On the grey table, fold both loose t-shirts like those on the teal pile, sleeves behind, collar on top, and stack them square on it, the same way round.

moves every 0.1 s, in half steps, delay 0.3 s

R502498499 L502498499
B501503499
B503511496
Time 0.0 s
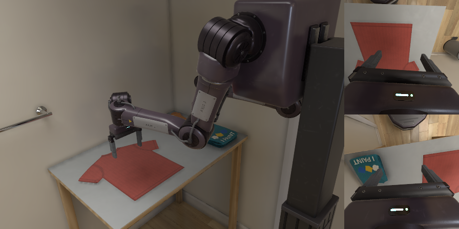C524 R530647537500600500426500432110e609605494 L448647487500600500426500432110e515600437

B506521492
B509531489
B512540486
B514547484
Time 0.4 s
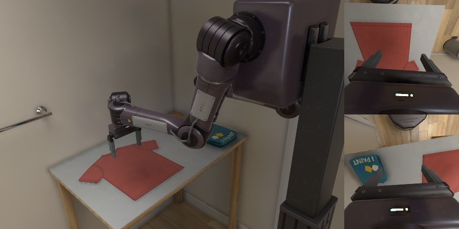C524 R528647536500600500426500433110e605605492 L445646488500600500426499433110e511600436

B515552482
B516555480
B517557479
B517556480
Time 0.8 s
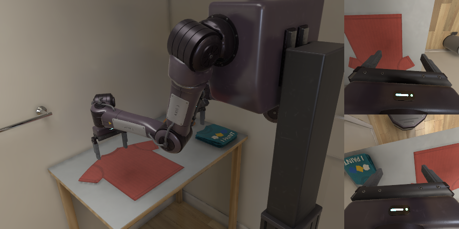C524 R512647529500600500422500437110e589605482 L427647485500600500422500437110e492600431

B516553481
R502500500 B514549482
B512543484
B510535487
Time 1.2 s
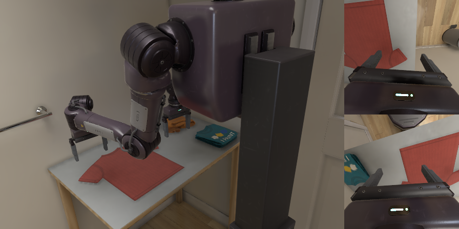C524 R494647522500600500419500442110e568605470 L407647483500600500419500442110e468600425

B508526491
B504516494
B501506498
hold
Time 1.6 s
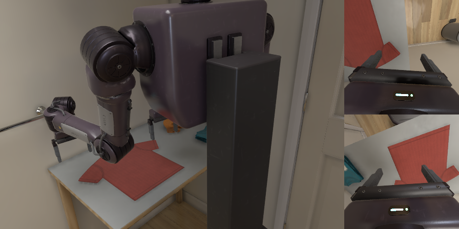C524 R482647518500600500416500445110e554605463 L393647483500600500416500445110e453600423

hold
hold
hold
hold
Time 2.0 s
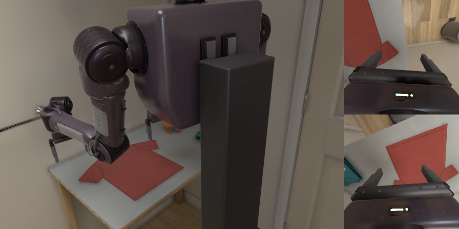C524 R483647518500600500416500446110e553605462 L394647483500600500416500446110e451600422

hold
hold
hold
hold
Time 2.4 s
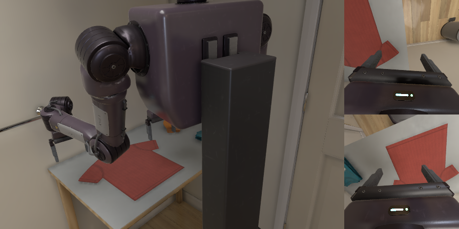C524 R482647518500600500416500446110e553605463 L393647483500600500416500446110e451600422

hold
hold
hold
hold
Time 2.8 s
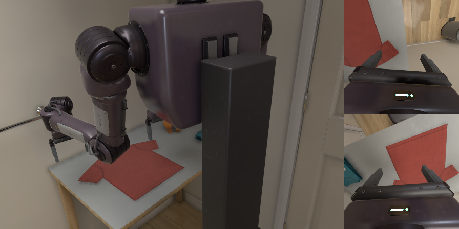C524 R482647518500600500416500446110e553605463 L393647483500600500416500446110e451600422

hold
R502500499 L502500499
R502510499e495512503 L502510499e496510501
R502524499e495526503 L502522499e495526503
R500536498e495538503 L500534498e495536503
R500544500e497540503 L500544500e492540498
R502550500e498540501 L502552499e489542493
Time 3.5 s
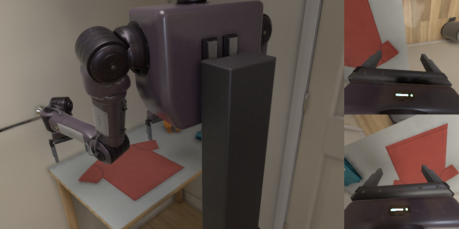C524 R482649518500600500416500446110e553607462 L393649483500600500416500446110e451602422

R502546499e498540501 L502544499e493540496
R503540497e498540501 L502536499e496538501
R502536499e498540501 L502536499e495538503
R502538499e495540503 L502538499e495538503
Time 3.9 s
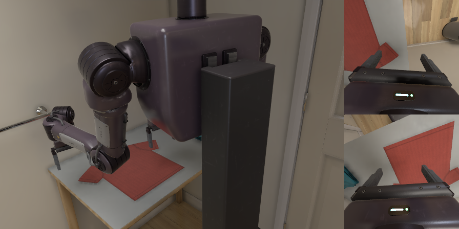C524 R482659518500600500416500446110e553616462 L393660483500600500416500445110e450612421

R502538499e495540503 L502536499e495538503
R502536499e495540503 L502536499e498538501
R502536499e495540503 L502536500e496540501
R502538499e495540503 L502538499e496540501
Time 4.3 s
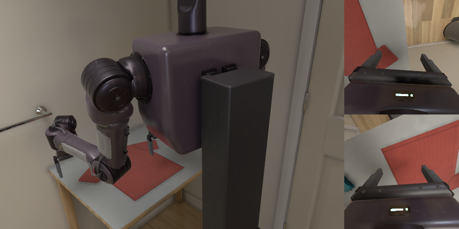C524 R482668518500600500416500446110e553625462 L393668483500600500416500446110e450621421

R502540500e495540503 L502538499e496540501
R500536500e495540503 L502534499e497538503
R500526498e495540503 L502524499e502536509
R502512499e497524503 L502512500e500522508
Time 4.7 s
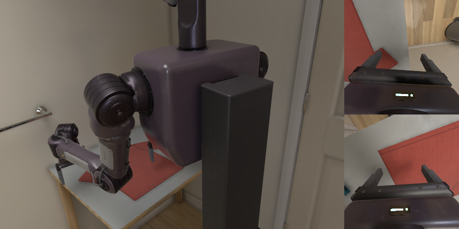C524 R482677518500600500416500446110e553634462 L393677483500600500416500446110e450630421

hold
L500498498
hold
hold
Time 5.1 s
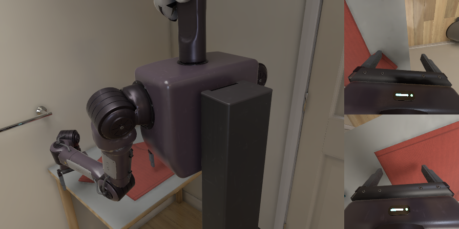C524 R482682518500600500416500446110e553640463 L393682483500600500416500446110e451635423

R499500496500500500496 L502498500500500500496
R487500480500498500500 L500498508500498500500
R474500463500496500490 L498498516500496500489
R465500450500496500500 L497500520500496500500
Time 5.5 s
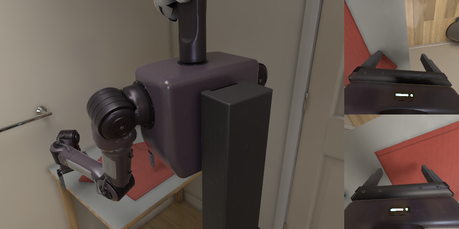C524 R482682518500600500416500446110e553640463 L393682483500600500416500446110e451635422

R461498443500496500493 L498500524500496500493
R458498438500496500500 L495498528500494500500
R457500435500494502492 L495498528500492500491
R455500435500492502500 L497498528502492500500
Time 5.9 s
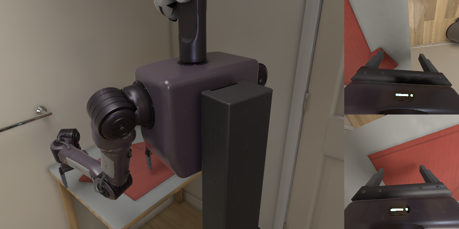C524 R475682509501600500418500443094e552640463 L392682487500600500418500443093e447633424

R457500435500494500492 L497500528502494500491
R458500438500494500500 L495498528500492500500
R459500442500492502491 L497498526500492500490
R462500445500492502500 L498498524502492500500
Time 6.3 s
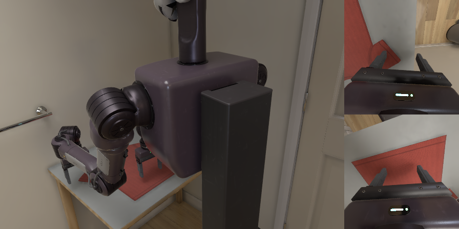C524 R465682495500600500420500440078e549639463 L391682493500600500421500439076e443631426

R469500451500492500491 L499500518500492500491
R474500458500494500500 L498500514500492502500
R478500465500494502492 L499500512500492502491
R484500473500492502500 L502500509500492500500
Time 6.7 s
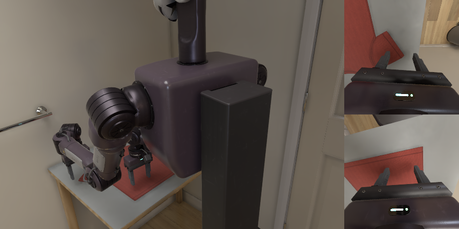C524 R456682483500600500424500435061e543639463 L389682499501600500425500434057e439629429

R487500480500492500493 L502500507502492500500
R491502485500494500500 L503504503
R496502491500494500500 L502508499500498500500
R500506494 L502512499
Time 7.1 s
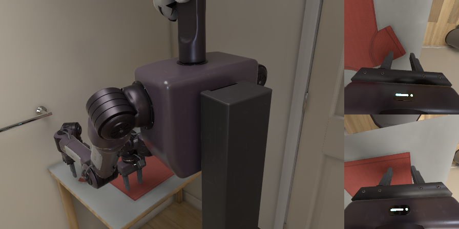C524 R451683476500600500428500431045e540638462 L389683502500600500429500429046e438628430

R500512498500498502500 L502516499500500500497
R502522499 L502516499500500500497
R504526499500500500497 L502512499
R502516500500500500497 L502506499
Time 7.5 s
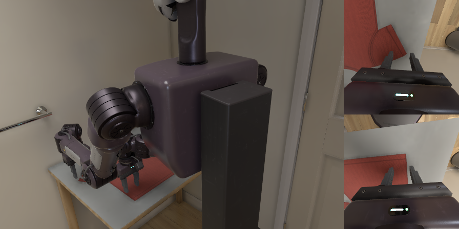C524 R450684474500600501430501429044e540638462 L389685502500600500430500428046e437628429

hold
hold
R502498499500500500497
hold
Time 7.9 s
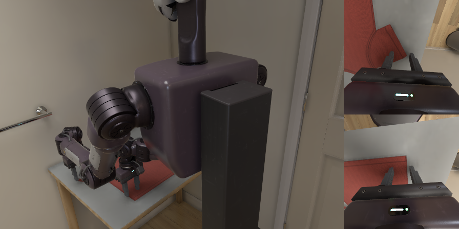C524 R450688474500600500430500428044e540638462 L389688502500600500430500428043e436628429

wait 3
R504496499 L504496501
L506494500
hold
hold
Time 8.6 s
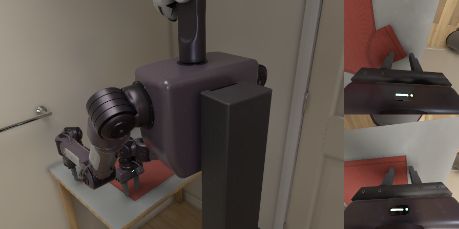C524 R450688474500600500430500428041e540638462 L389688502500600500430500428043e436628429

hold
R502502500 L500502500
R502506500 L500504500
R502508500 L502506499
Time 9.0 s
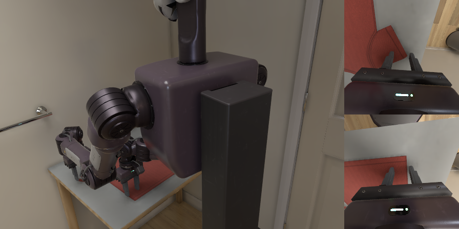C524 R450688474500600500430500428041e540638462 L389688502500600500430500428043e437628429

R502508499 L504508499
R504510499 L504510499
R504510499 L502508499
R502508500 L502506499
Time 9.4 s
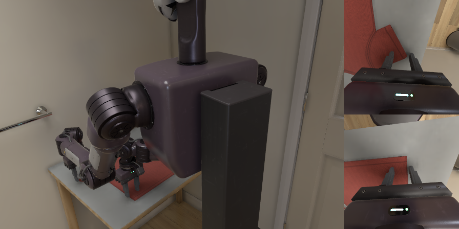C524 R450690474500600500430500428041e540638462 L389690502500600500430500428043e436628428

R502506500 L502506499
hold
R502502499
hold
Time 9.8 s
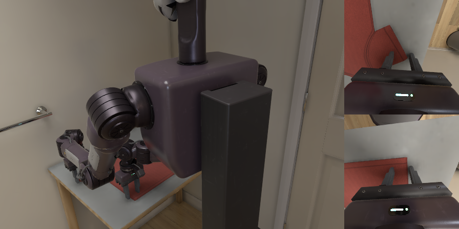C524 R450692474500600500430500428041e540638461 L389692502500600500430500428043e435628428

hold
L502500499
R502504499 L502502499
L502504499
R502506499
L502504499
hold
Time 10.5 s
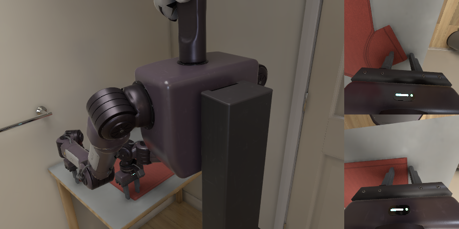C524 R450692474500600501430501428041e540638462 L389692502500600500430500428043e435628428

hold
R502506499498500501497 L502504499500500502496
R502504500498500501492 L502502499500500502492
R504504501 L504502499
R506504501500500500488 L506502501498500500490
R505504503 L506502501
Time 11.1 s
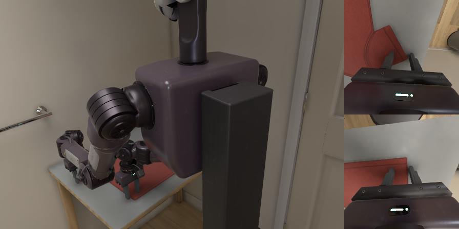C524 R450692474500600500430500428041e540638461 L389692502500600501430500428043e435628428

R507504504500500500484 L506502501500500500497
R507504504 L507502504
R507504504498500501490 L507502504500500502496
R506504501498500501495 L507502504
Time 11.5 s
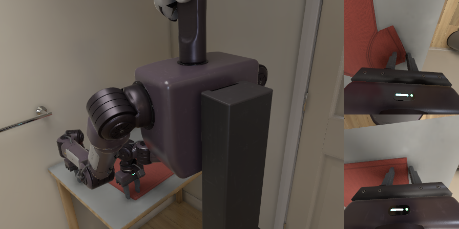C524 R450692474500600501430501428040e540638462 L390692502500600500430500428025e435628428

R506504501500500500492 L506502501500500500496
R508504502 L508502502
R507504504500500500497 L508502502500500500495
R507504504 L507502504
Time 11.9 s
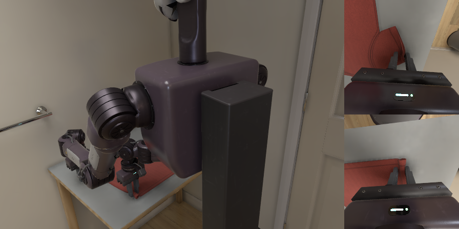C524 R451692475500600500430500428015e541638462 L390692503500600500430500428017e436628429

R508504502500500500494 L507502504498500500494
R508504502500500500494 L509502504500500500494
R508506502
R507504504 L508502502500500500500
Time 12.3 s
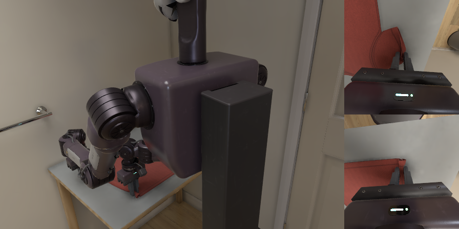C524 R452692476500600500430500428005e542638462 L391692504500600500430500428005e436627429

R509504504 L507504504
hold
L506502501
hold
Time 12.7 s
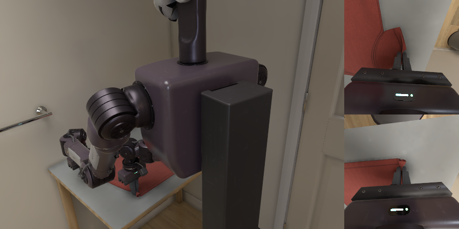C524 R452692476500600500430500428004e542638462 L392692505500600500430500428004e436627429

hold
R504502499 L506494501
R504500501 L508484502502500500500
R506496501498500500500 L507476504
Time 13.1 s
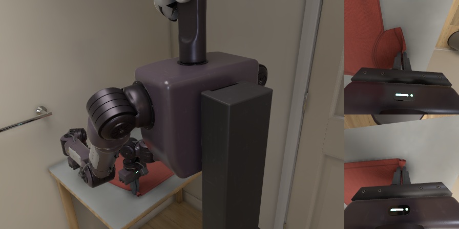C524 R453692477500600500430500428004e542638462 L392692505500600500430500428004e436627430

R506492501498500501500 L509470504501500502500
R504490499 L511468507501500502500
R506490501 L512468509503500503500
R506490501500500502500 L514466512
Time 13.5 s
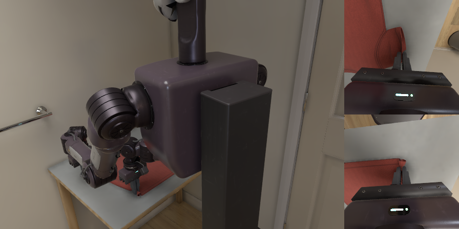C524 R453691477500600499430499428004e543639461 L393687506499600501430501428004e438628430

R505490503 L515466514501500502500
R507490504 L518464517503500503500
R507488504498500501500 L524466520
R507488506 L526468521504500501500
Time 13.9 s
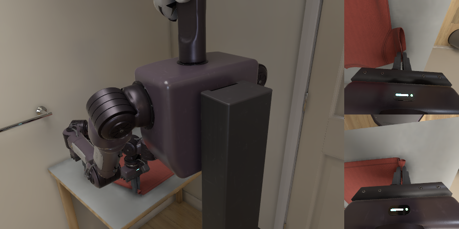C524 R454689478499600499430498428004e544639461 L396680509498600503431501428004e441628431

R509490506 L527466525503500503500
R511490507500500502500 L530470526503500503500
R511490507 L531472531
R511492507498500501500 L535478532503500503500
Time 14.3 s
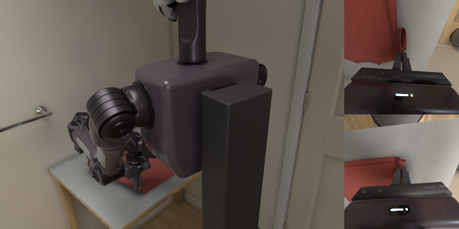C524 R455687479498600498430497428004e545639460 L401673514496600506430502428004e444628433

R511492507 L535482534503500503500
R509494506500500502500 L537486534504500501500
R510496509500500502500 L536488536504500501500
R510496509498500501500 L538494537505500503500
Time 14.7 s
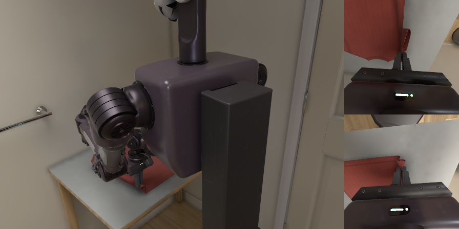C524 R457685481497600496431495428004e546639459 L408668521494600508431502428004e445627436

R510496509 L539498535
R511498507500500502500 L537504534503500503500
R511502507500500502500 L535508534505500503500
R510502509 L533514531
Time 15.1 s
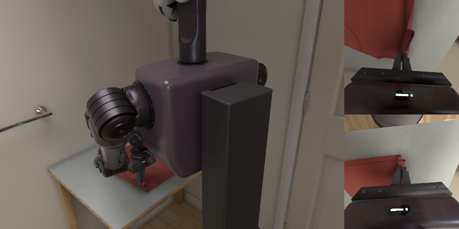C524 R459684483496600495431493428004e547639457 L416667529493599511431503428004e446625439

R508502508498500501500 L532516529504502501500
R509504506 L528520526503502503500
R507504504500500502500 L527522523503500503500
R507504504500500502500 L525524523506500501500e492486515
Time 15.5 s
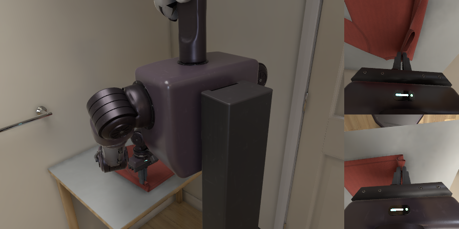C524 R461685485494600494431492428004e548639456 L423670537491599514430504429004e446623442

R507506504 L522526520506500501500
R505506503500500502500 L517528515
R505506503498500501500 L517526515504500501500
R504506501 L515526512503500503500
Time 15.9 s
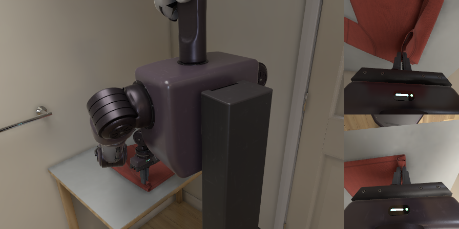C524 R462686486493600493431490428004e549639455 L428676542489598517430505429004e445621445

R504508501 L512526509
R504506501500500502500 L509526506504500501500
R502506500 L507524504504500501500
R500504498 L506522500
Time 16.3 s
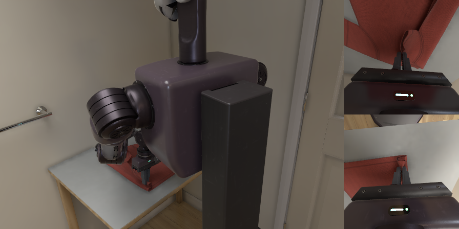C524 R463688487493599492431489429004e549639454 L431683545488598518430505429004e445619447

R502504499 L506516501502500500500
L502510499
hold
hold
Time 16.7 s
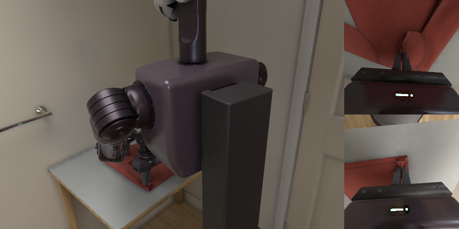C524 R463689487492599492431488429004e550639453 L432688547487597520430506429004e445618447

hold
hold
hold
R500500498
R499500498
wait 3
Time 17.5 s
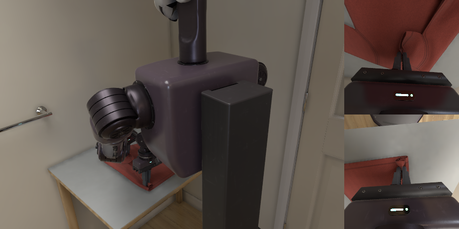C524 R463689487492599492431488429004e550639453 L432688547487597520430506429004e445618447

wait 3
R498500493 L498500493
R494500490 L494500490
R492498490 L492498490
R492498490500500500509 L494496492502500500509
R496500493
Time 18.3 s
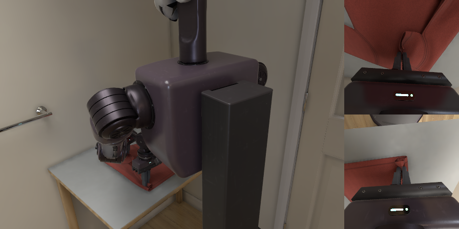C524 R462689486492599492431488429004e549639453 L432689546487597520430506429004e445619446

hold
R500498498
hold
hold
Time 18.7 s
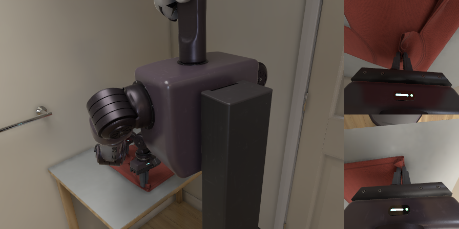C524 R461689485492599492431488429004e549639454 L431689545487597521430506429013e444620445

R500498498500500502507 L501498496500500500507
hold
R502500500500500500507 L500500498500500502507
R505500503 L504500501
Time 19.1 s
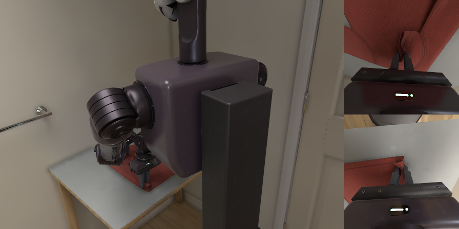C524 R461689485491599491431488429020e549639453 L431689545487597521430506429020e444620445

R507500506500500500507 L509498506500500500507
R509498506 L511496507
R511498507 L509496506
R511500507 L509498506
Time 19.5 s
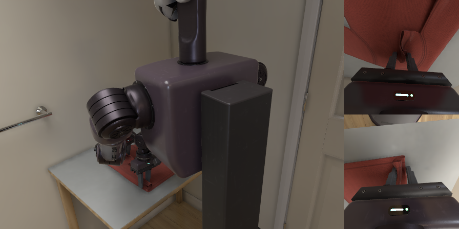C524 R461689486492599491431488429034e549639453 L431689545487597520430505429034e445619446

R509500506 L509498506
R508498508502500499500 L509498504502500499500
R510496509503500497500 L509494504505500497500
R512494509503500497500 L507494504507502498500
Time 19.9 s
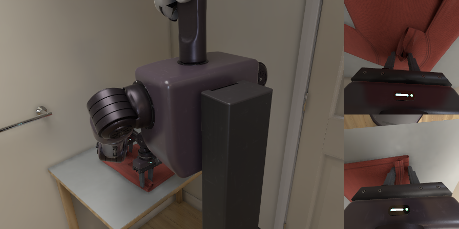C524 R463689487491599491431488429034e550639453 L433689547487597520430505429034e446618448

R512492509505500497500 L507492506507502498500
R510486509505500495500 L507488504505500497500
R511482507503500495500 L507480504505500497500
R509474506503500497500 L506472501506500500500
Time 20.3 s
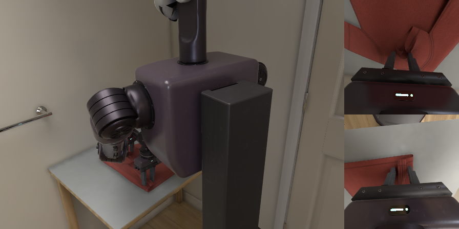C524 R466688490494600494431491428034e551640455 L435688549489596524430510430034e446619447

R507468506505500497500 L504466501506500500500
R504466501505500497500 L504466501507502498500
R502466499503500497500 L502466500507502498500
R502472499503500495500 L500472498505500497500
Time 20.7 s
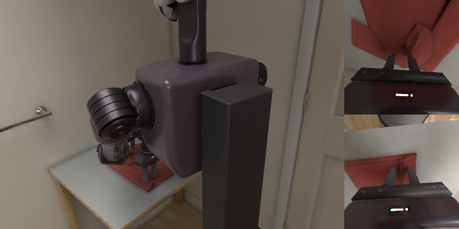C524 R467683492497600497431496428034e552640458 L436682550490595529430514430034e446621445

R502480500 L501480496505500497500
R500490500502500499500
hold
L502498499
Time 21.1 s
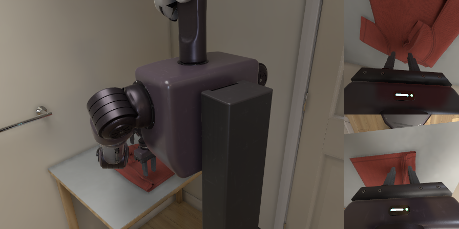C524 R468677492500600499431499428034e551640460 L436677550493594533430518431034e446623443

R502500499
hold
hold
L500498498 B501497503
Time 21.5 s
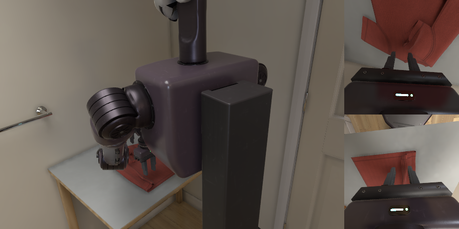C524 R468677492500600500431500428034e551640461 L436676550493594533430519431034e447623442

B503490511
B506479524
B509468536
B513458546
B516451554
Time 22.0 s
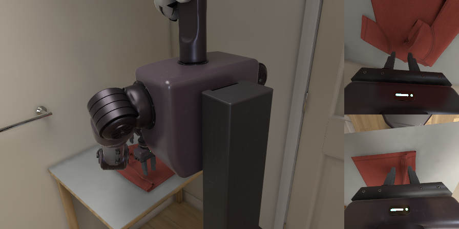C524 R467677492500600500432500426034e553640466 L434676550492594533431519430034e448623443

B518446560
B519442565
B519441567
B519441567
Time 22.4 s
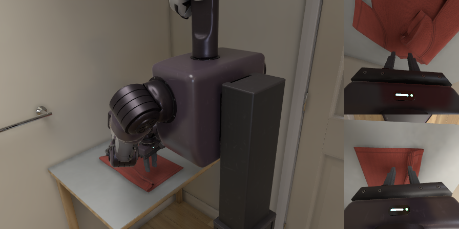C524 R469677500500600500444500417034e557640488 L428676552487594531443519420034e458623449

B519444563
B517448558
B515455551
B512463542
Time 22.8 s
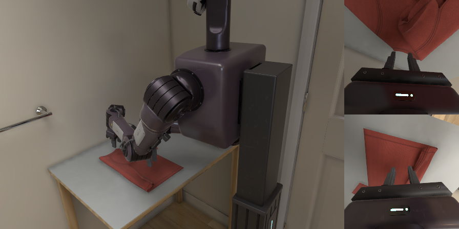C524 R469677510500600500462500407034e557640516 L418676553481594528460519410034e468623458

B508472531
B505483520
B502493508
hold
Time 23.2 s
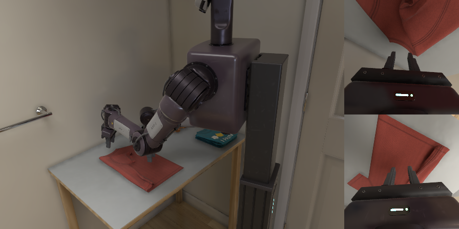C524 R467677518500600500476500403034e555640534 L410676553477594525474518405034e474623465

hold
hold
hold
hold
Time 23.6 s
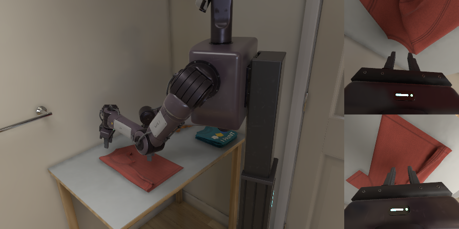C524 R467677518500600500479500402034e554640536 L409676552476594524476519405034e475623465

R506498510500504500500 L514498487500502500500
R510498519500510500500 L526498472499506498500
R512498526500512500500 L532500463499508498500
R513498528500514500503 L535498461499508498500
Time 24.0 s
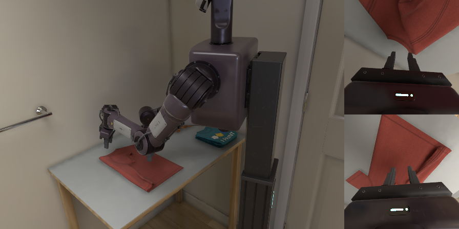C524 R467677519500600500478500402034e555640536 L409676552476594524476519405034e476624464

R512500532500516500500 L539500460497508497500
R511500536500516500500 L541500459497510497503
R513500538500518500500 L544500458497510495500
R515500539500518500500 L547500454497510495500
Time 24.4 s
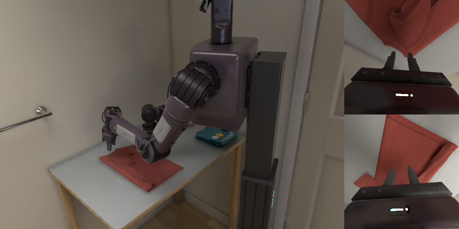C524 R469677525500600500468500405034e558640538 L417676544479595525471518406034e482630459

R512500542502520500500 L549500455497512497500
R511500544502522500500 L551500453497512495500
R509500544500522500500 L551500455497514495500
R508500541500520500500 L548500459497512495500
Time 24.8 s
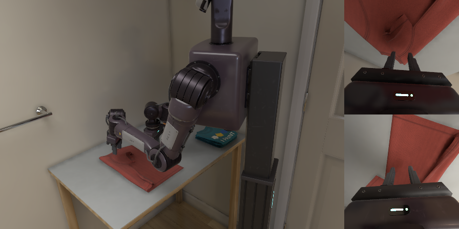C524 R472677534500600499456499410037e561640539 L426676534484596524464517408037e493635454

R504498524500512500500 L529500474499508498500
L511500490e515502498
L500500498e509502496
Le507502496
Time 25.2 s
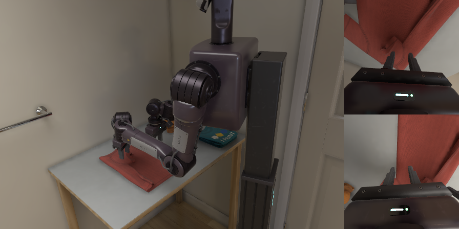C524 R474677543500600500442500418037e562640539 L437676525489597524456517412037e504638452

hold
R502498507500504500503 L511500490498502500500
R502500525500514500500 L529500474499506498500
R502500532500518500500 L537500468499510498500e542504488
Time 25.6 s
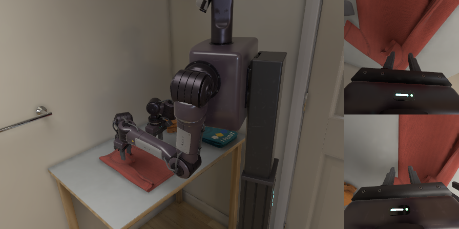C524 R473677543500600500442500419037e562640539 L437677524490597524455517412037e506638451

R503500519 L523498481e526502488
L507498496e505500495
R501500502502502500500 L505500497498500500503e501500496
R497500518502506500500 L521500483499506498500e518500492
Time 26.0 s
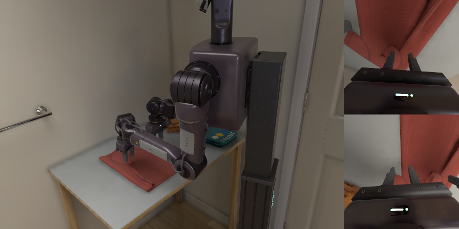C524 R474677548500600499435500424040e562640540 L442677520492597523451516414037e513639449

R497500536500510500500 L539500469497512495500e536500489
R495500544500508500500 L548502465497514495500
R492502547 L550502467497514495500
R487504552 L556504475493512496500
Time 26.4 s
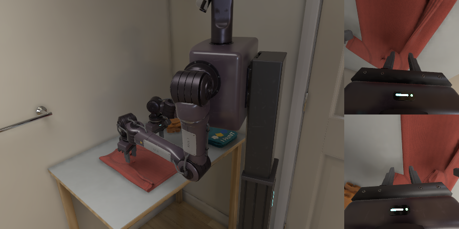C524 R473678552500600500432500427040e561640540 L445677517495597522448516416038e517639447

R484506554500500500503 L563504487490510499500
R484506554 L575506498489508501500
R483506551 L587506508490506499500
R484508547 L593508517490506499500
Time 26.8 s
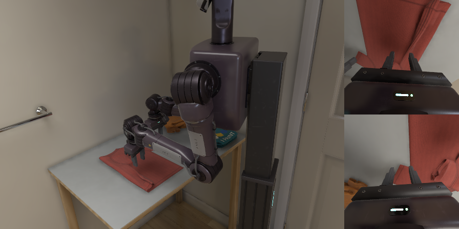C524 R471679563500600500430500428040e556640541 L457678511499598518441514421040e524639441

R485508542 L593510524492508500500
R487508536 L586510526492508500500
R488508530 L578510526492506500500
R492510523 L567510521492506498500
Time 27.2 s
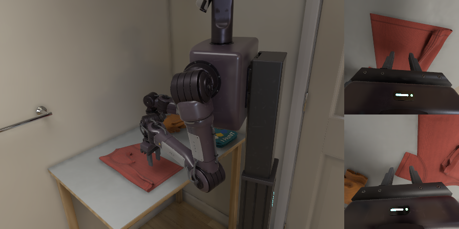C524 R467681574500600500430500428043e550639543 L476679514499599511436508423040e522639431

R495510513 L553510518492506498500
R499510506 L536510511492506500500
R501508502 L519510507494506500500
R500508498 L510512502
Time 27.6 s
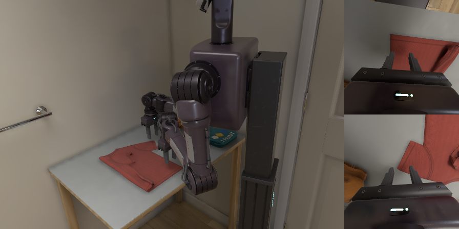C524 R464683580500600500430500428043e547638544 L492682519500600504433503426040e517640432

R501510496 L504512499
R500512498 L500514498
R502512499 L500514498
R502510499 L500512498
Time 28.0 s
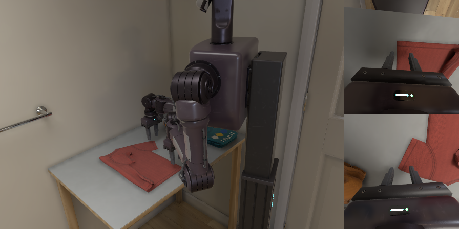C524 R464685581500600500430500428043e547638544 L496685521500600500430500428040e515640433

R500508498 L500510498
hold
hold
L502500499
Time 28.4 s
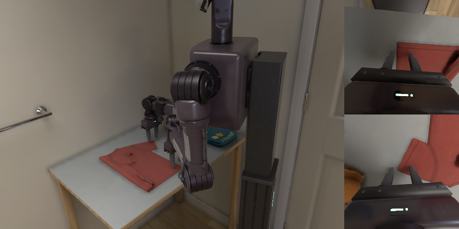C524 R464688581500600500430500428043e547638544 L496688521500600500430500428040e515640433

hold
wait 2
L499498498
R501498496
L500500498
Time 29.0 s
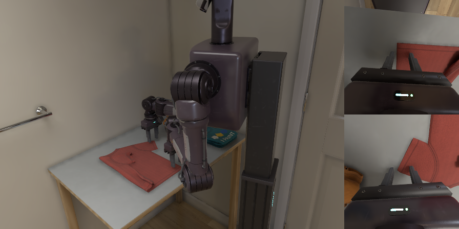C524 R464688581500600500430500428043e547638544 L496688521500600500430500428040e515640433

hold
R502498499
hold
R500500498 L500502498
R501506496 L500506498
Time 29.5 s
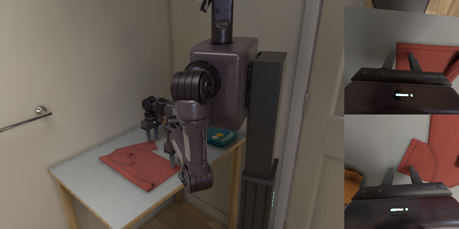C524 R464688581500600500430500428043e547638544 L496688521500600500430500428040e515640433

R501510494 L500510498
R501512494 L500512498
R501512496 L500512498
R501510496 L500512498
R501508494500500500497 L500508498500500500496
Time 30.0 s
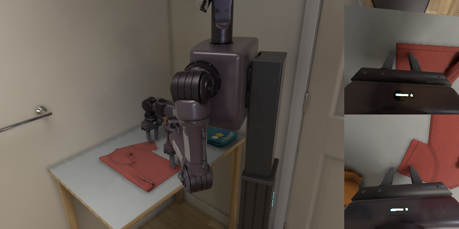C524 R464690580500600500430500428043e547638544 L496690521500600500430500428040e514640432

R500504494 L499506496
R498504493500500500492 L500506494500500500492
R498504493 L498506493
R498504493500500500488 L496506493500500498488
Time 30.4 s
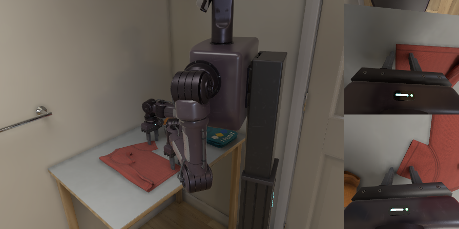C524 R464692580500600500430500428043e547638543 L496692521499600500430500428040e514640432

R497504495 L498504493500500498500
R499504496500500498494 L500506494500500500496
R497504495 L498506493
R499504496500500498496 L498504493500500500496
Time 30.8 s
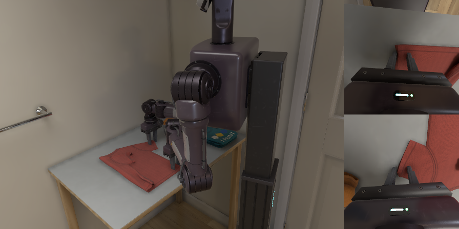C524 R463692579499600500430499428031e546638543 L495692520500600500430500428028e514640432

R498504493 L496506493
R498504493500498500496 L498506493500500498496
R498504493 L498504493
R499504496500500500495 L498506493498500500496
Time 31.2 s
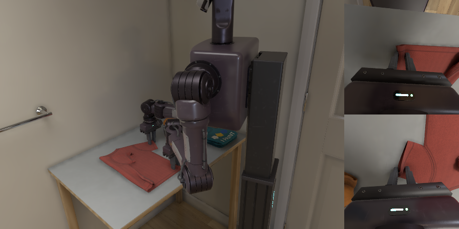C524 R462692578500600500430500429020e546638544 L494692519499600500430500428019e514640431

R498504493 L498506493
R497504495500500498494 L498504493500500500494
R497504495500500498495 L496504493500500500494
R499504496
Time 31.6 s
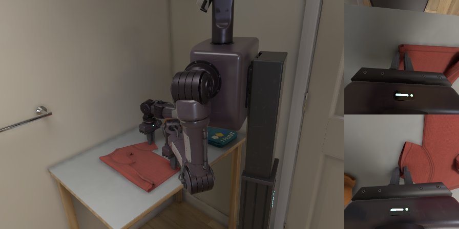C524 R461692577499600499430499428011e545638543 L494692518500600500430500428011e515640431

L499506496
hold
hold
hold
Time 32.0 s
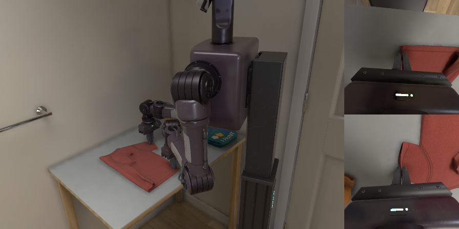C524 R461692576500600500430500428004e545638544 L493692518500600500430500428004e515640431

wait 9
R499494496 L499502496500500498500
R498484493502500500500 L498500493
R496474493e495500497 L500496494
R496468491 L501492496502500499500
R492464490502500500500 L499490496
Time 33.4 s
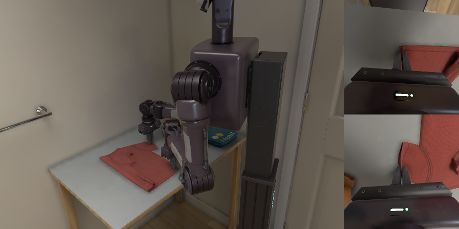C524 R460691576500600500430500428004e545638544 L493692518500600500430500428004e516640430

R491464487 L499490496502500499500
R487464484 L497490495
R484464481502498500500 L497490495502500499500
R479462476 L496488493502500499500
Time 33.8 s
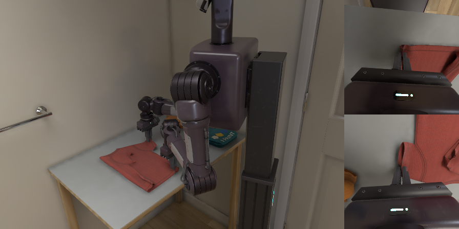C524 R459684574500600501430501429004e543638543 L492690517501600501430502428004e518640430

R478464474502500500500 L494488490502500499500
R474468471 L494490490502500499500
R471470468502500500500 L494490490503500497500
R470474465502500500500 L492490490
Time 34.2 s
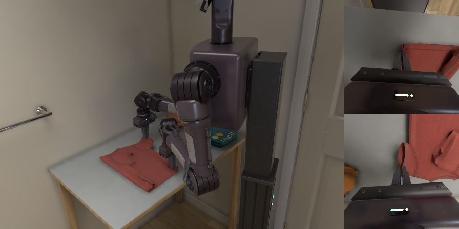C524 R455676570500600502431501428004e540637543 L491688516503600503430504428004e520639429

R468476465 L492492490502500499500
R466482462502500500500 L492494490502500499500
R465488460 L490494489502500499500
R463492460501500502500 L491496487503500497500
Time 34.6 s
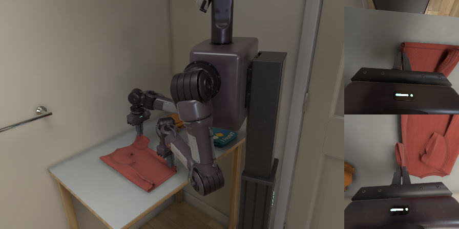C524 R448670563499600504430502428004e534635543 L489686514505600505430507428004e524639429

R465498460503500503500 L493498488
R467504461 L492498490502500499500
R466510462502500500500 L492500490502500499500
R468516465 L494502490502500499500
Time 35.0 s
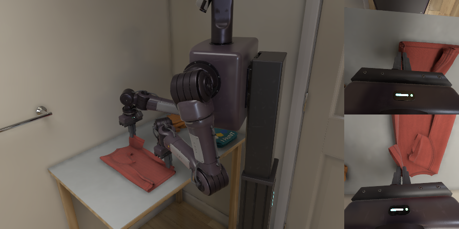C524 R439668554499600505430503428004e528632543 L487685511507600507431510429004e527638429

R471520468 L494504492502500499500
R474522471501500502500 L494504492503500497500
R478524474 L496506493
R481526479502500500500 L497506495
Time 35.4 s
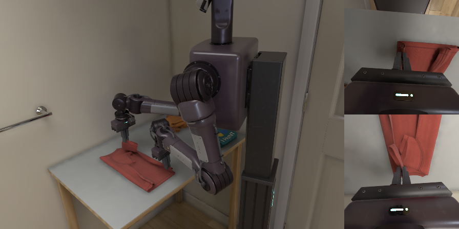C524 R432671546499600507430504428004e521629542 L485685509508599509431512429004e530637429

R484530481502500500500 L498506493502500499500
R487530484 L497508495
R491528487501500502500 L499508498502500499500
R492526490 L499506498
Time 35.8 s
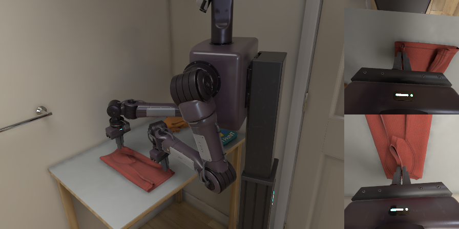C524 R426677541498600508430505429004e517627541 L484687508510599510431514429004e533637430

R494526490 L500506498500500498500
R496524493502500500500 L500506498
R499520496e488490505 L500504498502500499500
R500510498
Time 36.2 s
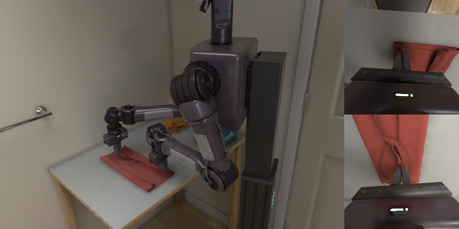C524 R424684538498600509430505429004e516625540 L483688507511599512431516429004e534637431

hold
hold
R502498500
hold
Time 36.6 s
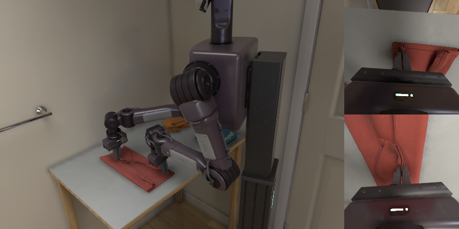C524 R423688538498599510430506429004e514624541 L483689507512598513431518430004e535636432

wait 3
R502500500
hold
R502498500
hold
hold
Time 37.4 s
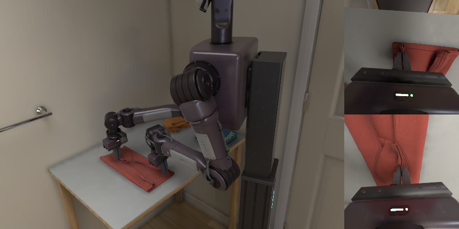C524 R423688538497599510430505429004e514624541 L483689507512598513431517429004e535636432

hold
R500500498 L497500495
R499500496 L490500489
R497500495 L489500487
R497500495500500500509 L491500487500500500510
L494500492
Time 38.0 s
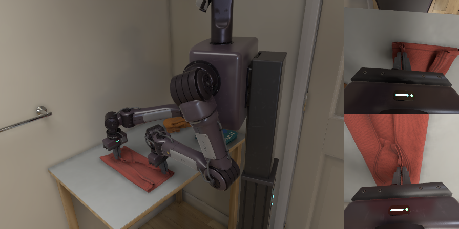C524 R423688538498599510430505429004e514624540 L482689506512598513431517429004e536636432

L499500498
hold
hold
hold
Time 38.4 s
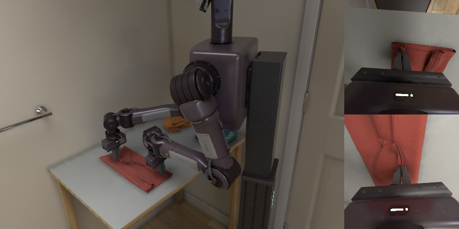C524 R422688537498599510430506429004e513623540 L480689504512598513431518429004e536636433

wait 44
R502500499500500500507 L502498499500500500507
hold
hold
L502500500
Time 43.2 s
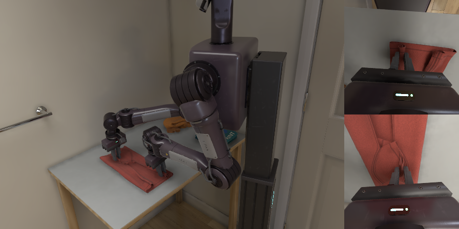C524 R422688537498599510430506429013e513623540 L480690504512598513431518429014e536636433

hold
hold
R502498500500500500507 L500498500500500500507
R499498498 L499498498
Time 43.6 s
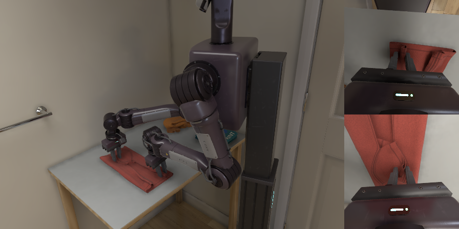C524 R422688537498599510430506429020e513623540 L480690504512598513431518429021e536636433

R495498495e486490505 L495500495
R497498495e487490509 L497500495
Re492492508 L500498498
R502498499500500500507 L502498499500500502507
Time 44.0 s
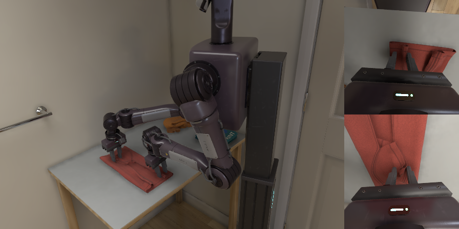C524 R422688536498599510430506429027e512622540 L480690504512598513431518429028e536636433

R500498498 L500498498
R498498493 L495498495
R494498492 L494500492
R492498490 L494500490
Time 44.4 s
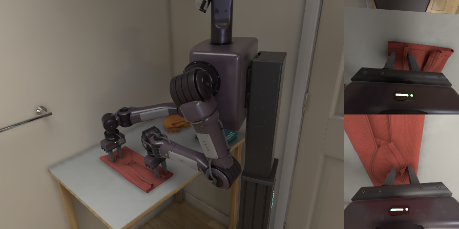C524 R421688536498599510430506429034e511621541 L479690503512599512431517429035e536636433

R493498488501500504500e489488501 L492498490500500502500
R491496487502500509500e493492504 L490496489501500504500
R489494487502500509500 L490496489500500506500
R489492485502498509500 L491494487500498506500
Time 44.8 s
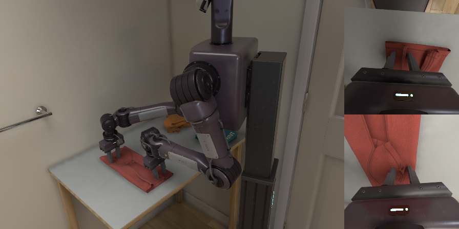C524 R419688534498599510430506429034e509620541 L477689501512599512431517429035e537636433

R489488485501498511500 L491490487500498506500
R491484487501500511500 L492484490500500506500
R492476490502500509500 L496478493500500508500
R494470492502500509500 L496472493500500508500
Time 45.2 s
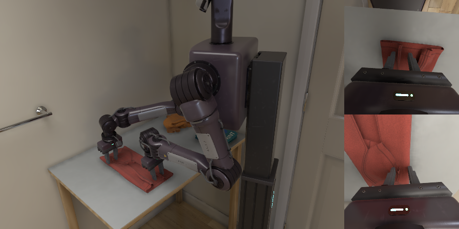C524 R416687531491599512430502428034e509620541 L475688499507599513431514429035e537635430

R497470495502500509500 L497470495500500506500
R500470498502500509500 L500470498500500506500
R502474500502500509500 L502474499500500506500
R502480500502500509500 L502480500500500506500
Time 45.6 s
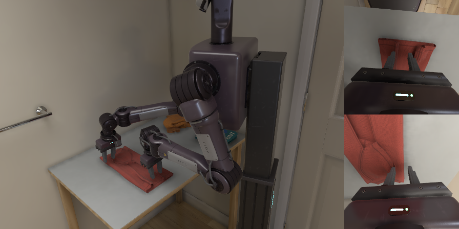C524 R414682528483598513430498428034e511621541 L473683497502599513430511429035e536635426

R502488500500500506500 L502490500
hold
hold
hold
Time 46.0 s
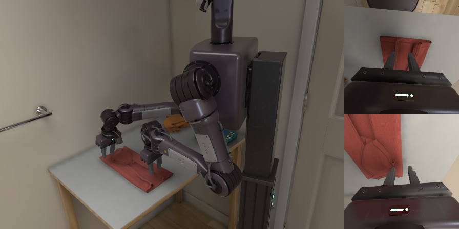C524 R414677528477596515431495428034e514623543 L473678497497599514430508429035e534635423

hold
L502498500
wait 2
R516498510502492500500 L497498495500506502500
R530500520501484502500 L491500487500512502500
R541502527501482502500 L490500483500518502500
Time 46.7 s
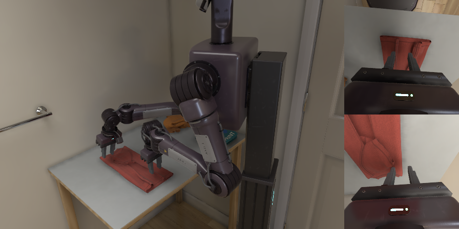C524 R414677528477596515431494428034e514623543 L473678497497599514430508429035e535635423

R544500528502480500503 L488498481501520502500
R548500529502476500500 L487500478500522502500
R551500527501474502500 L485500478500524502503
R555502526503472503500 L483500477500526502500
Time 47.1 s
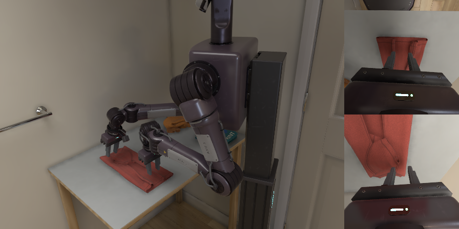C524 R420677533474596513440494420034e523629547 L471678494497599514423507437035e538634426

R554502524504474501500 L485500478500526502500
R536500513502484500500 L493500486500516502500e503500511
L499500496e495502488
R502500500 Le492504483
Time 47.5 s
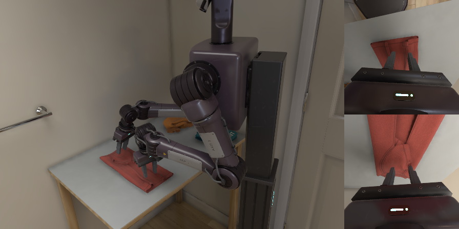C524 R432677539470595509457495410037e536635550 L467678489499599514412506453037e542634433

R517500504500490500500 L494500492500510500500e497502495
R545502511502476500500 L490500483500522502500
R543500509501478502500 L493500486500520502500
R520498503 Le498502500
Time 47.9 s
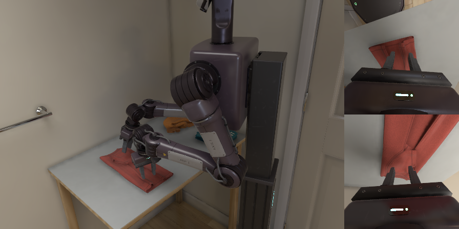C524 R435677540470595508463496407037e539636549 L466679488499599514410506458038e541634431

hold
R511502499502494499503 L498500493500506502500e494502490
R533502500504480501500 L491500485501520502500e500502502
R550502498503468503500e540508496 L490502481501530502503e502500517
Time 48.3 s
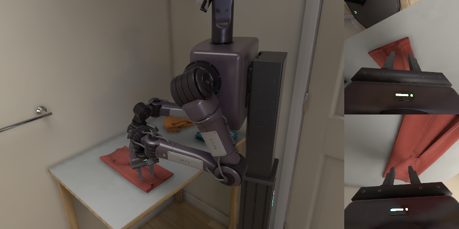C524 R442678542468594505474496404037e544637549 L465679486500599514405505468038e541634432

R551502492503464503500e537506493 L492502482500534502500e499500518
R539502491501470502500e527504492 L493500488500528502500e496502509
R518502494 L496500493500514502500e493502496
R504500499500496500500 L499500498500504502503e493502486
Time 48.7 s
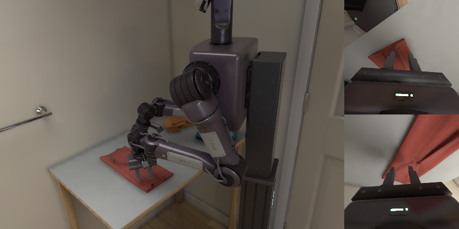C524 R449678541466594501491498400040e552639548 L463679482502599515401504484038e542634434

R505500495500496498500 L500500498500504500500e491504485
R524500479503486495500 L498502493500516500500e495504497
R544500464504476493500 L497502489501528502500
R557502453504470491500 L497502489501534504500
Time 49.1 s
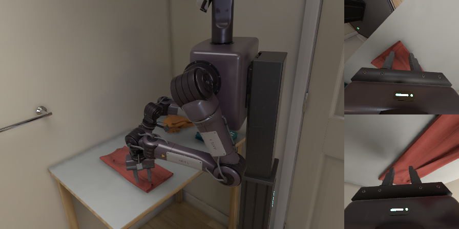C524 R452679540465594498502498400040e554639548 L462680481502599514400503494041e541634433

R564504444505468489500 L499504489499536504500
R566504436505470489500e537498437 L500504492500536502500e495502505
R566504434504470491500e546496448 L501504496500532502500e494502499
R568504437504470491500 L502504499499528504500
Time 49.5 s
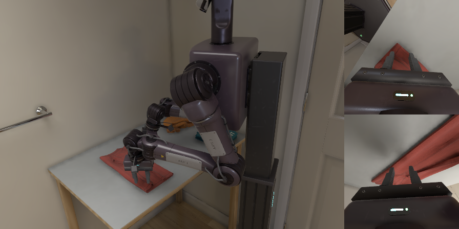C524 R463679532472596495521501402040e558640535 L461680479503599514401501516041e541634435

R562506442504472491500 L506506500497526503500
R555506448502472490500e533492477 L508508502497524503500
R544506456502474490503e524492477 L507508504497522503500
R536508464504474491500 L509508504499520504500
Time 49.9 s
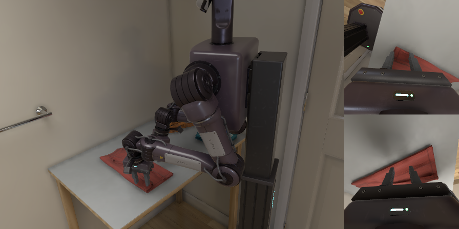C524 R477680518480598493543502410040e568639526 L461681478505599512408499539041e540634434

R525508473504476493500 L509508504499520504500
R518510480503482495500e504500501 L511508505498518501500
R510510484505486497503e500504516 L511508507498518501500
R505512489505488497500e493504519 L510508509499516504500
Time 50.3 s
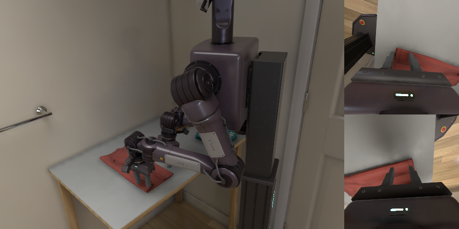C524 R486682509489599492561501421040e572637522 L462684479504599510416498554041e540634431

R501514490505490497500e487504517 L510508509499514504500
R499512489504492499500e486504515 L511506507500512502500
R500510494502494499500 L509504504500510500500
R500506498 L507502504500506500500
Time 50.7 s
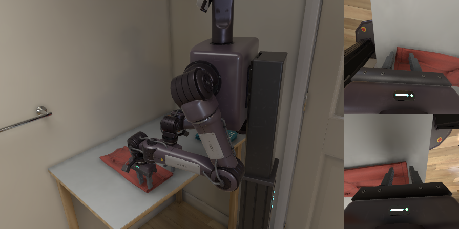C524 R488685505493600495569501428043e571638526 L464686481503600508424497565041e538635428

hold
hold
hold
hold
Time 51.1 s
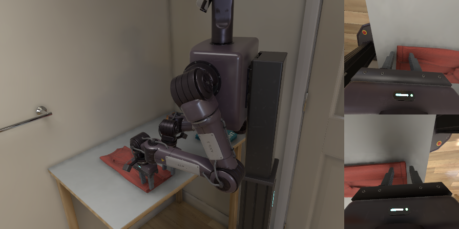C524 R487687504494600496572502430043e569639527 L466687482503600507428497570041e538635427

R500506498 L500504498
R500512498 L500512498
R500516500 L500518500
R500518500 L500518500
R502518500 L502516499
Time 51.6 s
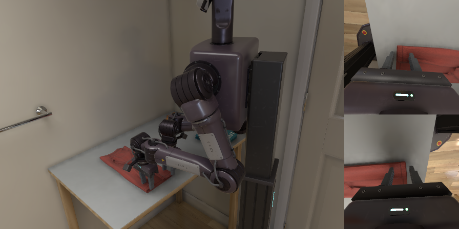C524 R487688504494600496572502430043e568639529 L465688482503600507428497570041e538635427

R502514500500500502495 L502512500500500500497
L500508500
R500504502500500500490 L500506502498500500493
R497504503 L499504504
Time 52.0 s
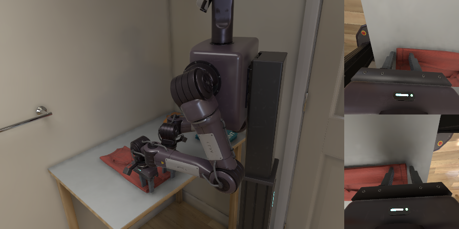C524 R487691504493600496572502430043e567639535 L465691482503600507428497570041e538635427

R497504503500500498486 L498504501498500500489
R500504502 L500506502
R501504502500500500495 L500506500500500498495
R499504504 L500506502
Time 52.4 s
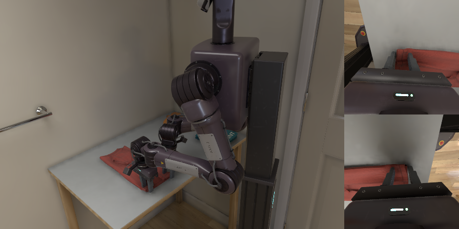C524 R486691505492600497571503430029e566640535 L464691483502600507428497570030e536635427

R499504504499500498496 L500506502498500500495
R497504503 L498506501498500500500
R499504504500500500496 L500506502499500498496
R499506506 L500506502
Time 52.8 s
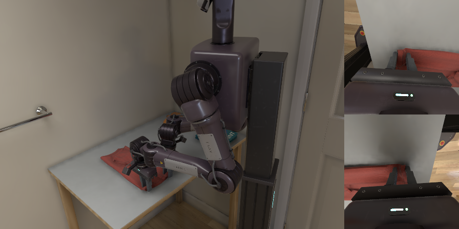C524 R485691505492600497571503430020e566640535 L464691483502600508428496570020e536635427

R499506504500498500495 L500506502500500500496
R499504506 L499506504
R499506504499500498494 L500506502499500498494
R497506503499500498494 L498506501499500498494
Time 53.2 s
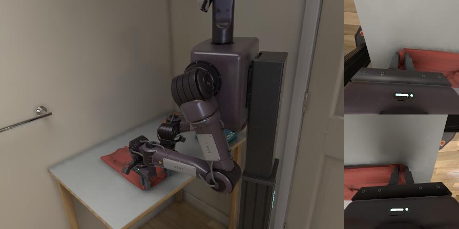C524 R484691506492600497571503430012e565640535 L463691484502600507429497570012e535636428

R499506504500500500500 L500506502
R499506504 L500506502
L500506502
R499506504500500498490 L500506502
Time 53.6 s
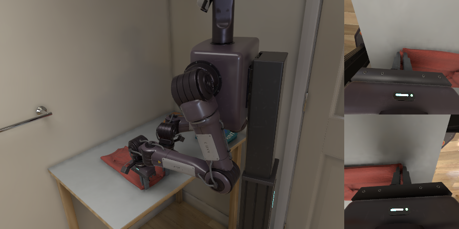C524 R484691507493600496572503431006e565640534 L462691484503600507429497570007e534636429

hold
hold
hold
hold
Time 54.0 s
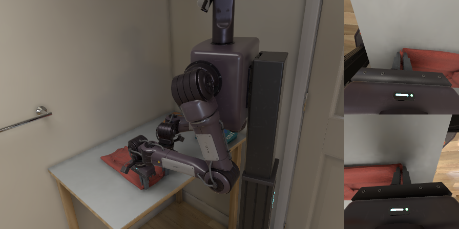C524 R483691507493600497572503430005e564640534 L462691485503600507429497570007e534636429

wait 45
Re515500514
hold
Re520498519
hold
Re516498519
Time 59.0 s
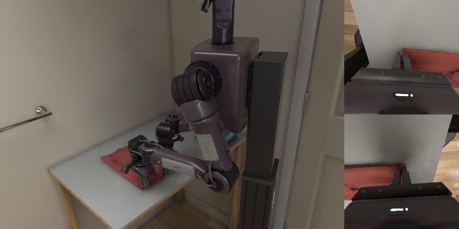C524 R483691507493600497572503430005e566640535 L462691485503600507429497570007e534636429

R504506501500500500500
Re514498516
hold
Re509498513
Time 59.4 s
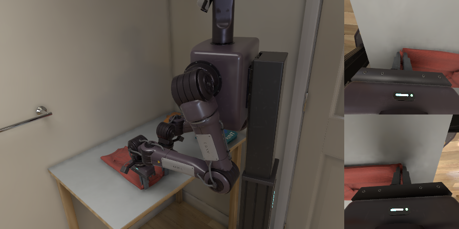C524 R483691507493600497572503430005e570639538 L462691485503600507429497570007e534636429

hold
R501498502 L502498500
R501488504 L500488502500498500500
R499478506 L497480505
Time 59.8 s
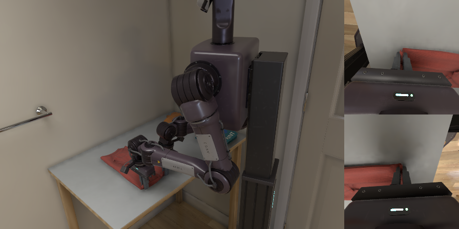C524 R483691507493600497572503430005e571639540 L462691485503600507429497570007e534636429

R499472504e500500500 L497472505500500502500
R497470505e498500501 L497470505
R494468507501500502500e495500497 L494468507
R489466510e492500492 L491468512
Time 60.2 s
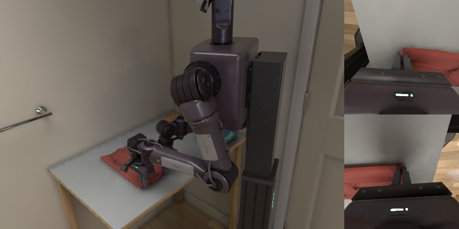C524 R483688508493600497572503430005e571639539 L461688486503600507428497569007e533637430

R488466514e489502493 L488466514
R486466515 L486464513500500502500
R502498500 L502498500500500500500
hold
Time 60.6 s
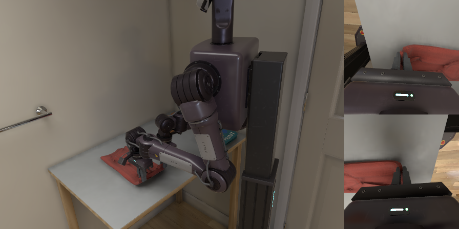C524 R481682510492600497572504430005e570639539 L460682487502600507428497570007e532637432

hold
hold
hold
hold
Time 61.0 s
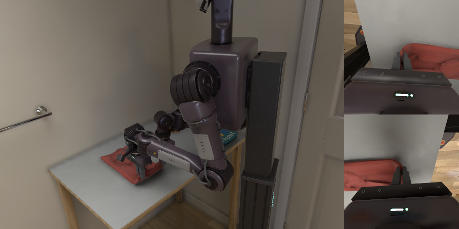C524 R480680510492600497572504430005e570639539 L459680488502600507428497570007e531638433

R498492501501500504500 L498492501503500503500
R495482505504500509500 L494482507506500508500
R491478510505498512500 L491476510508500510500
R489476512505498514500 L489476512508500510500
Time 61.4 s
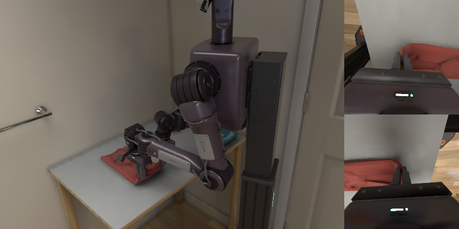C524 R480680511492600497572504430005e570639539 L459680488502600507428497570007e531637433

R486474513504498516500 L486476513510500511500
R486476515504498516500 L484474514512500511500
R483474516506500518500 L483474516511500513500
R481474520508500518500 L481474518511500513500
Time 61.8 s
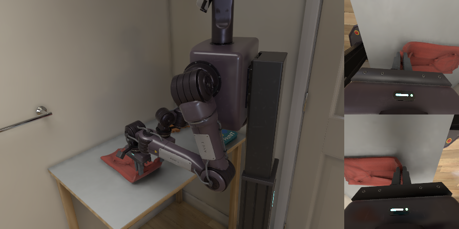C524 R478675513482598501571513431005e569639546 L456675490495599513429487569007e532637432

R480476522507498514500 L478474521510500511500
R478476523504498509500 L475474525506498510500
R475476527504500507500 L475476527504498509500
R470476529506500508500 L472476528504500507500
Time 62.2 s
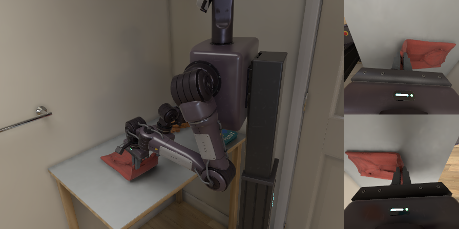C524 R473669517470595505569526433005e568638555 L452669494486597521431475568007e531637433

R469476531507500506500 L472478530504500507500
R469480533506500508500 L469480533504500507500
R469486533506500508500 L467484533506500510500
R466490535505500505500 L468488535504498507500
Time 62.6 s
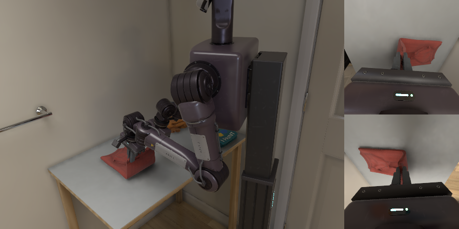C524 R467664523465593508568532434005e564638555 L446664501480595524432469566007e524639435

R466496535 L466494535501498504500
R466502537 L464500536
R464504536500502498500 L464504536498500500500
R463504538501502496500 L463504538
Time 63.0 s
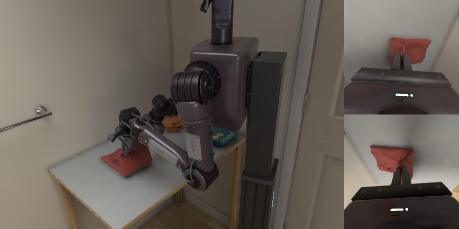C524 R459661531461591511567537435005e561638554 L438661509475593526433463565007e514640438

R466506537 L464506536498500500500
R466506535501500496500 L466508535498500500500
R466508535501502496500 L469508533496500499500
R469512533499502496500 L469510533497500497500
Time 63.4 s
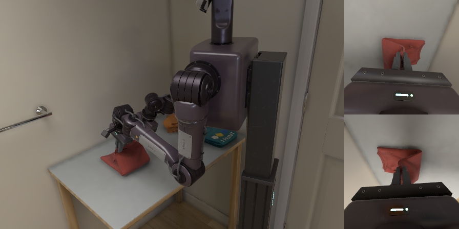C524 R451663539463592512567535435005e555639549 L429663517475594525433465565007e504639445

R469518531498500493500 L469516531495500495500
R470522529496500491500 L470522529495500495500
R473526526496502491500 L472526528495500495500
R475528525498502493500 L475528525495500495500
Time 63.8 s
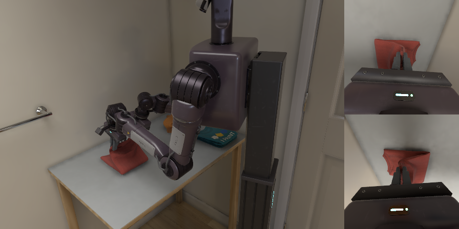C524 R443666547467594511568532434005e547638545 L422665525478595522432469566007e495636452

R478528523498500493500 L478528523495500495500
R480528522498500493500 L478528521495500497500
R483528518498502493500 L481528518495500497500
R483526516497500495500 L484526514495500495500
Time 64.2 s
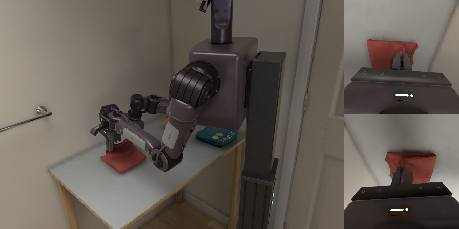C524 R437672553474596509570525433005e539637544 L415672531482597518431475567007e488632459

R486524515497500495500 L486526513495500495500
R489526512497500495500 L489526512497500497500
R491526510497500495500 L491524510497500497500
R492524508 L492524508497500497500
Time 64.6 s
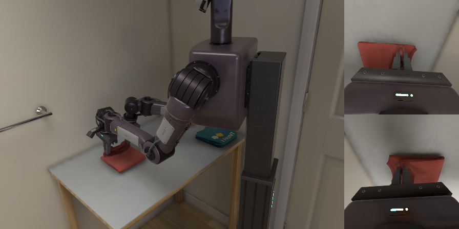C524 R432679558479598506571519432005e533634545 L411678535486598513430481569007e481627464

R494520507499500498500 L492522508499500498500
R497518505499500498500 L495518505499500498500
R498510501499500498500 L500508502
hold
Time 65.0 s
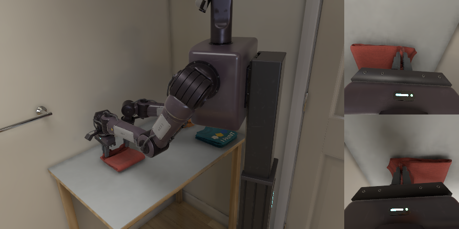C524 R430684560482598504571516432005e529633546 L408685538489599510429485569007e477624467

R502498499
hold
hold
R502502500 L500502498
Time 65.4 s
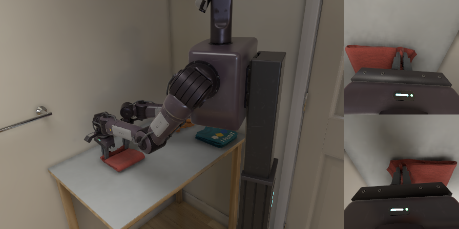C524 R429687561484599503571514431005e528632546 L408686539490599510429486569007e476623468

R502504500 L500506498
R500504500 L502506499
R500504498500500500510 L503504497500500500506
R502502499500500500508
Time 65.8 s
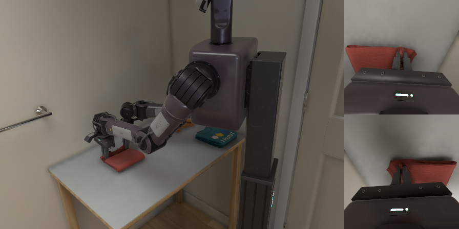C524 R429687561484599503571514431005e528632546 L408687539490599510429486569007e476622468

hold
hold
hold
hold
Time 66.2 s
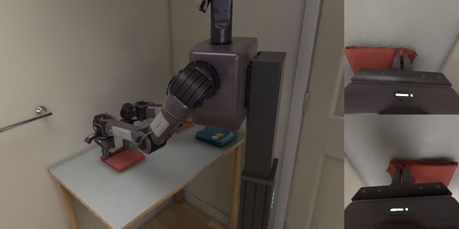C524 R429688561484599503571514431007e528632546 L408688538490599510429486569007e476622468

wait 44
R502498499500500500507 L502498499500500500507
hold
hold
hold
hold
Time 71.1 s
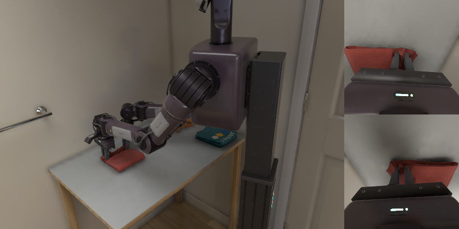C524 R429688561484599503571514431013e528632546 L408688538490599510429486569018e476622468

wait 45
R500498500500500500507 L500498500500500500507
R498498501 L498498501
R495498505500500500514 L495498505500500500514
R494498507 L494498507
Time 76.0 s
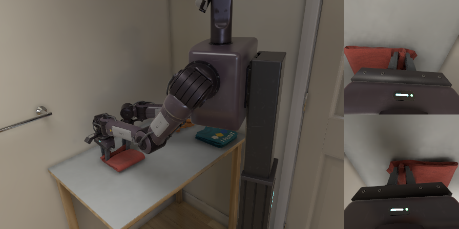C524 R429688561484599503571514431020e528632546 L408688538490599510429486569020e476622468

R494498509 L494498507
R494498507 L494498507
R494498507 L494496507
R489498510503500503500 L492496508503500505500
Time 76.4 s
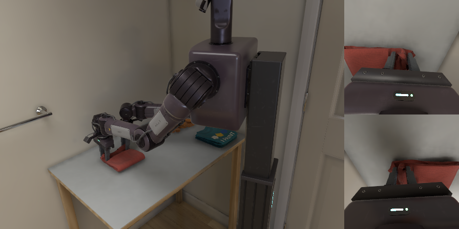C524 R428688562484599503571514431034e526631547 L406688540490599510429486569034e474620470

R486496513506500508500 L489496512506500508500
R488494514506500510500 L487496511508500508500
R488492514506500508500 L486492513508500508500
R488488514508500508500 L489486512506500508500
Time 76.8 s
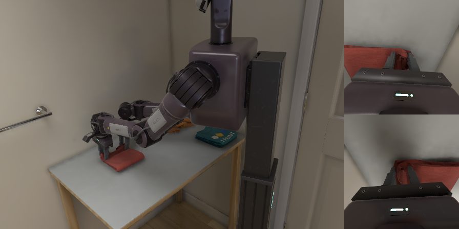C524 R425688564482598505571516432034e525630549 L404688542488599511429484569034e473618471

R489482512508500508500 L489482512506500508500
R492476508506500508500 L492476508508500508500
R494470507506500508500 L495470505508500508500
R497468503508500508500 L498468501509500506500
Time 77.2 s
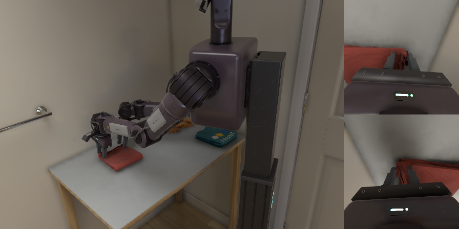C524 R422686568476597510570524433034e526630551 L401686545482597516431476568034e472618471

R498470501508500508500 L498468500509500506500
R500476502506500508500 L500474500506498508500
R500482500506500508500 L502482500506500508500
R502490499 L502490499
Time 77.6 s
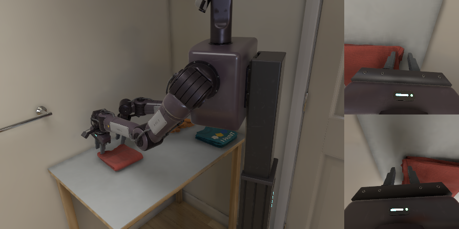C524 R421680569470594515568532434034e528631554 L399680547477595522432468566034e475621468

hold
R500496498500500502500 L500498498
hold
hold
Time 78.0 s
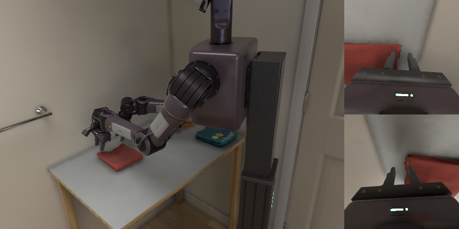C524 R421677569466592518567537435034e530631555 L399676547473593526434463565034e476623466

hold
hold
hold
L503498497
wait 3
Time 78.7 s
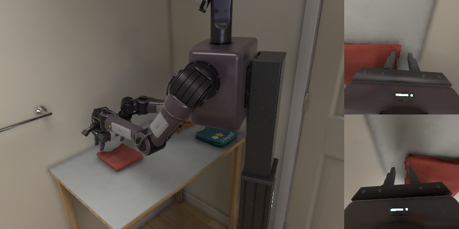C524 R420677569466592518566537435034e530631555 L399677547473593526434463565034e476623466

R505498497498506500504 L502496492
R508496494494512499509 L500494484
R509494490492516498500 L500494477498500500500e506504500
R509496490492518498515 L500494475499500498503e506504500
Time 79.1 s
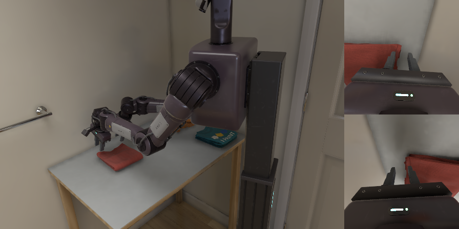C524 R421677569466592518565537434034e530631555 L399676546473593526434463565034e476624466

R511496490490520498500 L502492476499500498500
R511496488490522498507 L501492471
R510496486488524497500 L502492469499498498500
R511496488488526499508 L502494468497498497500
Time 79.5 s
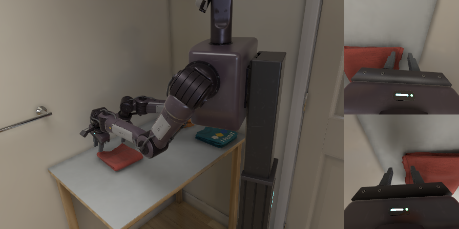C524 R422676567470594516556531423049e529632552 L399675541475594525433465565034e478626464

R512496486488526499500 L502494468497500497500
R512496486488528497508 L505494466
R512498486486530497500 L505494466497500497500
R510498486486530498508 L505494464497500497503
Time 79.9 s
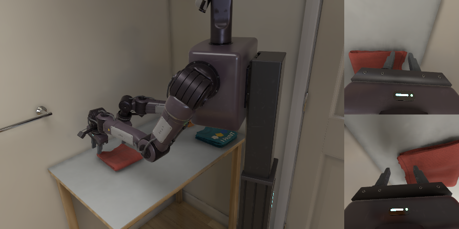C524 R424675565474596513540523411064e529632549 L399674535476594523432467566037e479628462

R512498486486530497500 L506494462497500497500
R512498485486532497503 L507494463497500497504
R509500482489534495500 L507494465497500497500
R505502479493534494503 L509498463497500497500
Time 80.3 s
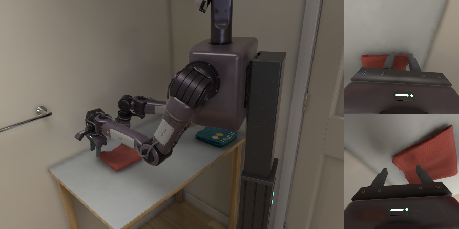C524 R427675562479597508519512402080e528632545 L399673527478595521431470566037e482630459

R503502474495534495500 L510498461497500497500
R501504471495534495503 L512498462497500495500
R498506468494534492500 L511498464497500495500
R496508468494534492504 L513498464495500497500
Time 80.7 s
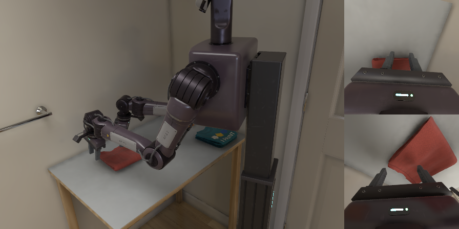C524 R428676557485599506492505400086e526631544 L401673519480596518431473567041e485632456

R494508467495534495500 L513498464495500497500
R495510470495532495500 L515500467497500495500
R498506483497520497500 L511500480
L503498495498500500500
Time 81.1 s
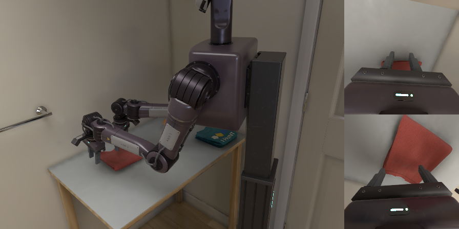C524 R426678550492600505466502406093e521629541 L403672511483597515430477568041e488634454

R502498500e500500506
Re502500509
hold
R503500497498504500503 L506498493
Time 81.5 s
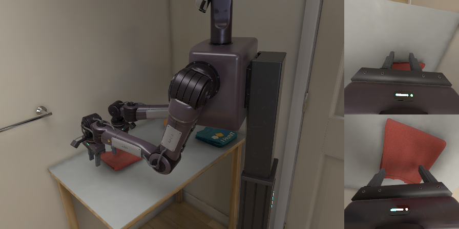C524 R425679547494600504458501409093e520628541 L404673508485598514430479568041e489634454

R500506485497518497500 L511500480499500498500
R497508481495524495500 L513500474497500497500
R497504489497514497500e485490502 L506498485
R500500498500504500500e493494511
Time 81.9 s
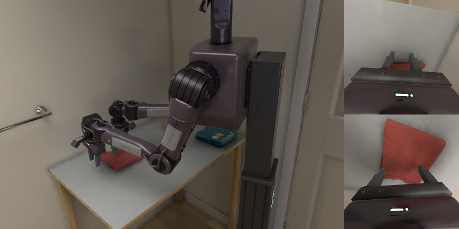C524 R425680546495600503453501412093e519628541 L405673506486598514430480568041e490634453

Re494496509
R504498501500502500500 L504498499
R501502496497512497500 L510500486499500498500
R499508489495524497504 L513500472497500495500
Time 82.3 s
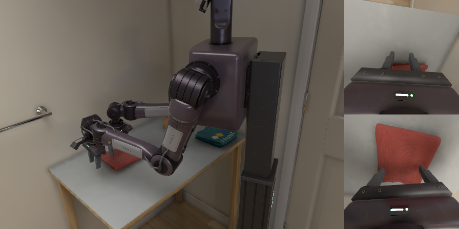C524 R425681545497600503447501415096e518627541 L406673504486598513429481568041e490635453

R500512492497526497500 L516502469497500497500
R501512496499520498500e484488504 L516502469497500497500
R502514499499514498500 L516500471497500497500
R504516501498508500500 L517502473495500497500
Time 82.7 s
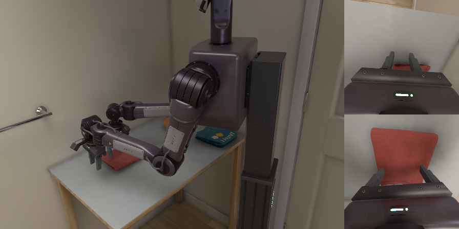C524 R424682543499600501435500424100e516625540 L408673499488599511429484569041e493636452

R502516500500506502500 L517502475497500497500
R502516500500504500500 L516502477497500497500
R504514501500504500500 L516502479497500497500
R502514500500504500500 L514502479497500497500
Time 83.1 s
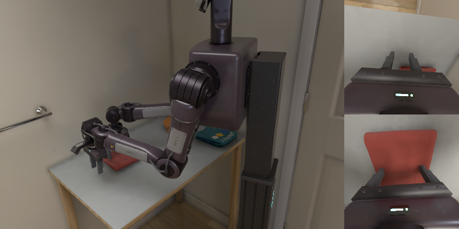C524 R424686543500600500429500429100e515625541 L411674493491599509429487569041e496637450

R504514501500504500500 L513502483499500498500
R502510500500504502500 L512502486499500498500
R504508501 L508500492
hold
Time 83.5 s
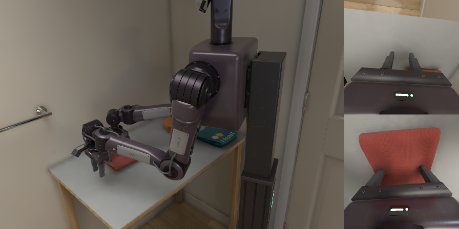C524 R424689543500600500427500431100e514624541 L414675489493600507428490569041e498638449

hold
hold
hold
hold
L501500502
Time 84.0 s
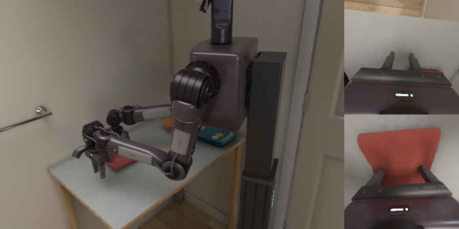C524 R424690543500600500427500432100e514624541 L414675488494600506428491569041e499638449

hold
L501498502
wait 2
R504506499500492500500
R504506499500484500500
R504506501500478500500
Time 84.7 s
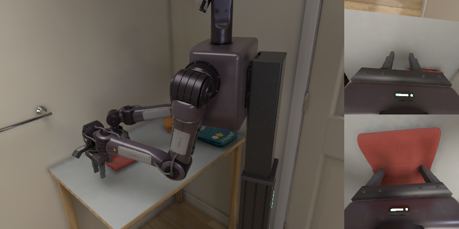C524 R424690543500600500427500432100e514624541 L414675488494600506428491569041e498638449

R504506501500472500500
R504506501500470500500
R506506500498468500500
R506504500498466500500
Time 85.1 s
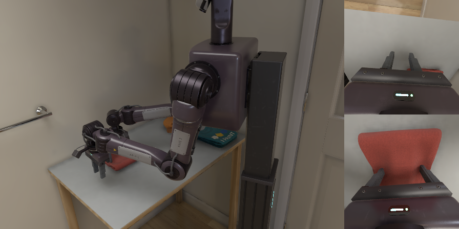C524 R424690543500600500436500423100e514624542 L414675488494600506428491569041e498638449

R506504501500464500500
R504506501500466500500
R504504501500470500500
R504504501500476500500
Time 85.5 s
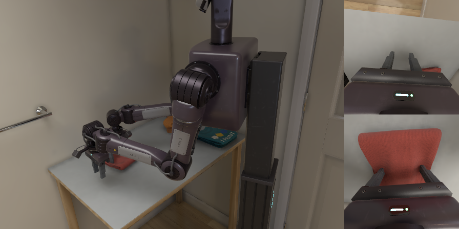C524 R424690543500600500456500410100e513623543 L414675488494600506428491569041e498638449

R506506500498480500500
R506506500498488500500
hold
R504504501500498500500
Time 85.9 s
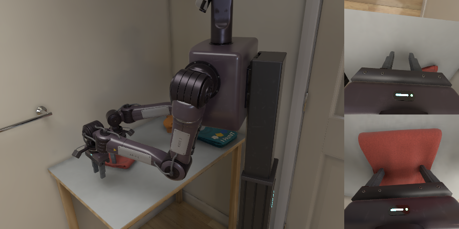C524 R424690543500600500475500403100e513623544 L414675488494600506428491569041e499638449

hold
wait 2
Re489488512
Re482480520
Re478478521
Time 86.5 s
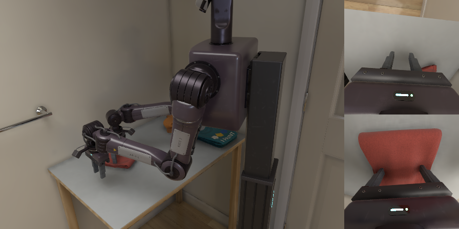C524 R424690543500600500478500402100e512623544 L414675488494600506428491569041e499638449

Re478476521
Re476472521
Re474468522
Re472468520
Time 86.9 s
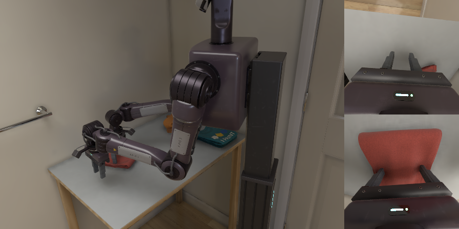C524 R424690543500600500478500402100e510620547 L414675488494600506428491569041e499638449

Re473466518
Re474464514
Re474462512
Re475464508
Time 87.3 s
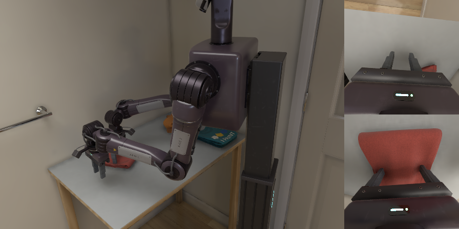C524 R424690543500600500478500402100e504612552 L414675488494600506428491569041e499638449

Re477464502
R506504500e478466498
Re478468496
Re481470493
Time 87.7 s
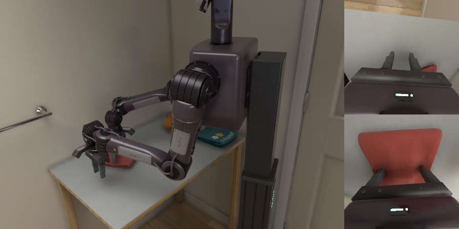C524 R424690543500600500478500402100e499605554 L414675488494600506428491569041e499637449

Re482472489
Re483474485
Re485478486
Re487480484
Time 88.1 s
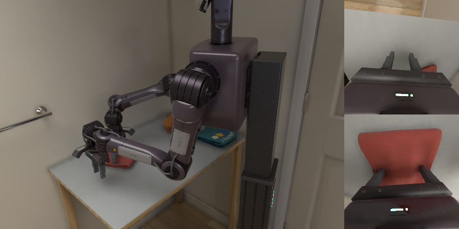C524 R424690543500600500478500402100e496600554 L414675488494600506428491569041e499638449

R506504501500498500500
R508504502500492500500
R510504501498486500500
R512504501498484500500e499498504
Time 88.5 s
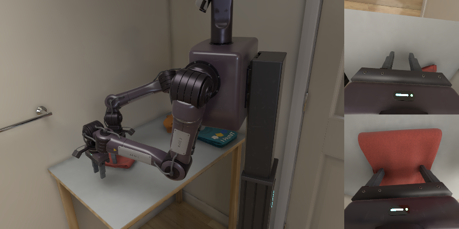C524 R424690543500600500478500402100e493595552 L414675488494600506428491569041e499637449

R512504501500482500500e500498506
R514504503500480500500e502502507
R514504503500478500500
R516506504500476500500
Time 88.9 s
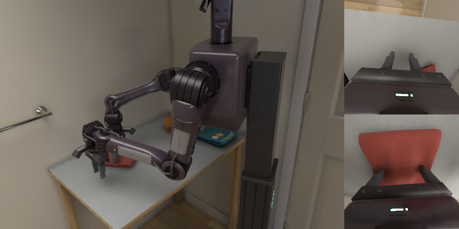C524 R424690543500600500488500401100e493595554 L414675488494600506428491569041e499638449

R516504502500474500500
R518504503500472500500
R520506503498472500500
R521504505498470500500
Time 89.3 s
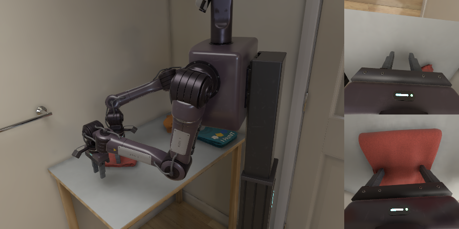C524 R426690544500600500504500400100e495595558 L414675488494600506428491569041e499638449

R522504504500468500500
R524506504500468500500
R524506504500468498500
R526504504500468498500
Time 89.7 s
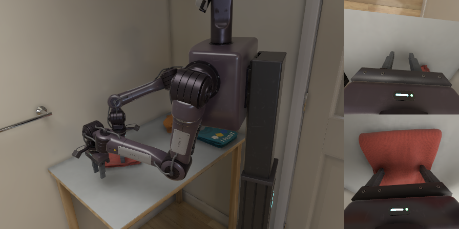C524 R429690545499600500525500403100e497596563 L414675488494600506428491569041e499638449

R525504506500466498500
R527506507498464500500
R528504505498464500500
R530506505500464498500
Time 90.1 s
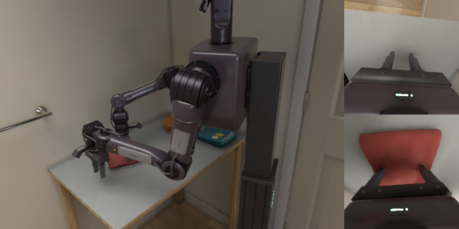C524 R432690546500600500548501412100e499596568 L414675488494600506428491569041e499638449

R532506506500464498500
R532504506500464498500e512490524
R532506506500464498500
R532504506500462498500
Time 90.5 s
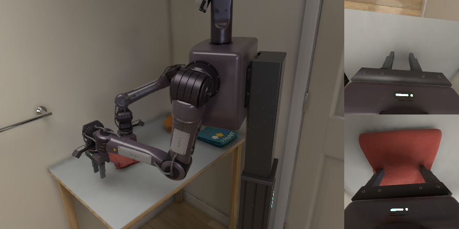C524 R437690547499600500569500428100e502596574 L414675488494600506428491569041e499638449

R533504506498462500500
R535506507498462500500
R535506507500462498500
R535504507500464498500
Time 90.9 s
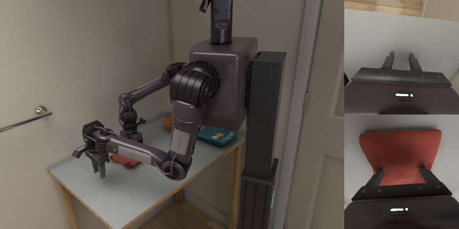C524 R442690548500600500586501450100e505594580 L414675488494600506428491569041e499638449

R535504507500464498500
R537506507500462498500
R539506510500462500500
R541504510500464500500
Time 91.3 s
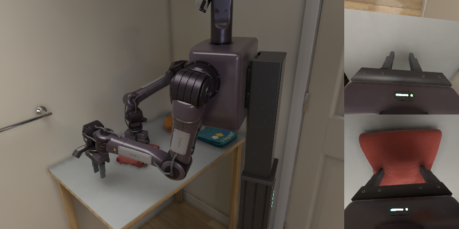C524 R449690550499600500597501475100e509592585 L414675488494600506428491569041e499638449

R543504509500464498500
R543506509500464498500
R543506509499466498500
R545504509500468498500
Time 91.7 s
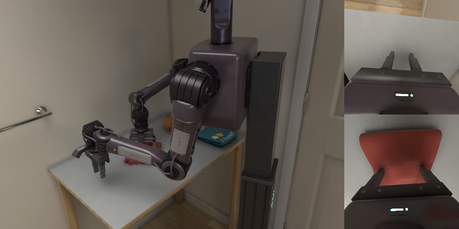C524 R456690552499600500600501502100e513591590 L414675488494600506428491569041e499638449

R545504509500468498500
R543506509500468498500
R543506509500468498500
R543504509500470500500
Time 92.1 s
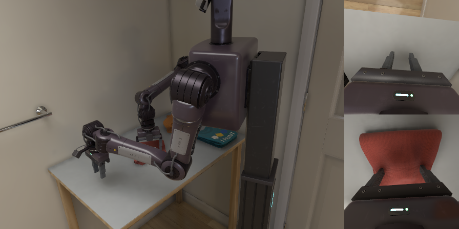C524 R464690554499600500596501527100e518589595 L414675488494600506428491569041e499638449

R543504509500472498500
R541506508500472498500
R539506508500474498500
R537504509500476498500
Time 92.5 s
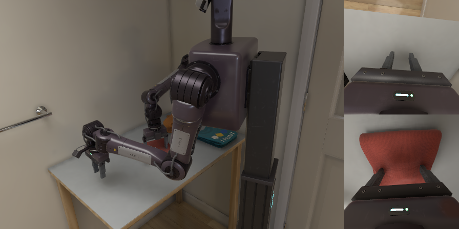C524 R472690556499600500588501548100e524587599 L414675488494600506428491569041e499638449

R537504507500476498500
R535506507500478498500
R532506506500480498500
R530504505500482498500
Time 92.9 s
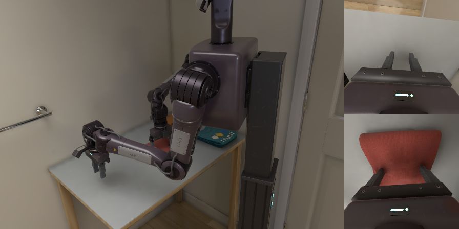C524 R479690558499600500578501563100e528586602 L414675488494600506428491569041e499638449

R528504505500486498500
R518506503500492500500
R510504501
R508504500500498498500
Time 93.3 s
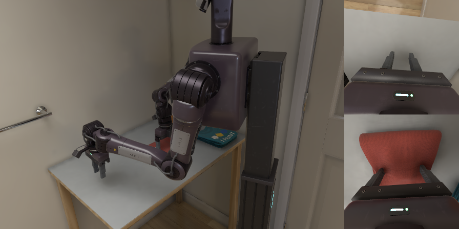C524 R485690559499600500568500573100e532584605 L414675488494600506428491569041e499638449

hold
hold
hold
hold
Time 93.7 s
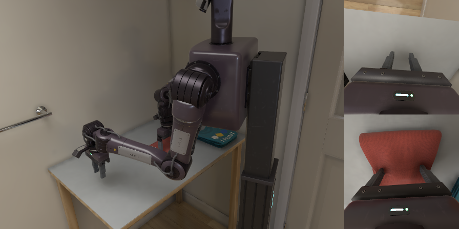C524 R486690559499600500566501575100e533584605 L414675488494600506428491569041e498638449

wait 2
R506502500 L500496498
R506492500e497492497 L500486500e494486499
R504478499e497476497 L502472500e494470499
R502462499e497462497 L502458499e496460501
R502448499e498456500 L503448497e495458503
R502448499e498456500 L500450498e493458502
R502458499e496460499 L500458500e494458500
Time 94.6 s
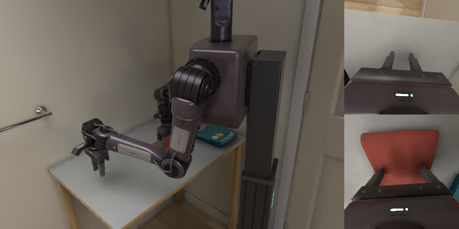C524 R486686559500600500566500575100e533579605 L414671488494600506428491569041e498632449

R500460498e497462497 L500460498e496458501
R500458498e496460499 L500458498e496458501
R502460499e496462499 L502460499e496458501
R502462499e497462497 L502462499e496458501
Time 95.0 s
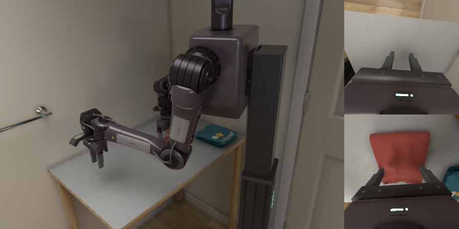C524 R486676559500600500566500575100e533570605 L414660488494600506428491569041e498623449

R502466499e495464497 L502468499e496458499
R500480498e495476497 L502480499e497470497
hold
hold
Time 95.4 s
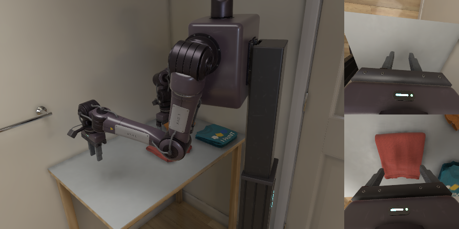C524 R486667559500600500566500575100e533561605 L414651488494600506428491569041e498614449

hold
hold
hold
L514504493502492500503
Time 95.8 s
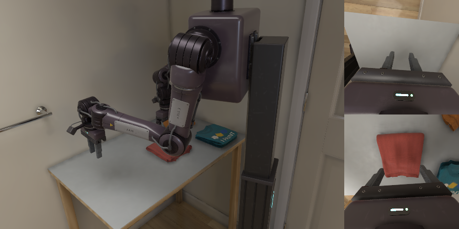C524 R486666559500600500566500575100e533560605 L414650488494600506428491569041e499613449

L527510490502484500500
L538514487502480500500
L545516487504476501505
L551518486504472501500
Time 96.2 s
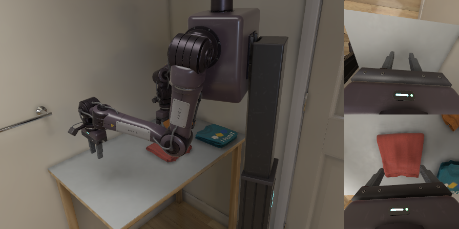C524 R486666559500600500566500575100e533560605 L417651488493600506424491565041e502613447

L554520483504470499500
L556522481506468500500
L558524484506466501503
L560524482504466501500
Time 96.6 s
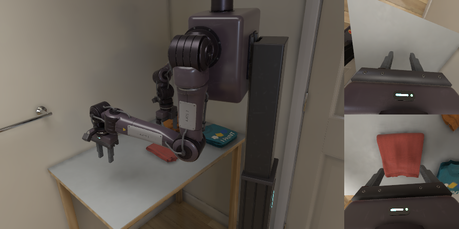C524 R486666559500600500566500575100e533560605 L428655485491599508413489547046e513615441

L560522482504466499500
L558522484506468500500
L554522483504470501500
L550520484504472501500
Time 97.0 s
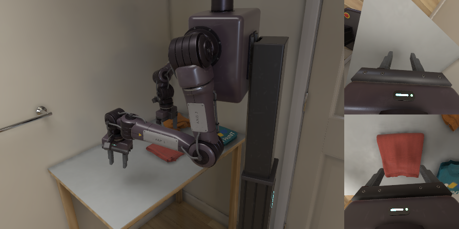C524 R486666559500600500566500575100e533560605 L441661481489599509403487522049e525614431

L545518487504474499503
L540514490504478499500
L532512489502482500500
L518506494
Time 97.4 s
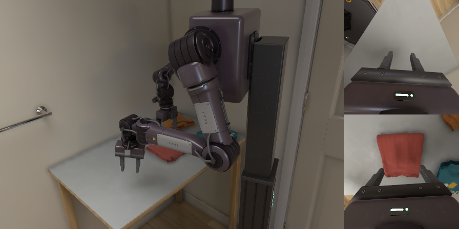C524 R486666559500600500566500575100e533560605 L452665478486599509401486500049e534610421

L507502498500498500500
hold
hold
L500498498
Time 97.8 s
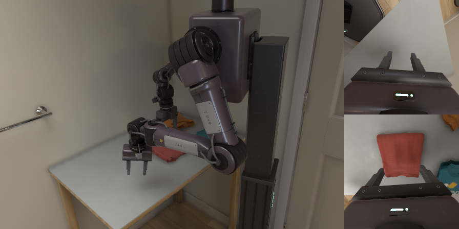C524 R486666559500600500566500575100e533560605 L456667477485598509401486492052e536608416

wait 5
L501500496
hold
hold
hold
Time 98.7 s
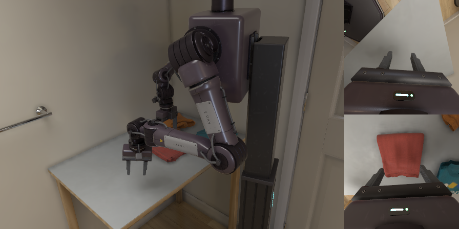C524 R486666559500600500566500575100e533560605 L456667477485599509401486492052e536608416

R499498496
R491500487499498504500
R474502471498494510500e492516492
R455504451496492516500e487528484
R437504430495492521500e483540477
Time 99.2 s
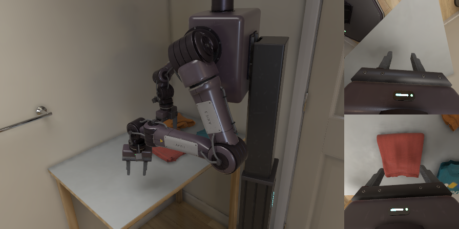C524 R486666559499600500566501575100e532560604 L456667477485599509401486492052e536608416

R421500412493492529500e481548470
R411494397492494533500e482558465
R405482387489498536500e487566455
R404472383489504536500e491572448
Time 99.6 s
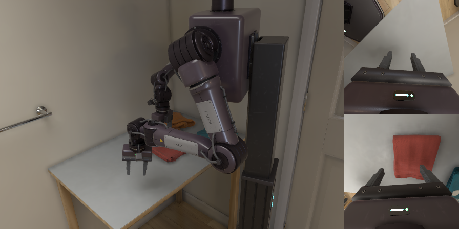C524 R474667547486599496561512579100e529568600 L456667477485599509401486492052e536608416

R407464387489510534500e495578437
R414458400490520531500e504582429
R426458419490530524500e513580423
R440464443490536516500e521576419
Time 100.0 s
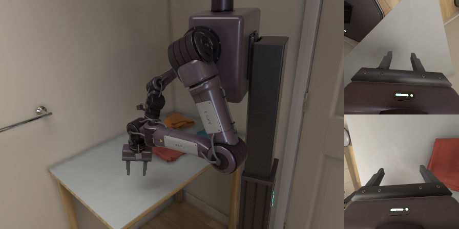C524 R453662522461591488555533577100e526584588 L456667476485599509401486492052e536608416

R459476467492540506500e528570414
R481492487493544494500e535560412
R503508503492546483500e536550414
R524524510491544477500e539542419
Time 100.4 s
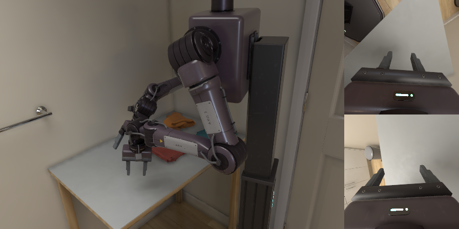C524 R437655506446584493565547560100e530601569 L456667476486599509401486492052e536608416

R542534513491538471500e538532425
R553538511491532469500e534522432
R556536508491528469500e530516440
R555534504493522471500e525512451
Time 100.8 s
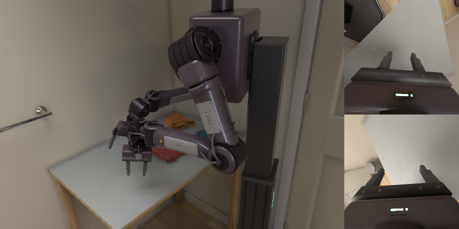C524 R439658507459591504587538532100e539611551 L456667476486599509401486492052e536608416

R544526499493516478500
R529516499495510486500
R516506500
R506500501500502498500
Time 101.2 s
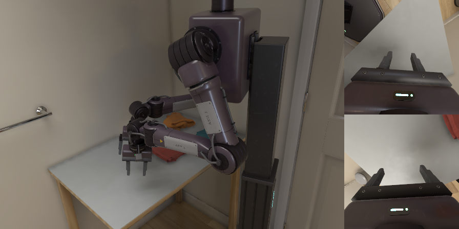C524 R451666508481598503598518512100e545613540 L456667476486599509401486492052e536608416

hold
hold
hold
B500500498
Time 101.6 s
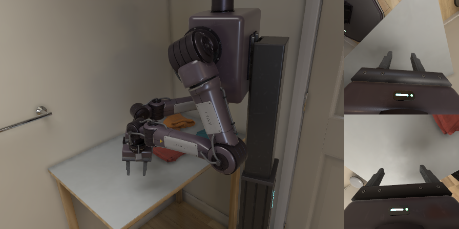C524 R453667508486599502599514508100e545614539 L456667476486599509401486492052e536608416

B499501490
B498502479
B496502468
B495503459
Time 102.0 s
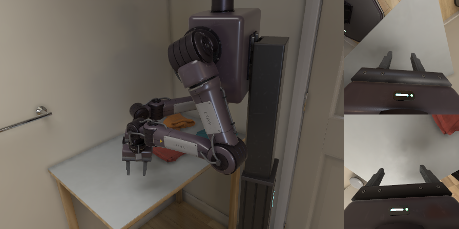C524 R453667509486599503599514507100e546614539 L456667477486599509401486493052e535608416

B494504451
B494505443
B493505435
B492506430
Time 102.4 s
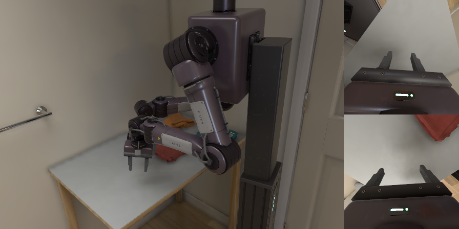C524 R459667519487599504599514495100e555614537 L458667487487599511401486505052e529608417

B492506426
B492506424
B492506423
B492507424
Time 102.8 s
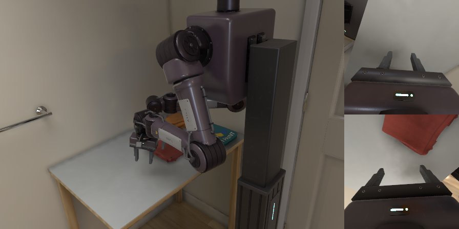C524 R471667534488599507596514474100e569614531 L463667503490599514404486526052e518608419

B492507426
B492506429
B493505434
B493505441
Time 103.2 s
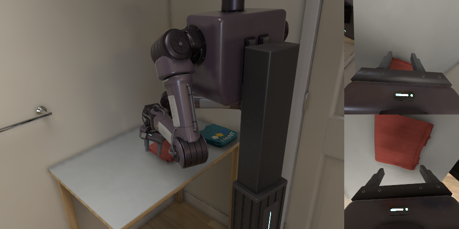C524 R488667547490599510587514452100e582614521 L473667519493599516413486548052e506608425

B494504449
B495503457
B497502466
B498502477
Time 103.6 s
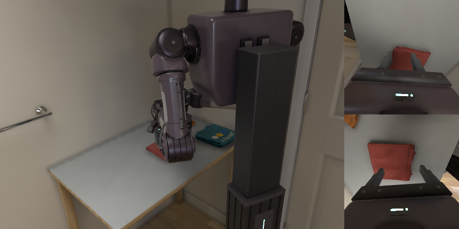C524 R504667554492599511576514437100e591614512 L483667529496599517424486563052e499608431

B498501488
hold
hold
hold
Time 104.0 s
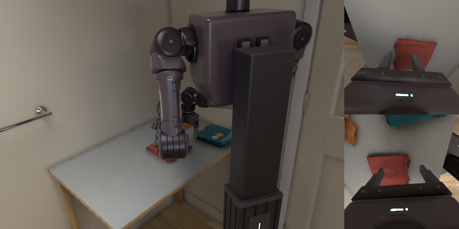C524 R510667556493599512571514431100e594614507 L488667533497599517429486569052e496608434

hold
R502508499500500500495 L502508500
R502516499500500500488 L502516499
R502522499 L504522499
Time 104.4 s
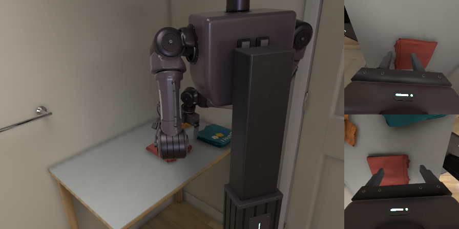C524 R510667556493599512571514431100e594614507 L488667533497599517429486569052e496608434

R502526499500500500480 L504526501500500502503
R504530499 L504528501
R504530499500500502484 L504530501
R502530499 L504530499
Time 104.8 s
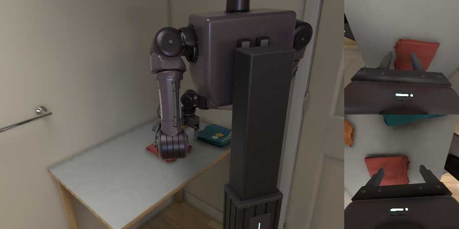C524 R510672556493599512571513431088e594613508 L489672533497599517429486569052e495609434

R503532497500500500491 L504530499
R502530499 L504530499
R502528499500500502494 L504528501
R502526499 L502526500500500502500
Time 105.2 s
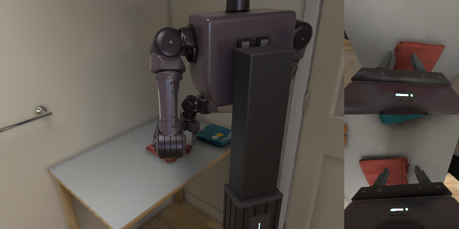C524 R511680556493599512571513431063e594613508 L489679534497599516429486569055e494609435

R502526499 L502524499498500501503
R502522499 L500522498
R502520499 L500520500
R502516499 L502516499
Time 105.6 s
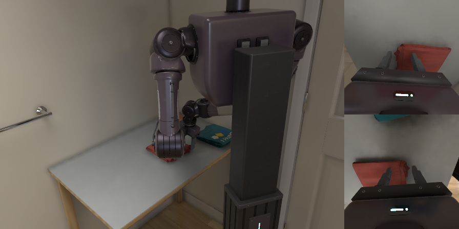C524 R511686556492599511571514431057e594613509 L489686534496599515429486569055e494610437

R500514498 L502514499
R500510498 L500512498
R502508499500500500496 L500508498502500500495
R500504500502498500500 L500504498
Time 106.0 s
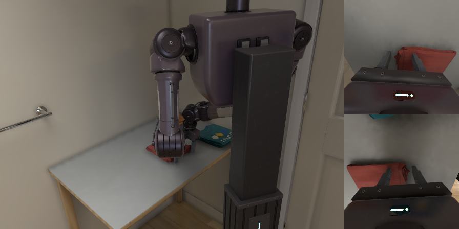C524 R511690556492599511571514431057e593613509 L489690534496599515429486569058e494610439

R500502502503498503492 L500504500501500502491
L500504502501500502500
R500502502501502502495 L495504505503498503490
R497504503503502503500 L495502505505500503500
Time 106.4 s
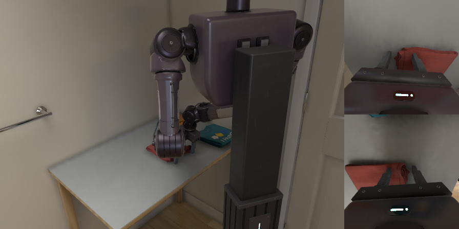C524 R511691556491599513572515432049e593613510 L489691534495599516429486569055e493610439

R497502503503500503496 L495502503505500503495
R495504505503500503500 L495502505
R497502505503500503495 L495502503503500503495
R494502507503500505500 L495502505503500505500
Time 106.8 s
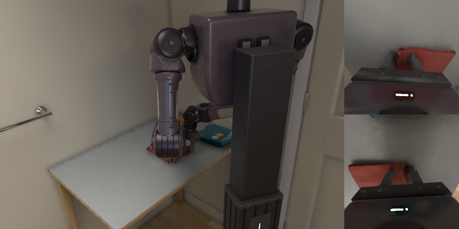C524 R510691557489598514571518432041e594613510 L489691535494598519429482568041e492610438

R497502503503500503496 L495502503503500505496
R497502503503500503500 L495502505
R497502503503500503495 L495502503503500503495
R497502503503500503500 L495502505505500503500
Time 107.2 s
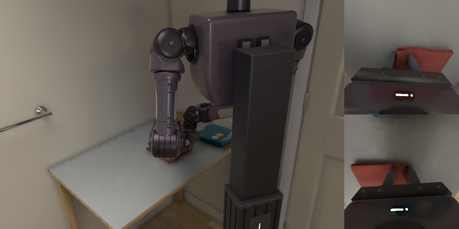C524 R509691558487598516571520432033e594613510 L488691535491598520430480568032e490610438

R498502501503500503495 L497500503503500503496
R498502501 L495502505503500503500
R500500502501500502496 L497500503501500502496
R498500501 L498500501
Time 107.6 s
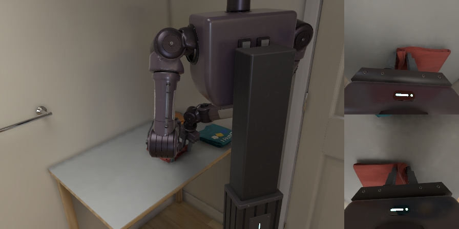C524 R508691558485597518570523433023e595613511 L487691536489597522430477567024e488610438

R500502502500500500495 L498500501500500500495
R500500502
R498500500500500498492 L500500500500500500492
R498500501500500498492 L498498501500500500492
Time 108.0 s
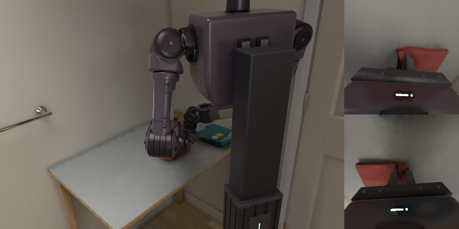C524 R508691559484597519570525433016e595613511 L486691537488597523430476567016e487610439

L498500501
hold
R500502498
hold
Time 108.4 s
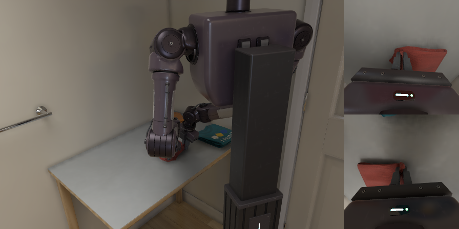C524 R507690560484597519570524433009e594613512 L485690538489597523430476567007e488610439

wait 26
L502496499500500500509
L502494499500500500519
L503490497
L503488495500500500521
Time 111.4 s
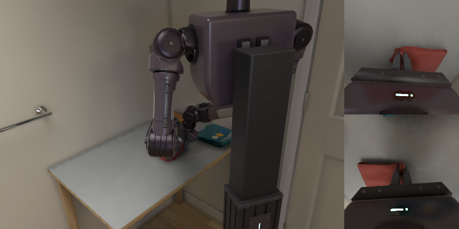C524 R507690560484597519570524433009e594613512 L485690538489597523430476567007e487610439

L503490495498500500500
L504494493496500499507
L506496493494500499500
R502504499 L506496491492500498507
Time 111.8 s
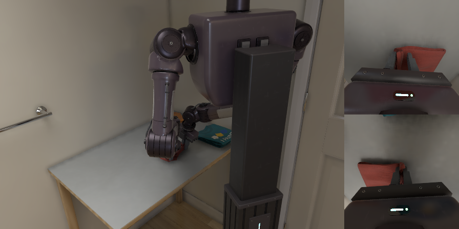C524 R507690560484597519570524433009e594613512 L486688537489597522430477567031e487610438

L504496491490498498500
L504498491490498498509
L504498491490500498500
L504498493490500498505
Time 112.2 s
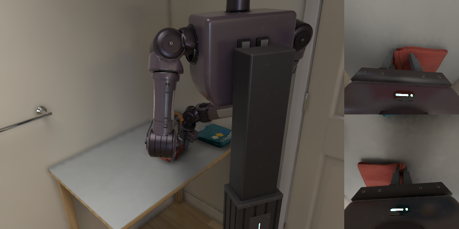C524 R507690560484597519570524433009e594613512 L487688535490598516429482568045e488610439

L503500495492498500500
L502500499494498500500
L500502500496500499500
L500504498
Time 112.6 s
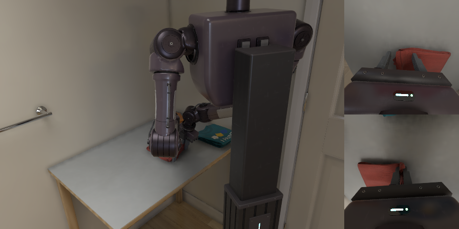C524 R507690560484597519570524433009e594613512 L487688534491599509428487569059e489611441

L500508498
L502508499
L502508499
L500510498
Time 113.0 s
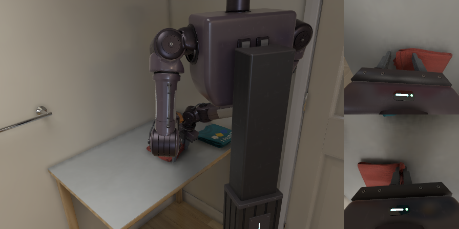C524 R507690560484597519570524433009e594613512 L487689534492599508428489569059e490611442

L500510500
L502506500
L502504499
L500502498500500500495
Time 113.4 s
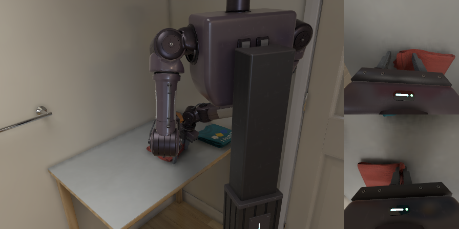C524 R507690560484597519570524433009e594613512 L487691534492599508428489569059e490612443

hold
L500502500501500502491
L498502501
L498502501502500500496
L497502503501500502500
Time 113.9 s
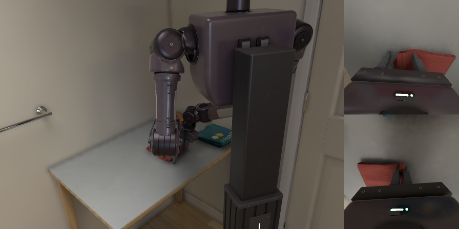C524 R507690560484597519570525433009e594613512 L487691534492599508428488569052e489612443

L498502501501502502496
L495502503501502502500
L498502501501500502494
L495502503503500503500
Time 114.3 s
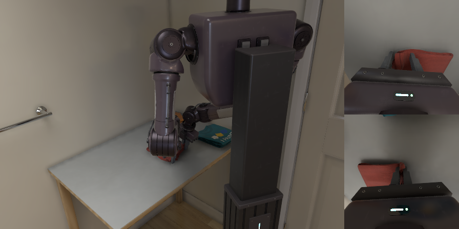C524 R507690560484597519570525433009e594613512 L486691535490599510428486568042e488611443

L498502501503500503497
L498502501503500503500
L498502501503500505495
L495504503
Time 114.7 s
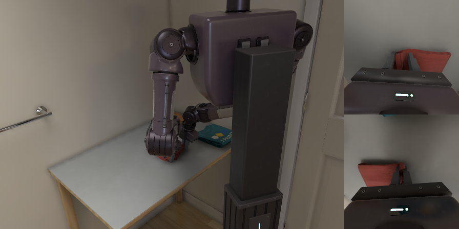C524 R507690560484597519570524433009e594613512 L485691536488599512429483568033e486611443

L496504501501500502496
L496504501
L498504501500500500495
L498504501
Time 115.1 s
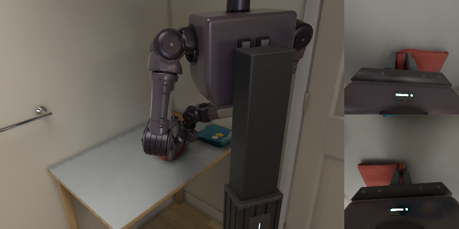C524 R507690560484597519570525433009e594613512 L485691536485598514429480568025e484611443

L498504500500500500495
L498504501
L498504501498500500492
L496504501498500500492
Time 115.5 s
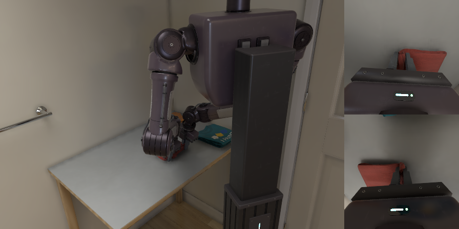C524 R507690560484597519570525433009e594613512 L484691537485598515429479567017e484611443

L498506500498502500495
L498506500500502500495
L500508498
hold
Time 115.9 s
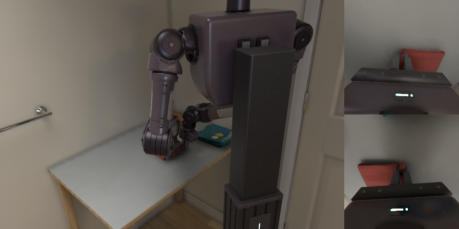C524 R507690560484597519570525433009e594613512 L483690538485598515429479567009e484611444

hold
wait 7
R498496500 L498500500
R495488503 L495492503
R492482506 L493486504
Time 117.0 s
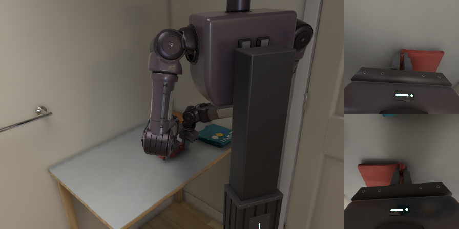C524 R507690560484597519570525433009e594613512 L483690538485598515430479568009e484611444

R492476508499500498500 L492480506
R492472508 L492476506
R492470506 L492472506
R492468506 L494468507
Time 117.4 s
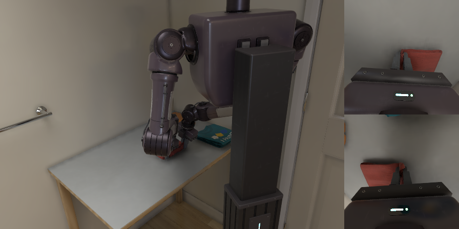C524 R505688561485597519570524433008e592612513 L482688539485598515430479568008e484611444

R492466508500500498500 L494466507
R492464508499500498500 L492466508
R494462509 L494464507500500498500
R496460507500500498500 L497460505
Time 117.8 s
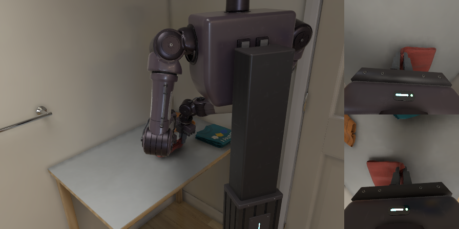C524 R503681563486597518570523433008e591612514 L480682541485598515430479568008e484611444

R497456505500502498500 L497458503
R499450506500502498500 L501454504502500500500
R500446508 L502448507
R505440512500500498500 L506442510502500499500
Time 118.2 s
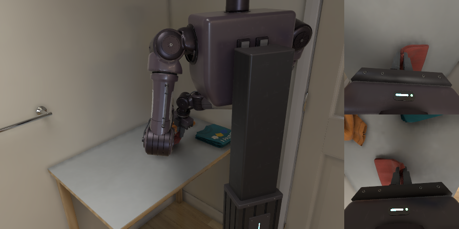C524 R501672565488598518571521433008e588611514 L478674542486598515430480568008e485611444

R509436515502500499500 L511438513
R512438518502500499500 L517442515502500499500
R518444519 L518446517502500499500
R520456518503502497500 L522458518502500499500
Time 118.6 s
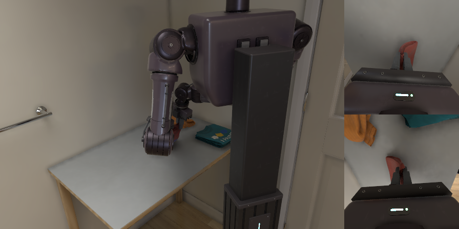C524 R501660568489598518571521432008e587611515 L478662544487598517429479568008e485612445

R525468517 L527468517502500499500
R540476514503500497500 L540478512505502497500
R555482510501500494500 L553482509507500496500
R571486506502500492500 L571484504507500496500
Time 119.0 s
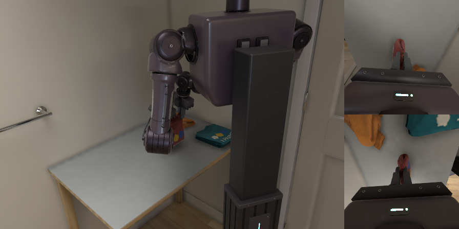C524 R505649572491598520571521432008e587610516 L483651548488598518429479568008e484613450

R582486500504500493500 L584486501507502498500
R591490499504500493500 L591488499507502498500
R593492499501500494500e554510473 L593490499507500496500
R593494499501500494500 L591492499507500496500
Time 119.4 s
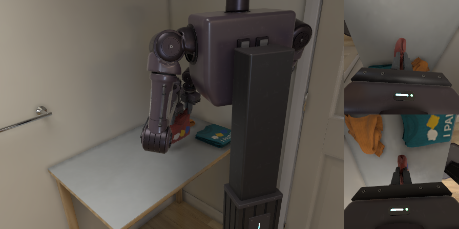C524 R518645574495598522572519433008e595613512 L496648550491597523429478567008e480612452

R587496499502500492500 L589496498507500496500
R580498502504502493500 L582498500505502495500
R574498502503502495500 L574498502505502495500
R570500501503500495500 L572498502506502493500
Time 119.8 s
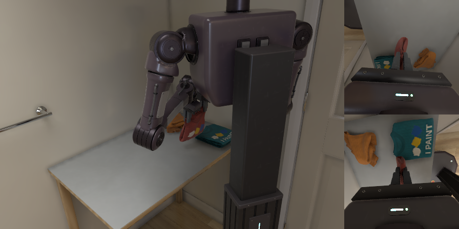C524 R538644574499597523572517433008e607614505 L516646550493596528429476566008e473612460

R565500502505500495500 L568498501506502493500
R564500502505502495500 L564500502505502495500
R562500501505502495500 L561500503505502495500
R559500503 L559500503505502495500
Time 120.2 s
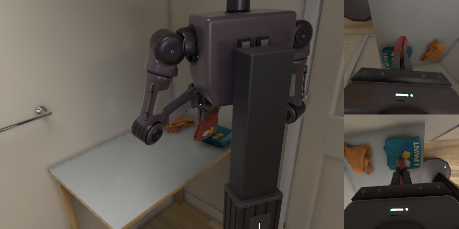C524 R554644575504596526573515433008e616614499 L532646551497595532429476566008e474612469

R555498504503502497500 L556498500503502495500
R549500500503502495500 L551498501503500495500
R548500500505500495500 L548500500505500497500
R545500501505500497500 L543500501505502497500
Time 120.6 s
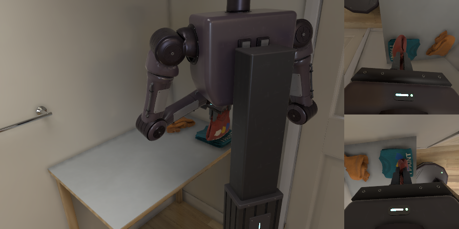C524 R568644576506596529572516433008e622613493 L546646552501593536429475566008e477612477

R541500502 L541500500503502497500
R535500501503502497500 L535500499503500497500
R529500499 L529500499503500497500
R516500500 L516498500
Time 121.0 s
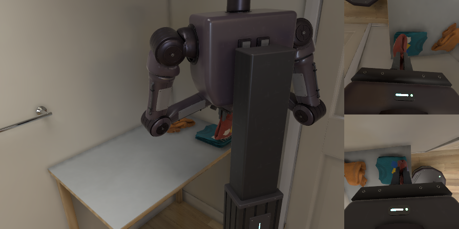C524 R579644576509594532573516433008e626611488 L556647553503592538429476566008e481612483

R504500499
hold
hold
hold
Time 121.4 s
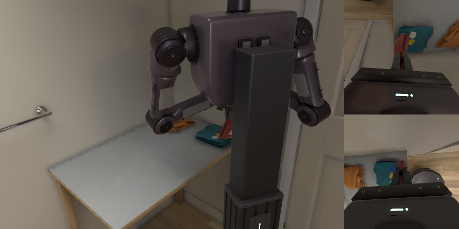C524 R584644577510594532572516433008e628610486 L562647553505592539429476566008e484611485

hold
L499500496
hold
L497498497
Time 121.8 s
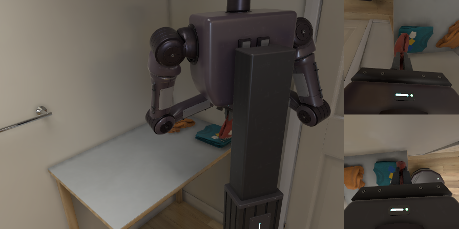C524 R584644577510594532572515433008e628610486 L562647553505592539429476566008e483611484

hold
hold
hold
hold
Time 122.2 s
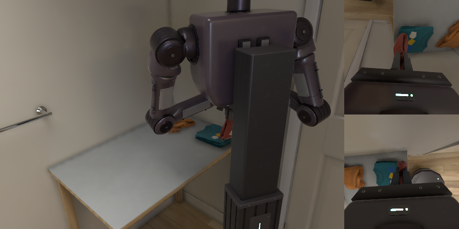C524 R584644577510594532572515433008e628610486 L562647553505592539429476566008e483611484

hold
hold
hold
hold
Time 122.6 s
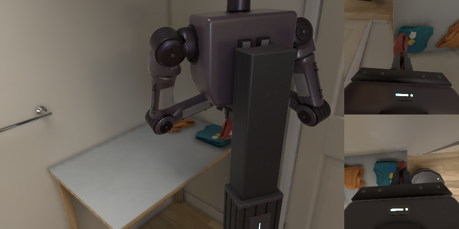C524 R584644577510594532572515433008e628610486 L562647553505592539429476566008e483611484

hold
hold
hold
hold
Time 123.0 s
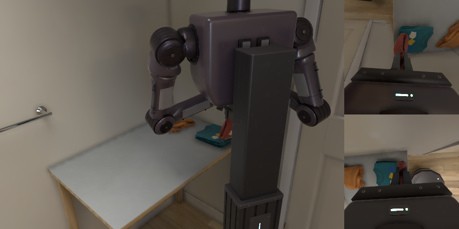C524 R584644577510594532572515433008e628610486 L562647553505592539429476566008e483611484

hold
R503502495 L502502492498500501500
R506508491498500500500 L505508489496500501500
R509510490498500501500 L507510487493498502500
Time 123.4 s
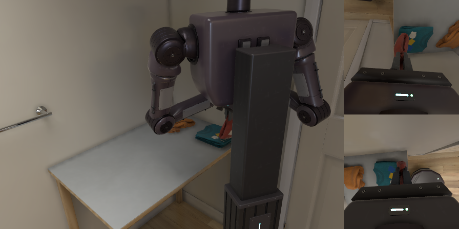C524 R584644577510594532572515433008e628610486 L562647553505592539429476566008e483611484

R507512489498500501500 L507510489491498502500
R504512491496498501500 L504510491489498501500
R503510495496498501500 L502512492489498501500
R501508496496500501500 L500510494489498503500
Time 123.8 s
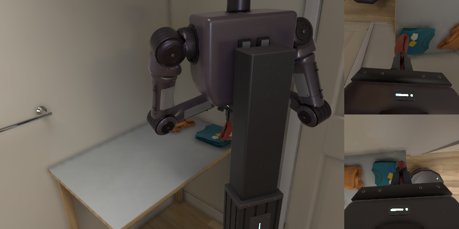C524 R585646575509595531572515432008e627610483 L563649551504594535429478566008e487612484

R499506498496500499500 L497508495489498503500
R496504501498500500500 L496502501491498502500
R492502506498500500500 L490500506
R481498516 L480500513498500500500
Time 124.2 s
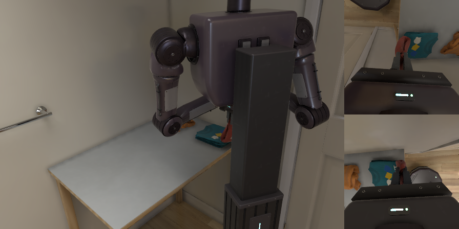C524 R586649575508596527573513433008e623611482 L564651550501596527428483567008e492613482

R469498525 L467500525
R461498533 L462498529
R460500535 L461500533
R463502532 L463502532
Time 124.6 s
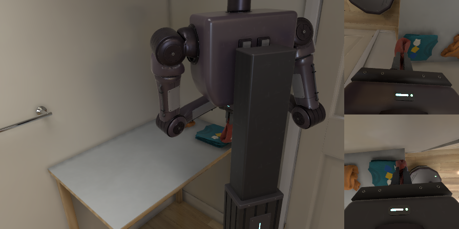C524 R583649577508596526573512433008e621612487 L561652553501597523428485567008e494613481

R466504528 L466504527
R466508527 L469508523
R469514525 L471512524
R469520525 L472518522
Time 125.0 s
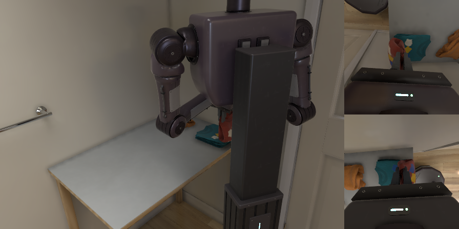C524 R575650585509596526573512432008e618614498 L552652561501597523428485567008e494613480

R471522526 L472522522
R471522524 L474522520
R474524522 L477524519
R477528519 L477526517
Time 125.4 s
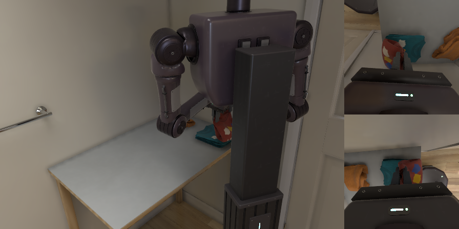C524 R568654592509596526573512432008e615613506 L546656566501597523428485567008e494614480

R477532517 L477528517
R479532517 L480530515
R481532516 L482530514
R482530512 L482528512
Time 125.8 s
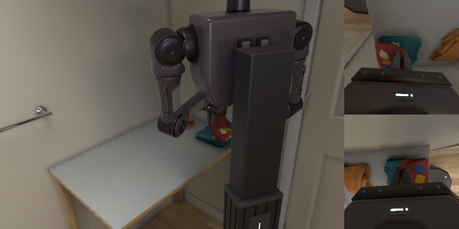C524 R562660597509596526573512432008e613613512 L541662571501597523428485567008e495613480

R485528511 L485526509e509498504
R487526509 L488524505e509498504
R488526505 L491524504e507498506
R490524506 L490522506e504498507
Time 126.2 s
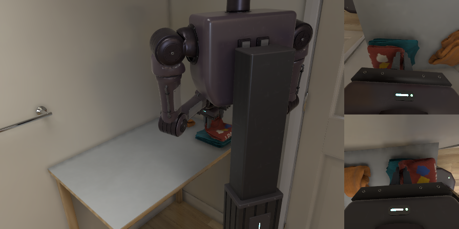C524 R558668600509596526573512432008e611611517 L537669575501597523428485568008e496613481

R492522506 L490518506e504498507
R493518504 L491516504e504498507
R495514505 L493514502e504500507
R495514503 L494512500
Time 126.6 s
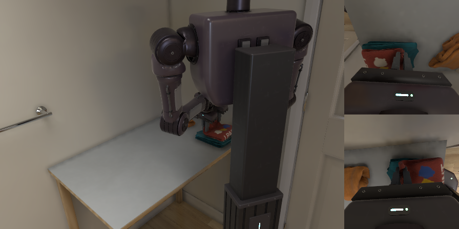C524 R556674602509596526573512432008e609610520 L535675576501597523428485567008e497613482

R496514501 L496510501
R496512501 L496510501
R496512501 L496508501
R498512500 L496508501
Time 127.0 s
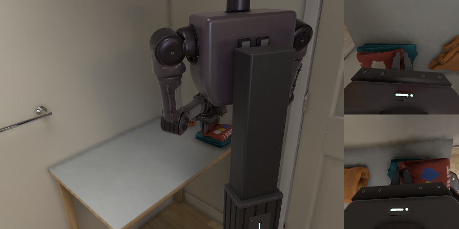C524 R555677604509596526573512432008e608610522 L534678577501597523428485567008e497613482

R500512500 L496508501
R500512498
hold
hold
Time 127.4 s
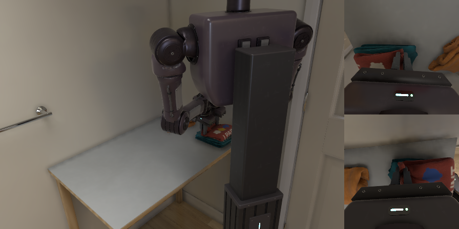C524 R554678604508596527573512433009e607610523 L533679578501597523428485567008e498613483

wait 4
R501506496 L499502498
R501502496 L499498498
R503500497 L498496500
R503498497500500500504 L498496500500500502510
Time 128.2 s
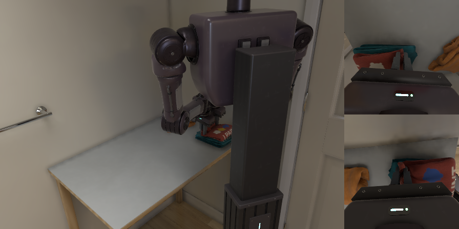C524 R554679605508596527573512433009e607610523 L533679578501597523428485567008e498613483

R501498496 L499496498500500502505
hold
R500500498
hold
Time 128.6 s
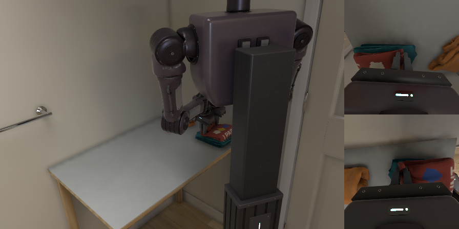C524 R554678605508596526573512432008e607610522 L533678578501597523428484568008e497613483

L500498498500500500497
R501500496500500500507 L500498498500500500506
hold
hold
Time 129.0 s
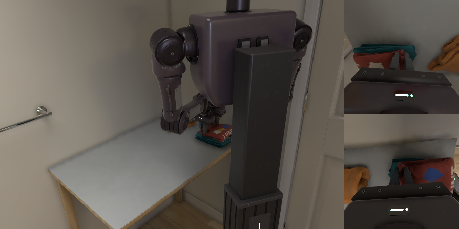C524 R554678605508596526573512433013e608610522 L533678578500597523428484567012e497613483

hold
hold
hold
R498498500500500500507 L499498498500500500507
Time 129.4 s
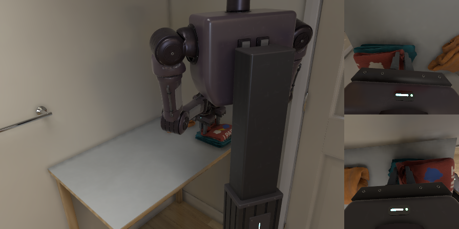C524 R554678604508596526573512432020e608610522 L533678578500597523428484567013e497613483

R496498501 L496498501
R493498504500500500516 L493500504500500500509
R490498506 L492500506
R490498506 L490500506
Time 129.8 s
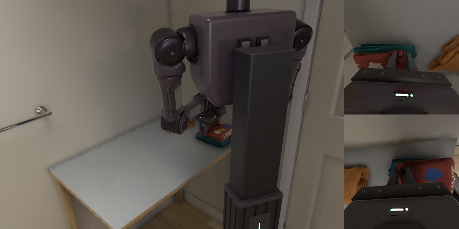C524 R554678605508596526573512432020e607610523 L533678578500597523428484568027e497613483

R490498506 L490498506
R490498508 L490498506502500500500
R487498509504500501500 L485498511504500501500
R484496513505500503500 L480496513505500503500
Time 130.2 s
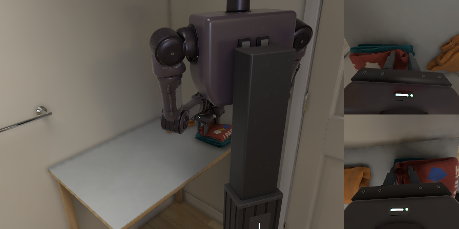C524 R552678606508596526573512432036e605609525 L531678580500597522428485568036e497612484

R482494514505500505500 L479494517507500506500
R482492514505500505500 L479492517509500506500
R484488513507500504500 L480488513507500504500
R485482511507500504500 L484482513507500504500
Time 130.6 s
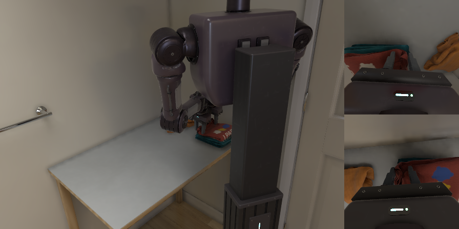C524 R549678609507596528573515433036e603608527 L528678583498597525428481567036e495612486

R487476509505500503500 L487476511507500506500
R490470506505500505500 L488472507507500506500
R493468502505500505500e500502494 L493468504507500504500
R498470501505500503500e502504492 L496470501507500504500
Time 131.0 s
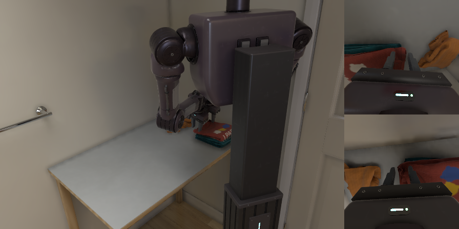C524 R545675612504595532572520434036e603608528 L524675587495595531429475566036e492612487

R498474500507500504500 L498476500507500506500
R500482498505500503500 L498482500507500506500
R500490498503502503500 L500490498
L500496498
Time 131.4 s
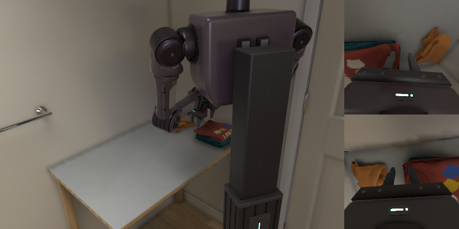C524 R544668614500593536571525434036e605609526 L522669588491593536430469564036e488611487

hold
hold
R504496491500502500500 L499498496
R508494484498506501500 L498496493498502500500
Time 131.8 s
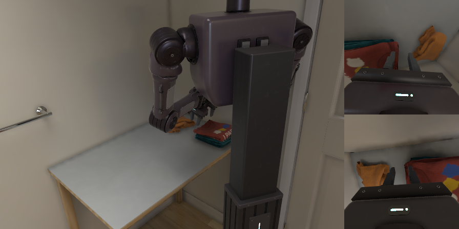C524 R544667613499592538570528434036e605609525 L522667588489592538431466564036e487611487

R510492478497508503500 L496494493496502499500
R511492474497508503500 L496494493496500499500
R511492472497510503500 L494494490497500497500
R512492470495510503500 L494494490497500497500
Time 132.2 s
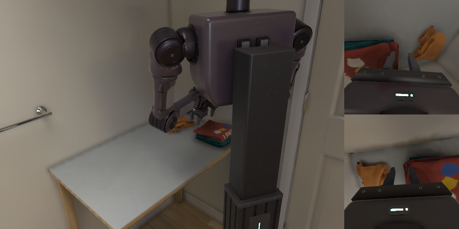C524 R545666611499593537568528432036e607610523 L522667588490592537431467565036e487611486

R512490468495510503500 L494494490496500499500
R513490466497512503500 L494494492496500499500
R514492462497514505500 L494494492495502497500
R512492460495514505503 L494494490495502497500
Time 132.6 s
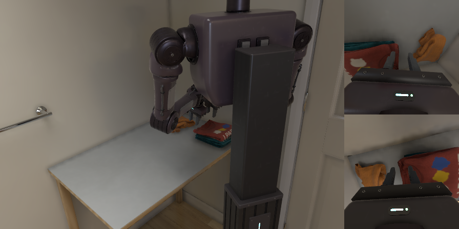C524 R548664605499594534562527427036e609612518 L521666586492594534431470566036e488612485

R513490458495512505500 L492494490494500499500
R513490456495514505500 L490496489494500499500
R514494454495516505500 L492496490495502497500
R514496454495514505500 L492496490495500497500
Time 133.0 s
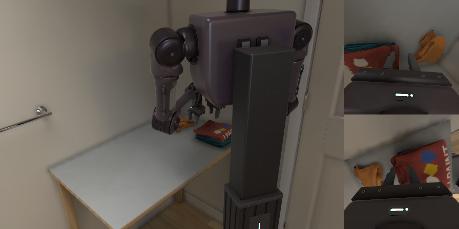C524 R551663597499595531553527420036e611613510 L520665584494595530431474567036e489613483

R512496452495516505500 L492496490494500499500
R513496450495518505500 L492496490494502499500
R511498449494524507500 L492498490495502497500
R511500447494532507500 L492498490495500497500
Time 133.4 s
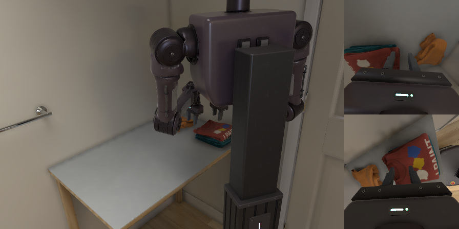C524 R554661587499596528543526413039e614614502 L518664583496596526431478569036e491613482

R510500445494534507500 L492498492494500499500
R510500445494534509503 L492498492492500498500
R508498444494534509500 L490500491492500498500
R508498444494534507500 L492500492494500499500
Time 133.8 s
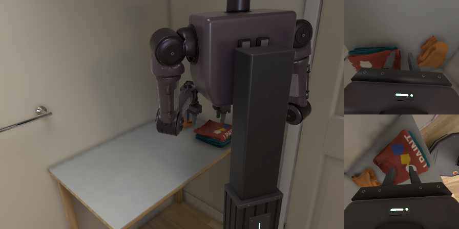C524 R557661576499597524522523405039e619614495 L516664581498598522431483570036e493613481

R506500444494532507500 L492500490494500499500
R504500443494532509500 L492500492494500499500
R504500443494532507500 L492502492494500500500
R504500443494530507500 L492502492494500500500
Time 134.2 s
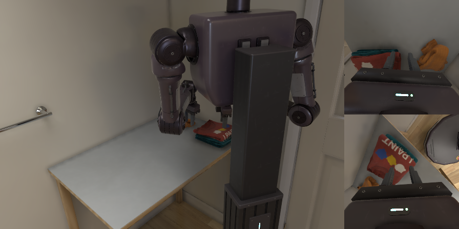C524 R558661564498598520495519402042e624612489 L514664579499599517431487571036e495613482

R504500445496530507500 L491502494494500499500
R501502447496528507500 L493502494494500499500
R503502449494526507500 L493502494494500499500
R500500451494526507500 L493500494496500499500
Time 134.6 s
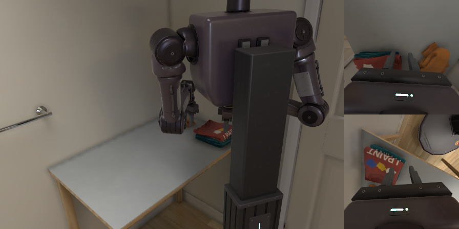C524 R559661552497599516471514405042e630609484 L512664578500599512431491571036e496613483

R500500452497524505500 L493502494496500499500
R499502454497522505500 L493502494496500499500
R500502459497520505500 L495502497496500499500
R499500463497520503500 L495502497496500499500
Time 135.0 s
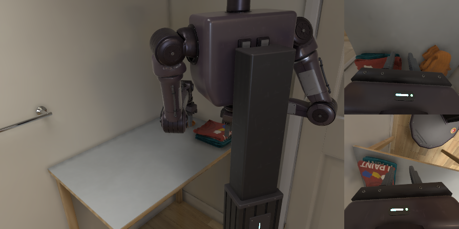C524 R560662541494599513451509413042e636606481 L511665577501600508431495572036e497613483

R498500467497518503500 L495502495
R499500471497514503500 L497502495498500500500
R499500481 L497500497
R500500494500502500500
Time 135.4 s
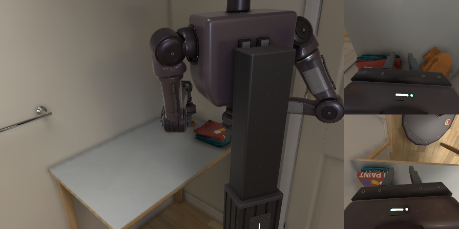C524 R560662533493599512438505422042e640604481 L510666577501600505431498572036e498613484

hold
hold
R499498498
hold
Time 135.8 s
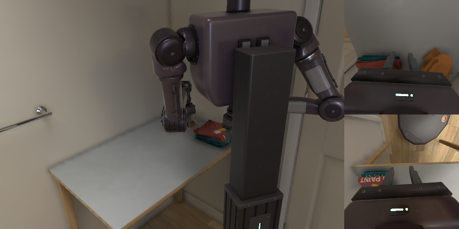C524 R560662530492599511434504425042e641603481 L509666576501600504431498572036e498612484

Re489504501
Re484508504
Re485510509
Re487512511
Re484512513
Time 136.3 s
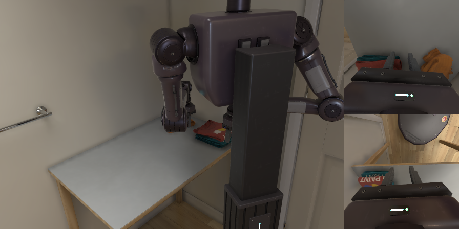C524 R560662530492599511434503425042e639604481 L510666576501600504431498572036e498612484

Re482512512
Re482512514
Re482512514
hold
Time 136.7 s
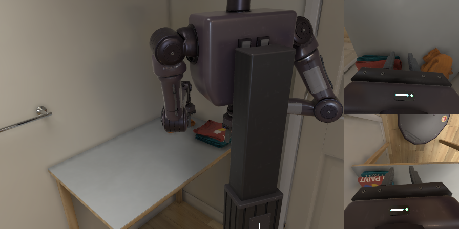C524 R560662530492599511434503425042e636606484 L509666576501600504431498572036e498612484

hold
hold
B504500495
B514501483
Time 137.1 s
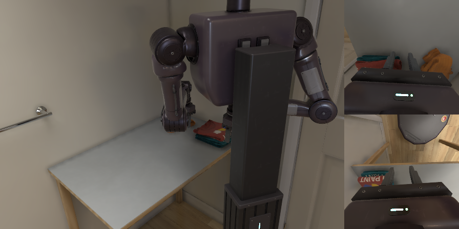C524 R560662529492599511434503425042e634607485 L509666576502600504431498572036e498612484

L500500500 B527502468
B537503456
B542503450
B541503451
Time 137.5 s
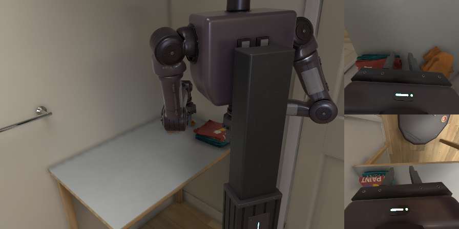C524 R561662532493599512431504427042e633607487 L512666580502600504433498574036e497612493

B535503457
B525502469
B512501485
hold
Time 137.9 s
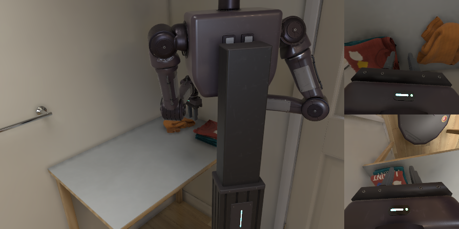C524 R565663549495599512421503438042e630607492 L524667605502600503445499583036e496612518

hold
hold
hold
hold
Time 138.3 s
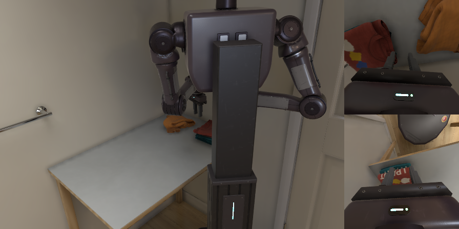C524 R567662552495599513419504442042e631607493 L529666609502600503448498586036e497612521

hold
hold
hold
hold
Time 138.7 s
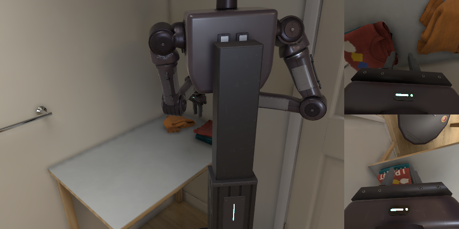C524 R567662552495599513419503442042e630607493 L528666609502600503448498586036e497612522

L495502505500498500500
L492508516500494500500
L490512522500492502500
L488514522500492502500
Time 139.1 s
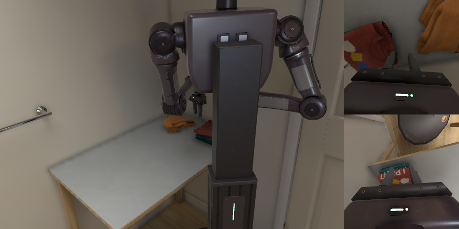C524 R567662552495599513419504442042e630607493 L528666609502600503448498586036e497612522

L488516522500492502500
L489520520498490501500
L489522520500488502500
L487524519500488502500
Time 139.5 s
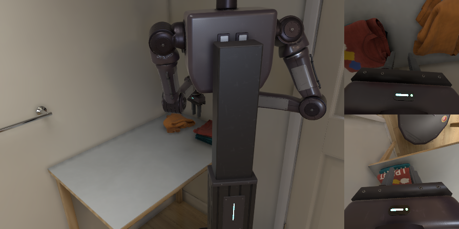C524 R567662552495599513419503442042e630607493 L526669614501600503443498582036e497610527

L486528515500490502500
L489532512500494502500
L492538508
L492540506
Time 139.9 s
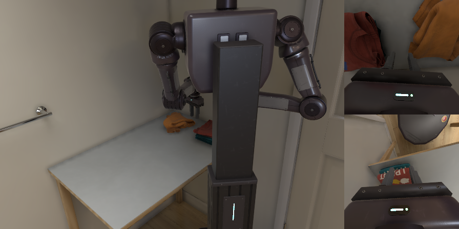C524 R567662552495599513419504442042e630607493 L523675619499600502436498577036e497608532

L493538504
L493532504
L493524504
L493516504
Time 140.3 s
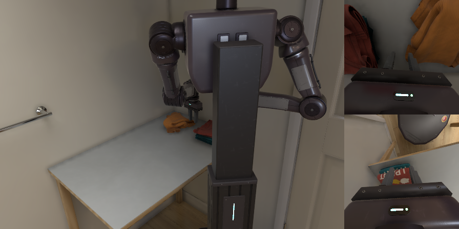C524 R567662552495599513419504442042e630607493 L522684621498600501435498576036e498606537

L493508504
L493504504
L492500506
L492500506
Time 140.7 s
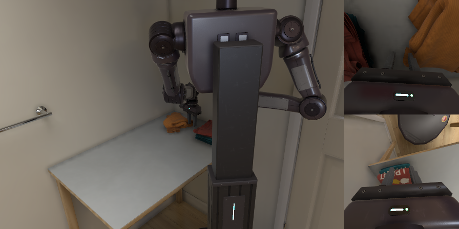C524 R567662552495599513419504442042e630607493 L520689622498600501435498576036e498605539

L492500506
L493498504
hold
L498498500
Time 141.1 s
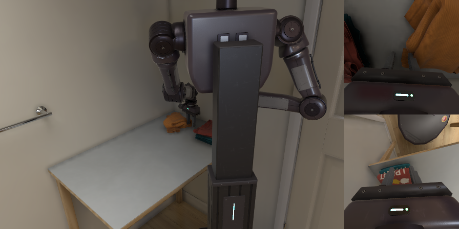C524 R567662552495599513419504442042e630607493 L519690624499600501435498576036e497604541

hold
hold
hold
hold
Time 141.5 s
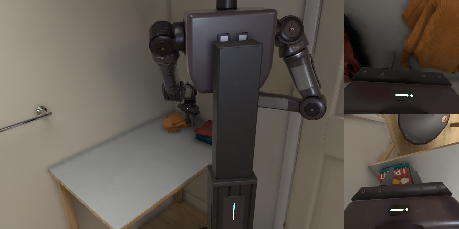C524 R567662552495599513419504442042e630607493 L518690625498600501435498576036e497604542

L496498499
L492500500
L491500502
L491500502
L494502500
L497504497
L500506498
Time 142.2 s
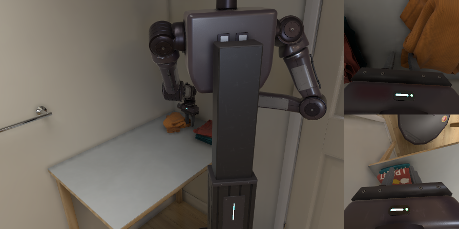C524 R567662552495599513419504442042e630607493 L517690626499600501435498576036e497603543

L500508498
L499506498
L499504498500500500496
L499504498
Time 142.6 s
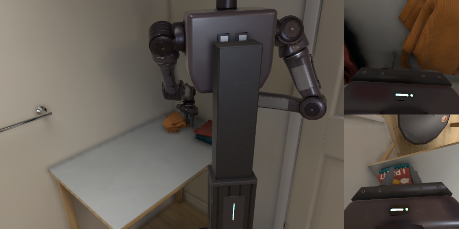C524 R567662552495599513419504442042e630607493 L516691626499600501435498576036e497603543

L496504499500500498493
L496504501
L496504499498500500496
L496504499
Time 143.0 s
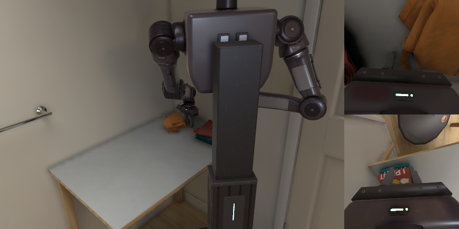C524 R567662552495599513419504442042e630607493 L516692626498600502435498576032e497602544

L495504497500500500496
L494504499
L494504499498498500495
L494504499
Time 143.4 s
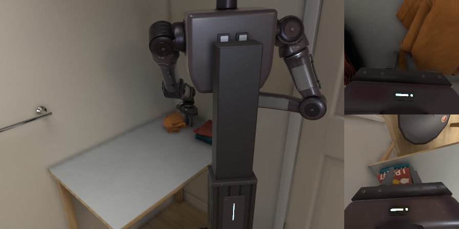C524 R567662552495599513419504442042e630607493 L516692627499600502435498576021e497602545

L495504497500500500496
L494504499
L494504499500500500494
L494504499498500500494
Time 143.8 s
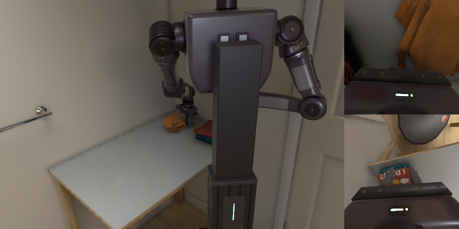C524 R567662552495599513419503442042e630607493 L515692628499600501435498576012e497601546

L497504497
L497504497
L497504497
hold
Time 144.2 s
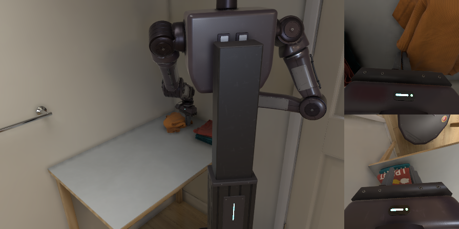C524 R567662552495599513419504442042e630607493 L514692628498600501435498576003e497600547

L497504497
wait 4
Le511500499
hold
L501494494502500499500
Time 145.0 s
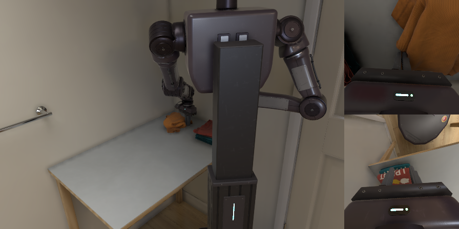C524 R567662552495599513419504442042e630607493 L514692629499600501435498576003e497600547

L504482493504500499500
L504472491504500499500
L506464491506500500500
L506460491506500500500
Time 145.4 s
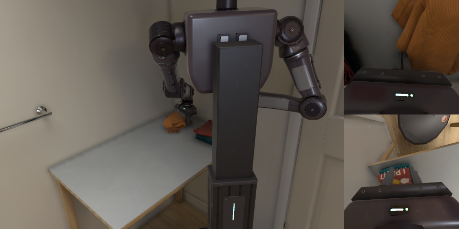C524 R567662552495599513419503442042e630608493 L514690628499600503435497576003e498603544

L504458493506500500500
L499454496508502500500
L497452497509502498500
L495450497509502498500
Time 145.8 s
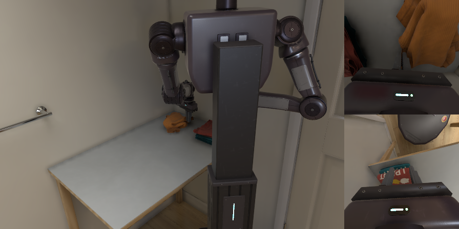C524 R567662552495599513419504442042e630607493 L516682627499600508435494576003e496607536

L491446494511504499500
L487444493511504499500
L484444490511504499500
L482442489511504499500
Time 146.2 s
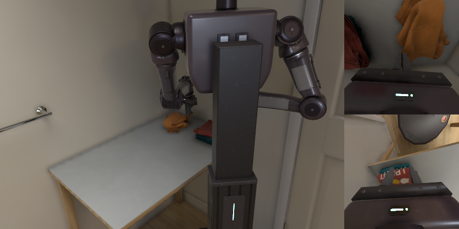C524 R567662552495599513419503442042e630607493 L515670626501599515437489577003e494610530

L480442489511504499500
L478442488511504499500
L478444488511504499500
L477446486513504499500
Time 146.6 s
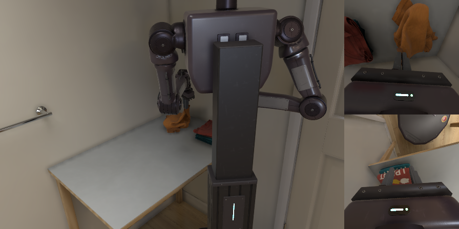C524 R567662552495599513419503442042e630607493 L511658624502597523439483577003e492612523

L477448486512506501500
L473448485512506503500
L471450482511504505500
L470452482511504505500
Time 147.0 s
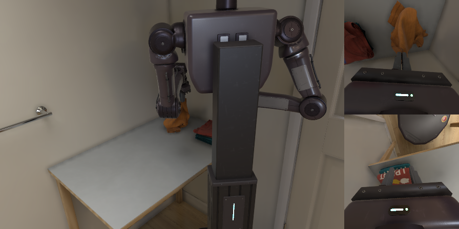C524 R567662552495599513419504442042e630607493 L506646622504595532442476578003e491614517

L470454482512506503500
L470456480510506502500
L470458480510504502500
L468460479512504503500e502500476
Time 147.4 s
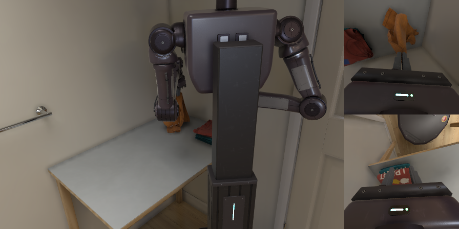C524 R567662552495599513419504442042e630607493 L499635618503592540445468577003e490615511

L468462479510504502500e506500477
L470466480510504502500e515500483
L471468482508502502500e516500486
L473472483507502504500
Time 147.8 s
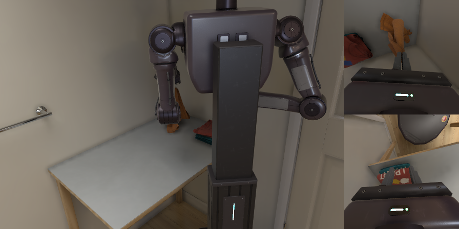C524 R567662552495599513419503442042e630607493 L492626614502588547449461576003e492615506

L473474483507504504500
L477478484506502501500
L481482487506502501500
L487488493
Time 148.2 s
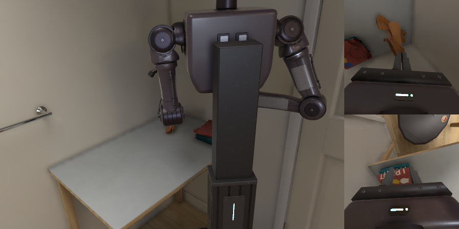C524 R567662552495599513419504442042e630607493 L486620610502585552452455575003e496614502

hold
hold
hold
hold
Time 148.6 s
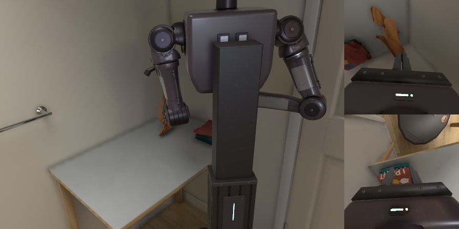C524 R567662552495599513419504442042e630607493 L483617609502584554453453574003e499614501

L501498496
L503498497
L502498499
hold
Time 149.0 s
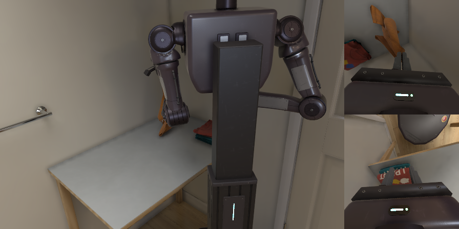C524 R567662552495599513419504442042e630607493 L483617609502584554453453574003e499614501

hold
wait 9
L501490502502500499500
L502482507504498499500
L504478509506498501500
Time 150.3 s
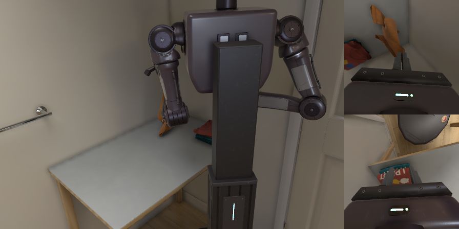C524 R567662552495599513419504442042e630607493 L483617609502584554453453574003e499614501

L503476511508498502500
L505470514508498500500
L506468516509498498500
L506468516508496500500
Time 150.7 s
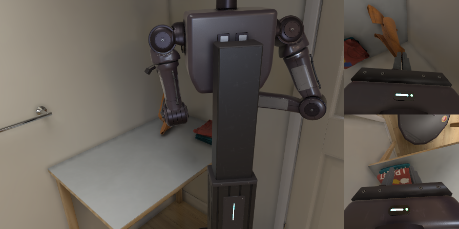C524 R567662552495599513419504442042e630607493 L484614611501582557452450572003e497614503

L506466516510496501500
L506464518510496501500
L506466518510498501500
L506468516510498501500
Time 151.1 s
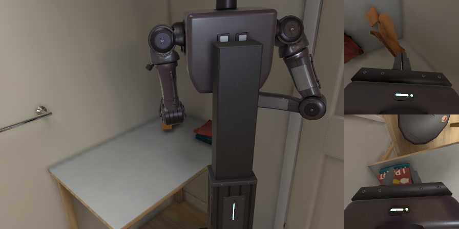C524 R567662552495599513419504442042e630607493 L485607615499578562450446568003e493615507

L506468516509496498500
L504468516508496500500
L505472512508498500500
L504478509506500500500
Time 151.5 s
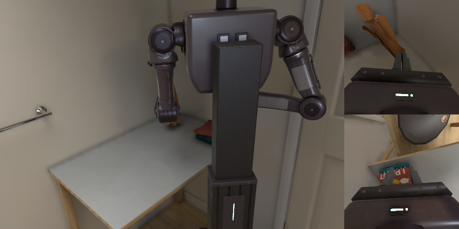C524 R567662552495599513419504442042e630607493 L486601619498574567449442563003e489614510

L504482507506500500500
L503488503
L500494500
hold
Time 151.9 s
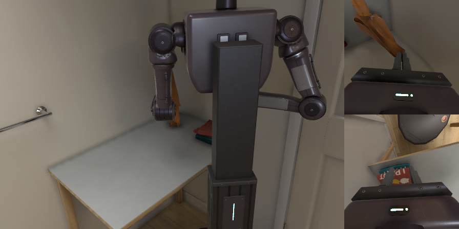C524 R567662552495599513419504442042e630607493 L487594622497570571448438559003e486614514

hold
hold
hold
L501498496500498500500
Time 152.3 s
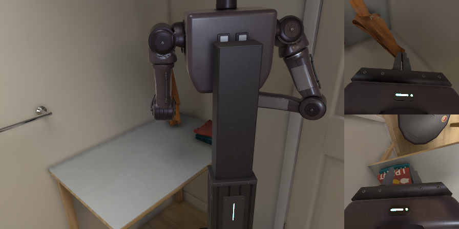C524 R567662552495599513419504442042e630607493 L487594623497569572448438558003e486614514

hold
R500498498
R500488498e498490501 L500486498e505488503
R500470498e498472500 L500470498e503470503
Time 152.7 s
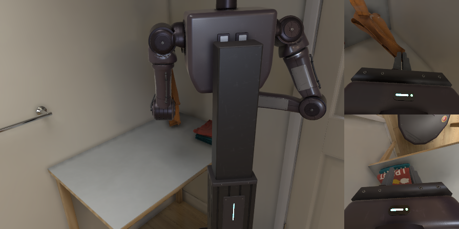C524 R567662552495599513419504442042e630607493 L488594623497569572447438558003e485614514

R500456498e501460504 L500458498e501460502
R499454498e505458512 L501454496e501458504
R499458498e502460507 L499456496e501460504
R500468498e487464486 L500468498e499462498
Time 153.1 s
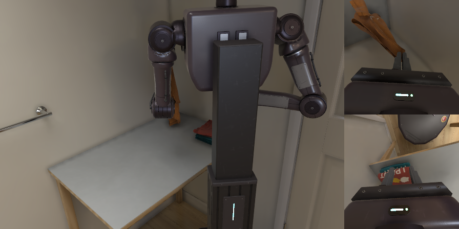C524 R567658552495599513419504442042e631602494 L488589623497569572447438558003e485608515

R500484498e486480484 L500484498e499478498
Le500494500
hold
hold
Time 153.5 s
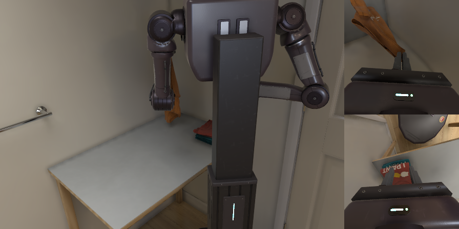C524 R567650552495599513419503442042e629595492 L488581623497569572447438558003e485601514

hold
hold
hold
hold
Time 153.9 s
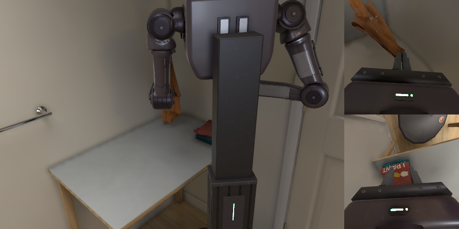C524 R567650552495599513419504442042e630595492 L487581623497569572447438558003e485601514

hold
B498500504
B494499513
B489499525
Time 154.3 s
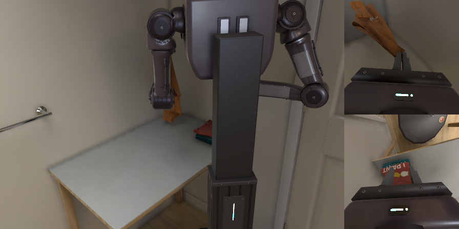C524 R567650552495599513419504442042e630595492 L487581623497569572447438558003e485601514

B483498537
B478497547
B474496556
B470496564
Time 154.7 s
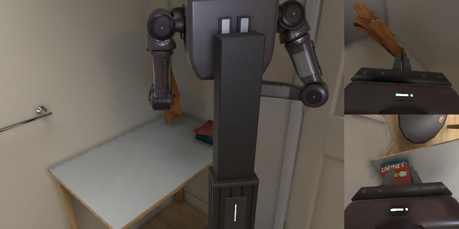C524 R564650551494599512422503437042e630595494 L481581617493570571444438555003e484601505

B468495570
B467495574
B466495575
B466495574
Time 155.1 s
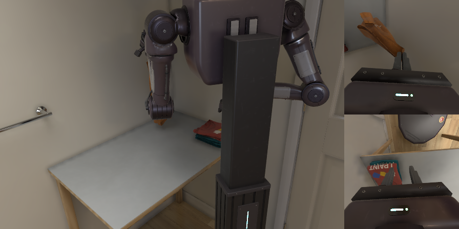C524 R555650540492599511435504424042e631595497 L462581590480569569435438544003e486601480

L502498499 B468495570
B471495565
B474496558
B477497550
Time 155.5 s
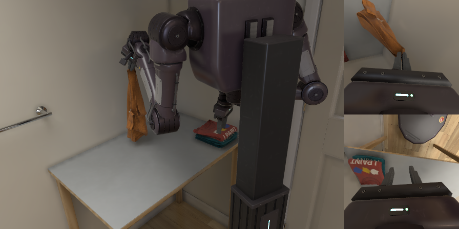C524 R547650526490599509454504411042e630595501 L444581553465569563427438527003e493601452

B482498540
B487498528
B493499516
hold
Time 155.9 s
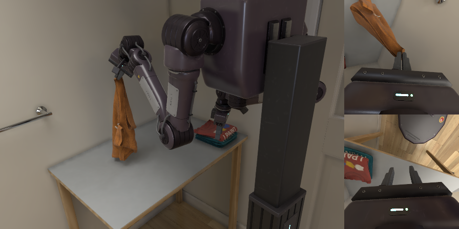C524 R543650515489599507470504405042e629595504 L438581524454569556423438515003e502601434

hold
hold
hold
R503498495
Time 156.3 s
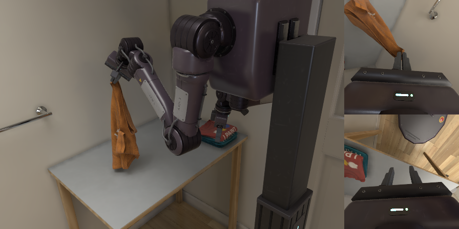C524 R543650512488599507474504404042e629595505 L437581517452569554423438511003e503601431

hold
hold
hold
hold
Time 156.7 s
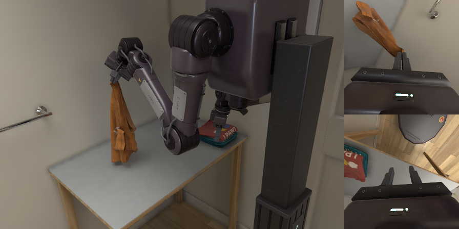C524 R543650512488599507474504404042e629595505 L436581517452569554423438511003e503601431

hold
hold
hold
hold
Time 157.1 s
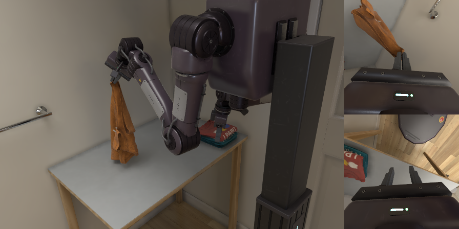C524 R543650512488599507474504404042e629595505 L436581517452569554423438511003e503601431

hold
hold
hold
hold
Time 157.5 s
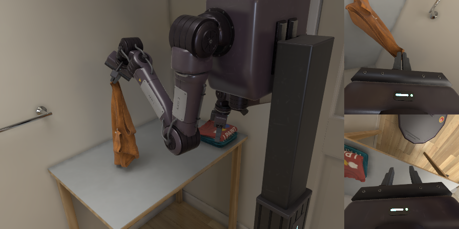C524 R543650512488599507474504404042e629595505 L437581517452569554423438511003e503601431

hold
hold
hold
hold
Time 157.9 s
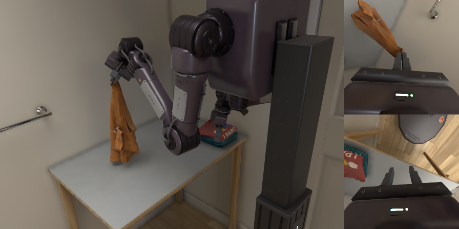C524 R543650512488599507474504404042e629595505 L437581517452569554423438511003e503601431

hold
hold
hold
hold
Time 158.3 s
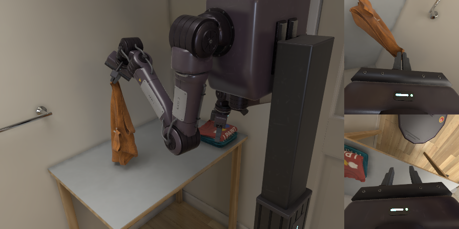C524 R543650512488599507474504404042e629595505 L437581517452569554423438511003e503601431

hold
hold
hold
hold
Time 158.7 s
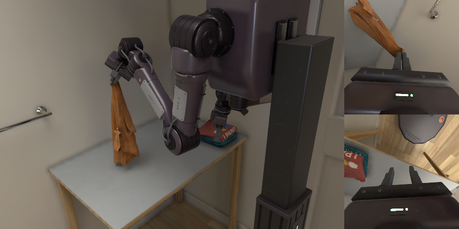C524 R543650512488599507474504404042e629595505 L437581517452569554423438511003e503601431

hold
hold
hold
hold
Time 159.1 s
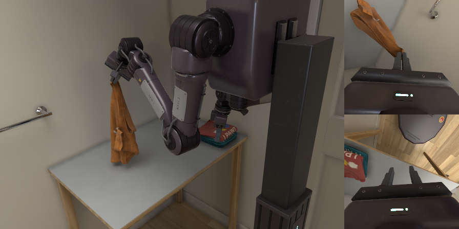C524 R543650512488599507474504404042e629595505 L437581517452569554423438511003e503601431

hold
hold
hold
hold
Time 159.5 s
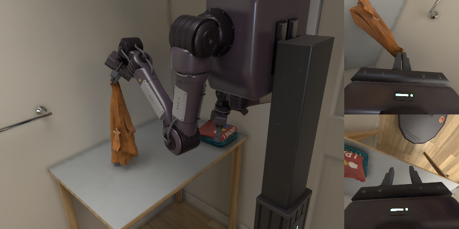C524 R543650512488599507474504404042e629595505 L437581517452569554423438511003e503601431

hold
hold
hold
hold
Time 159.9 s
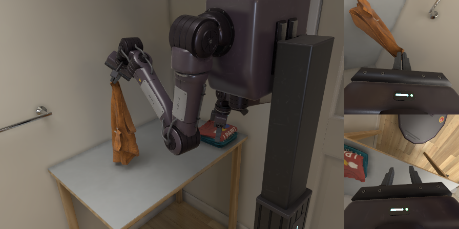C524 R543650512488599507474504404042e629595505 L437581517452569554423438511003e503601431

hold
hold
hold
hold
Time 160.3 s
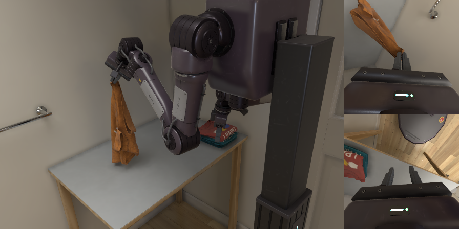C524 R543650512488599507474504404042e629595505 L437581517452569554423438511003e503601431

hold
hold
hold
hold
hold
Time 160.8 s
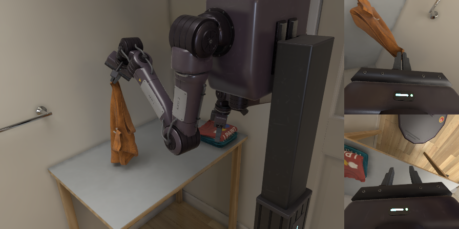C524 R543650512488599507474504404042e629595505 L437581517452569554423438511003e503601431

hold
hold
hold
hold
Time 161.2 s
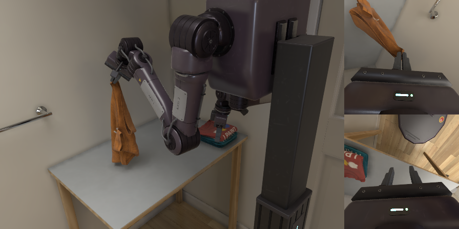C524 R543650512488599507474504404042e629595505 L437581517452569554423438511003e503601431

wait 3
R494494499503500505503 L506498500503496497500
R485490500506502508500 L508498502506494493500
R479488501508502510500e501500504 L510498502506492491500
R477488502507502512500e502498499 L511498505506490491500
R475486502509502513500e497500495 L511498505509488490500
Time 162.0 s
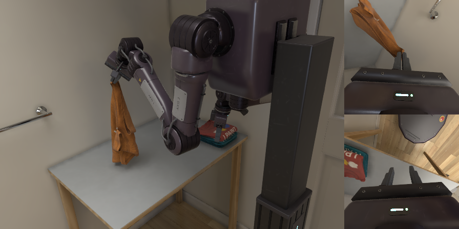C524 R542649512486599508473504404042e629595505 L437581517452569554421439509003e503601431

R470482503511502515500e493502494 L511498505511488488500
R467482502512502518500 L513500505509486488500
R465482501512502518500 L515500506509486488500
R462480503512502518500 L515498506512486486500
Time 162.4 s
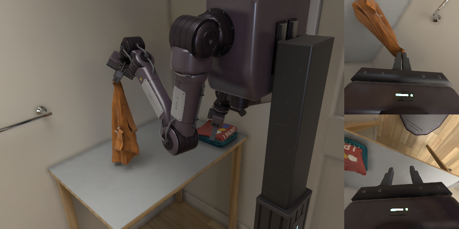C524 R536646513478596515471508405045e629595505 L439581518453570554417445499003e502601430

R462478505514502518500 L517498506512484485500
R462478503513502520500 L518498509512484485500
R462478503513502520503 L516498508512484485500
R460480502513504520500 L516498508512484485500
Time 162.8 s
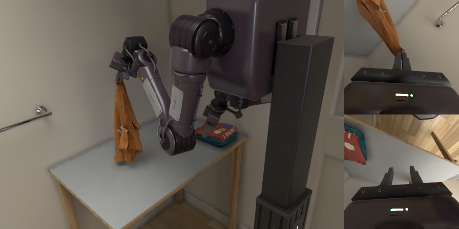C524 R527643514465591524468513406045e627596503 L442581520455570555412454485003e500601429

R458478504515504520500 L516498508512484485500
R459478506515502520500 L516500508512482485500
R460478504513502520500 L516500508512482485500
R460478504513502520500 L516498508512484485500
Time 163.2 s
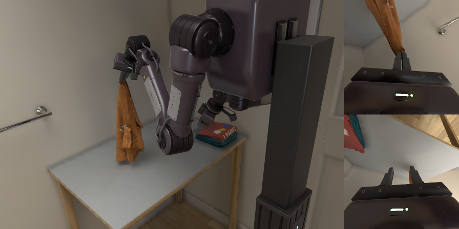C524 R518638515453581535464518409048e625597501 L445581522456570556410467471003e498600429

R460478504513502520500 L518498509512484485500
R462480503513502520500 L516498508512484485500
R464480503513504520500 L515498506512484486500
R466480504514504518500 L517498506512486486500
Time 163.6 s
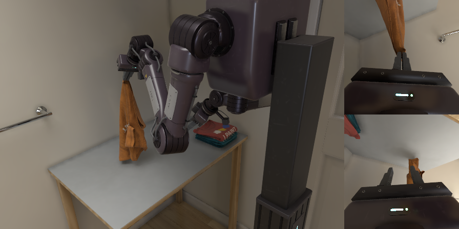C524 R509633516442569544459522412048e621598501 L448581525457571556412482456003e495600428

R466480504512502518500 L515498506512486486500
R468482504511502515500 L515498508511486488500
R470484503511502515500 L513498507509488488500
R472486503511502515500 L513498505509490490500
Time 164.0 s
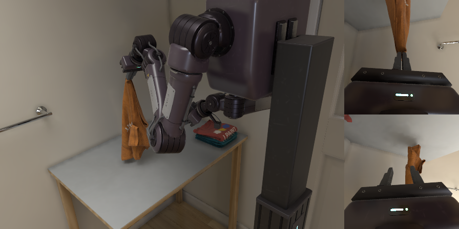C524 R500629517435555552453525415048e617600500 L451581526458570558417496445003e493599428

R477486502509502513503 L513498505509490490500
R481486501508500510500 L512498503506490491500
R484490500506500508500 L510498502506492493500
R492494500503500505500 L506498501503496497500
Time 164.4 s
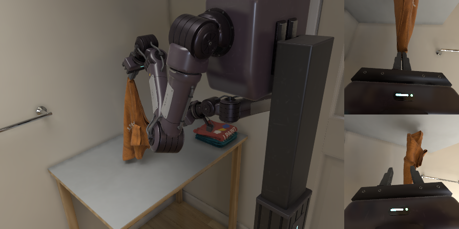C524 R493626518430543557449526418048e612601500 L454581528459570559422507437003e491599428

Re494500509
hold
hold
hold
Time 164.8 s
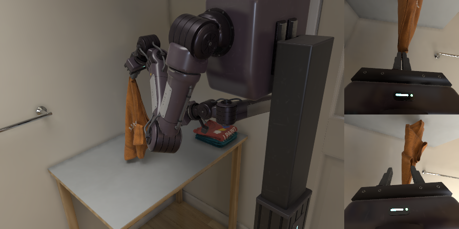C524 R490624519428538559448526419051e611601501 L455581529459570559426513434003e490598428

hold
hold
hold
R502500500
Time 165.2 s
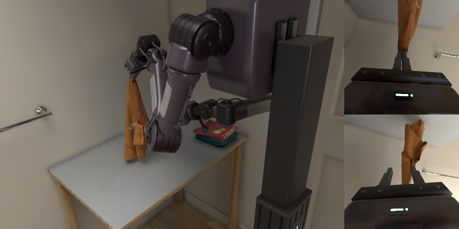C524 R490624519428538558448526419051e610601501 L455581529459570559426512434003e490598428

R504500501
hold
hold
hold
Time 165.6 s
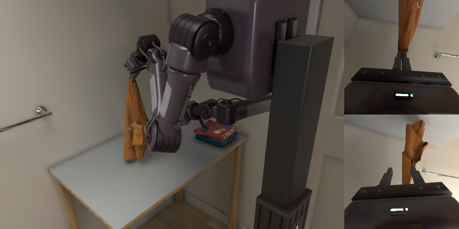C524 R490624519428538558448526419051e611601501 L455581529459570559426512434003e490598428

hold
hold
hold
hold
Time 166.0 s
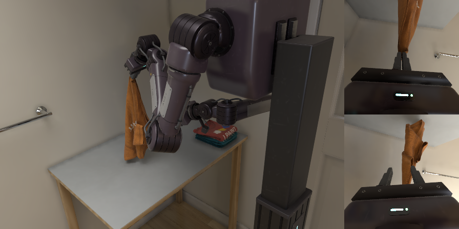C524 R490624519428538558448526419051e611601501 L455581529459570559426512434003e490598428

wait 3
R502500500502502500500 L506498501
R501502502502504500500 L509498504
R499502504500506502500 L509498504
R499502504500508502497 L511498507
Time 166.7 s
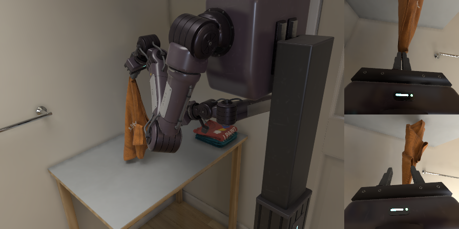C524 R490624519429538559447527419051e610601501 L455581529459570559426512434003e490598428

R499502504502508500500 L513498507
R500502506502508500500 L515498508
R500502506502508500500 L514498510
R500504506502510500500 L514500510
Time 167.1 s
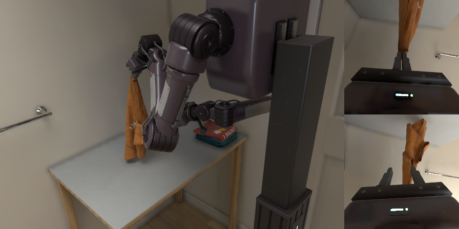C524 R490625520432537563443527422049e608601498 L457581531459570559426512434003e487597428

R500504508501510502500 L516498510
R498504508501510502500 L515498512
R498504508502510500500 L515498512
R500504508502510500497 L518498511
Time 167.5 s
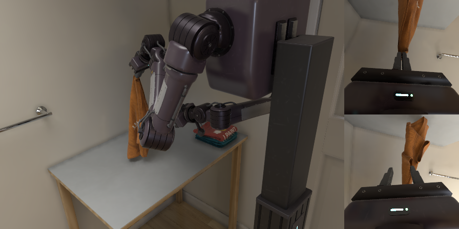C524 R489626522436535568437527427048e604602495 L460581533459570559426512434003e484596429

R500502508501510502497 L516498510
R500504506501510502500e481498477 L515498512
R499504506502510500500 L518498511
R499504506502510500500 L516498510
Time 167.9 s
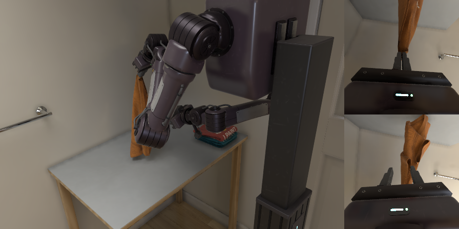C524 R488627524441534573431527433048e600602492 L462581536459570559426512434003e481594431

R500502506502508500500 L514498510
R500502506501508502500e485496480 L514498510
R500504506501508502500 L514498510
R501502504500506500500 L513498507
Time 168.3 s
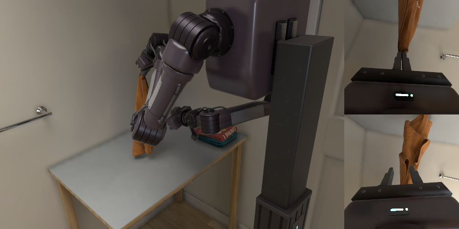C524 R488628525446532578427528438045e596601488 L465581538459570559426512434003e479593433

R501500502500504500500e485502509 L510498502
Re487504526
Re488504530
R503500503500502500500 L505498503
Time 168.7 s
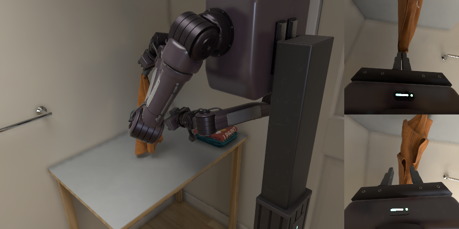C524 R487629526450532581424528442045e593601486 L467581540459570559426512434003e477592435

R501500502502504500500 L507498504
R502500500 L508498502
L504498499
hold
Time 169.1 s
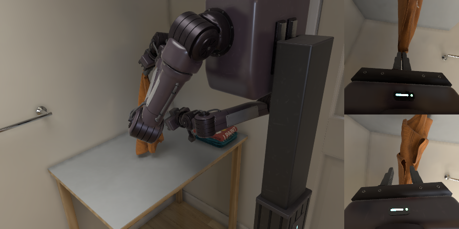C524 R487629527451531582423528443045e591601489 L468581541459570559426512434003e477592435

hold
hold
hold
hold
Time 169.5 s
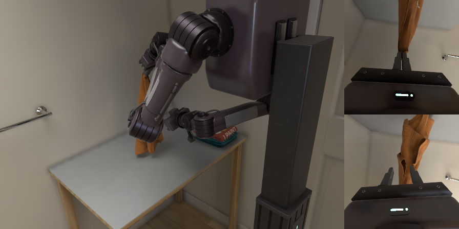C524 R487630527451531582422528444045e591601489 L468581541459570559426512434003e477592435

L506498501
hold
L504498499
hold
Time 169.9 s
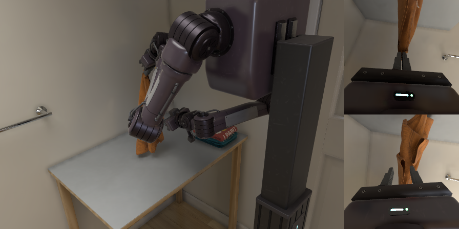C524 R487630527451531582422528443045e591601489 L468581541459570559426512434003e477592435

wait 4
R499500506e501500490
R495502511e499498487
R495504513
R494506517
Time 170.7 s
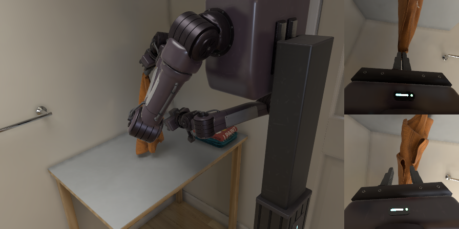C524 R487630527451531582422528443045e591601488 L468581541459570559426512434003e477592435

R489506520
R488506522
R488506522e484502521
R488506522500500500497e484502523
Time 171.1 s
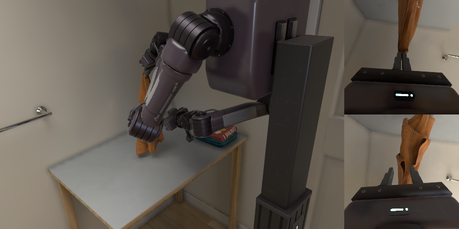C524 R485631531451531582422528443045e589601489 L468581541459570559426512434003e477592435

R490508522e485500517
R491508520
R491508518
R492504516e487500519
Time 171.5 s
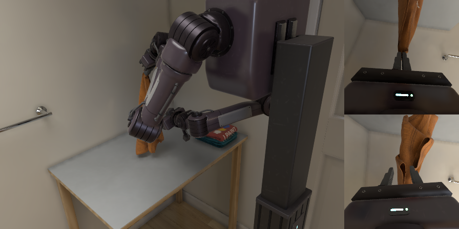C524 R482633536452531582422528444045e586601492 L468581541459570559426512434003e477592435

R492504515
R495502513
R499502506
hold
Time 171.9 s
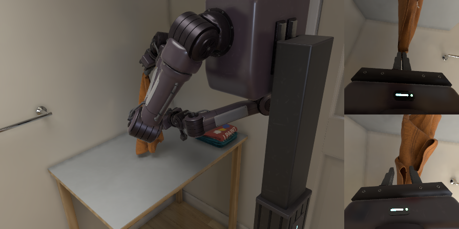C524 R479634540452531582422528444042e584601495 L468581541459570559426512434003e477592435

hold
R502498499500500502492
hold
R504498501
hold
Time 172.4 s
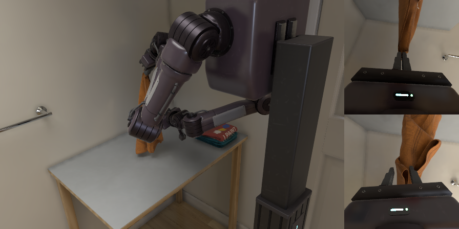C524 R478635541452531582422528444042e583601496 L468581541459570559426512434003e476592435

hold
hold
R502500499500500500492
hold
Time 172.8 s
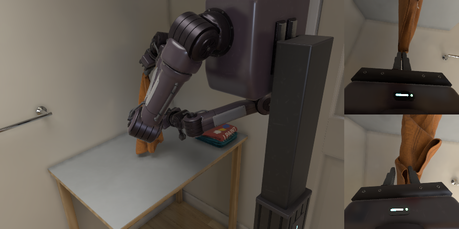C524 R478635541451531582422527444034e584601496 L468581541459570559426512434003e476592435

hold
R502498500500500500490
R502498500500500500490
hold
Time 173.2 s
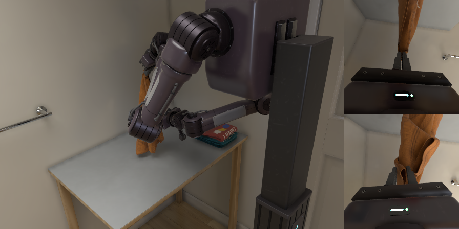C524 R478635541451531582422528444026e584601496 L468581541459570559426512434003e476592435

hold
R502498499500500500495
hold
hold
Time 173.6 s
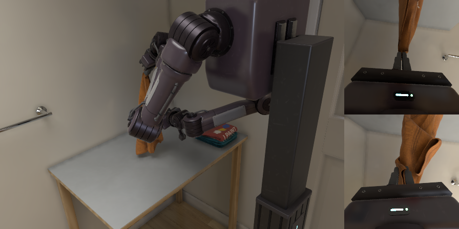C524 R478635541452531582422528444016e584601496 L468581541459570559426512434003e476592435

hold
R504498499500500500495
R504498499500500500495
hold
hold
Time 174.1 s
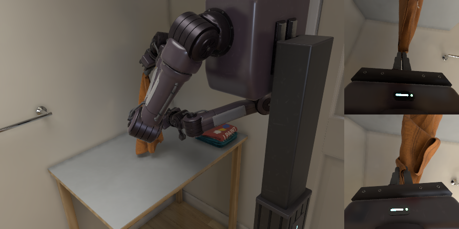C524 R478635541452531582422528444004e584601496 L468581541459570559426512434003e476592435

hold
hold
hold
R502498500
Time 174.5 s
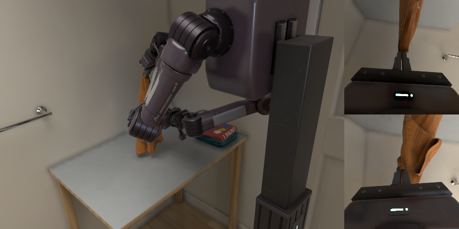C524 R478635541452531582422528444003e584601496 L468581541459570559426512434003e476592435

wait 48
R506496501501498496500 L499496496499502504500
R507490504504496493500 L496494493496506507500
R509488506504494491500 L494494490494508509500
R508486508504494491500 L495494488493508511500
R508486508505492489500 L495494488493508513500
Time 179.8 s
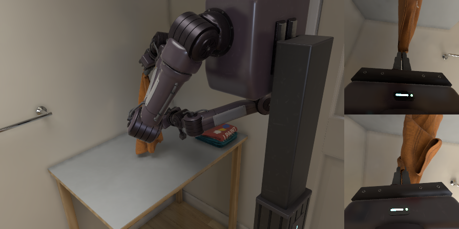C524 R479634542451531581424531443003e585601497 L467581540459569559424510436003e476592435

R510484509505492489500 L493494488491510512500
R510484509505492487500 L493494488491510512500
R510482509507492487500 L491494487491510512500
R510480509507492487500 L489494485490512514500
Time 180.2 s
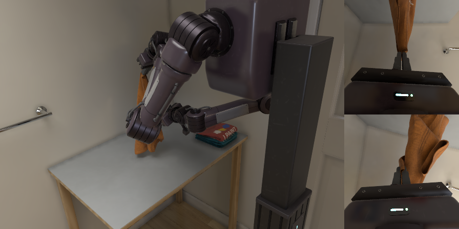C524 R480631544449533580430539440003e588602500 L465580537457569558419499441003e476592433

R510480509506492485500 L491494485490512514500
R510480511506492483500 L491494485490512516500
R510478511508490484500 L491496485490514516500
R510476511508490484500 L489498485490514516500
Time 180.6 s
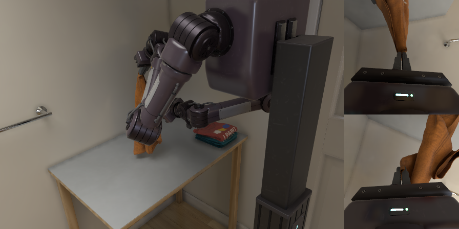C524 R482627546448535578439549438003e591602504 L462579535455569556415487449003e476592431

R510476511506490483500 L489498485490514516500
R510476511506490483500 L490500483487514517500
R510476509508490484500e505496528 L490500483487514517500
R508476508508490484500 L491502485489514518500
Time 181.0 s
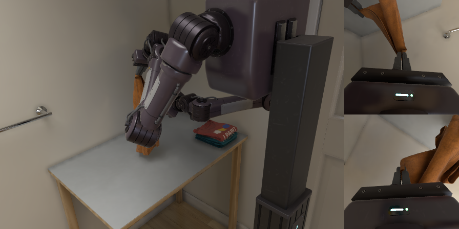C524 R484622548447537576451560437003e593602508 L459579531453568556413472460003e476592427

R508474510509490482500 L491502485489514518500
R510474511509490482500 L491502485487514517500
R508474510507490481500 L491504485487514517500
R508476508507488481500 L491508485487514517500
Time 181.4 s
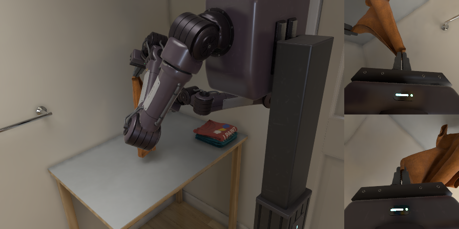C524 R485617550446540574465570437003e595601513 L457579528449567555414457473003e475591423

R508476508509488482500 L491508485487514517500
R506476508509490482500e497500503 L493506486489516518500
R506474508508490484500e495502488 L495508486489516518500
R505476505506490483500e494502492 L495510486487514517500
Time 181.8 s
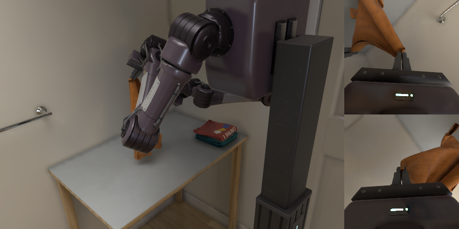C524 R486612553446544572482577439003e595600517 L454581525447565554418444487003e474591418

R505476505507490481500e490502491 L495512488487514517500
R504476507508490484500e488504481 L494512490489514518500
R505478505508490484500e488504474 L495512488490514516500
R505478503508490484500e486502474 L497512489488514515500
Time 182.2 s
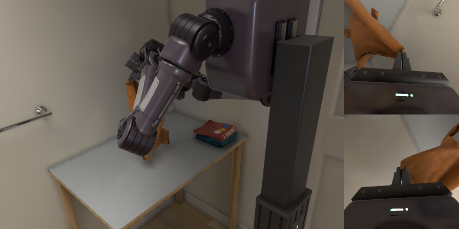C524 R487607554446547570498582443003e594601515 L452583522444563555426433502003e472589412

R503478503508490484500e482502473 L498512491488514515500
R503480505506492485500e479502470 L498514491490512516500
R503480505506492485500e476500471 L498514491490512514500
R503480503508492485500e477498478 L498512493490512514500
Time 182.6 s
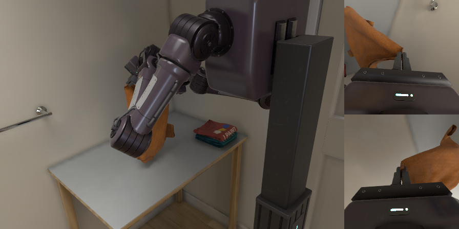C524 R487602555447550569513585449003e591602509 L451586520443561555436425516003e469585406

R503482503508492485500e477498486 L501512494490512514500
R501482502505492487500e476498488 L501510496493510513500
R501482502505492489500e476496488 L503510497493510511500
R502484500505494489500 L503512497493510511500
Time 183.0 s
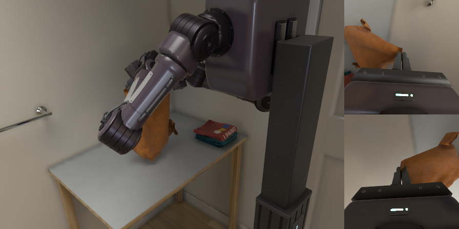C524 R487598556449552568526585454003e586601503 L449590519441558556446420527003e463578402

R502486500505494489500 L503512497493508511500
R502486500504494491500 L501508496493508511500
R502488500504496493500 L503508497494508509500
R504492501501498496500
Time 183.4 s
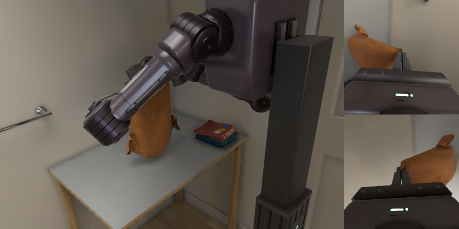C524 R487595557450555567536584459003e582601502 L449592518440557557455418535003e456569400

hold
R504498499500500500500
hold
hold
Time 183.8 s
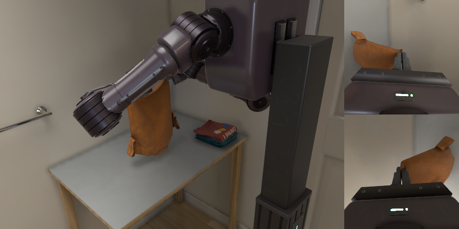C524 R487594557450556567540583461003e579600502 L449594518440556558460417539003e454565400

hold
hold
hold
hold
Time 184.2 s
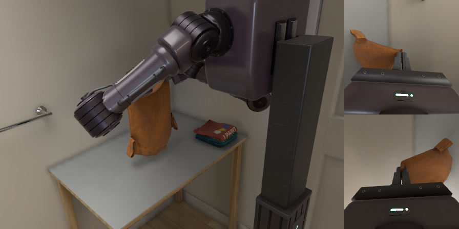C524 R487594557450555567540583461003e579600502 L449594518440556558459417539003e454566400

hold
hold
hold
hold
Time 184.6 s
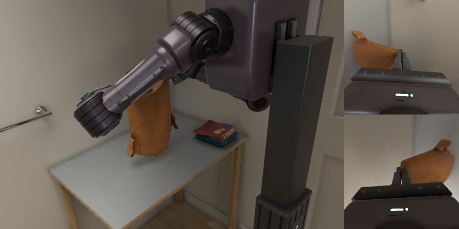C524 R487594557450555567540583461003e579600502 L449594518440556558459417539003e454566400

hold
hold
hold
hold
hold
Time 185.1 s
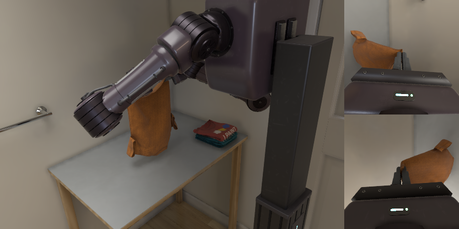C524 R487594557450555567540583461003e579600502 L449594518440556558459417539003e454566400

hold
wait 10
Re498500514
Re499498529
hold
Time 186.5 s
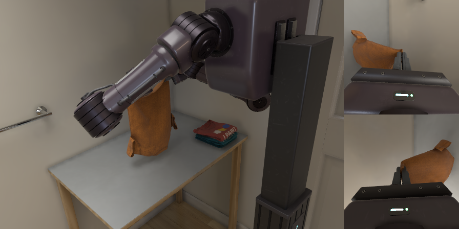C524 R487594557450555567540583461003e579600502 L449594518440556558459417539003e454566400

hold
hold
hold
B497501500
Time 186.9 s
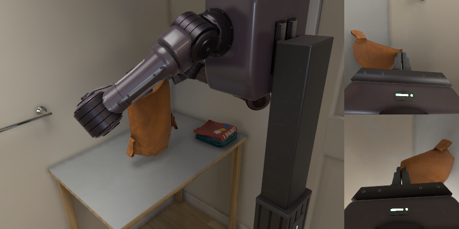C524 R487594557451555567540583461003e580600506 L449594518440556558459417539003e454566400

R504498501 B489502501
B477505503
B465507505
B455510507
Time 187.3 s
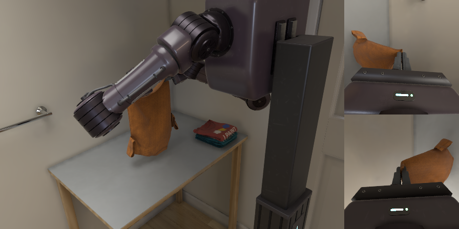C524 R487594556451556567540583461003e580600504 L449594517440556557459417539003e455566398

B447511508
B442512508
B440513508
B439513508
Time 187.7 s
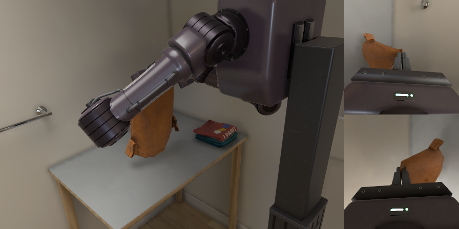C524 R495594537449555566541583462003e589600487 L458593497439556556459417538003e465565379

B441512508
B445511507
L504500501 B452510507
B461508506
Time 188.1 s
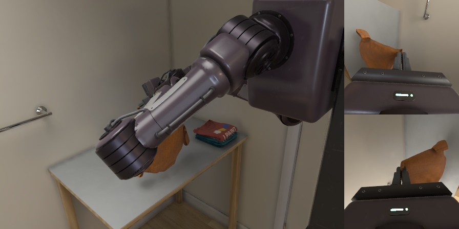C524 R507594511448555565542583463003e602600465 L471594470438556555458417537003e482566353

B471506504
B482504502
hold
hold
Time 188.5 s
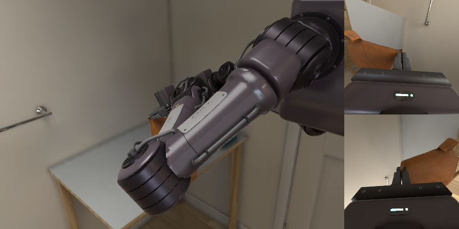C524 R516593494446555564543583464003e611600449 L481593452437556554457417536003e493566336

hold
hold
hold
hold
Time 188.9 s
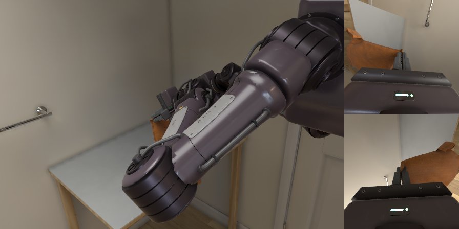C524 R516594494446556563543583464003e612600448 L481594452437556554457417536003e494566335

hold
hold
hold
hold
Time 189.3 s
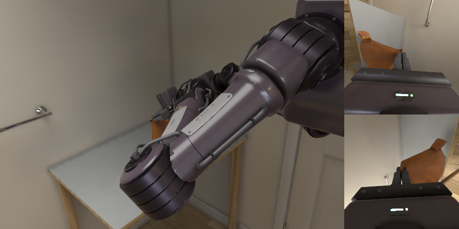C524 R516593492446555564543583464003e612600448 L481593451437556554457417536003e494565334

hold
hold
hold
hold
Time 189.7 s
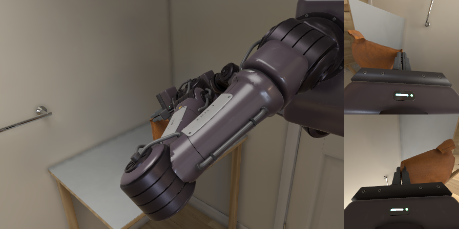C524 R516594493446556564543583464003e612600448 L481594451437556554457417536003e494566334

hold
R502506500e498506501 L504506501e501510502
R504518501e498518501 L504518501e502522500
R504530499e498532500 L504532499e502536500
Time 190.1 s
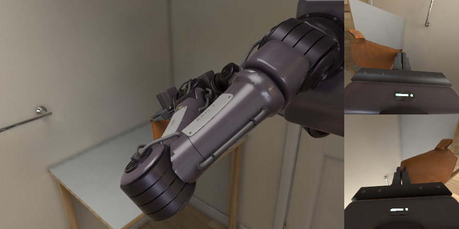C524 R516594493446555564543583464003e612600448 L481594451437556554457417536003e494565334

R504542499e502540500 L504542499e497536503
R502550499e506542501 L504548499e491530504
R504548501e503542503 L504546501e493534504
R504542501e500542502 L504544501e500542502
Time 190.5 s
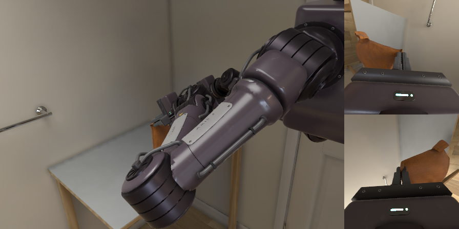C524 R516601493446555564543583464003e613606448 L481601451437556554457417536003e493571334

R504536501e496540501 L504540499e504548501
R502536499e496540501 L506538500e504546501
R502538499e498540501 L506540500e501544502
R504540499e498540501 L504540501e501544502
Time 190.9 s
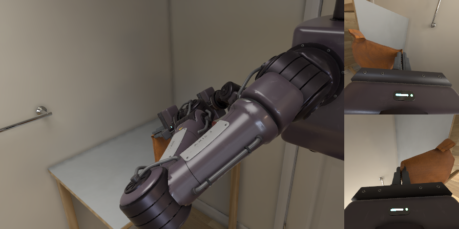C524 R516611493446556564543583464003e614616448 L481611451437556554457417536003e492579335

R504536501e496540501 L502536500e506550500
R502524500e486536498 L504524501e515560498
Re488520499 Le511538499
R504500499 L504500499
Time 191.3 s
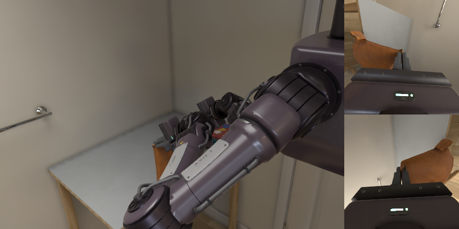C524 R516620493446555564543583464003e613625448 L481620451437556554457417536003e492589335

hold
hold
hold
hold
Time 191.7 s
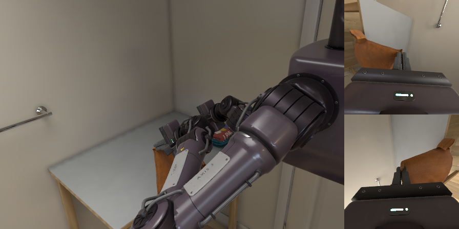C524 R516621493446555564543583464003e612627448 L481621451437556554457417536003e494593334

hold
hold
hold
hold
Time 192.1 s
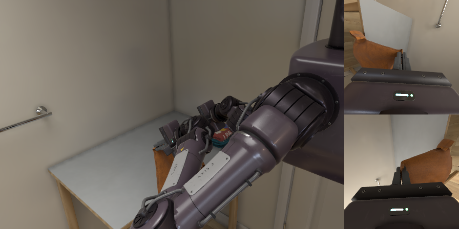C524 R516621493446555564543583464003e612627448 L481621451437556554457417536003e494593334

hold
hold
hold
hold
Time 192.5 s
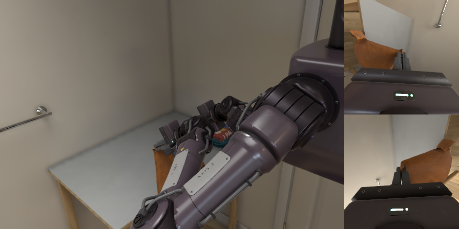C524 R516621493446555564543583464003e612627448 L481621451437556554457417536003e494593334

R504506501498500500500e500500492 L504506501498500500500
R505516503497500497500e502502484 L505516503497500497500
R507522506495500495500e503502482 L507522506495502495500
R509522506495500495500e503500482 L506524508495502495500
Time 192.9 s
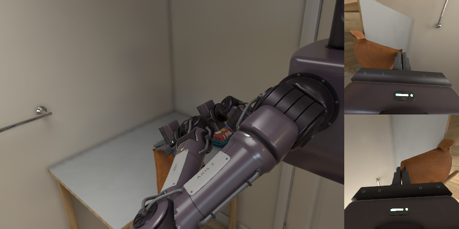C524 R516622493446556563543583463003e612627447 L481622451437556553457417536003e494593334

R509526506493500494500e503500486 L505528505495500495500
R508530508493500494500e502502484 L506530508493500494500
R508532508493500494500e502502486 L506532510494502492500
R511534507491500494500 L506534508494502492500
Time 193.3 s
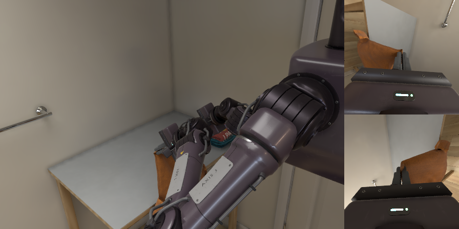C524 R517627494449561561546579460003e613628443 L482627453440561552454421540003e498600336

R510536509491500494500 L506536508492500492500
R510536511492502492500 L508536510492502492500
R510538511492502492500 L508538510492502492500
R510538509491500494500 L506540510492502492500
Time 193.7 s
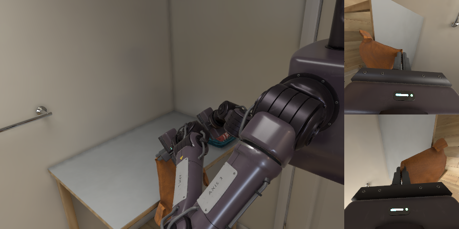C524 R519635496452567557550574455003e615628441 L482635455444567548449426544003e505608339

R512540509492500492500 L506540510492502492500
R510540509490500491500 L508540510492500492500
R510542511490500491500 L508540510492500492500
R510542511492500492500 L505540512492502492500
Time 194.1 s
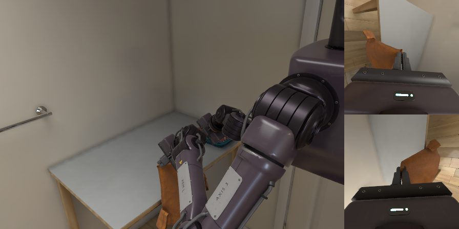C524 R520644499457573553555567450003e615628442 L483645457450574545445433550003e511615343

R510540509491500494500 L507540512492502490500
R510538509489500493500 L508540510492502490500
R510538509490500491500 L506538508492502492500
R510538511492500492500e496498507 L506536510492502492500
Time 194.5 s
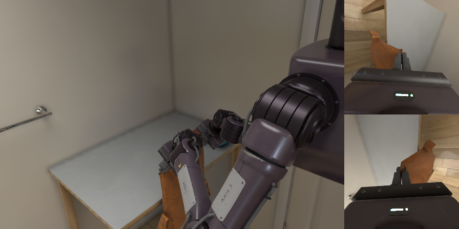C524 R522654501462580547558560445003e615628441 L484654460456580540441440554003e516619349

R510536509493500494500e503500513 L506534510494500492500
R510534509493500494500e499500510 L506534510494500492500
R508532508491500494500 L506532508493502494500
R506528508493500494500 L504528507493502494500
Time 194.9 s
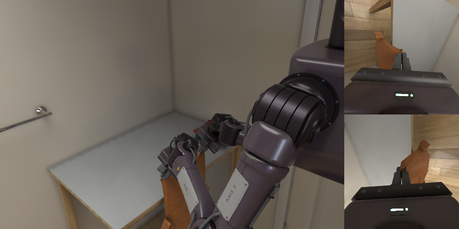C524 R523663503467585542562552442003e615628443 L485663462462585536438448558003e520622354

R507526506495500495500 L503526505493500494500
R507524504495500495500 L505524505495500495500
R507520504495500497500 L505520505495502495500
R505516503495500497500 L505516505
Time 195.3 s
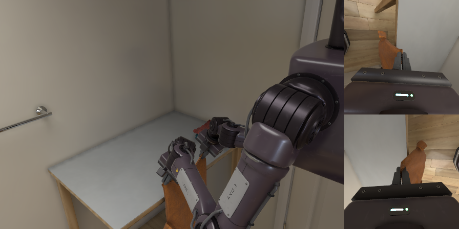C524 R525670505472589537564546439003e614628443 L485670463466589531436454561003e522623359

R504508501 L502508500499500498500
Re500500508 L502502499
hold
R504498501
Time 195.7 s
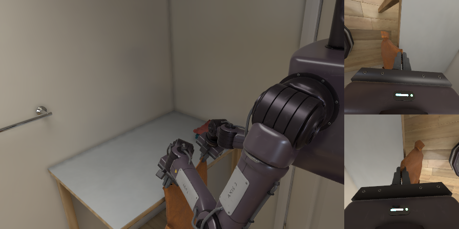C524 R525674506474590534566542437003e613628443 L486674465469591529435458563003e523624362

hold
hold
hold
L500498498
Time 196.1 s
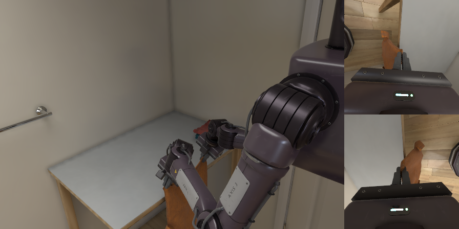C524 R526674506474590534566542437003e613628444 L486674464470591529435458563003e523624362

L499498498
hold
hold
hold
hold
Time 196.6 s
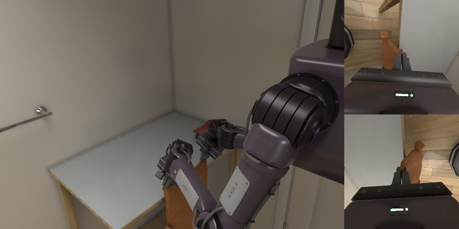C524 R526674506474590534566542437003e613628444 L485674464470591529435458563003e523624362

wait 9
R497502503 L497502503
R491508510499500498500 L490508508498500500500
R488510515497500497500e479494517 L486510513497500497500
R487512519497500497500e481494524 L483512516497500497500
R486514521497500497500e478492521 L481514518497500497500
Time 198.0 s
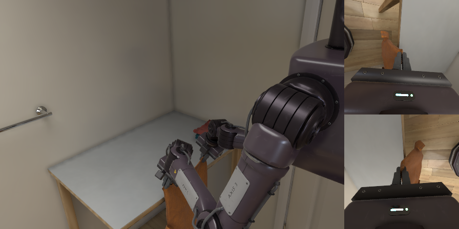C524 R525674507474591534566542437003e612627444 L485674465470591529435458563003e522624363

R482514520497500497500e476492523 L479514517497500497500
R481514520e476492523 L477512517
R482514520e477490519 L479512517
R483512518e479490517 L481512518500500500500
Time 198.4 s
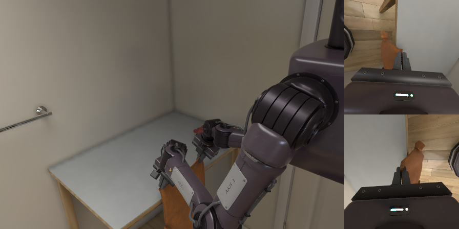C524 R521678511477592531567538436003e608626449 L480678469472592527434462564003e521623370

R483510516e481490520 L483512516
R486508515500500500500e481492516 L486508515
R489504512 L489506510
R495502505 L495502505
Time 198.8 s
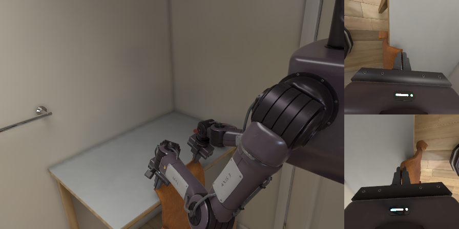C524 R517681516478592531567537436003e604624453 L475681473473593526433462564003e518621375

hold
hold
hold
hold
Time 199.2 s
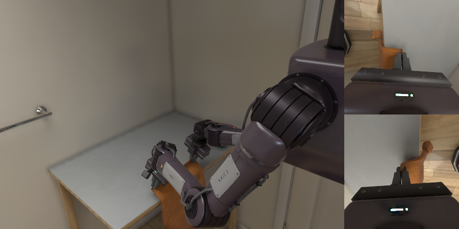C524 R514683518478593531567537436003e602624454 L473683475473593526433462564003e517620377

hold
hold
hold
hold
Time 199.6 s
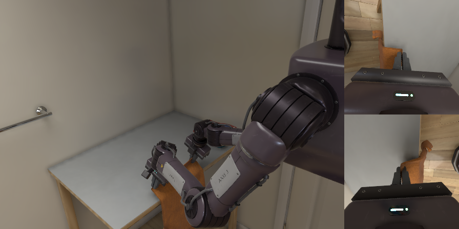C524 R514682518478593531567537436003e602624454 L473683475473593526433462564003e517620377

hold
Re503498511
Re510500519
hold
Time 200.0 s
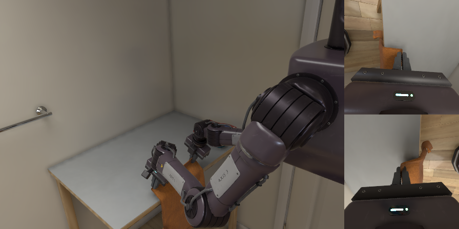C524 R514682518478593531567537436003e602624454 L473683475473593526433462564003e517620377

hold
hold
R502498499
B503500500
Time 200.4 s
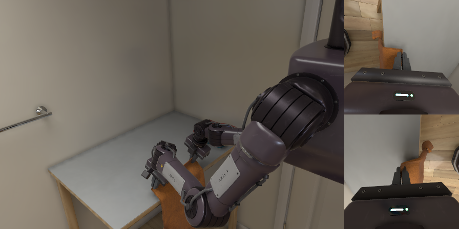C524 R514682518478592531567537436003e604624456 L473683475473593526433462564003e517620377

B509500500
B516500500
B522500500
B527500500
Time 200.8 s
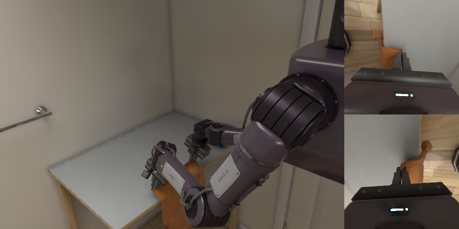C524 R514682518478592531567538436003e603624457 L473682475472593526433462564003e516620378

B531500500
R502498499 B536500500
B540501500
B543501500
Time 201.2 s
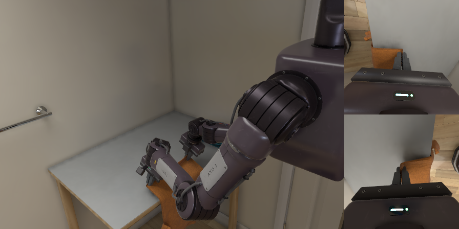C524 R506683526478593531567537436003e594624466 L465683483473593526433462564003e508620386

B545500500
B547500500
B549500500
B550500500
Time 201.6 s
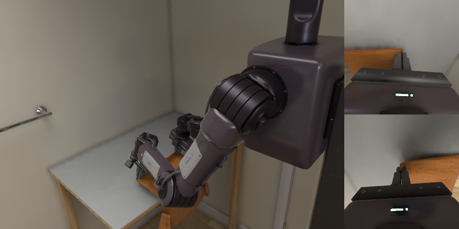C524 R493683538478592531567537436003e581624479 L452683495473593526433462564003e494620399

B550500500
B549500500
B547500500
B545500500
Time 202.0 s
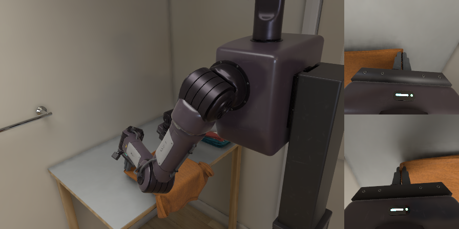C524 R477682554478592531567537436003e565624494 L436683511473593526433462564003e478620415

B542500500
B538500500
B534500500
B529501500
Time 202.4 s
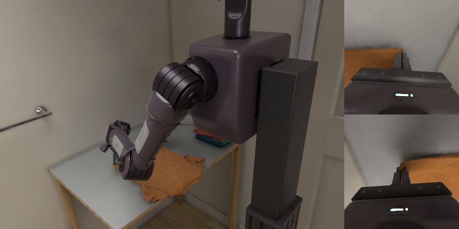C524 R462683568478593531567537436003e550624508 L421683525473593526433462564003e464620429

B524501500
B519500500
B513500500
B507500500
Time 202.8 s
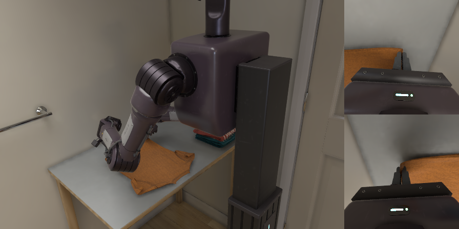C524 R452683578478593531567537436003e541624517 L410683535473593526433462564003e454620438

hold
hold
hold
hold
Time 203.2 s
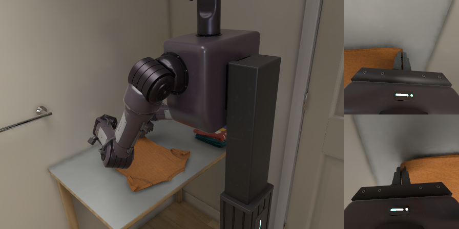C524 R448683582478593531567537436003e538624520 L407683539473593526433462564003e451620440

hold
hold
hold
hold
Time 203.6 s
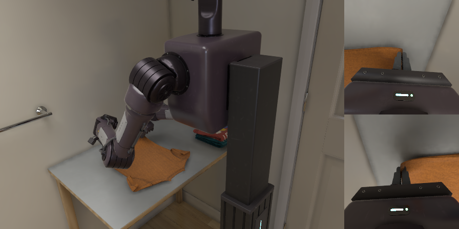C524 R448682581478592531567538436003e538624520 L407683538473593526433462564003e451620440

hold
hold
hold
R500502500498500500500 L500502500499500498500
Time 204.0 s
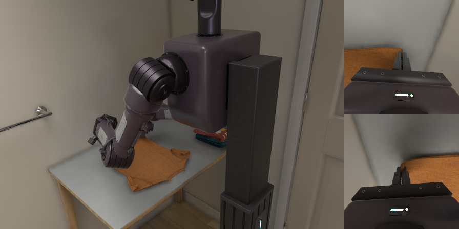C524 R448682581478592531567537436003e538624520 L407683538473593526433462564003e451620440

R498506501497500497500 L500506502497500497500
R497510503495500495500 L499508504495500497500
R497510505495500495500 L497512503495500495500
R496512507493500496500 L497512503496500493500
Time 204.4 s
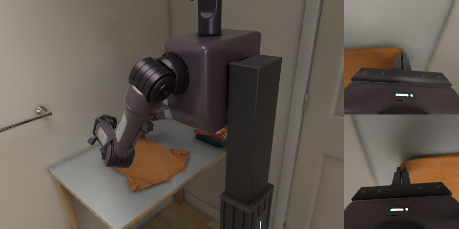C524 R448683581479593530567536435003e537623520 L407683539474593525433464565003e451620442

R497512505493500496500 L497512503494500492500
R495512503493500494500 L497512503493500494500
R495512505493500494500 L499510504495500495500
R497510503495500497500 L500510502495500495500
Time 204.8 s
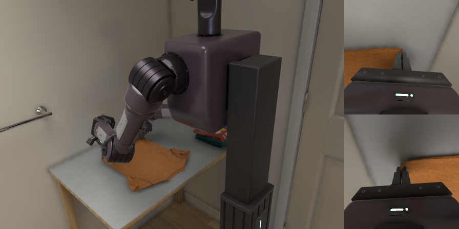C524 R447687583483595525569530434003e532621522 L405687540479596521431470566003e451618447

R500506502497498497500 L500506502497500497500
R502502500 L502502499
R502500499500500500510 L500500498500500500510
L500500498
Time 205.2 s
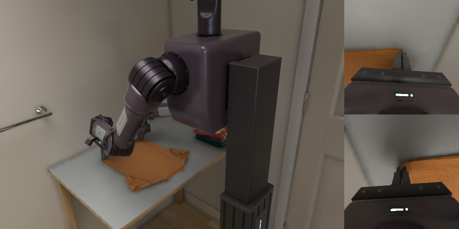C524 R445689584486597521570525433003e528618525 L405689541482597517430475567003e450616452

hold
hold
hold
hold
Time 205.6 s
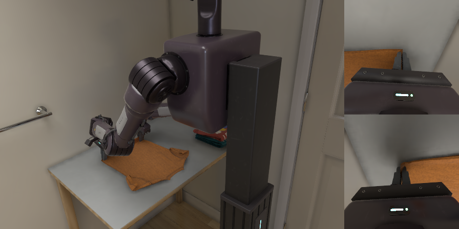C524 R445690584486597521570524433013e528618525 L405690541482597517430475567011e450616452

R502498499500500500507 L502498499500500500507
hold
R502498500500500500507 L500498498500500500507
R499498504 L498496500
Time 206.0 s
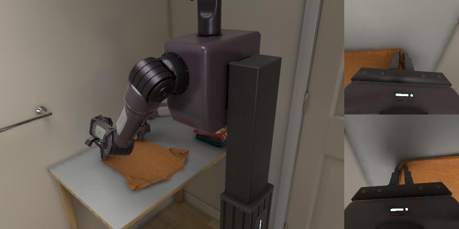C524 R445690584486597521570524433020e528618525 L405690541482597517430475567020e450616452

R496498507500500500507 L495496503500500500507
R496496507 L493498504
R496498507 L491500504
R496498507 L493498504
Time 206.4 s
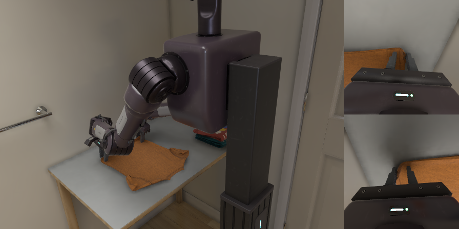C524 R445690585486597521570524433034e526617526 L404689541483597517430476567034e450615453

R496496509 L493496504
R493496511503500505500 L491496504503500503500
R493496513506500508500 L488496505506500508500
R492494515508500508500 L488494505508500510500
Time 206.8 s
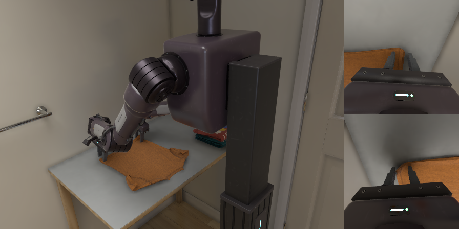C524 R443689587486597521570524433034e524615528 L402690542483597517430476567034e448613455

R492490516510500509500 L488492505508500508500
R492486515510500511500 L486486505510500509500
R493480513508500510500 L488480505510500511500
R495472511508500508500 L493472504508500508500
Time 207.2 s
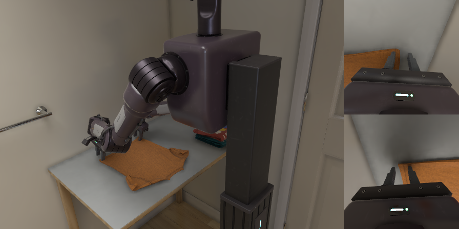C524 R441689591481595526569532435034e525616528 L398689544477595522432468566034e447614453

R496466507508500508500 L495466503508500508500
R499466504508500508500 L498464501508500508500
R501466502510500509500 L498466500508500508500
R502472500510500509500 L498472500508500510500
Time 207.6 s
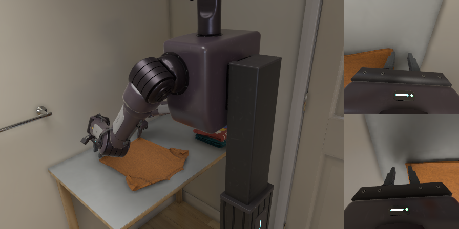C524 R439683593474591532566541437034e528618526 L396683545471591529434459563034e447615448

R502480500508500508500 L500482498508500508500
L502488500
L502494499501500502500
hold
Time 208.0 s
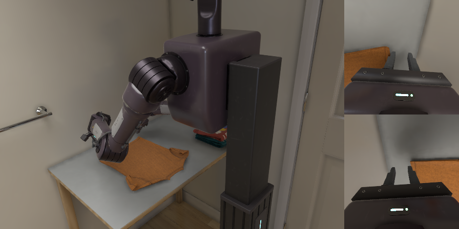C524 R439677594468587538563549440034e532620524 L396678545465587534437451560034e446616443

R502498499 L502500499
B500500499
B501501491
B503502477
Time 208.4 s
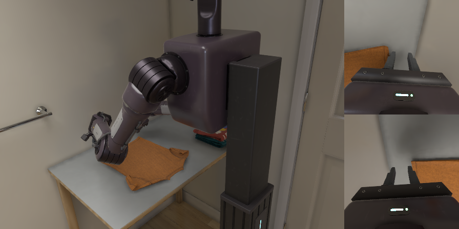C524 R439677594468587538563550440034e532621524 L396677545464587535438450560034e446616442

R502498500 B504504461
R501498502500500502500 B506505448
B507506439
B508507434
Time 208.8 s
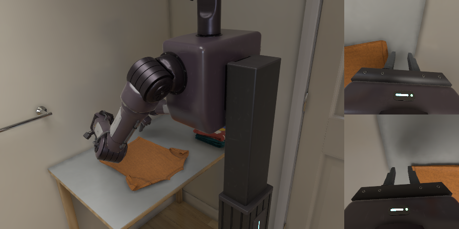C524 R447677600471587541559550436034e535620524 L400677554466587537442450564034e444616449

B508507432
R503498497 B508506436
B507505444
B505504455
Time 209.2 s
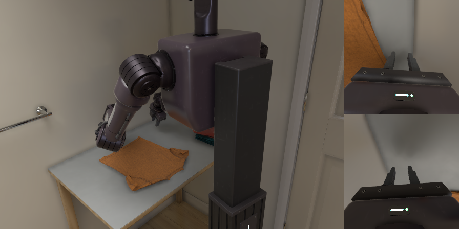C524 R473677616479586545545550426034e545621524 L419677580474587543456450574034e440616468

B503503469
B501502485
hold
hold
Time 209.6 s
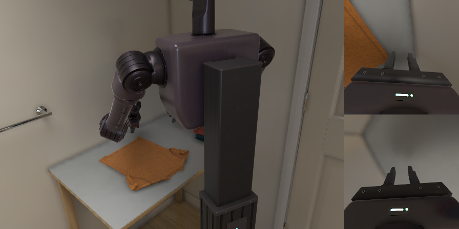C524 R494677624485586548534550420034e552621522 L435677597481587546467450580034e440616482

hold
hold
hold
hold
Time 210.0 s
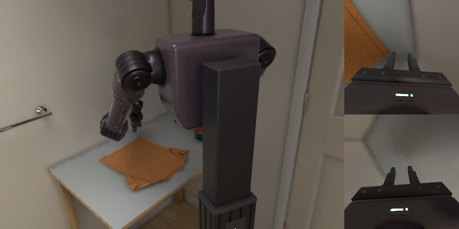C524 R494677623486586548533550420034e552621522 L435677596481587546467450580034e440616482

hold
R498496491498502501500 L503498497500494498500
R496494483495506503500 L503498495499488496500
R495494480495508503500 L506498493500484494500
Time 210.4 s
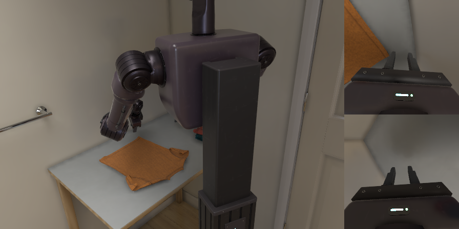C524 R495677623486586548533550420034e552621522 L436677597481587546467450580034e440616482

R493496478495508503500 L506498493500482494500
R492494475495508505500 L508498492500482494500
R492492473493508504503 L508498494500480494500
R495494472493510504500 L508498492500478492500
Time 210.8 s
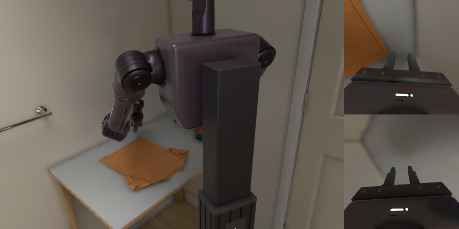C524 R493676620486588546528548417034e551621520 L436677596480588544456452576034e442617482

R495494472493510504500e504502499 L506498491500476492500
R493494469493510504500e506502500 L508498492500476492500
R493494469492512506500e501502496 L508498492500474492500
R494496466490512506500e498502493 L508500492501472490500
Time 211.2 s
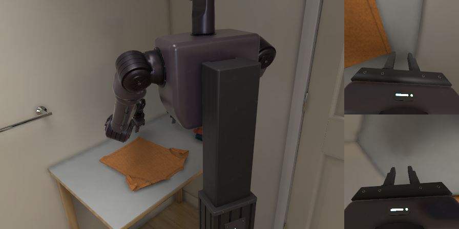C524 R491675614486590542520544412037e551622518 L438677594478589540441455567034e445618482

R497496464490512506500e500502494 L508500492499472489503
R497496464490512506500e500502492 L508498492499472489500
R496494466490514506503e502504492 L508498492501470490500
R499496465490514506500 L508500492501468490500
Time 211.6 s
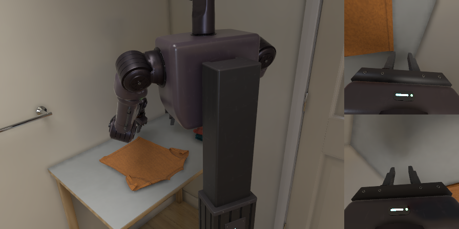C524 R490674607486592537510538408037e553623516 L439678593477591535425461554034e449619483

R501496463490514506504 L506500491499468489500
R501496463488514507500 L508500492499468489500
R504498462488514507500 L508498492499468489500
R505498464490514508500e508504485 L508498494499468487500
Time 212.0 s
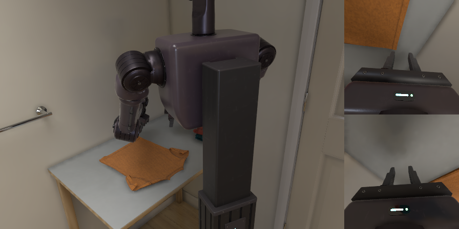C524 R489674599485594532498532405041e554625512 L441678591477593529411468534037e453620485

R507498465490514506500e512506486 L506500493501468488500
R511498466488514505500e506504485 L508500492501468490500
R511500466488514507503 L506500491499466489500
R510498468490516506500 L506500493499466487500
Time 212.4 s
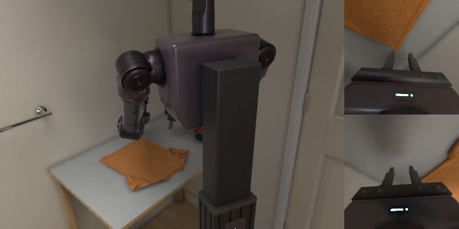C524 R490673591483595525486523404041e555626508 L442678590480595523403477511037e456620487

R512500468491516502500 L506502493499468487503
R516502469492516498500 L506502493499468487500
R519502468493516496500 L507500496501468488500
R519502468492514498500 L505500495501468490500
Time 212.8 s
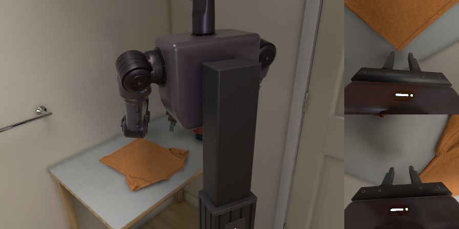C524 R492674584482596520474515405044e557627504 L443679589484597518402486485037e460619489

R519502468492514498500 L506502493499468489500
R517504467492514498500 L504502493499468489500
R518504470495514497500 L503502495499470489500
R521506468495514497500 L503502497498474491500
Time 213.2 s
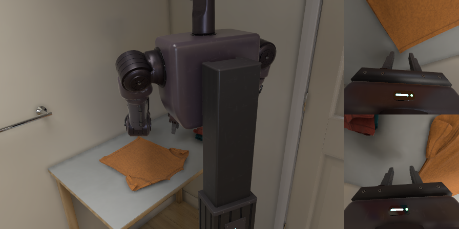C524 R496674577486598516463510408044e562628503 L445679588488598514408495461040e463618491

R521506468492514498500 L503502497498478493500
R520506470492514498500 L505504495497480495500
R520506472494514499500 L503506495497482497500
R520508472494512499500 L501510496497484497500
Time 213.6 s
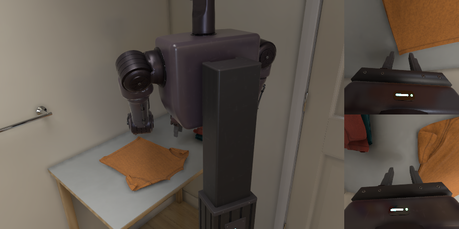C524 R500676570490599512453506412044e567629502 L445680588493599510418500443040e465617493

R520506472495510497500 L500510498499484498500
R519506476495510497500 L503510497499484498500
R519506476494510499500 L503510495497486497500
R518506478496510499500 L503508497496488499500
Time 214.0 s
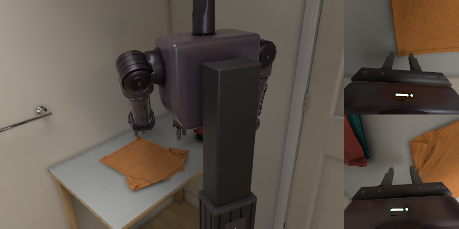C524 R504677565492599509445503416044e571629500 L445683587494600507426501433040e466615496

R518506480496508499500 L500508498498488500500
R515504483496508499500 L500506498499490498500
R512504485496506499500 L501506496499492498500
R507502489
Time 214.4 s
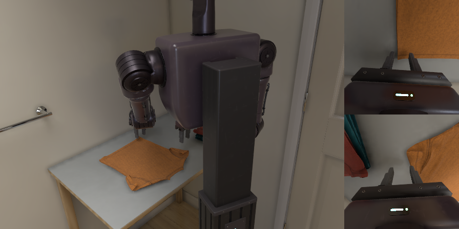C524 R508679560494600506439501421044e574629498 L446685587495600504434500425040e466613498

R503500497500502500500 L500498498500498500500
R500498498
hold
hold
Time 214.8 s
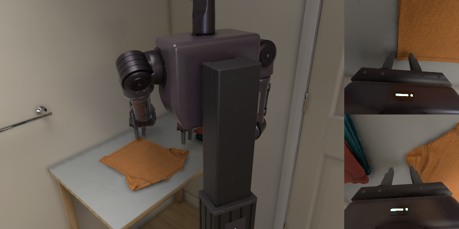C524 R510680558494600504437500423044e575630497 L446686587496600503437500423040e466613499

R498502493499500498500
R495506488 L501500496
R493510486497500497500
R492512482495500497500 L500500498499500498500
R490512481494500499500
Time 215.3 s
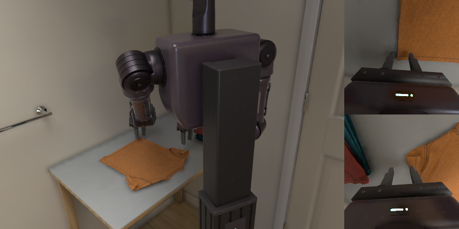C524 R509680557495600503436500423044e575629498 L446686587496600503437500423040e466613499

R488510481496500499500 L502500499
R492510483497500497500
R495508488 L500500498
R498510491498500500500 L500504498
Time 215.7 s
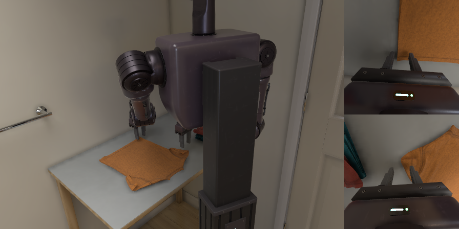C524 R507683554497600500436498423044e573630497 L446686587497600503437500423040e466612500

R500512494 L500508498
R500514498 L500510498500500500500
R500518498 L500510498
R500520498 L501512496
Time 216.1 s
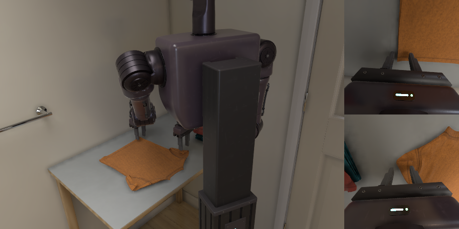C524 R506686552498600498436497423044e572630497 L446688587497600502437500423040e466612500

R500518498 L500512498
R500514498 L500510498
R500512498500500500496 L501508496500500500496
R500508498 L499504496
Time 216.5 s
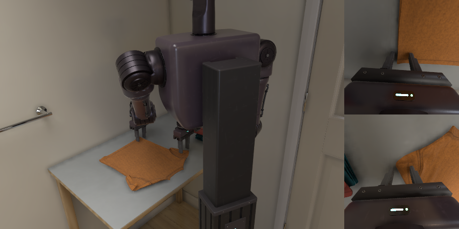C524 R506690552498600498436497423044e570629494 L446691587497600502437500423040e466611501

R499506496500500500491 L498504493500500500492
R497504495 L496504493
R499504496500500498495 L496504493500500500492
R499506496 L496504493
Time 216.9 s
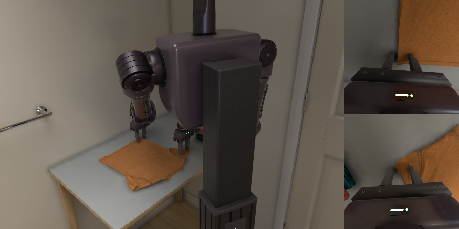C524 R506692551498600498436497423036e568629493 L446692587497600502437500423040e466610502

R499506496502500499495 L496504491500500500496
R498506493
R500506494500500498496 L498504491500500500496
R498506493 L496504491
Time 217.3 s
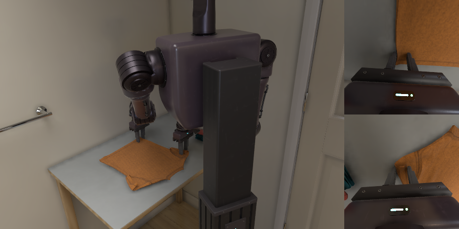C524 R505691551498600497436497423025e568629493 L445692586497600502437500423024e466611501

R498506493500500500495 L496504491500500500496
R498506493 L496504491
R500506494500500498495 L496504491500500500495
R498506493
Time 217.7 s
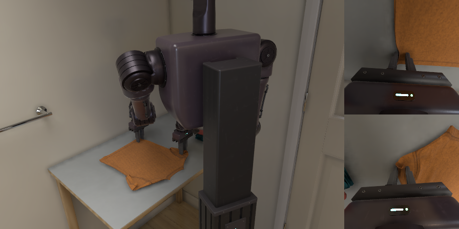C524 R504691550498600498436497423016e568629493 L445692586497600502437500423016e466612500

R500506494500500498495 L498506493500500500495
R500506494500500500495 L496504491500500500495
R500506494 L496504491
L496506491
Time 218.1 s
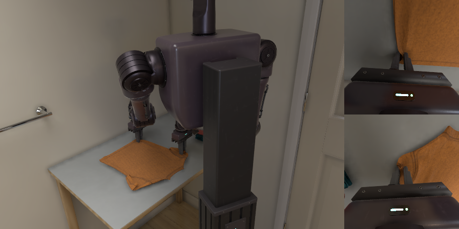C524 R503691549498600498436497423005e568629493 L444692585497600503437500423005e466612499

R500506494
hold
hold
hold
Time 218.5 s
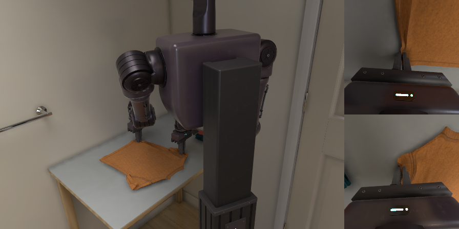C524 R503691549498600498436497423005e568629493 L444692584497600503436500423003e466613498

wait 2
Re507502498
hold
Re509500496 L498504493
R501500496 L498502493
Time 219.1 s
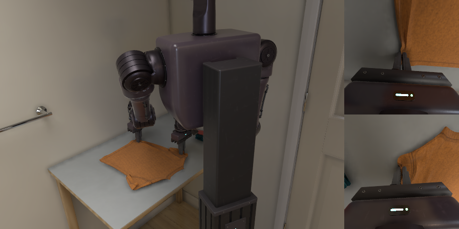C524 R503691548498600498436497423005e569630493 L444692584497600503436500423003e466613498

R501494494500500500500 L498498493
R498488491500500502500 L498494493
R498482491501500502500 L498492493
R496478491501500502500 L498488493
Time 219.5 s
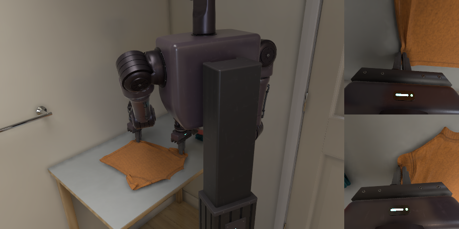C524 R503691548498600498436497423004e571630492 L443691584497600503437500423003e466614498

R494478490 L498488493502500500500
R494478490499500504500 L498488493
R493478488501500504500 L498488493
R489478485 L496486493502500500500
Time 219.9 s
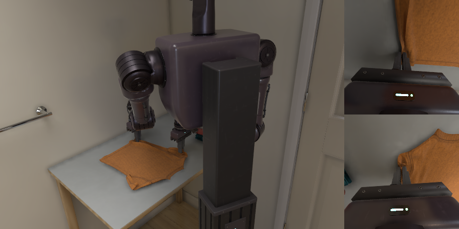C524 R502687546496600498436496423004e573630493 L443690583497600503437500423003e466615496

R487478484501500502500 L496486491
R486478482501500504500 L494488490
R485482478499500504500 L493490488
R483484477499500504500 L493490488502500500500
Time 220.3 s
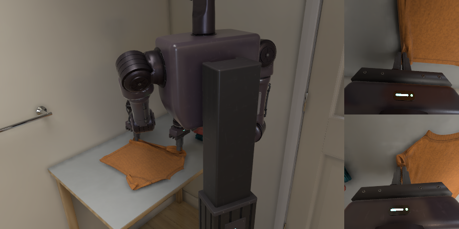C524 R499682544494600499437495423004e574630493 L442687582497600504437501423003e465617493

R481484477501500504500 L492490490
R482488475501500504500 L493492488501500502500
R482492475501500504500 L493494488
R482496473501500504500 L493496488
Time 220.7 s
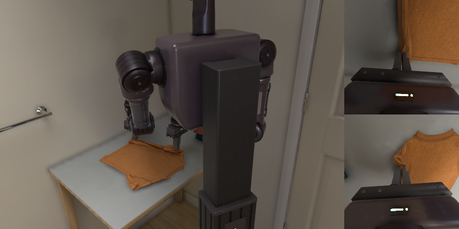C524 R495678539490600499437493423004e575630493 L440685580497600505437502423003e465618491

R482500475501500504500 L491496487502500500500
R481502477501500504500 L491498487
R482504475499500504500 L493500488502500500500
R484508475499500504500 L493502488
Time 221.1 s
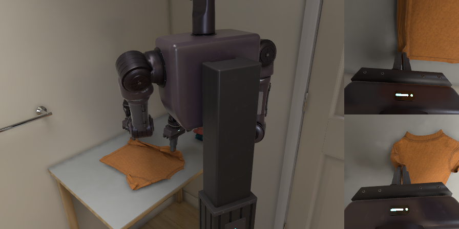C524 R491677534487599500437492423004e575630491 L438684577496600506437502423003e464620488

R485512480501500504500 L494504490
R487514480501500504500 L496504493502500500500
R488514482 L496506491
R489516485501500502500 L496506491
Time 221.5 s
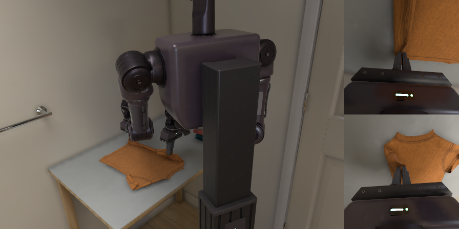C524 R487679529484599500437490423004e573629488 L436685575495600507437502423003e464621486

R491518485501500504500 L498506493501500502500
R495518488501500504500 L497506495
R496516491 L499506496
R498516493501500502500 L499506496
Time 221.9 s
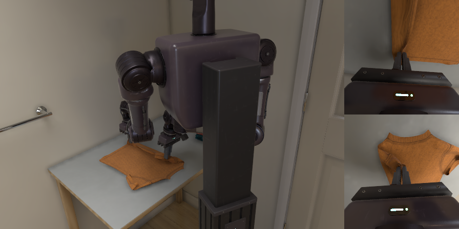C524 R484683525482598500438489423004e572629484 L435687574495600508437503423003e464622484

R497516495501500504500 L499508496502500500500
R499514496 L500506498
R499510496 L502504499
hold
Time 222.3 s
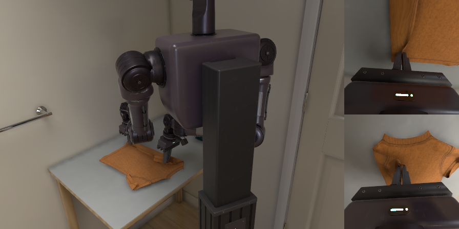C524 R483687524480598501438488423004e571628480 L434689573494599508437503423003e465622483

R502502499
hold
L500498498
hold
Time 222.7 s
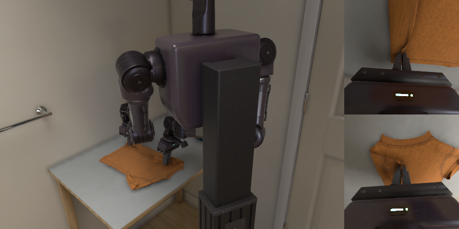C524 R483689524479598501438488423004e570628479 L434689573494599509437503423003e465622483

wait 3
R499498498
R497498495
R498498493
R498498493500500500509 L502498499500500500510
hold
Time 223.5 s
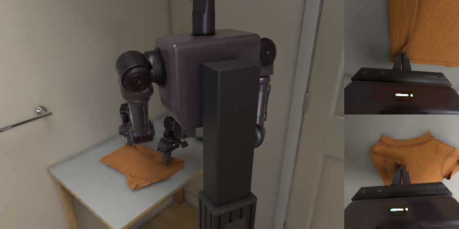C524 R483689523479598501438488423004e570628479 L434689573494599509437503423003e465622483

R500500498
hold
hold
hold
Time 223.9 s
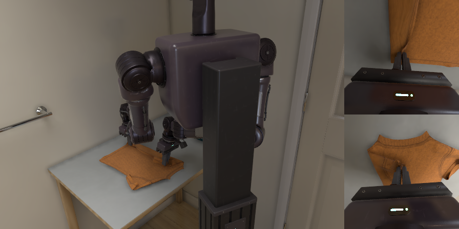C524 R482689523480598501438488423006e570628479 L434689573494599509437503423003e465622483

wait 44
R502498499500500500507 L500498498500500500507
hold
hold
hold
hold
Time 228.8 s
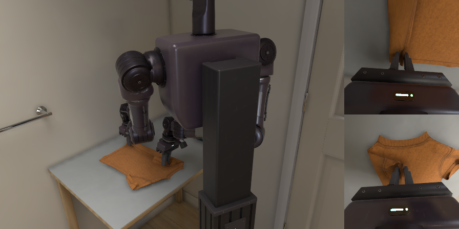C524 R482689523480598501438488423013e570628479 L434689573494599509437503423013e465622483

hold
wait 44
R500500498500500502507 L502498499500500500507
R497500495 L499498496
R496498491500500500514 L496498491500500500514
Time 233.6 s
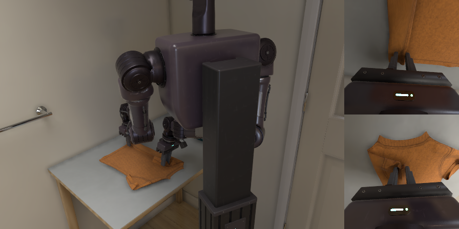C524 R482689523480598501438488423020e570628479 L434689573494599509437503423020e465622483

R494498490 L495498488
R494498490 L494498490
R494498490 L492498490
R494500490 L493498488
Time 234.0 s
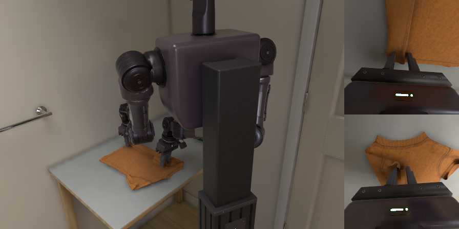C524 R481689521479598501438487423034e569628479 L433689571495599509437503423034e465623482

R493498488500500502500 L493498488
R489496485 L491496487
R490494483499500504500 L491494485
R489492485 L491492485
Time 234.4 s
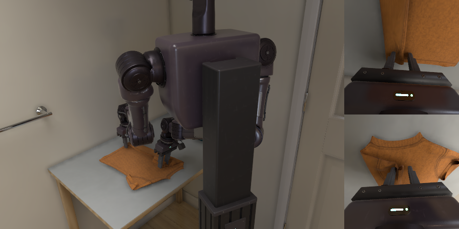C524 R479689519479598500438487423034e569628479 L432689569495599509437503423034e464624481

R489486485497500503500 L493486486
R491480485 L493480488
R495474488497500503500 L494474490
R498468493 L496468493
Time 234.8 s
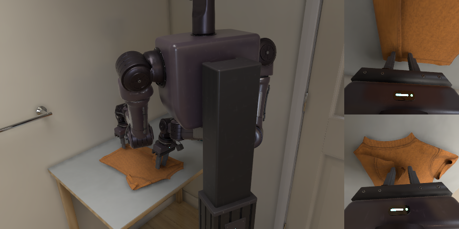C524 R476687516477597499438485423034e568628477 L429687566495599509437503423034e464625478

R498466493499500504500 L500464494
R499468496499500504500 L501466496
R500474498497498503500 L500472498
R502480500 L500480498
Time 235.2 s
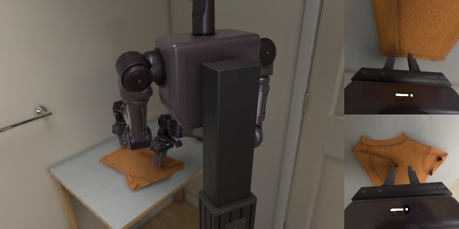C524 R475680514474597498439482423034e569628479 L428681565495599509436503423034e462625476

R502488499 L502488499
L502496499
hold
hold
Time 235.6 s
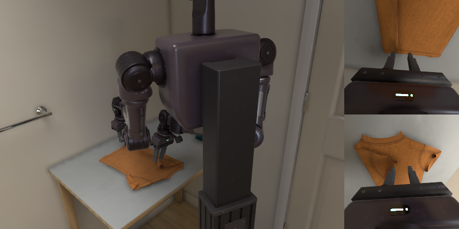C524 R475676514473596496440480423034e569628480 L428677565495599509437503423034e461625476

hold
B500498505
B500495513
B500492522
B499489531
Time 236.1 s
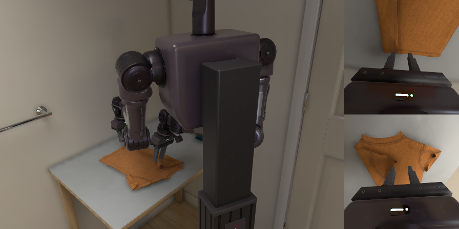C524 R475676514473596496440480423034e570628480 L427677564495599508437503422034e461625476

B499487540
B500484547
B500481554
B500479561
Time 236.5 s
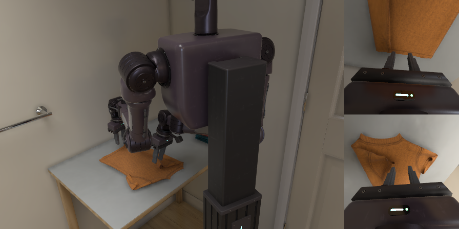C524 R474676510474596494447480417034e572628485 L422677556494599508444503417034e464625471

B500477566
B500475570
B500474574
B500474577
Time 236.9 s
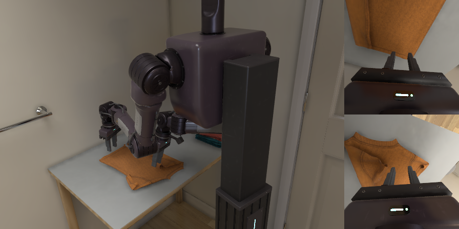C524 R474676503475596489463480409034e574628496 L414677538492599507461503408034e471625463

B500473579
B500472580
B500472579
B500473577
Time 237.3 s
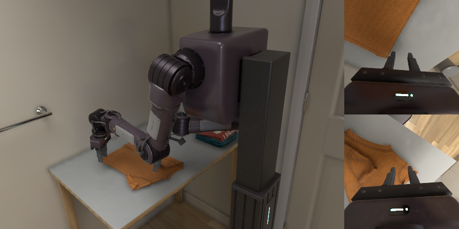C524 R475676494478596484486480403034e574628511 L409677514491599505483503401034e482625454

B500475574
B500476571
B500477567
B500479561
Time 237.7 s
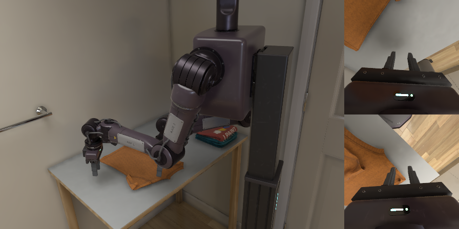C524 R479676485483596479510480402034e570628525 L409677489490599502507503400034e495625448

B500481554
B500483547
B500486540
B500490531
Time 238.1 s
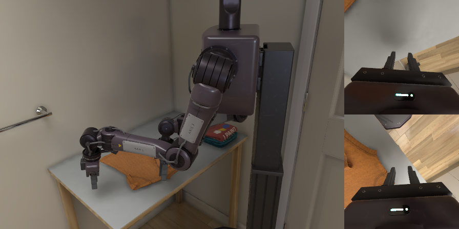C524 R483676479487596476528480406034e565628536 L414677470490599501526503404034e506625445

B500493522
B499495514
hold
hold
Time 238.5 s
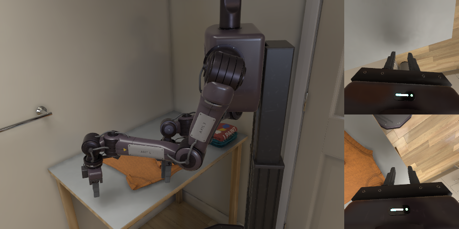C524 R485676476490596475537480409034e561628541 L418677460490599499536503407034e511625445

hold
hold
R488498515502506500500 L507498506500504500500
R473498532502512500500 L514498510500510500500
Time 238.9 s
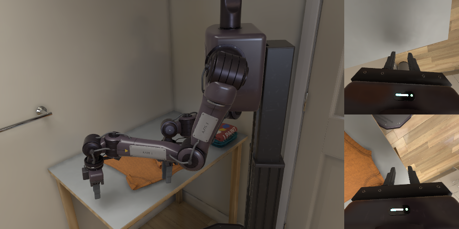C524 R486676476490596475538480410034e561628542 L419677459490599499537503407034e512625445

R464498543502516499500 L517498515500512500500
R460498545504518499500 L517498515500512500503
R455500548504520501500 L519498515498516500500
R452500552504524501503 L519498515498518500504
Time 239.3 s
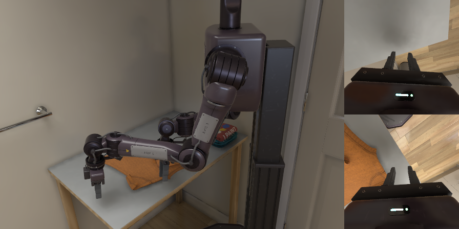C524 R480676481489597477531481407034e559629542 L420677460490600500531503405034e514626445

R449498555504524499500 L521498516500518500500
R446498558506526500500 L522498518500518500500
R442498557506528500500 L522500518500518500500
R440500559506528500500 L524500519500520500504
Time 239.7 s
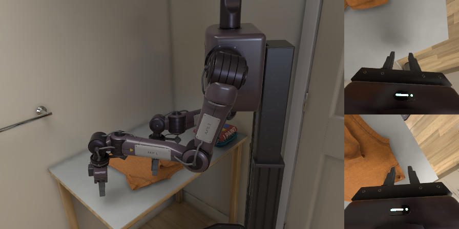C524 R469676493486597482514485402034e554629543 L424677464490600501519502402038e517627445

R440500559506528500500 L524498519499522498500
R440500559506530500500 L524498519498524500500
R440500557506532500500 L524500519500524500500
R441498555508532500503 L524498519500522500503
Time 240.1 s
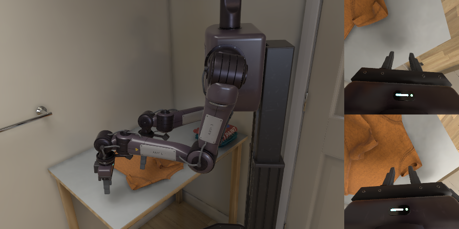C524 R456676506483598491493489401037e544629545 L429677468491600502503502400042e521628444

R441498555506528500500 L524498519500524500500
R444500550504524499500 L520500518500522500500
R466500528502514500500 L514500512499514498500
R492498508e495500505
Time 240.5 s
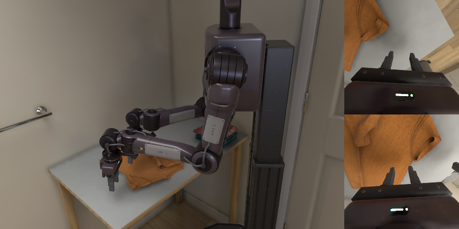C524 R442677518483599499470494405037e533627545 L434677472491600503485502401045e525629444

Re507504514 L504498499500500500500
R503498503 L504498501502500500503
R479500517500504500500e485494502 L509498506500506500500
R445502536500512498500 L515500514498518500504
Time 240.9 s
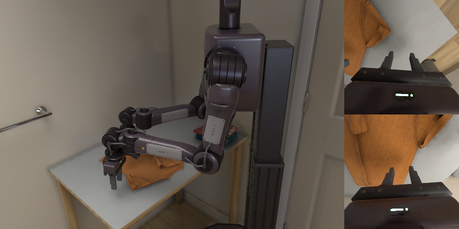C524 R437677522483599502464495407040e530627546 L436677473493600503478501402045e526629444

R428504546501516496500 L518500517500524500500
R425504545501516496500 L520500518500524500500
R428504541500516498500 L523500516498524500500
R433504535500516498500 L523498516500524500503
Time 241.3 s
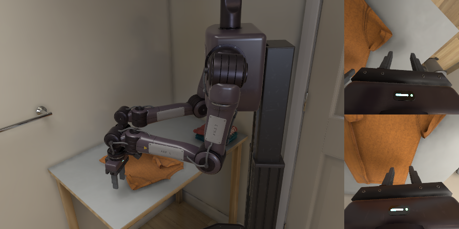C524 R427678528485599503457497410040e522623545 L438677476493600504467501405049e528629445

R443504529502516499500 L519498515500522500500
R454504525502516499500 L519500515498522500500
R466506518500516498500 L517502515499518498500
R479506511500514500500 L517504515499510498500
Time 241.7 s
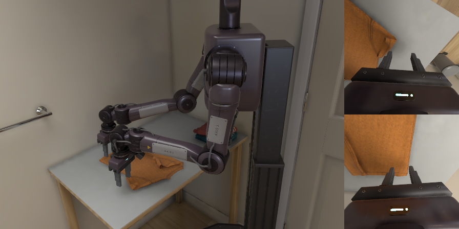C524 R412679536489599506446499416040e506614543 L442677479494600504451501413052e530629444

R492508506500510500500 L515508512497506497500
R500510502 L516510510497506497500
R502512500 L512512509499506498500
R504514501 L512514509499506498500
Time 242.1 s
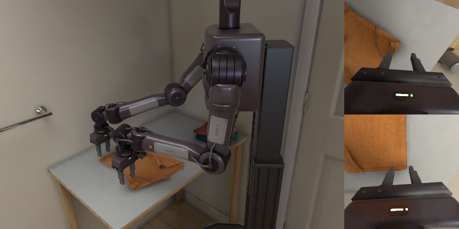C524 R406682539491599507437500422040e498607542 L446679482496600503443500418052e531629444

R504516499 L510514509497506497500
R504516499 L510512509497506497500
R504514501 L509512506499504498500
R504510501 L509510506
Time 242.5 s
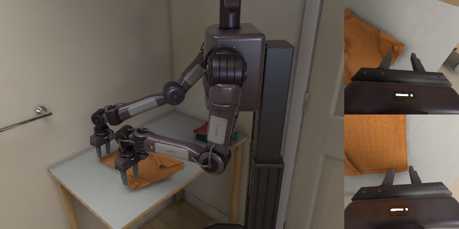C524 R406685539491599507437500423040e497605541 L448682484498600501439500421052e531629444

R504504501 L507504504500502500500
R504500501 L504500501
hold
R504498501
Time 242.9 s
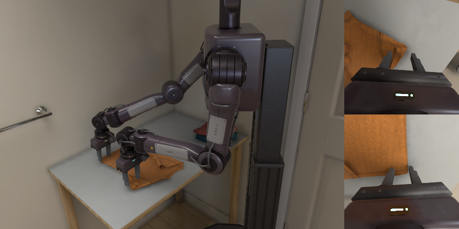C524 R406688539491599507437500422040e496604541 L449684486500600500437500422052e531629444

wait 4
R506496500
hold
hold
hold
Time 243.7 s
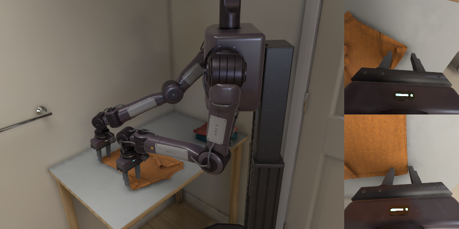C524 R406688539491599507437500422040e496604541 L449684486500600500437500423052e531629444

R502498500 L502506500
R502502499 L504512501
R502506499 L504518501
R504510499 L504520501
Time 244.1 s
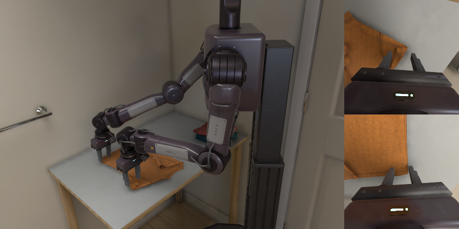C524 R406688539491599507437500422040e496604541 L449684486500600500437500423052e531629444

R502510499 L501520502
R502508499 L503520503
R502504499 L501518502
R504504499500500500497 L504514501500500500496
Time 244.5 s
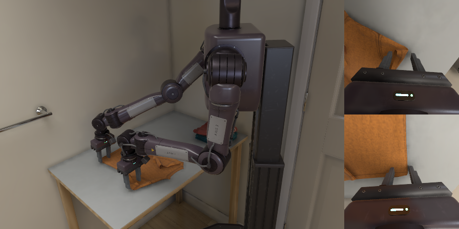C524 R406691538491599507437500422040e494602541 L450689486500600500437500423052e531629444

L504506501
R508504502 L503504503500500500491
L505504503
R508504502500500500493 L506504501498500500495
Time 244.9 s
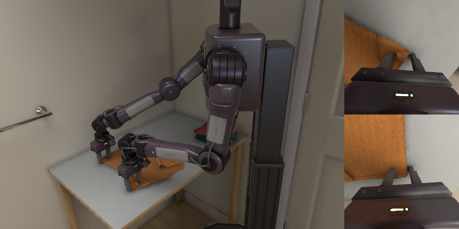C524 R405692538491599508437500423041e492600541 L450692486500600500437500423052e531629445

R507504504 L505504503
R507504504500500502497 L503504503500500500496
R509504504 L505504503
R509504504500500500496 L505504503498500500495
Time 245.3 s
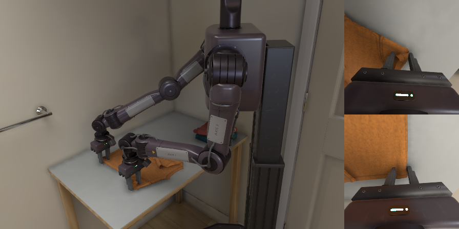C524 R406692538491599508437500422031e493600541 L450692487500600500437500423038e530629445

R509504504 L507504504
R507504504500500500497 L506504501500500502496
R509504504 L508504502
R509504504500500500497 L505504503500500500496
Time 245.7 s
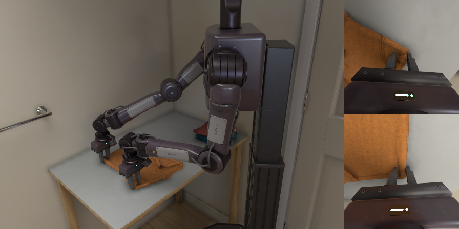C524 R406691539490599508437500422024e494602541 L451692488500600500437500423029e530629445

L505504503
R507504504498500500497 L505504503498500500495
R509504506 L505504503
R509504506500500500497 L506504501500500500496
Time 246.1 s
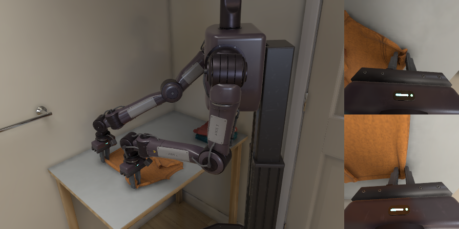C524 R406691539490599508437500422017e495603541 L451692488500600501437500423021e531629445

L507504504
R507504504500500500494 L505504503498500500494
R509504504500500500494 L505504503498500500494
L506504501
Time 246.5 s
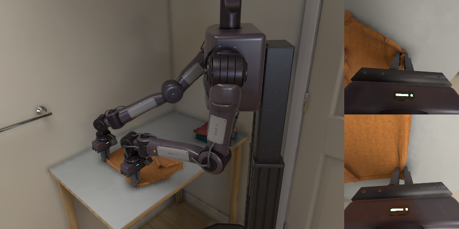C524 R407691540490599507437500422011e496604542 L452692489500600501437500423012e531629445

R507504504 L506504501
L506504501
L504504501500500500490
L504504501
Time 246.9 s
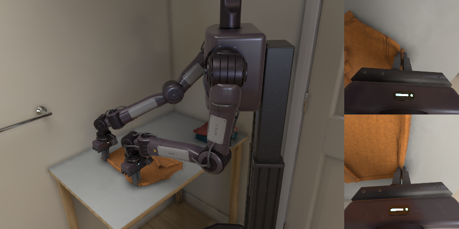C524 R407691540490599507437499422004e496605542 L453692490500600500437500422006e531629445

hold
hold
R507500504 L506492501
R509496504 L507480504502500500500
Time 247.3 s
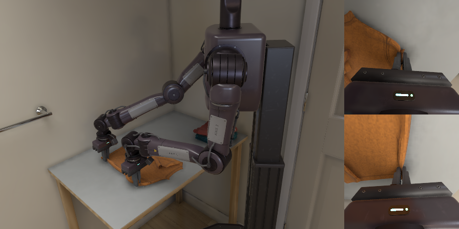C524 R407691540490599507437499422004e496605542 L453692490500600500437500422005e531629445

R509490504 L507470506504500501500
R509486504 L510464509504500501500
R509484506 L513460514504500501500
R508484508 L516460517504500501500
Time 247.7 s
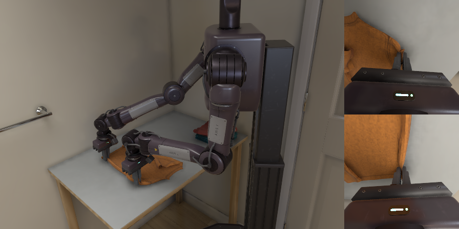C524 R408691541490599507437500422004e498607542 L454688491500600502437501422005e533629445

R510484509 L518460519504500501500
R510484511 L521462524504500501500
R513486514 L526466529506500501500
R513486514 L529470532506500501500
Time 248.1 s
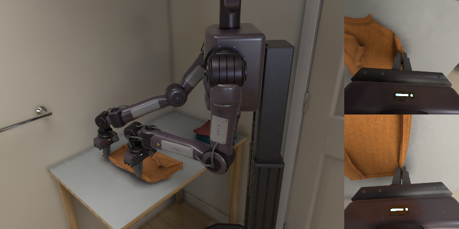C524 R409688542490599507437500422004e501609543 L457679494499600505437503423005e535630445

R515488514498500501500 L532476535506500501500
R515490514 L532482535506500501500
R514496516 L532492537506500500500
R513496516 L532500537506502500500
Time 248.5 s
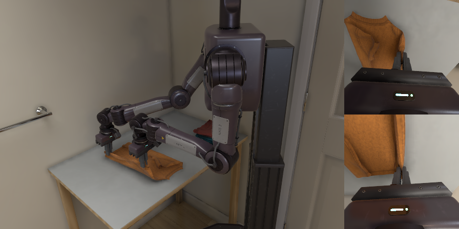C524 R411685545490599507437499422004e505613544 L462673501497600509437505423005e538630445

R513500514 L532508535506500501500
R514502512 L531514533506500501500
R514504512 L528522528506500501500
R510506511 L522528526506500501500
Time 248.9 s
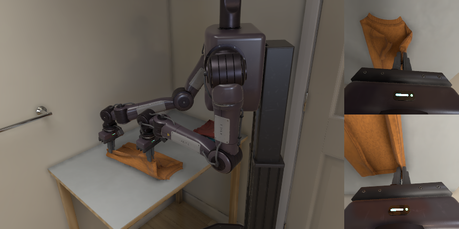C524 R414685548490599506437498422004e508615546 L469673510497599513437508423005e541629445

R508508508 L519530521
R507510506 L516532517504500501500
R507508506500500502500 L514532512506500501500
R505508503 L510530509
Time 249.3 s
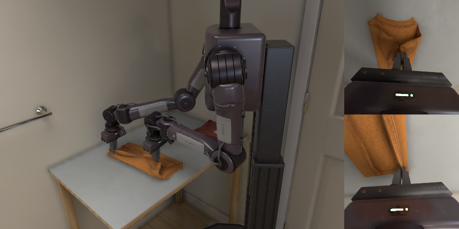C524 R416686551490599506437498422004e510617547 L474679515496599516437510423005e543629445

R506508501 L509528506504500501500
R502506500 L507524504
L504514501502500500500
hold
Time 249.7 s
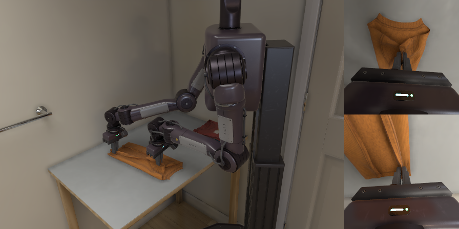C524 R417688552489599506437498422004e511618547 L476686518496598519437512424005e546629446

hold
hold
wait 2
R500500498 L500500498
hold
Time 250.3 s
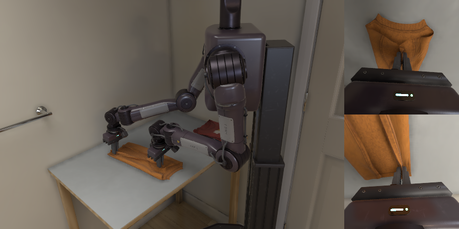C524 R417689552489599506437498422004e511617547 L477688518495598520437513424005e546629446

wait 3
R500500498 L499496498502500499500
R499500496 L497496495505502497500
R497498495 L498496493505502495500
R499498496498500500509 L500496494503500497510
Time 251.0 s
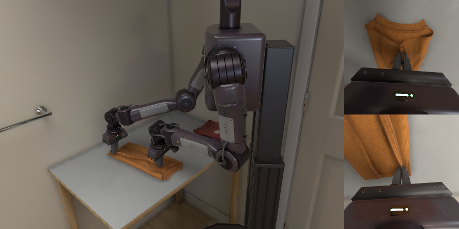C524 R416689552489599506437498422004e510617546 L476688518495598520437513424005e547629447

R501498496 L501498496503500497508
L500498498503500497500
L502498500502500499500
hold
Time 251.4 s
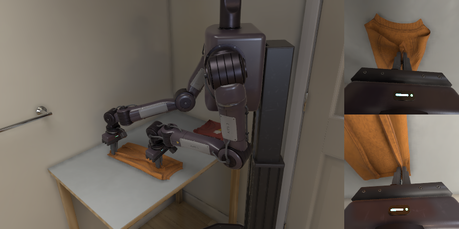C524 R416689551489599505437497422004e509616546 L476687517498597523436517425005e549628450

R502498500502500500507 L500500500500500500505e494502499
L500500498502500499500e495500503
L502500499503500497500e501498511
L502498500e501498511
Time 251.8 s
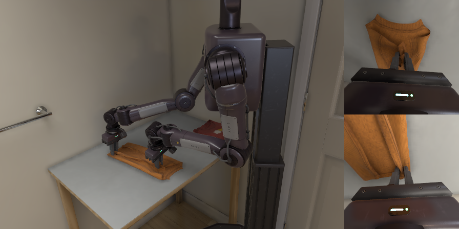C524 R416689551489599505437497422019e509617546 L476687517500597525437519425013e549628450

Le495500503
R502498499500500500507 L502498499500500500507
R504498501 L504500501502500499500e496502501
R507498506 L507498506
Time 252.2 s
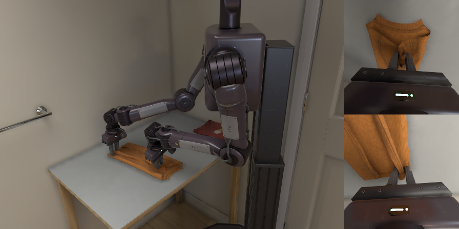C524 R416689551489599506437498422020e509616546 L475687517501597526437521425020e550628451

L505498503502500499500
L503498503e487500501
Le477504494
R502498499 Le473504493
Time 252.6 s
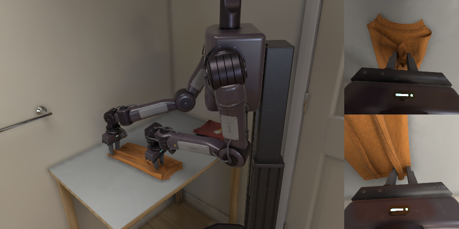C524 R416689552489599506437498422027e510617546 L476687517502596527437522425027e550628452

Le473504493
Le471502493
Le467502492
Le463502491
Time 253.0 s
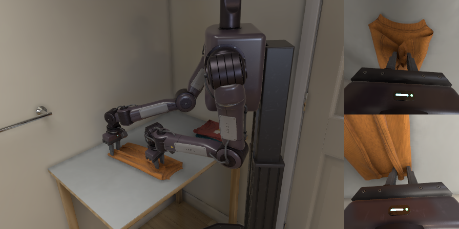C524 R416689552489599506437498422027e510617546 L476687518502596527437522426027e544629449

Le458502487
Le454502484
Le450498479
Le447496474
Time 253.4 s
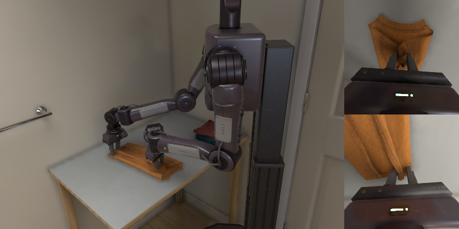C524 R416689552489599506437498422027e510617546 L476687518502596527437522426027e537629446

Le441492471
Le438488470
Le434484467
Le432480466
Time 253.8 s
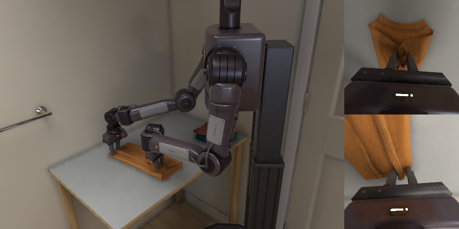C524 R416689552489599506437498422027e510617546 L476687518502596527437522426027e526629439

Le432476468
Le433470473
Le434466477
Le435462479
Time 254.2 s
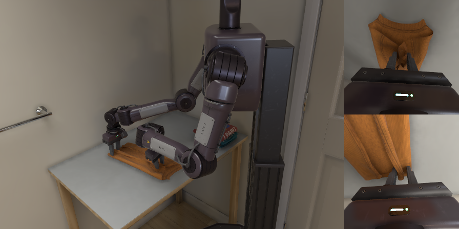C524 R416689552489599506437498422027e510617546 L476687518502596527437522426027e511624431

Le436460484
Le437456488
Le440454493
Le441450497
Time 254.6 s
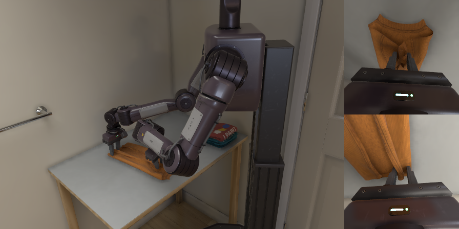C524 R416689552489599506437498422027e510617546 L476687518502596527437522425027e497616426

R504498501500500502507 L504498501500502498505e454458501
R507498506 L507498504503502497500e479480503
R510498509 L509498506
R510496509 L510498509
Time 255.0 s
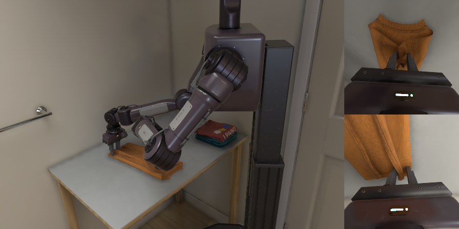C524 R416689552489599506437498422027e511617546 L476687518502596527437522426027e486606425

R510498509 L510498511
R512498511 L510498509
R511494513 L510496509
R511492513 L512494511
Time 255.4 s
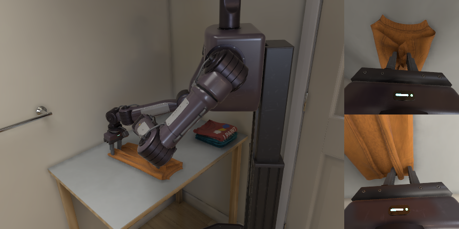C524 R418689553489599506437497422034e513619547 L478687519504596529437524426027e485606426

R512490511 L512490511
R514486510 L510486511
R510478509 L508478508
R508470508 L507470506
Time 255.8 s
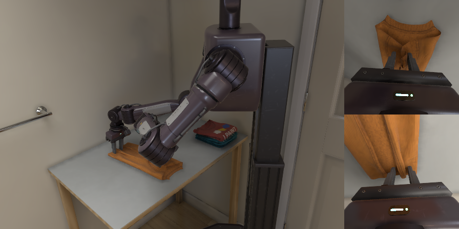C524 R420688556489599506437497422034e515620548 L480686522504596529437524426032e485607428

R507466506 L505466505
R505466503 L505466503
R504468501 L504470501
R502474500 L502476500
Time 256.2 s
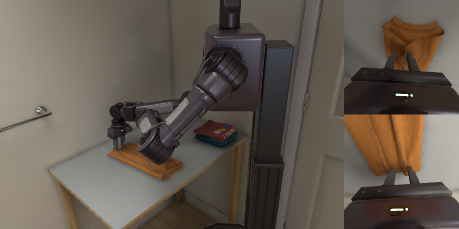C524 R422683558489599506437497422034e517622550 L481681523504596529437524426032e484606429

R502482500 L500484500
L502492499
hold
hold
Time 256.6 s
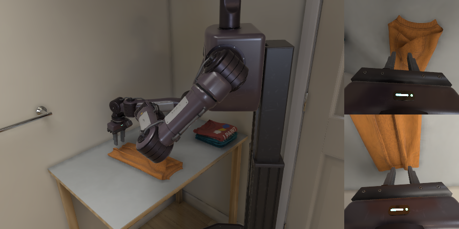C524 R422677559489599506437497422034e518622552 L481675524504596529437524426032e483605430

hold
B502503494
B506509482
B511516467
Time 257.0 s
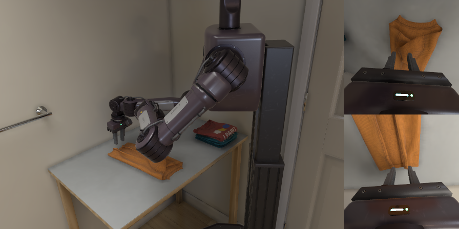C524 R422677559489599506437497422034e518622552 L481674524504596529437524426032e483605430

B516521455
B521526444
B524530436
B525532430
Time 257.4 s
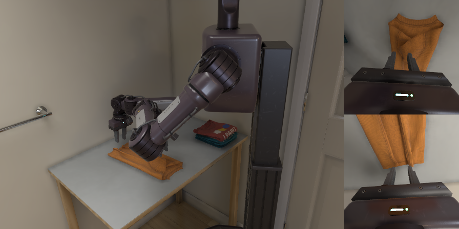C524 R424677566489599507430497428034e517622550 L480674526506596528430524432032e472605432

B526533428
B526532429
B525531432
B523529437
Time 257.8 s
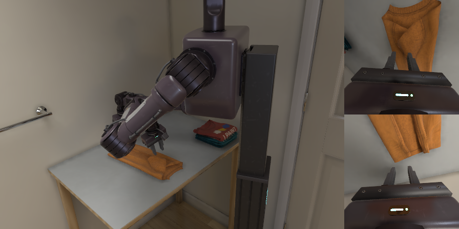C524 R428677581491599509417497445034e517622546 L474675530512596526418524449032e448605440

L502498500 B520525445
B516520456
B511515468
B506508482
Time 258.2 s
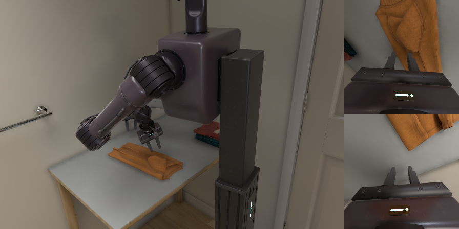C524 R435677594493599510408497462034e516622543 L470675535517596523409525466032e427605452

hold
hold
hold
hold
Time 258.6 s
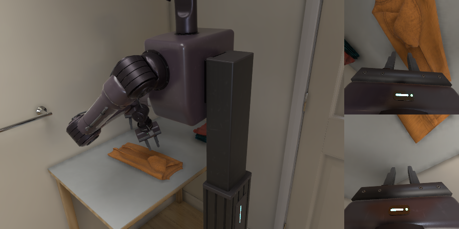C524 R438677599493599511405497468034e516622542 L470674537519596522407525472032e421605457

hold
hold
hold
hold
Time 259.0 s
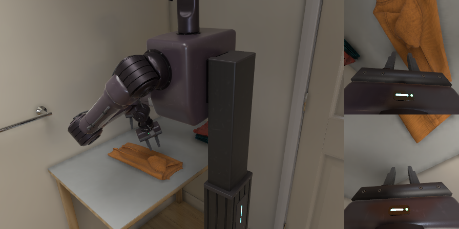C524 R439677599493599511405497468034e516622542 L470674538518596522407524471032e421605457

hold
R501498496500494500500 L493498496500504500500
R500498492500486500500 L481498493500506502500
R499498489500484500500 L475500492500508502500
R499498489500482500500 L473500491500508502503
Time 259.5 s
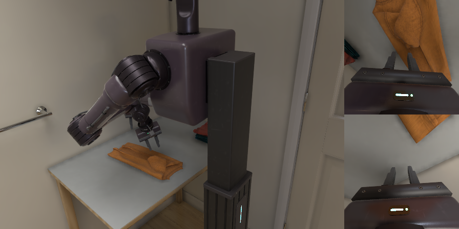C524 R439677599493599511406497467034e516622542 L470674538519596522407524472032e421605457

R501500490500480500500 L471498493500510502500
R501500490500480500500 L471498493499510504500
R499498487500478498500 L469500492499512504500
R499496487500474498503 L467500492501512504500
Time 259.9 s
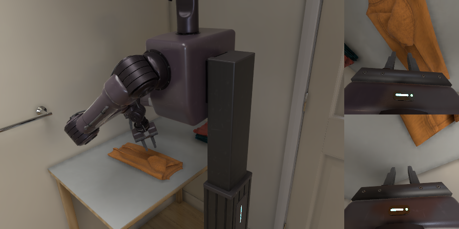C524 R438677597492599510411497455034e517623541 L464674536519596520405523477032e418603455

R499498487500474500500 L463498491501512504500
R499500487500474500500 L465498491500512502500
R499500487500472500500 L465498493500514502500
R499498487500470500500 L463498493499514504503
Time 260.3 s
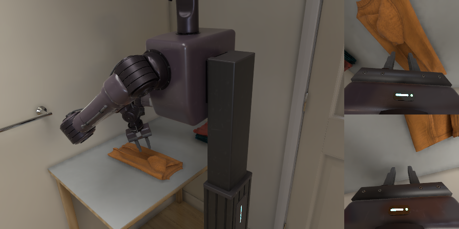C524 R437677595491599508420498439034e518623540 L456675535517597519403520486035e416600453

R500498485500468498500 L462500494499514504500
R500498485500468498500 L462500494499516504500
R500500485498468500500 L462498496499516506500
R498500485498468500500 L462498496499516506500
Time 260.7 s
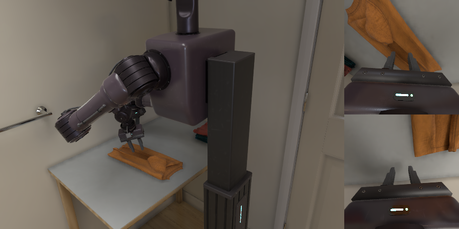C524 R437677592490599506436498423037e518624539 L448674533517597516402518496035e413598452

R497500487500466500500 L465500499499516504500
R499500487500466500500 L465500501499516504500
R499500487500466498500 L467500502499516504503
R499500487500464498500 L468498504501518504500
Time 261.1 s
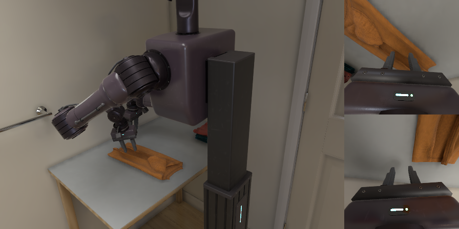C524 R436677589490599503457499410037e518624538 L439674533516598513401515509038e411595453

R497500487500464500500 L469498507500518506500
R497500487500466500500 L471500509499516506504
R499500487500464498500 L474498512499516504500
R499500487500464498503 L478498515499518504500
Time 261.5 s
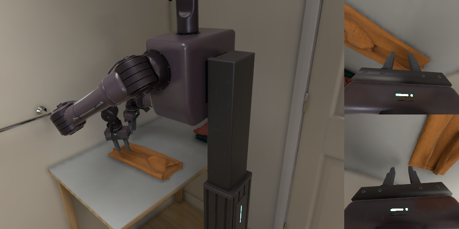C524 R435677586490600501483499401037e518624537 L431675534515598511403512522040e410592455

R499500487498464500500 L479500517499518506500
R499500489498464500500 L481502520499516506500
R497500489500466500500 L478502521499514504500
R497500489500466500500 L478502523501512502500
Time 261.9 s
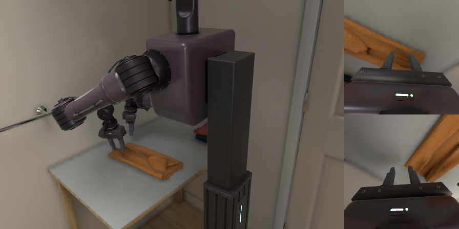C524 R435678584492600498511499401037e517623537 L425675537513599508407509534042e411589461

R499500489500464500500 L477506525501512504500
R499500489500466498500 L475508525499514504500
R499502489500466498500 L479508526499514504500
R498502491500466500500 L480508524501512504500
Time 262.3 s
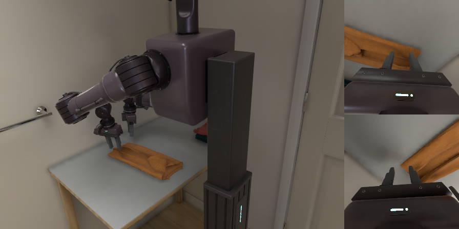C524 R434678581493600495538498407040e515623537 L420676542511599507411507544042e413587468

R500500492500468500500 L483510518501512504500
R499500489500470500503 L486510515499512504500
R499502489500470498500 L489510512499510504500
R498502491500472498500 L492508508500510502500
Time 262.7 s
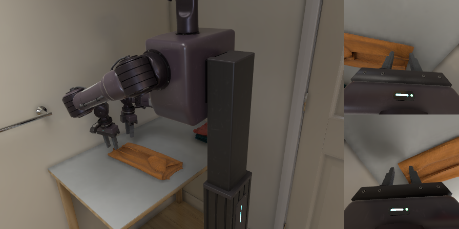C524 R433679580495600494561498420040e514622538 L415678548509599505415504553042e416586475

R500502494500478500500 L495508503500508502500
R500504494500488500500 L498508501501504502500
R500508494500496500500 L500510500501502502500
R500512494 L502510500
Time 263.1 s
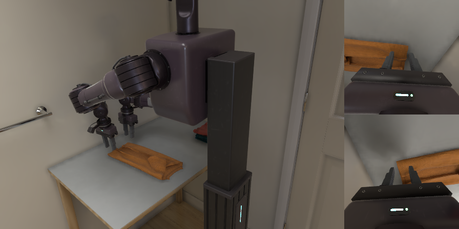C524 R432680578497600493577498436043e512621539 L412681551507600504420503560042e420585480

R500514494 L504510499500500500500
R499514496 L504510499
R499512496 L502510499
R499512496 L502508499
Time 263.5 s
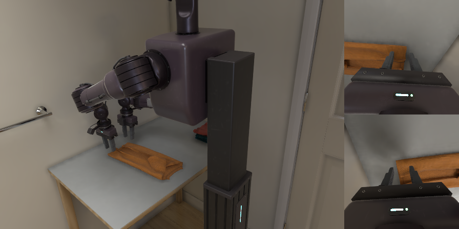C524 R432682577498600493579498439043e512621540 L412683551506600504421502561042e421586482

R499510496 L504506499
R501510496 L504506499
R501504496
hold
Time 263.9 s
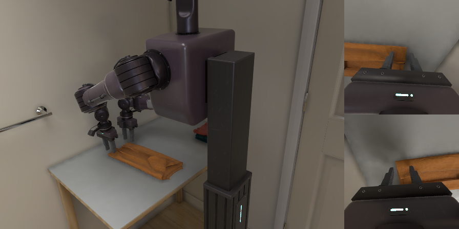C524 R431685576498600493579498439043e512621541 L412686552506600504421503561042e423587483

hold
hold
hold
hold
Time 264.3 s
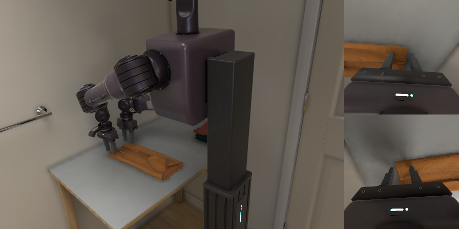C524 R431687576498600493579498438043e512621541 L412687552506600504421502561042e423587483

L503496495
hold
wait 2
R502506499 L505504497
R502512500 L505510497
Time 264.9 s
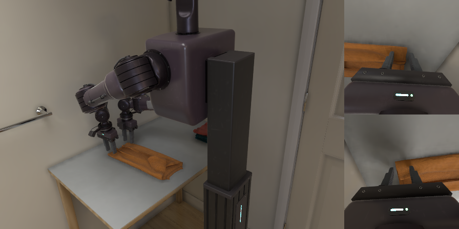C524 R431687576498600493579498438043e512621541 L412686552506600504421502561042e423587483

R502516500 L503516497
R502518500 L503518497
R502516500 L505516497
R502512500500498500496 L505512495500500500497
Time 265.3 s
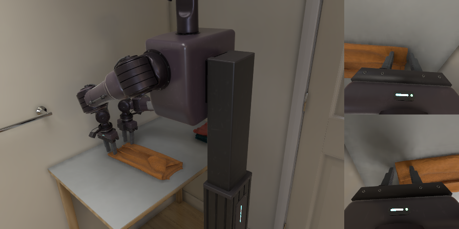C524 R431689576498600493579498439043e512620542 L413689552506600504421503561042e424588484

R502506499 L506506493
R505504495500500500492 L506502493500500500493
R507504496 L506502493
R505504495500500500495 L503504495500500500496
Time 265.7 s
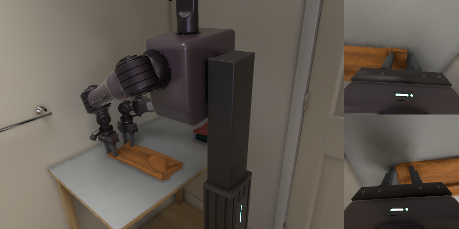C524 R431692576498600493579498439039e512620543 L413691552506600504421503561040e426589485

R507504496 L506502493
R507504496500500500497 L506502493500500500496
R507504496
R505504495500500500496 L503502495500500502496
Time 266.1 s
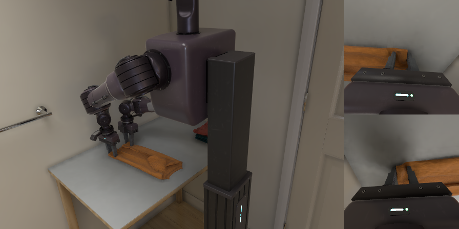C524 R432691576498600493579498439030e512620542 L414691551507600504421503561031e426589484

R508504494 L506502493
R508504494500500500496 L506504493500500500496
L506504493
R505504495500500500496 L504502493502500500496
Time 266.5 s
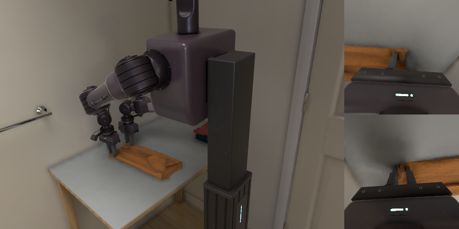C524 R432691575498600493579498439023e513621542 L415691551506600504421503561023e425589484

R507504496 L506502491
R508504494500500500497 L506504493500500500496
R508504494 L506504493
R507504496500500500494 L506504493500500500494
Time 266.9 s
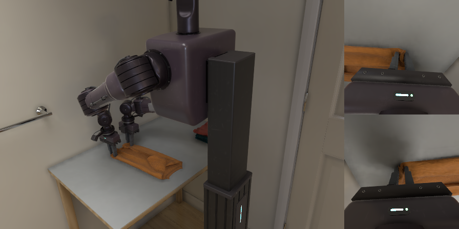C524 R433691575497600493579498439015e514621541 L415691550506600504421502561015e424590482

R507504496500500500494 L506504493500500500494
R507504496 L504504493
L504504493
R507504496 L504504493
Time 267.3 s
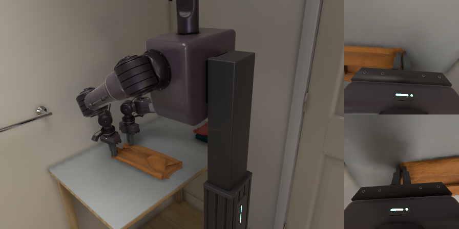C524 R434691574497600493579498439006e515622541 L416691550507600504421502561004e423590481

R507504496500500498490 L504504493
hold
hold
R505492497501502502500 L504490493500500502500
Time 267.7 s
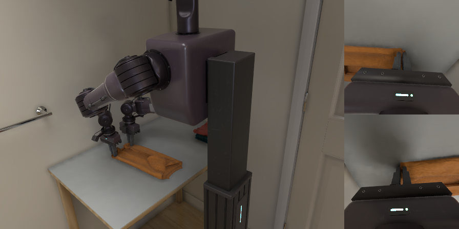C524 R434691574497600493579498439005e515622540 L416691550506600505421502561004e423590480

R508478494 L506478491
R510468492503500503500 L509468490501500502500e479486486
R510462492505500505500 L511462490
R513460491505500505500 L511458488501500502500
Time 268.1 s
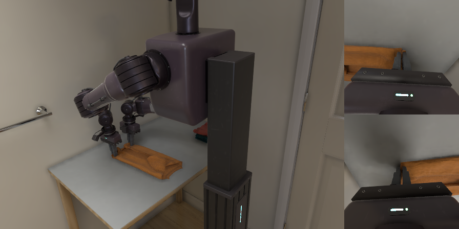C524 R435689573496600494579499439005e517623539 L417689549506600504421502561004e421590479

R516458487503500503500 L514456487
R518456486503500503500 L516456486501500502500
R520456485503500505500 L521456483
R523456481503500505500 L526456480
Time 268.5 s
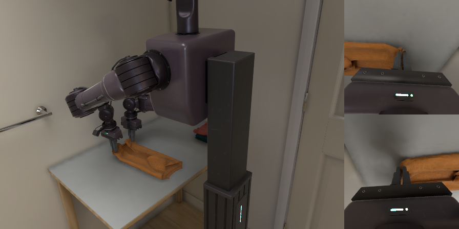C524 R437681572493600497579504439005e521625534 L419681547504600506421500562004e415586473

R528456478 L528454478502500500500e482480483
R534456473501500502500 L531456477501500502500e477462486
R536458472503500503500 L534458473e478456490
R540462471e534506472 L539462469500500500500e481456493
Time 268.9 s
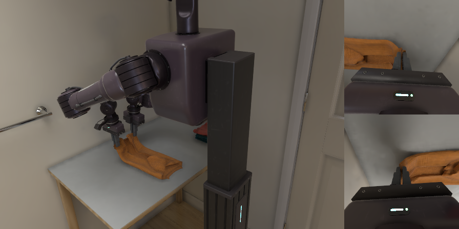C524 R442671568490599499579507439005e525627526 L424671543503600507421498562004e411583468

R541466467502500500500 L543464468e483454494
R546470464502500500500 L546470466501500502500e486456497
R548474465501500502500e546504475 L546476464e490458499
R549482463 L549480461e493474496
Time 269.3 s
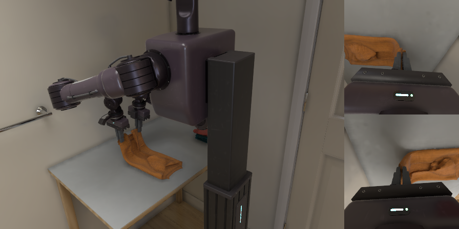C524 R451662561488599501579510439005e533628518 L432662537502600508421497561004e406573466

R551488461 L551486461e495488495
R551494461 L549494463e498484501
R549500461 L549500463e500486506
R549506463 L549506461e503500505
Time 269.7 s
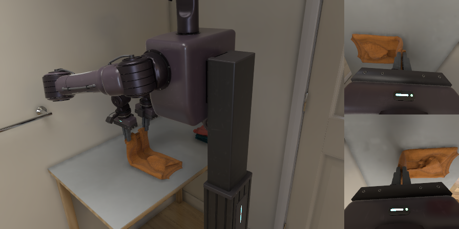C524 R461658553487599501579511439005e544629511 L443658528501600508421496561004e404567464

R549512463500500498500 L549512463
R546518464 L546518464
R543524468 L543522468
R541530469499500498500 L540528471
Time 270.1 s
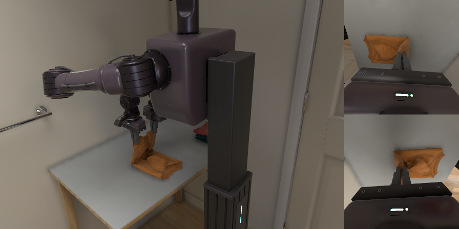C524 R472659544488599502579510439005e557626507 L454659520501600508421496561004e404566465

R538532473 L536532472498500500500
R533534475499500498500 L531534475
R529538476499500498500 L529536476
R526540480499500498500 L526538480500500498500
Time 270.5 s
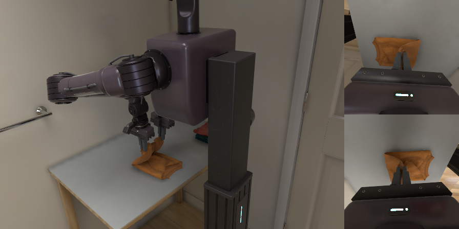C524 R481666538490599501579509439005e570623507 L462665514501600508421496561004e406572467

R523538483497500497500 L523540483
R519538484497500497500 L516540486499500498500
R514538487499500498500 L514538487
R511536490497500495500 L511534490
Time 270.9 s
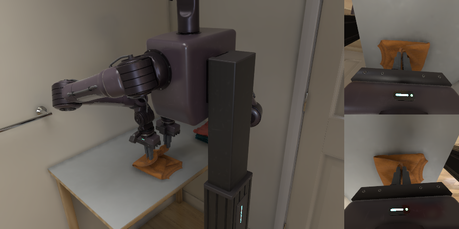C524 R487674534492600499579506439005e577621510 L468674509502600507421497561004e408579467

R510532494497500495500 L510532492498500500500
R507530496497500497500 L508530494
R507526496499500498500 L505526495499500498500
R503514497499500498500 L503514497
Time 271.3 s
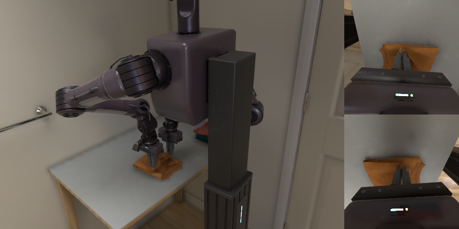C524 R489683531495600497579502439005e578620512 L470682507503600506421499561004e410584466

hold
hold
hold
R502500499
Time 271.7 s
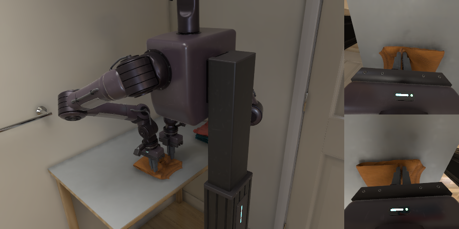C524 R490686531497600495579500439005e577621512 L471686507505600505421500561004e411586466

hold
L500500500
R502500499 L500502500
hold
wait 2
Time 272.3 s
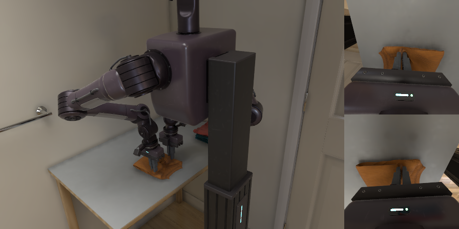C524 R490686531497600496579500439005e577621512 L471686507504600505421500561004e411586466

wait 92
R504500499 L502498499
R508500500 L504498499
R509500498 L506500500
R509500498500500500510 L506500500502500500509
R506498500500500500508
hold
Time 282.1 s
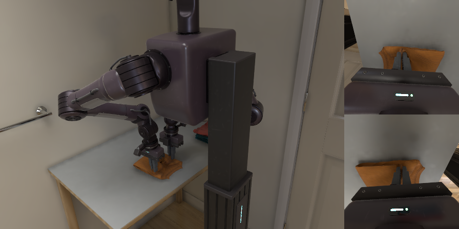C524 R491687531497600495579500439005e578620512 L471686507505600505421500561004e412586466

hold
R500500498 L500500498
hold
R500500498502500500507 L500500498500500500507
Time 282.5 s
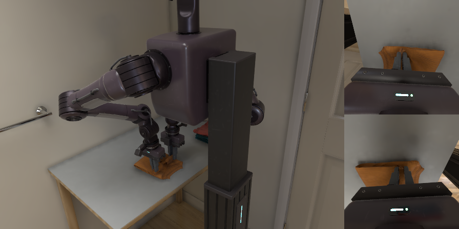C524 R492686531497600495579500439015e579620511 L472686507504600506421500561013e412586466

hold
R500498500500500500500
hold
hold
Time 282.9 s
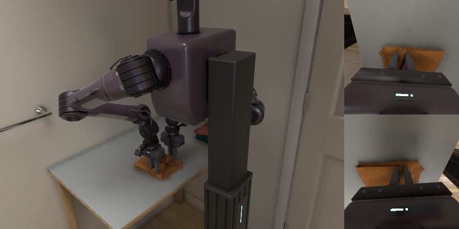C524 R492687531497600496579500439013e579620513 L472686507504600506421500561020e411586466

hold
R503500497500500500507 L502498499500500500507
R505500495 L505498495
R508498494500500500507 L508498494500500500514
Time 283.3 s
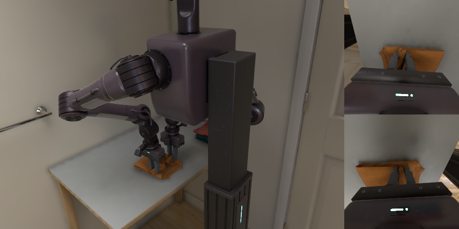C524 R491687531497600496579500439020e579620512 L472686507504600506421500561020e411586466

R510498492 L510500492
R511500490 L513500491
R511500490 L511500490
R510500492 L510500492
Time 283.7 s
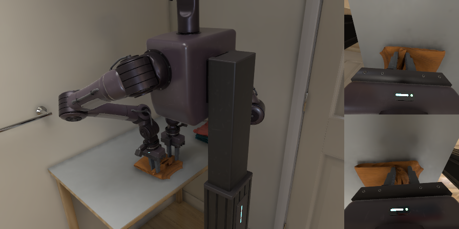C524 R493686530497600496579500439034e580619512 L473686506504600506421500561021e412587466

R513498489 L513498489
R516498486 L516498486
R518496486 L518496486
R518494486 L518494486
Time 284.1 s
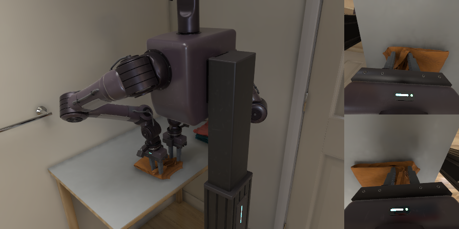C524 R495687529497600496579500439034e583618513 L475686505505600506421500561034e412588466

R516492486 L516492486
R514488487 L516488487
R513484491 L513484491
R510480492 L510480492
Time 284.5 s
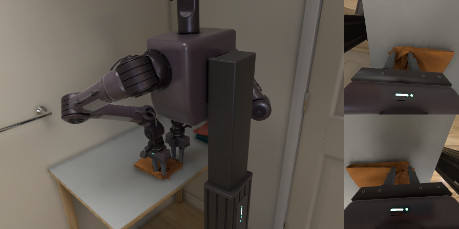C524 R499686526497600496579500439034e588615515 L479685502504600506421500561034e413589467

R508478494 L506478493
R505478495 L503478495
R503484497 L502482499
R500488498 L502488499
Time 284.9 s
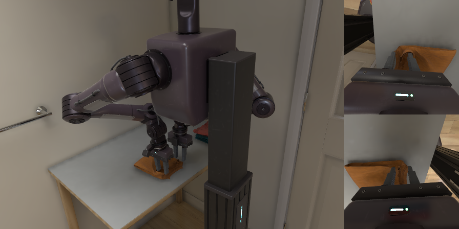C524 R501682524497600496579500439034e590613514 L481682500505600506421500561034e413588467

L500494498
R500498498
L500498498
hold
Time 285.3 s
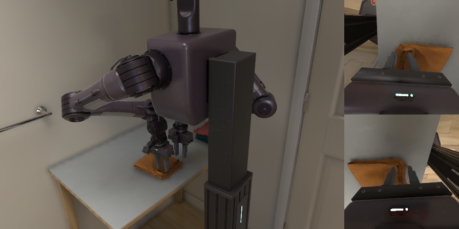C524 R501679524497600496579500439034e590613513 L482678500505600506421500561034e413588468

L500500498500500502504
R500502498 L496500501
R500504500501500502504 L491500504501500504510
R500506500 L488502505503500505500
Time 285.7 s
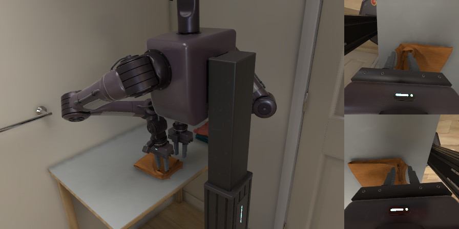C524 R501679524497600496579500439034e590613513 L481678500504600506421500561034e413588468

R500506500502500500507 L488502505502500507507
R500508498504500501500 L484504504502500507500
R500508500503500503503 L486506505502500507508
R500508500 L488508505502500509500
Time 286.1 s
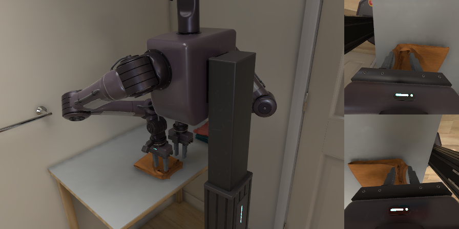C524 R501680524496600497579501439041e591613516 L479679501500600507421496561051e413587469

R499510498501500502503 L491508504502500509500
R499510498503500503500 L494514500502500507500
R500510500503500503503 L498520501
R500510500503500503500 L498522501e503504503
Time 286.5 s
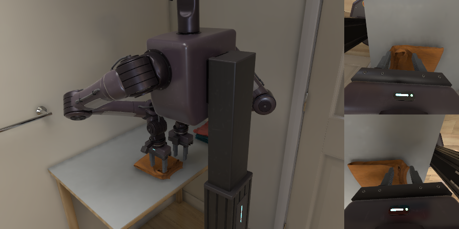C524 R501682524494600499579504439047e592613523 L476681502494600508422491561059e414588470

R498510500503500503504 L498524500
R498510500 L500518498
R500510500501500502500 L503512495
R500510498503500503500 L510508492
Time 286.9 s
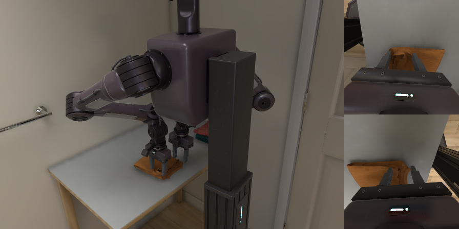C524 R500685525492600501579507439054e592612532 L475686503493599509422489561059e415589471

R500510500504500501505 L513506489
R500508500502500500500 L514504487
R499506498501500502500 L516502487
R500506498 L516500487
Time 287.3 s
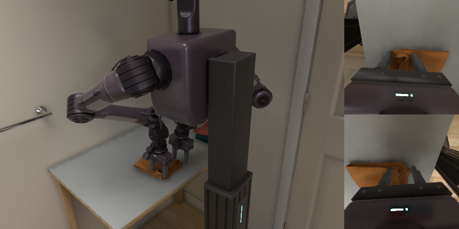C524 R500687525491600503579509439059e591612538 L477688502493599509422489561059e416591471

R500506500502500500500 L511500488
L506500493
R500500498 L503500497
hold
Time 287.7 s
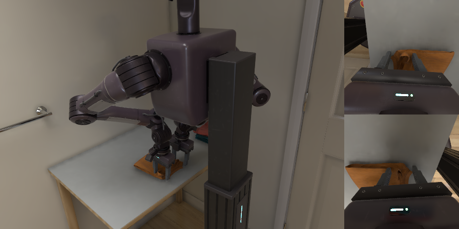C524 R500689525490599504579511439059e590611542 L480688500493599509422489561059e418593471

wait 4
R499498498
hold
hold
hold
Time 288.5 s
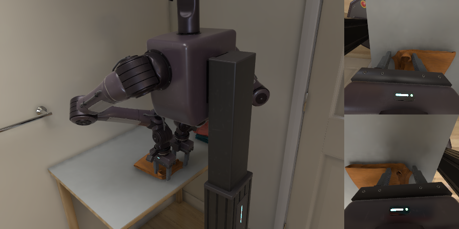C524 R500689525490599504579510439059e590612542 L480688499493599509422489561059e418593471

R500504498 L500504498
R500510498502500500503 L500510498
R499514498 L502514500
R499512498500500500497 L501512502500500502497
R499506498500500500500 L500506500
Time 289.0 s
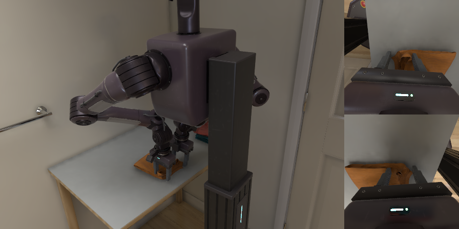C524 R500690525490599505579511439059e590612543 L480690499493599509422489561059e418593471

R498502500502500500490 L498502500500500502493
R496502501 L496502501
R495502503501500502486 L495502503502500500491
R496502501501500502500 L496502501503500503500
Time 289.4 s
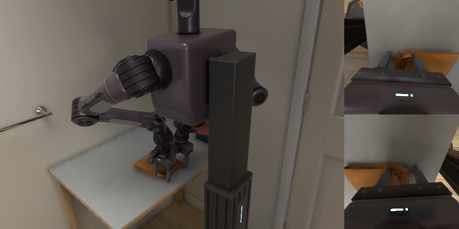C524 R499691525490599506579511440061e588612545 L480691500492599508422488561056e419594471

R498502501501500502495 L498502501501500502494
R498502501503500503500 L498502501501500502500
R498502501503500503495 L496500501501500502496
R495502503503500503500 L496502501501500502500
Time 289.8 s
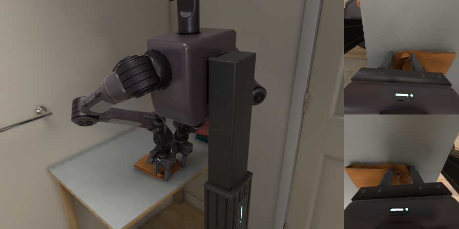C524 R498691526488599507578513440043e588612547 L479691501490599510422486561041e419594472

R495502503503500503496 L495502503503500503495
R495502505503500505500 L495502503503500505500e500496508
R495502503503500505495 L496502501503500505496
R495502505503500505500 L496502501503500505500
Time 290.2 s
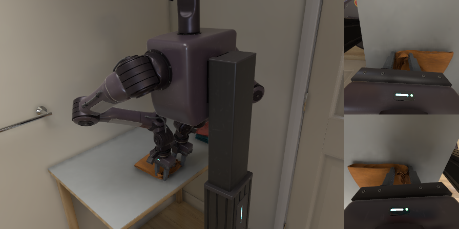C524 R497691527486599509578517440034e586611551 L478691501488599512422483561033e419594472

R495502503503500505495 L496502501503500503495
R496504501 L493502502
R496504501502500500495 L496502501500500500496
R495504503 L496502501
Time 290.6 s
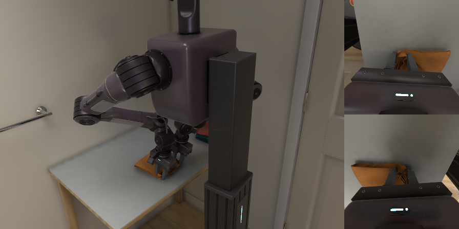C524 R496691527483598511578520440025e585610556 L477691502485598514423479560024e420594473

R497502503500500500495 L496502501500500500494
R497502503 L493502502
R498504501500500500492 L493504502500500500492
R496504501500500498492 L493504502500500500492
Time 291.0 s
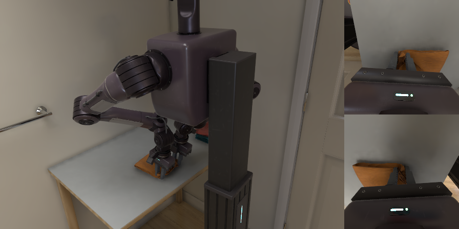C524 R495691528482598511577521440016e584610556 L477691503485598515423479560016e420594473

R498504501500500498500 L494504499498500500495
L494506499
hold
hold
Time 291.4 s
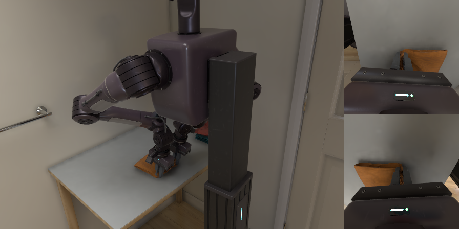C524 R495691529482598511577521440008e584610555 L476690503485598515423479560007e419593473

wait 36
R500494500 L497494497
R498480501502500499500 L494482499
R495470503503502497500 L494472500502500500500
R495464503503502497500 L495464503
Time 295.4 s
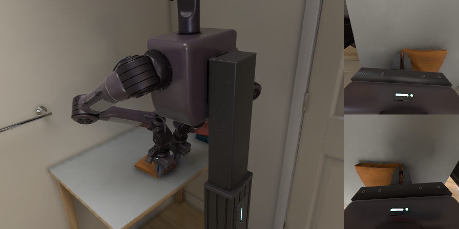C524 R495691529482598511577521440008e585610555 L476690503485598514423479560007e419593473

R496458501503500497500 L495460505502500499500
R493454504503500497500 L492456506e485474502
R486452507 L490452508500500498500e484466506
R483452508500500498500 L487450511501500496500e482454508
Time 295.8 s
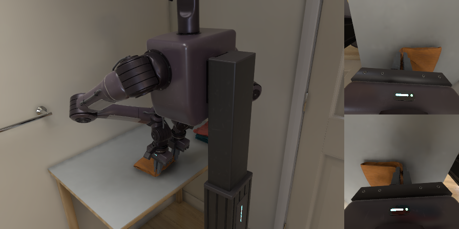C524 R493684530484598513577520440007e585611553 L474684504485598515423479560007e417590472

R482450512501500496500 L481450512501500496500e478436513
R480450513 L478450513501500496500e480424515
R478452515500500498500 L478452515e479438503
R477456517499500496500 L477456517499502496500e483454487
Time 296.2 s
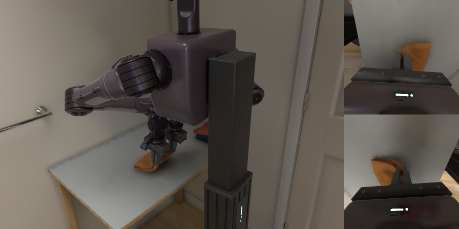C524 R490673532486598513578519440007e586615542 L472673507488598516422481560007e413579474

R475460518 L475460518
R472462520 L472462520
R472466522499500498500 L472466522499500498500e488460489
R472470522 L472472522e489450493
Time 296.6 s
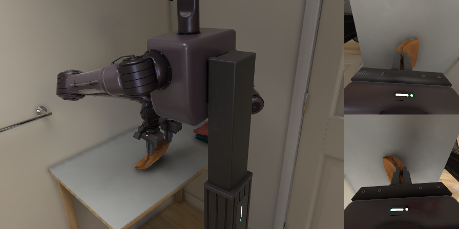C524 R485663536489599513578517440007e580620531 L466663511491598516422483561007e408568473

R472476520 L472474522e492462492
R472478520500500498500 L474478520e492474490
R477482517 L477482517499500498500
R482486514 L480486513
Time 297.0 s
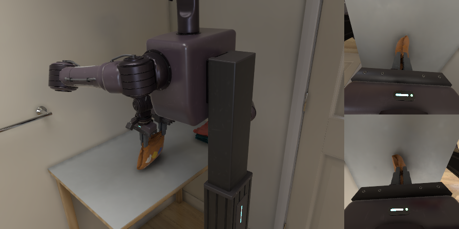C524 R480656540490599512578515440007e572624526 L460656515492599515422485561007e407560472

R490492506500500500500
hold
L502498499
hold
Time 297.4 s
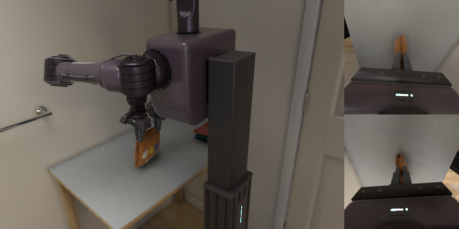C524 R474652545491599512578514440007e563627525 L455652519494599514422486561007e405556469

hold
hold
hold
hold
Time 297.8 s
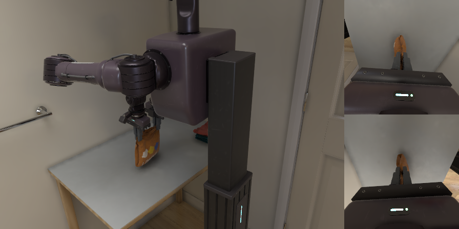C524 R474652545491599511578514440007e563627525 L455652519494599514422486561007e405556469

hold
R502492499 L502492499
R500476500e494484500 L502476499e500480500
R500460500e494466500 L500460498e500462500
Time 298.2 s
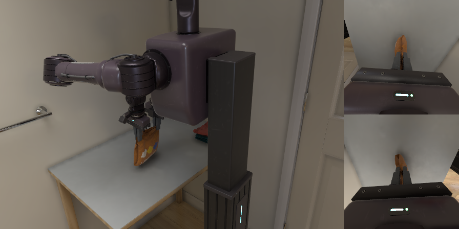C524 R474652545491599511578514440007e563627525 L455652520494599514422486561007e405556469

R500452498e494458499 L500450498e500454500
R503454497e494460499 L502454499e500458500
R502456499e496462499 L502456499e500460500
R502462499e496462499 L502462499e500462500
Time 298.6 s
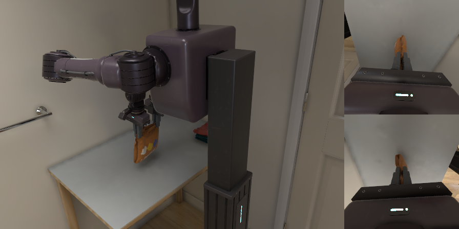C524 R474646545491599511578514440007e563621525 L455646520493599514422486561007e405549469

R500472498e500460500 L500472498e500468500
Re501474502 Le502484500
R502498499
hold
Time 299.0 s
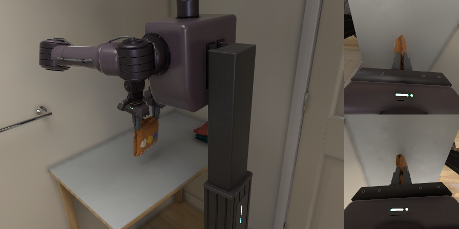C524 R474637545491599511578514440007e563612525 L455637520493599514422486561007e405540469

hold
hold
hold
hold
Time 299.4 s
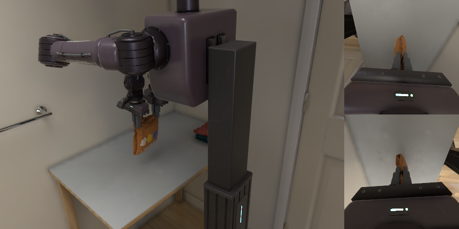C524 R474636545491599511578514440007e563611525 L455636520494599514422486561007e405540469

hold
hold
hold
hold
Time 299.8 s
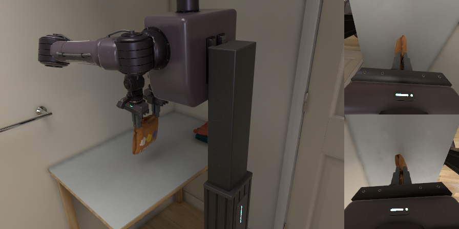C524 R474636545491599511578514440007e563611525 L455636520494599514422486561007e405540469

hold
hold
hold
hold
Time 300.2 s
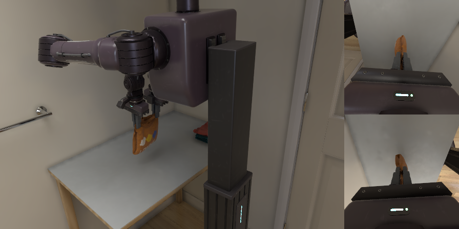C524 R474636545491599511578514440007e563611525 L455636520494599514422486561007e405540469

hold
hold
hold
hold
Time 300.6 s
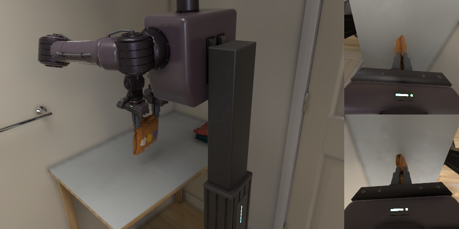C524 R474636545491599511578514440007e563611525 L455636520494599514422486561007e405540469

hold
hold
hold
hold
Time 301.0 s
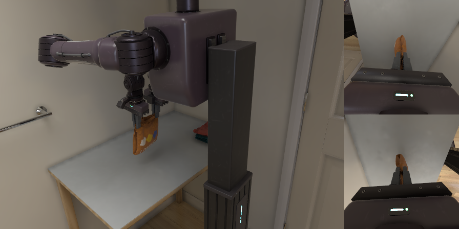C524 R474636545491599511578514440007e563611525 L455636520494599514422486561007e405540469

hold
hold
hold
hold
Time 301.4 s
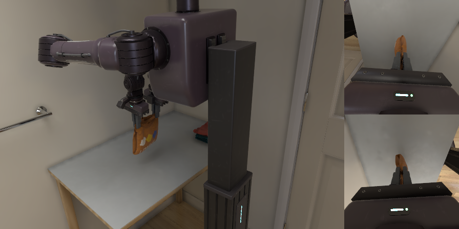C524 R474636545491599511578514440007e563611525 L455636520494599514422486561007e405540469

hold
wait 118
B499499496
B496496486
B493493472
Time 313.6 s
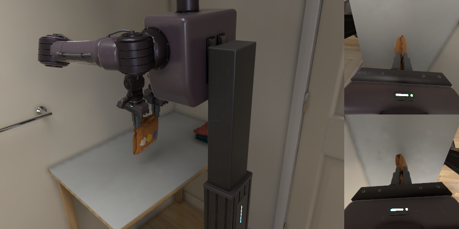C524 R474636545491599511578514440007e563611525 L455636520494599514422486561007e405540469

B489490459
B486488449
B484486440
B482484433
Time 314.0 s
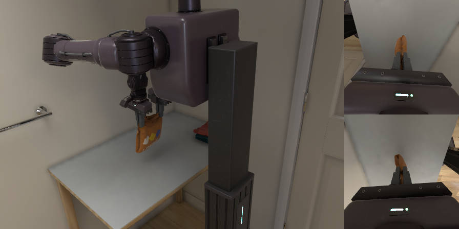C524 R483636549492599512574514434007e572611522 L462636525495599515427486567007e409540478

B481483429
B480484427
B480484426
B481484429
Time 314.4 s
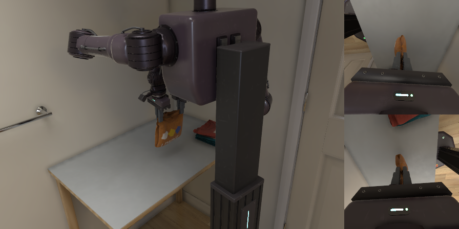C524 R511636555494599513559514420007e591611511 L485636536498599515442486580007e424540501

B483485434
B485486442
B487488451
B490491462
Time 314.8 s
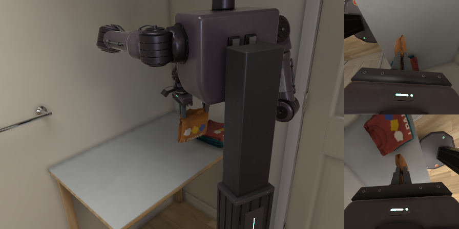C524 R541636555497599514540514409007e610611494 L512636542501599516461486591007e444540521

B493494474
B497497487
hold
hold
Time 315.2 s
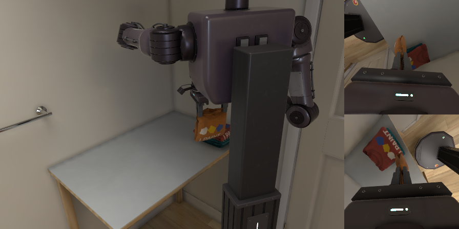C524 R558636552499599515528514405007e618611484 L528636543503599515472486595007e457540531

hold
hold
hold
hold
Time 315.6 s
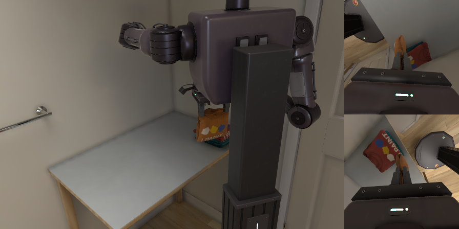C524 R558636553499599514528514405007e618611483 L527636543503599515473486595007e458540531

hold
hold
hold
hold
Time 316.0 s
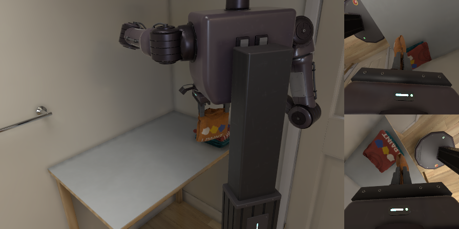C524 R558636552499599515528514405007e619611483 L528636543503599515473486595007e458540531

hold
hold
hold
hold
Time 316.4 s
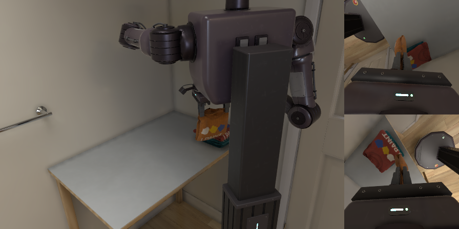C524 R558636552499599515528514405007e618611483 L528636543503599515473486595007e458540531

hold
hold
hold
hold
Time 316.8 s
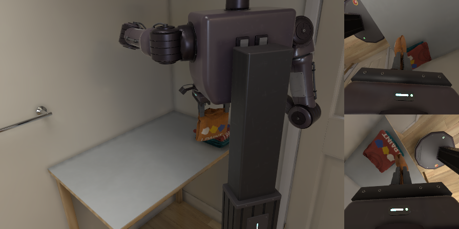C524 R558636552499599515528514405007e619611483 L528636543503599515473486595007e458540531

hold
hold
hold
hold
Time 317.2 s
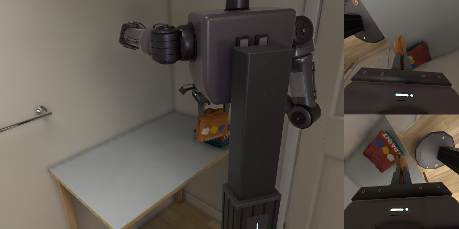C524 R558636552499599515528514405007e619611483 L528636543503599515473486595007e458540531

hold
hold
hold
hold
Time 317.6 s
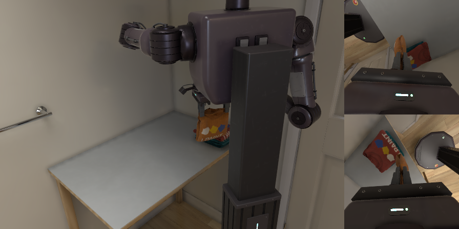C524 R558636552499599515528514405007e619611483 L528636543503599515473486595007e458540531

hold
R505500503500498498500 L506500500500498500500
R511500507500494498500 L514500502500494498500
R514500510502492499500 L518500503502492499500
R515500512503492497500 L520500503502492499500
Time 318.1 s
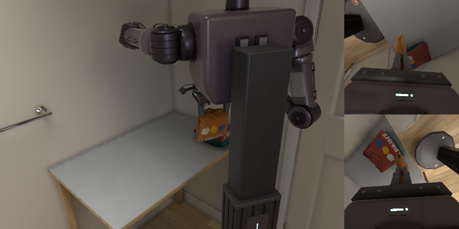C524 R558636553500599515529514405007e618611483 L528636543503599515472486595007e458540532

R517500513503492497500 L524500504503492497500
R519500513501490496500 L526500504503490497500
R519500515501488494500 L528500503501488496500
R520500518503488495500 L528500505501488496500
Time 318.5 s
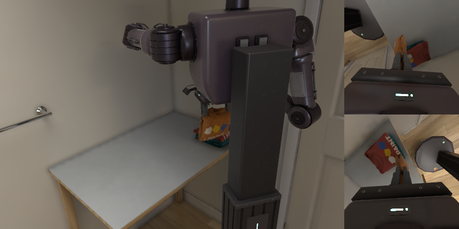C524 R562636556501599516535515407007e619611483 L533636544504598517465485593007e462542533

R522500518503488495500 L530500505503488497500
R522500518503486495500 L532500506503486497500
R522500518503486495500 L532500506503486497500
R524502519503488495500 L532502504503486497500
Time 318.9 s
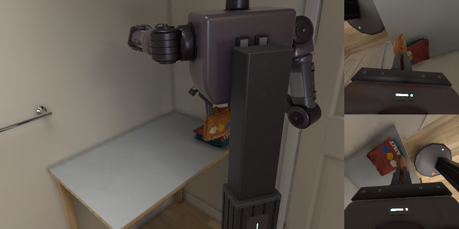C524 R566637560503598518544514411007e618611483 L539637546505598519456485589007e467544535

R524502519503486495500 L532502506503486497500
R524500519503486495500 L532500506503486497500e529500509
R524500519503486495500 L532500506503486497500e534486511
R522502518503486495500 L532500506503486497500e539482510
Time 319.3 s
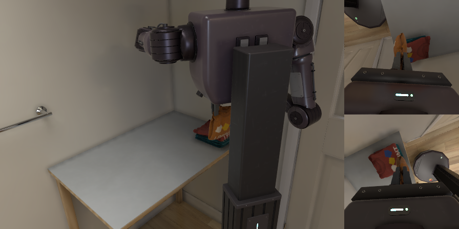C524 R572637565505598520554515417007e618611482 L546637548505598521446485583007e474546538

R520502518503488495500 L528500505503488497500e533488506
R520500518503488495500 L528500505503488497500
R519498515503488495500 L526500504503488497500
R517498515503490495500 L524500504501488496500
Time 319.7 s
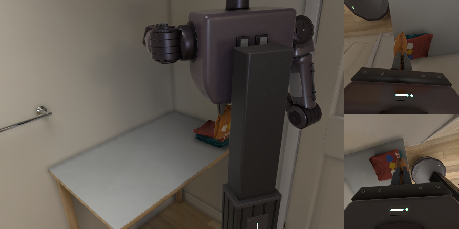C524 R577638569506597523563514423007e618611482 L553638550505597523438485577007e482543540

R515500512501492496500 L522500502501490496500
R515500512501492496500 L518500503503490497500
R512500509503492497500 L516500502502492499500
R511498507503492497500 L512498501502494499500
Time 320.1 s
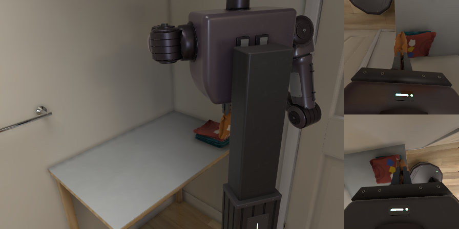C524 R581638573508597525569513429007e617611483 L559638551505597524431486571007e487545540

R505498503 L507498498
hold
L499500498500498500500
hold
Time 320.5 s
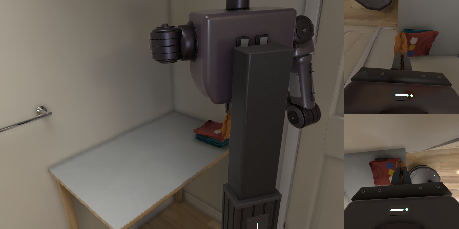C524 R584638575508596527573512433007e617611483 L562638552505596526428486568007e490546540

L499498498
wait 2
L497498497
hold
L497498497
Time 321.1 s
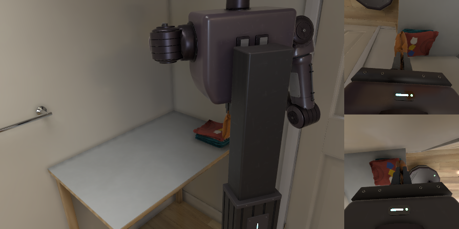C524 R584638575508596527573512432007e617611483 L562638552505596526427486567007e490546540

hold
hold
hold
L499498498
hold
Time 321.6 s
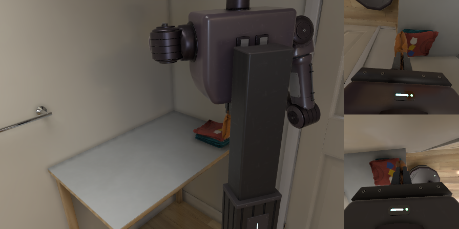C524 R584638575509596527573512432007e617611483 L562638552505596526427486567007e490546540

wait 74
R501502496 L498502500
R503508497 L500506500
R505510497 L500508500
R504508499 L500508502
R504508499 L497510503
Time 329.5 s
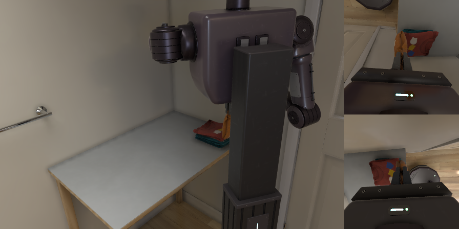C524 R584639575509596527573512432007e618611483 L562639552505596526427486567007e490547540

R502510499 L497510503
R502510499 L495508505
R500506498 L495506505
R496504501 L490504506
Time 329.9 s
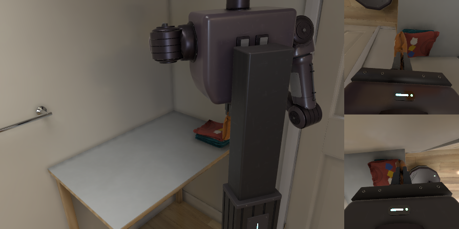C524 R585641575508596527573512432007e619611482 L562642553505596526427486567007e490548540

R490504506 L487502509
R481502516 L482502512
R471500524 L477502517
R464500528 L474502520
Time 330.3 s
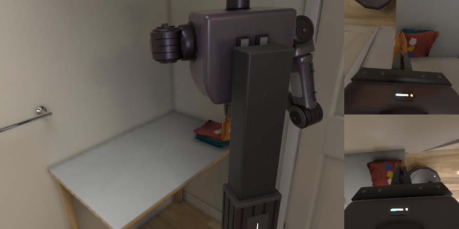C524 R585643576508596527573512432007e619611483 L560643555505596526427486567007e489548540

R461502531 L472502522
R466502528 L474502520e480490499
R469504523 L477502519
R474506520 L477504519
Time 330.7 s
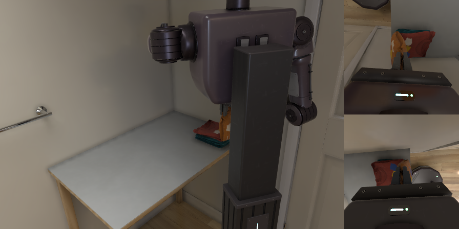C524 R578644583509596526573512432007e617612493 L555644560505597526427486567007e484548539

R477508519 L475508516
R475510518 L475512516
R477512519 L477514519
R477514517 L477514519
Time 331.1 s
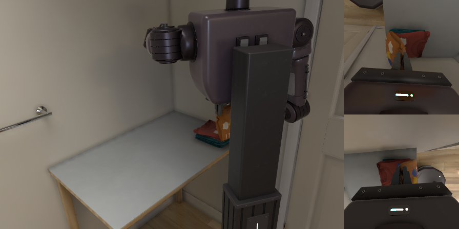C524 R572646588509596526573512432007e615612500 L550645565505596526428486567007e480547539

R480514515 L477514517
R480514515 L480514515
R482516514 L480516513
R482518514 L480518513
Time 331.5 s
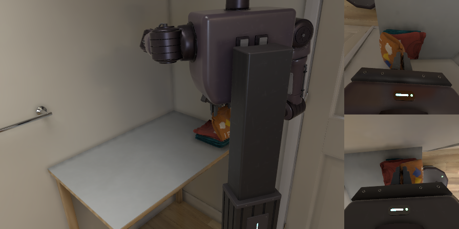C524 R567649593509596526573512432007e613612505 L545649569505597526428486567007e477548538

R482520514 L482520514
R484522513 L484522513
R485522511 L485522511
R485522511 L485522511e500504500
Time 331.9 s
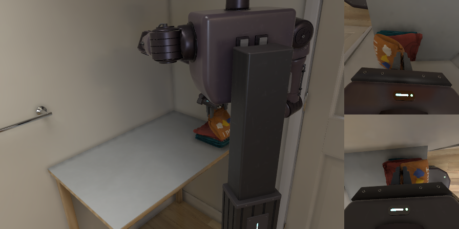C524 R563653596509596526573512432007e612611510 L541653573505596526427486567007e475550537

R485522509 L485522511
R487522509 L487522509
R487522509 L488522507
R488522507 L488522507
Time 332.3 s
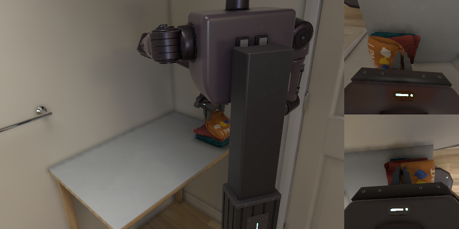C524 R560659599509596526573512432007e611611514 L538659576505597526427486567007e475552537

R490522506 L488522507
R490522508 L490522506
R492522506 L491522504
R493520504 L493520504
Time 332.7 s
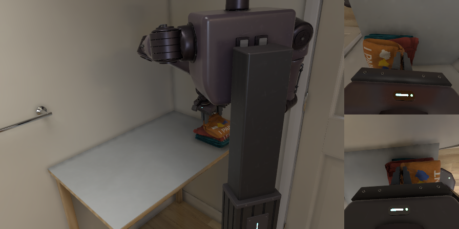C524 R557664602509596526573512432007e610610517 L535664578505597526427486567007e475555536

R493516502 L493516504
R493514502 L496514501
R496514501 L496514501
R496512501 L496512501
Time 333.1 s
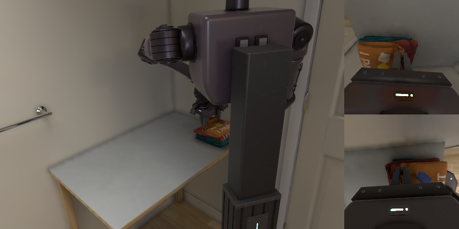C524 R556669603509596527573512432007e609609519 L534669580505597526427486567007e475557536

R496512501 L496510501
R498510500 L496510499
R500508500 L498508500
hold
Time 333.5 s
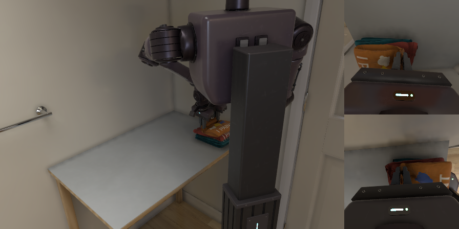C524 R555672604509596527573512432007e608609520 L533672581505596526427486567007e476559536

L499500498
hold
hold
R499500498
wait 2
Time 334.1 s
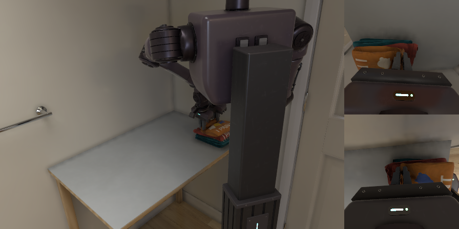C524 R554673604509596527573512432007e608609521 L533673581505596526427486567007e476560535

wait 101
R500496498 L499496498
R500494498 L499494498
R500494498 L500494498
R500494498500500500506 L500494498500500500507
R500494498
R499496498
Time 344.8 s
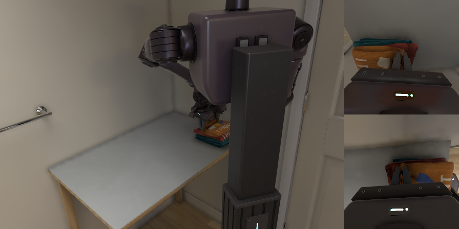C524 R555673604509596526573512432007e608609521 L532673581505596526427486567007e476560535

hold
hold
L499498498500500500497
hold
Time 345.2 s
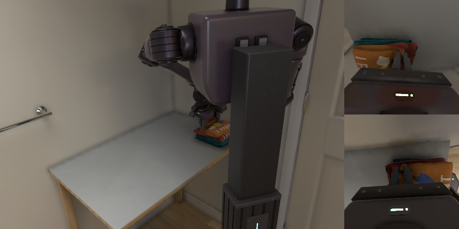C524 R555672604508596526573512432013e608609521 L533672581505597526428486567012e476560535

hold
hold
L500500498
hold
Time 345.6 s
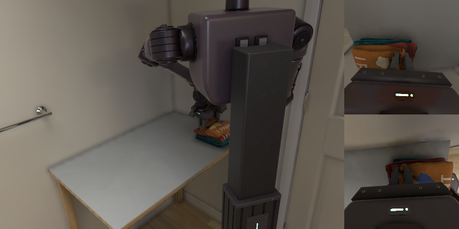C524 R555672604509596526573512432013e608609521 L532672581505597526428486567011e476559535

hold
L499498498500500500503
Le506496501
hold
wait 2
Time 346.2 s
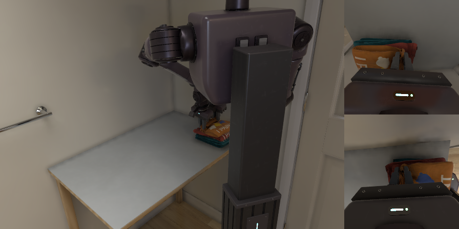C524 R555672604509596526573512432013e608609521 L532672581505597525428486567011e476559536

hold
L499498498500500500497
hold
L500498498502500500496
L500500498502500500509
hold
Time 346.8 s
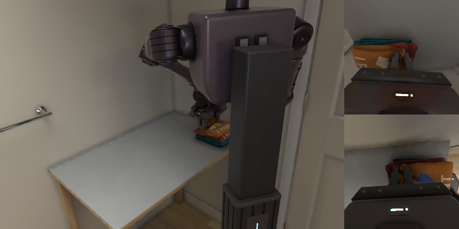C524 R555672604509596526573512432013e608608521 L532672581505597525428486568014e476559536

hold
hold
hold
hold
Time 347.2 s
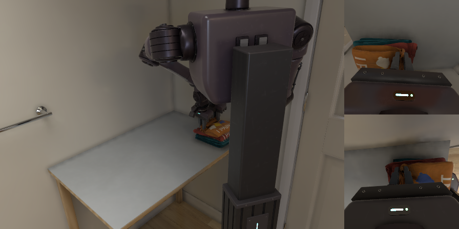C524 R555672604509596526573512432013e608608521 L533672581505596526428485567013e476559536

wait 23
R500498498500500500507 L499498498500500500507
hold
hold
hold
hold
hold
hold
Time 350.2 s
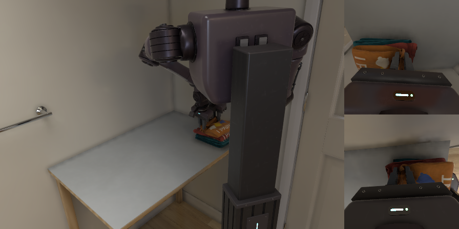C524 R555672604509596526573512432020e608608521 L532672581505596526428485567020e476559536

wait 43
R499498498500500500507 L500498498500500500507
R496498501 L496498501
R493498504500500500516 L493498504500500498516
R490500506 L490498506
R490500506 L490498506500500500500
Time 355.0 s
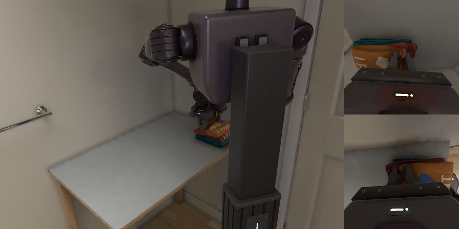C524 R554672604508596526573512432020e607608521 L532672581505596526428486567020e476559536

R490498506 L490498506
R490498508 L490498506
R487496511 L485498511
R480494515 L480496515
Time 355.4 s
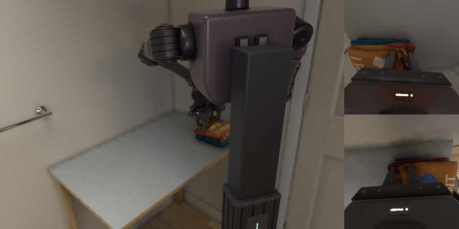C524 R552672606509596526573512432036e606608523 L530672583505596526427486567036e475559535

R477494517 L477494519
R479492517 L479492519
R480486515 L480486515
R482480514 L482480514
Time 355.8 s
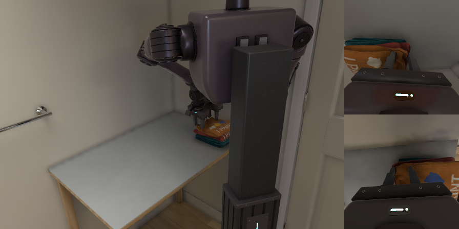C524 R549672609508596526573512432036e602606527 L527672586505596526428486567036e474558535

R487472511 L487472511e499480506
R487466509 L490468508
R493464504 L493464504
R498464501 L494466500
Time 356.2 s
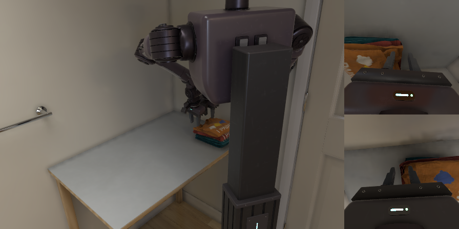C524 R545669613509596526573512432036e598604530 L523669590505596526428486567036e472555535

R498472500 L498472500
R499480498 L500480498
L500490498
R502496499
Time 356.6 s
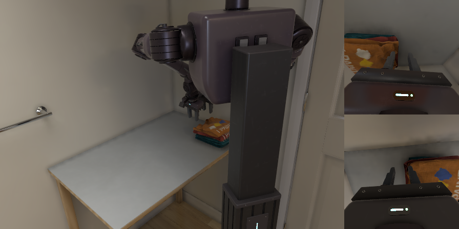C524 R543661615508596526573512432036e597604531 L521661591505596526428486567036e469550535

hold
R500498498
hold
hold
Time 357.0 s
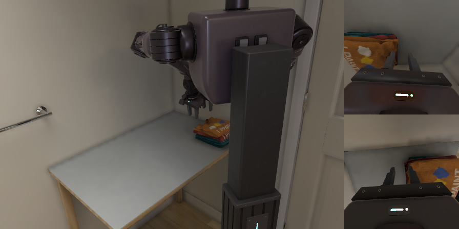C524 R543660615508596526573512432036e597604531 L521660591505596526427486567036e469550535

hold
L501498496
hold
L500498498
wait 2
R498490493 L498490491500500500503
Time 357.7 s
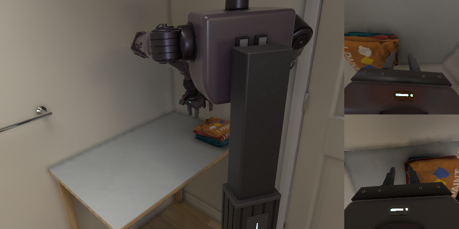C524 R543660615508596526573512432036e597604531 L521660591505596526427486567036e469550535

R497482489500502502504 L493482486500498502504
R494476484 L490476481498498501500
R493474480500504502507 L489472477498498501508
R494472476500504502500 L486470474498496500500
R492470473497504503511 L485470469498496501503
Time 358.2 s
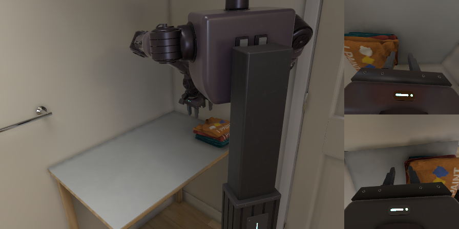C524 R543657613508596526572512432036e597604529 L520657589504597525427486567040e466548535

R491472471 L482472465498498501500e479474493
R492474467498504501504 L481474460498498501504e476476490
R493478461499506504500 L480478458498496501500
R491482456499506504503 L477482453496496501504
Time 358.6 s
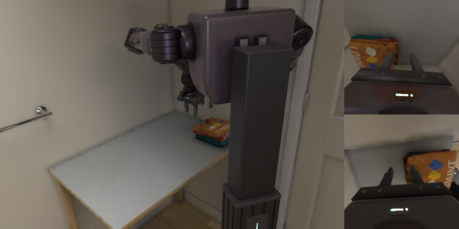C524 R541651608507597524570513430047e596606526 L517651584503597524426486565047e461543533

R491486452497506503500 L475486446496496501500
R491488448495506505504 L473488444495494503504
R490490442494508507500 L472490439495494503500
R491490438497508505504e496508483 L471490437495496503504e469488478
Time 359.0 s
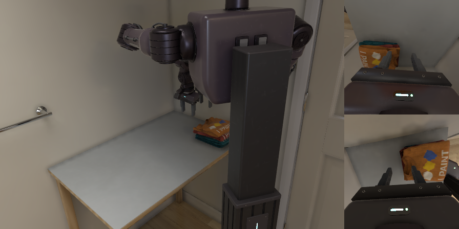C524 R539647600505597523567514427054e597608520 L512647574502598522424487564055e453540529

R493492432497508505500e512512468 L468492430495496503500e467488475
R495492429496508507504 L467492428496494501503e462492470
R496492425496508507500 L467492426496494501500e461496467
R495494422497508505504 L466492423495496503504e464496464
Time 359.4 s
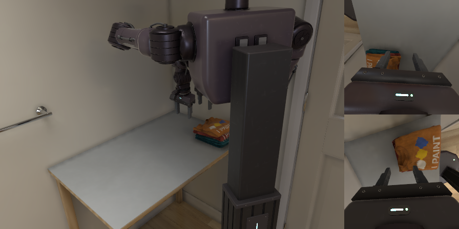C524 R536645587503598520562514423062e598611512 L506645561499598518422488561063e446538523

R496496420497508505500 L466494423495496503500e466494464
R498496419495508505503 L464496423495494503503
R498496419495506505500 L466496421496494501500
R498496419497506505503 L466496421496496501503e454518437
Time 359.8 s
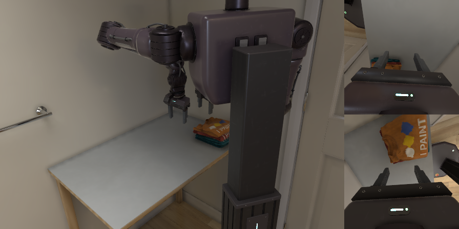C524 R535643570499599517556515419070e604613503 L498643544498599515420489559070e437536515

R497496421497506505500 L467496426498496501500e457526427
R499498423497506503500 L469498428497496503500e461530428
R499498430497506503500 L472498433497498503500
R500500436497504503504 L475500438498498501504
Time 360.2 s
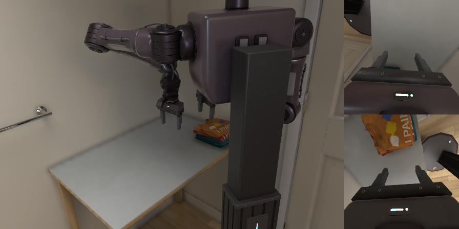C524 R534643552495599515551515415076e611613496 L490642527496599512417490556076e428539501

R500498442497504503500 L478498447498496501500e480512431
R502498451497504503500 L483498454e481510435
R501500471 L490500473e490504460
R502500490 L498500491e501504488
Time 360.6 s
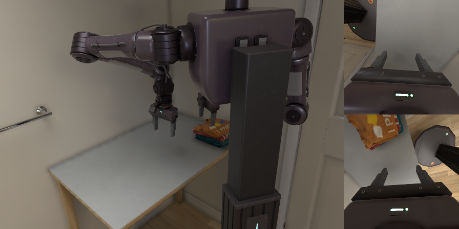C524 R533642537493599513547515413080e617612494 L483642513495599510416490554080e422543485

hold
L502498500498500500500
hold
hold
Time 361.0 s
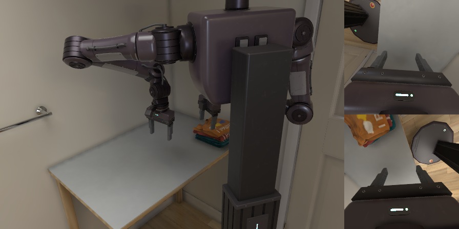C524 R533642532492599512546514412080e619612494 L481642508494599510416490553080e420544479

hold
hold
L504500501
R504500501
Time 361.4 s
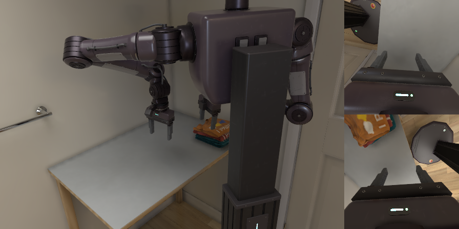C524 R533642532492599512546514412080e619612494 L481642508495599509416491553080e420543479

hold
hold
hold
hold
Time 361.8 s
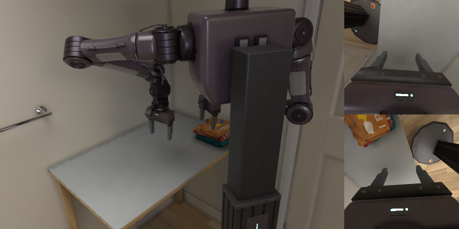C524 R533642533492599512546514412080e619612493 L481642508495599509416491553080e420543480

hold
hold
hold
hold
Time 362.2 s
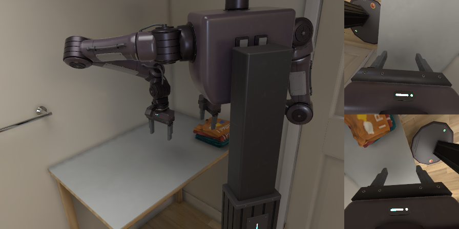C524 R533642532492599512546514412080e619612493 L481642508495599509416491553080e420543480

hold
hold
hold
hold
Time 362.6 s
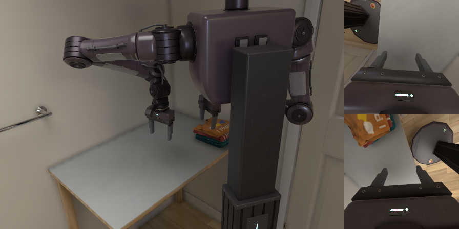C524 R533642533492599512546514412080e619612493 L481642508495599509416491553080e420543480

done
